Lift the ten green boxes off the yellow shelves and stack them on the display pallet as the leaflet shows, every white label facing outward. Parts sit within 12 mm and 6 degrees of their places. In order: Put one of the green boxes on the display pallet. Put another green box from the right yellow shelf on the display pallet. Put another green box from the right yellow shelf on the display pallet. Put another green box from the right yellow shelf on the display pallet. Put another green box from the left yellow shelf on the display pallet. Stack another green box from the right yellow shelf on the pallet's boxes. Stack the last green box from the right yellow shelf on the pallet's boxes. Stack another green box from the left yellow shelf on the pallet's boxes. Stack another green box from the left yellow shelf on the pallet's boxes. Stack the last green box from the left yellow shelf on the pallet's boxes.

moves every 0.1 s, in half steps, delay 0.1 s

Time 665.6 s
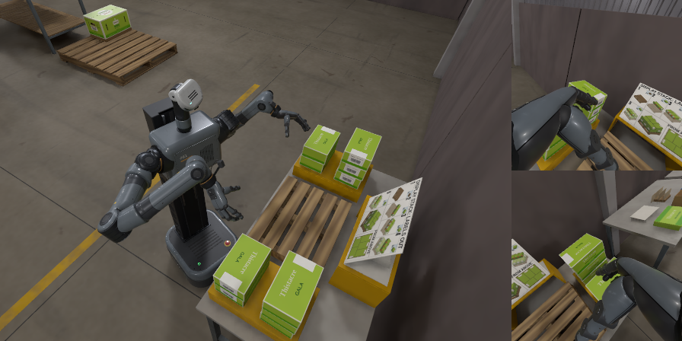C548 R498736421568567529505535407096t517487622i529606624m506607625r482607621e394727388 L570742538539556427410505456096t517513622i529394624m506393625r482393621e475785586

hold
B500500502
B500500507
B500500514
B500500521
R501500501 L500500503 B500500528
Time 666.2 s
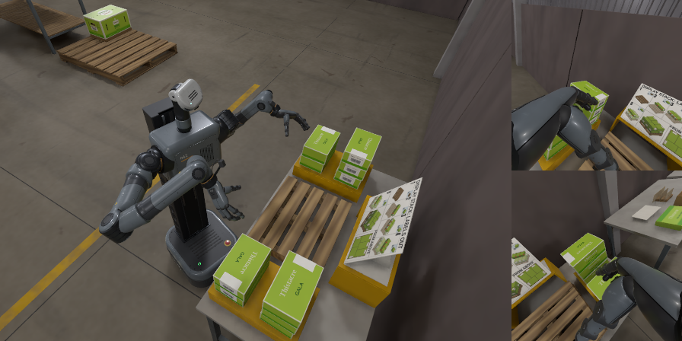C548 R500736423568567530507535407096t517487622i529606624m506607625r482607621e397727387 L569742540540556428411505454096t517513622i529394624m506393625r482393621e474785587

B500500534
B500500540
B500500545
B500500551
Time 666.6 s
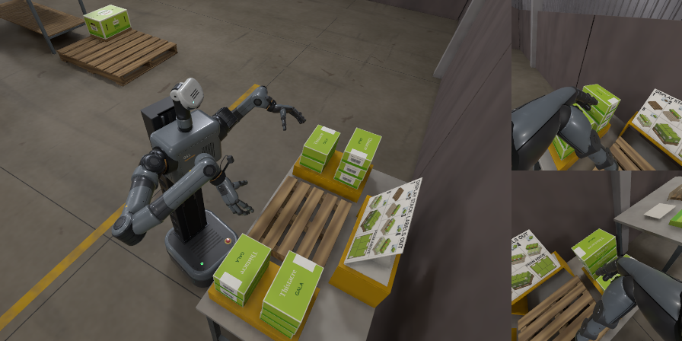C548 R510736431564567538517535408096t517487622i529606624m506607625r482607621e414727384 L565742556548556433417505444096t517513622i529394624m506393625r482393621e464785592

B500500556
R500500503 L499500501 B500500562
B500500566
B500500570
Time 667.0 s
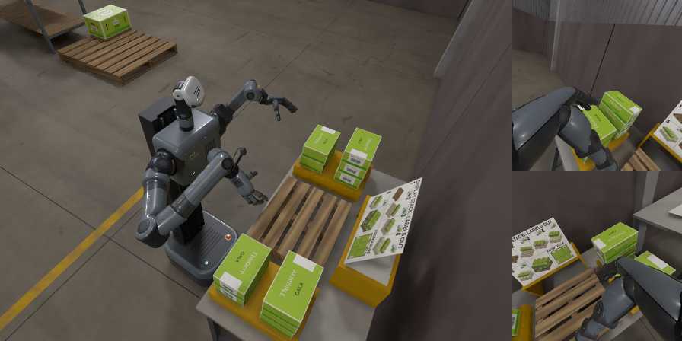C548 R521736444558567547531535412096t517487622i529606623m506607625r482607621e431727383 L557742576558556441426505433096t517513622i529394624m506393625r482393621e453785596

B500500573
R500498500 L499500501 B500500578
B500500581
B500500583
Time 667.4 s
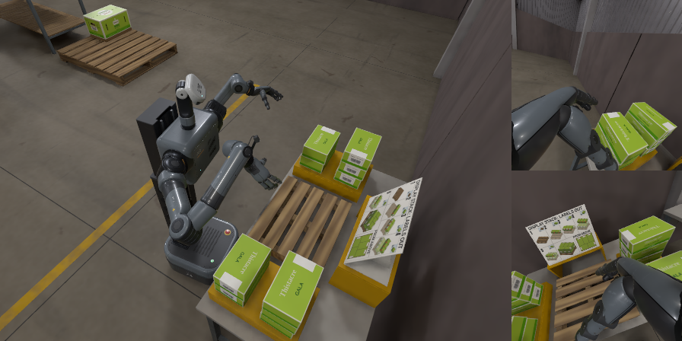C548 R534736466546567558549535420096t517487622i529606623m506607625r482607621e459727386 L540742602569556455442505418096t517513622i529394624m506393625r482393621e434785599

B500500585
R500500500 B500500586
B500500585
B500500585
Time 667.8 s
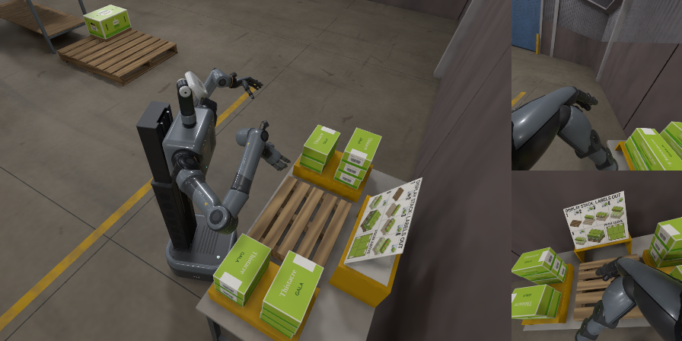C548 R542736493530567568568535435096t517487622i529606623m506607625r482607621e490727398 L514743627579556473465505407096t517513622i529394624m506393625r482393621e413785597

B500500586
B500500586
B500500583
B500500581
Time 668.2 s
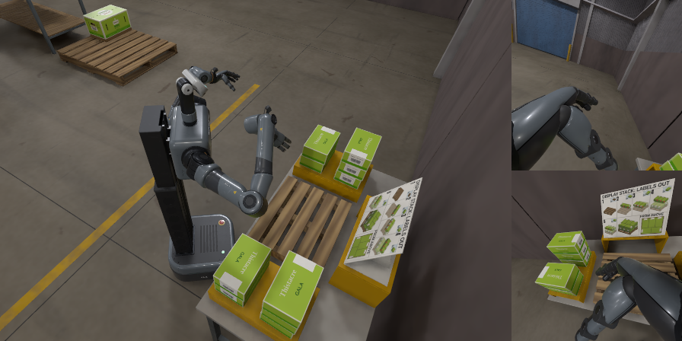C548 R543736522512567573582535455096t517487622i529606623m506607625r482607621e517727416 L482743645583556494489505401096t517513622i529394624m506393625r482393621e392785590

B500500578
B500500575
B500500573
B500500568
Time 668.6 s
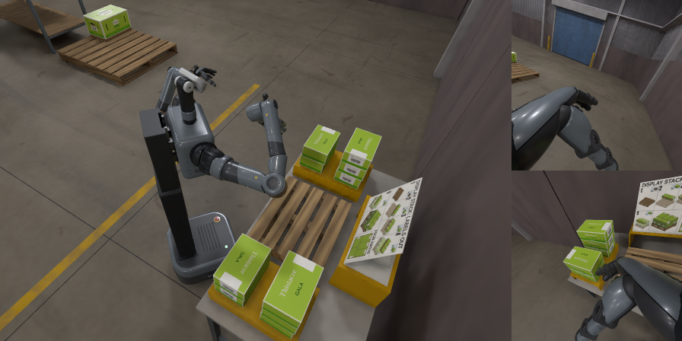C548 R538736549494567574590535475096t517487622i529606623m506607625r482607621e537727440 L450743653582556514513505401096t517513622i529394623m506393625r482393621e375785579

B500500563
B500500558
L503500500 B500500553
B500500547
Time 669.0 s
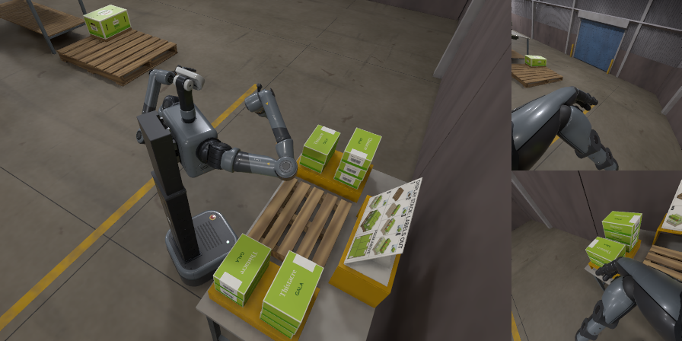C548 R529736569480567571593535493096t517487622i529606623m506607625r482607621e549727462 L422743655578556529532505405096t517513622i529394623m506393625r482393621e363785567

B500500542
R501500499 B500500535
B500500529
L501498499 B500500523
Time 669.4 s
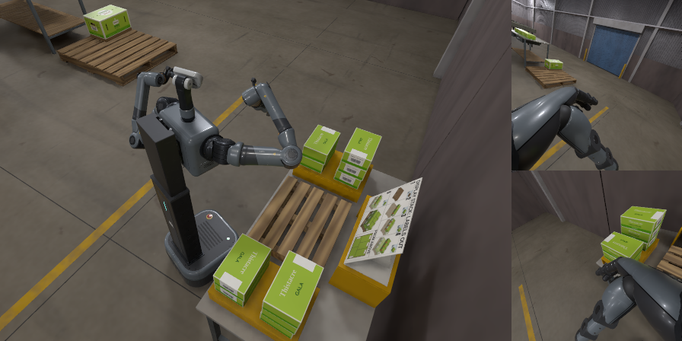C548 R521736581471567568593535505096t517487622i529606623m506607625r482607621e555727477 L404743653573556539544505410096t517513622i529394624m506393625r482393621e356785558

B500500517
R501500499 L503500500 B500500509
B501500503
B507500500
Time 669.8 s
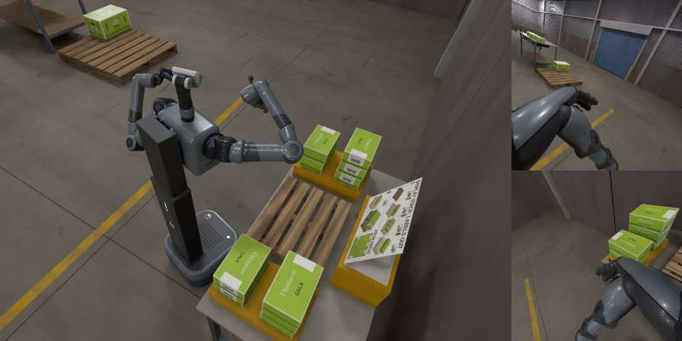C548 R517736586467567567593535510096t517487622i529606623m506607625r482607621e556727484 L397743651571556543549505413096t517513622i529394623m506393625r482393621e354785554

B518500500
B530500500
B540500500
B549500500
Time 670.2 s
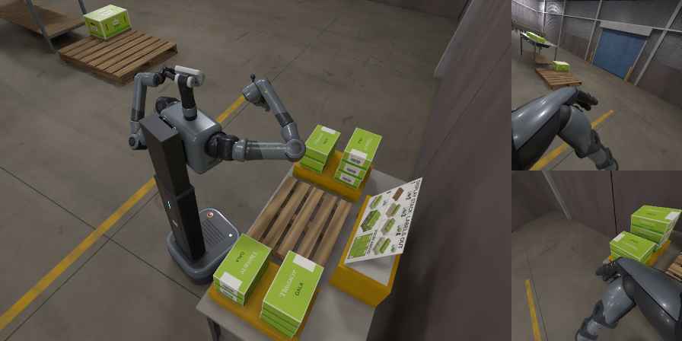C548 R521736590468567567593535510096t517487622i529606623m506607625r482607621e561727489 L401742655571555543549505413096t517513622i529394624m506393625r482393621e359785559

B556500500
B562500500
B566500500
B566500500
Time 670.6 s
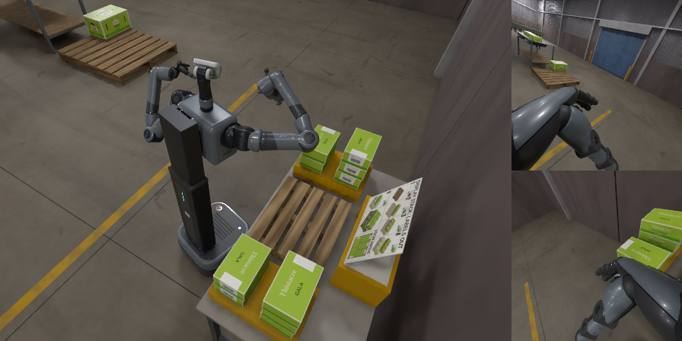C548 R541736609467567567593535510096t517487622i529606623m506607625r482607621e584727510 L421742674571556543549505413096t517513622i529394623m506393625r482393621e381785580

B565500500
B563500501
B557500501
B551500501
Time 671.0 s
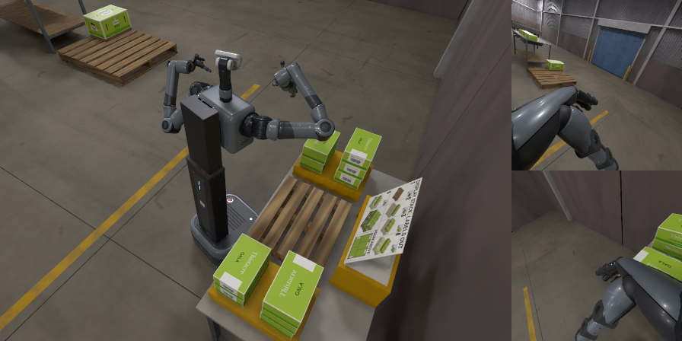C548 R560737627467567567593535510096t517487622i529606623m506607625r482607621e599727525 L440743692571556543549505413096t517513622i529394623m506393625r482393621e396785595

B542500500
B533500500
B522500500
B510500500
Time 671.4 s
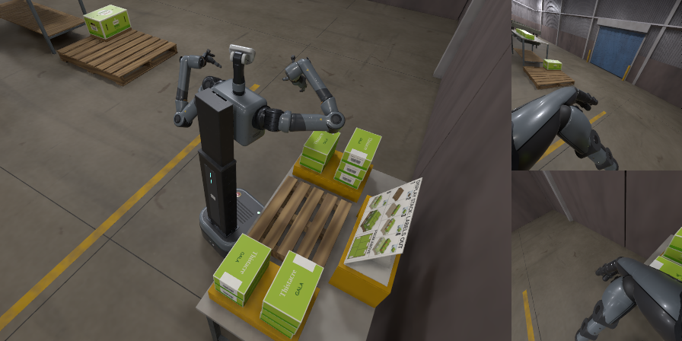C548 R574737641467567566593536510096t517487622i529606623m506607625r482607621e612727538 L454743705571556543549505413096t517513622i529394623m506393625r482393621e410785608

B502500497
B499500491
B499500482
B500500473
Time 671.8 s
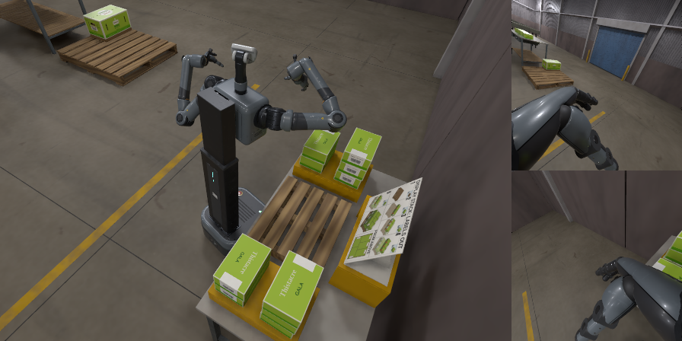C548 R575736641468567567593535510096t517487622i529606624m506607625r482607621e614727539 L456742707571556543548505413096t517513622i529394623m506393625r482393621e412785610

R506502500 L506500503 B500500465
B500500458
B500500452
B500500446
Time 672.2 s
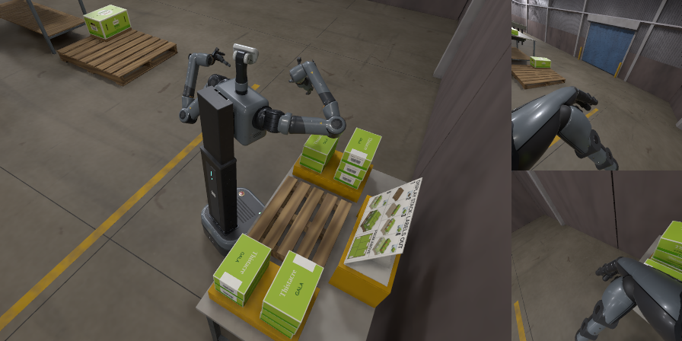C548 R582737632474567570594535500096t517487622i529606623m506607625r482607621e610727526 L470743709575556535539505408096t517513622i529394623m506393625r482393621e417785617

L501500499 B500500441
B500500435
L503500500 B500500430
R500500497 B500500425
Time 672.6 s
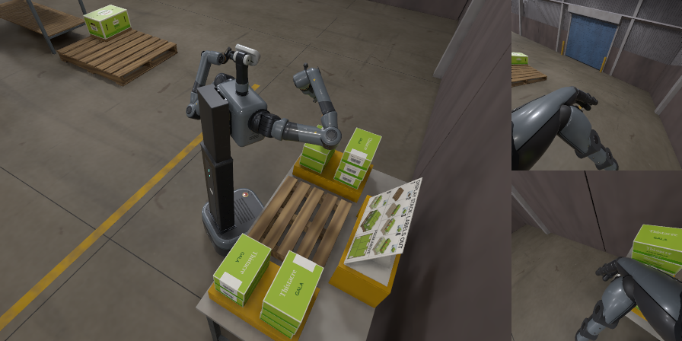C548 R593736612489567573592535482096t517487622i529606623m506607625r482607621e598727499 L499743710581556520520505402096t517513622i529394623m506393625r482393621e430785632

B500500422
B500500420
R500500500 L500500500 B500500417
B500500416
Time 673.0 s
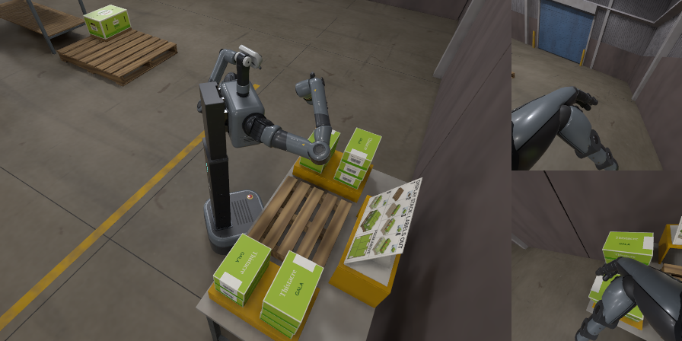C548 R600736589504567574586535463096t517487622i529606623m506607625r482607621e584727481 L527742705583556503500505400096t517513622i529394623m506393625r482393621e442785642

B500500415
B500500415
B500500417
B500500419
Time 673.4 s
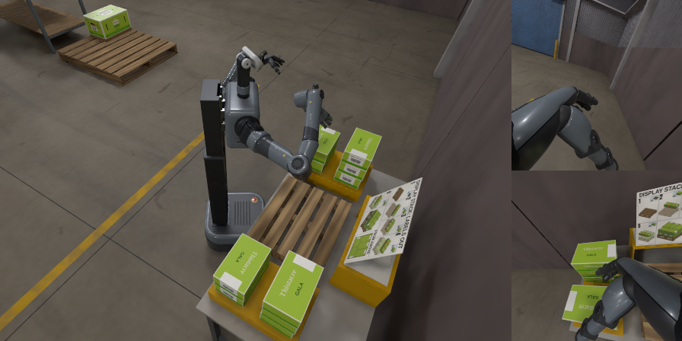C548 R601736560522567571574535443096t517487622i529606623m506607625r482607621e559727460 L560743690581556482475505403096t517513622i529394623m506393625r482393621e462785651

B500500421
B500500425
B500500429
B500500434
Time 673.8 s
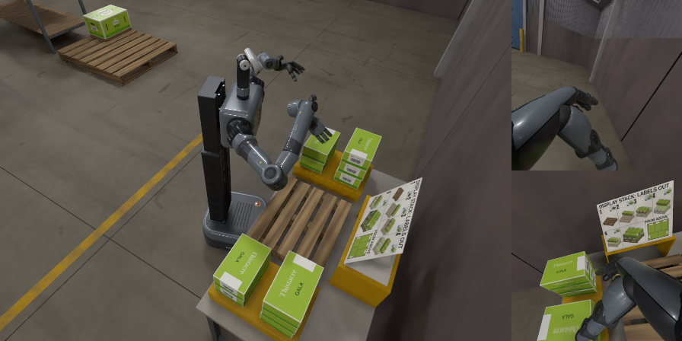C548 R596736534538567564559535427096t517487622i529606623m506607625r482607621e531727446 L587743670574556464453505412096t517513622i529394623m506393625r482393621e482785655

B500500439
B500500445
B500500452
L500500503 B500500459
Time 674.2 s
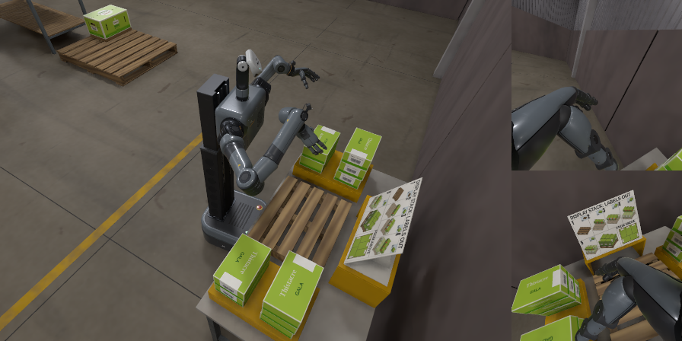C548 R588736514550567555544535418096t517487622i529606623m506607625r482607621e508727440 L604742650566556450438505422096t517513622i529394623m506393625r482393621e498785654

R501500501 B500500467
L499500501 B500500474
L499500501 B500500482
B500500489
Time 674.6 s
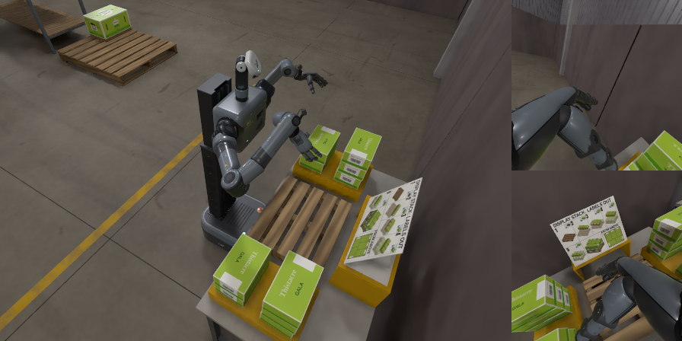C548 R582736504555567550535535413096t517487622i529606623m506607625r482607621e495727438 L612742637561556444430505429096t517513622i529394623m506393625r482393621e507785652

R500500503 L499500501
hold
hold
hold
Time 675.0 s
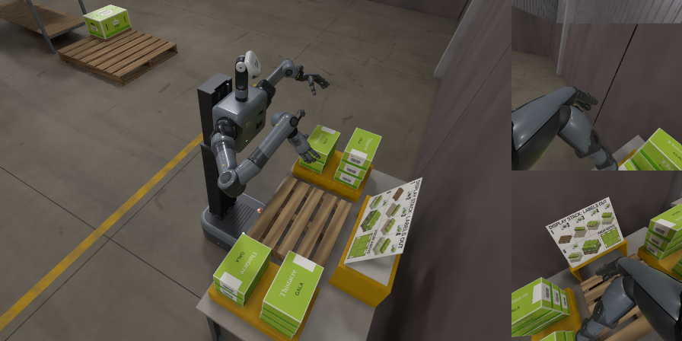C548 R581737502556567549534535413096t517487622i529606623m506607625r482607621e492727438 L613743635560556442428505431096t517513622i529394623m506393625r482393621e508785652

hold
hold
Lt509495502i501495498m500498500
Lt535473502i501487494m500487497r499494498
Lt555440488i503472482m500471490r498481492
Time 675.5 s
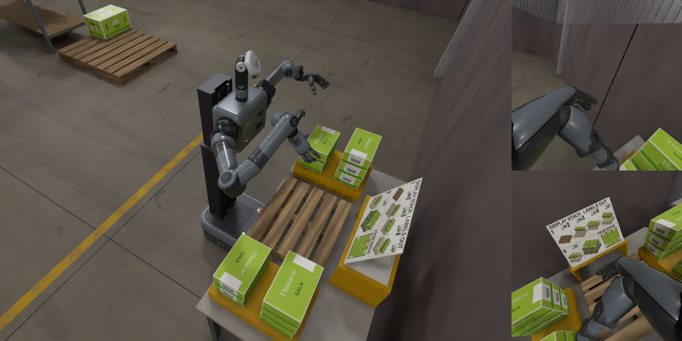C548 R581736503556567549534535413096t517487622i529606623m506607625r482607621e493727438 L613743635560556442428505430096t523510623i529391622m506392625r482393621e508785652

Lt544415467i504467474m500461480r497474486
Lt518429464i503477479m500468478r497473481
Lm500481483r498480482
Lt494485491i501494492r498487486
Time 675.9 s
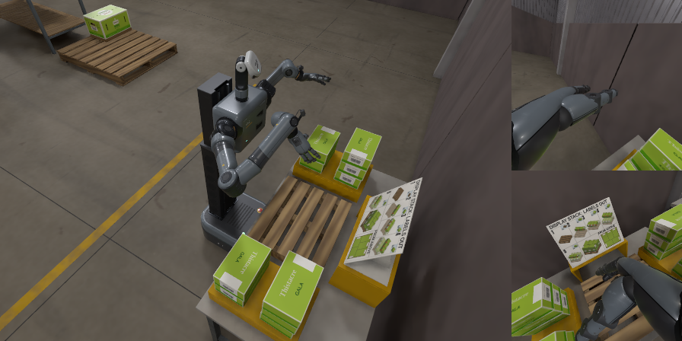C548 R581736503556567549534535413096t517487622i529606623m506607625r482607621e493727438 L613743635560556442428505430049t575419590i533359599m506347601r479359601e508785652

Lt496494496m500497496
hold
Lt499498499m500499499r500499499
L503500497t500499500
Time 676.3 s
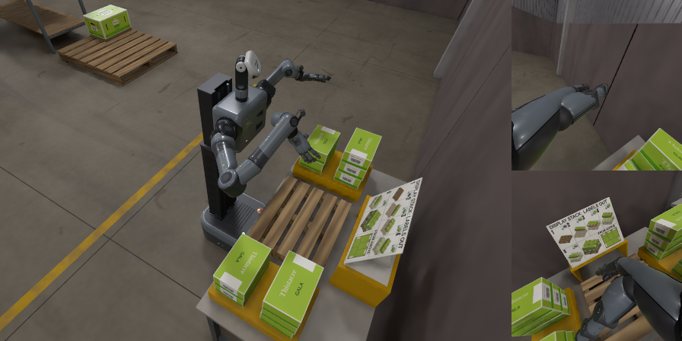C548 R581737503556567549534535413096t517487622i529606623m506607625r482607621e493727438 L613743635560556442428505430046t571413586i533357597m506344597r478353593e508785652

L508500488496504499500
L516498477490512499500
L525496463486518501500
L534496450482522502500e556508510
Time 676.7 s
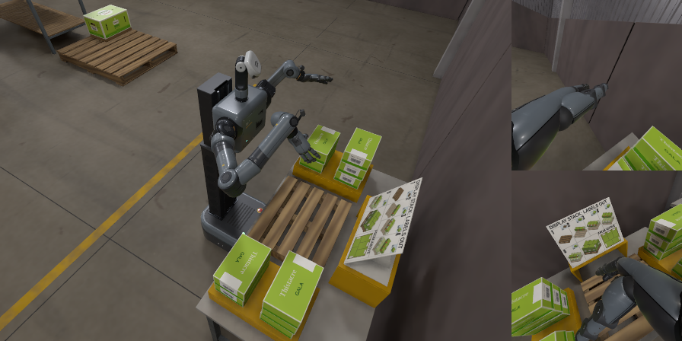C548 R581736503556567549534535413096t517487622i529606623m506607625r482607621e493727438 L616742631556553436424502435046t571413586i533357597m506343597r478352593e511785652

L539494436479526502500e570510507
L544490419476532505500e580506507
L546488407475538507500e588498507
L546486396476542508500e596494504
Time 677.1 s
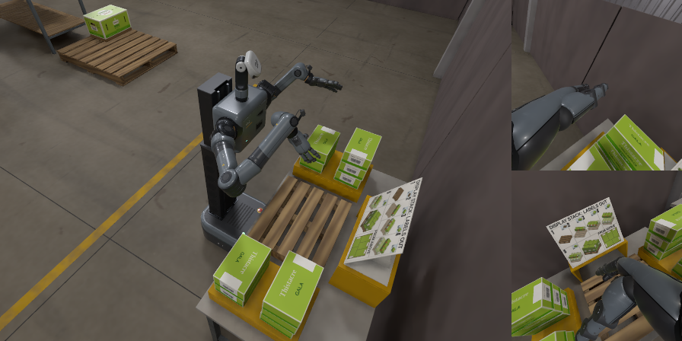C548 R581736503556567549534535413096t517487622i529606623m506607625r482607621e493727438 L625740612535541416410488457046t571413586i533357597m506343597r478352593e530786655

L543484385479544511500e608486500
L538482375482544516500
L533484371488542519500
L529488370494540522500
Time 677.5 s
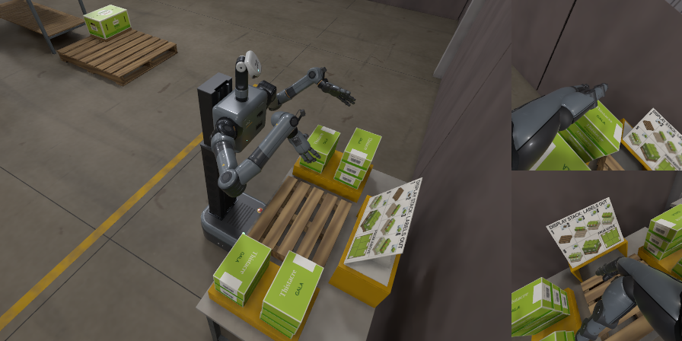C548 R581736503556567549534535413096t517487622i529606623m506607625r482607621e493727438 L633736585501531405404474491046t571413586i533357597m506343597r478352593e554782655

L524492378501536523500e606442491
L523496388507530525500e599428492
L525500404513522525500e589422489
L530504422517514523500e577416489
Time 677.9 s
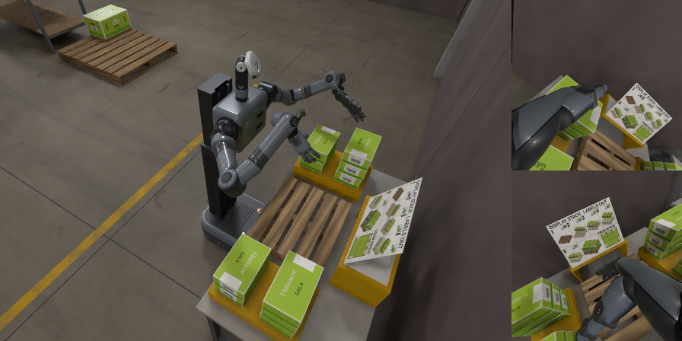C548 R581737503556567549534535413096t517487622i529606624m506607625r482607621e493727438 L637735563475532409410459510046t571413586i533357597m506343597r478352593e572771653

L537506442518506522500e565410491
L545506462519498520500e551412492
L553504486522490517500e539408495
L558500507521484516500e527408500
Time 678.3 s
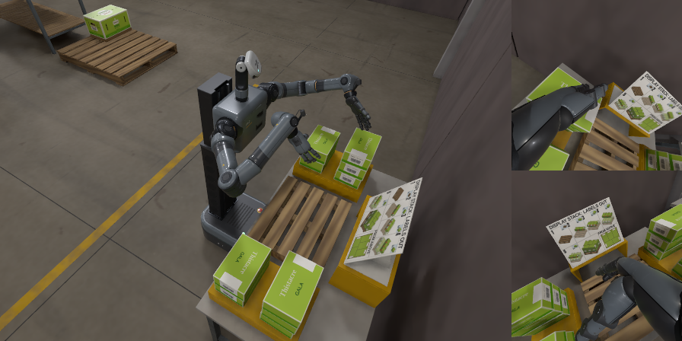C548 R581737503556567549534535413096t517487622i529606623m506607625r482607621e493727438 L647737552466541415419442504046t571413586i533357597m506343597r478352593e588748650

L562492524518480513500e514418502
L563486538515476508500e507424504
L560482549513474506500e499434507
L555480555510474507500e493444507
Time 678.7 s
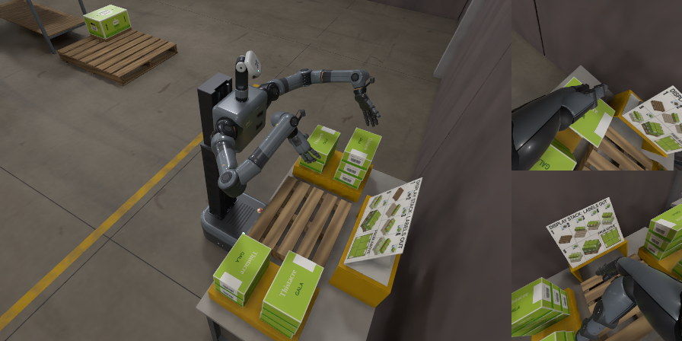C548 R581737503556567549534535413096t517487622i529606623m506607625r482607621e493727438 L659736558475548416424436486046t571413586i533357597m506343597r478352593e591734650

L546478553506476505500e489448509
L538480551503480503500e490462508
L530480541504484501500e494474503
L520486529503488500500e493478505
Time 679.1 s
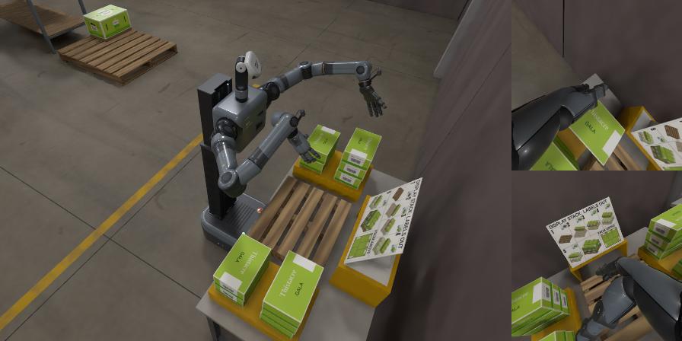C548 R581736503556567549534535413096t517487622i529606623m506607625r482607621e493727438 L669731570487550415430434472046t571413586i533357597m506343597r478352593e589724652

R499502499 L509494517
L503496506500498500500
hold
hold
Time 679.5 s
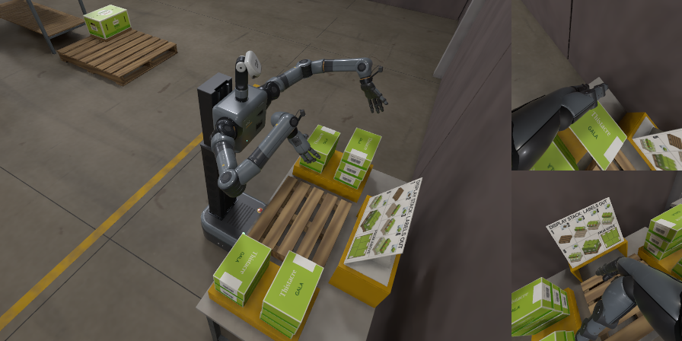C548 R581737503556567549534535413096t517487622i529606623m506607625r482607621e492727438 L671729573490551415432434469046t571413586i533357597m506343597r478352593e588721652

hold
hold
Rt511509503i501507497m500504500r500501500
Rt541534500i502518491m500518496r499508497
Rt556566484i504531478m500534487r498523489 L500500503
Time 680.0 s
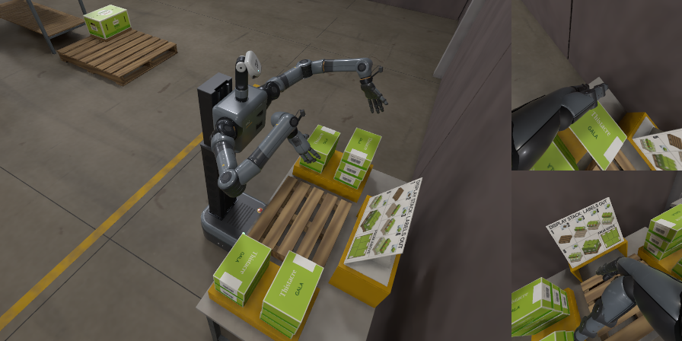C548 R581737503556567549534535413096t524492624i529610622m506610625r482608621e492727438 L671730573490551415432434469046t571413586i533357597m506343597r478352593e588721652

Rt541582466i503529477m500538479r497531481
Rt513566466m500528479r497526481 L500500500500498500500
Ri501510488m500515486r498517483 L500500500
R500500500m500506492r499509489
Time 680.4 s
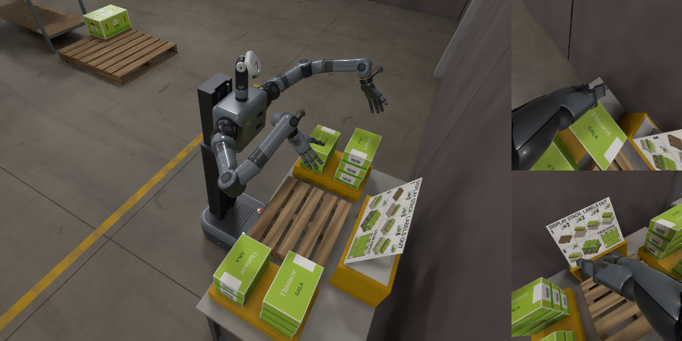C548 R581737503556567549534535413053t576578592i533642598m506652602r479641601e492727438 L671730573491551415432434468046t571413586i533357597m506343597r478352593e588721652

Rt496506496
Rt498503498r500502498
R504496501
R516492503506500500500
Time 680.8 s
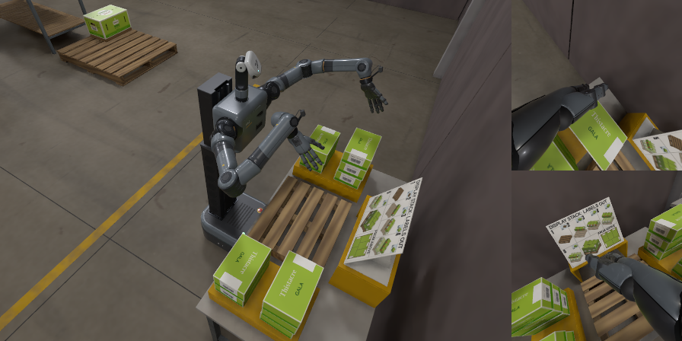C548 R581737503556567549534535413046t571587586i534645593m506654601r478648592e492727438 L671730573491551415432434468046t571413586i533357597m506343597r478352593e588721652

R531484504510502498500
R547478508514504499500
R561474510517504499500 L500500500
R576470515520506499500e558492520 Le499500501
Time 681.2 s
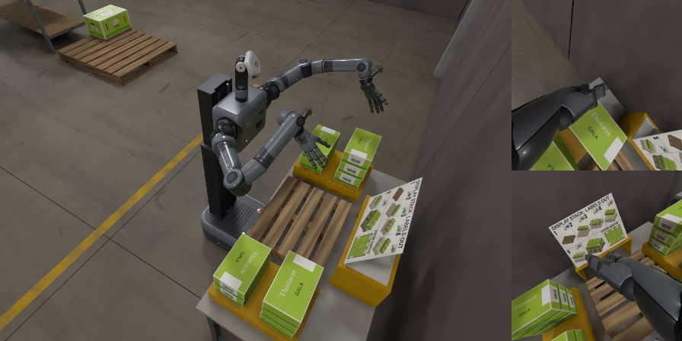C548 R589733504557563553532542415046t571587586i534646593m506654601r478648593e498727440 L671730573491551415432434468046t571413586i533357597m506343597r478352593e588721652

R587468523523506499500e569490528
R595472529524508500500e574486535
R599478536521508503500e577482543
R601482543520508505500e583482554
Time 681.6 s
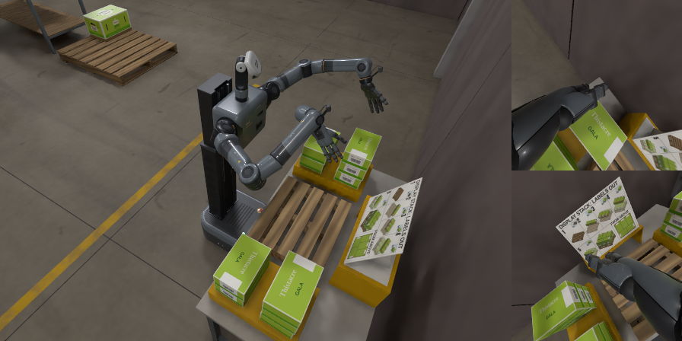C548 R609726509559554560528556422046t571587586i534646593m506654601r478648593e513725446 L671730573491551415432434468046t571413586i533357597m506343597r478352593e588721652

R602488552517510505500e579476561
R598496556514512505500e576474569
R591504558512512505500e570474574
R584508560507512504500e562470578
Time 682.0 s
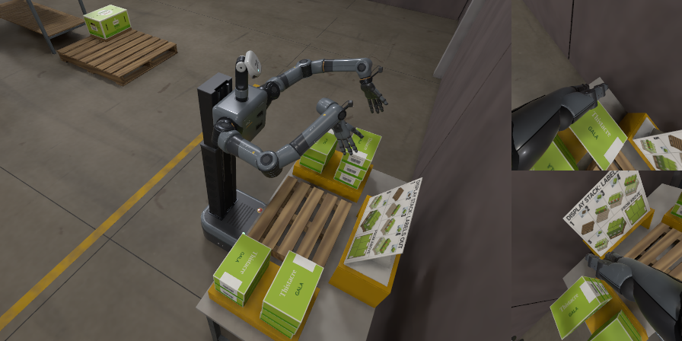C548 R630724521561550562519566428046t571587586i534646593m506654601r478648593e530720459 L671730573491551415432434468046t571413586i533357597m506343597r478352593e588721652

R574512556503514506500e549472577
R562512551502514504500e545478576 L499498499
R552514544499512501500e533478568
R540514536497510500500 L499500499
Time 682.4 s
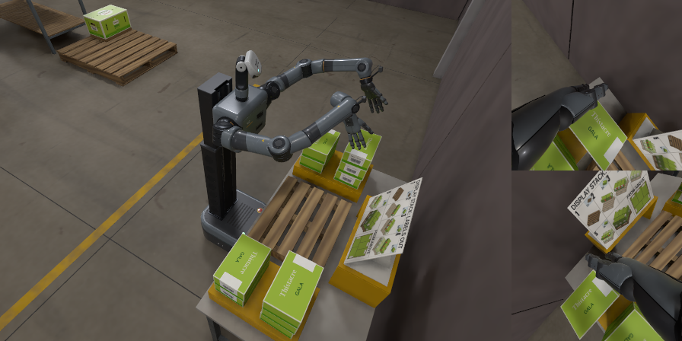C548 R645727533564551558510569428046t571587586i534646593m506654601r478648593e542714476 L671730573491551415432434468046t571413586i533357597m506343597r478352593e588721652

R530510527497510500500
R521506522
R512504514499504499500
R504502504
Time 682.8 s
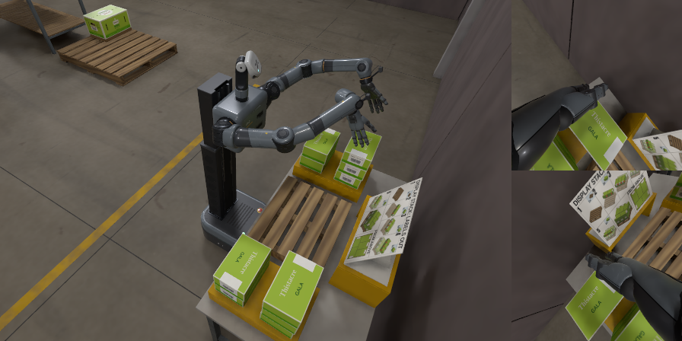C548 R652729538566552553506568426046t571587586i534646593m506654601r478648593e546711487 L671730573491551415432434468046t571413586i533357597m506343597r478352593e588721652

R500500500
hold
R500498500
Ri500498504m500502497r500499501 Lm500501502r500501501
R500512500i499493508m500497503r501494507 L500512503i500502502m500507508r501506508
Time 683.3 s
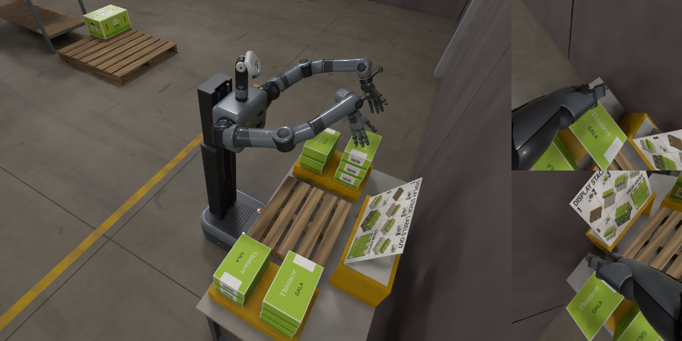C548 R652730538567552553506567426046t571587586i534646593m506654601r478648593e546711488 L671730573491551415432434468046t571413586i533357597m506343597r478352593e588721652

R500532500i499492509m500491509r501489512 L500530500i499508508m500512513r501512513
R499554499499500499500r501494507 L500552497501500501500m500511511
R499574499i499495505m500496503r501494506 L500572497i500504503m500506506r500503503
R500574497m500503496 L501574499i500497497r500502501
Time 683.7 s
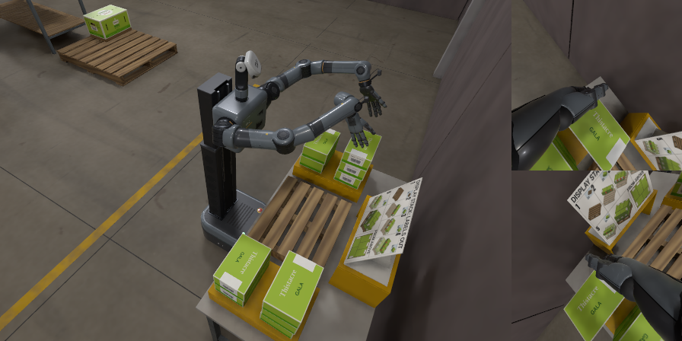C548 R652736539567552552506567426037t571587586i533638602m506643612r479639603e546714486 L671736573491552415432434468036t571413586i532366606m506354609r479363605e587722653

R500560500499498499500m500504496 L500560500i500497496r500501501
R500536500m500504496 L499536501
R497514500500500500500m500503496 Li500497497
L499500499
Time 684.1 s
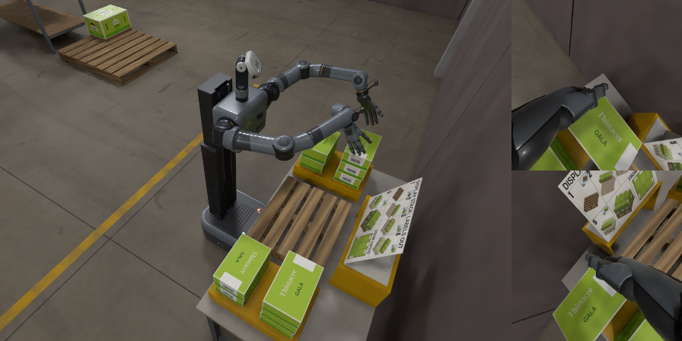C548 R652749538568552553507566425034t571587586i532635605m506642614r479636606e546721484 L671749573491552415432434468034t571413586i532367607m506356611r479364606e586725655

hold
hold
Ri500499501m500509491 Li501493492r500499499
R500500500i500498502m500507493r500498502 Lt499499500i501495494m500502502r500501501
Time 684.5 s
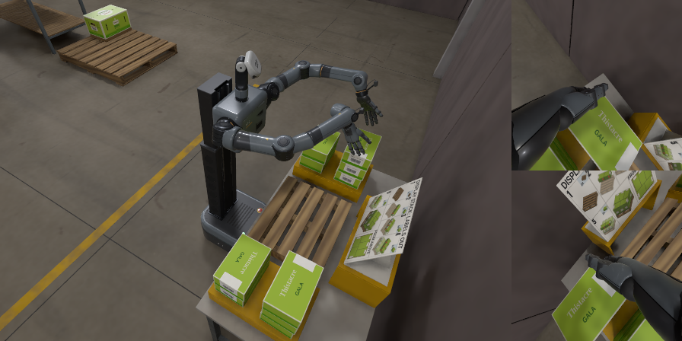C548 R652749538568552552507566426035t571587586i532634605m506642613r479636606e546720484 L671749573491552415432434467035t571413586i532366606m506356611r479364606e586725655

Rt498502499i499496504m500503497r500496504 Lt498499499i500498498m500506505r500505503
Ri499493505m500497502r501493505 L499498499t499499500i500503502m500510507r501508506
Rt497502499i499492505m500496503r501492505 Lt499499500i500504503m500511507r501510507
Rt497502499i499493504m500498501r501493505 Lt501501500i500498498m500494495r500496497
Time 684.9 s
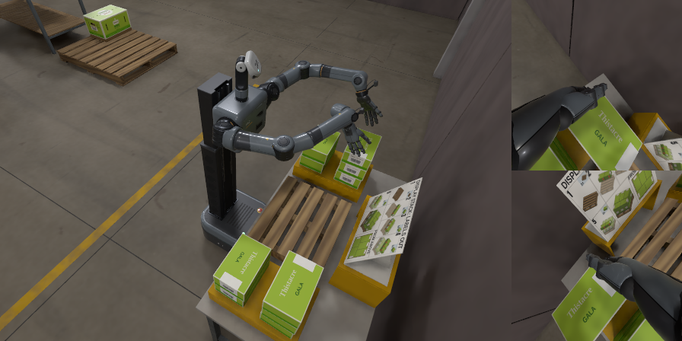C548 R652749538568552552507566426030t569589586i532628610m506642613r480630611e546721484 L671749573491552415432434467029t570412586i532367607m506364617r480370611e586725655

Rt502498501i501507494m500506494r499507495
R500504500 L500506500
R500524500 L499524499r500497498
R500548503 L497548497
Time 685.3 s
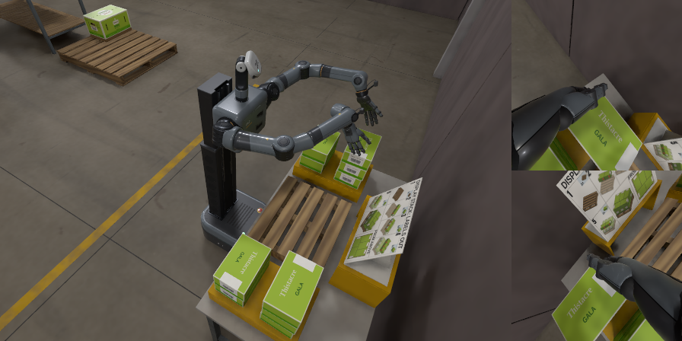C548 R652749538567552552507566426032t570588586i532631607m506642613r479633608e546721484 L671749573491552415432434467034t570412586i532366606m506357611r479366607e586725655

R503570506i500501500 L497570494
R508580512 L495578490
R511564521 L489564479
R514542529 L483542471499498501500
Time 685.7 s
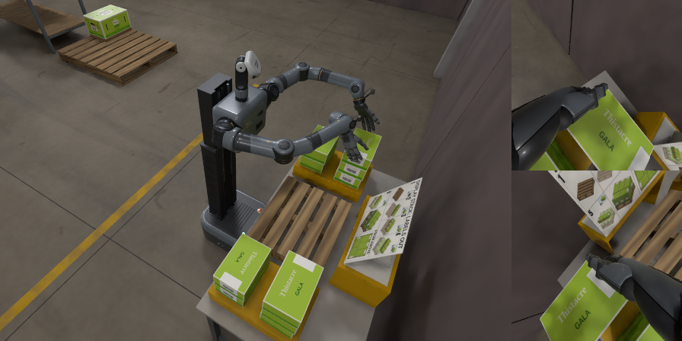C548 R653763540567552553507566426035t570587586i532634605m506643612r479635607e547727484 L671763572490552415432434467035t571413586i532366606m506356611r479364606e585729656

R517518532 L479518467
R517504535 L477504466501500501500i500499498
R514498535 L479500467i500501500r500504503
R513494531i499495505r501495505 L482496470i500504503m500505505
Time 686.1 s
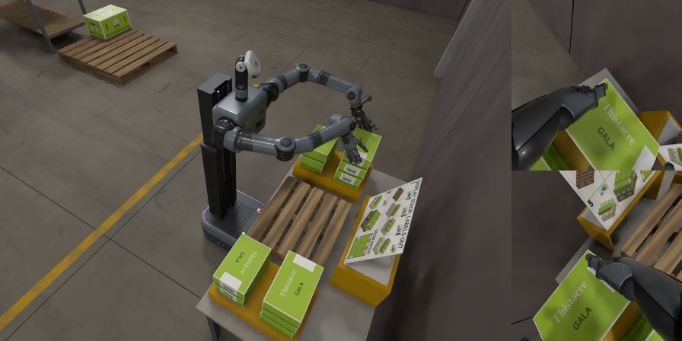C548 R656769544568554550505565424040t570587586i533638601m506648607r479640602e549728492 L668768567493553416432436465040t571413586i533360600m506352607r479360602e586730656

R510484528i499493507m500496503r501492507 L483486474i499506505m500507506r501508507
R507470525i499491508m500495504r501490508 L482474473i499508506m500508508r501510508
R497456519i499490509m500493505r501489509 L478460464i499509507m500509508r501511509
R485450505i499489509r501488510 L468450452i499511508m500511510r501513511
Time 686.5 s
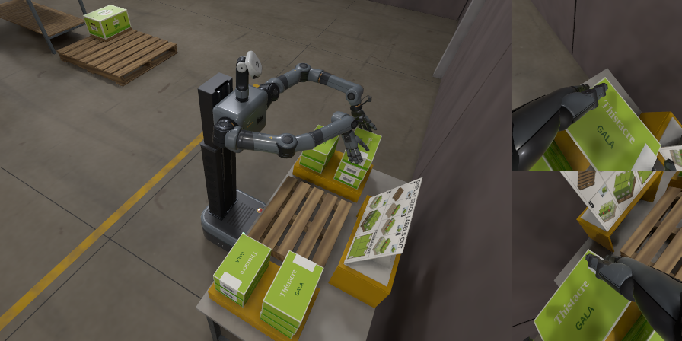C548 R657767545568555549503564423041t570587586i533640600m506650605r478641600e550727494 L668767566493555417433436463042t571413586i533358598m506350605r478358600e586729656

R469456477i499488510r501486512 L453454427i498514511m500514512r502515513
R458466451i498486512m500490506r502485513 L442464404m500514512r502516513
R450476436i498485512m500490508r502483514 L434474386i498513511m500515512r502517514
R449480435i498484513m500489508r502482515 L431478383490508502500i498514512m500515512r502517514
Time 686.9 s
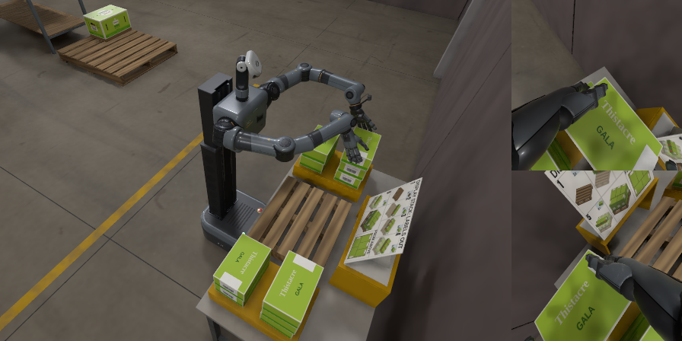C548 R651760535568555548503564423040t571587586i533639600m506648605r478641600e546724482 L662760557494555417433436462040t571413586i533361599m506352607r479360601e588728653

R449482437i498484513m500490509r502481515 L428482383i498515513m500516512r502518514
R449482440i498483513m500489510r502480515 L426480385i498516513m500516512
R449482443i498483513m500489510r502480515 L425480386i498516513m500516512r502518513
R449482443i498482513m500489510r502479515 L424482385i498516513m500516512r502518513
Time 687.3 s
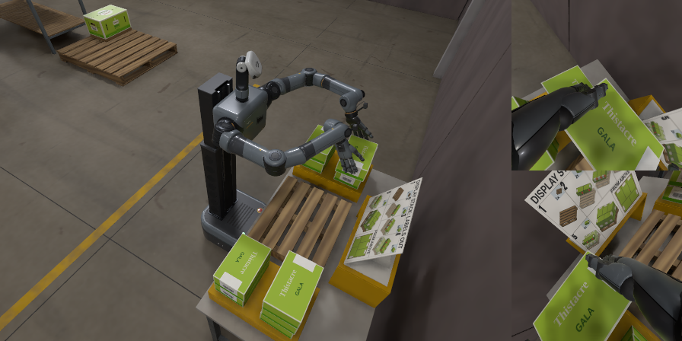C548 R640759515568556547502563423038t571587586i533637602m506646608r479639602e534724463 L651758537494556417433436462037t571413586i533363602m506354609r479362604e595730644

R449484440m500488510r502479515 L423486382i498517513r502518513
R450486442i498482513r502479515 L423486382i498517513r502518513
R452490443r502478515 L423490382m500515511r502518513
R453498444i498482512m500489509 L424498385i498517512r502518513
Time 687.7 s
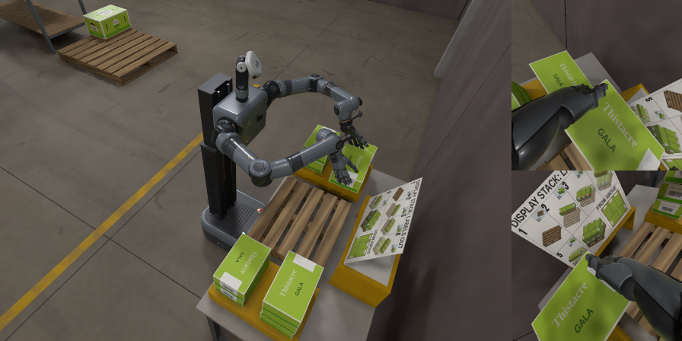C548 R626758493568557547501563422036t571587586i532636604m506644610r479637604e515725447 L639757515495557418433437461036t571413586i532364604m506356611r479363605e604733627

R456512447511492491500i498482512m500489509 L424514388i498517512
R459526452i498482512r502478514 L427528390i498517512m500515510r502519512
R461538457r502478514 L428538394i498517512
R463544458 L428542394i498518512
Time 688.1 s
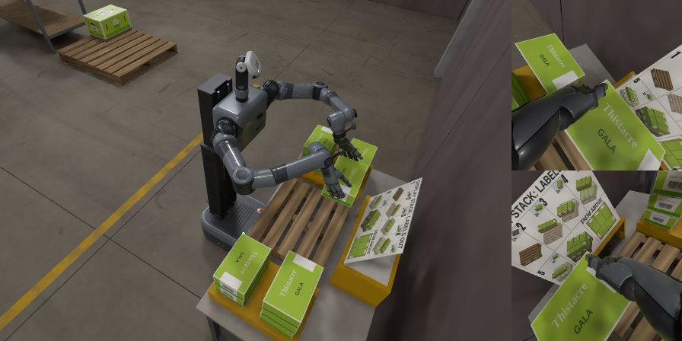C548 R616762476568556547501563422035t571587586i532634605m506643611r479636605e502727441 L629762499495557418433437461035t571413586i532365605m506357611r479364606e607736615

R464544456r502478514 L428546394
R465546458 L427546396m500513509
R465546458i498482512m500490507 L427546396
R465548458 L427546396486510506500m500512508
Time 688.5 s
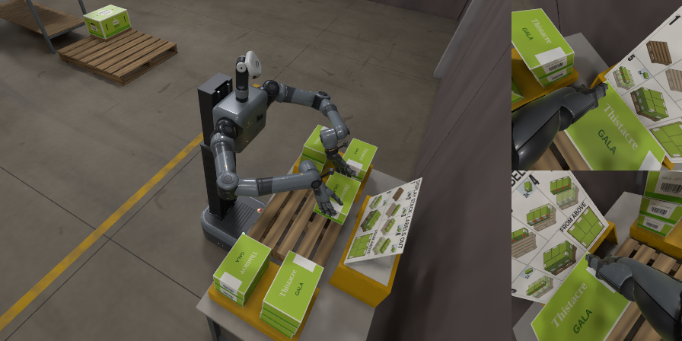C548 R606774459568557547501563422035t571587586i532634605m506643612r479636606e487730437 L619774482495557418432438461034t571413586i532366606m506358612r479365607e607741599

R467546459r502478514 L428544397i498516511r502517511
R470548462 L429546400m500511508
R470548462 L429546400
R470550459 L427546399r502517511
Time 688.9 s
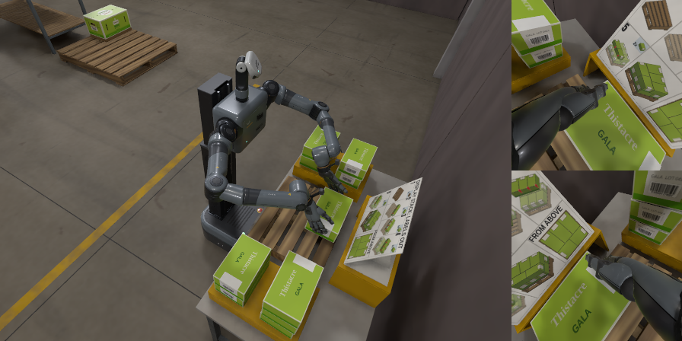C548 R596786443567557547501563423035t571587586i532634605m506643612r479635606e475733437 L610787465494557418432437461034t571413586i532366605m506358612r479365606e603746582

R471548460m500491506 L427546399m500511508r502517511
R476546467509494490500m500492506 L430544407m500510508
R488540484i498483511 L441536425i498516511
R500528503 L452524446m500510507
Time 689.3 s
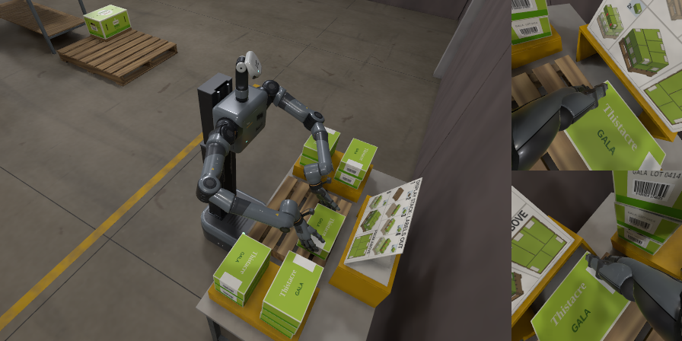C548 R586799427568556547501563423034t571587586i532634606m506642612r479635607e467736438 L600800449494557418432438462034t571413586i532366605m506357612r479365606e594750566

R512510522510492492500 L463506464
R519496533m500493506r502480513
Rm500493505
Rr502480512 Li498516510m500509506
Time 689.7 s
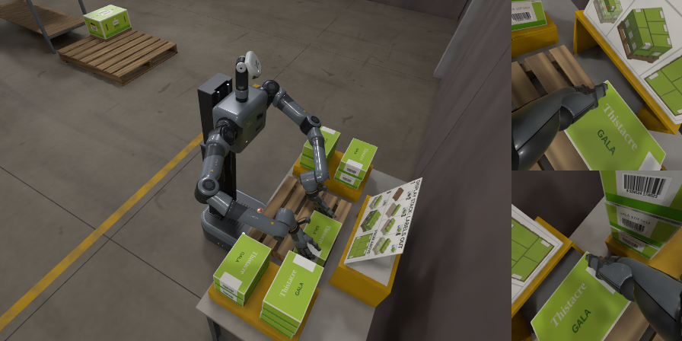C548 R583804423568557547501563422034t571587586i532634606m506642612r479635607e467738438 L597805445494557418432437462034t571413586i532366605m506358612r479365606e590752561

Rm500494505 L473486476
Ri498484510m500494505 Lr502516512
R520496537 L473492476m500508506
R522502539m500494504r502481512 L473498479
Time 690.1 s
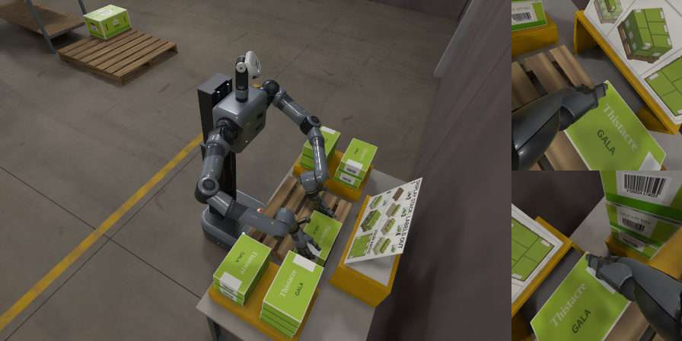C548 R583804423568557547501563422034t571587586i532633606m506642612r479635607e467738438 L597805445494557418432437462034t571413586i532366605m506357612r479364606e590752561

R522510539i498485510m500495504 L474504481i498516511
R522514539 L476508481r502518512
R522514539 L475510480
R520510534m500495504r502482512 L476506481m500508506r502518511
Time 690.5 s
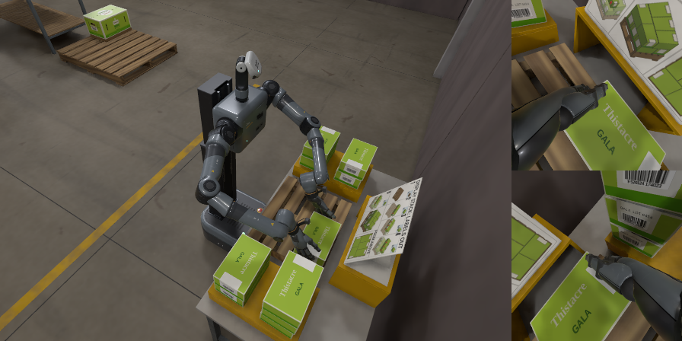C548 R583808423568557547501563422034t571587586i532634606m506643612r479635607e467740438 L598808445494557418432437462035t571413586i532366605m506357611r479364606e590753562

R514502526i498485510 L480498487
R509498517i498485510m500495503 L486496498i498516511e504518517
R506494505510492492500m500496503r502482511 L495496509m500506505
R498492496i499488509r502484510 L502496515i499512508m500504503
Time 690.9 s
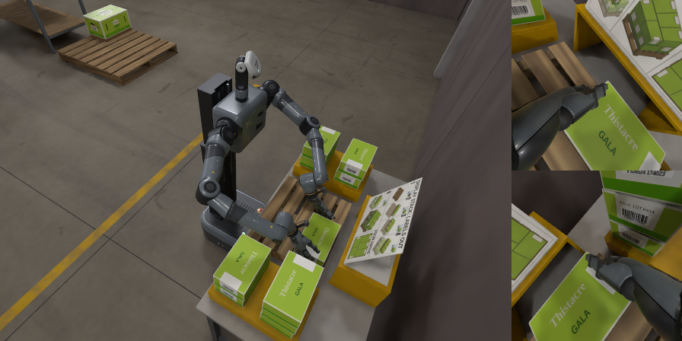C548 R583810422568556548502564423033t571587586i532632607m506641613r479633608e467741439 L598810447493556417431437463032t571413586i532369608m506360614r479368608e590755563

R495488493i499491507m500501499r501487507 L504496517i499509506m500501501r501510506
R495480493i499495504m500504497r501492505 L504494514493502505500i499505503m500495497r500505503
R498462496i500499501m500504497r500496502 L502494510i500501501m500493495r500502501
R500444500i500500499m500503498r500501500 L502494504i500497498r500498499
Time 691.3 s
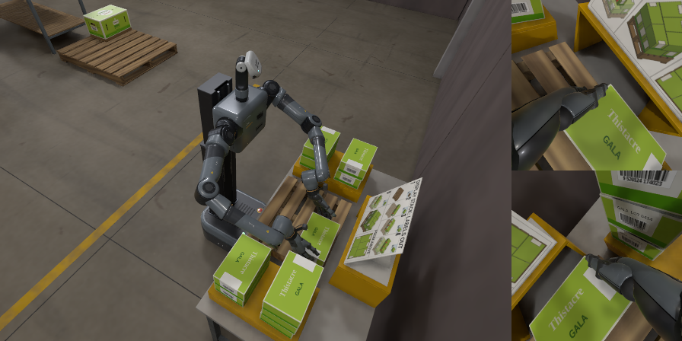C548 R581809420568553551505566425028t571587586i531624614m506640613r480623614e466742439 L599810450491553416432435467026t571413586i531377614m506362616r480377614e593756569

R503430500i501505496r500503498 Li501495497m500498497r499496498
R501430499i501509493r499505497 L501496499i501491493m500499499r499493496
R498440496i501509493r499507495 L497496492i501492494m500499499r499491494
R495454493500498500500i501506495r499508494 L491496483i501494495r499493494
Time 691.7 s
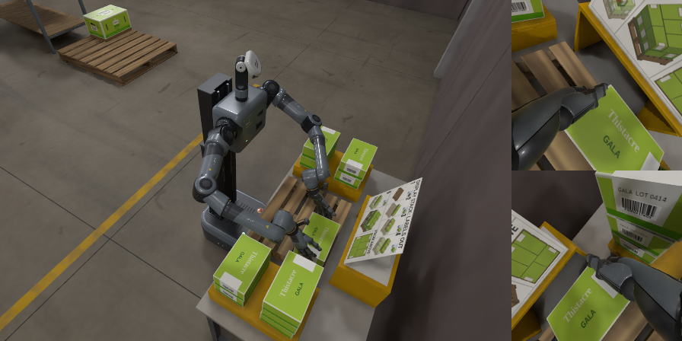C548 R582796419568552552506566425032t571587586i532628610m506643611r480626613e464737439 L599809451490552415432434468032t571413586i532372610m506357611r480372612e594756570

R492468488r499506495 L485498475r499495496
R489480485 L482498470r500498498
R491488483 L483500471
R492494488 L483500474
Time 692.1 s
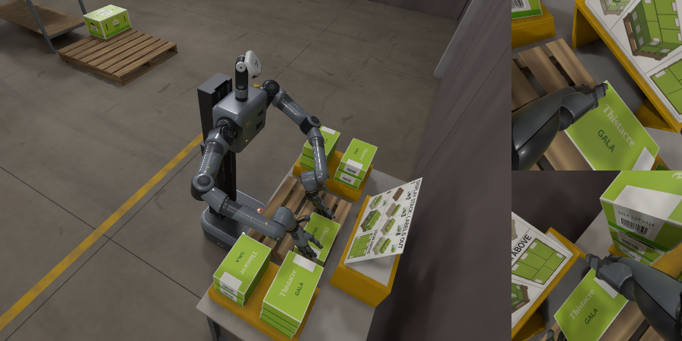C548 R580788417567552552507566425035t571587586i532634605m506643611r479635606e462733439 L596808445490552415432434467036t571413586i532365604m506355610r479363605e590755563

R495498490 L489500482m500501501r500502502
R497500494 L494498492i500502502
R499500499 L500498506m500502501
R499498499 L508492515m500502502r500503503
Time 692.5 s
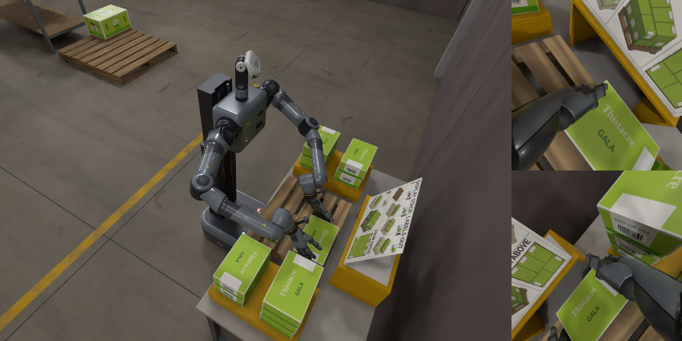C548 R579787415567552553507566425035t571587586i532634605m506643611r479635606e462733439 L595808443491552415432434467036t571413586i532365604m506356610r479363605e589755562

R497494497 L512474522m500501501r500502502
R498492496 L514450523m500499500r500500499
R500488497 L511422518i500500499r500499499
R499480499 L505402510
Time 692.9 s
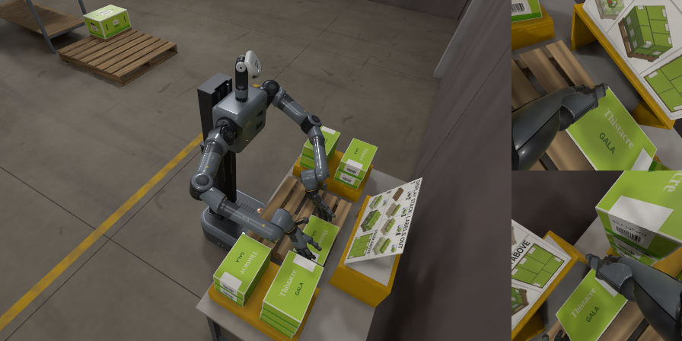C548 R578787414567552552507566425035t571587586i532634605m506643611r479635606e462733439 L597803446490552415432434468034t571413586i532366606m506357612r479366607e593753566

R493464496501500501500 L497392503501500501500i500499499
R488446495 L492390500503498503500e508456491
R484422494502498504500 L483392498505498507500e501460484
R480406495503496506500 L479394497505498510500
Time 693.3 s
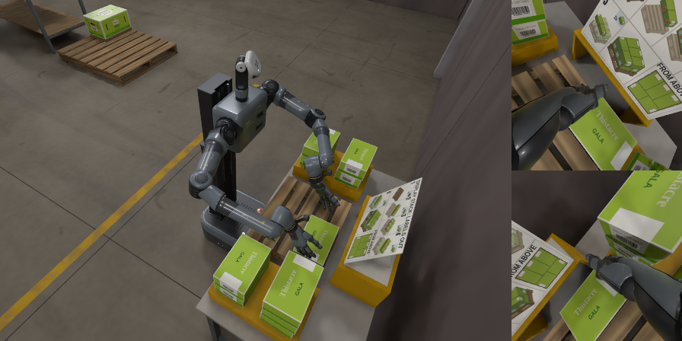C548 R577779413567552553506567426035t571587586i532634605m506643611r479635606e461730439 L597780448490552415434433466035t571413586i532366605m506356611r479365606e596744566

R478396494503496506500 L477394495505498510500
R476394494505496507500 L476392494505498510500
R474396493505496507500 L471396493506498511500
R471406490503496508500 L467408492508496512500
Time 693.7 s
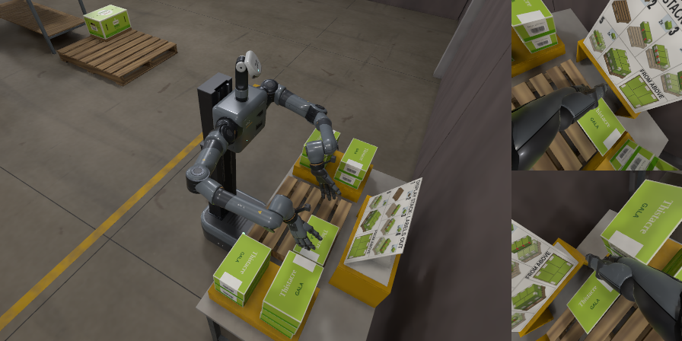C548 R572755412563554556505569428035t571587586i532634605m506643611r479635606e459721440 L591755447488555417440429462035t571413586i532366605m506356611r479365606e594730560

R460434488505494513500 L456434489509494517500
R451458485506492514500 L447456487511494521500
R453482487508492512500 L450482487509496519500
R463496488506494511500 L458496489506496517500
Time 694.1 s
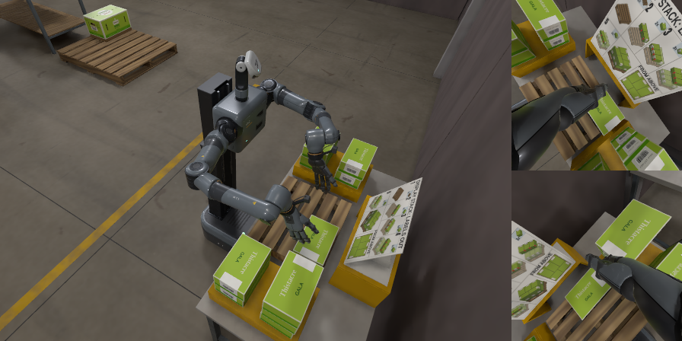C548 R563742409556557560501572431035t571587586i532634605m506643611r479635606e459718440 L581742444483559421452425454035t571413586i532366605m506356611r479365606e587723552

R481502494 L478502494
L497500500500500503500
hold
hold
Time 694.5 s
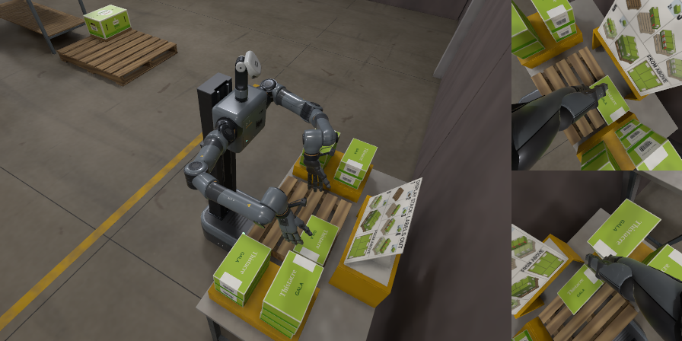C548 R559742408553558563500574432035t571587586i532634605m506643611r479635606e459718440 L577742443481560422457424452035t571413586i532366605m506356611r479365606e586723550

hold
hold
L497500500
R500500500
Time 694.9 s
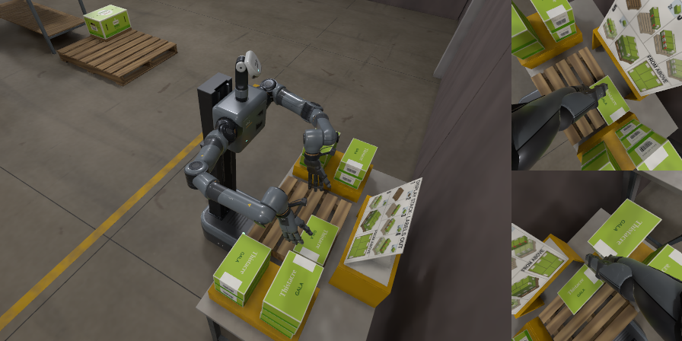C548 R559742408552558563500574432035t571587586i532634605m506643611r479635606e459718440 L577742443481560422457424452035t571413586i532366605m506356611r479365606e586723550

R499498501
hold
hold
hold
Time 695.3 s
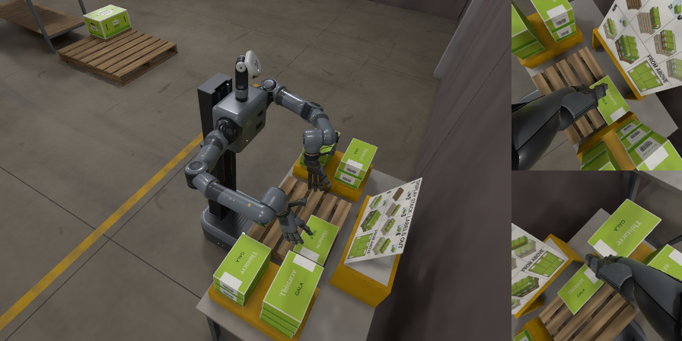C548 R559742408552558563500574432035t571587586i532634605m506643611r479635606e459718440 L577742444481560422457424452035t571413586i532366605m506356611r479365606e586723550

B500500497
R500500500 B500500490
B500500481
R496500499 L497498497 B500500471
B500500462
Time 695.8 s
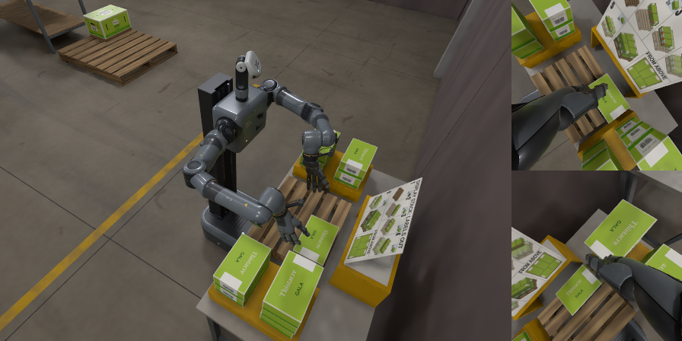C548 R553742406555558561497574432035t571587586i532634605m506643611r479635606e453718442 L573742441478559423455423454035t571413586i532366605m506356611r479365606e585723546

B500500454
L497500500 B500500447
R497498500 B500500440
L499500501 B500500434
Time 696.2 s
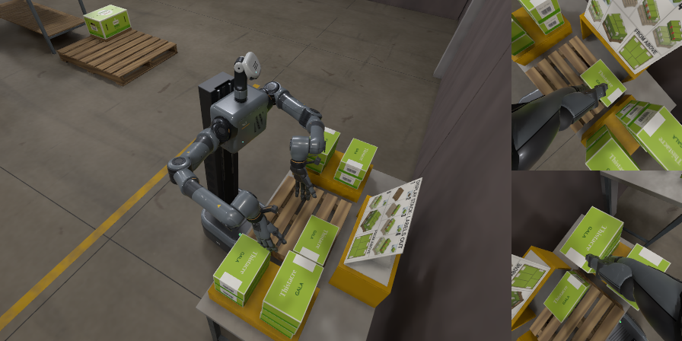C548 R533742399562558554489574433035t571587586i532634605m506643611r479635606e439718447 L556742431469560426450424460035t571413586i532366605m506356611r479365606e581722535

R497500500 B500500429
R497500500 B500500424
L497498500 B500500420
B500500418
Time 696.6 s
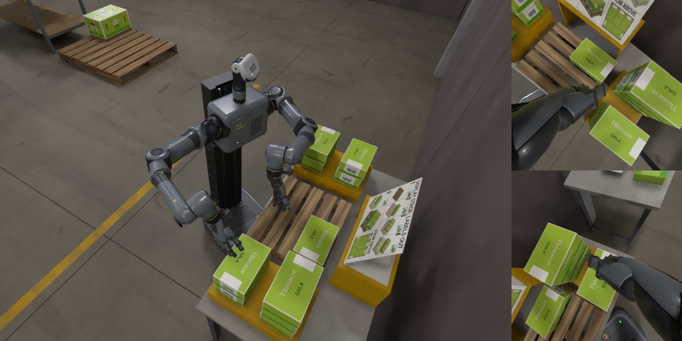C548 R491742393573558538474574438035t571587586i532634605m506643611r479635606e409717464 L522742418452560435442424473035t571413586i532366605m506356611r479365606e569722511

B500500417
B500500417
L500500503 B500500417
B500500419
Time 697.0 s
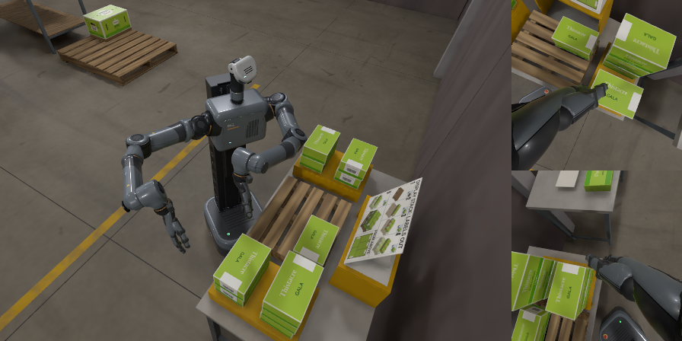C548 R448742397580558519459574446035t571587586i532634605m506643611r479635606e386717486 L484742415438560449437424488035t571413586i532366605m506356611r479365606e553722493

B500500423
B500500428
B500500432
B500500438
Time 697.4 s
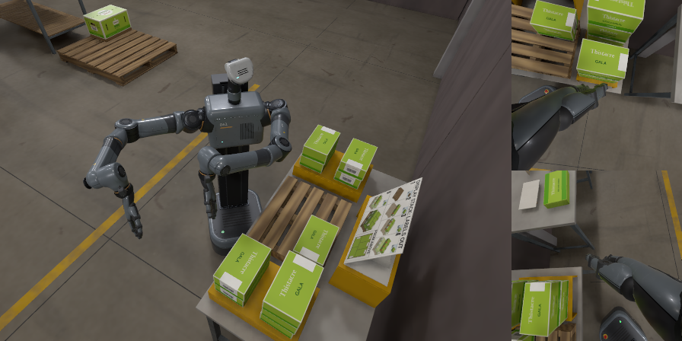C548 R414742409582557502449574455035t571587586i532634605m506643611r479635606e373717505 L453742419429560462435424501035t571413586i532366605m506356611r479365606e539722483

L503498500 B500500445
R503500500 B500500453
L504500498 B500500461
R504500498 B500500470
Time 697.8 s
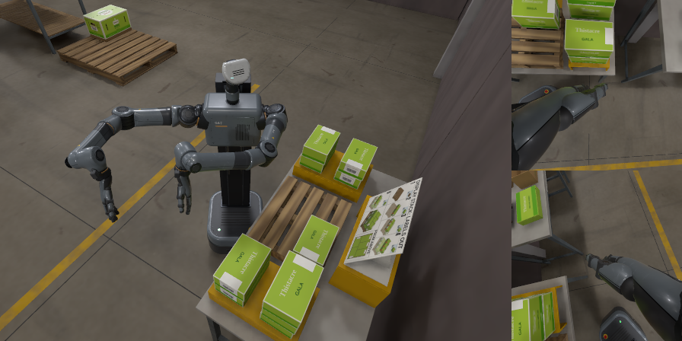C548 R389742424581557488443574464035t571587586i532634605m506643611r479635606e364717525 L428742427424560475436424512035t571413586i532366605m506356611r479365606e524722476

L504500498 B500500478
B500500488
R504498498 L504500498 B502500496
B509500500
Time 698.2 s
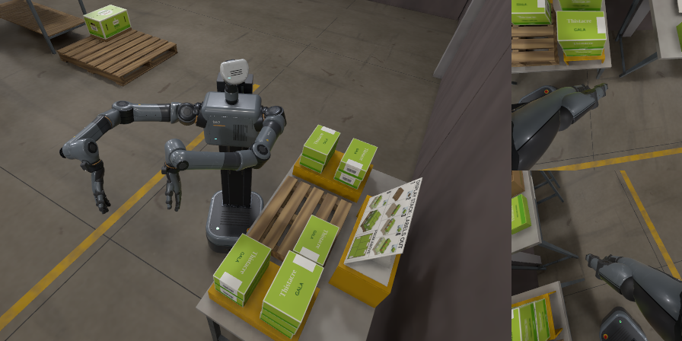C548 R379742431580558483440574469035t571587586i532634605m506643611r479635606e361718534 L419742431422560480437424516035t571413586i532366605m506356611r479365606e517722473

B520500501
L501502493 B532500500
B542500500
B550500499
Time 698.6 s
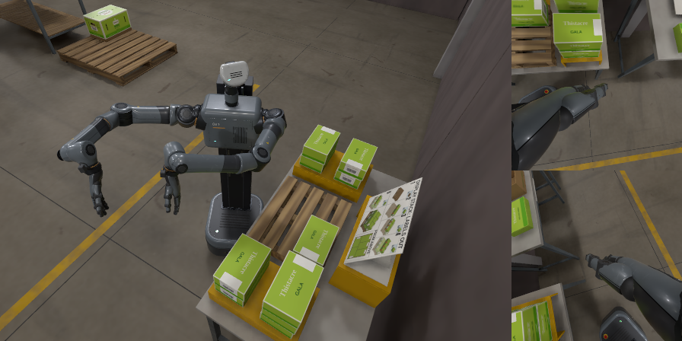C548 R379742421580558482440573468035t571587586i532634605m506643611r479635606e361718521 L419741422422559480438424516035t571413586i532366605m506356611r479365606e517723460

B556500499
B560500499
B560500499
B558500499
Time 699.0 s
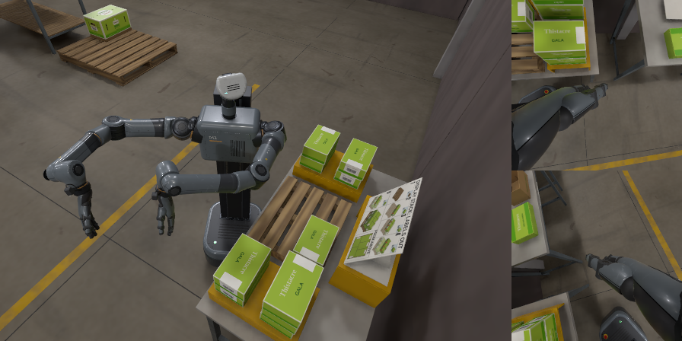C548 R377742396580558483440574469035t571587586i532634605m506643611r479635606e359718496 L417742396422560481438424516035t571413586i532366605m506356611r479365606e515723435

B554500499
B547500499
B537500499
R502496507500500500500 B527500499
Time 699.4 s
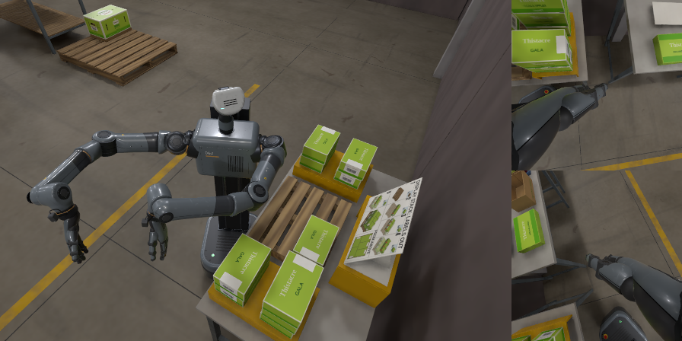C548 R375743373580558483440574469035t571587586i532634605m506643611r479635606e358718476 L415743374422560481438424516035t571413586i532366605m506356611r479365606e513723414

B515500499
B505500502
B500500508
B499500518
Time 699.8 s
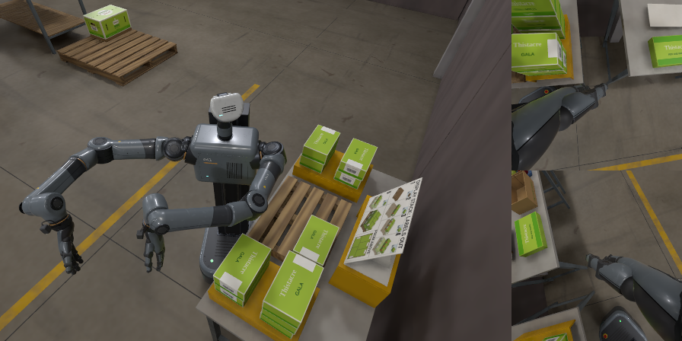C548 R375743368580558483440574469035t571587586i532634605m506643611r479635606e357718471 L414742369422560481438424516035t571413586i532366605m506356611r479365606e514723411

B500500529
R505502494 L505502494 B500500539
R507502493 B500500547
L504500498500498500500 B500500554
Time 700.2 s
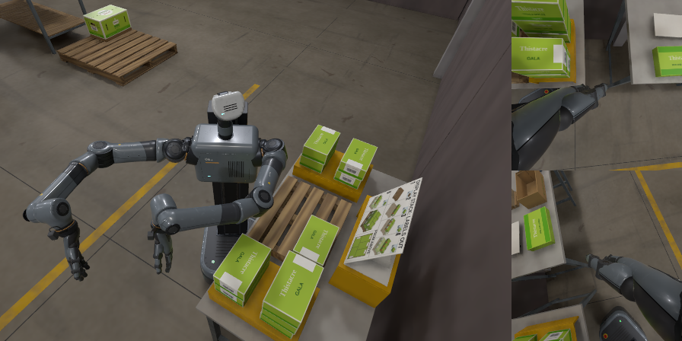C548 R388743359581558490443574464035t571587586i532634605m506643611r479635606e362718458 L427742363424560474436424510035t571413586i532366605m506356611r479365606e524723414

L503498503 B500500561
B500500566
R503498500 B500500572
R503500497500498500500 B500500577
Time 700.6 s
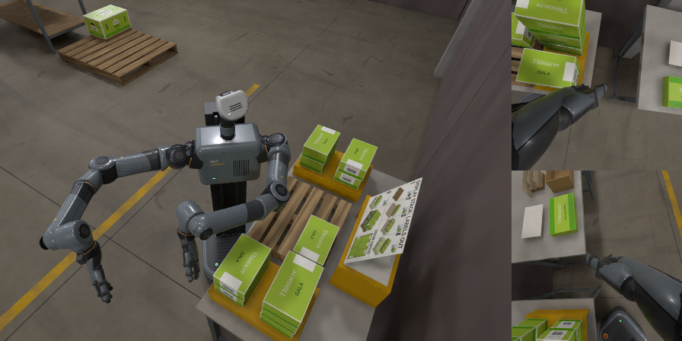C548 R417742344582558505451574454035t571587586i532634605m506643611r479635606e374718435 L455742355431560459435424498035t571413586i532366605m506356611r479365606e541723424

L503500500 B500500580
B500500581
R502498504 B500500582
L500498503 B500500582
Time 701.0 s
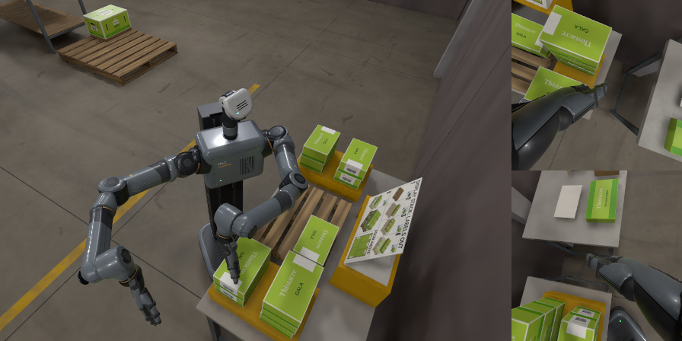C548 R458743332578557525464574443035t571587586i532634605m506643611r479635606e394718410 L492742352442560444438424483035t571413586i532366605m506356611r479365606e559723440

B500500581
B500500577
B500500573
B500500567
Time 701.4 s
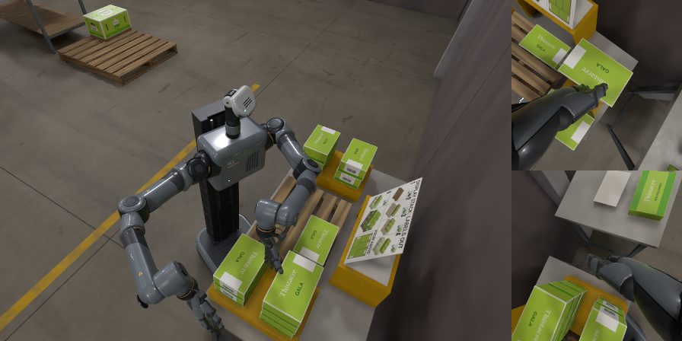C548 R499742331570558543478574436035t571587586i532634605m506643611r479635606e418718392 L528742359457560432444424468035t571413586i532366605m506356611r479365606e572723459

B500500561
B500500554
R497498500 L497498500 B500500546
B500500537
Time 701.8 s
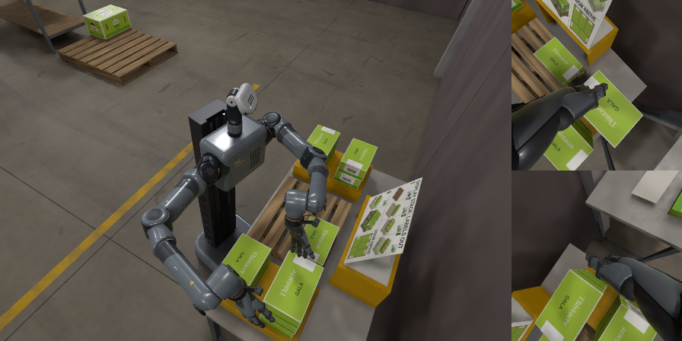C548 R530742337561558555490574433035t571587586i532634605m506643611r479635606e438718383 L553742369470560426450424459035t571413586i532366605m506356611r479365606e578723475

R496500499 L496500499 B500500528
R496500499500502500500 B500500518
B500500509
R496500499 L496498499
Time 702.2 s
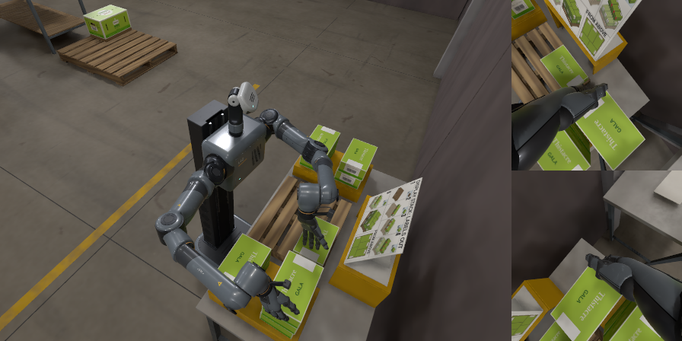C548 R542742341557558559494574433035t571587586i532634605m506643611r479635606e445718381 L563742374475560424453424456035t571413586i532366605m506356611r479365606e580723480

hold
hold
hold
R501498501
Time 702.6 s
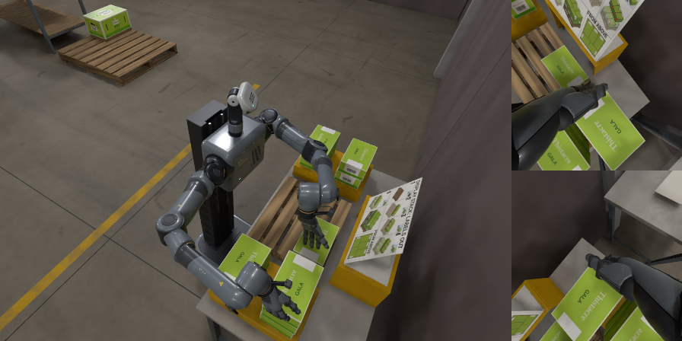C548 R542742340557558559494574433035t571587586i532634605m506643611r479635606e446718381 L563742374476560424453424455035t571413586i532366605m506356611r479365606e580722480

L501500501
hold
hold
R499524501 L499524501
R497552503 L497552503
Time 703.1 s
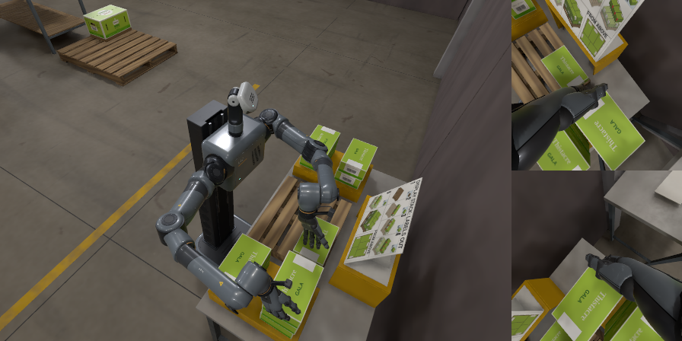C548 R542742340557558559494574433035t571587586i532634605m506643611r479635606e445718381 L563742374476560424453424455035t571413586i532366605m506356611r479365606e580722480

R499578504 L497578500
R500592508 L494592495
R505584515 L489584488
R510564522 L486564479
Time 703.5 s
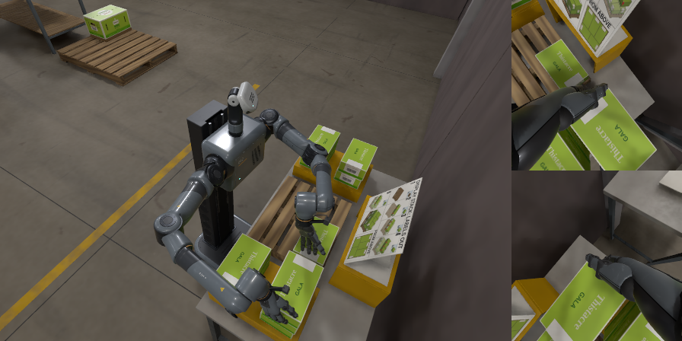C548 R542760342557558559494574433035t571587586i532634605m506643611r479635606e442721382 L562760374476560424453424455035t571413586i532366605m506356611r479365606e581732481

R517538532 L480536471
R520516537 L477516466
R517504532 L480502468
R516500530 L482500470i500504503m500503502
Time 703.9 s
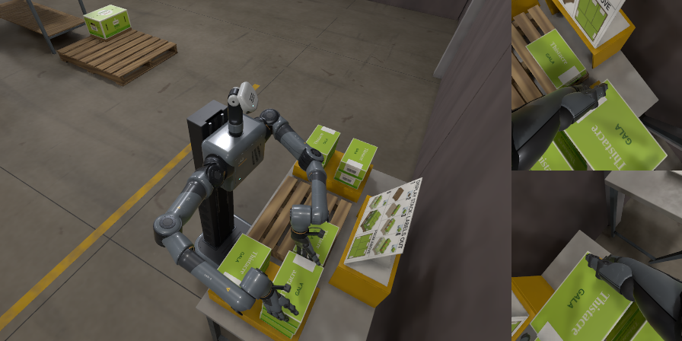C548 R545767347557558558494573432037t571587586i533636603m506645610r479637604e441721382 L559767369476561424453425454038t571413586i533363602m506353609r479361603e576733478

R514494523i499494505m500495504r501495505 L485492475i499506506m500505504r501507506
R512484519i499492508m500493506r501492508 L486482482i499509509m500509507r501510509
R514466523i499489510m500491508r501490510 L490466491i499511511m500511509r501512511
R519452536i498487512m500489510r501488511 L495452506i498513512m500512510r501514512
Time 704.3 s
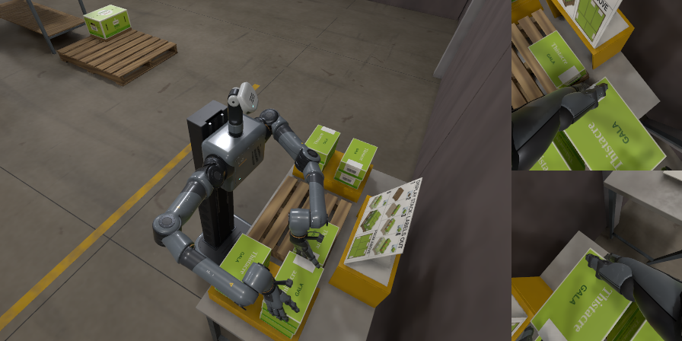C548 R546766348557560556492572431042t571587586i533642598m506650605r478643599e441720382 L559766366478563426452427452041t571413586i533359599m506351605r478357599e573729475

R534452563i498486513m500488511r501486512 L507450534i498514512m500512511r502515513e538504526
R550462591i498485514m500487511r502485512 L520458559i498514512m500513511r502516514
R562472610i498484514m500486511r502485513 L533470573i498515512m500513511r502517514
R571480621i498483514m500486511r502484513 L541480583i498515512m500514511r502517514
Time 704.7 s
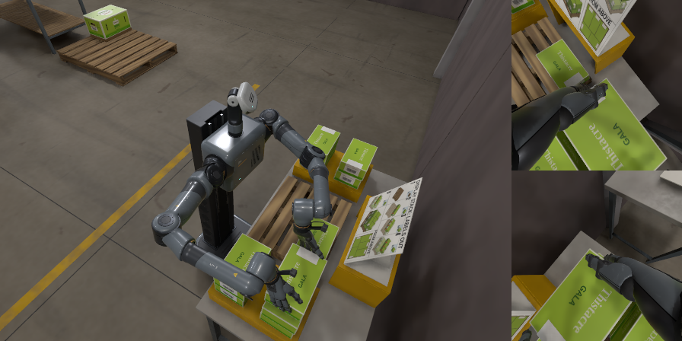C548 R550759358557561555491571430040t571587586i533640600m506648607r479640602e443719381 L564758377478563426452427451039t571413586i533362601m506353607r479360601e584731484

R573482625i498483513m500486511r502484513 L541484586i498516512m500514511r502518514
R567484626i498482513m500486511r502484512 L537482582i498516512m500514511r502519514
R564484626i498482513m500486511r502483512 L535482580i498516512m500514511r502519514e546530580
R567486628i498482513m500486511r502483512 L535484580i498517512m500514511r502520514
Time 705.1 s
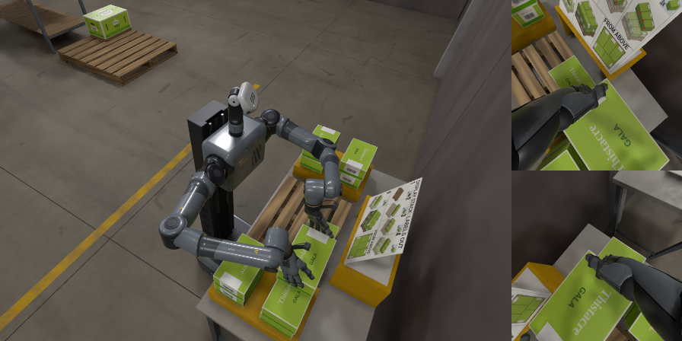C548 R562757378556562554490570429037t571587586i533637603m506645609r479638604e451721378 L576756398478564426453427451037t571413586i533363603m506355609r479361603e598735503

R569486630512496492500i498482513m500486511r502483512e569520484 L537486582487506505500i498517512m500514511r502520514
R569488630i498481513e576514488 L536486579i498517512m500515511r502521514
R569492633r502482512 L536490579i498517512r502521514
R567496631i498481513m500485510 L535496578
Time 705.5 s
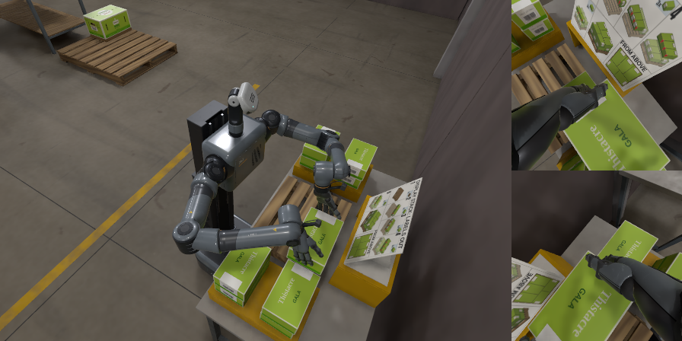C548 R573755396557562553489570430036t571587586i532636604m506645610r479637604e461723376 L586755416478564427452427451036t571413586i532364604m506355610r479363604e603737518

R566506630i498481513r502482513 L533504576i498518512r502521514
R566514630i498481513r502482513 L535514575i498518513m500515510r502521515
R563520630i498480513m500486510 L535520572487506505500r502522515
R563522630r502481513 L533522571i498518513
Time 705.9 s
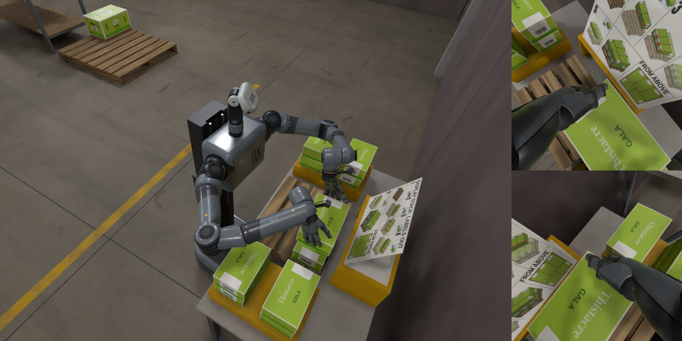C548 R584758416557563553489570429036t571587586i532635604m506644611r479637605e480725376 L598758437478565427452428450036t571413586i532365604m506356611r479363605e606740541

R564526629 L530524571m500514510r502522514
R563526627r502481513 L530526571i498518512
R561526629i498479513r502480513 L530528568i498519512
R561526629 L532528566r502522514e455504591
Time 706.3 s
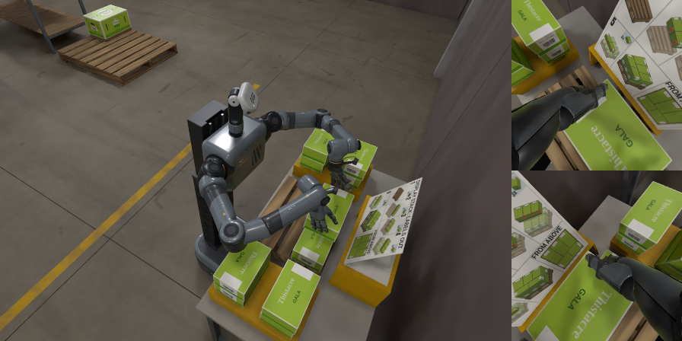C548 R596765436557563553489570429036t571587586i532635604m506644611r479637605e499728381 L609764458478565427452428450035t571413586i532365605m506357611r479364606e601740564

R561528629 L530528565
R561528629514496491500r502480513 L530528565m500513509
R560528627i498479513 L529530564r502522514
R557530625 L527532560483506506500
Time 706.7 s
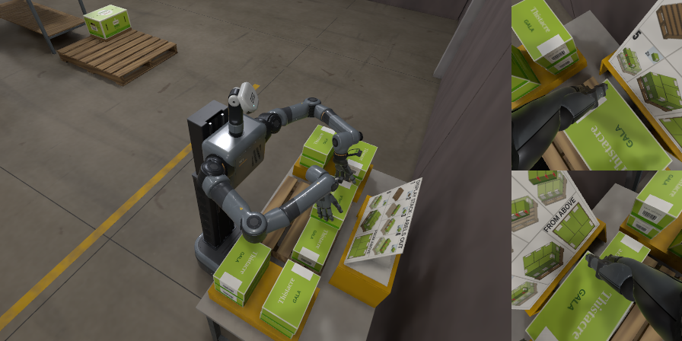C548 R607773456557564552488569429035t571587586i532635605m506643611r479636606e517731393 L621772478478565428452428450035t571413586i532365605m506357611r479364606e590736583

R551544614 L522544547
R544558600i498479513 L516558533r502523514
R534574582r502479513 L505576513i498519513
R524584565i498479514m500487509 L497586497m500512509
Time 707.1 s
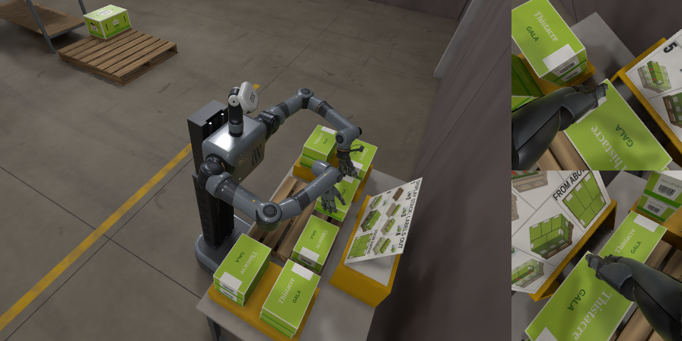C548 R616784472557564552488569428035t571587586i532634605m506643611r479636606e529735406 L630783495477565428451428451035t571413586i532365605m506357611r479364606e581731593

R518576554 L489576485i498520513
R514554547m500488509 L486556479
R509522543 L480526474r502523513
Rr502480513
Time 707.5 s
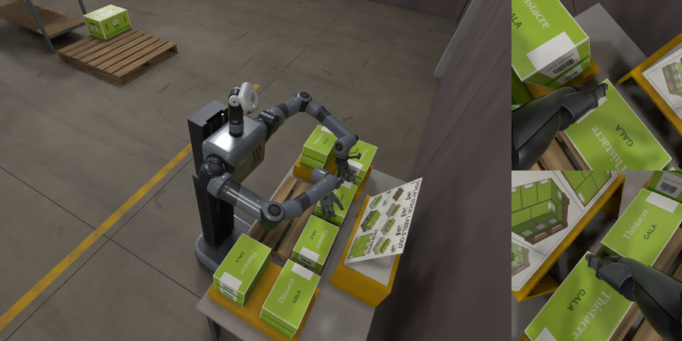C548 R619802477557564552488569429035t571587586i532634605m506643612r479635606e531742411 L633801499477565428451428450035t571413586i532365605m506357612r479365606e580738594

Rm500489508 L477492469
R509488538
Lm500511508r502522513
hold
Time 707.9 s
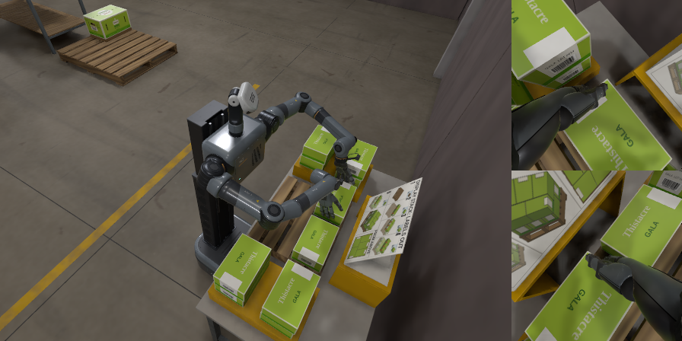C548 R618803477557564552488569429035t571587586i532634605m506643612r479636606e531743412 L632802500477565428451428450035t571413586i532366605m506357612r479365606e579738594

R510494539i498479513 L481498467r502521513
R512500538m500490508 L484504467485506508500
R512508538514496491500m500490507 L484510467m500510508
R513512539 L486514465483506506500
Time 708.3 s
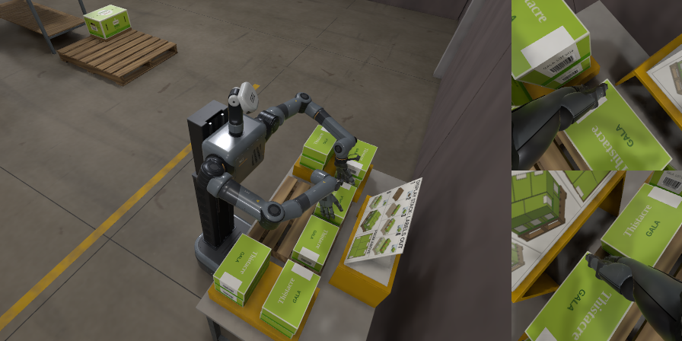C548 R619805477557563552488569429035t571587586i532634605m506643612r479635606e531744413 L633804500477566428451428450035t571413586i532366605m506357612r479365606e580740593

R512512538 L484514467r502521514
R509508535 L483510468m500510507
R503502530m500491507 L485504475
R498498520i498480512r502480513 L489498485
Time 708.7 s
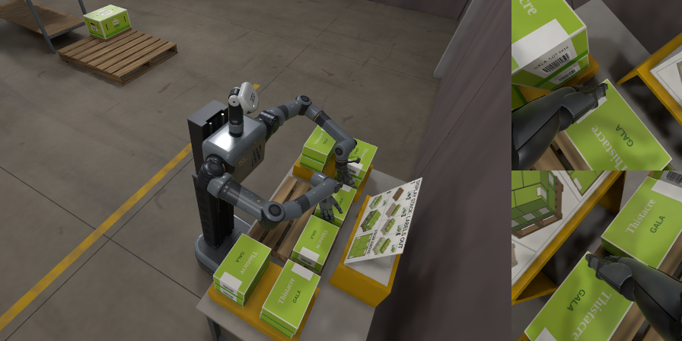C548 R620809477558564551488569429034t571587586i532634606m506642612r479635606e531745413 L634808500476565428451428451035t571413586i532366605m506357612r479365606e580742593

R492498506515496492500m500492506 L497496494m500509506
R487496496i498483510m500494504r502483511 L502496504r502518511
R488492495i499487508m500498501r501487508 L505496507i498514508m500504502r501515508
R491484495i499491505m500503498r501491505 L503494506i499509505m500499500r501510506
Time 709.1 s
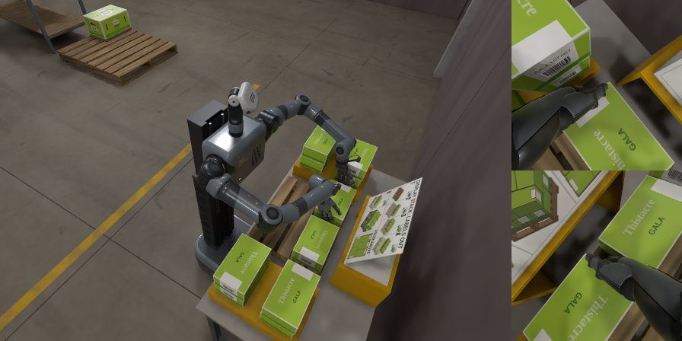C548 R617809475558561553490571430027t571587586i531626611m506636617r480627613e529746409 L635809502475563426451426454027t571413586i531374611m506364617r480373613e579743594

R496464496507498495500i500495503m500507495r500495502 L500492503i500504502m500492495r500506503
R500446497506496497500i500499500m500507495r500499500 L500492500496498502500i500500499m500492494r500501501
R504432498i500502499m500505496r500503498 L500492497i500497498r500499499
R506428497501496499500i501506496r499505497 L498492493497498500500i501494497m500497498r499496497
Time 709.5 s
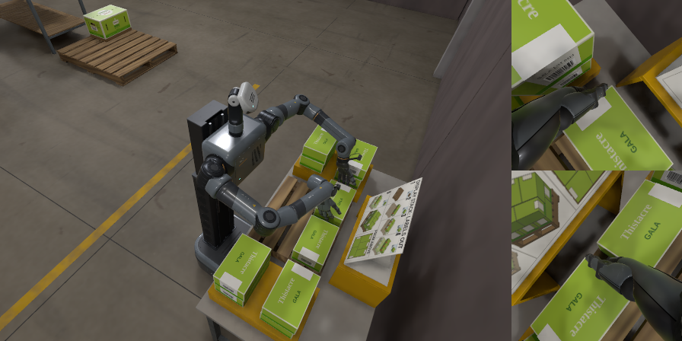C548 R616802473558558556492573432028t571587586i531621614m506641613r480623615e527744405 L636808504474561425452424456027t571413586i531379614m506359613r480377615e578743595

R501438490i501511493r499506496 L492494485i501490494r499495496
R495452482i501510493r499508494 L486498477499498501500i501491494r499494496e503514494
R489468474r499507495e483496480 L477498463i501494495r499495496
R483480468r499505496e478500474 L472498453r500498498
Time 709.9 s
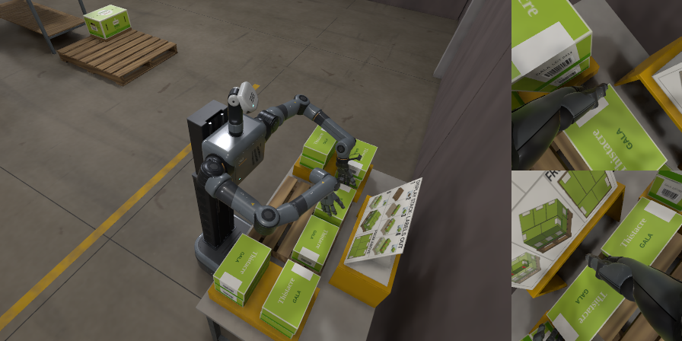C548 R616788471558558558494574433034t571587586i532633607m506644611r480632609e525738402 L635807501475560424453424455035t571413586i532367607m506356611r479366607e579744594

R481490467i500501499 L472500450
R485492472 L475500459m500500499
R489496482 L483500471r500502502
R494498489 L489500485m500501500
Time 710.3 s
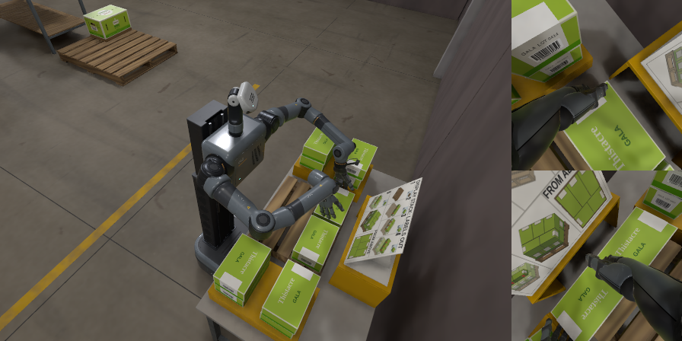C548 R612786464558558558494574433035t571587586i532634605m506644611r479635606e520738397 L630807492475560424453424455036t571413586i532365604m506356611r479364605e581747591

R497498494 L499500499
R498500496 L503498508r500503503
R498498496 L508488515
R497496497 L511474521500500500500r500501501
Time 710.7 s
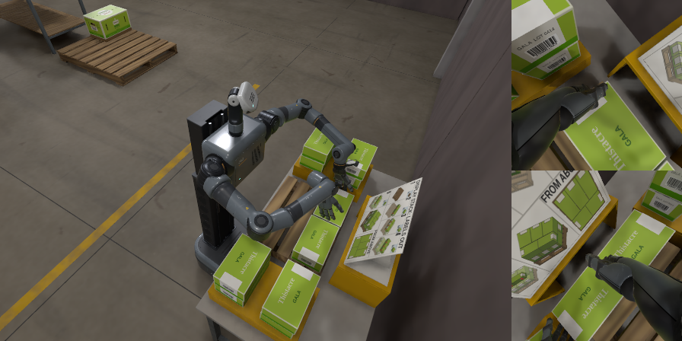C548 R612786463558558558494574433035t571587586i532634605m506644611r479635606e520738396 L630807492475560424453424456035t571413586i532366605m506356611r479366607e581746591

R497492497 L508452518r500499499
R497490497 L506434511
R497488494 L503422506r500499499
R497488494 L500422503
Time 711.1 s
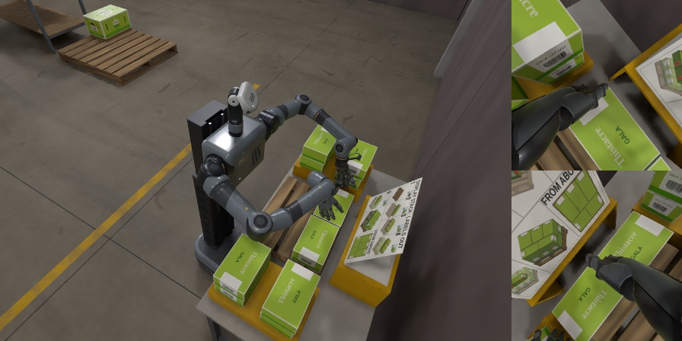C548 R611784463558558558494574433035t571587586i532634605m506644611r479635606e519737395 L632795495475560424453424456035t571413586i532366605m506356611r479365607e580738593

R498490496 L500434503
R499492499 L500454503
L501474501
hold
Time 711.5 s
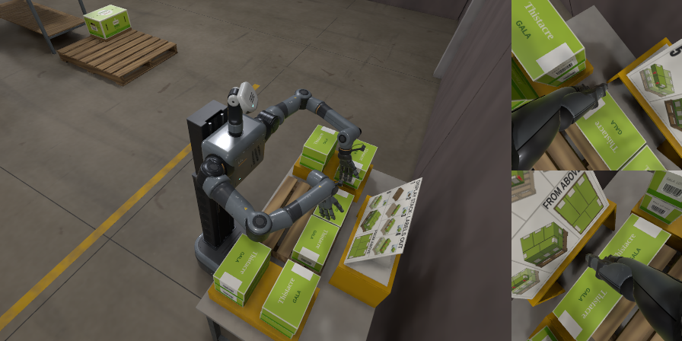C548 R611783462558558558494574433035t571587586i532634605m506644611r479635606e519736395 L632783496475560424453424456035t571413586i532366605m506356611r479365606e580733594

hold
hold
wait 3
R501500501 L501500501
hold
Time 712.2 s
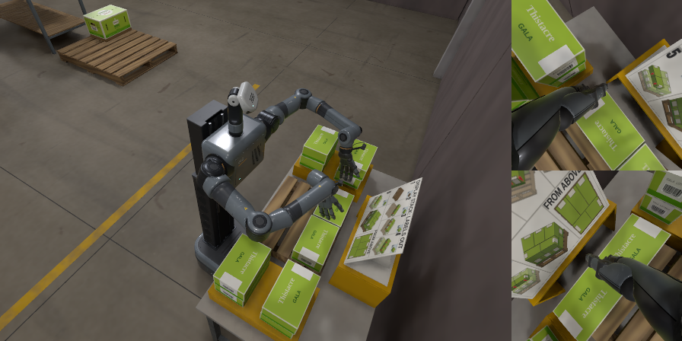C548 R611782462558558558494574433035t571587586i532634605m506644611r479635606e519736395 L632782496475560424453424456035t571413586i532366605m506356611r479365606e580733594

hold
hold
B496500497
B486500488
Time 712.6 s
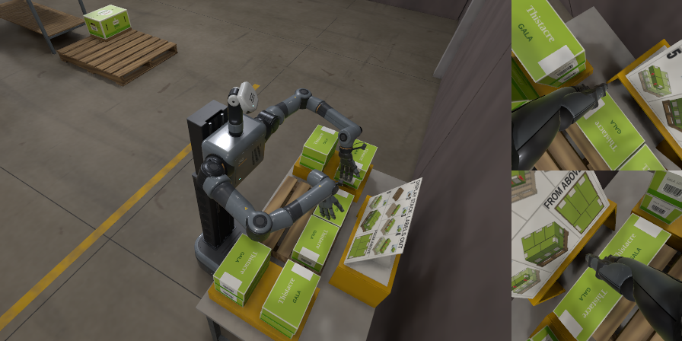C548 R611783462558558558493574433035t571587586i532634605m506644611r479635606e518736396 L632782496475560424453424456035t571413586i532366605m506356611r479365606e580733594

B471501475
R492494503 B458501462
R487492502 L487492502 B448502455
B443503451
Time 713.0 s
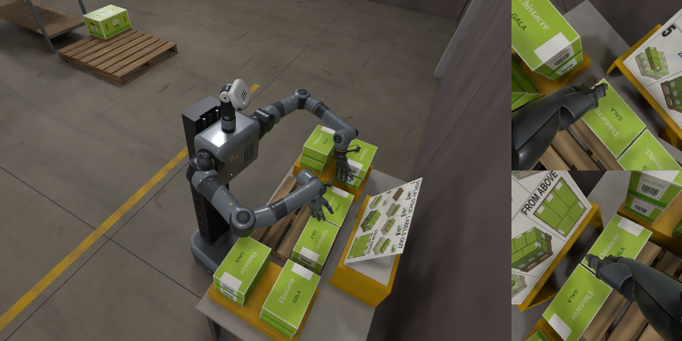C548 R597783460562558553488574434035t571587586i532634605m506644611r479635606e503736400 L620783492469560426450424460035t571413586i532366605m506356611r479365606e577733594

B442503449
B446502455
B453502463
B466501472
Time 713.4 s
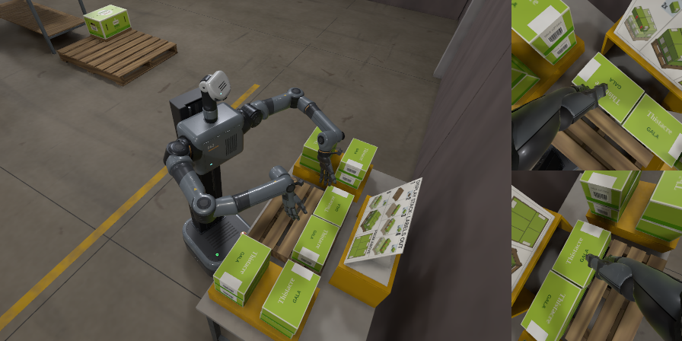C548 R569782460569558543479574436035t571587586i532634605m506644611r479635606e468736414 L597782488459560431444424467035t571413586i532366605m506356611r479365606e570733595

B481501484
R507504495 L506504497
hold
hold
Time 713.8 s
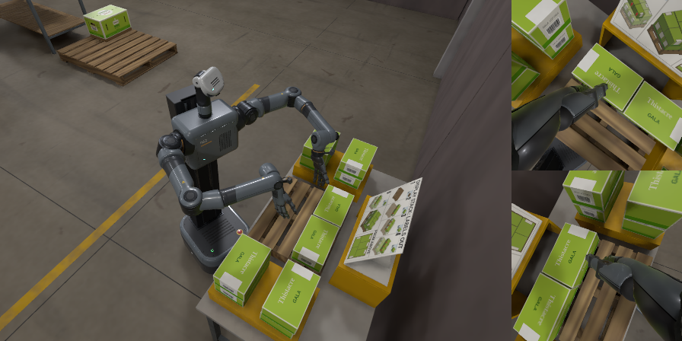C548 R562782461571558540476574437035t571587586i532634605m506644611r479635606e455736421 L591782488456560433443424470035t571413586i532366605m506356611r479365606e567733596

L500500500
hold
hold
hold
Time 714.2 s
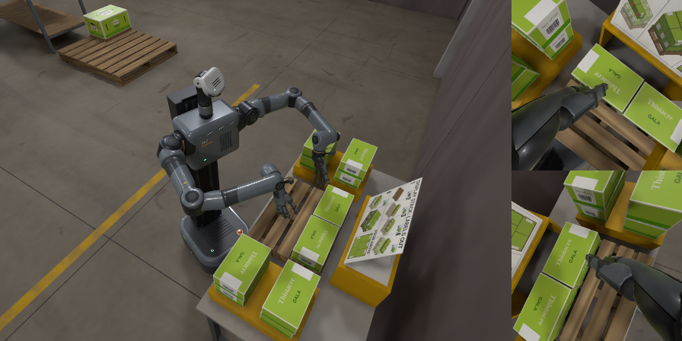C548 R562782461571558540476574437035t571587586i532634605m506644611r479635606e456736421 L591782488456560433443424470035t571413586i532366605m506356611r479365606e567733596

hold
hold
hold
R487486485500498500500 L484486488499498499500
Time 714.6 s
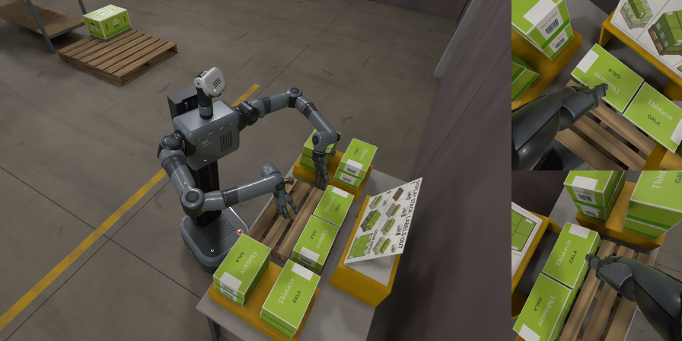C548 R562782461571558540476574437035t571587586i532634605m506644611r479635606e456736421 L592782488456560433443424470035t571413586i532366605m506356611r479365606e567733596

R473472467 L470472473
R461458448501496501500 L454458456500496497500
R453448436503494503500 L443448443498494496500
R447442430503494503500 L438444441496494496500
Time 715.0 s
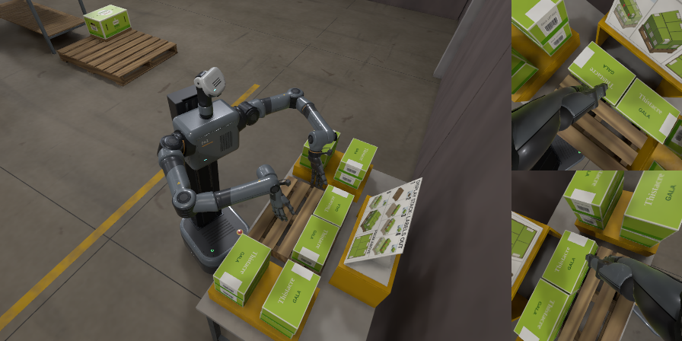C548 R555774451569558543477574437035t571587586i532634605m506644611r479635606e446732416 L583774479459560431442424469035t571413586i532366605m506356611r479365606e570732591

R446442429501494501500 L438442441497496497500
R447446430501494501500 L438446441497496497500
R447452428503494503500 L436452437496494496500
R444466422503494503500 L432466433496494496500
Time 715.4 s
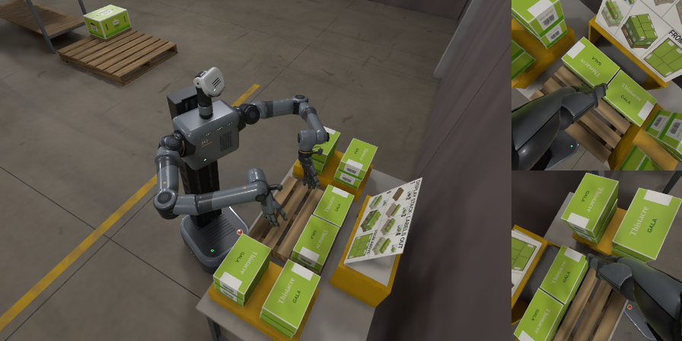C548 R544763437567558546478575437035t571587586i532634605m506644611r479635606e434729413 L571763467463559428442425469035t571413586i532366605m506356611r479365606e575734582

R441478417501492501500 L429480430497494497500
R438488414501492501500 L426490427497494497500
R436496415502494504500 L424496426496492496500
R438500417502494504500 L426500427496492496500
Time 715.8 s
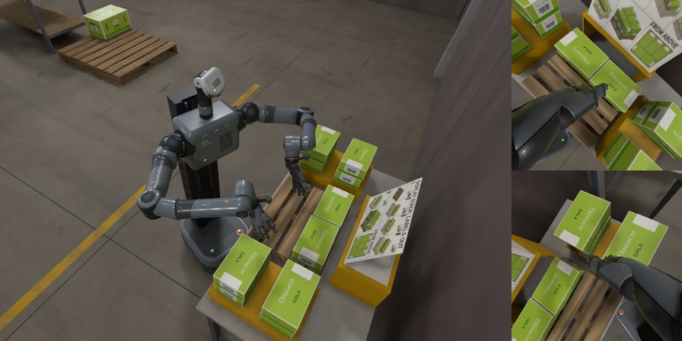C548 R530759417563559550480575437035t571587586i532634605m506644611r479635606e417728412 L553760449469558425441426468035t571413586i532366605m506356611r479365606e580739556

R438500417503492503500 L426500427496494496500e490516391
R439502415503492503500 L424502426497494494500e482512389
R438504417501494501500 L424504426497492494500
R436506415500494503500 L424506426496492496500
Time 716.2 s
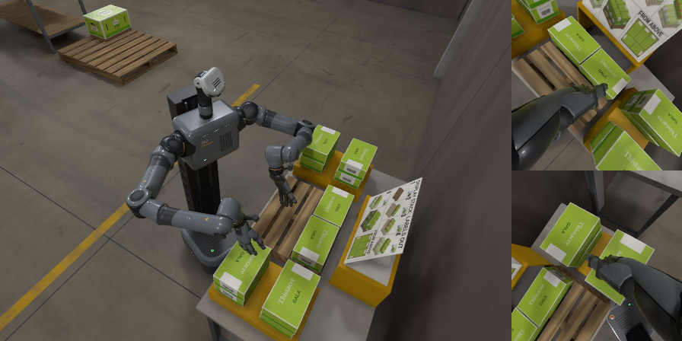C548 R516760399559559555482576437035t571587586i532634605m506644611r479635606e408728414 L537760433475557422440427466035t571413586i532366605m506356611r479365606e576741532

R438508417502494504500 L424506426496494496500
R439506418503494503500 L426508427496494496500
R441510419500494503500 L427510428497494497500
R444514425500494503500 L432516433497494497500
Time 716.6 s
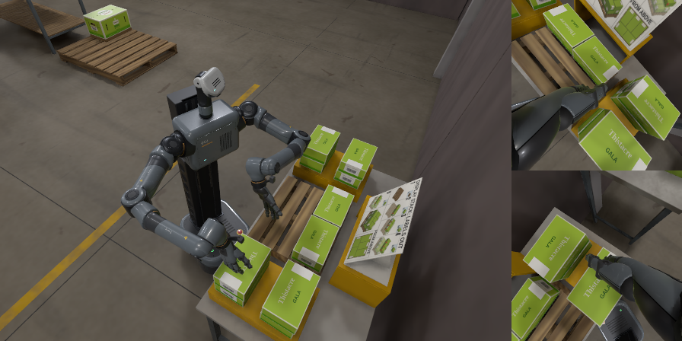C548 R503761381555560559484576438035t571587586i532634605m506644611r479635606e405729414 L521762416480556420440428465035t571413586i532366605m506356611r479365606e566740511

R450522433500494503500 L438520441497494497500e445506436
R467528453 L457528458497496497500e458508457
R482530475 L479530478499498499500e478510480
R495520493 L495518493
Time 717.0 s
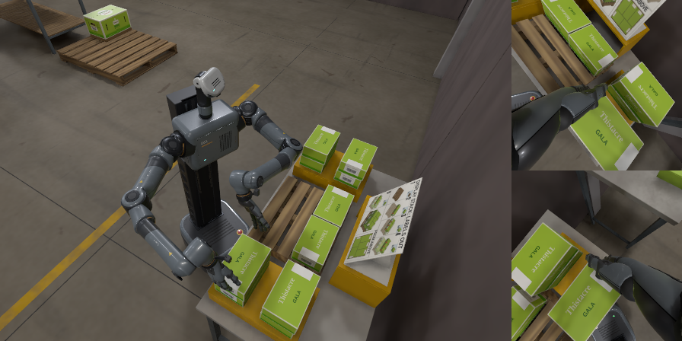C548 R495766371553560560485577438035t571587586i532634605m506644611r479635606e405730414 L512767407484555418439430464035t571413586i532366605m506356611r479365606e558740502

R501504501500500500500 L501506501
hold
hold
R499524501 L497522500
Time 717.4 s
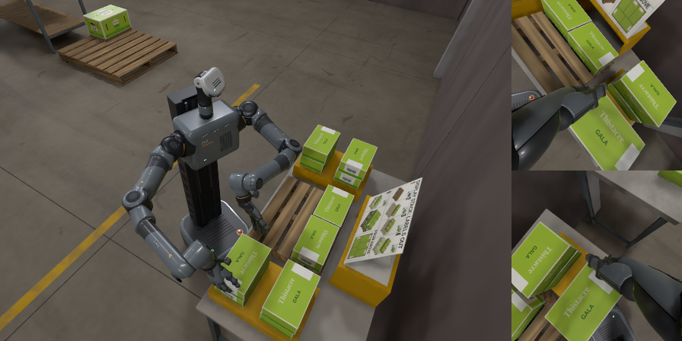C548 R495768370553560561485577438035t571587586i532634605m506644611r479635606e405731414 L512768407484555418439429464035t571413586i532366605m506356611r479365606e557741501

R499550501 L496550499
R502572507 L494572495
R506578514 L492578490
R511566524 L486564482
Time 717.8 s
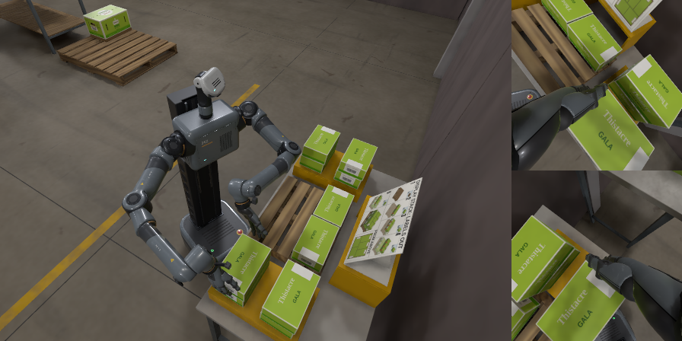C548 R495779372553560561485577438035t571587586i532634605m506644611r479635606e404734415 L510780406484555418439429464035t571413586i532366605m506356611r479365606e556745502

R516542530 L482542473
R519518533 L479516467
R520504534 L480504468
R517498529 L482498473m500502502
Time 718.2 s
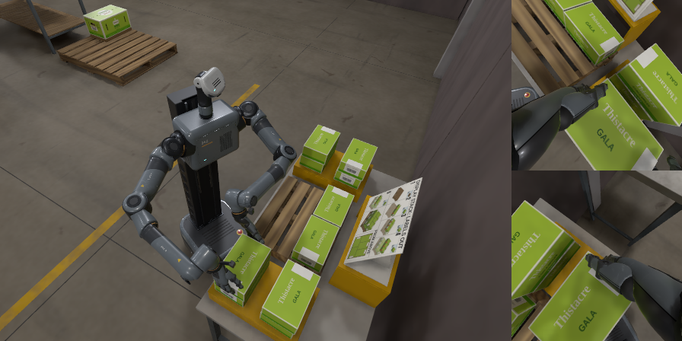C548 R498787377553561560484576437038t571587586i533637603m506646609r479638603e403738415 L508788401485556419439430463038t571413586i533362602m506353608r479361602e551748499

R514496523m500496504r501495505 L485494475i499506506m500505505r501506506
R512484519i499493507m500493506r501492507 L488482481i499508508m500507507r501509508
R512470519i499491509m500491508r501490509 L489468485i499511510m500509509r501511510
R515456528506502497500i499488511m500490509r501488511 L496454496490508505500i499512511m500511510r501513512
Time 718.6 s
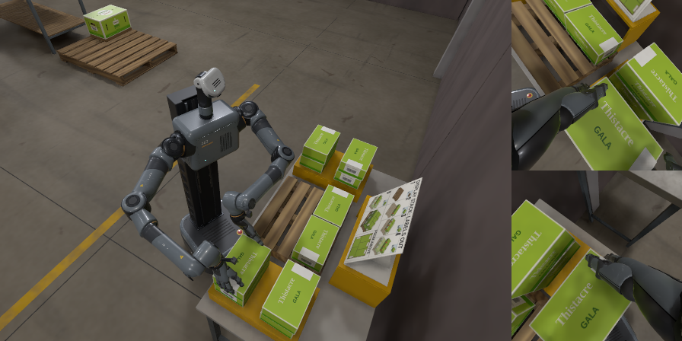C548 R498786378552562558483575436042t571587586i533641598m506650605r478642599e402737416 L507787398487559420439432460041t571413586i533359599m506350605r478358599e548747496

R519454542507508495500i498487512m500488510r501487512 L500450508490516505500i498513512m500512510r501514512e525496517
R524464560507518495500i498486512m500487511r502486513 L512458522490526505500i498514512m500512510r502515513e541504535
R529474575508528494500i498485512m500487511r502485513 L521470530490536505500i498514512m500513510r502515513
R534482585507532493500i498484512m500486511r502484513 L527480533490542505500i498515512m500513510r502516513
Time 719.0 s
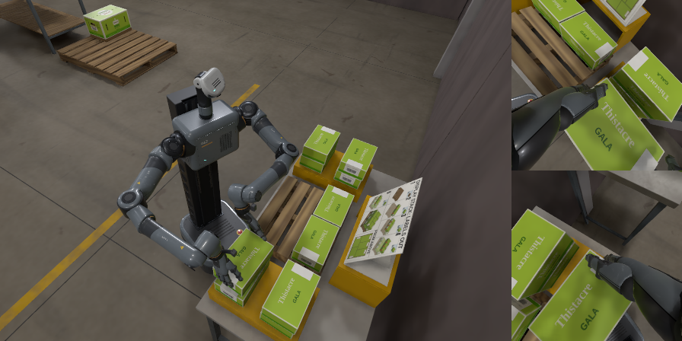C548 R500779384560564549472574438039t571587586i533639601m506647607r479640602e398732417 L512780404475559423434432469039t571413586i533362601m506353608r479360602e557745503

R537488587508532491500i498484512m500486511r502483513 L526484534490544505500i498516512m500513511r502517513
R538488589508532491500i498484512m500486511r502483513 L523484534489544506500i498516512m500513510r502517513
R540488590509534490500i498484512m500486511r502483513 L519484533490544508500i498516512m500513510r502517513
R541488589509534490500i498483512r502482513 L514484532490546508500i498516512m500513510r502517513
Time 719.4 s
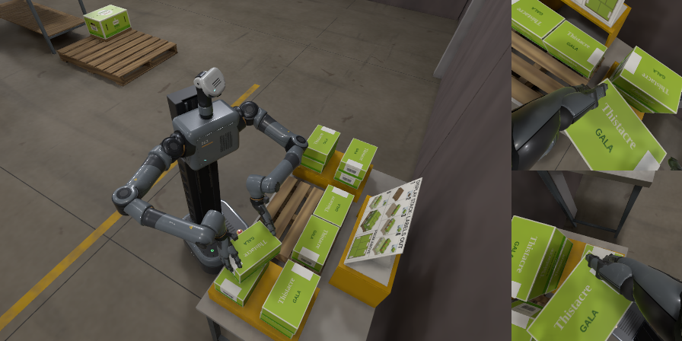C548 R503778396569565533458573446037t571587586i533637603m506645609r479638603e395730418 L521779413459560431428432485037t571413586i533363603m506355610r479362604e566746514

R543490590508534488500i498483513m500486511 L511484532491546510500i498517512m500513510r502518513
R547490588506534487500m500486510r502481513 L509486532491546510500m500514510
R550488588506534487500i498483513m500486510 L507488534491546510500i498518512r502519513
R551490587506534487500i498482512m500486510r502481513 L503488532492546512500i498518512m500514510r502519513
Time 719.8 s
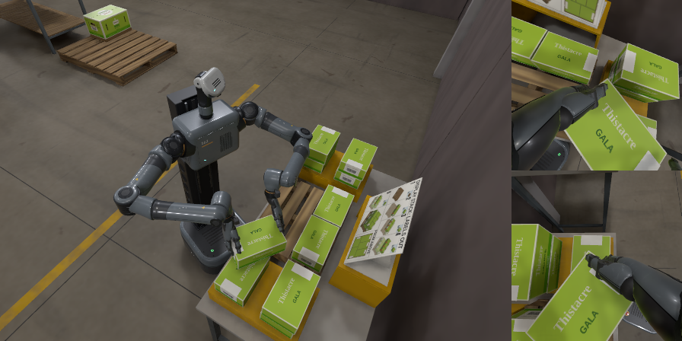C548 R508778411575565509442572461036t571587586i532636604m506644611r479637604e399728416 L530778423440560448426433507036t571413586i532364604m506356610r479363605e575746531

R552490585505534486500m500486510r502481513 L502488531494548513500i498518512r502519513
R553490581505534483500i498482512r502480513 L499490531492548515500
R556492578505534483500e574510486 L496494534492548515500i498518512r502519512
R558494577502534483500m500486510r502480513 L493494534495546514500r502520513e498526526
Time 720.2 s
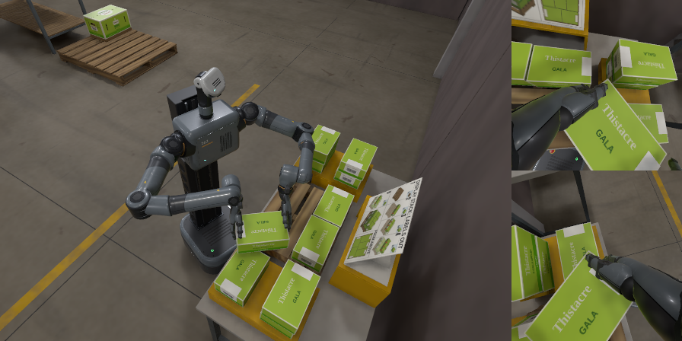C548 R512778424575565491435572476036t571587586i532635604m506644611r479637605e409730414 L538778430429561464430433525036t571413586i532365604m506356611r479363605e577746539

R560494574499536483500i498481513 L490494534497546516500i498518513
R560494571499536483500r502480514 L489498536497548516500
R561492566501536482500r502479514 L490498537497548516500i498519513m500514510r502521513
R561496564498538482500 L486500539499548516500
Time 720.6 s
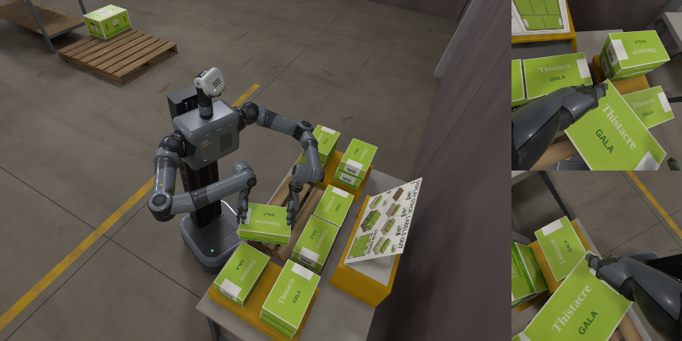C548 R518778439569566471430571494036t571587586i532636604m506644611r479637605e429732413 L544778438422561485439433543036t571413586i532365604m506356611r479363605e577748544

R561502558498536482500i498480514 L486504539501546517500r502521514
R556518545496532480500i498479514 L483522536502542515500r502522514
R550540532495526482500r502479514 L478546534504536517500i498520513
R542566516494518483500i498478514m500486510r502479514 L472572525505528515500r502522515
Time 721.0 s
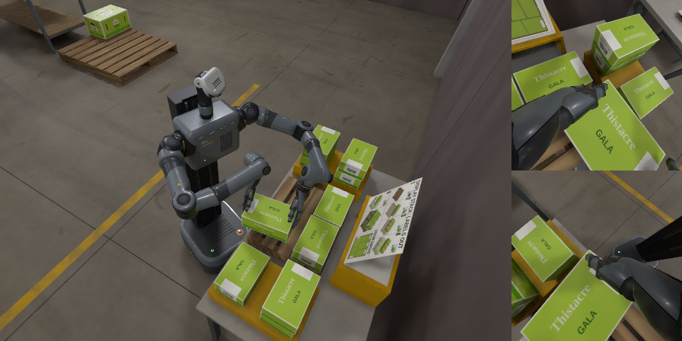C548 R525782452560566455431571511036t571587586i532636604m506644611r479636605e449735418 L550782445421561504452434557036t571413586i532365604m506356611r479363604e577749546

R536584503494512483500r502478514 L467590521505520515500r502523515
R531578493494508483500i497478515m500486510 L464584519505516515500
R529556489i497478514r502479513 L463564517
R526526486i497477514 L461534516i498520513r502524515
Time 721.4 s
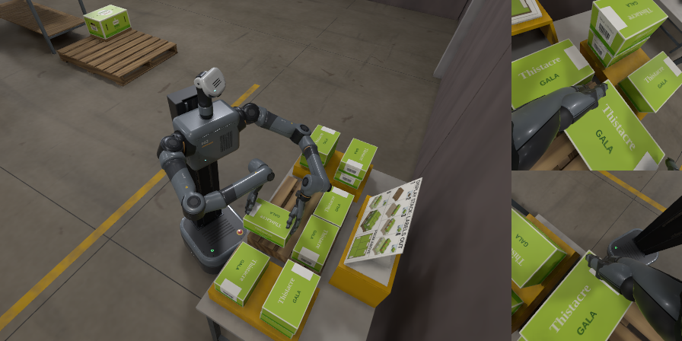C548 R527801456556566450432571517035t571587586i532636604m506643612r479635606e455745422 L551800446421561511457434561035t571413586i532365605m506356611r479363605e575756547

hold
Rm500487509 Lm500514510
Ri497477514 L460502515i498520513r503525516
Rm500488508
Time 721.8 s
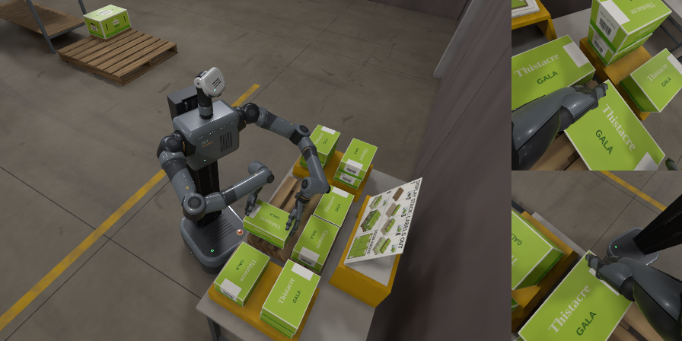C548 R526802456556566450432571517035t571587586i532635605m506642612r479635607e455746423 L551801447422561511457434561035t571413586i532365605m506356611r479363605e575757547

R529494480 L462504515m500514510
R527500479m500489508r502481512 L461510513i498520513
R524508479 L457518512r503525516
R523516478i497477515 L454526512r503525516
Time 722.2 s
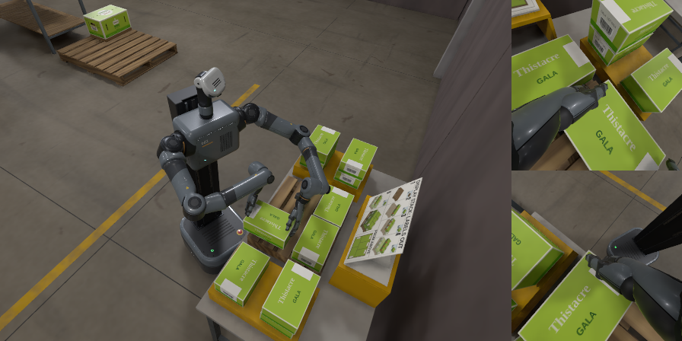C548 R526803456556566451432571518035t571587586i532635605m506642612r479635607e455746423 L551803447422561510457434561034t571413586i532366606m506357612r479364606e575757547

R522522476m500489507 L455530511i498520512r503526515
R523520478m500489507r502481512 L457530512
R523514480m500490507 L461524513m500512509
R519506485i497476515r502482512 L469516510i498518511
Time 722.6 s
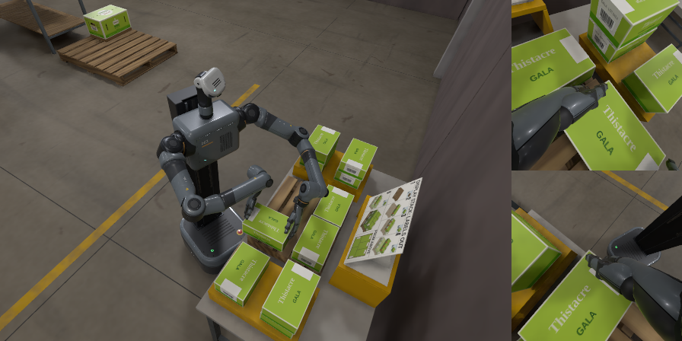C548 R525809456556566451432571518035t571587586i532635605m506642612r479635607e454749423 L550808446422561511457434561033t571413586i532367606m506358613r479365607e574759546

R509504490r502482511 L476510505
R500504494m500492506 L489508498i498517510m500510507r502523513
R492504500m500495504r501487508 L498504493i498515509m500508505r502521512
R487502502i498484508m500499501r501491505 L501496493i499512507m500505503r502518510
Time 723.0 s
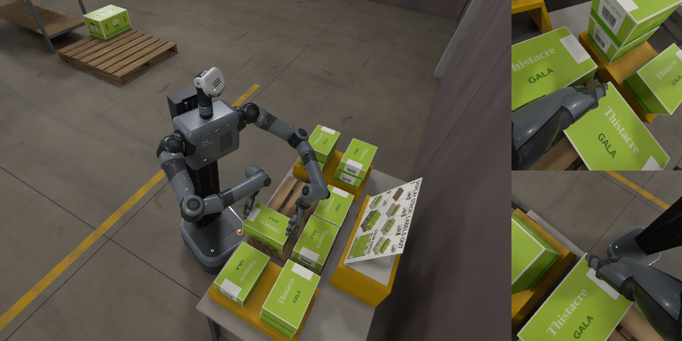C548 R523809457557565450433572517027t571587586i531626611m506635617r480626612e453749422 L553810445421560512459433561028t571413586i531373610m506364617r480372611e573760544

R489500503i499489505m500504497r500496502 L500486494i499507504m500501500r501513508
R494498503i499495503m500508494r500501500 L498466496i500503502m500497498r501509505
R501496501i500498501m500508494r499505498 L499448499i500500501m500492494r500505503
R504494501498502496500i500502499r499510494 L499432501502504504500i500496498m500491494r500502501
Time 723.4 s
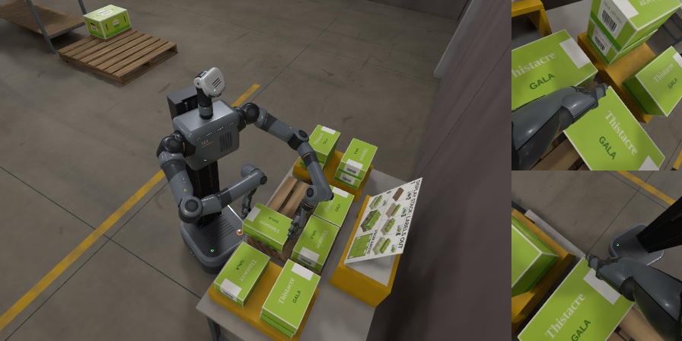C548 R520809458560561449436575516027t571587586i531621615m506640614r480623615e451749422 L554806443419557515462430561025t571413586i531378614m506365617r480377615e573759540

R506494500i501504497r499510493 L499426501i501494496m500494495r500499500
R515496492499502499500i501506496r499508494 L506434497i501490493m500497498r500497498
R526498486499502499500i501507496 L515450492500502503500i501492494m500499499r499493495
R539498478i501506496r500502498 L526468486i501495496r499490493
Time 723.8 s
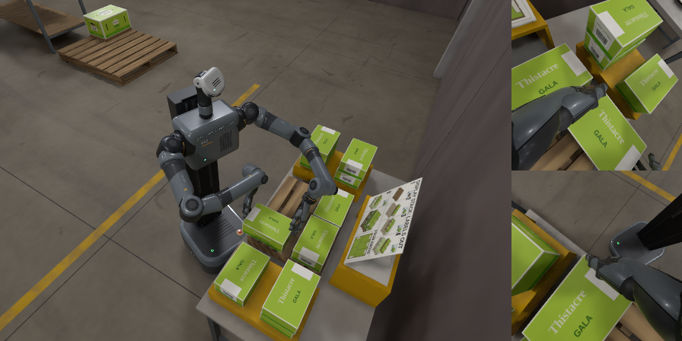C548 R523808458560561447437576516032t571587586i532628610m506643611r479634607e452749422 L555792443418556516464429561033t571413586i532369608m506356611r480375614e575754539

R548500471i500502498 L530482482r499492494
R551500468i500499501 L530490482i500499499
R545500471r500497502 L528494485r500498498
R532500480i500497503m500498502r500497503 L521496486
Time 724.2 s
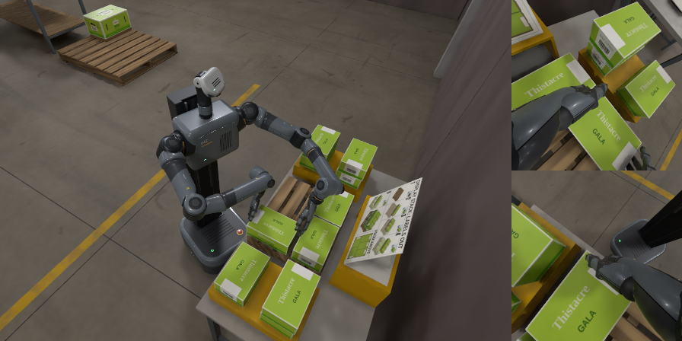C548 R531808453559561447436575517037t571587586i533636604m506645610r479638604e455748423 L561788439418555516465429561035t571413586i532366606m506357611r479365607e574751534

R518500489r500496503 L512498492
R503500497i500496503m500497502r500496503 L506500497
R490498505r500497503 L504500498
R483486509m500499500
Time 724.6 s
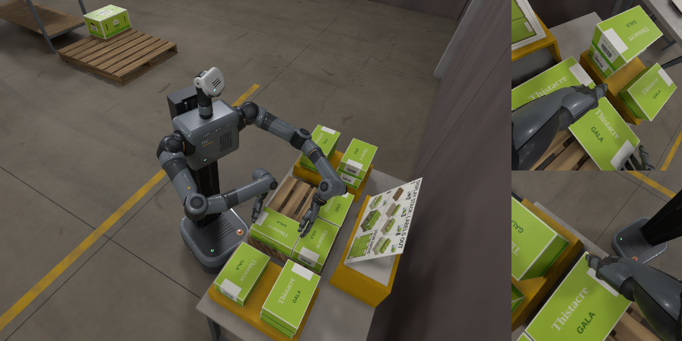C548 R533808451560560447437576516034t571587586i532633607m506642612r479634607e456748424 L564787438418555516465429561035t571413586i532366605m506357611r479365606e574750532

R481472512i500501500m500501499r500500501 L501496499
R482450511i500502499r500501499 L501492499
R488432508i500501499 L504488498
R493420505m500501500 L504488498
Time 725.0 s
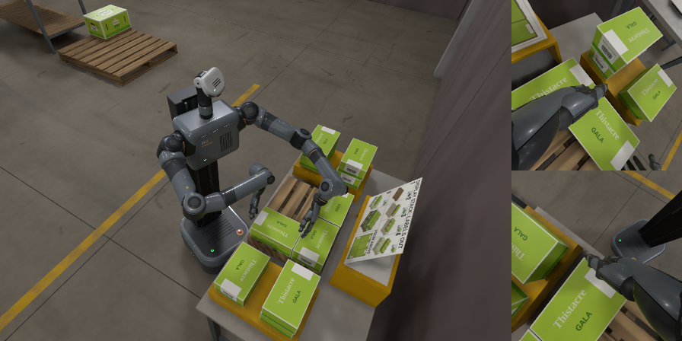C548 R530800453560560447438576516035t571587586i532634606m506643611r479634607e455746422 L564786437418555516465429561035t571413586i532366605m506357611r479365606e574750531

R494422503r500501499 L504488498
R496434502 L503488497
R499452501e503470497 L501490499
R500474500e503474497 L500494500
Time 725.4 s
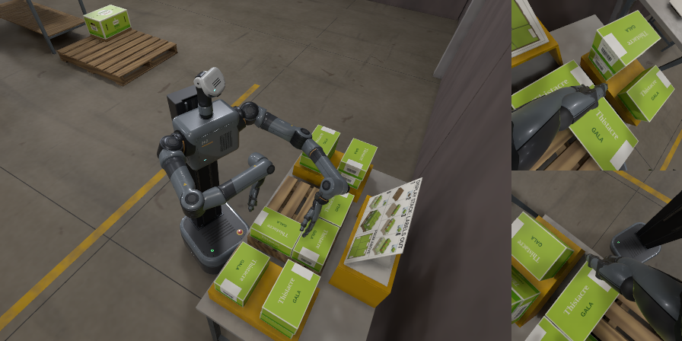C548 R529784454560560447437576516035t571587586i532634606m506644611r479635606e455737421 L565784437418555516465429561035t571413586i532366605m506357611r479365606e574748530

hold
hold
hold
R489498485500492500500 L494500497500492500500
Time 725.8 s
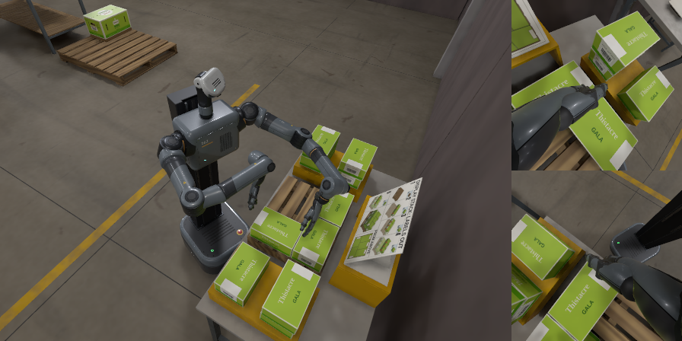C548 R529783454560560447437576516035t571587586i532634606m506644611r479635606e456735421 L565783437418555516465429561035t571413586i532366605m506357611r479365606e574748530

R477498469501484499500 L487498494500484500500
R464496451501474499500 L478494488501476499500
R456494438501468499500 L471492484501468499500
R454494429501466499500 L468494485503464500500
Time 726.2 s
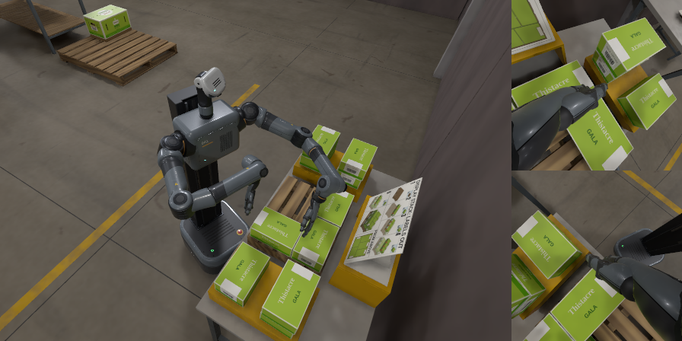C548 R524782446567560457436577507035t571587586i532634606m506644611r479635606e446734416 L562783435417555505456429555035t571413586i532366605m506357611r479365606e575749533

R457496428503464500500 L468496487501464501500
R460496428501464501500 L467496486500464500500
R463494428500464500500 L465496485500464500500
R464496427501464499500 L462496485501464501500
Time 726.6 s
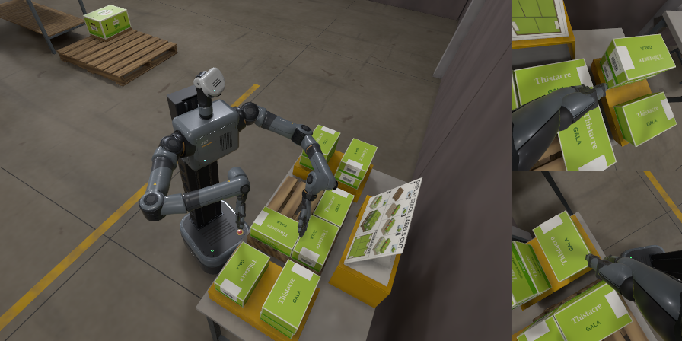C548 R515781431576560477437577492035t571587586i532634606m506644611r479635606e421731412 L555782430419556483443429541035t571413586i532366605m506357611r479365606e576749538

R464496424503464500500 L461498483503464500500
R467498424501464501500 L458498484503464500500
R470498426500464500500 L457498482501464501500
R472500426500464500500 L457500482501464501500
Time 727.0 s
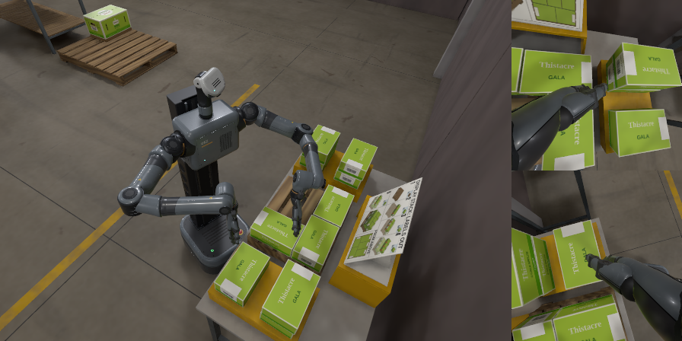C548 R508781416579561499441577477035t571587586i532634606m506644611r479635606e401728415 L546781426426556462434428523035t571413586i532366605m506356611r479365606e576748539

R474500428501462501500 L454500482501464501500
R475502426501462501500 L452500481500464500500
R478502429503464500500 L451502480503464500500
R480502430501464501500 L449502478503464500500e484502453
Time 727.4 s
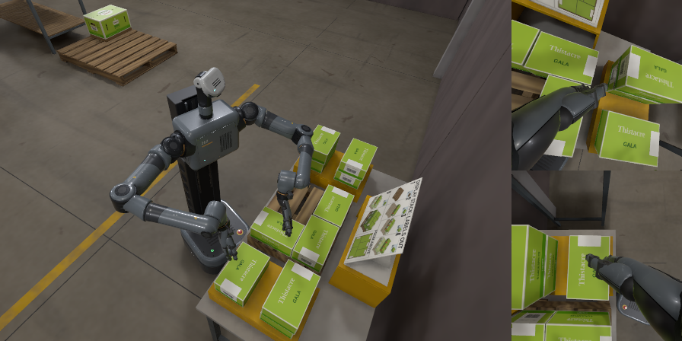C548 R502781401576561522449577463035t571587586i532634606m506644611r479635606e393727418 L537781421438556444431428505035t571413586i532366605m506356611r479365606e576747535

R481502432500464500500 L448504477503464500500
R484504431500464500500 L448504474501464501500
R485504433501464501500 L446502473501464501500
R487504437501464501500 L443504473501464501500
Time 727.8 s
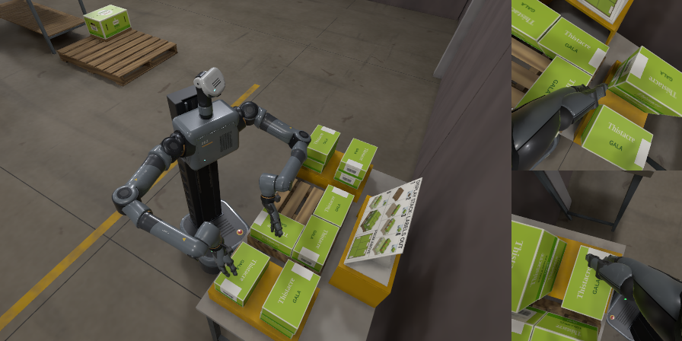C548 R498782385565561545462578450035t571587586i532634606m506644611r479635606e397731417 L525782415457556429433428483035t571413586i532366605m506356611r479365606e570747520

R489506438500466503500 L443506473501464501500
R490512442499468501500 L448510474500466500500
R493518451499470501500 L455516475500470500500
R497526468499480501500 L467526483501480501500
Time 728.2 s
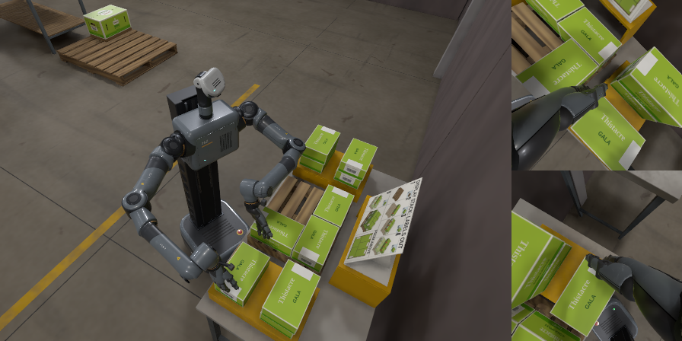C548 R495784373552561560474578443035t571587586i532634606m506644611r479635606e406734414 L514785408476556421440428466035t571413586i532366605m506356611r479365606e561747507

R499528483499490501500 L483528490500490500500
R500518494 L494518497500496500500
hold
hold
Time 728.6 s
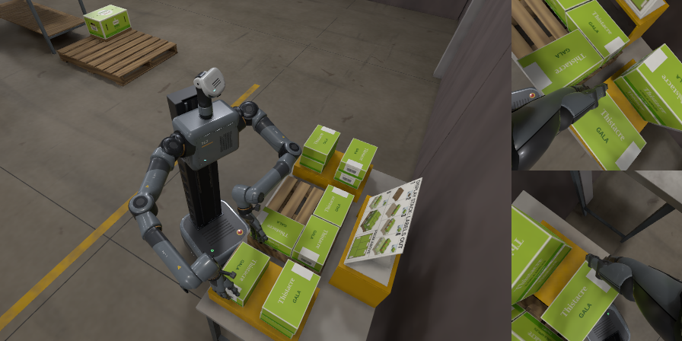C548 R495788371548561563477578442035t571587586i532634606m506644611r479635606e409736414 L512789407480557420442427463035t571413586i532366605m506356611r479365606e558748504

hold
R500524500 L500524500
R501550501 L500550497
R506572505 L497572492
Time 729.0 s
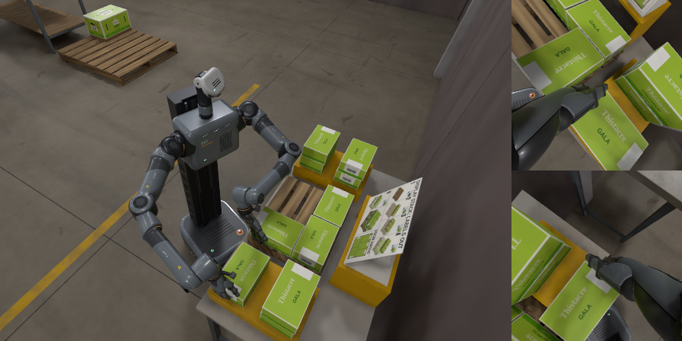C548 R495792371548562562476578442035t571587586i532634606m506644611r479635606e409737414 L512792407480557420442427463035t571413586i532366605m506356611r479365606e558749505

R509582511 L492580488
R512566522 L488566481
R517540529 L482540473
R519518533 L479518470500498500500
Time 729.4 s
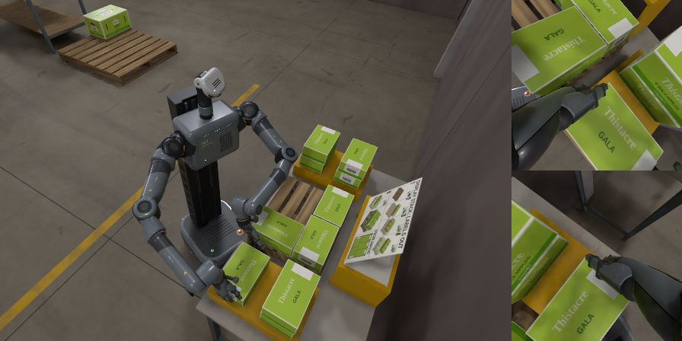C548 R497806374548561563477578442035t571587586i532634606m506644611r479635606e411743415 L510807403480557420442427463035t571413586i532366605m506356611r479365606e554755503

R520504534 L479502470
R517498529501498499500 L482496473
R514494523m500496503r501495505 L483492477i499505505m500505504r501506505
R514482521i499493507m500493505r501492507 L485480481i499508507m500507506r501509508e491506498
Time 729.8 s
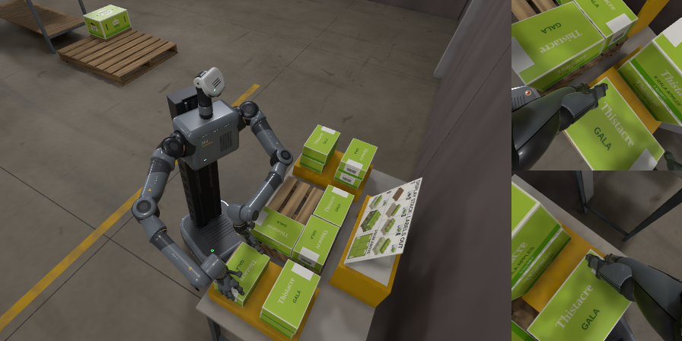C548 R499807378548564561476576439041t571587586i533640600m506649606r478641601e410744415 L508808399483560422441430460041t571413586i533360599m506351606r478358600e548755499

R515466519i499491508m500492507r501491508 L488464486i499510509m500509508r501511510e501498501
R518442525507502495500i499489510m500490508r501489510 L491440495490506505500i499511510m500510509r501512511
R517424535507504495500i499487511m500489510r501487511 L496418502490510505500i499512511m500511510r501513512
R522406544507506495500i498487512m500488510r501486511 L500400508490514505500i498513512m500512510r502515513
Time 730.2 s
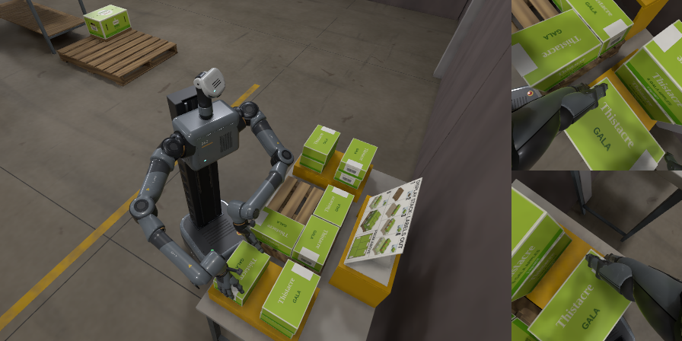C548 R499800378549564559474576440041t571587586i533640599m506649606r478641600e408741415 L508801399482560422441430460040t571413586i533360600m506352606r478359600e549753498

R527398554508510494500i498486512m500488511r502485512 L505392515492516503500i498514512m500512511r502515513
R533406568508514494500i498485512m500487511r502485512 L514402526490522505500i498515512m500513511r502516513
R539422582510520492500i498484512m500487511r502484512 L522418536490528505500r502517513
R547448600510526492500i498484512m500486511r502484513 L532446548490534505500i498515511m500513510r502517513
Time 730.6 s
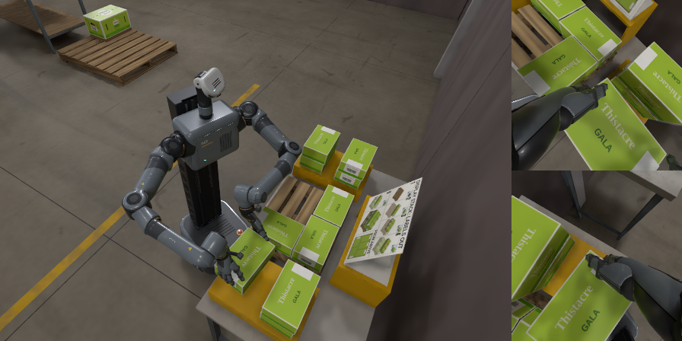C548 R502781387556565551465575443038t571587586i533637602m506646609r479639602e403731415 L514781408472561426436431467038t571413586i533363602m506354609r479361603e560744506

R552468612508530491500i498484512r502483513e493484502 L537464558489540506500i498516512m500513510r502517513e564508588
R555480620509532490500i498484512m500486510r502483513 L537478563488544508500m500513510r502518513e557516598
R557484622509534490500i498483512m500486510r502482513 L536480565489546509500i498516512m500513510e550514605
R558486620509536490500i498483512m500486510r502482513 L533482562489546509500i498517512m500514510r502518513
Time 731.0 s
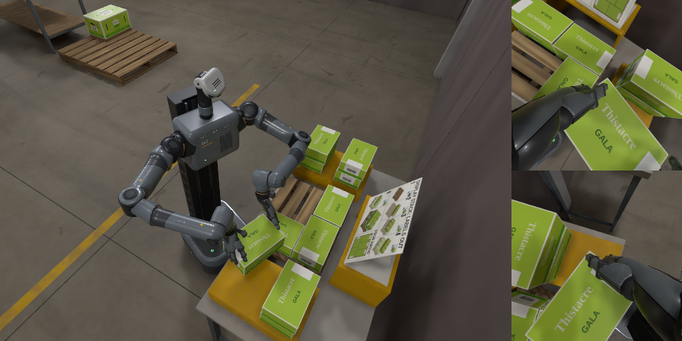C548 R509777403565566537453574451037t571587586i533636603m506645610r479638604e402728415 L526778421457561434430431482037t571413586i533363603m506355610r479362604e571744520

R560486622509536487500i498483512m500486510r502482513 L528484561489546509500r502519513
R563488622508536485500i498483512m500486510r502481514 L527486562491546510500i498517512
R564488620508534485500 L524488563492546512500i498518512m500514510r502520513
R567490617508534485500i498482513r502480514 L520490561492546512500i498518512
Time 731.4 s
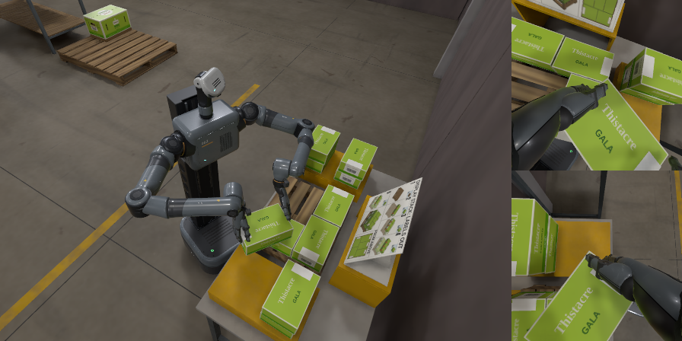C548 R517776426573566515440573468036t571587586i532636604m506644610r479638604e413727413 L540777439439562451428431503036t571413586i532364604m506356610r479363605e579743547

R568490616505536486500m500486511r502479514 L517492561492546515500i498518512r502520513
R569490614503538484500i498481513 L516492563494546516500i498518512
R572492611505538483500m500485511r502479514 L514494564495548514500m500514510r502520513
R575494608503538481500i498480513r502478514 L512498565495548514500i498518513
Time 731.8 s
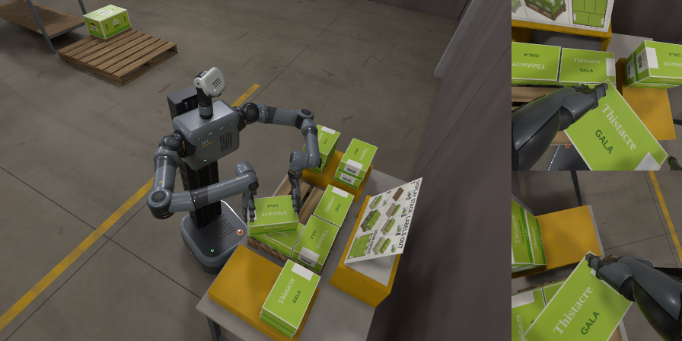C548 R525776445574567497433573483036t571587586i532636604m506644611r479637605e429727413 L550776452429562467430431521036t571413586i532365604m506356611r479363605e579741560

R574496603501538482500i498480514 L509500565497546516500r502521514
R574496600501538482500 L506502568498546517500i498519513
R577498597501538482500i498480514r502479514 L506504570499548518500r502522514
R578500592499540480500i498479514 L506506570501546517500i498520513
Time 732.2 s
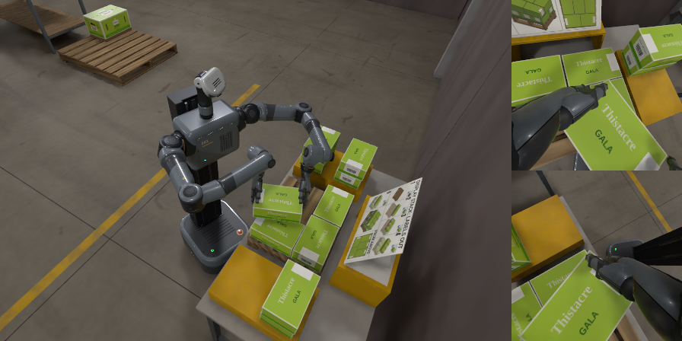C548 R536777470569568475431572503036t571587586i532636604m506644611r479636605e462728424 L562777469422562491440432542036t571413586i532364604m506356610r479363604e577739573

R576506588496540480500 L505512569502546518500r502523515
R570524572496534480500i498478514r502478514 L497530562504540517500
R562544551496528480500 L490550553504534517500i498520513m500515510
R549570526495520482500i497477514 L481574539506526517500r502524515
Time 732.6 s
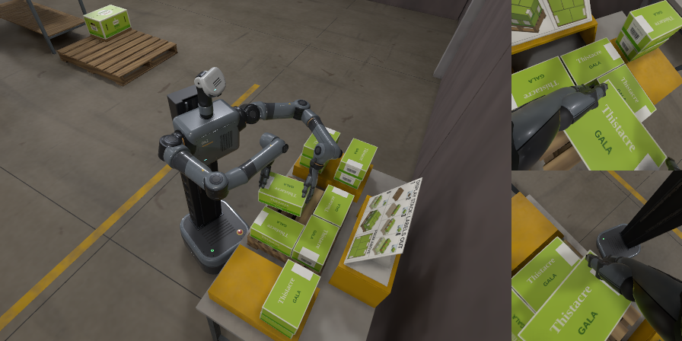C548 R544782487563567460434573518036t571587586i532636604m506643611r479636606e477730437 L569781480423563507450432554035t571413586i532365605m506356611r479363605e576739577

R540586507494512483500m500486509 L473592530506520517500
R534580493494508483500 L469588523506514517500m500514510r502524516
R532558486 L466568520r502524516
R529530483494504483500i497477514m500488509 L464538519508510515500r503525516
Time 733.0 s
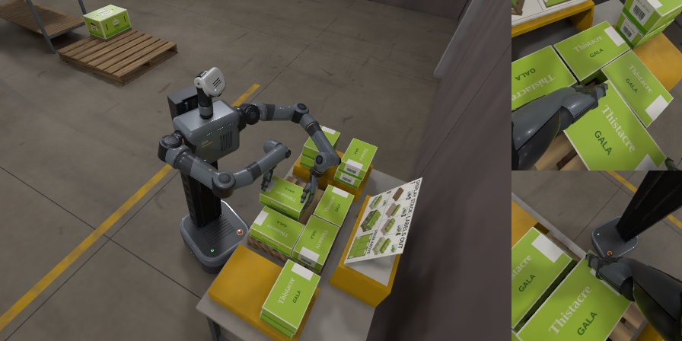C548 R547799492559567456435573523035t571587586i532635604m506642612r479634607e483737445 L572798483423563513455432558035t571413586i532366605m506357611r479363605e575744578

Rm500488508r502480512
Rm500488508
R526496475r502481512 Lr503526516
Ri497477515m500489508 L462506515
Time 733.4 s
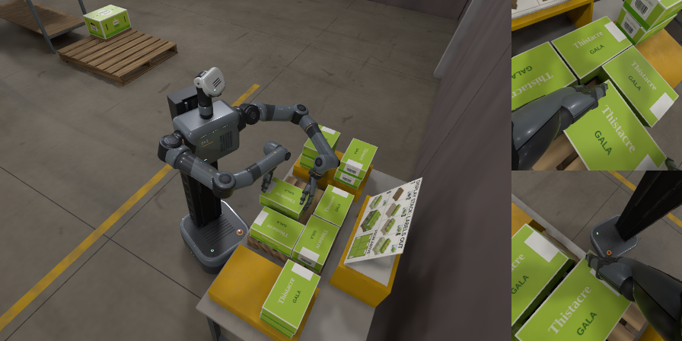C548 R547801493559567456435573524035t571587586i532635604m506642612r479634607e483740446 L572801484424563514455433559035t571413586i532366605m506357611r479363605e575746578

R526498475m500490508r502482511 L461508513508506518500r503527516
R523504469491502483500i497476515 L458514508m500513510
R518514459491500483500 L456520501508504518500
R516522452m500489508 L453528495
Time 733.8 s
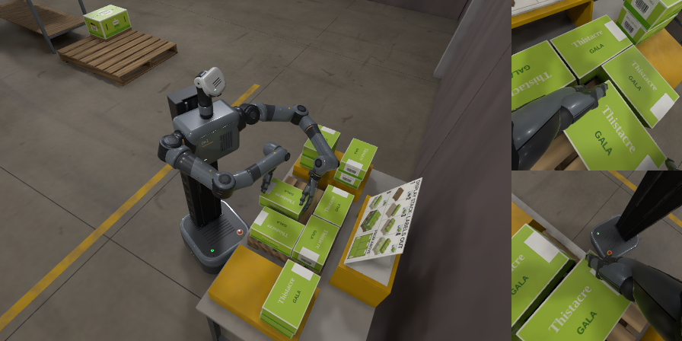C548 R546803492560567456435573523036t571587586i532636604m506643612r479635607e482740445 L571803482423563513455432558034t571413586i532366606m506357612r479364606e575748576

R516526452494498483500i497475515 L452534494508504515500
R518524459i497474515r502482511 L452534500508504515500r503527515
R520518469m500490507r502482511 L459526506
R516510479491502483500i497474515r502483511 L468520509i498518511m500512508
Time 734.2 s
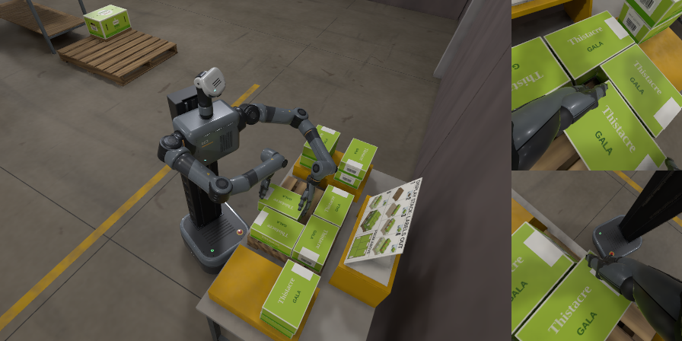C548 R544809488561567458435573523034t571587586i532634605m506642613r479633608e479742442 L570808479423563512454433558034t571413586i532367606m506358612r479365606e574751574

R511508485i497475515 L479514505508506518500
R500506492m500493504r501486509 L489510498i498516510m500510507
R490506496i498480512m500496502r501489507 L498506493m500508505r502523513
R489504498i498484509m500501500r501494504 L501498493i499511507m500505503r502520511
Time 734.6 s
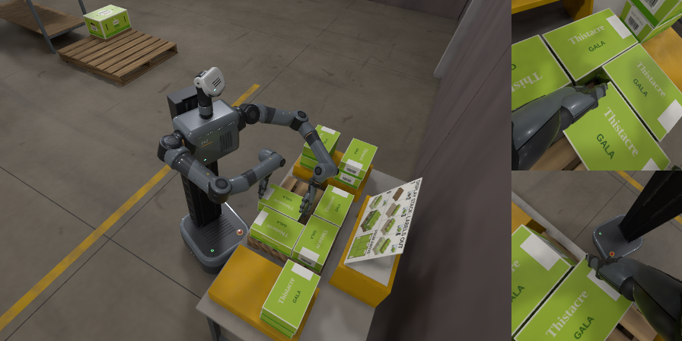C548 R542809489562566457436574522026t571587586i531626612m506635617r480626613e479742442 L572810478422561513456431557028t571413586i531373610m506363617r480371611e575752572

R492502500i499490506m500507496r500499501 L501490496i499506504m500501500r501515509
R496500502495502490500i499495503m500508495r500503498 L498468496503506508500i500502501m500496498r501511506
R500498500495504493500i500497501m500506495r499509494 L497448497i500499499m500491494r501507504
R504496501i500499500r499511492 L497432497502506504500i500496497m500492494r500504502
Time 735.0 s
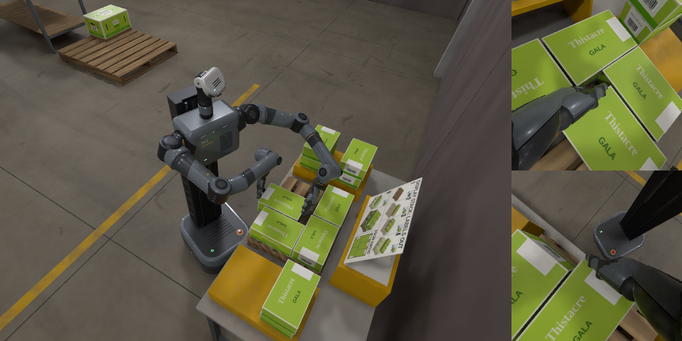C548 R539809490563562454440577522028t571587586i531620615m506642612r480626613e479742441 L574804476420558516460428557026t571413586i531378614m506362616r480377615e576752567

R508496500498504496500i500503498r499509493 L499428499i501492495r500501500
R518496495i501506496 L506434497500504503500i501490493m500498498r500498499
R528496487i501507495 L515450492m500499499r499492495
R540498477i501506496 L525466485501502501500r499488492
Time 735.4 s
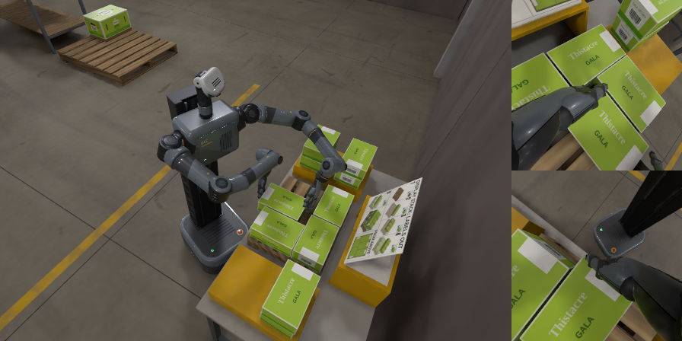C548 R542808489563562453441578522033t571587586i532630608m506644611r479635606e480742442 L575791475420557518462428558034t571413586i532367607m506357611r480375614e577747565

R550500472i500503498 L529480480i500498499r499490493
R549502469499502499500 L530490482
R541500475 L528494485r500498498
R526500483i500499501 L518496489
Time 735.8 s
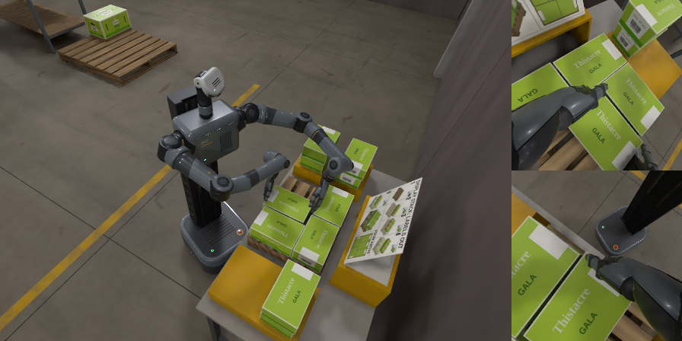C548 R551809484562562452440577523035t571587586i532634605m506644611r479637605e481742444 L581788472420556519463427557035t571413586i532365605m506357611r479365607e578747561

R514500491r500498502 L511498494
R500500500 L507500495
R489496506m500499501r500497503
R482482511 L504498498
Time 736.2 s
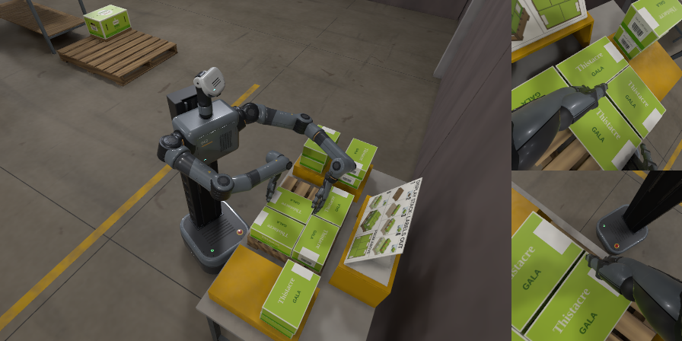C548 R552808484562562452441578523035t571587586i532634606m506644611r479635606e481741444 L583788470420556519463427558035t571413586i532365606m506357611r479365606e578747557

R478460512r500499501 L504494498
R482432511i500501499r500501499 L503488497
R488414508 L503484497
R496410502500496500500 L508482500500498500500
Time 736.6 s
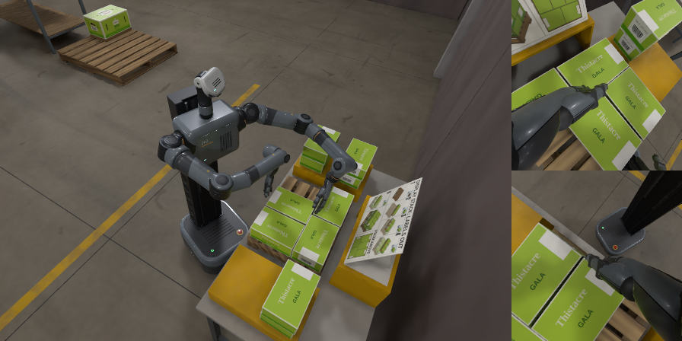C548 R549795486563561452441578522035t571587586i532634605m506643611r479635606e481735442 L584786470420557519463427558035t571413586i532365606m506357611r479365606e578746556

R506414497497492500500 L516478501501492499500
R519430488493484505500 L527472500506484497500
R527448482490476505500e501474499 L536466503510476495500
R533462476489472503500 L543466504511472497500
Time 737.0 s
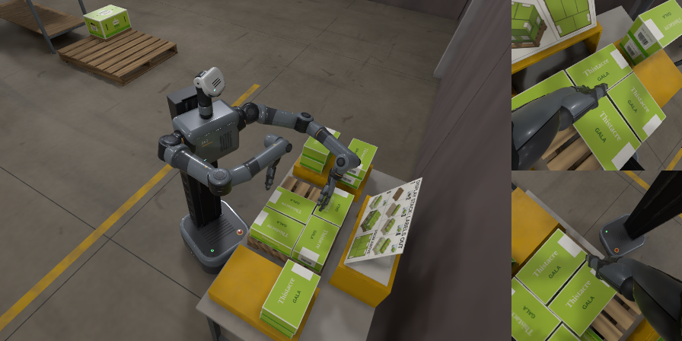C548 R551781484566561456438577515035t571587586i532635605m506643611r479635606e481728441 L588781470419557514457426552035t571413586i532365606m506357611r479365606e579744557

R535466473486470504500 L547466505513468495500
R538470470486468504500 L547468505513468495500
R540470471486468504500 L546468506511468497500
R538472473486468501500 L544470505513468498500
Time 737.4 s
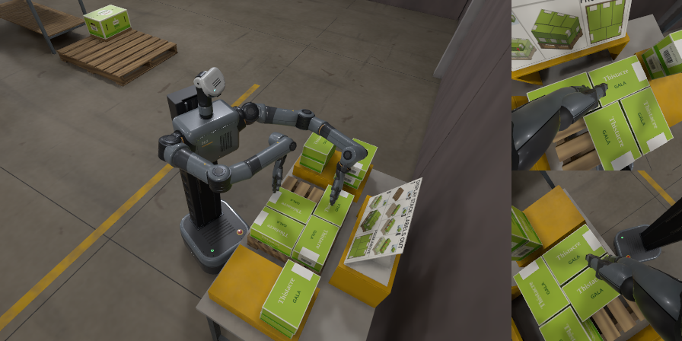C548 R559774478573560467435576492035t571587586i532635605m506643611r479635606e481723441 L598774471419559500444424534035t571413586i532365606m506357611r479365606e580739556

R538472473486468501500 L544470505513468498500
R540474471486468501500 L543472504513468498500
R541474470487468499500 L543474504514468499500
R540476471486468498500 L543476504513468501500
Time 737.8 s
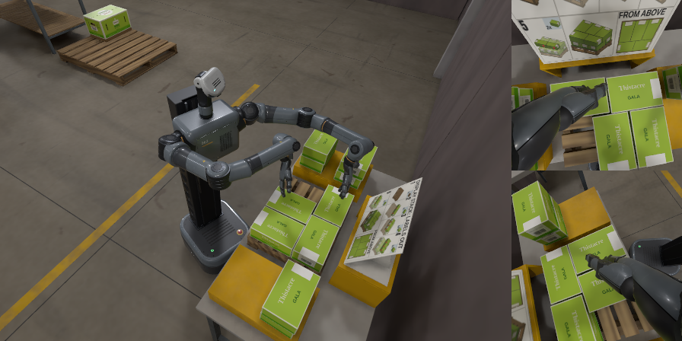C548 R568768473579558479439573469035t571587586i532635605m506643611r479635606e480719441 L608767471422561486438422511035t571413586i532365606m506357611r479365606e580734554

R537478471486470498500 L540476504511470502500
R530482476489474498500 L531480504510476501500
R522486482493482496500 L523486502507482501500
R511494491497490497500 L511492499
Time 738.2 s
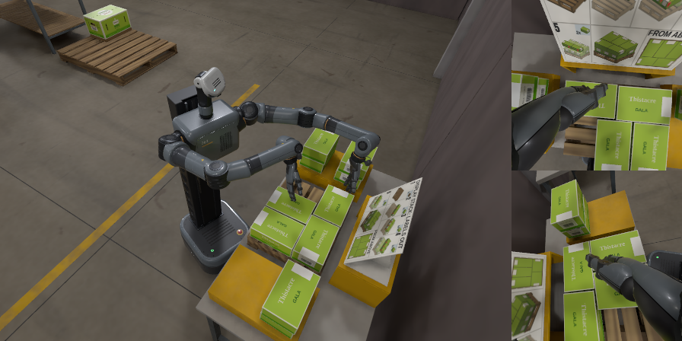C548 R576763468583555491448570451035t571587586i532635605m506643611r479635606e479716440 L616763472425561475439421492035t571413586i532365606m506357611r479365606e580730550

L503498500
hold
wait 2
B500500501
R500498500 B501500506
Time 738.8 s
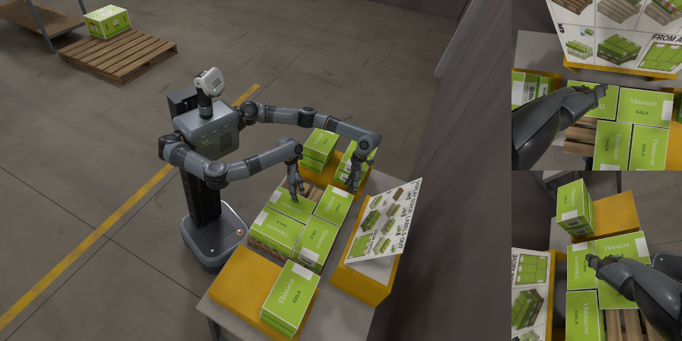C548 R577763467584554493450570449035t571587586i532635605m506643611r479635606e478716439 L617762472425561474439421490035t571413586i532365606m506357611r479365606e580729549

B502500516
B504500529
R503502506 L503500506500498500500 B506500540
B508500549
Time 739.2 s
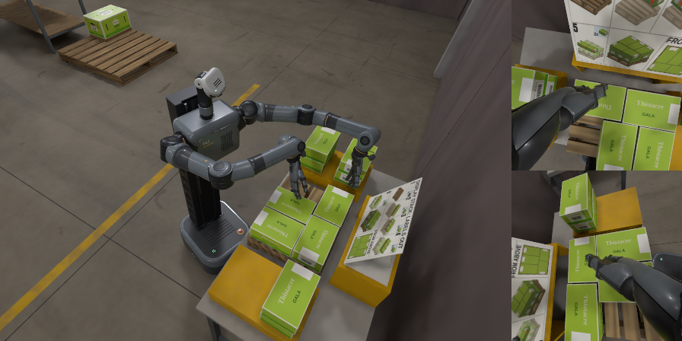C548 R582763474584554499454570446035t571587586i532635605m506643611r479635606e483716440 L621762481427561469440421486035t571413586i532365606m506357611r479365606e580729554

L502500504500500500500 B509500556
B510501563
B510501569
R499498501 L500500503 B511501573
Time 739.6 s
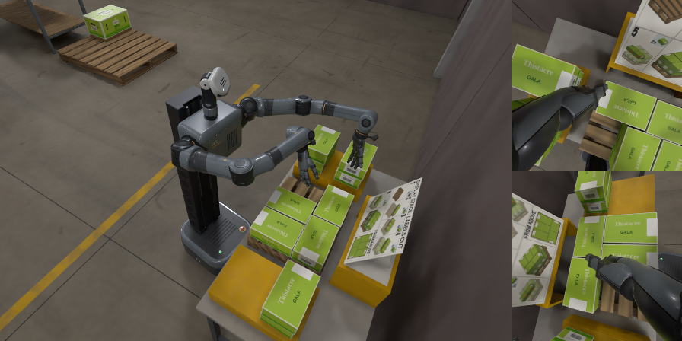C548 R596763500582554516466570437035t571587586i532635605m506643611r479635606e508716446 L633762515435561454444421474035t571413586i532365606m506357611r479365606e576729580

B511501575
B511501577
B511501576
B511501575
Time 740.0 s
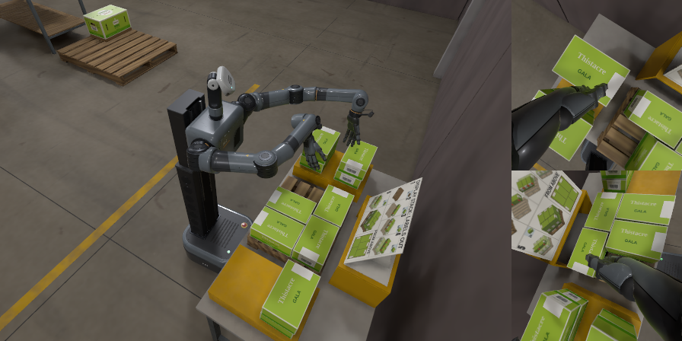C548 R604763527577555532479570432035t571587586i532635605m506643611r479635606e526716455 L637763550446561442451421463035t571413586i532365606m506357611r479365606e570729598

B510501569
B509501562
B508501555
L498498496 B506501547
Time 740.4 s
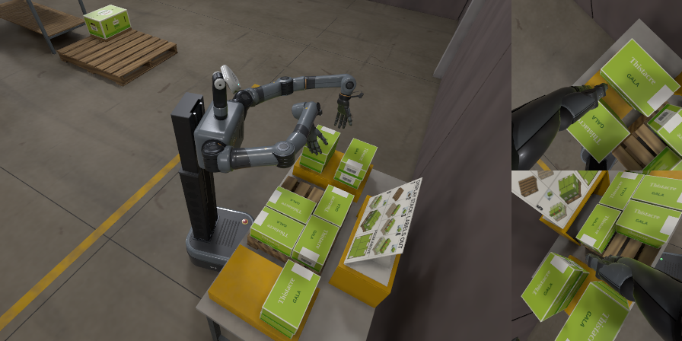C548 R606763555569555547493570429035t571587586i532635605m506643611r479635606e544716469 L634762584459561432459421454035t571413586i532365606m506357611r479365606e558729618

B504501536
L498498496 B503501525
R498498496 L500498494 B502501515
R500500494 L501500493
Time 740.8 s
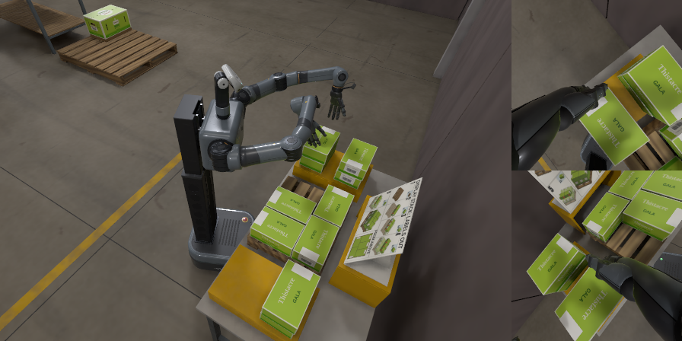C548 R604763568564555554501570429035t571587586i532635605m506643611r479635606e554716479 L629762600466561429464421450035t571413586i532365606m506357611r479365606e549729628

hold
R500500497 L500498497
hold
hold
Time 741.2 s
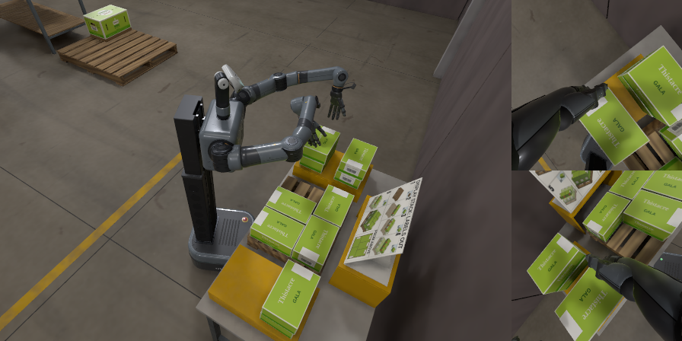C548 R604763567564554554500570429035t571587586i532635605m506643611r479635606e554716478 L630762599466561429464421450035t571413586i532365606m506357611r479365606e549729628

hold
hold
hold
R500522497 L500522497 B500500500
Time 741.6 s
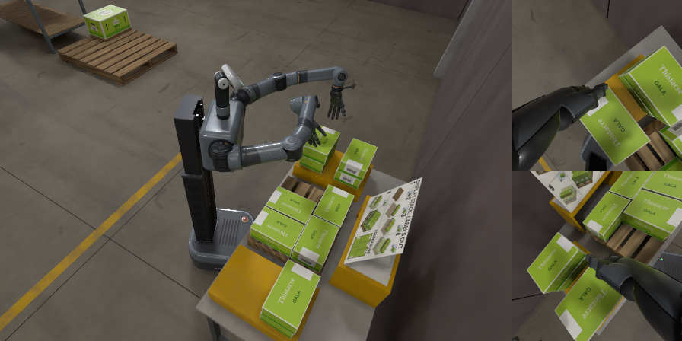C548 R604763568564554554501570429035t571587586i532635605m506643611r479635606e554716478 L629762599466561429464421450035t571413586i532365606m506357611r479365606e549729628

R501548496 L501548496
R504574498 L502574491
R507588501 L502590489
R510586507 L495588485
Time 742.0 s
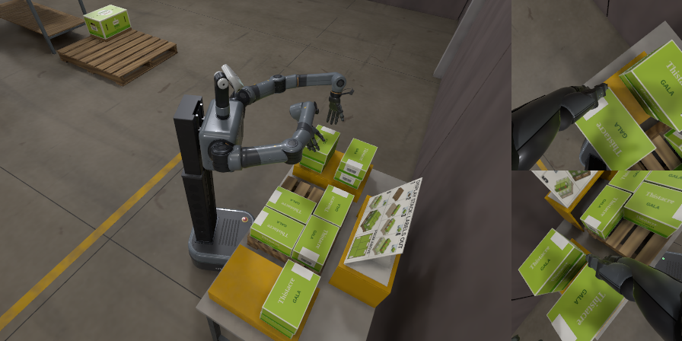C548 R605775568564554554501570429035t571587586i532635605m506643611r479635606e554720478 L630774598466561429464421450035t571413586i532365606m506357611r479365606e548733628

R511568515 L489568479
R514542526 L482540473
R517520535 L477518466500500500500
R517504532 L479504467
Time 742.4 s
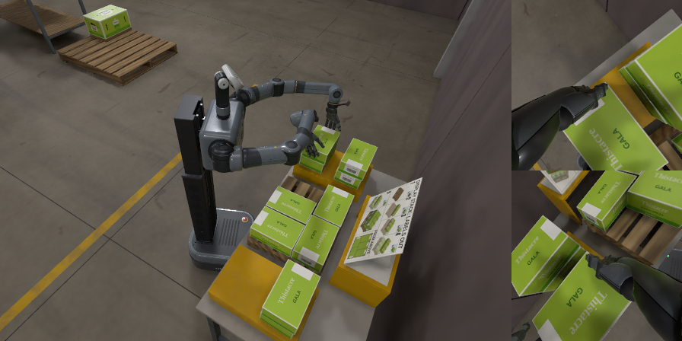C548 R608788572564555554500570428036t571587586i532636604m506644610r479637605e554728484 L627787593466562429463422449036t571413586i532364604m506356610r479363604e546739630

R516498530i500497503 L480504466i500503502
R515494525i499494506m500495505r501494506 L484500470m500506506r501507507
R511486521i499491509m500492507r501491509 L486492474i499509508m500508508r501510509
R508472515i499488511m500490509r501488511 L487476475i499512511m500511510r501512512
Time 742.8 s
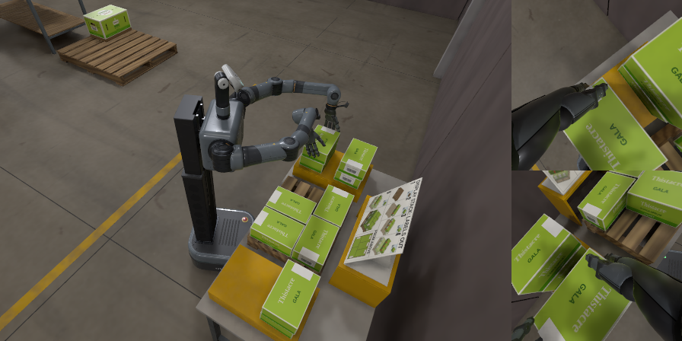C548 R610788574564558551497567426043t571587586i533642598m506651604r478643598e552728490 L626787591467565431462424447043t571413586i533358597m506349604r478356598e544739632

R503456511508494494500i498486512m500488511r501486512 L485460472490498505500i498514513m500513512r502514513
R497452500508486494500i498485513m500487511r502485513 L474456463490492505500i498516514m500514513r502516514
R491458486511478494500i498485513m500486512r502484514 L464460451490484505500i498517515m500515513r502518515
R487468469511468494500i498484513m500485512r502483514 L453472439490476505500i498518515m500516513r502518515
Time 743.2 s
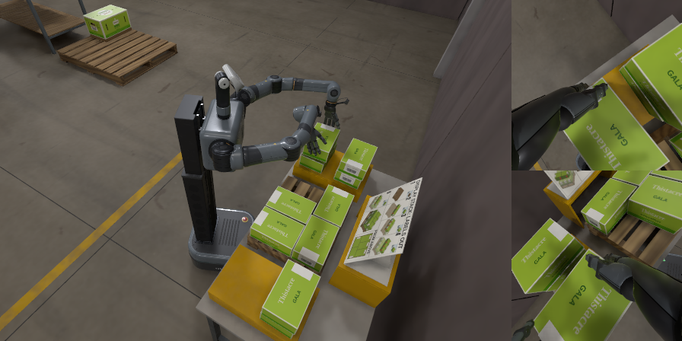C548 R609782572561559553500567425041t571587586i533640600m506649606r478642600e553725487 L624781590471565430465425444041t571413586i533359599m506351606r478358600e543737633

R484478461511460494500i498483514m500485512r502482515 L446482429489470503500i498519515m500517513r502519515
R482484460513458495500i498482514m500484513r502481515 L442488423487466505500i498520515m500517513r502519515
R478484464513456495500i498481514m500484513r502480515 L441488422486466504500i498520514r502519514
R476484467513456495500i498481514m500484512r502479515 L442488421486466504500i498520514m500516512r502520514
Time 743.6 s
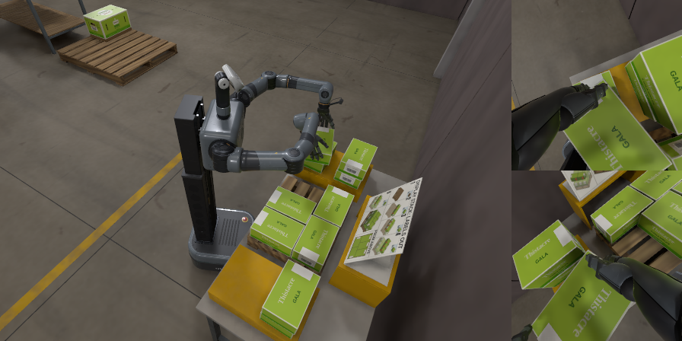C548 R605780557545559567520567428038t571587586i533637602m506646609r479639602e554723462 L615778581492566426481426436037t571413586i533363602m506355609r479362604e534734641

R474484469514456496500i498481514m500484512r502479515 L441488419485466502500i498520514m500516512
R475484472513456498500i498481513m500484512r502479515 L442490418485466502500i498520514m500516512r502520513
R476486473514454499500i498481513m500484511r502478515 L446490416483466501500i498520514r502520513
R473486476515454498500m500484511 L449490416484466499500
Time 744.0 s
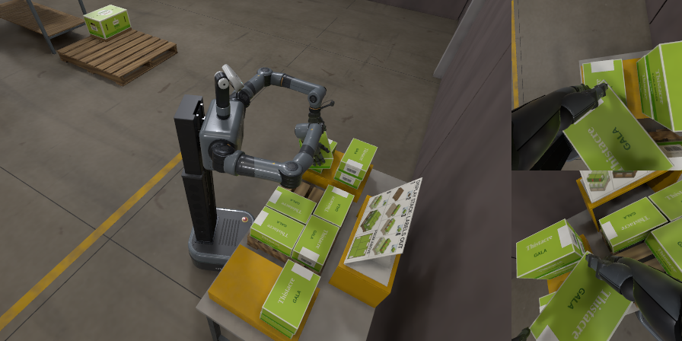C548 R601779546528560575536566434036t571587586i532635604m506644611r479637604e550723448 L605778572510567426497426433035t571413586i532365604m506357611r479364605e530731644

R471486479515454498500r502478514 L449490413484466499500i498520513m500515510
R468488479516454501500i498482512 L451490415484466497500
R466490480516456501500r502479514 L453492414484466497500r502518512
R465492482516456501500r502479514 L456492414484464497500m500514509r502518512
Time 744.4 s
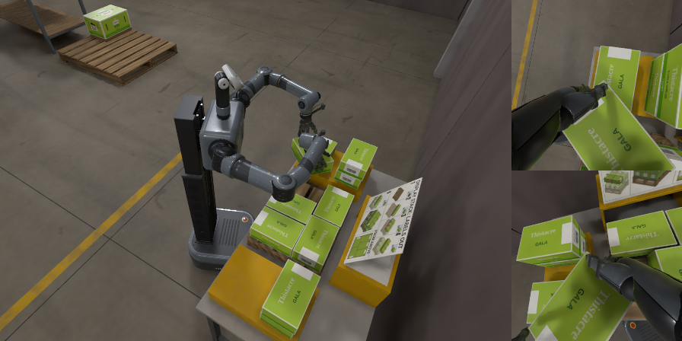C548 R597778532504560580554566448034t571587586i532634606m506643612r479636606e541725429 L594778559531567432517426435034t571413586i532366605m506358612r479365606e530730643

R464494483516454503500m500487509 L459492417484464494500m500513509
R462494482514454505500 L462492417485464492500
R462494482514454505500 L463494418485464492500m500512509
R461498483513454506500 L466496418487464491500m500512508
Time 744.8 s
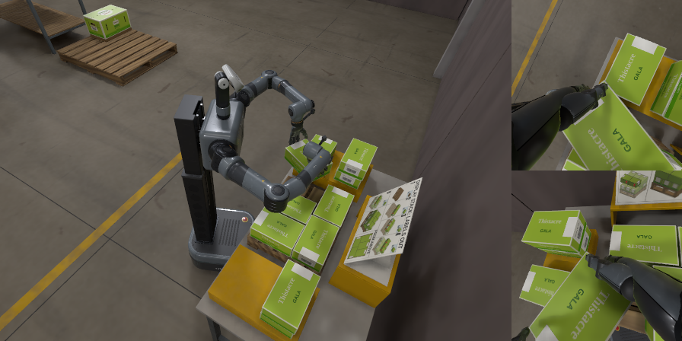C548 R594778523484560579565566463034t571587586i532633606m506642612r479635606e535728422 L585778548547567442532426441034t571413586i532366605m506358612r479365606e536733639

R458500484513456506500i498484511m500488509r502479513 L468496419487464491500r502517512
R458502484512456508500m500488508 L472496421488464489500m500511508
R457506485510456509500i498484510m500489508 L475502423488464489500
R458526489510462509500i498485510 L484520431488468489500m500510507
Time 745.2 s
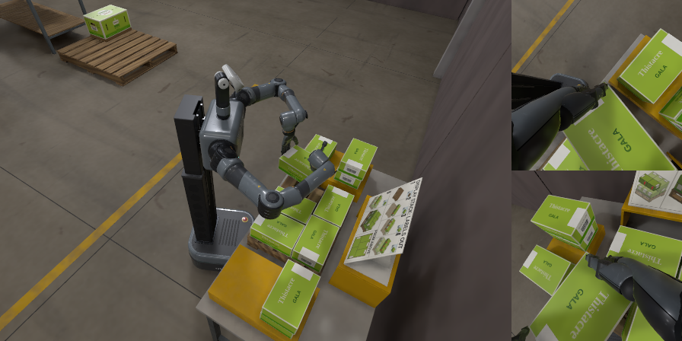C548 R589780512461559570573567484034t571587586i532633606m506642613r479635607e529732416 L574780533562566457547426452034t571413586i532366605m506358612r479365607e552740623

R460548496510468509500m500490507r502480512 L493540445491474489500r502517511
R462572506509476511500i498486509 L504564460491480489500
R465586512508482510500m500491507r502481512 L511580470489486488500m500509507
R467580516506486511500m500491506 L516574479i498518512m500509506r502516510
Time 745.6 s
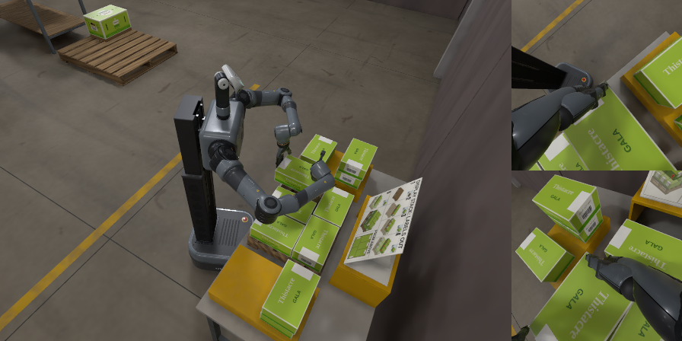C548 R587791508453559565574567494034t571587586i532633606m506642613r479634607e528738416 L569791527566567466553426459034t571413586i532366606m506358612r479365607e556746615

R468562520 L518554484492494488500m500509506
R470532521i499487509m500492506r502482512 L521524486m500508506
R470510521508492510500
Rm500492506r502482512 Li498517512m500507506
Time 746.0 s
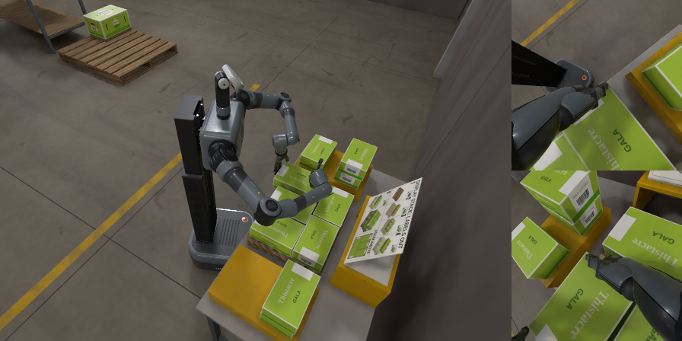C548 R587802508451559564574567496034t571587586i532633606m506642612r479635607e528744417 L568802525567566467554426461034t571413586i532366606m506358612r479366607e555752613

Rm500492506 L525494490m500507505r501515510
R471500520r502482512 Lm500507505
R470506518m500493505 L522500488i498517511
R465512517i499487509r502482511 L519508485m500506505r501515510
R464520516 L516514485m500506504
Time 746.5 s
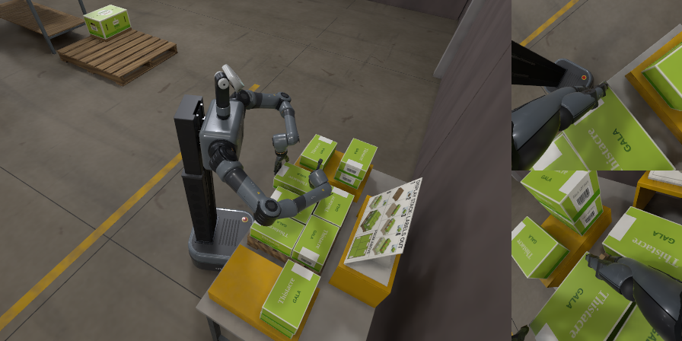C548 R586803507451559564574567496034t571587586i532634606m506643612r479635606e527744417 L568803525567566467554426460034t571413586i532366606m506358612r479365607e555753613

R464524516 L515518484r501514510
R465524517 L518518486m500506504
R470522518 L518514489i498517511m500505504
R481514515m500494505 L514506494
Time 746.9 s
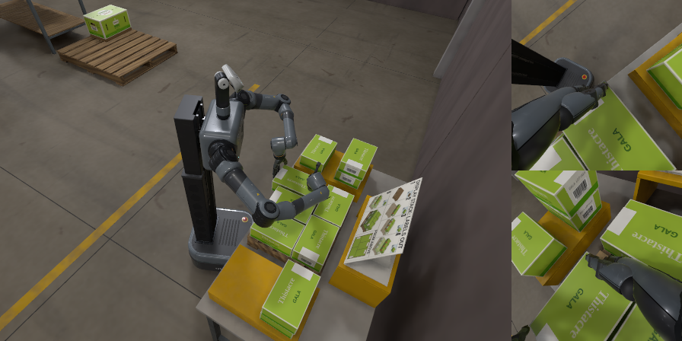C548 R585808507451559564574567496034t571587586i532634606m506643612r479635606e526746416 L567808524567566467554425461034t571413586i532366605m506358612r479365606e554755612

R491506510i499488508 L506504500i498517510
R502502504m500495504 L496504507m500503503r501512508
R511500497r501485510 L486502512i499512507m500501501r501510506
R513496495i499493505m500499500r501488508 L484500512m500497497r501506503
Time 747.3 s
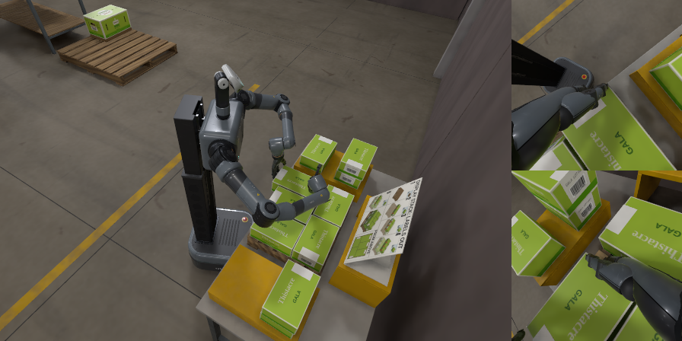C548 R586810506449558564574568497031t571587586i532630608m506639615r480630610e527748417 L565809526568565466553424461029t571413586i531373610m506362615r480371611e553755614

R513486495i500497502m500504497r501493504 L485498511i499505503m500495496r500501500
R508466497i500502499m500506496r500498501 L489496506i500501500r499495497
R503446497503498503500i501508495m500505496r500502499 L493496502499498499500i501491495r499490493
R501434496501498501500i501509493r499505497e502466491 L497496497i501487492r499490493
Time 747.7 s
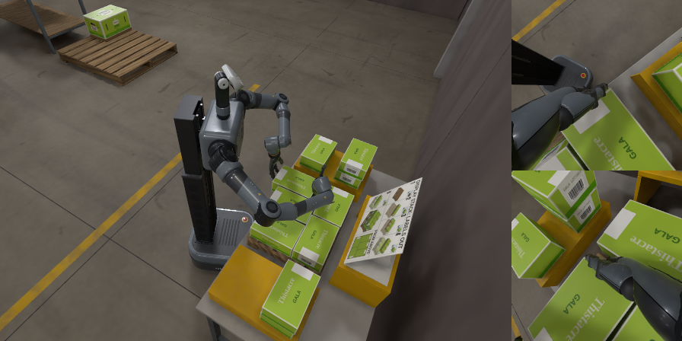C548 R589805504447555564572570500030t571587586i531625612m506643612r480623615e528746418 L561808528571562466550422463028t571413586i531380614m506357611r480373612e552756616

R501432496i501507495r499510493 L503496494i501488492
R510438492500498500500r499510493 L514496488
R515450489r499507495 L526498483500498500500
R525468485r500503497 L540500477
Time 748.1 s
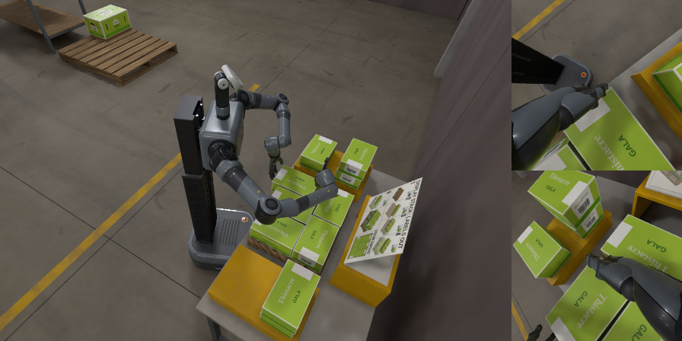C548 R590793503446555564572570501035t571587586i532634606m506644611r479632609e529741417 L562808526571561466551422464034t571413586i532367606m506357611r479365606e552756615

R529480483 L549500469
R529490483 L551498471
R528494485 L548498474
R521498489 L533500481i500503503r500503503
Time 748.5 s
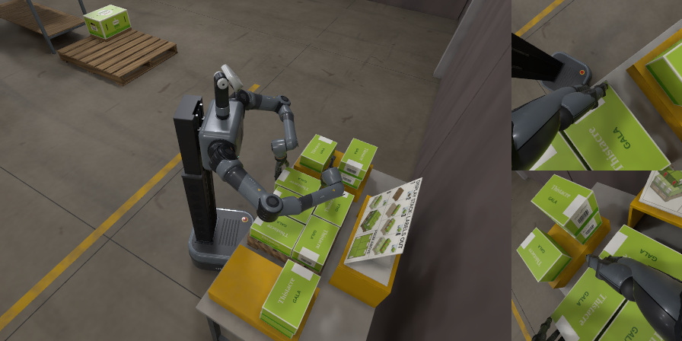C548 R596787499445555564571570501035t571587586i532634606m506644611r479635606e531740419 L572808521571563467552422464037t571413586i533364603m506355610r479362604e556756609

R512498492 L519500491m500503502r500504504
R507498495 L501498501
L488496508i500503503r500504503
R501500499 L478488512
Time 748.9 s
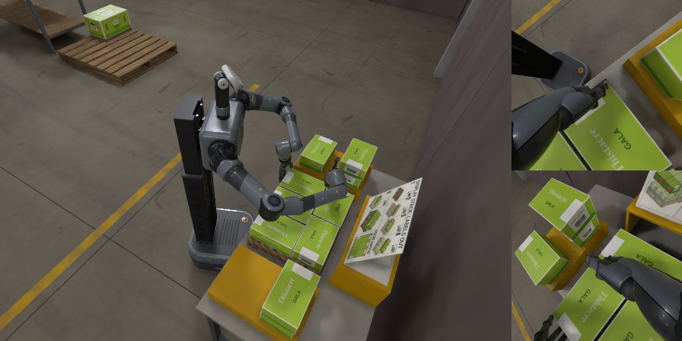C548 R599787498445555564571570501035t571587586i532634606m506644611r479635606e532740420 L574808519571562467551422464034t571413586i532366606m506357611r479365607e556756609

R501498499 L475476515i500500499m500499500r500501500
R501492499 L479454514i500499499r500498498
R504488498 L485432508i500498498
R504488498 L492422503
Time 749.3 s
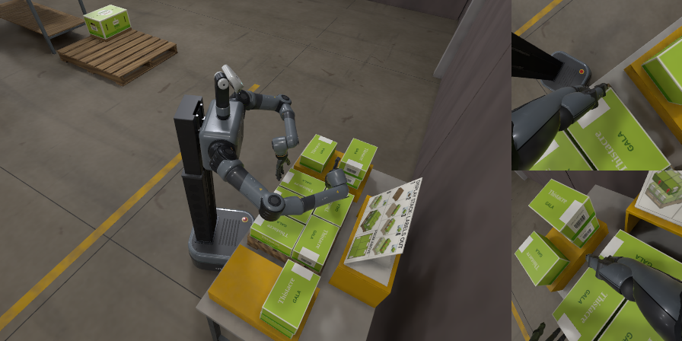C548 R600786498445555564571570501035t571587586i532634606m506644611r479635606e532739420 L570800522571562466551422464035t571413586i532366606m506356611r479366607e556752611

R504488498 L497422503501500499500
R503490497 L499434501
R501492499 L499454501
L499476501
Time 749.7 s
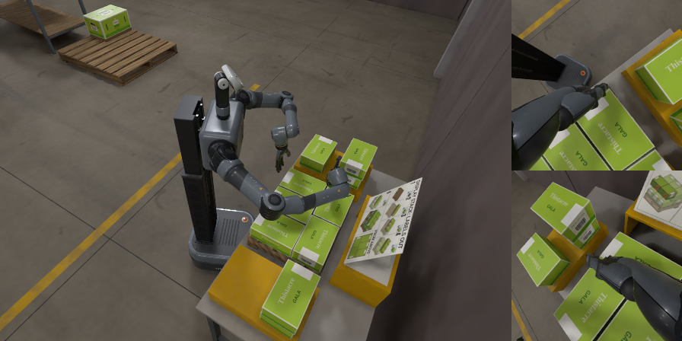C548 R600784497445554564571570501035t571587586i532634606m506644611r479635606e532738420 L569785522571561466551422464035t571413586i532366605m506356612r479365606e558746610

L500492500
hold
hold
B500500499
B502500493
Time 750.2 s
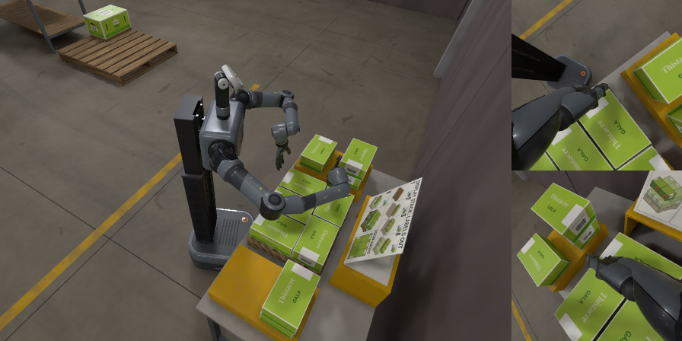C548 R600784497445555564571570501035t571587586i532634606m506644611r479635606e532738420 L569783522572561467550421464035t571413586i532366605m506356612r479365606e559746609

B505500482
B508500468
R503502494 B511500455
B514499444
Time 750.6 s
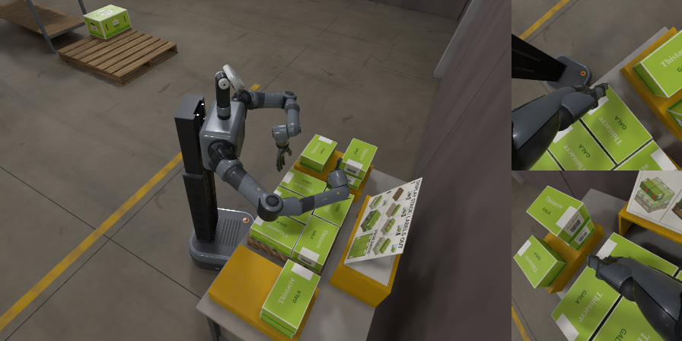C548 R601783491448555566571570498035t571587586i532634606m506644611r479635606e529738417 L570783518570561463549421462035t571413586i532366605m506356612r479365606e564746605

R500500494 L498500496 B517499436
B518499430
B520499425
B520498421
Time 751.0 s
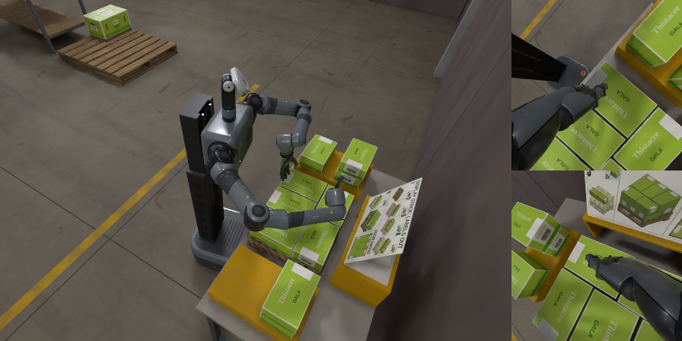C548 R598784462463555575569570483035t571587586i532634606m506644611r479635606e510738403 L573783494561561450540421453035t571413586i532366605m506356612r479365606e588746577

R499500499 L500500497 B520498421
B520498422
B519498429
B517499436
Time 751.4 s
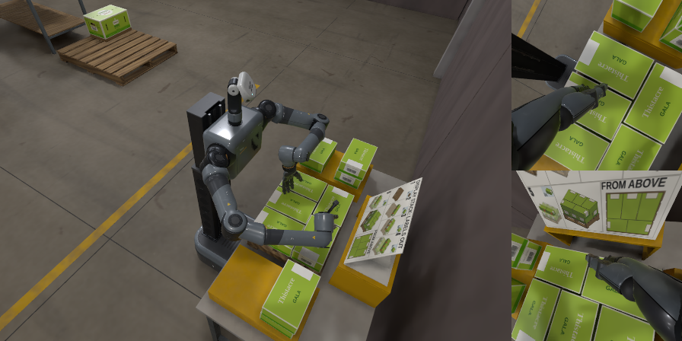C548 R587784431482554582564570468035t571587586i532634606m506644611r479635606e488738394 L571783468547561437528422445035t571413586i532366605m506356612r479365606e605746546

B515499446
B512499455
L500498503 B509499466
R500498503 L500498503 B506499479
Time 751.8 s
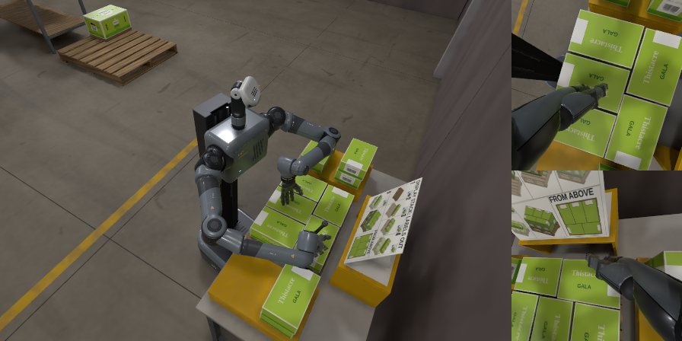C548 R577784413494554584558570459035t571587586i532634606m506644611r479635606e477738392 L567783452538561431520422441035t571413586i532366605m506356612r479365606e610746529

R502498504 L502500504
R503498506
hold
hold
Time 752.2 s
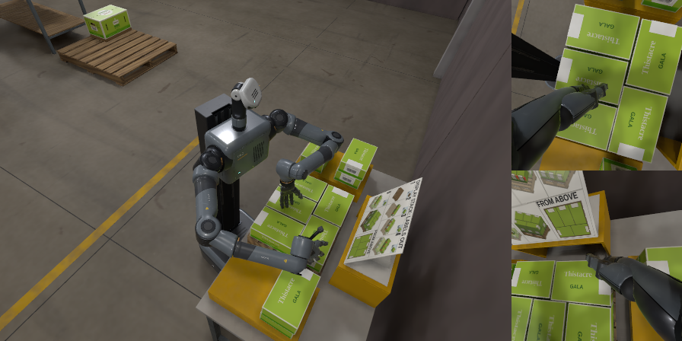C548 R574784409497554584557570457035t571587586i532634606m506644611r479635606e473738391 L565783449535561429517422440035t571413586i532366605m506356612r479365606e612746523

hold
hold
hold
hold
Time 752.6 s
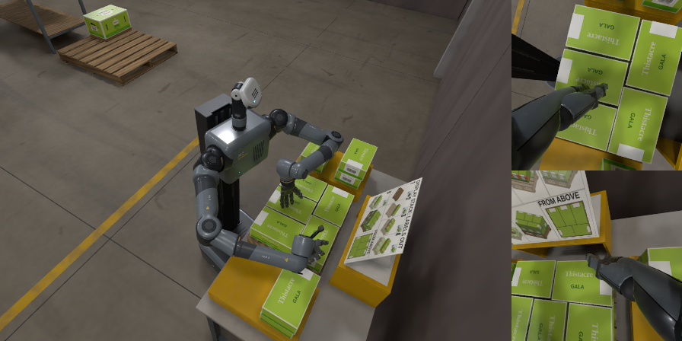C548 R575784410497554584557570457035t571587586i532634606m506644611r479635606e474738391 L566783449535561429517422441035t571413586i532366605m506356612r479365606e612746524

R499476499 L500476500 B500500500
R497450494500502500500 L500452494500502500500e504460487
R494426489499504501500 L499428489501504499500e508434483
R489416482500506503500 L499416483501508496500e505414480
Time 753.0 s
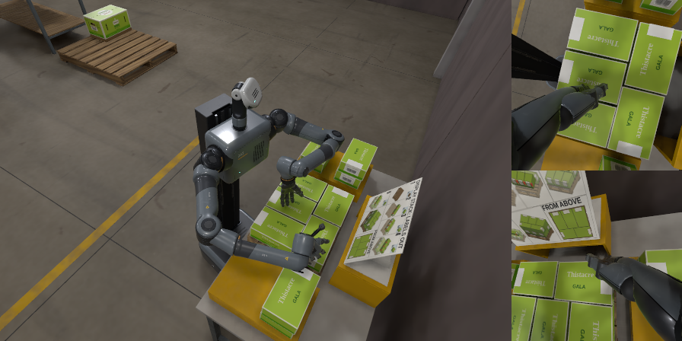C548 R575778409497555584556570456035t571587586i532634606m506644611r479635606e473736391 L566778449535561429517421441035t571413586i532366605m506356612r479365606e612742523

R481424464499514504500 L498426466501514496500e499428472
R473444443497520506500 L497446446503520494500e491460459
R462468423499526507500 L496468424502528491500
R459482409500532508500 L496484410501532490500
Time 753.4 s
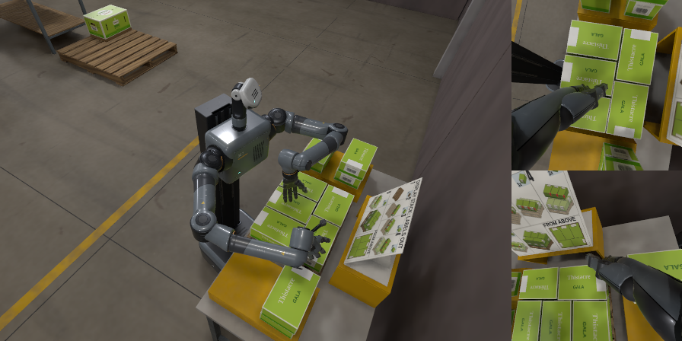C548 R570762399506556583548571449035t571587586i532634606m506644611r479635606e467727390 L565761439528561426506422438035t571413586i532366605m506356612r479365606e610727513

R454496405499534510500 L495496407499534489500
R456494406498536511500 L495496404499536489500
R456496409501534511500 L497498405499536489500
R457496410501534511500 L497500405497536489500
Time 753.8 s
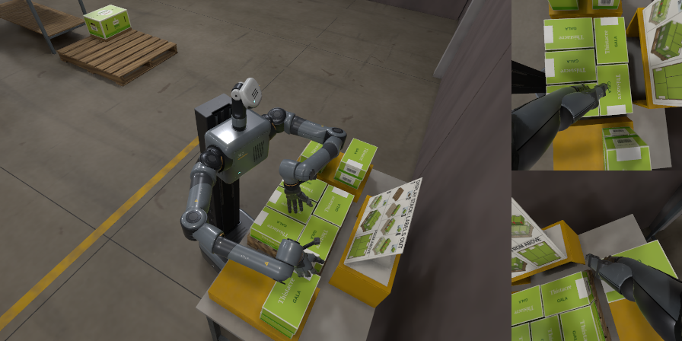C548 R561760379522557579527574438035t571587586i532634606m506644611r479635606e461725390 L564760419514561422484423438035t571413586i532366605m506356612r479365606e605725502

R456500409501534511500 L497504402497536489500
R458502413502534510500 L497506402497534489500
R458504413502534510500 L497508402495534490500
R459506414502534510500 L497508402494536489500
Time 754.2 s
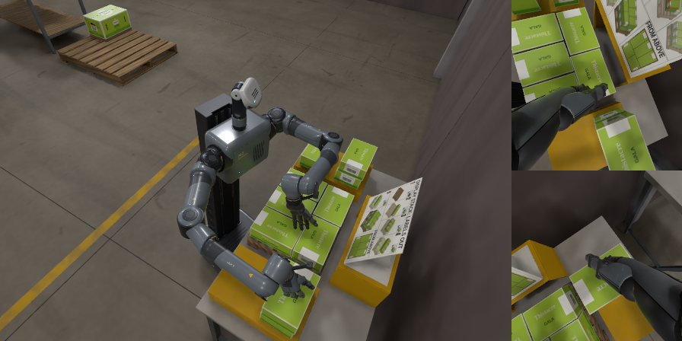C548 R554760361536559573508576435035t571587586i532634606m506644611r479635606e460724391 L563761400500560420465425444035t571413586i532366605m506356612r479365606e599724495

R464512421503532508500 L498516407494534489500
R466520431503528508500 L499524418494528492500
R476528452502520507500 L499530442494520495500
R489530474500512503500 L500532467496512496500
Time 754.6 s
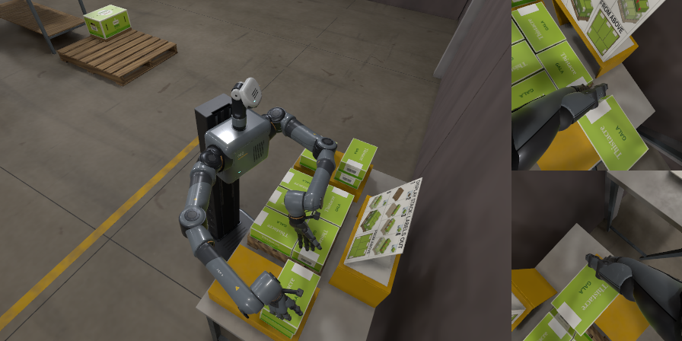C548 R546763344548560564487577438035t571587586i532634606m506644611r479635606e462724390 L562764380484558420447427457035t571413586i532366605m506356612r479365606e591725486

R497520492 L502522489
hold
hold
hold
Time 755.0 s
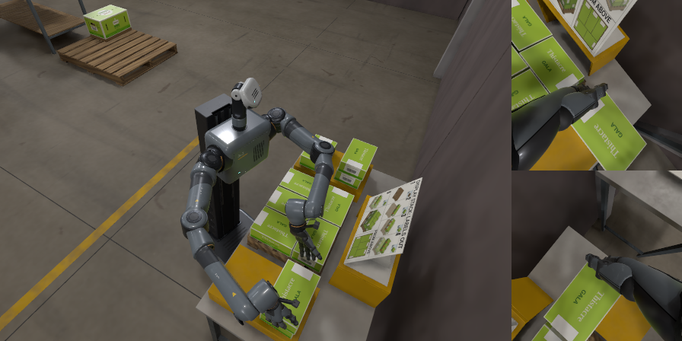C548 R544768340551560562483577439035t571587586i532634606m506644611r479635606e462725390 L562768376481557420444427461035t571413586i532366605m506356612r479365606e589727484

R499522501 L499522501
R500548503 L497548500
R503572508 L496572496
R508580512 L494580492
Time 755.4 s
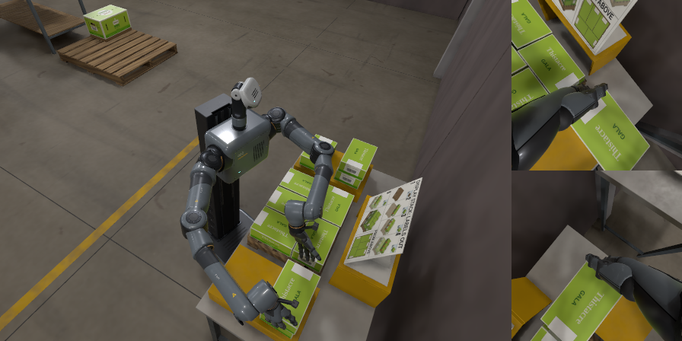C548 R544772340550560562483577439035t571587586i532634606m506644611r479635606e462727390 L561773376481557420444427461035t571413586i532366605m506356612r479365606e589729484

R511564521 L488566484
R515542528e490504502 L483542474
R517520535e493498499 L479520470
R519506536e492496500 L479506467e459504474
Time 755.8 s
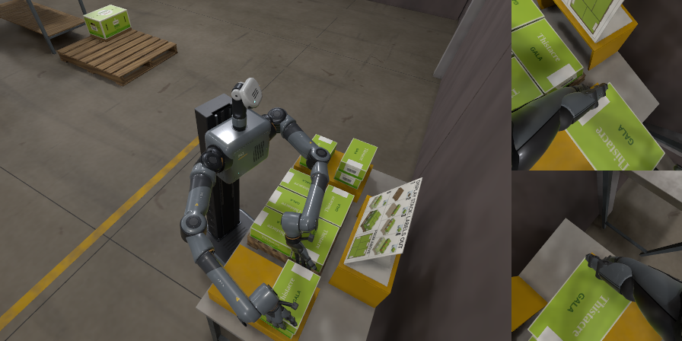C548 R547786345550560562483577439035t571587586i532634606m506644611r479635606e460732390 L559787372481557420444427461035t571413586i532366605m506356612r479365606e585735481

R517498532i500498501e496498499 L480498471i500502502m500502501e469506483
R517496526m500496504r500496505 L483496477r501505505
R517488520i499492507m500494506r501493507 L485486481i499507507m500507506r501508508
R514474521507500498500i499490509m500491508r501491509 L488474486492504506500i499509509m500509508r501510510
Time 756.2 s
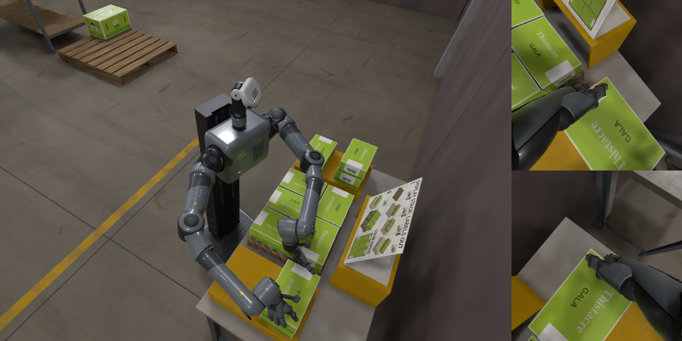C548 R548787348550563560481575437042t571587586i533641598m506650605r478642599e458730391 L558788368484560422443430458041t571413586i533359599m506350605r478357599e578735477

R517460529507502495500i499488511m500490509r501489510 L493458496490508505500i499511510m500510509r501512511
R521452546505506494500i498487512m500488510r501487511 L499448510490512505500i499512511m500511510r501514512
R528456571507516495500i498485513m500487511r502486512 L510454531490522505500i498513511m500512510r502515513
R536466595508524494500i498484513m500487511r502485512 L521464549490532505500i498514511m500513510r502516513
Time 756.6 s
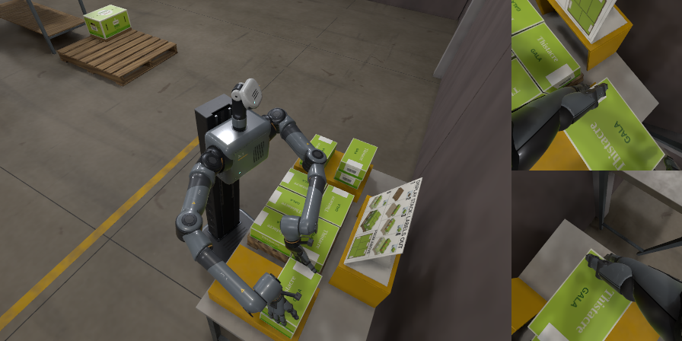C548 R549781350553564556477574438040t571587586i533640600m506648606r479641601e454726391 L560781371480560423442429460040t571413586i533361601m506352607r478359601e586733481

R544478610507528493500i498484513m500486511r502485513 L530474559490538505500i498514511m500513510r502517514
R548482617508532491500i498483513m500486511r502484513 L531478564492542506500i498514511m500513510r502517513
R548484619510534492500i498483513m500486511r502483513 L527480565490544508500i498515511m500513510r502517513
R547484621510532492500i498483513m500486511r502483513 L523480564490544508500m500513510r502518514
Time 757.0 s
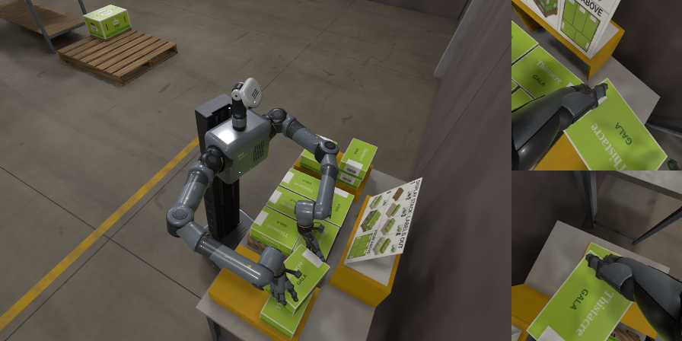C548 R554778368565564541462574444038t571587586i533637602m506646609r479639603e448722393 L570779386462561431433430474037t571413586i533363602m506354609r479361603e602734498

R550484621508532488500i498483513m500486511r502483513 L520482561490544508500i498516512m500513511r502518514
R553486621508534488500i498482513m500486511r502482513 L518484560491544510500m500513511r502519514
R555486620508534488500e539490492 L516484560491544510500i498516512m500514510
R557486619506532487500m500486511r502482513 L516484560491544510500m500514510r502520514
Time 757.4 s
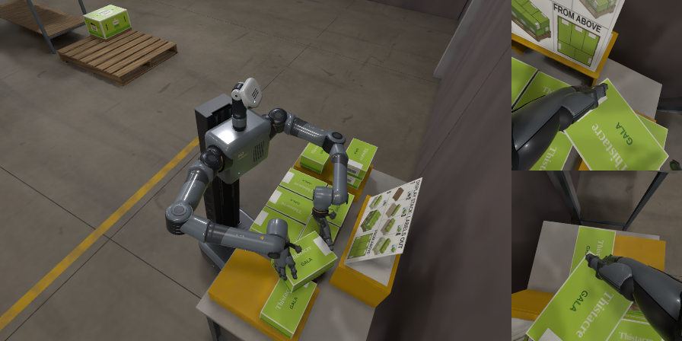C548 R559777385572565524449573455037t571587586i532636604m506645610r479638604e450720393 L579778400447562442429430490037t571413586i533364603m506355610r479362604e609735512

R560488619506532487500i498482512r502481513 L513486560492544512500i498517512m500514510
R561490617508534485500i498481513m500485510 L509490562494546513500i498517512m500514510r502520514
R561490612506534484500r502481513 L504492561492546515500i498517512r502521514
R563490612503534484500r502481513 L502494561492546515500
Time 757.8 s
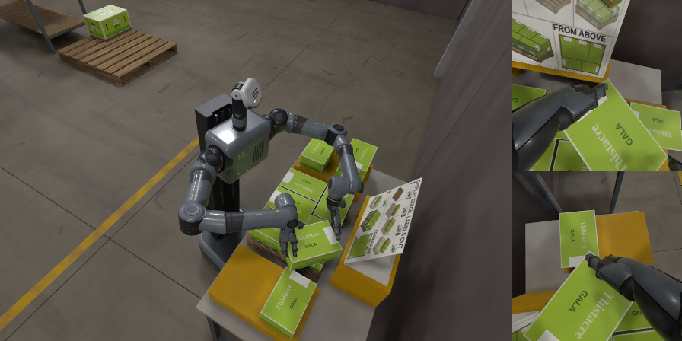C548 R566777409575566502437573472036t571587586i532635604m506644611r479637605e468718391 L591777418433562461429431511036t571413586i532364604m506356610r479362604e614737530

R566492609502536483500i498481513 L502494561495546514500i498518512m500515510r502522514
R569492606502536483500r502480513 L502496564497546516500i498518513
R569494600501536482500i498480513 L499500564497546516500r502523514
R570496599501536482500m500486510e620502549 L497502565497546516500m500514510
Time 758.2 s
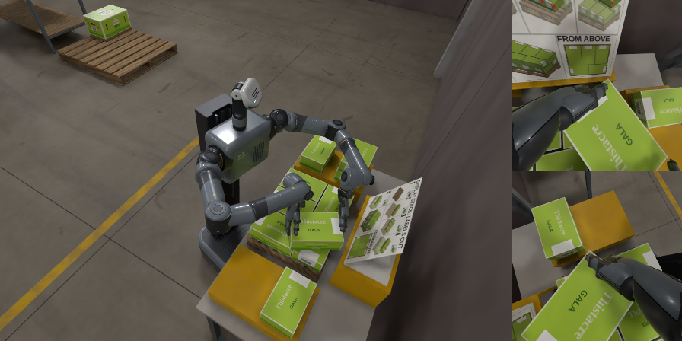C548 R573777428573567484432572487036t571587586i532636604m506644611r479637605e486718394 L599777430425563478434431528035t571413586i532365604m506356611r479363605e615738538

R570496596499536480500i498479514r502480513e613502560 L495502568499546516500i498518512
R571498591498538482500e607500570 L493504570501546517500m500514511
R569500584496538480500i498478514e596504576 L495508568502544518500i498519512r502523515
R569502576496534480500 L493512567504542517500r502524515
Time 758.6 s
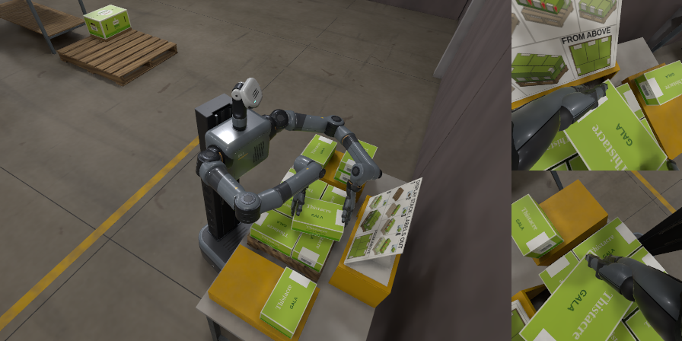C548 R582779452564567462430571508036t571587586i532636604m506643611r479636606e516719411 L608778446422563501445431548035t571413586i532365605m506356611r479363605e615739547

R561506552495526482500r502480513 L486514554505534515500
R548508527493518480500i497477515 L476516541506526517500
R536504503493510480500 L469512526m500514510r502524516
Ri497476515 Li498518512r503525516
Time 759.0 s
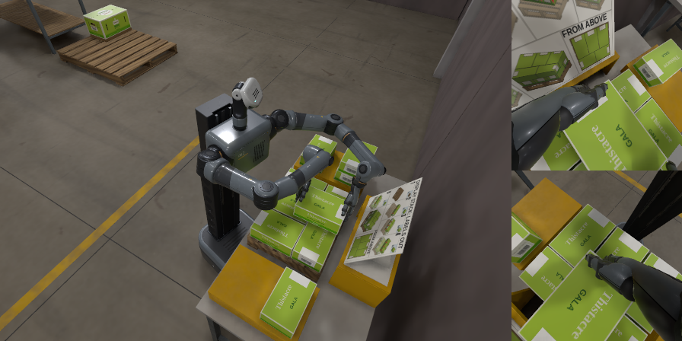C548 R588781465558566453433572518036t571587586i532636603m506643611r479635606e525721421 L612780455423563513454432556035t571413586i532366605m506356611r479363605e614739549

hold
Ri497475516 Lm500514509
Lr503526516
R527496479
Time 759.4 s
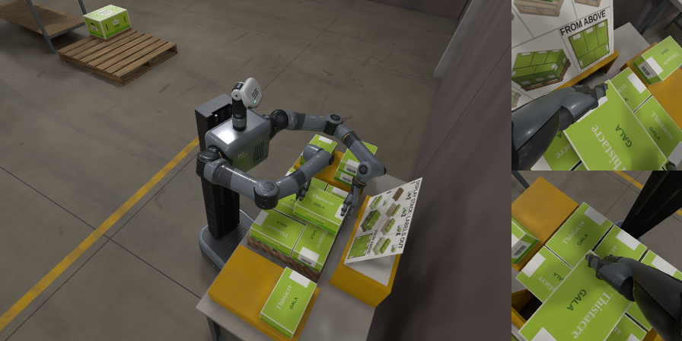C548 R588781466557566452433572519036t571587586i532636604m506643611r479635606e526722422 L612781455424563514454431557035t571413586i532366605m506357611r479363605e614739549

R526504475i497474516m500487510 L464510510r503527516
R526512472492500482500 L464518507
R527520470492498482500i497473516 L464528507506504517500r503527516
R527524470 L464532507
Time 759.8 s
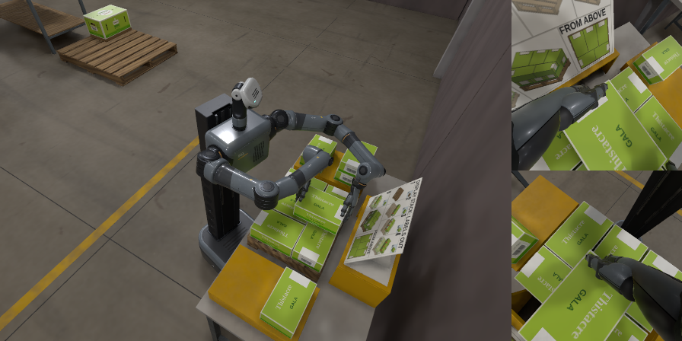C548 R588784465558566453433572519036t571587586i532636604m506643612r479635606e525723421 L612783455424563514454432557034t571413586i532366606m506357611r479364605e614741549

R527522473m500487509 L464532510r503527516
R526516478i497473516 L467526510i498517511m500513509
R516508482i497472516 L473516506r503528516
R505506488 L483508501m500512509
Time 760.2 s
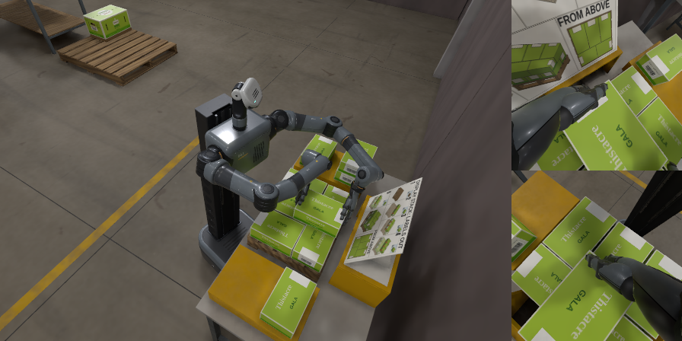C548 R588788464558566453433572519033t571587586i532633606m506641613r479633608e525725420 L613788454423563513454432556034t571413586i532366606m506358612r479364606e614743547

R496504496i497476514m500492506r501486509 L495504493r503527516
R486498501492500485500i498480511m500495503r501489506 L505496488i498514509m500509506
R486476504i498485508m500499500r501494503 L508474488i499509506m500505503r502520511
R487448505i499490505m500507495r500499500 L505448491i500504502m500499500r501515508
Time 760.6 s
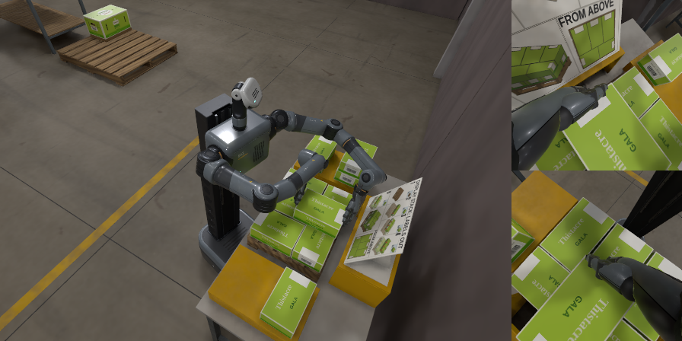C548 R584788466560564452435574518024t571587586i531623614m506633619r480623615e524725419 L616789452422560515456429556025t571413586i531376613m506366618r480374613e614743543

R489416503i499495503m500510493r500503498 L503416497i500499499m500491494r501509504
R492400500i500498501m500509494r499510494 L499398499502500504500i501490494m500490493r500505502
R487406485497494497500i501511494r499512492 L494402492500494503500i501487492m500493494r500501501
R478422464499488499500i502516489r499510493 L491422483500488503500i501490493r499486492
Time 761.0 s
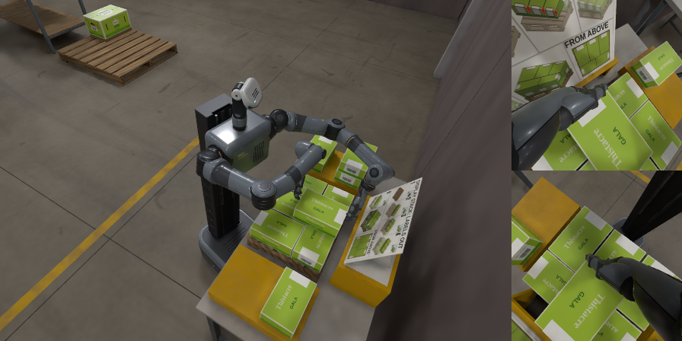C548 R581770466563561452438577516026t571587586i530617617m506643612r480628612e521715417 L617771450420557516459427555030t571413586i531373611m506359613r481385619e615736539

R470452435499478499500i502514490 L484452470497480503500i501495496r498482489
R460476410499470499500i501508494 L477476457496472502500i500498498m500499499r498486490
R457488396500468500500 L469490453496466502500r499493494
R454490393499466501500 L465492452494464503500
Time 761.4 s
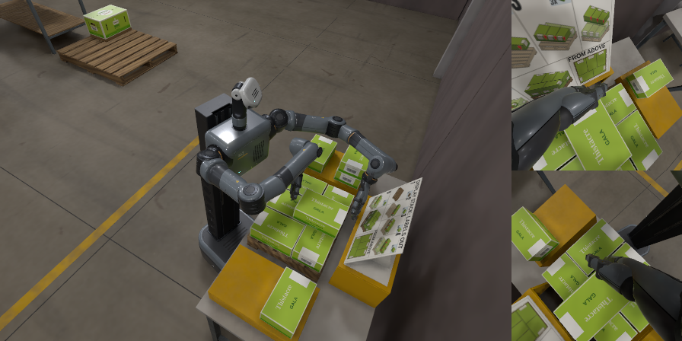C548 R576762454570560462437577506035t571587586i532633606m506644612r479635606e509712406 L614762444418557503453428551035t571413586i532366606m506357611r479367609e615735539

R455492395497466500500 L461492454494464503500
R458494394497466500500 L460494455493464502500
R461494391499464501500 L458496454493464502500
R462494393499464501500 L457498453494464500500
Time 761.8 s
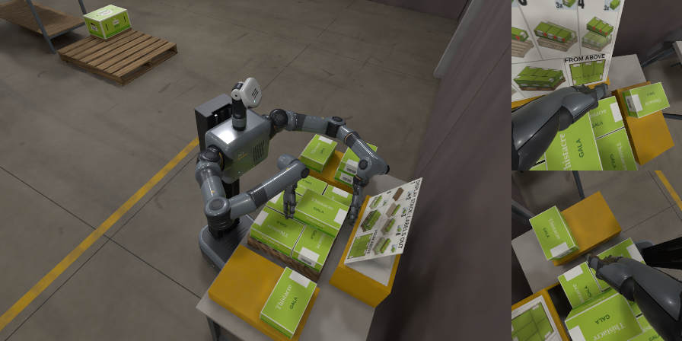C548 R567760432578560480438577489035t571587586i532634606m506644612r479635606e480714393 L606761433419555479441429539035t571413586i532366605m506357611r479365606e615735539

R464496391497466500500 L454498450494464500500
R465498390499464499500 L451498450493464499500
R466498391499464499500 L450500451493464499500
R469500391497464500500 L447504449494462497500
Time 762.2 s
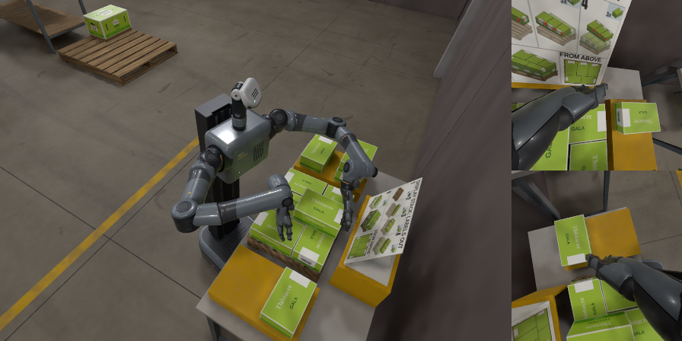C548 R558759406580560504444577471035t571587586i532634606m506644612r479635606e449716393 L596760419430554453432431524035t571413586i532366605m506357611r479365606e615734535

R472510391497464500500 L445512447494462497500
R472522391499464499500 L444522446494464497500
R475532396499464499500 L445534445496464499500
R478540396497464500500 L441542443496464499500
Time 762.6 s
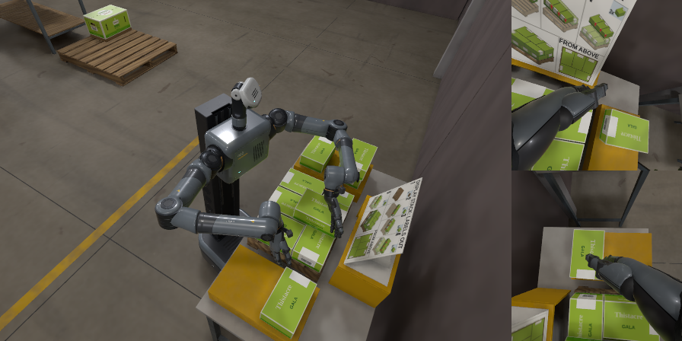C548 R552762386577560523452577458035t571587586i532634606m506644612r479635606e441717396 L586763409444552436426433510035t571413586i532366605m506357611r479365606e614733528

R478546399497466500500 L441546443496464496500
R480548400499466499500 L440548441496464496500
R481548402499466499500e532532486 L438550438496464496500
R484550402497466500500e543530485 L435552435496464496500
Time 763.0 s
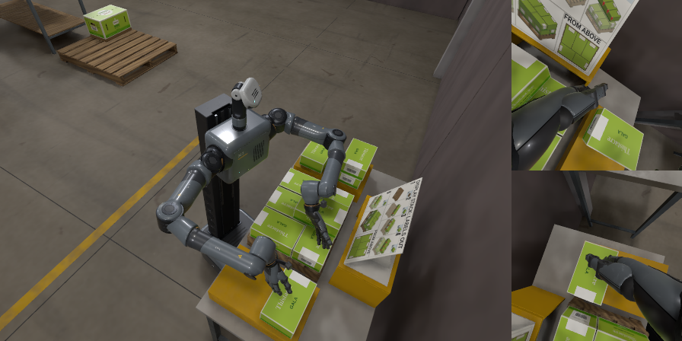C548 R547771365569560542466577446035t571587586i532634606m506644612r479635606e442723395 L573772395464551422425435493035t571413586i532366605m506357611r479365606e609734510

R486554409497468500500 L438552438496464496500
R489554420499470501500 L445556445498468496500
R493552445500478500500 L460552461500478497500
R499544472499488499500 L478544480499486499500
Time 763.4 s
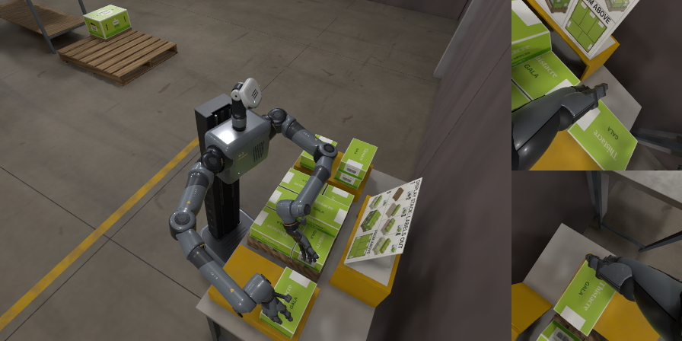C548 R543782345556560557480577439035t571587586i532634606m506644612r479635606e453731391 L561784382486549414426437476035t571413586i532366605m506357611r479365606e594738490

R502524491 L491526495
hold
hold
hold
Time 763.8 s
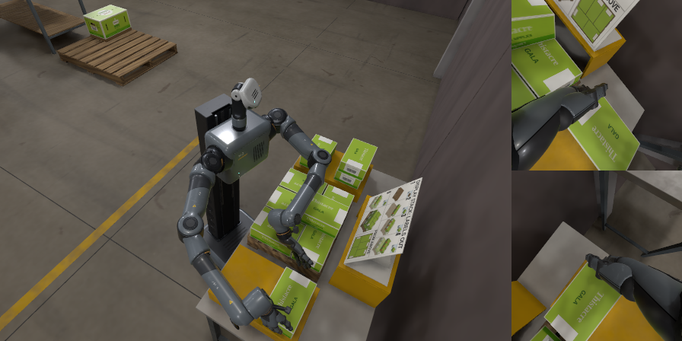C548 R543788341554559560484577438035t571587586i532634606m506644612r479635606e457734391 L558790379491548413428437472035t571413586i532366605m506357611r479365606e589741485

R500524503 L500524500
R502552504 L499552499
R505576510 L496574496
R509580514 L492580490
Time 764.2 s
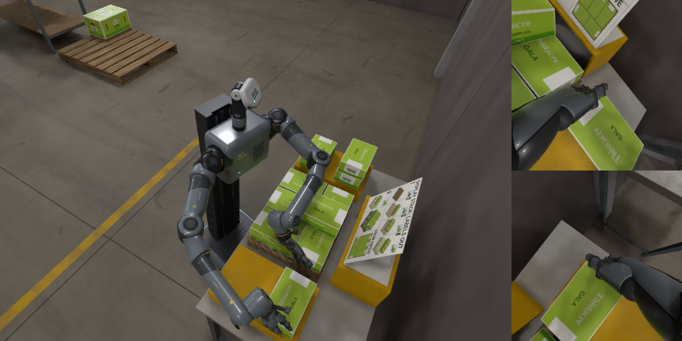C548 R543794342554560560484577438035t571587586i532634606m506644612r479635606e458737391 L558795379491548413427437472035t571413586i532366605m506357611r479365606e588743485

R512566522 L488566481
R517542529 L482540473
R519518533 L479518470
R520504534 L479506470
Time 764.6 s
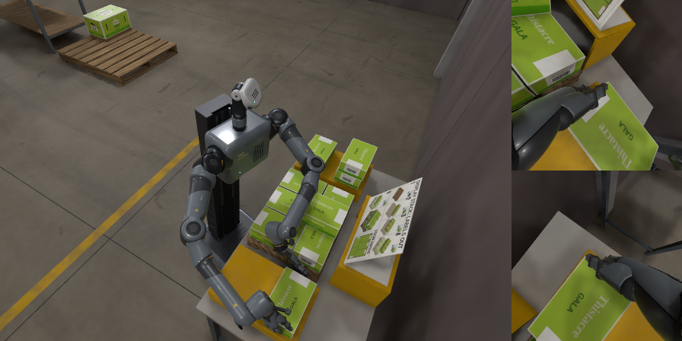C548 R546808347554560560484577438035t571587586i532635605m506644611r479636606e458742392 L555810374492549413427437472036t571413586i532364604m506356610r479363604e579749481

R518498530 L479498473m500502502r500503503
R517494523m500496503 L482492475i499506505m500505505r501506506
R514482521i499493507m500493505r501493507 L485480481i499508507m500507507r501509508
R514464521i499491508m500492506r501491508 L485462487i499510509m500509508r501511510
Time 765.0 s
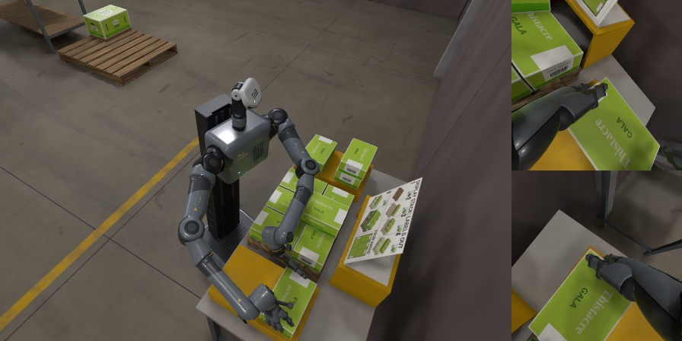C548 R547808349553562558482575436041t571587586i533640599m506649606r478641600e457741392 L554810371495551414427440468041t571413586i533359599m506351605r478358599e576749479

R515438528506502497500i499488510m500490508r501489510 L488436495493510505500i499511509m500510509r501512511
R517420537507506495500i498487511m500489510r501487511 L493416502492514503500i499512510m500510509r501513512
R521402549507510495500i498486511m500489510r501486512 L499398510492520503500i499513511m500511510r501514512
R523398558508514494500i498486512m500488511r502485512 L504392517492526503500i498513511m500511510r502515512
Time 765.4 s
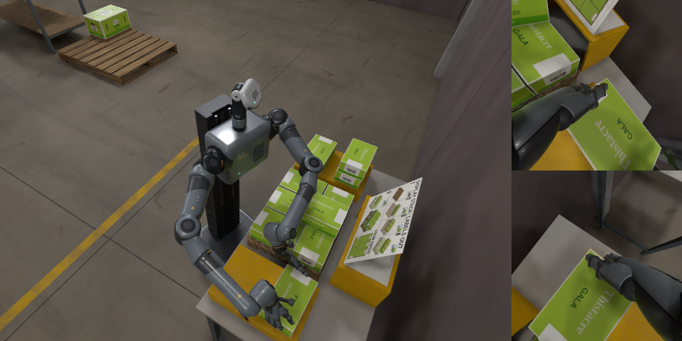C548 R547796350555563554478574437040t571587586i533639600m506648606r479641601e452734392 L555798372491552415426439470039t571413586i533362601m506353608r479359601e583742481

R524406565508520494500i498485512m500487511r502485513 L510402522492532503500i498513511m500512510r502515512
R525428574508524494500i498484513m500487511r502484513 L510424528490538505500i498514511m500512509r502516512
R530452584508528491500m500487510r502484513 L511448532490542505500i498514511m500512509r502516512e566500568
R533474589509532490500i498484512m500487510r502483512 L513468536490546505500i498514511m500512509r502517513e560512574
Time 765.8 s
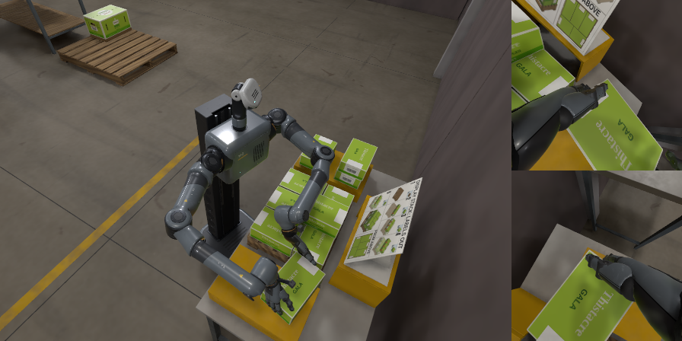C548 R548781357563564544467573440038t571587586i533637602m506646609r479639603e447727393 L560783379479553418423439481037t571413586i533363603m506354609r479361603e594736489

R536484592509534490500i498484512m500487510r502483512 L512480538490548508500i498515511m500512509e555510577
R537486593509534490500i498484512m500487510r502483512 L509482538490548508500m500513509r502517513
R537488593508534488500i498484512r502483512 L507482536490548508500i498516512r502518513
R540488593506534487500m500487509r502483512 L503482535489550509500
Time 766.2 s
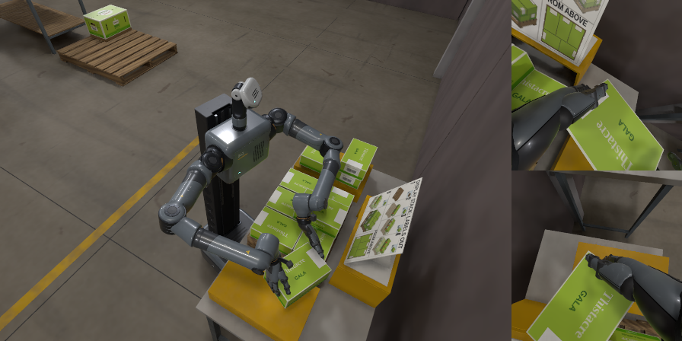C548 R550778371572564525452573451036t571587586i532636604m506644610r479637604e443722394 L569781390458553427420440502036t571413586i532364603m506355610r479362604e606737505

R541488591506534487500i498484512m500487509r502482512 L500484535491550510500i498516512r502518512
R545488590506534487500i498483512r502482513 L499486534491550510500m500513509r502519513
R547490588505536486500r502482513 L496486534492550512500i498517512
R548490587505536486500m500487509r502482513 L493488534492550512500
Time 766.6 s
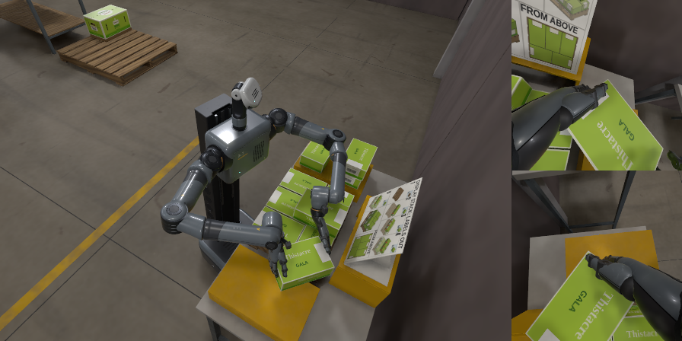C548 R553778386576565504440572466036t571587586i532635605m506644611r479637605e446720393 L577780399439554442424440524036t571413586i532364604m506356610r479363605e612738519

R549490583503534484500r502481513 L490490534492550512500i498517512m500512510r502519513
R551492578502534483500i498483511 L488492535494550513500i498517512r502520513
R552492577502536483500i498482512r502480513 L488492535496550513500i498518512m500513510
R553492575501536482500 L486494536496552513500
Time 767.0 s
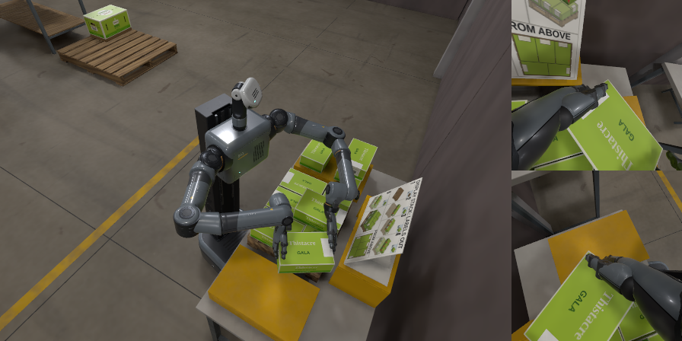C548 R558779403573566481432572486036t571587586i532635604m506643611r479637605e463722391 L585780409424554463435440546036t571413586i532365604m506356611r479363605e613743528

R554494571499536483500i498482512e592506503 L483496536498552514500i498518512r502521514
R554496565498538482500m500488509 L481500539499550516500i498518512
R555496561496538483500i498481512r502480513 L479500541499550516500
R554498554495536482500 L478504539501548514500
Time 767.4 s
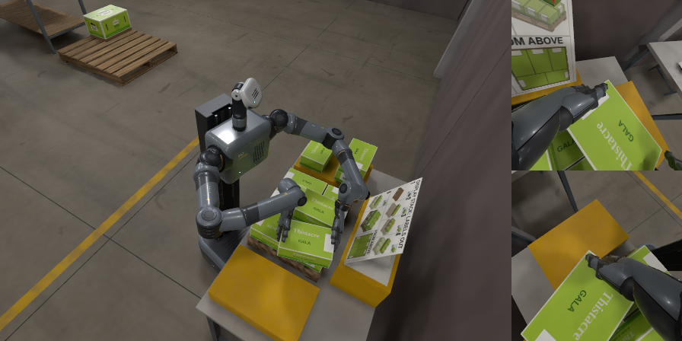C548 R562779416566566464430571502036t571587586i532635604m506643611r479636605e478724391 L590780416418554483448440561035t571413586i532365605m506356611r479363605e613746529

R547502537495528482500 L473508532501542514500m500513509r502522514
R539506519495518482500i498480513 L467512527504532514500i498518512
R531500501495510482500 L461508519504522514500
R526494489i498479514m500488510r502479513 L458502513m500513509r502523515
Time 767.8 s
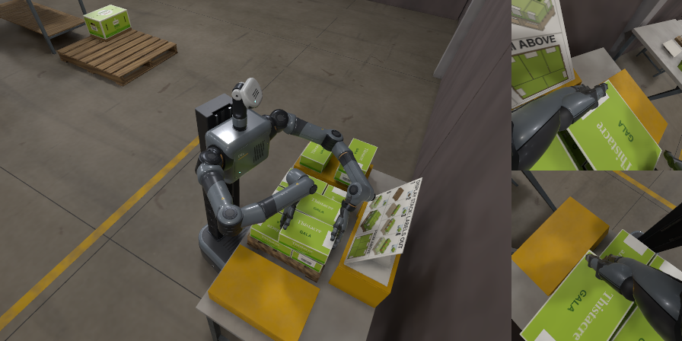C548 R567781428557566451432571516036t571587586i532636604m506644611r479636605e493727396 L593782422416554500462441571035t571413586i532365605m506356611r479363605e612748528

Li498519512
Rr502479514
R526492483i498478514m500487509 Lr502524515
R528498485 L461506516
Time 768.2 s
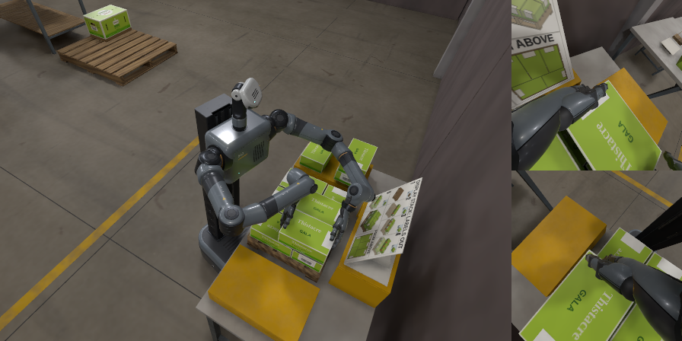C548 R567782428557566451432571518036t571587586i532636604m506644612r479636606e494727396 L593783422416554500462441571035t571413586i532366605m506357611r479363605e612748528

R529506489i498478515 L461514519506514514500
R532514491i497478515r502479513 L464522522r502524515
R532518491i497477515m500488508 L466526523
R531518490 L463526520r502525515
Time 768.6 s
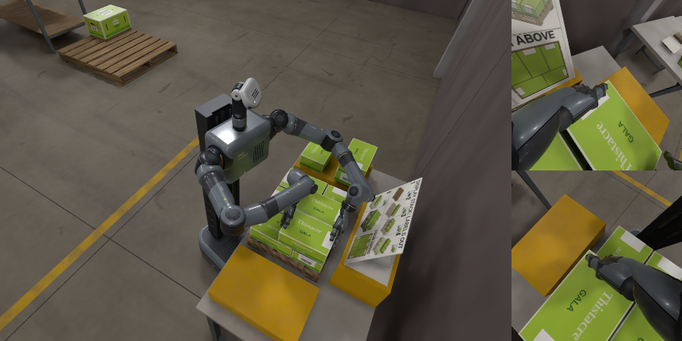C548 R567785429556566451432571518036t571587586i532636604m506643611r479636606e495728396 L594785423416554501463441572035t571413586i532366605m506357611r479364605e612749529

R528514487 L461522516i498518512m500512509
R521508486i497477515 L464516510
R514504488 L471510506
R503504494m500491507 L482506499m500511508r502525515
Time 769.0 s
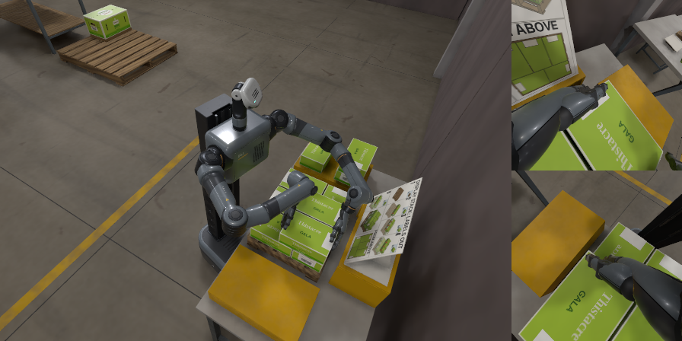C548 R568789431556566451432571518033t571587586i532633607m506640613r479633608e496730397 L595790424416554501463441572034t571413586i532366606m506358612r479365606e611751529

R493500502i498480511m500493505r502484510 L493500493i498517511
R486494506i498484509m500496502r501488507 L499492489i498514509r502521512
R483480506i499488506m500500499r501492504 L502478489i499510506m500503502r502517510
R486452506i499493504m500507495r500497502 L504450493i500504502m500498499r501511506
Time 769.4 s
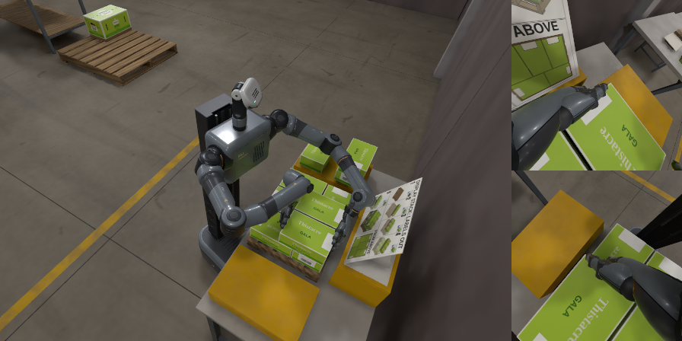C548 R564788433559563450435574517024t571587586i531623614m506633618r480623615e494730396 L598790421414551505467438571024t571413586i531377614m506367619r480376614e610751523

R490426505i500497501m500509494r500501500 L503426497i500499499m500491494r501506503
R493410505i500502499m500507495r499505497 L500408500i501495497m500491493r500502501
R494408503i501509495m500504497r499511493 L500406500i501489493r500498499
R496422502i502513492r499511492e496446504 L500418500i501489492r499495497
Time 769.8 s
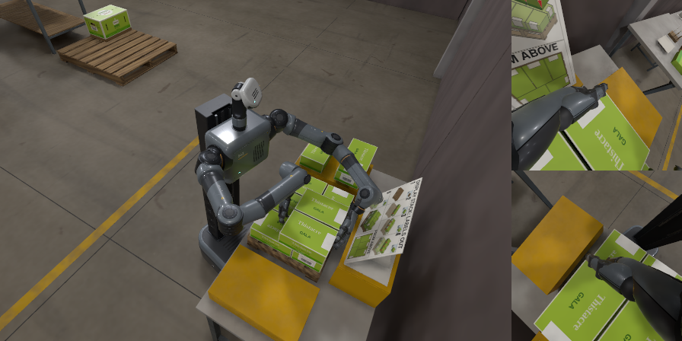C548 R562775434561561449437576516027t571587586i531619615m506642612r480623615e493724396 L599777420413549506469437572028t571413586i531377613m506359614r481379616e611746521

R497442500i501511492r499508494e497448506 L501442499i501492494m500499499r499487492
R500470500e499468504 L501470501r499488491
R501490499 Lr499492493
Ri500501499 L500500500
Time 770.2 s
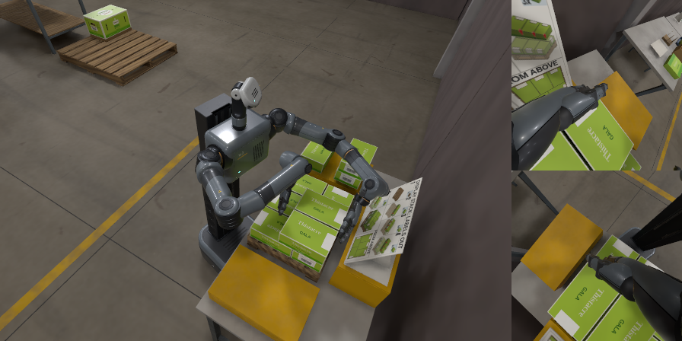C548 R561762434561560448438577516035t571587586i532633606m506644611r479635607e492715396 L599764420413549507470437572035t571413586i532366605m506357611r480368610e612740520

Lr500498499
hold
hold
B498500504
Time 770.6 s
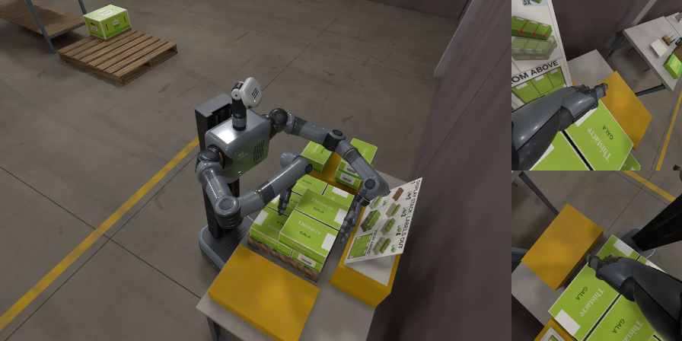C548 R562762434561560448438577516035t571587586i532634605m506644611r479635607e492715396 L599764420413549507470437572035t571413586i532366605m506357611r479364606e612740520

B490500517
B480499535
R498496509 L499494510 B471499551
B465498562
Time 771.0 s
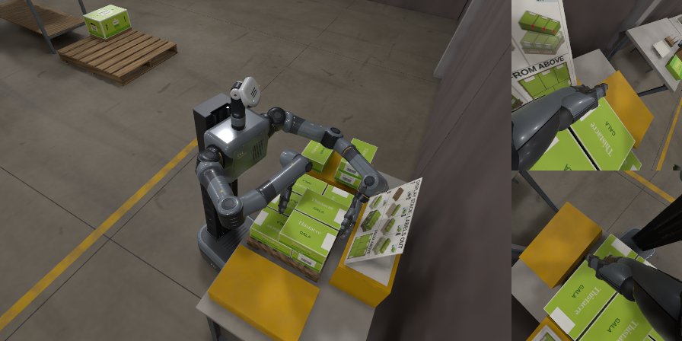C548 R563763439563560451437576513035t571587586i532634605m506644611r479635607e495715399 L601765427413549503467437570035t571413586i532366605m506357611r479364606e608740528

R498496511 B462498566
L499500501 B463498566
B467498557
R500502492500500500500 B473499545
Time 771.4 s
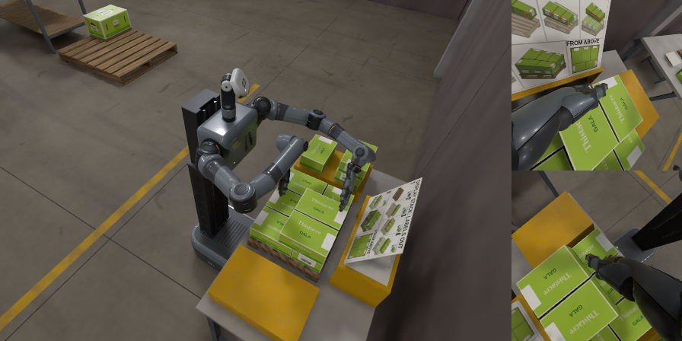C548 R564762470572560466436577499035t571587586i532634605m506644611r479635607e508715416 L604764466414549484453437562035t571413586i532366605m506357611r479364606e588740568

R501502493 B482499529
L500500494 B494500512
R503502494 L502502491 B507500508
B522500517
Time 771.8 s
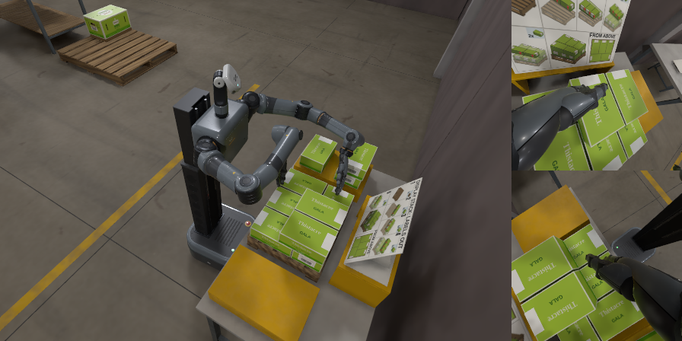C548 R562762480575560471436577493035t571587586i532634605m506644611r479635607e510715421 L602764480416549477448437558035t571413586i532366605m506357611r479364606e581740577

L510506495 B536501533
B546502545
R512502505 B550502549
B549502546
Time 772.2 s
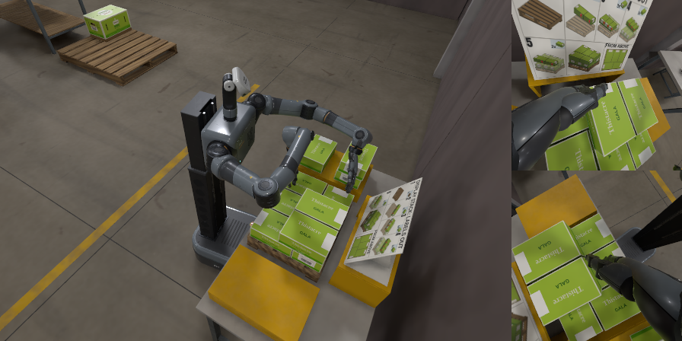C548 R579762481577560478437577489035t571587586i532634605m506644611r479635607e531715419 L619764484418549471443437553035t571413586i532366605m506357611r479365606e590740581

L496498502 B542502540
B530501528
L490494499 B516500513
R489496501 L489494498
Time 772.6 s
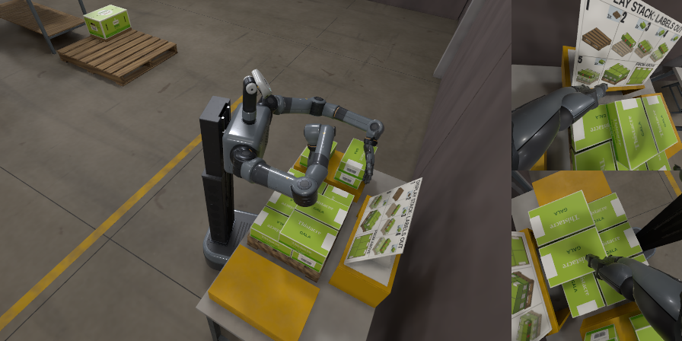C548 R604763490579560487438576481035t571587586i532634605m506644611r479635607e563715421 L643765497422548460438437546035t571413586i532366605m506357611r479365606e601740589

R489496498
hold
hold
hold
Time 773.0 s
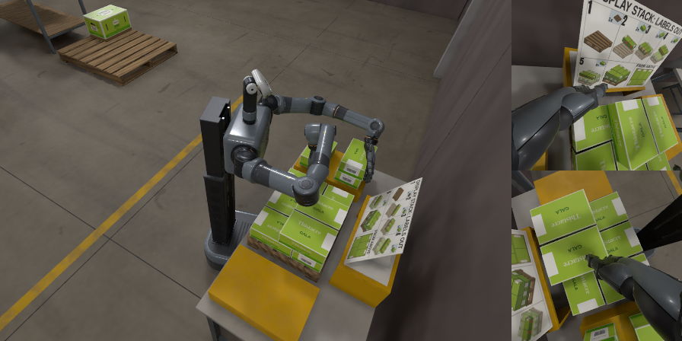C548 R602762489579560487439577481035t571587586i532634605m506644611r479635607e563715421 L641764497422549461437437546035t571413586i532366605m506357611r479365606e601740589

hold
hold
hold
R508498510500494500500 L505496518503494500500
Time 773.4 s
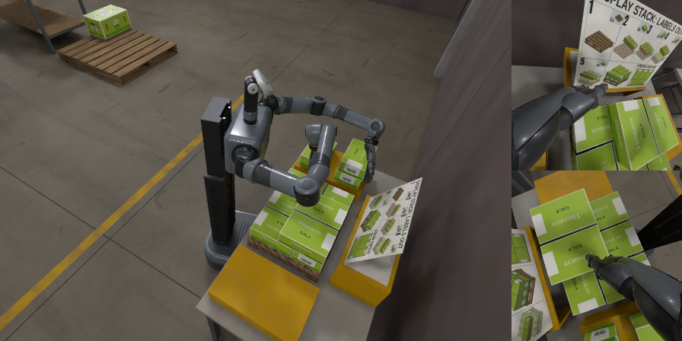C548 R603762489579560487439577481035t571587586i532634605m506644611r479635607e563715421 L642765497422549461437437546035t571413586i532366605m506357611r479365606e601740589

R524496522497486500500 L519496539507486501500
R536496535496478499500 L530494562510478501500
R543494545496472499500 L533492576513472501500
R546492547496468499500 L534488582514468502500
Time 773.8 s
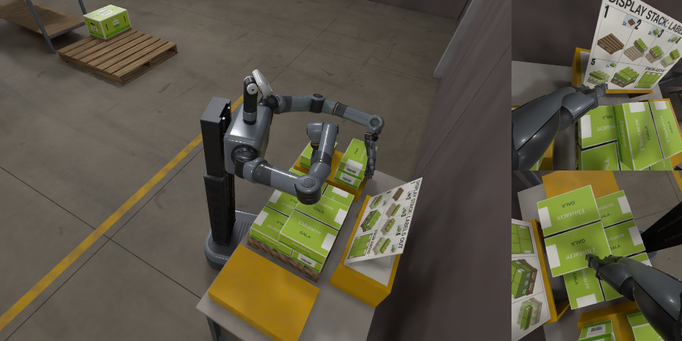C548 R607762493580560494441576474035t571587586i532634605m506644611r479635607e565715424 L646764504426550455434435537035t571413586i532366605m506357611r479365606e599738594

R549492547496468499500 L534488582513468504500
R552494547497468497500 L535492580514470505500
R553496546497468497500 L537494582514470505500
R555498547496468496500 L537494582513468506500
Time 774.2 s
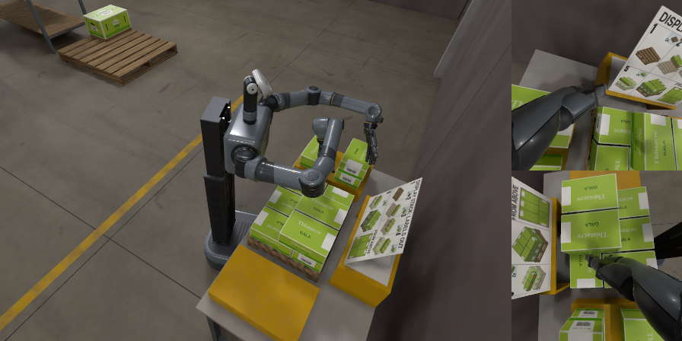C548 R618760505580559511450576458035t571587586i532634605m506644611r479635607e569714431 L653762522437554444429431513035t571413586i532366605m506357611r479365606e595734605

R555500547496468496500 L535496580513468506500
R555500550497468497500 L535498580513468506500
R556500548497468497500 L535500578512470508500
R559502548496468496500 L535502578510470509500
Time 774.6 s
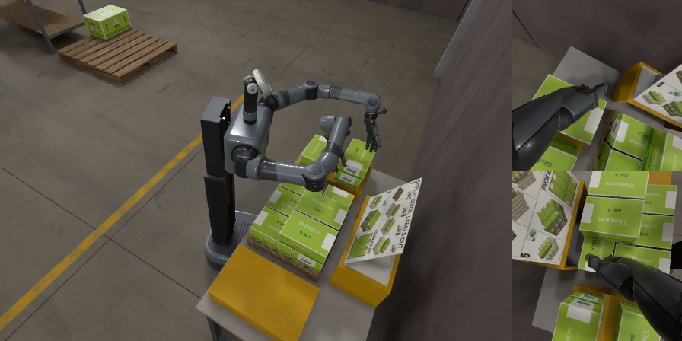C548 R630761516576559528462575445035t571587586i532634605m506644611r479635607e573715439 L662761539449557435432427489035t571413586i532366605m506357611r479365606e592730611

R560506549497468494500 L536504576510470509500
R560506549498468496500 L535504578512468511500
R560508549498468496500 L533506576512468511500
R556514548498470496500 L532512569509472511500
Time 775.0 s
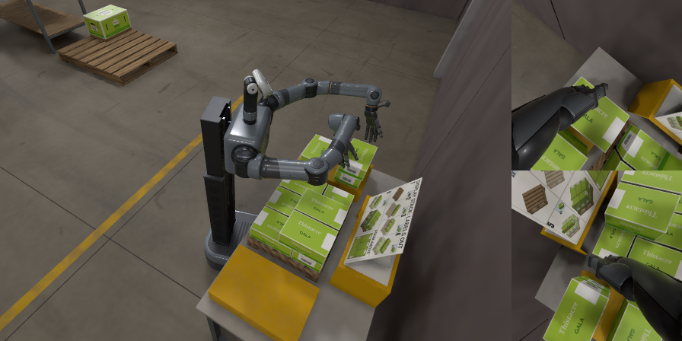C548 R643762527568558544478574436035t571587586i532634605m506644611r479635607e576716448 L670762556461559429443424469035t571413586i532366605m506357611r479365606e591728612

R549520542498476496500 L528520558506476508500
R534526528500484497500 L520528540506484505500
R519528515500490497500 L510530522503490503500
R507520504 L503518508
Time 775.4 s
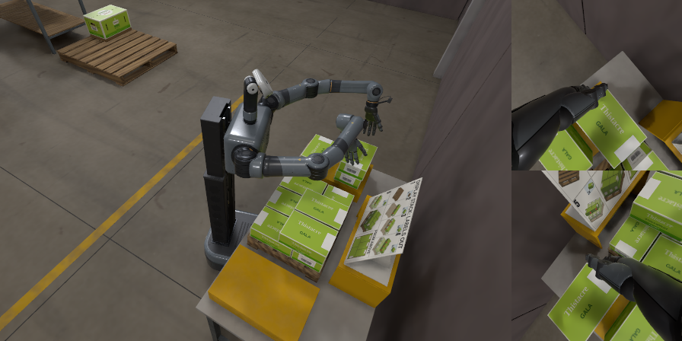C548 R653766537560558555492573432035t571587586i532634605m506644611r479635607e578720457 L676766569470560426455423456035t571413586i532366605m506357611r479365606e592727611

hold
hold
hold
hold
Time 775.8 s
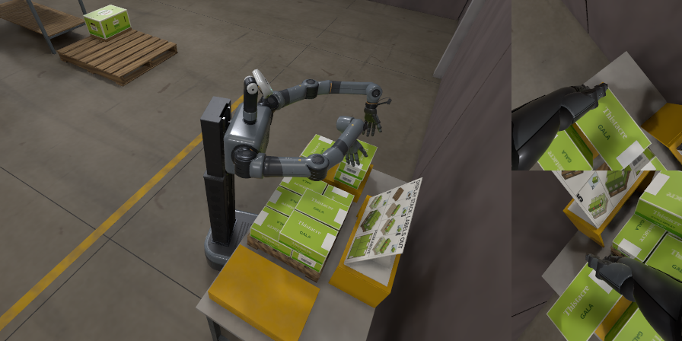C548 R654768537560557556494573432035t571587586i532634605m506644611r479635607e578721457 L676768570471560426456422454035t571413586i532366605m506357611r479365606e591728611

hold
hold
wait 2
R503522500 L500522500
R506548503 L501548499
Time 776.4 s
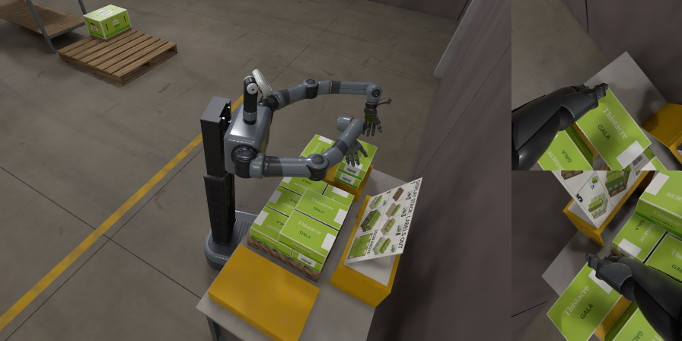C548 R654768537560557556494573432035t571587586i532634605m506644611r479635607e578721457 L677768570471560426456423454035t571413586i532366605m506357611r479365606e591728611

R507572507 L503574494
R509582511 L498582490
R512568519 L489568482
R515542528 L482542473
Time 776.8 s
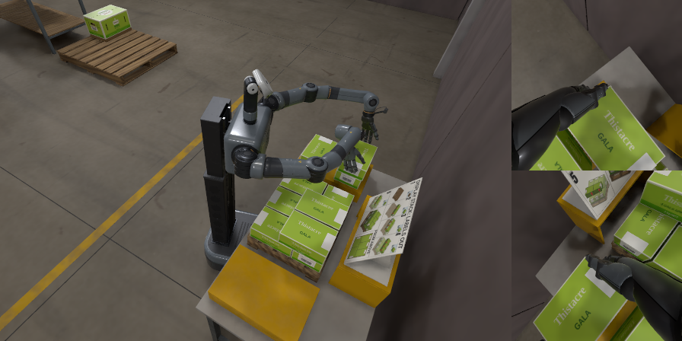C548 R656784539560557556494573432035t571587586i532634605m506644611r479635607e579728460 L676784569470560426456422454035t571413586i532366605m506357611r479365606e591734611

R517520532 L477518466
R517506532 L479504467
R514498532m500498502 L480500468
R513496528i499494505m500495505r501494505 L484498470i499506505m500505505r501507506
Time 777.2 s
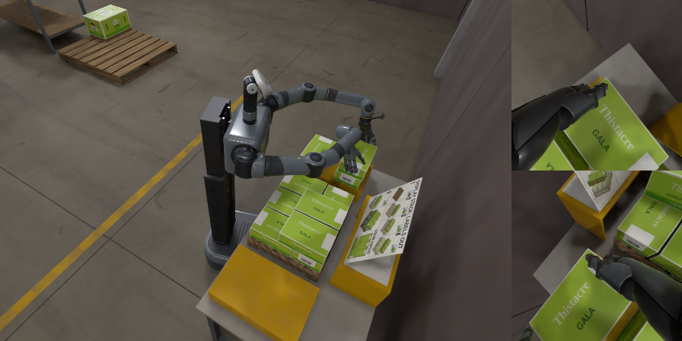C548 R659788544559560553491571430041t571587586i533640599m506649606r478642600e578731471 L673788564473563427455425452041t571413586i533359599m506351605r478358600e589736614

R511484524i499492508m500493507r501491508 L486488474i499509508m500508507r501509508
R507472520i499489510m500490509r501489510 L487476475i499511510m500510509r501512510
R499458513511492494500i499488512m500489510r501487512 L483460471493498505500i498513512m500511510r501513511
R492452506511486494500i498486512m500487511r502485513 L474452463492494503500i498514513m500513511r502514512
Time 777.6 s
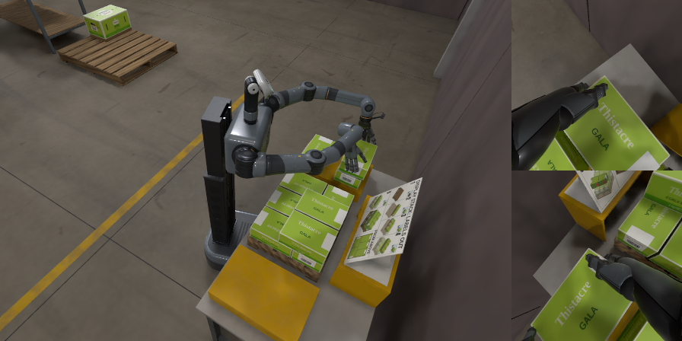C548 R660786544559561553491570429042t571587586i533641599m506650605r478643599e578730472 L673786564473564428456425451042t571413586i533359598m506350605r478358599e589735615

R485456489508476494500i498485513m500486511r502484514 L459456450492484503500i498516514m500514512r502516513
R479466478508468494500i498484513m500486512r502483514 L447468439490476505500i498517514m500515512r502517514
R477476469511462494500i498484513m500486511r502483514 L437480429489472503500i498518514m500515513r502517514
R474482469513458495500i498484513m500486511r502482514 L435486425489468503500i498518514m500515512r502518514
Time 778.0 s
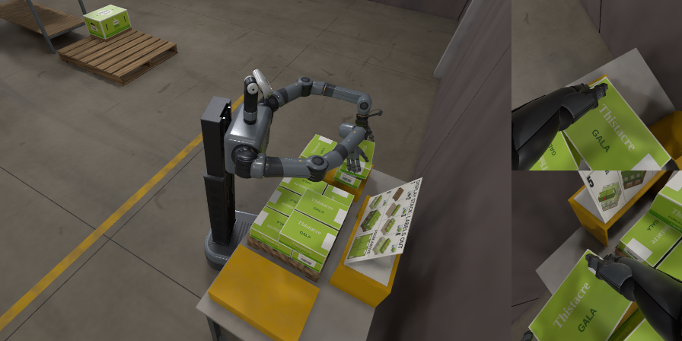C548 R657780537550562561502570428039t571587586i533638601m506647608r479640602e579727460 L667779559486565425464426443039t571413586i533361601m506353608r479361602e585731620

R472484472513458495500i498483512m500485511r502481514 L435488422487468505500i498518514m500515512
R470484473513458495500i498483512m500486511r502481514 L434486421486468504500i498518513m500515511r502518513e484484515
R471484479514456496500m500486511r502481514e478526434 L435486422487466502500i498518513e488484511
R468484482513456498500i498484511m500486510r502481514 L437486421486466501500i498518513r502518513e496486502
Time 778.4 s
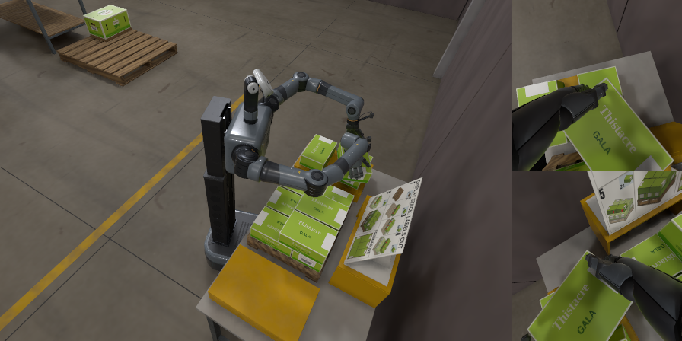C548 R651779523529562573523570432036t571587586i532635604m506644610r479637604e574729438 L654779548510565425483427434036t571413586i532364604m506356611r479363605e578725626

R467488483513456498500i498484511r502481513 L439488418486468501500i498518513m500514510
R469484483515456498500r502481513 L442486418487468499500i498518512
R465488485515456498500i498484511r502481513 L442488418486466498500r502518512
R464488486514456499500 L445488418486466498500i498518512
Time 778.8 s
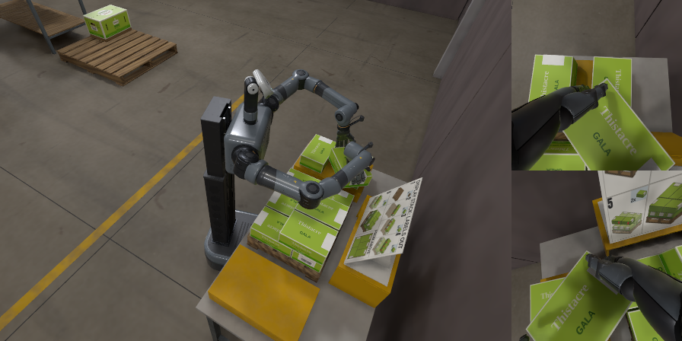C548 R646778513510562578538570439035t571587586i532634605m506643611r479636605e570731429 L644778539527565429499427432035t571413586i532365605m506357612r479364606e578723626

R463490488514456502500m500488509r502481513 L447490419486466498500
R463492488514456502500 L452490419486466495500
R461496489514456502500 L455492419487466494500m500512508
R458494489513456504500i498485511r502481512 L456492420487466494500m500511508
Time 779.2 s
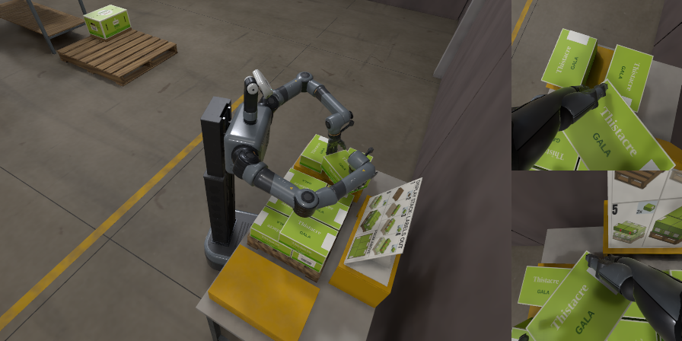C548 R641778503489562578553570452035t571587586i532634605m506643612r479636606e564734421 L633779527545565439517427434034t571413586i532366606m506358612r479365606e584723620

R457496488512456505500 L459492420488466492500
R456498489513456506500m500489508 L461492421488464492500i498517511
R456500489513456506500 L464494421487464491500m500510508
R454500488512458508500 L468496422488464489500m500510507
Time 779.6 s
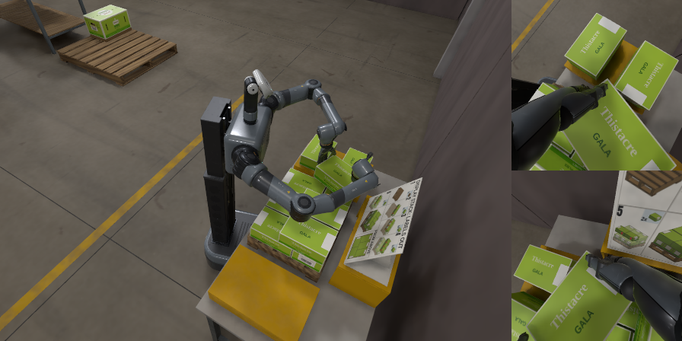C548 R636779494468562572564570469035t571587586i532634606m506642612r479635606e561737417 L621779515559566453534427441034t571413586i532366605m506358612r479365606e594726607

R453502490509458508500 L472498426491464489500
R453506492509460508500m500490507 L477498430491466489500r502516511
R456510498510466509500 L486502444489472488500i498516511m500509507
R462512506509474511500 L499506459489480488500
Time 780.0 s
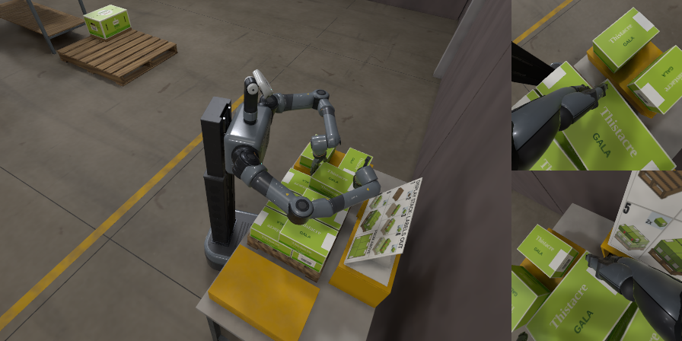C548 R630780486452562562570570486035t571587586i532634605m506642612r479635607e559738415 L612781503569566469547427451034t571413586i532366606m506358612r479365606e602730588

R468506514i498485510m500491507r502483511 L512502475m500509506
L519496488492496488500i498517511
Lm500509506
Rm500491506
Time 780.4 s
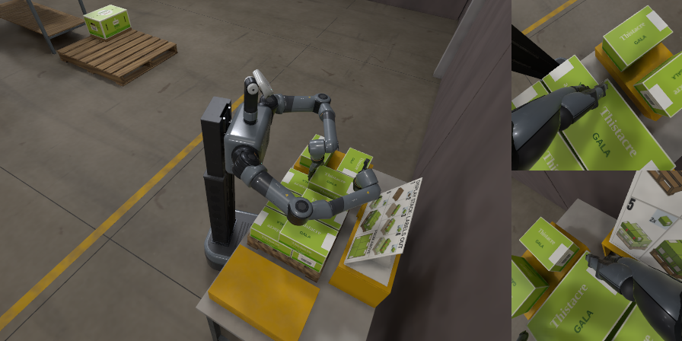C548 R629781485448561559571570490035t571587586i532634605m506643612r479635607e558739415 L610782500571565473550427454034t571413586i532366605m506358612r479364606e603731582

Lm500508506
R474500520m500492506 L522492488
R474506517506492511500r502484511 L522498485r502517512
R472512513m500492506 L517506481492496488500i498516511
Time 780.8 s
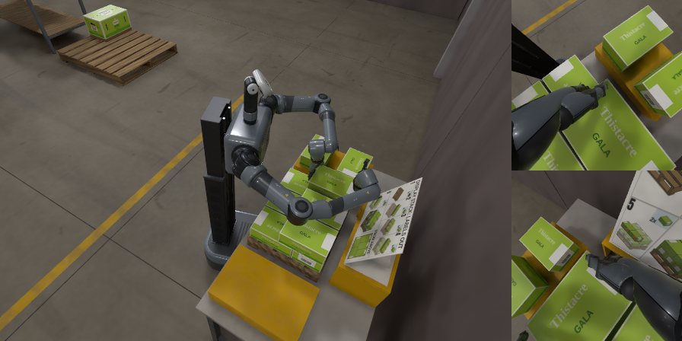C548 R629782485447562559571570490035t571587586i532634605m506643612r479635606e558739415 L610783500571565473550427454034t571413586i532366605m506357612r479364606e603732582

R469520510506492511500m500492506 L516514477m500507506
R468526506508490510500 L516518474492496488500
R471524509 L517518478
R475520513m500492506 L519514485r502518512
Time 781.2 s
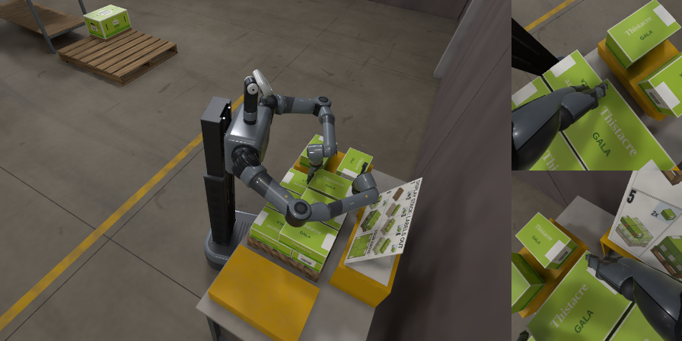C548 R628787482446562558571570492035t571587586i532635605m506643611r479636606e557742414 L608788497571565474551426455035t571413586i532365605m506357612r479364606e603734578

R481514515 L517508494i498517511
R488508513i498484510 L508502500r502518511
R497504506506494511500 L497502506m500506504
R508500500m500494504r501485509 L489500509i499512508m500504502r501514508
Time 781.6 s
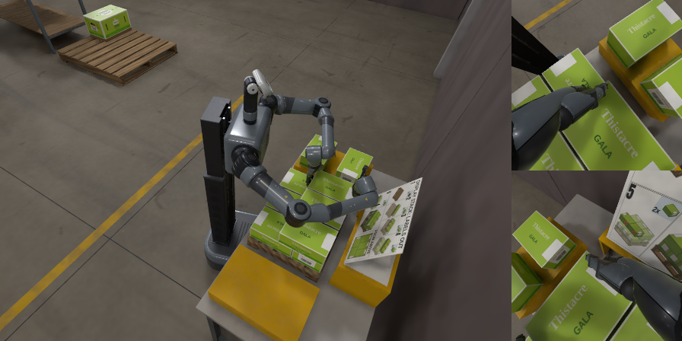C548 R629789481446561558571570493033t571587586i532632607m506641613r479633608e557743415 L607789497572564474550426456030t571413586i532370609m506361615r480369609e603735578

R515492495i499489508m500497502 L484492512495498490500m500501500r501510506
R517480494i499492505m500501499r501492504 L479480514i500504503m500494496r501506504
R514452494i500497502m500506496r500497502 L481454512i500499500m500493495r500502501
R510428495i500502499m500506495r500501499 L486430509i501490494r499492496
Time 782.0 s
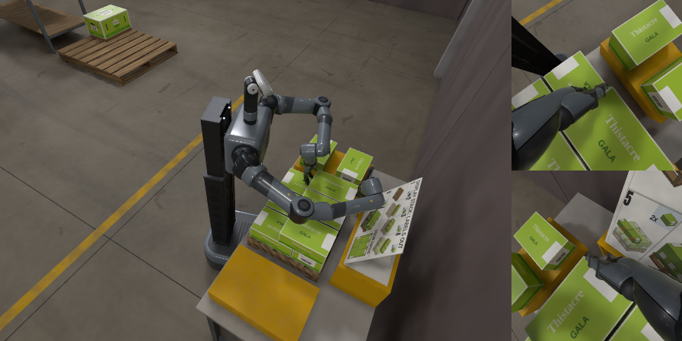C548 R633784480442557558568573496026t571587586i531621614m506639615r481621615e562741419 L602784500574561473548423458028t571413586i531378614m506359613r481379616e603733580

R506412497i501511493m500505497r499511493e506480505 L493414505i501489492r499487492e501442501
R503410497i501512492m500502498r499513492e509458502 L496412504i501491493r499489492e499426501
R503422497r499510493 L499424501r499494495e494428497
R503442497 L499444501i500498498e493442499
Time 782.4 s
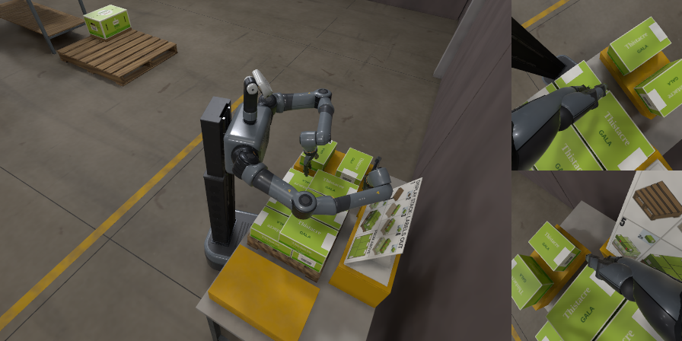C548 R635766479442557558568573496034t571587586i532633606m506643611r479634607e563733420 L601766501575561473547423458034t571413586i532367606m506357611r479366607e603720581

R500470500i500501499 L499470501e494466500
L500490500
hold
hold
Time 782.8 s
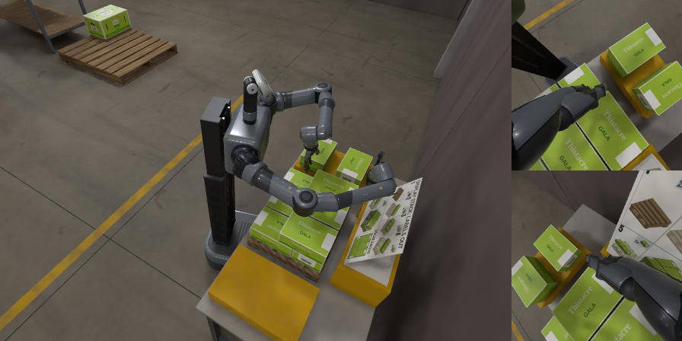C548 R635763479442557558568573496035t571587586i532634606m506643611r479635606e564731420 L601762501575561473547423458035t571413586i532366605m506357611r479365606e602715581

B500500499
B500500494
B500500485
B500500473
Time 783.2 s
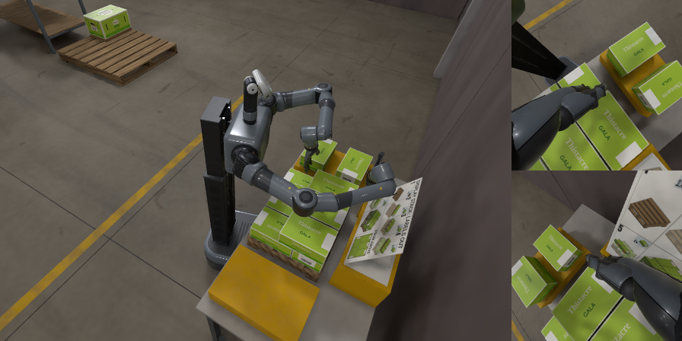C548 R634763478442557558568573495035t571587586i532634606m506643611r479635606e563731420 L601762500575560472547423458035t571413586i532366605m506357611r479365606e602715581

R498498496 B500500461
L498500496 B500500452
R498498496 L498498496 B500500443
R497500497 B500500437
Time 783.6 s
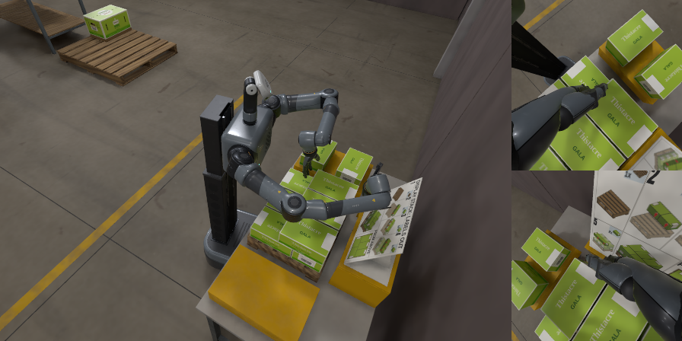C548 R628763461450557565567573487035t571587586i532634606m506643611r479635606e552731413 L597763488571561463541423452035t571413586i532366605m506357611r479365606e608715569

B500500431
R499500499 L499500499 B500500427
B500500422
B499500419
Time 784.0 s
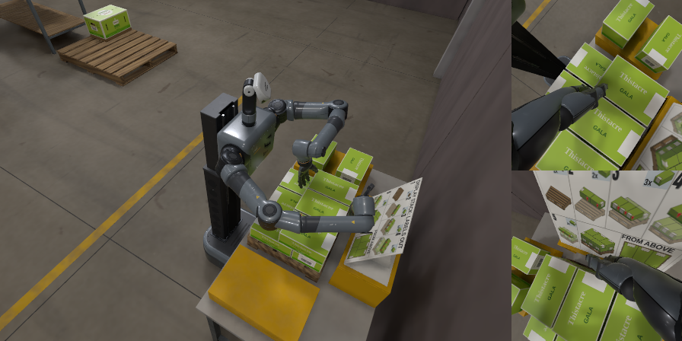C548 R612763435464557574563573474035t571587586i532634606m506643611r479635606e529731404 L588762467562561450531423445035t571413586i532366605m506357611r479365606e615715545

B499500419
B500500420
B500500423
B500500428
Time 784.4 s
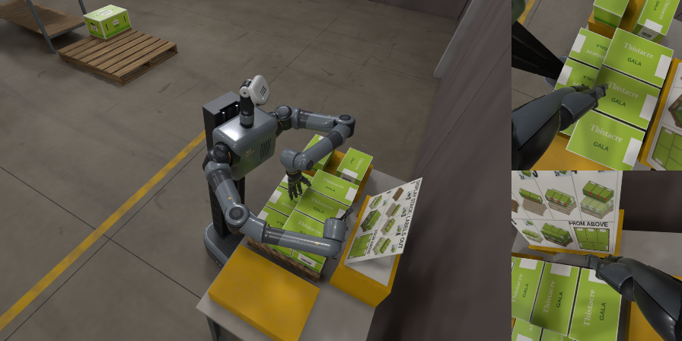C548 R585763407485557581554573458035t571587586i532634606m506643611r479635606e493731400 L570762445546561435515423438035t571413586i532366605m506357611r479365606e617715510

B499500434
B499500441
R500498503 B500500450
B500500459
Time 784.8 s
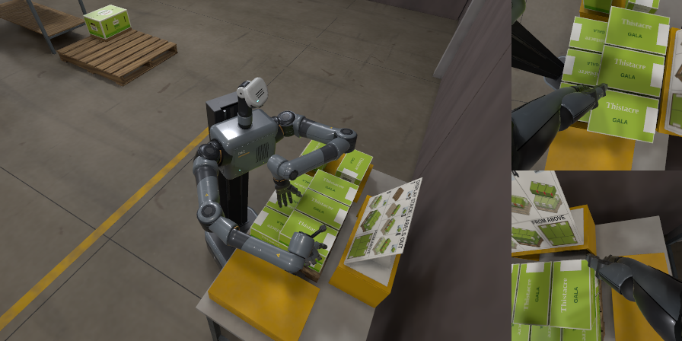C548 R562763393500557582545573449035t571587586i532634606m506643611r479635606e471731403 L554762433534560428503423437035t571413586i532366605m506357611r479365606e612715488

R504500501 L503500503 B500500470
B500500481
L503500503 B500500491
R503500503 B496500498
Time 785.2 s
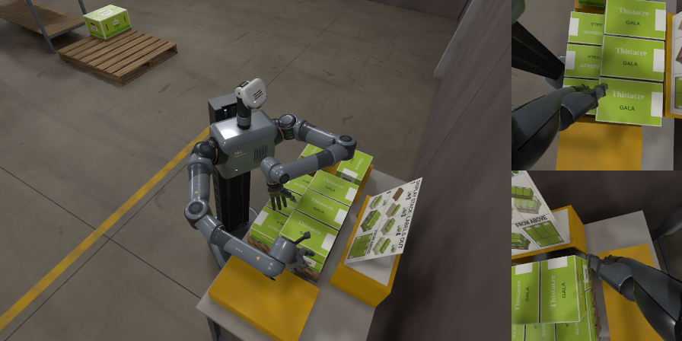C548 R554763389506557582542573446035t571587586i532634606m506643611r479635606e464731405 L549762429529560426499423437035t571413586i532366605m506357611r479365606e610715481

B488500501
B478500501
B468500499
B460500497
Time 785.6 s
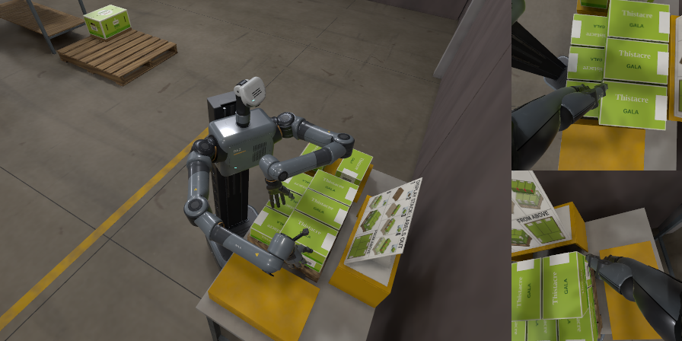C548 R552763397505557582542573447035t571587586i532634606m506643611r479635606e460731412 L546763437529561426500423436035t571413586i532366605m506357611r479365606e606715489

B452500497
B445500498
B439500499
B436500500
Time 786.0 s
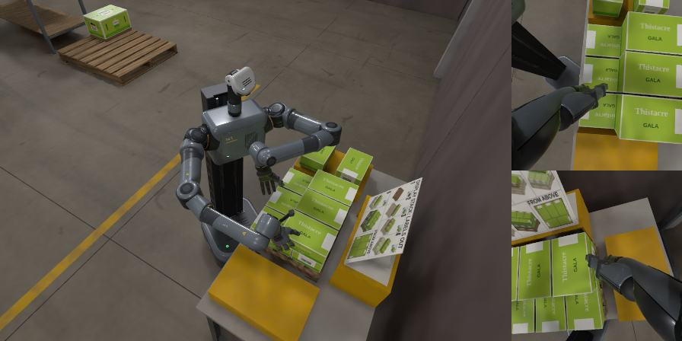C548 R540763417505557582542573446035t571587586i532634606m506643611r479635606e449731433 L535763457529561426499423437035t571413586i532366605m506357611r479365606e595715509

L500498503 B432500500
B430500500
B431500500
B432500500
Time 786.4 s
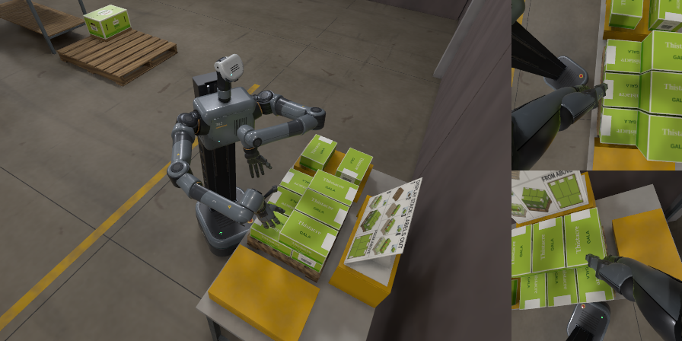C548 R528763441505557582542573446035t571587586i532634606m506643611r479635606e439731452 L522762481529560426499423437035t571413586i532366605m506357611r479365606e585715529

B437500500
B441500500
R503502497 B446500500
B454500500
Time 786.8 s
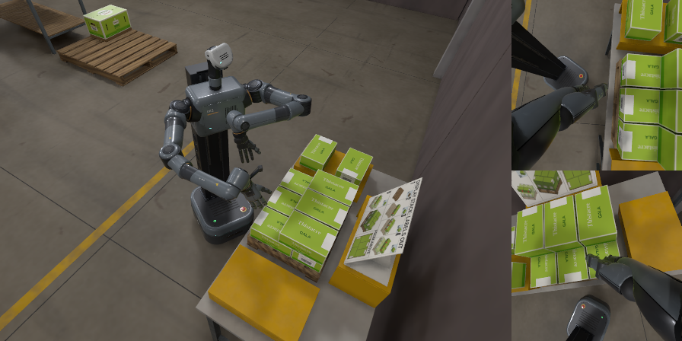C548 R514763468506557582542573446035t571587586i532634606m506643611r479635606e423731482 L509762508529560426499422437035t571413586i532366605m506357611r479365606e570715559

B463500500
B471500500
B481500500
B490500501
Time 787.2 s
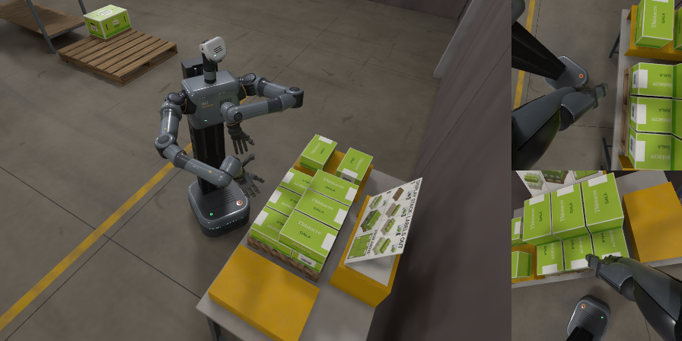C548 R508762479506557582542573446035t571587586i532634606m506643611r479635606e418731492 L503762519529560426499422437035t571413586i532366605m506357611r479365606e564715569

B498500506
B501500518
B501500534
R506500503 L504500504 B500500550
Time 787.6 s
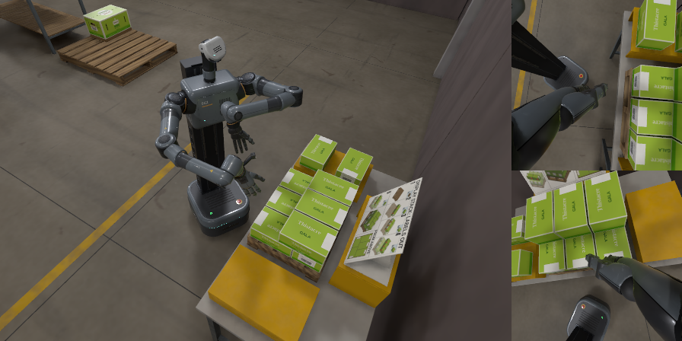C548 R511763481504557582543573447035t571587586i532634606m506643611r479635606e418731494 L504763520531561427501423437035t571413586i532366605m506357611r479365606e564715572

B500500560
B500500567
R501500501 B500500572
B500500574
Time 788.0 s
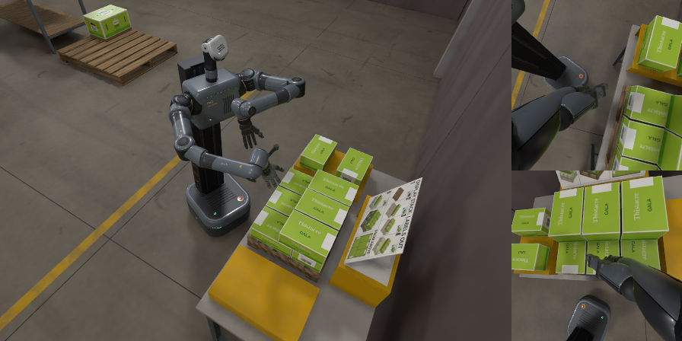C548 R534763495488557581552573456035t571587586i532634606m506643611r479635606e439731490 L521762533544560433513423438035t571413586i532366605m506357611r479365606e569715592

R500500500 L500500500 B500500572
B500500567
B500500559
R497498500 B500500547
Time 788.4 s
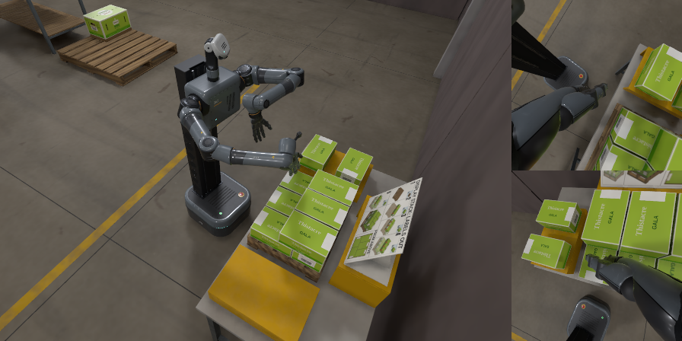C548 R557763515472557577560573468035t571587586i532634606m506643611r479635606e465731491 L536763549556561444525423442035t571413586i532366605m506357611r479365606e571715618

L497500497 B500500534
B500500519
R497500494
L498500496
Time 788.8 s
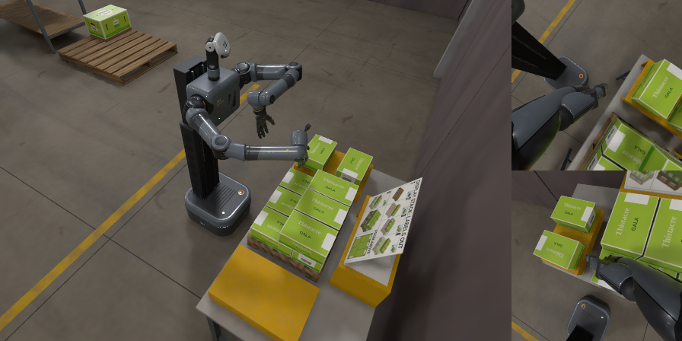C548 R565763525465557574563573473035t571587586i532634606m506643611r479635606e479731493 L541763557561560449530423444035t571413586i532366605m506357611r479365606e569715632

R497500497
hold
hold
hold
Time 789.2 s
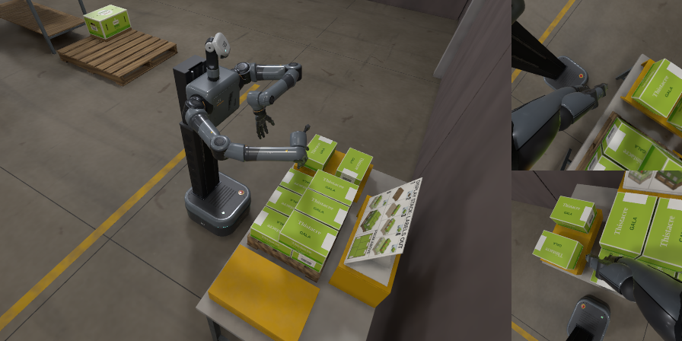C548 R565763524465557574563573473035t571587586i532634606m506643611r479635606e478731493 L541763556561561449530423444035t571413586i532366605m506357611r479365606e569715631

R507498507500508500500 L518498513501508499500
R516496512501516499500 L537496525501516499500
R527494521501524499500 L559496540501524499500
R533494530501532499500 L575496552501532496500
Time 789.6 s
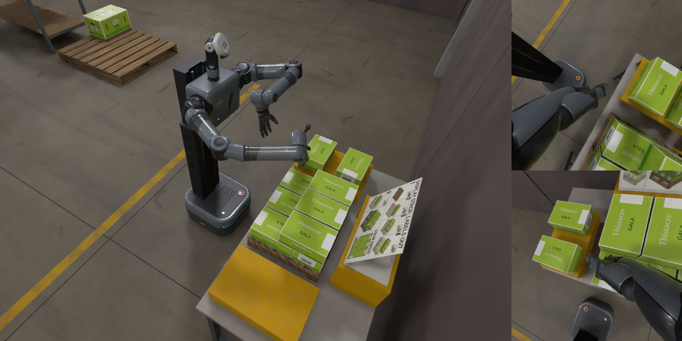C548 R568762526474557578560573467035t571587586i532634606m506643611r479635606e478731493 L548762561556561443523423441035t571413586i532366605m506357611r479365606e570715643

R536494532501536499500 L582494555501534496500
R533494532501536499500 L583494554503536497500
R531496534501536499500 L583496551503536494500
R533496535501536499500 L583496548503536494500
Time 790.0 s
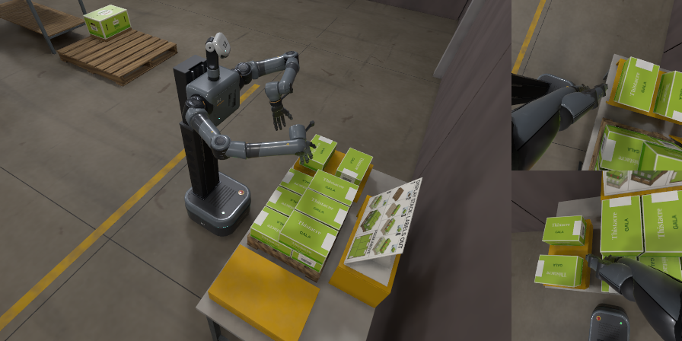C548 R576761533493556582551573454035t571587586i532634606m506643611r479635606e478731493 L563761571543560432507423436035t571413586i532366605m506357611r479365606e568715664

R533498538500536497500 L584496547501536496500
R535498542500536497500 L587498547501536496500
R533502544500536497500 L587502547500536494500
R532508545501536499500 L587506544500536494500
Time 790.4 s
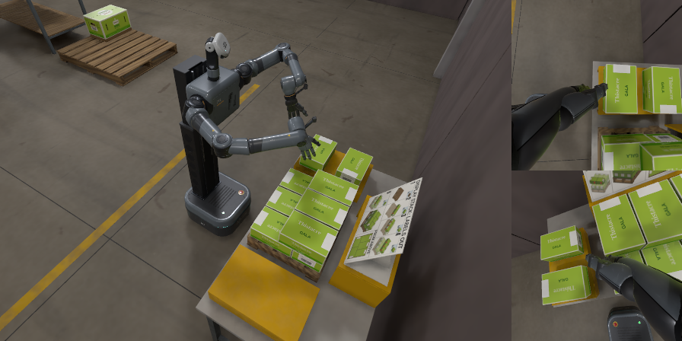C548 R585761542519556580536572441035t571587586i532634606m506643611r479635606e481729495 L584761582523559423484424437035t571413586i532366605m506357611r479365606e555713688

R533520547501536499500 L587520541500536494500
R535532548500534497500 L587534538500536494500
R535544548500534497500 L585544537498534496500
R535550551499536499500 L585550537498534496500
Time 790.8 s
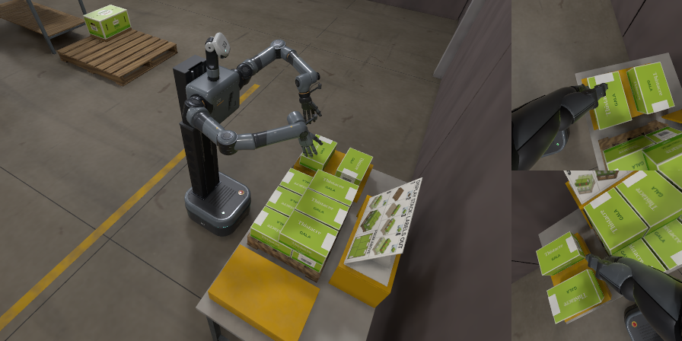C548 R592766551537556574523572434035t571587586i532634606m506643611r479635606e485728498 L600766590506559419467425443035t571413586i532366605m506357611r479365606e551713693

R535554554499536499500 L585554537498534496500
R535556554500534497500 L585556534497534494500e516524488
R534558552501532499500 L579560529497532494500
R531558547500530500500 L569560522498528496500
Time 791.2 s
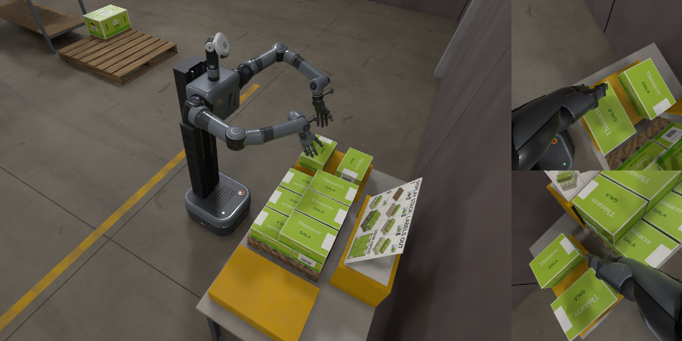C548 R600778562556555562507571430035t571587586i532634606m506643611r479635606e494729507 L618778599488558419452425454035t571413586i532366605m506357611r479365606e553718693

R523554531499522499500 L546558515500520497500
R512544516499512499500 L524546506499510499500
R502524507 L507526501499504499500
R497506500
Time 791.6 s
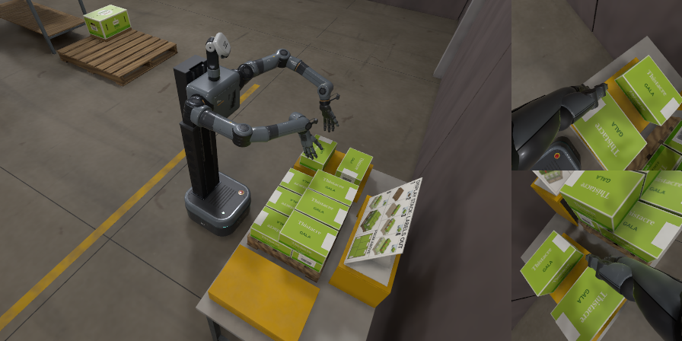C548 R605789568564556554497571430035t571587586i532634606m506643611r479635606e500732516 L627789602478557421445426461035t571413586i532366605m506357611r479365606e557725689

hold
hold
hold
hold
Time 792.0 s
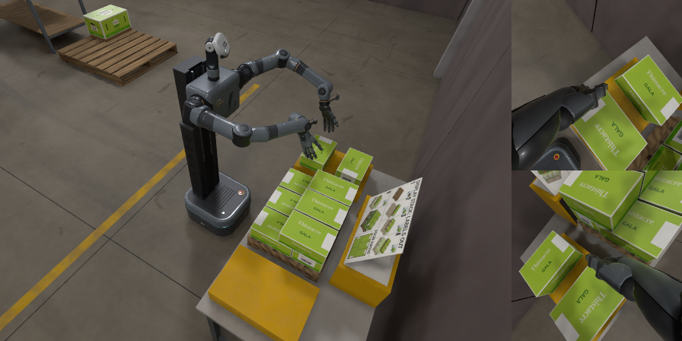C548 R604789568564555554497571430035t571587586i532634606m506643611r479635606e500733516 L626789602478557421445426461035t571413586i532366605m506357611r479365606e557726689

R500522500 L500524497
R499550501 L497550494
R503574506 L497572492
R508584510 L496580486501500501500
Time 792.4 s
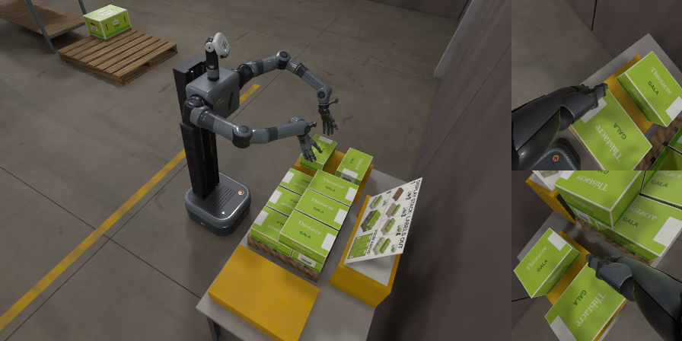C548 R604796569564555554497571430035t571587586i532634606m506643611r479635606e501735517 L626796601478558421445426461035t571413586i532366605m506357611r479365606e558728688

R511566521 L489566476
R516540530 L483540468500500500500
R519518533 L477518466
R517504535 L476504464
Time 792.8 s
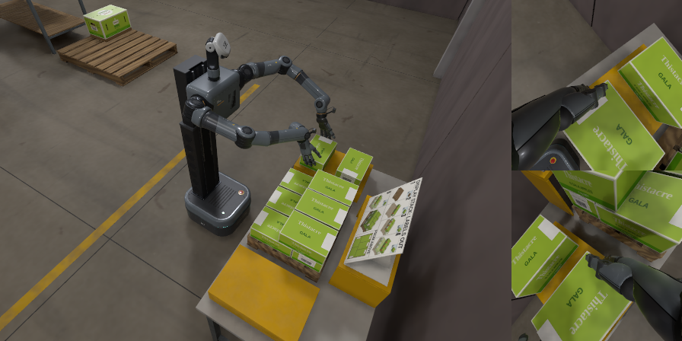C548 R608809573563556553497571429036t571587586i532636604m506644610r479637605e503742524 L624808596478558422445426461036t571413586i532364604m506355610r479363605e560734684

R516496533m500498502 L479500467
R514492529i499494505m500496505r501495505 L482496470i499506506m500505505r501506506
R510480525i499492508m500493507r501492508 L483482474i499508508m500508507r501509508
R505462524i499490510m500491509r501490510 L483466477i499510510m500509509r501511510
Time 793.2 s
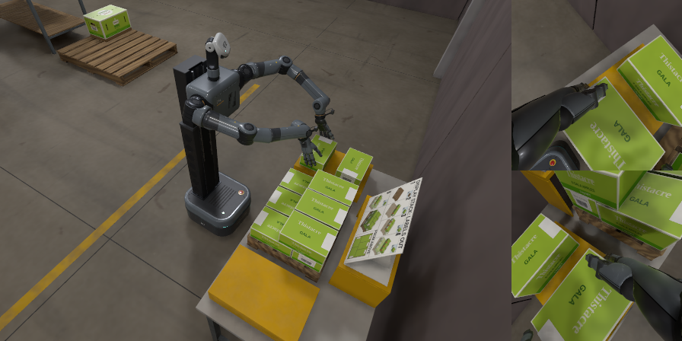C548 R609809575563559550494568427042t571587586i533641598m506650605r478642599e506742530 L622808594480561423444429458042t571413586i533359598m506350605r478357599e561733683

R500436527i499488511m500490509r501488511 L482438478i498512511m500511510r501513511
R491416527i498487511m500488510r501486512 L472416477i498514512m500512510r501513512
R478404518i498486511m500488510r502485513 L457404467i498515513m500513511r502514512
R466404504i498486511m500487510r502485513 L444406449i498515512m500513511r502515512
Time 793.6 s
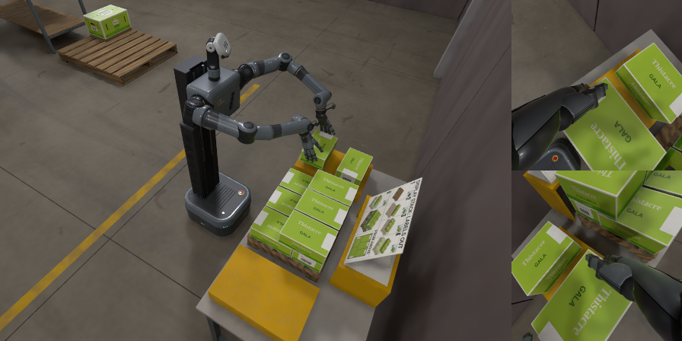C548 R608797574563559550494568427039t571587586i533639601m506648607r479641601e505737526 L621797595480561423445428457040t571413586i533361600m506352607r479360601e559729686

R455414484i498486511m500487510r502484513 L433414428i498516513m500514511r502516512
R449424467i498485512m500487510r502484513 L423426409490506505500i498517513r502516512
R445440453i498485512m500487510r502483513 L420442395m500514510r502516512
R447454449i498484512m500487510r502482513 L420456389i498517512m500514510r502516512e526498456
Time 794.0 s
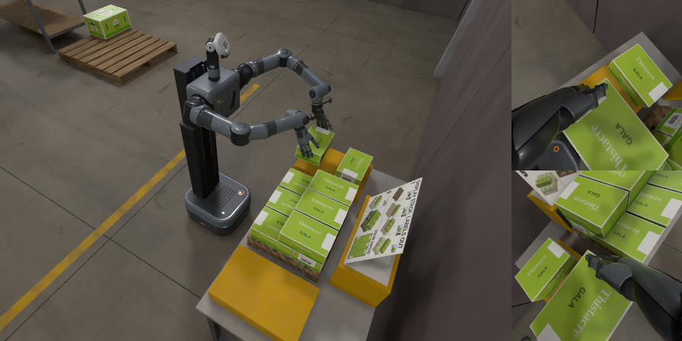C548 R597782563563560549493567427038t571587586i533637602m506646609r479639603e498727512 L611782585481562424445429456037t571413586i533363602m506355609r479362603e559722686

R449470443m500487510r502482513 L419470384i498517512r502517512
R450480439511490491500i498484512m500487510r502481513 L421482379i498517512m500513510r502517512
R452488434i498484512m500487510 L419488375i498517512m500513510r502517512
R453490433i498483512m500487510r502481513 L419490372487504505500i498517513r502517512
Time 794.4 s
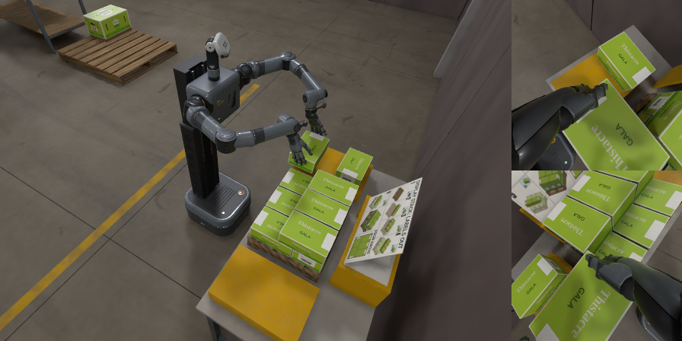C548 R584779544563560549493567426036t571587586i532636604m506644610r479637604e483724497 L599778565481562424445430456036t571413586i532364603m506356610r479363604e564722676

R453490436m500487510 L417492374i498518513r502517513
R452492437r502481513 L418492377m500513510r502518513
R453494439 L419492378
R456496438i498483511m500487509r502481513 L421496379i498519512m500513510
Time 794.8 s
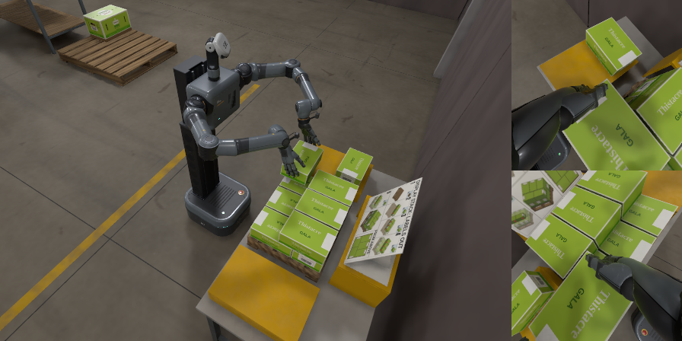C548 R571779520563560549493567426036t571587586i532635605m506644611r479636605e460725485 L585779542482563424445430455035t571413586i532365604m506356611r479364605e571725654

R457498440511490491500r502481513 L421498379i498519512m500513509
R461500445r502481513 L424498385486504506500r502518512e497510402
R471502466i498484511r502481513 L433500404i498518512
R485504489 L447502428
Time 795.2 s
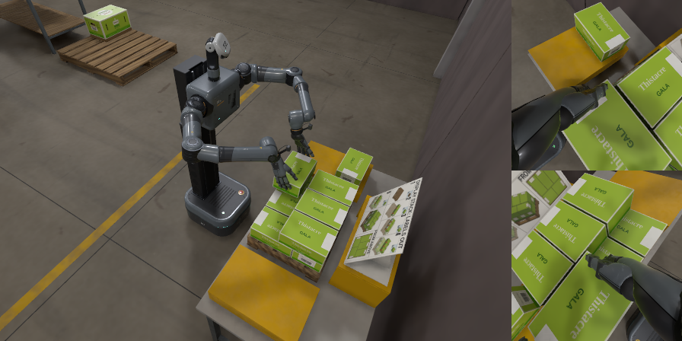C548 R561781503562560550494567426035t571587586i532634605m506643612r479636606e448725482 L576781525482563425445430454034t571413586i532366605m506358612r479365606e571726639

R501498517 L462498455
L473490470m500511508
Lm500511507
R516490539m500489508r502480512 Lm500510507
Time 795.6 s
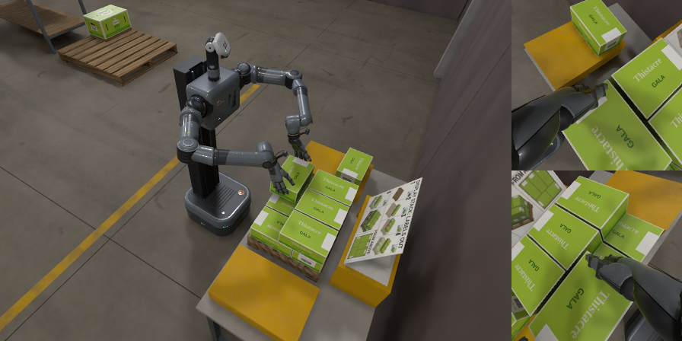C548 R558783499562560550494567426035t571587586i532634605m506643612r479636606e443725482 L573783521483563424445430454034t571413586i532366605m506358612r479365606e570727632

Lr502517511
L475488474
R520496537 L482494473i498517512
R527504535 L487500472m500509507
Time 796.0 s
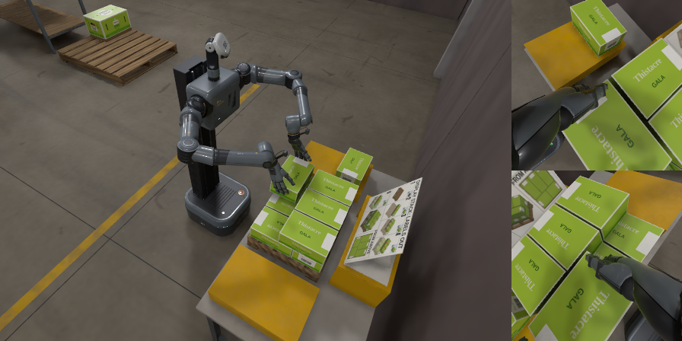C548 R558783499562560550494567426035t571587586i532634605m506643612r479635606e443725482 L574783520483563424445430454034t571413586i532366605m506358612r479365606e570727632

R531512534m500490507r502481513 L491508471
R530514533 L491512471
R526512534 L487512472
R517508532511494491500 L483506477m500509507
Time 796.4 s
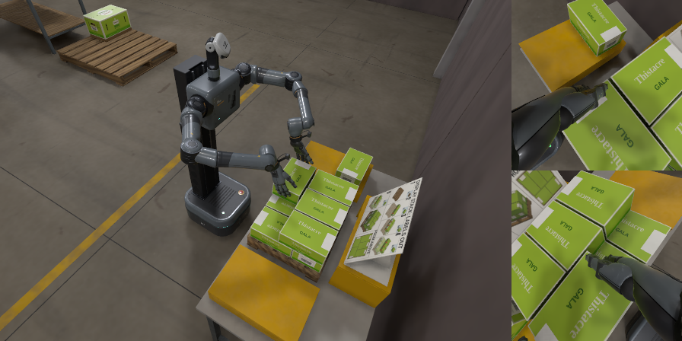C548 R562788498562560550494567426035t571587586i532634605m506643612r479636606e446728482 L577788519483563424445430455035t571413586i532365605m506357612r479364606e570730632

R508502526 L484498488486506506500
R502496515i498484511m500491507 L490498499
R496494502m500492506r502482511 L498498509i498516510m500507505
R491488492511496494500i499488509m500495504r501485509 L504492517i499513508m500504503r501513508
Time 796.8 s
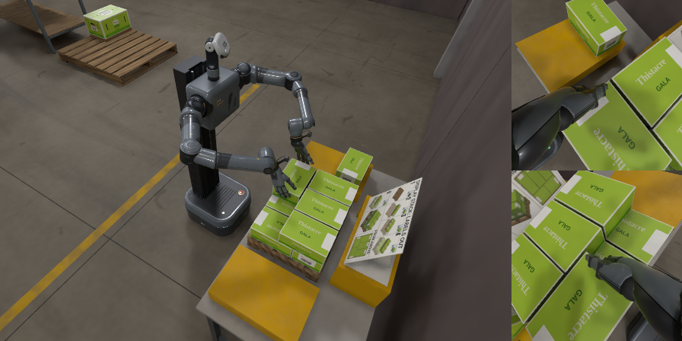C548 R560789496562559551496568427031t571587586i532630609m506639615r480631610e445729482 L577789521482562424444429456030t571413586i532371610m506362616r480370610e570730633

R490468491i499491506m500498502r501489507 L507470520i499509505m500501500r501509505
R490442491i500496503m500504497r501494504 L505442518i500504502m500495496r500504502
R491414495i500498501m500507494r500498501 L504416514i500499499m500493494r500499499
R497398500i501505496m500507494r500502498 L505400513i501494496m500494495r499493496
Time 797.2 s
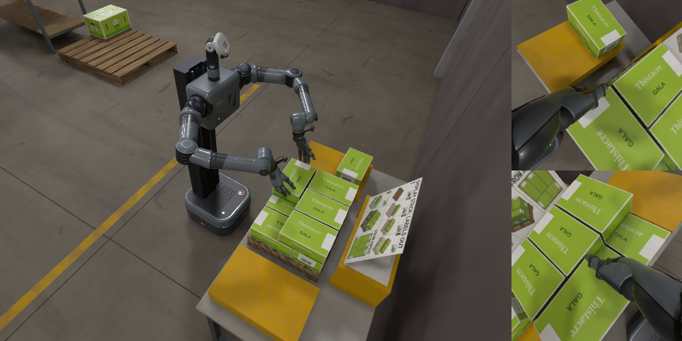C548 R558778493563556554498571429026t571587586i531622615m506639615r481622616e440726482 L579778525479558421445426460026t571413586i531379614m506360614r481378615e571727641

R506406517i501511492r499505496 L511408524i501489492m500496497r499488493
R516428536501500501500i501511492r499511492 L522430541500502503500i501490493r499490493
R531452564503500503500i501507494r499511493e541476505 L534454566502502504500i501493495r499494495
R544476588503498506500r499508495e561486507 L542476587502500504500
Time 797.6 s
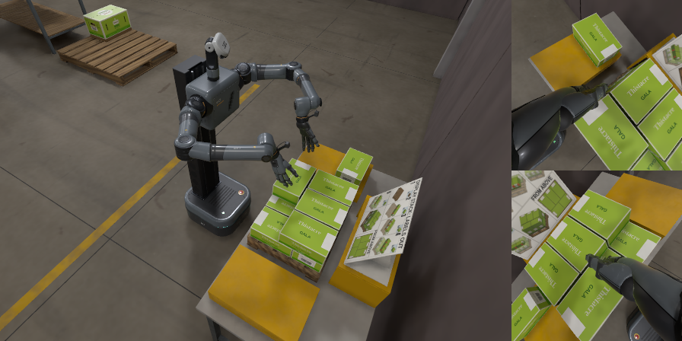C548 R561762501562556555497572430034t571587586i532633606m506643611r479632609e444720482 L583762534478558422446426460034t571413586i532367606m506356611r479366607e571721649

R549486598503498506500e571494511 L549488598502500504500
R550490600503500506500 L549492598502500504500
R547494600 L547494597502500504500
R546494598503500503500 L547496597503502503500
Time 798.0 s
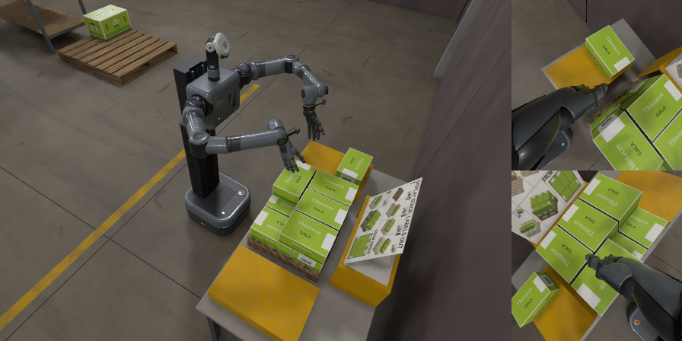C548 R571760520560557556495573432035t571587586i532634605m506643611r479635607e456719484 L592760553477558422449425459035t571413586i532366606m506356611r479365606e569720663

R546496598503500506500 L546498598504502504500
R549498601503500506500 L547500600503500506500e469484564
R549502601502500504500 L550500600502500504500
R547504600503500503500 L549504598502500504500
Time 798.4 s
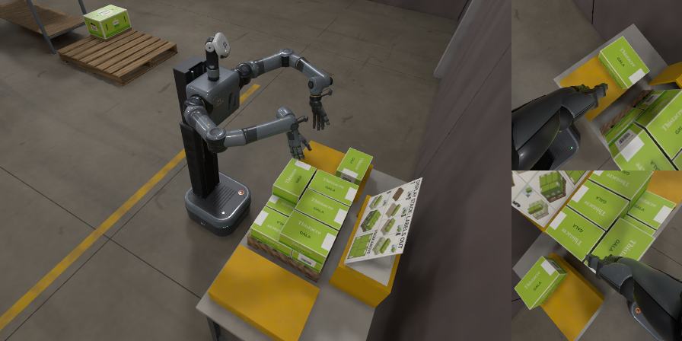C548 R581760541558558557492574433035t571587586i532634605m506643611r479635607e474718491 L602760574475559423451424458035t571413586i532366606m506356611r479365606e563718678

R546512595504500504500 L546514595
R544524591503500506500 L545522590503500503500
R539542582 L542542581504500504500
R538560575501500501500 L538560575
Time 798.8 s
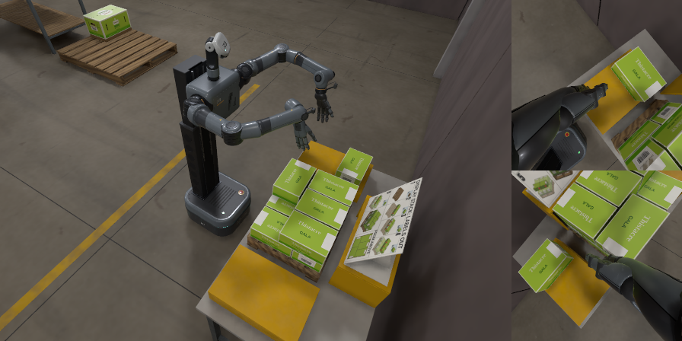C548 R591764562556559559490575435035t571587586i532634605m506643611r479635607e490719504 L612764595474560424453424456035t571413586i532366606m506356611r479365606e556717689

R536572570503500503500 L535572572502500504500
R532574566503502503500 L533572568
R524560554501502501500 L527560554501500501500
R518544540 L518546540
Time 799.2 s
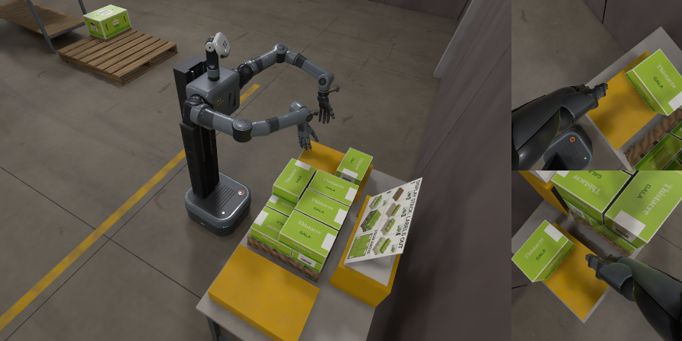C548 R599780578554559559488576436035t571587586i532634605m506643611r479635607e502727519 L620780612471560425455423455035t571413586i532366606m506356611r479365606e553720693

R509522519500500500500 L508524521
R502506504
hold
hold
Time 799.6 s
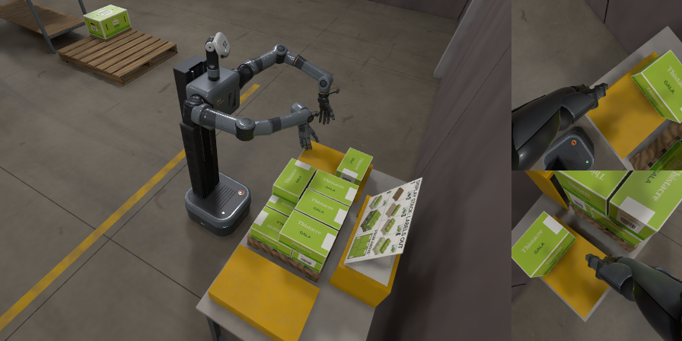C548 R600783581554559559488576436035t571587586i532634605m506643611r479635607e504728522 L621783614472560425454423455035t571413586i532366606m506356611r479365606e553721693

R500500500
hold
hold
R499500501
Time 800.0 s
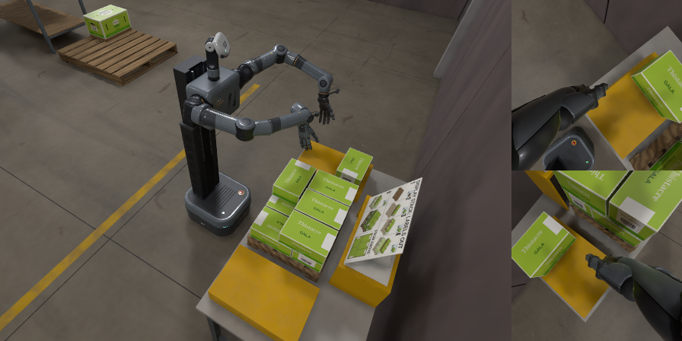C548 R600783581554559559488576436035t571587586i532634605m506643611r479635607e504728522 L621783614472560425454423455035t571413586i532366606m506356611r479365606e553721693

hold
hold
hold
B503500500
B510500499
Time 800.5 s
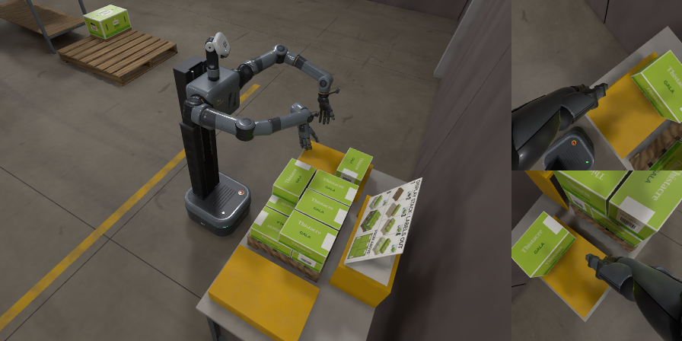C548 R600783581554559559488576436035t571587586i532634605m506643611r479635607e504728522 L621783614472560425454423455035t571413586i532366606m506356611r479365606e553721693

B521500499
B533500498
B544500497
B551500496
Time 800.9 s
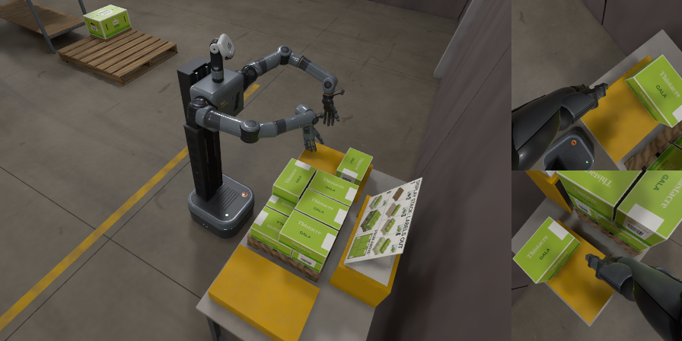C548 R611783573555559559488576436035t571587586i532634605m506643611r479635607e515728514 L632783606472560425454423455035t571413586i532366606m506356611r479365606e565721685

B556500496
B560500496
B562500496
B561500495
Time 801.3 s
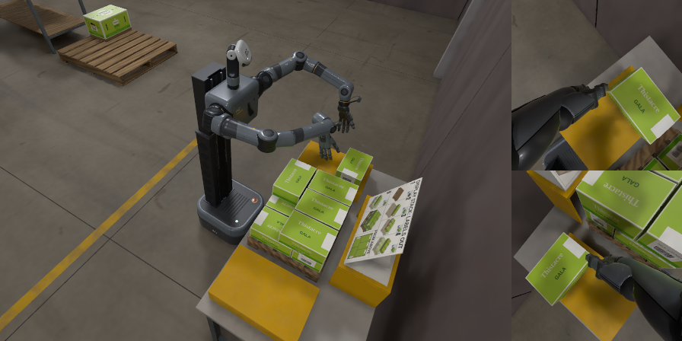C548 R629783559555559559487576436035t571587586i532634605m506643611r479635607e529728503 L651783592471560426454423456035t571413586i532366606m506356611r479365606e581721674

B557500496
B552500496
B545500497
B535500498
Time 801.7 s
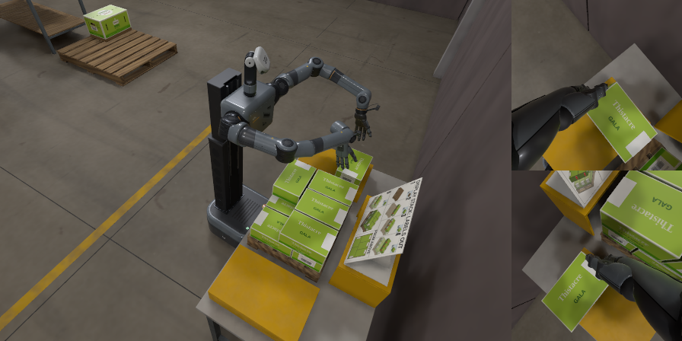C548 R651784542556559558486576436035t571587586i532634605m506643611r479635607e552728486 L673784574469560426453423456035t571413586i532366606m506356611r479365606e606721656

B525500499
B513500499
hold
hold
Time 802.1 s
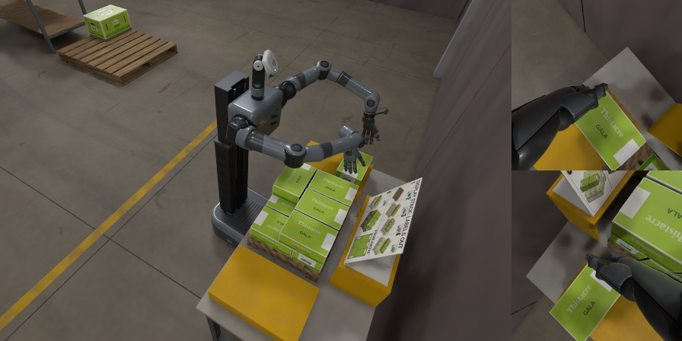C548 R656784537556559558485576436035t571587586i532634605m506643611r479635607e558728481 L679784570469560427453423456035t571413586i532366606m506356611r479365606e612721651

hold
hold
hold
R503524497 L503524497
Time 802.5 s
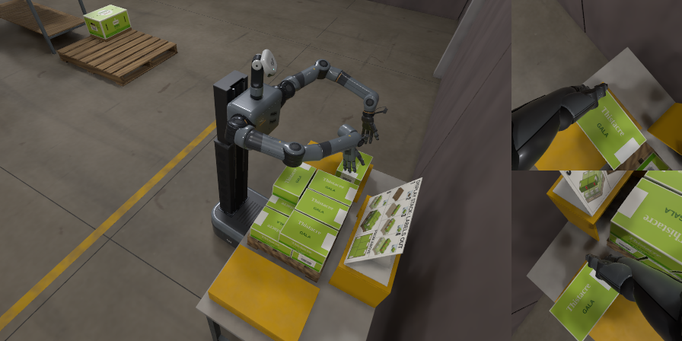C548 R655783538556559558486576436035t571587586i532634605m506643611r479635607e558728482 L678783570469560426453423456035t571413586i532366606m506356611r479365606e612721651

R500546497 L499546499
R500572500 L497572497
R504588501 L498588493500498500500
R509586508 L494586486
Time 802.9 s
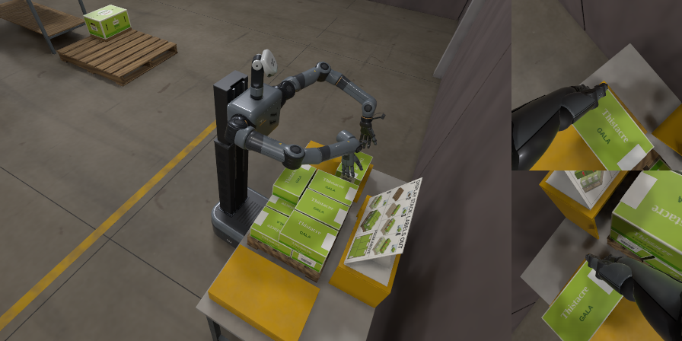C548 R656797538556559558486576436035t571587586i532634605m506643611r479635607e558735483 L678797570469560426453423456035t571413586i532366606m506356611r479365606e614726650

R511572515 L489572482
R514544526 L483544474
R517520535 L477518466
R519506533 L477504466
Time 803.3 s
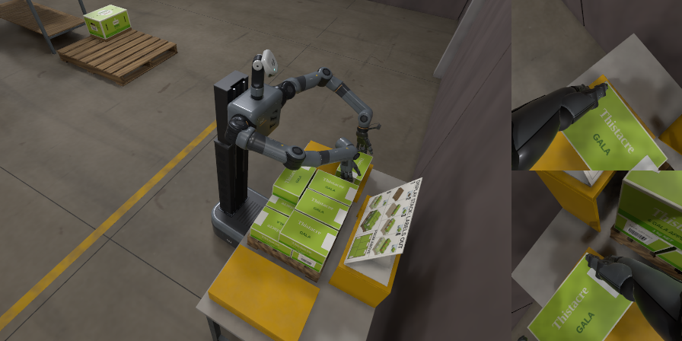C548 R659808542556559558486576436035t571587586i532635604m506644611r479636606e560741489 L676808566470561426453423456036t571413586i532365604m506355610r479363605e616731648

R517500532i500498502 L477502466m500502502
R514496529i499495505m500496504 L480498468i499506505m500505504r501506506
R513488525i499493507m500494506r501493506 L482492473i499508508m500508507r501509508
R510474522i499491509m500492508r501491508 L483478477i499511510m500510509r501511510
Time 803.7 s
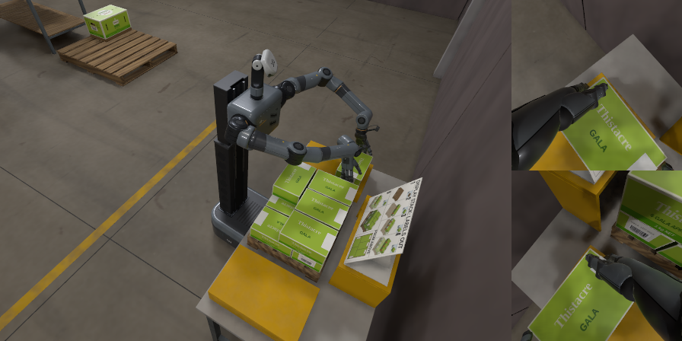C548 R661809544555563555483573434041t571587586i533641599m506649605r478643599e562741496 L674808563472564428452426453042t571413586i533359598m506350605r478357599e616730647

R505460524i499489510m500490509r501488510 L483462477i498512512m500511510r501512511
R501452525508496494500i499488511m500488510r501486512 L485452475i498514513m500512511r501513512
R501456525i498486512m500487511r502485512 L483456474i498515513m500513511r502514512
R503468527i498486512m500487511r502484513 L483470474i498516513m500513511r502515512
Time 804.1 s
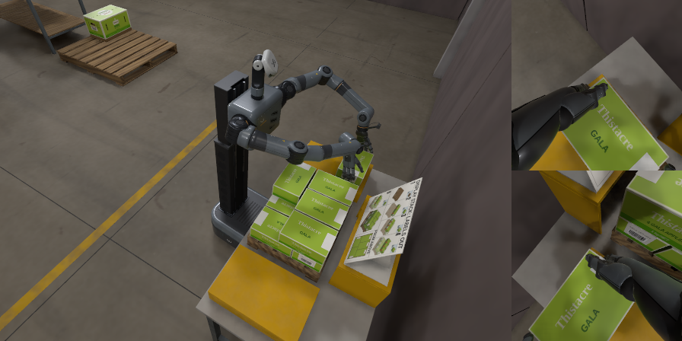C548 R661802543555563554483572433040t571587586i533639600m506648607r478641600e563737495 L674801564472564428452426452040t571413586i533360600m506352607r479360602e615727648

Ri498485512m500487511r502483513 Li498517513m500514511r502516512
Ri498484513m500486511r502483514 Li498517513m500514511r502516512
Ri498484513m500486511r502482514 Li498517513
Ri498483513m500485511r502481514 Li498517513m500513510r502515512
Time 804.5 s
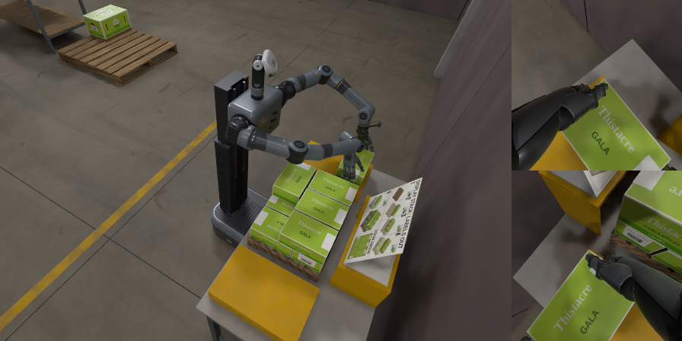C548 R661801543555564554483572433038t571587586i533638602m506646608r479639602e563736494 L675801564473565429452427452037t571413586i533363602m506355609r479362604e615727648

Rm500486511r502481514 Li498518513m500514510r502516512
Ri498483512m500486511r502481514 Lm500514510
R504480531i498483512m500486511r502481514 L477482466i498519513m500514510r502517512
R497460527i498483512r502480514 L470462459i498519513m500514510
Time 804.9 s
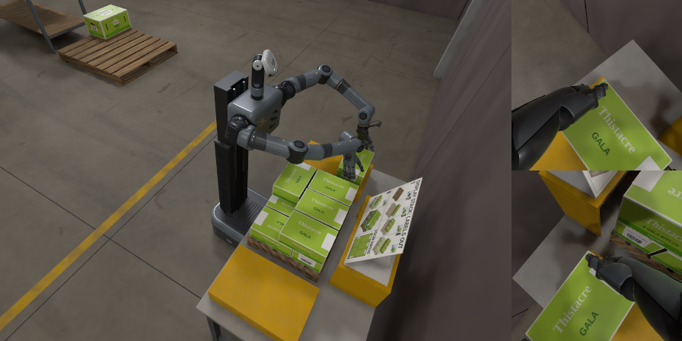C548 R661801542555564553482571432036t571587586i532635604m506644611r479637604e563736494 L675800564473565429452427451036t571413586i532364603m506356610r479363605e615726648

R488434522m500486510 L462438452i498519513
R480408517i498483512r502480514 L452412446i498519513
R475394513r502480514 L446398443i498520513r502517512
R474390511r502479514 L445392442m500514510
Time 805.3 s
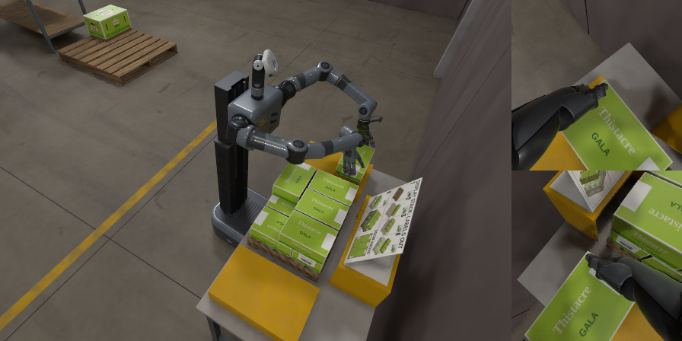C548 R657788539555565553482571432035t571587586i532635605m506643611r479637605e561730488 L671788561474565429452427451036t571413586i532364604m506356611r479363605e614722650

R476390511i498483511 L445392442
R476390511 L445392442i498520513r502517512e497474497
R472398507 L439402439r502518512
R460414499r502479514 L429420433i498521514
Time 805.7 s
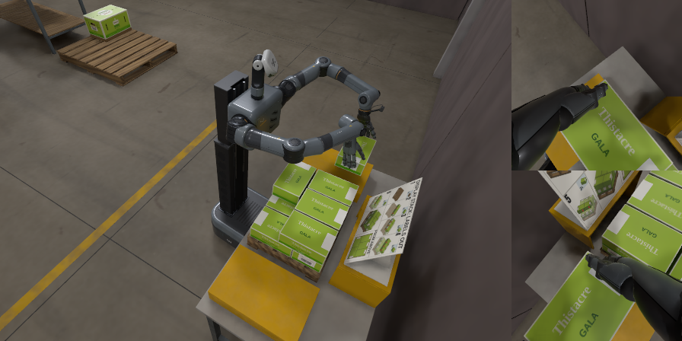C548 R649765533555565553482571432035t571587586i532634605m506643611r479636605e554717477 L663765555474566429452428450035t571413586i532365604m506356611r479364605e612714650

R446436488r502478514 L415440421
R434458478 L402460411m500513510r502518512
R429474471m500487508 L394476406
R426480468 L392484405
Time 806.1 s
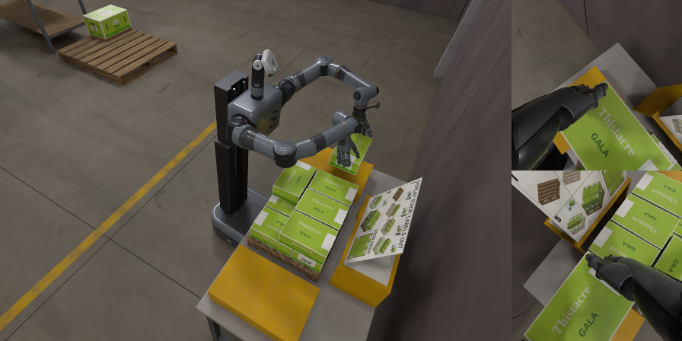C548 R634757521555565553481571432035t571587586i532634605m506643611r479636605e542713463 L648757543474566429452428450036t571413586i532365604m506356611r479364605e614714647

R423482468515492489500r502478514 L391484406486504506500i498522514r502519512
R423484468m500488509r502477514 L389486408
R426486468514494491500 L389486408e531506445
R426486468 L391488409r502519513
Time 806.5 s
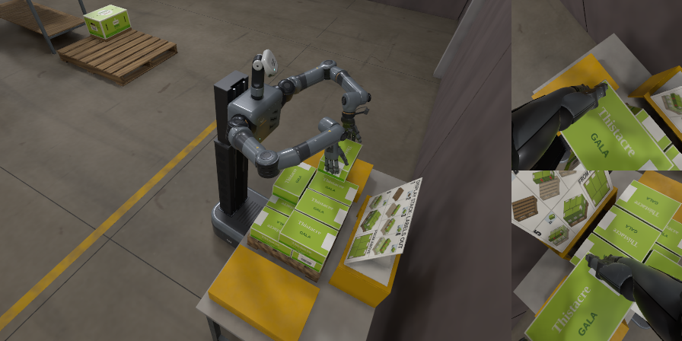C548 R616756507554565553482571432035t571587586i532635605m506643611r479636605e522713451 L630755529475566429452428450035t571413586i532365604m506356611r479364605e620714637

R426488468 L391488409i497523514
R428490467i498482512 L391490409r502520513
R428490467514492491500 L391490412i497523515
R425492467r502476515 L391492412m500513509
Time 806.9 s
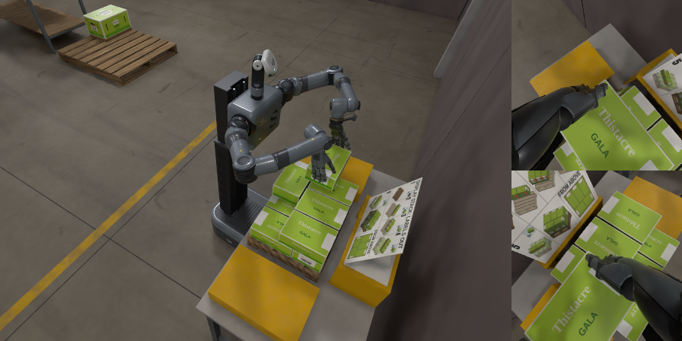C548 R600755495554565554482571432035t571587586i532635604m506644611r479636605e505714446 L615755516474566430452428450035t571413586i532365604m506357611r479364606e625715625

R425494467 L391492412r502520513
R426494465 L392492410485502508500i497524515e506498398
R428496467i498481513r502476515 L394494412e499496400
R428498467r502475515 L394496412e491498397
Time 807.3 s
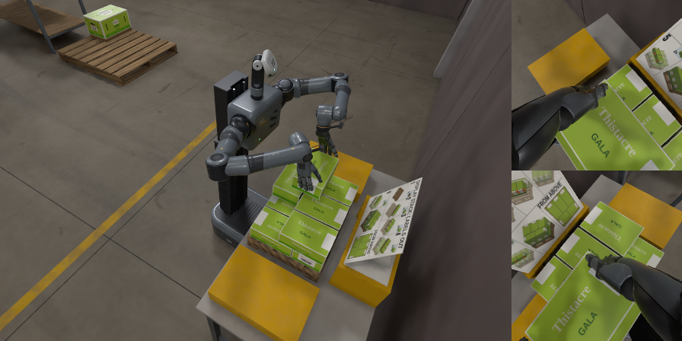C548 R582755481554565554483571432035t571587586i532635605m506643611r479636605e479712446 L596755502475567430452428449035t571413586i532365605m506357612r479364606e628713605

R429500468 L395496413m500512508
R429500468 L395496413
R429502468 L397496414483502509500
R430504467 L397498414i497525514
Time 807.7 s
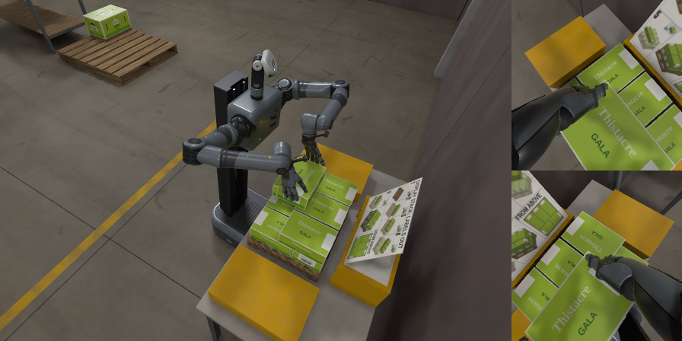C548 R563755467553565555483571432035t571587586i532635605m506643611r479636605e455704459 L578756487475567430452428449035t571413586i532365605m506357611r479365606e624711583

R432504468514494491500m500488509r503475515e445474569 L397500414r502520513
R430506467 L397500414
R430508467 L397500414i497524514m500511507
R432512468512496492500i498481512r503474515 L397502414m500510507
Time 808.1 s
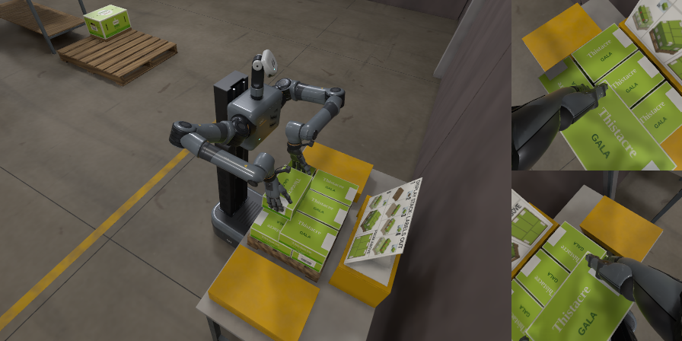C548 R545757453553564555484572432035t571587586i532634605m506643611r479636606e442697475 L560758474475566430452428449034t571413586i532366605m506358612r479365607e614710564

R442522474 L405514420r502518512
R455542487m500489509 L420532430m500509507
R470564497m500489508 L436554442
R488584508r503475515 L452576454483502509500i497524515m500509507
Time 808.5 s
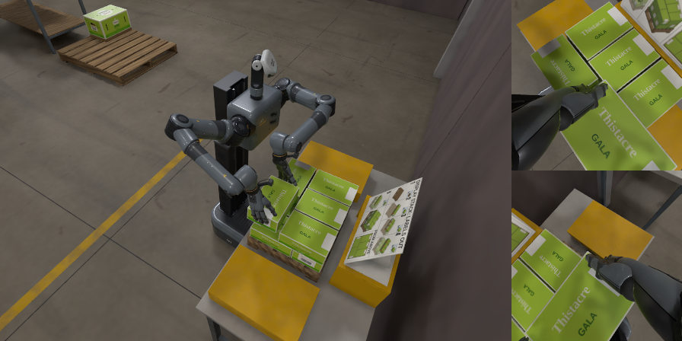C548 R530763441554565554484571431035t571587586i532634606m506643612r479635606e437695484 L544764462475566429452428449034t571413586i532366605m506358612r479365607e600711549

R499590518 L463580464i497523515m500508506r502518512
R507576525m500490507 L470564470
R513550531 L476538476r502518512
R516522536514496494500 L481512480
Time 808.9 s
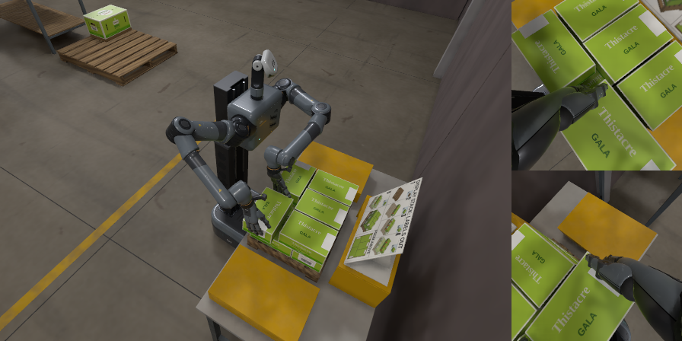C548 R526781437554564555484571432034t571587586i532633606m506642612r479635606e439696480 L540782458475566429452428450035t571413586i532365605m506357612r479365606e595719543

R517506537i498483511m500491507 L482498481m500508506
Li497525515
Rm500491506r502476515 Lr502518511
Rm500492506
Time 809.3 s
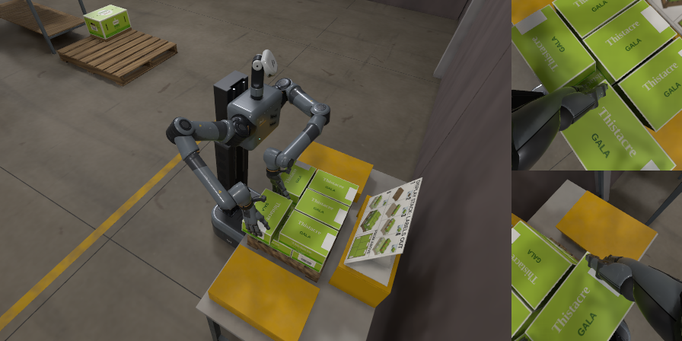C548 R525781438553565555484571431034t571587586i532633606m506643612r479635606e439696480 L540782458475566429452428450035t571413586i532365605m506357612r479365606e595720543

R526504534i498484511 L489492479i497525514m500507506
R532510537m500492506 L495498479
R537516536m500492506 L502508480m500507505
R541522535 L505516480m500507505
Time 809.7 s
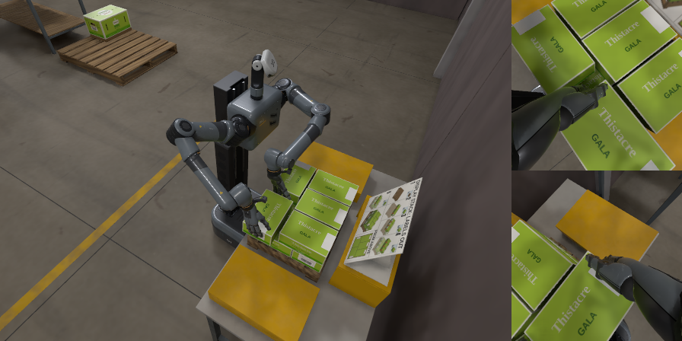C548 R527783438553565555484571432035t571587586i532635605m506643611r479636606e440697478 L542784458475566429452428450034t571413586i532366605m506358612r479365606e596721544

R540526533r502475515 L502518480m500506504r502517511
R533524532m500492506 L495514479
R524518530 L491508483486504509500i497523514r502516511
R513512525i498483511 L493502493m500505504
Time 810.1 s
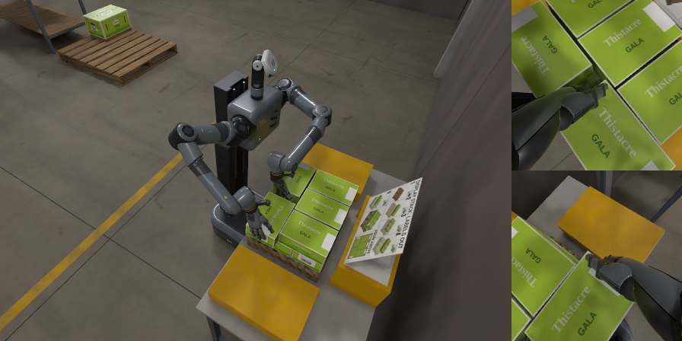C548 R530788437553564555484571432035t571587586i532634605m506643612r479636606e442699474 L545788458475565429452427450034t571413586i532366606m506358612r479366607e597723545

R508506515r502475514 L499502504
R503502503m500494504r502477513 L505502513m500503502r501513509
R500500497 L508500518i498517509m500499499r501510506
R497500494i499491506m500499500r502484509 L508494518i499512506m500495496r500505503
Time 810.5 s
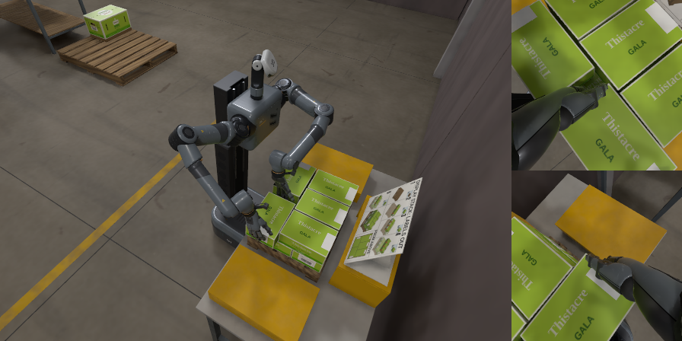C548 R528789434553562557486573433027t571587586i531625612m506636616r480626613e443700472 L547789462473563427453425453026t571413586i531378614m506362615r480376615e602723548

R497498497i500495503m500506496r501489506 L506478514i499506503m500495496r500500499
R500494500i500501500m500507495r500494503 L503456508i500502501r499495497
R503494503i501504497r500499501 L504442504i500497499m500498499r499489492
R504494504i501509494m500502498r500502499 L504432501i501494497m500499499r499489492
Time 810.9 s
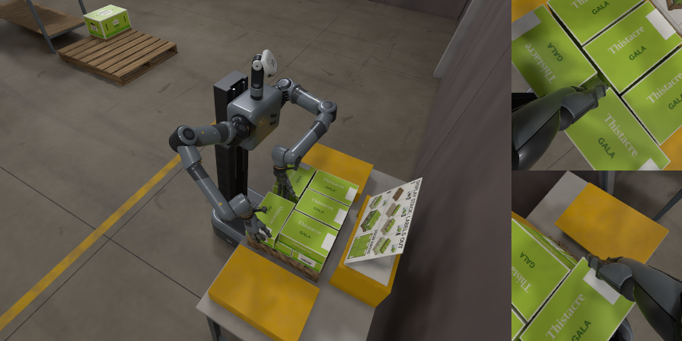C548 R527789433554560559487575435028t571587586i531622614m506642612r481621616e443700472 L547783463472561426454423455027t571413586i531381615m506357612r480374613e604721550

R506494508501502499500i501510493r499504497 L506434503i501490494
R511494518501502499500i501508494r499506496 L508444510500502500500i501489492
R516496530r499506496 L511460518i501491493
R526498543r499505497 L515472528
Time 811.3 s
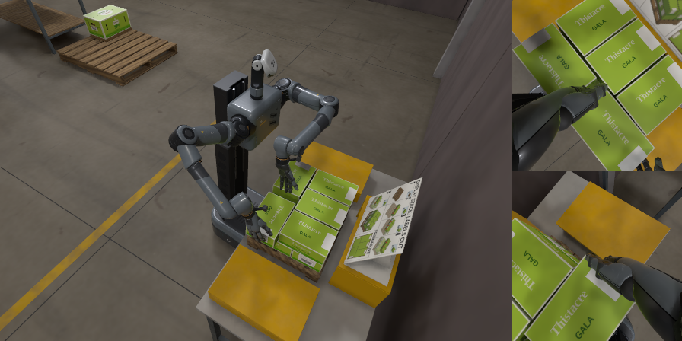C548 R529788435555560559487575435034t571587586i532633606m506643611r480631610e443700472 L548770465471560426454423455033t571413586i532369608m506357611r479365606e606715553

R529500551r500501499e500504500 L518482530
R529500551e497506500 L518490530
R525500541 L517494526
R514502526m500499501r500497503 L511496518
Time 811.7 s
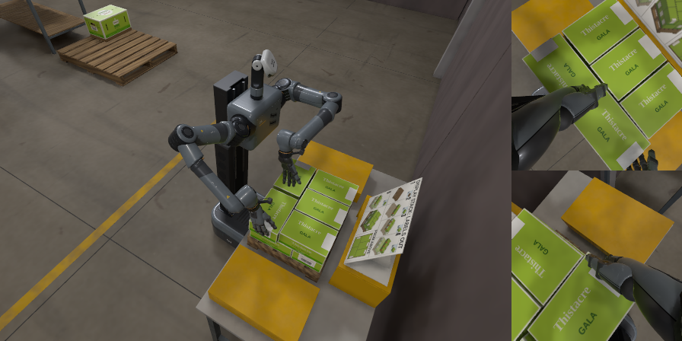C548 R534788444555560558487575435036t571587586i532635604m506644610r479637605e442700473 L552767471471560426454423456035t571413586i532366605m506357611r479365606e610713558

Ri500498502r500496503 L505498510
R500500500m500499502 L502500504
R495494493r500496503 L503500503
R492484488m500499501r500497503 L504498504
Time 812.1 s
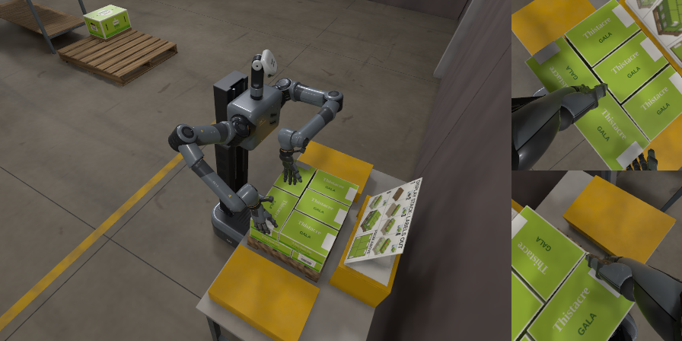C548 R534787444555560559487575436035t571587586i532634606m506644612r479634606e442700473 L553766472471560426454423456035t571413586i532366605m506357611r479365606e612713560

R491466483 L503494506
R491442486i500500499m500500499r500501500 L500492506
R491426492i500501499m500501499r500502498 L500490503
R494420495r500502498 L500488503
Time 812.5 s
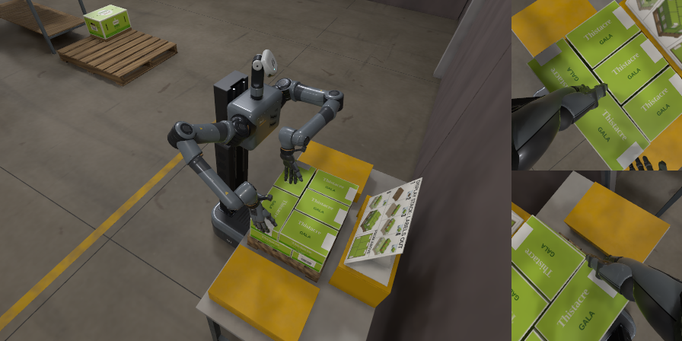C548 R533778442555559559487576436034t571587586i532633606m506643612r479634608e441699476 L553765473471560426454423455035t571413586i532366605m506357611r479365606e612712561

R497426497 L502488504
R500440500 L503490503
R501462499 L501494501
R500484497
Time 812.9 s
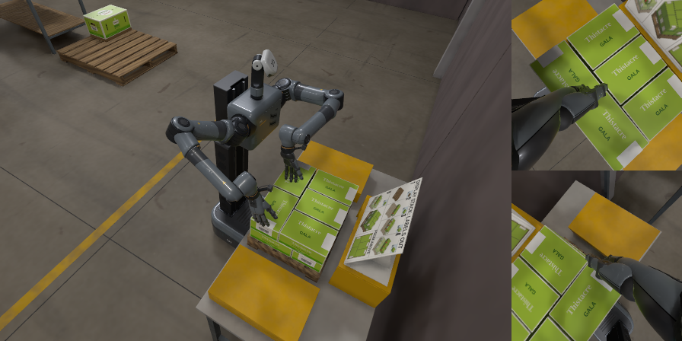C548 R532763441555559559487576436035t571587586i532635605m506644611r479635606e438697481 L554763474471560426454423456035t571413586i532366605m506357611r479365606e613711561

R501496499 L500500500
hold
hold
R491484489499500499500i501505495m500506494r499506494 L500482500500500497500i501496496m500495496r499495496
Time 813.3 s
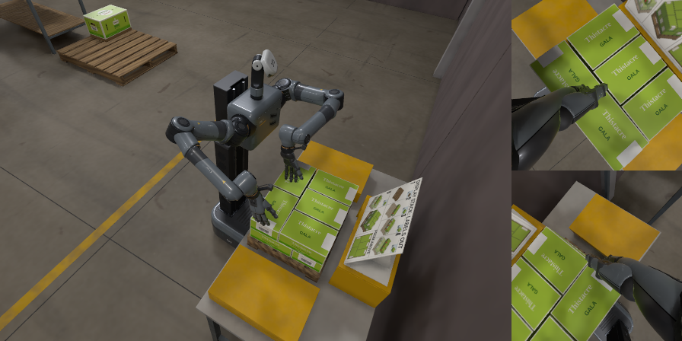C548 R532763441555559559487576436035t571587586i532635605m506644611r479635606e438697481 L554763474471560426454423455035t571413586i532366605m506357611r479365606e613711561

R480464474498500496500i501510489m500511488r499511488 L497464500497500494500i501491490m500490490r499490490
R470444459497500494500i501510489m500511487r499511488 L492446500495500493500i501489488m500488487r499489488
R462432449497500494500m500507492 L490432499495500490500
R461426445495500493500 L490424496494500489500
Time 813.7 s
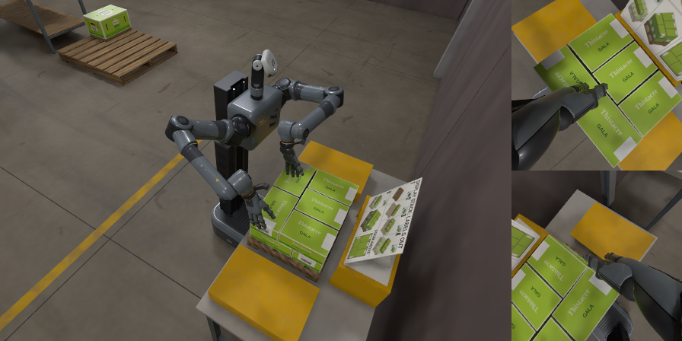C548 R528754434557559558489575434046t571587586i534645594m506655599r478646594e437697483 L553754474473560424451424457045t571413586i534356595m506345599r478354595e611707561

R462426447495500493500i500501499 L490428496492500490500
R468438455497500494500e497510494 L493442499494500492500
R477456466498500496500 L496456499497500494500
R489478482 L497476500
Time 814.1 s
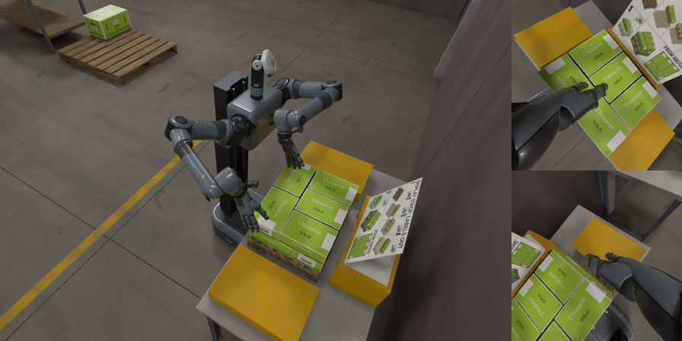C548 R520739423560558556493573432048t571587586i534646592m506657597r478647593e436698483 L551739473477558422446426460047t571413586i534354593m506343597r478353593e607698561

hold
hold
hold
L500500500
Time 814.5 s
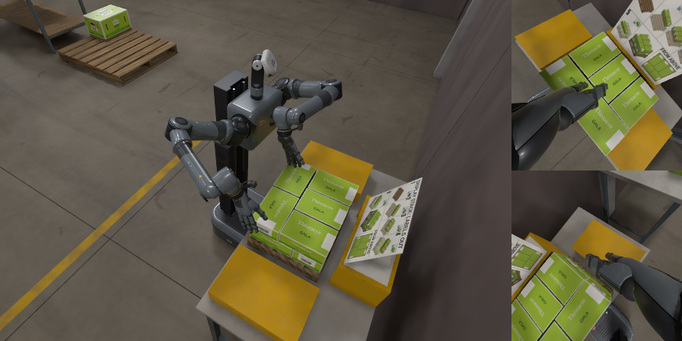C548 R520738422560557556493573432048t571587586i534646592m506657597r478647593e437698482 L551738473477558422446426460047t571413586i534354593m506343597r478353593e607697561

hold
hold
hold
hold
hold
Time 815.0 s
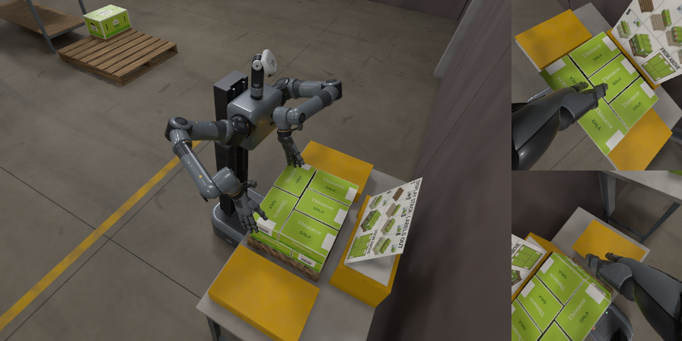C548 R520738422560557556493573433048t571587586i534646592m506657597r478647593e437698482 L551738473477558422445426460047t571413586i534354593m506343597r478353593e607697561

hold
hold
hold
hold
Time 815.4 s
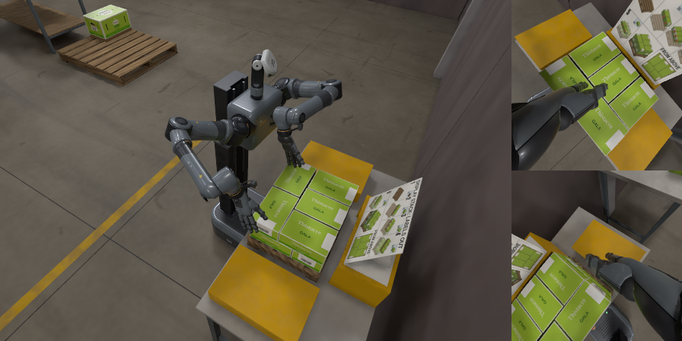C548 R520738422560557556493573432048t571587586i534646592m506657597r478647593e437698482 L551738473477558422445426460047t571413586i534354593m506343597r478353593e607697561

hold
hold
hold
hold
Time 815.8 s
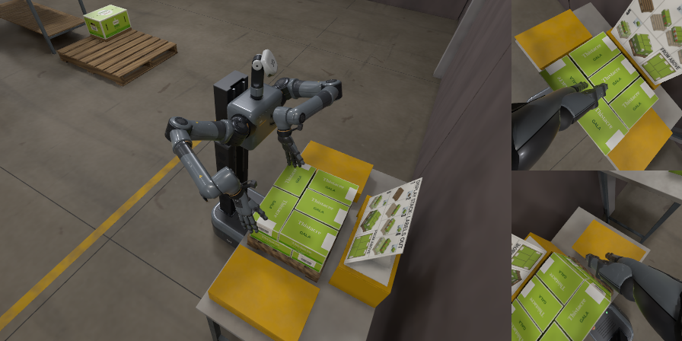C548 R520738422560557556493573433048t571587586i534646592m506657597r478647593e437698482 L551738473477558422445426460047t571413586i534354593m506343597r478353593e607697561

done
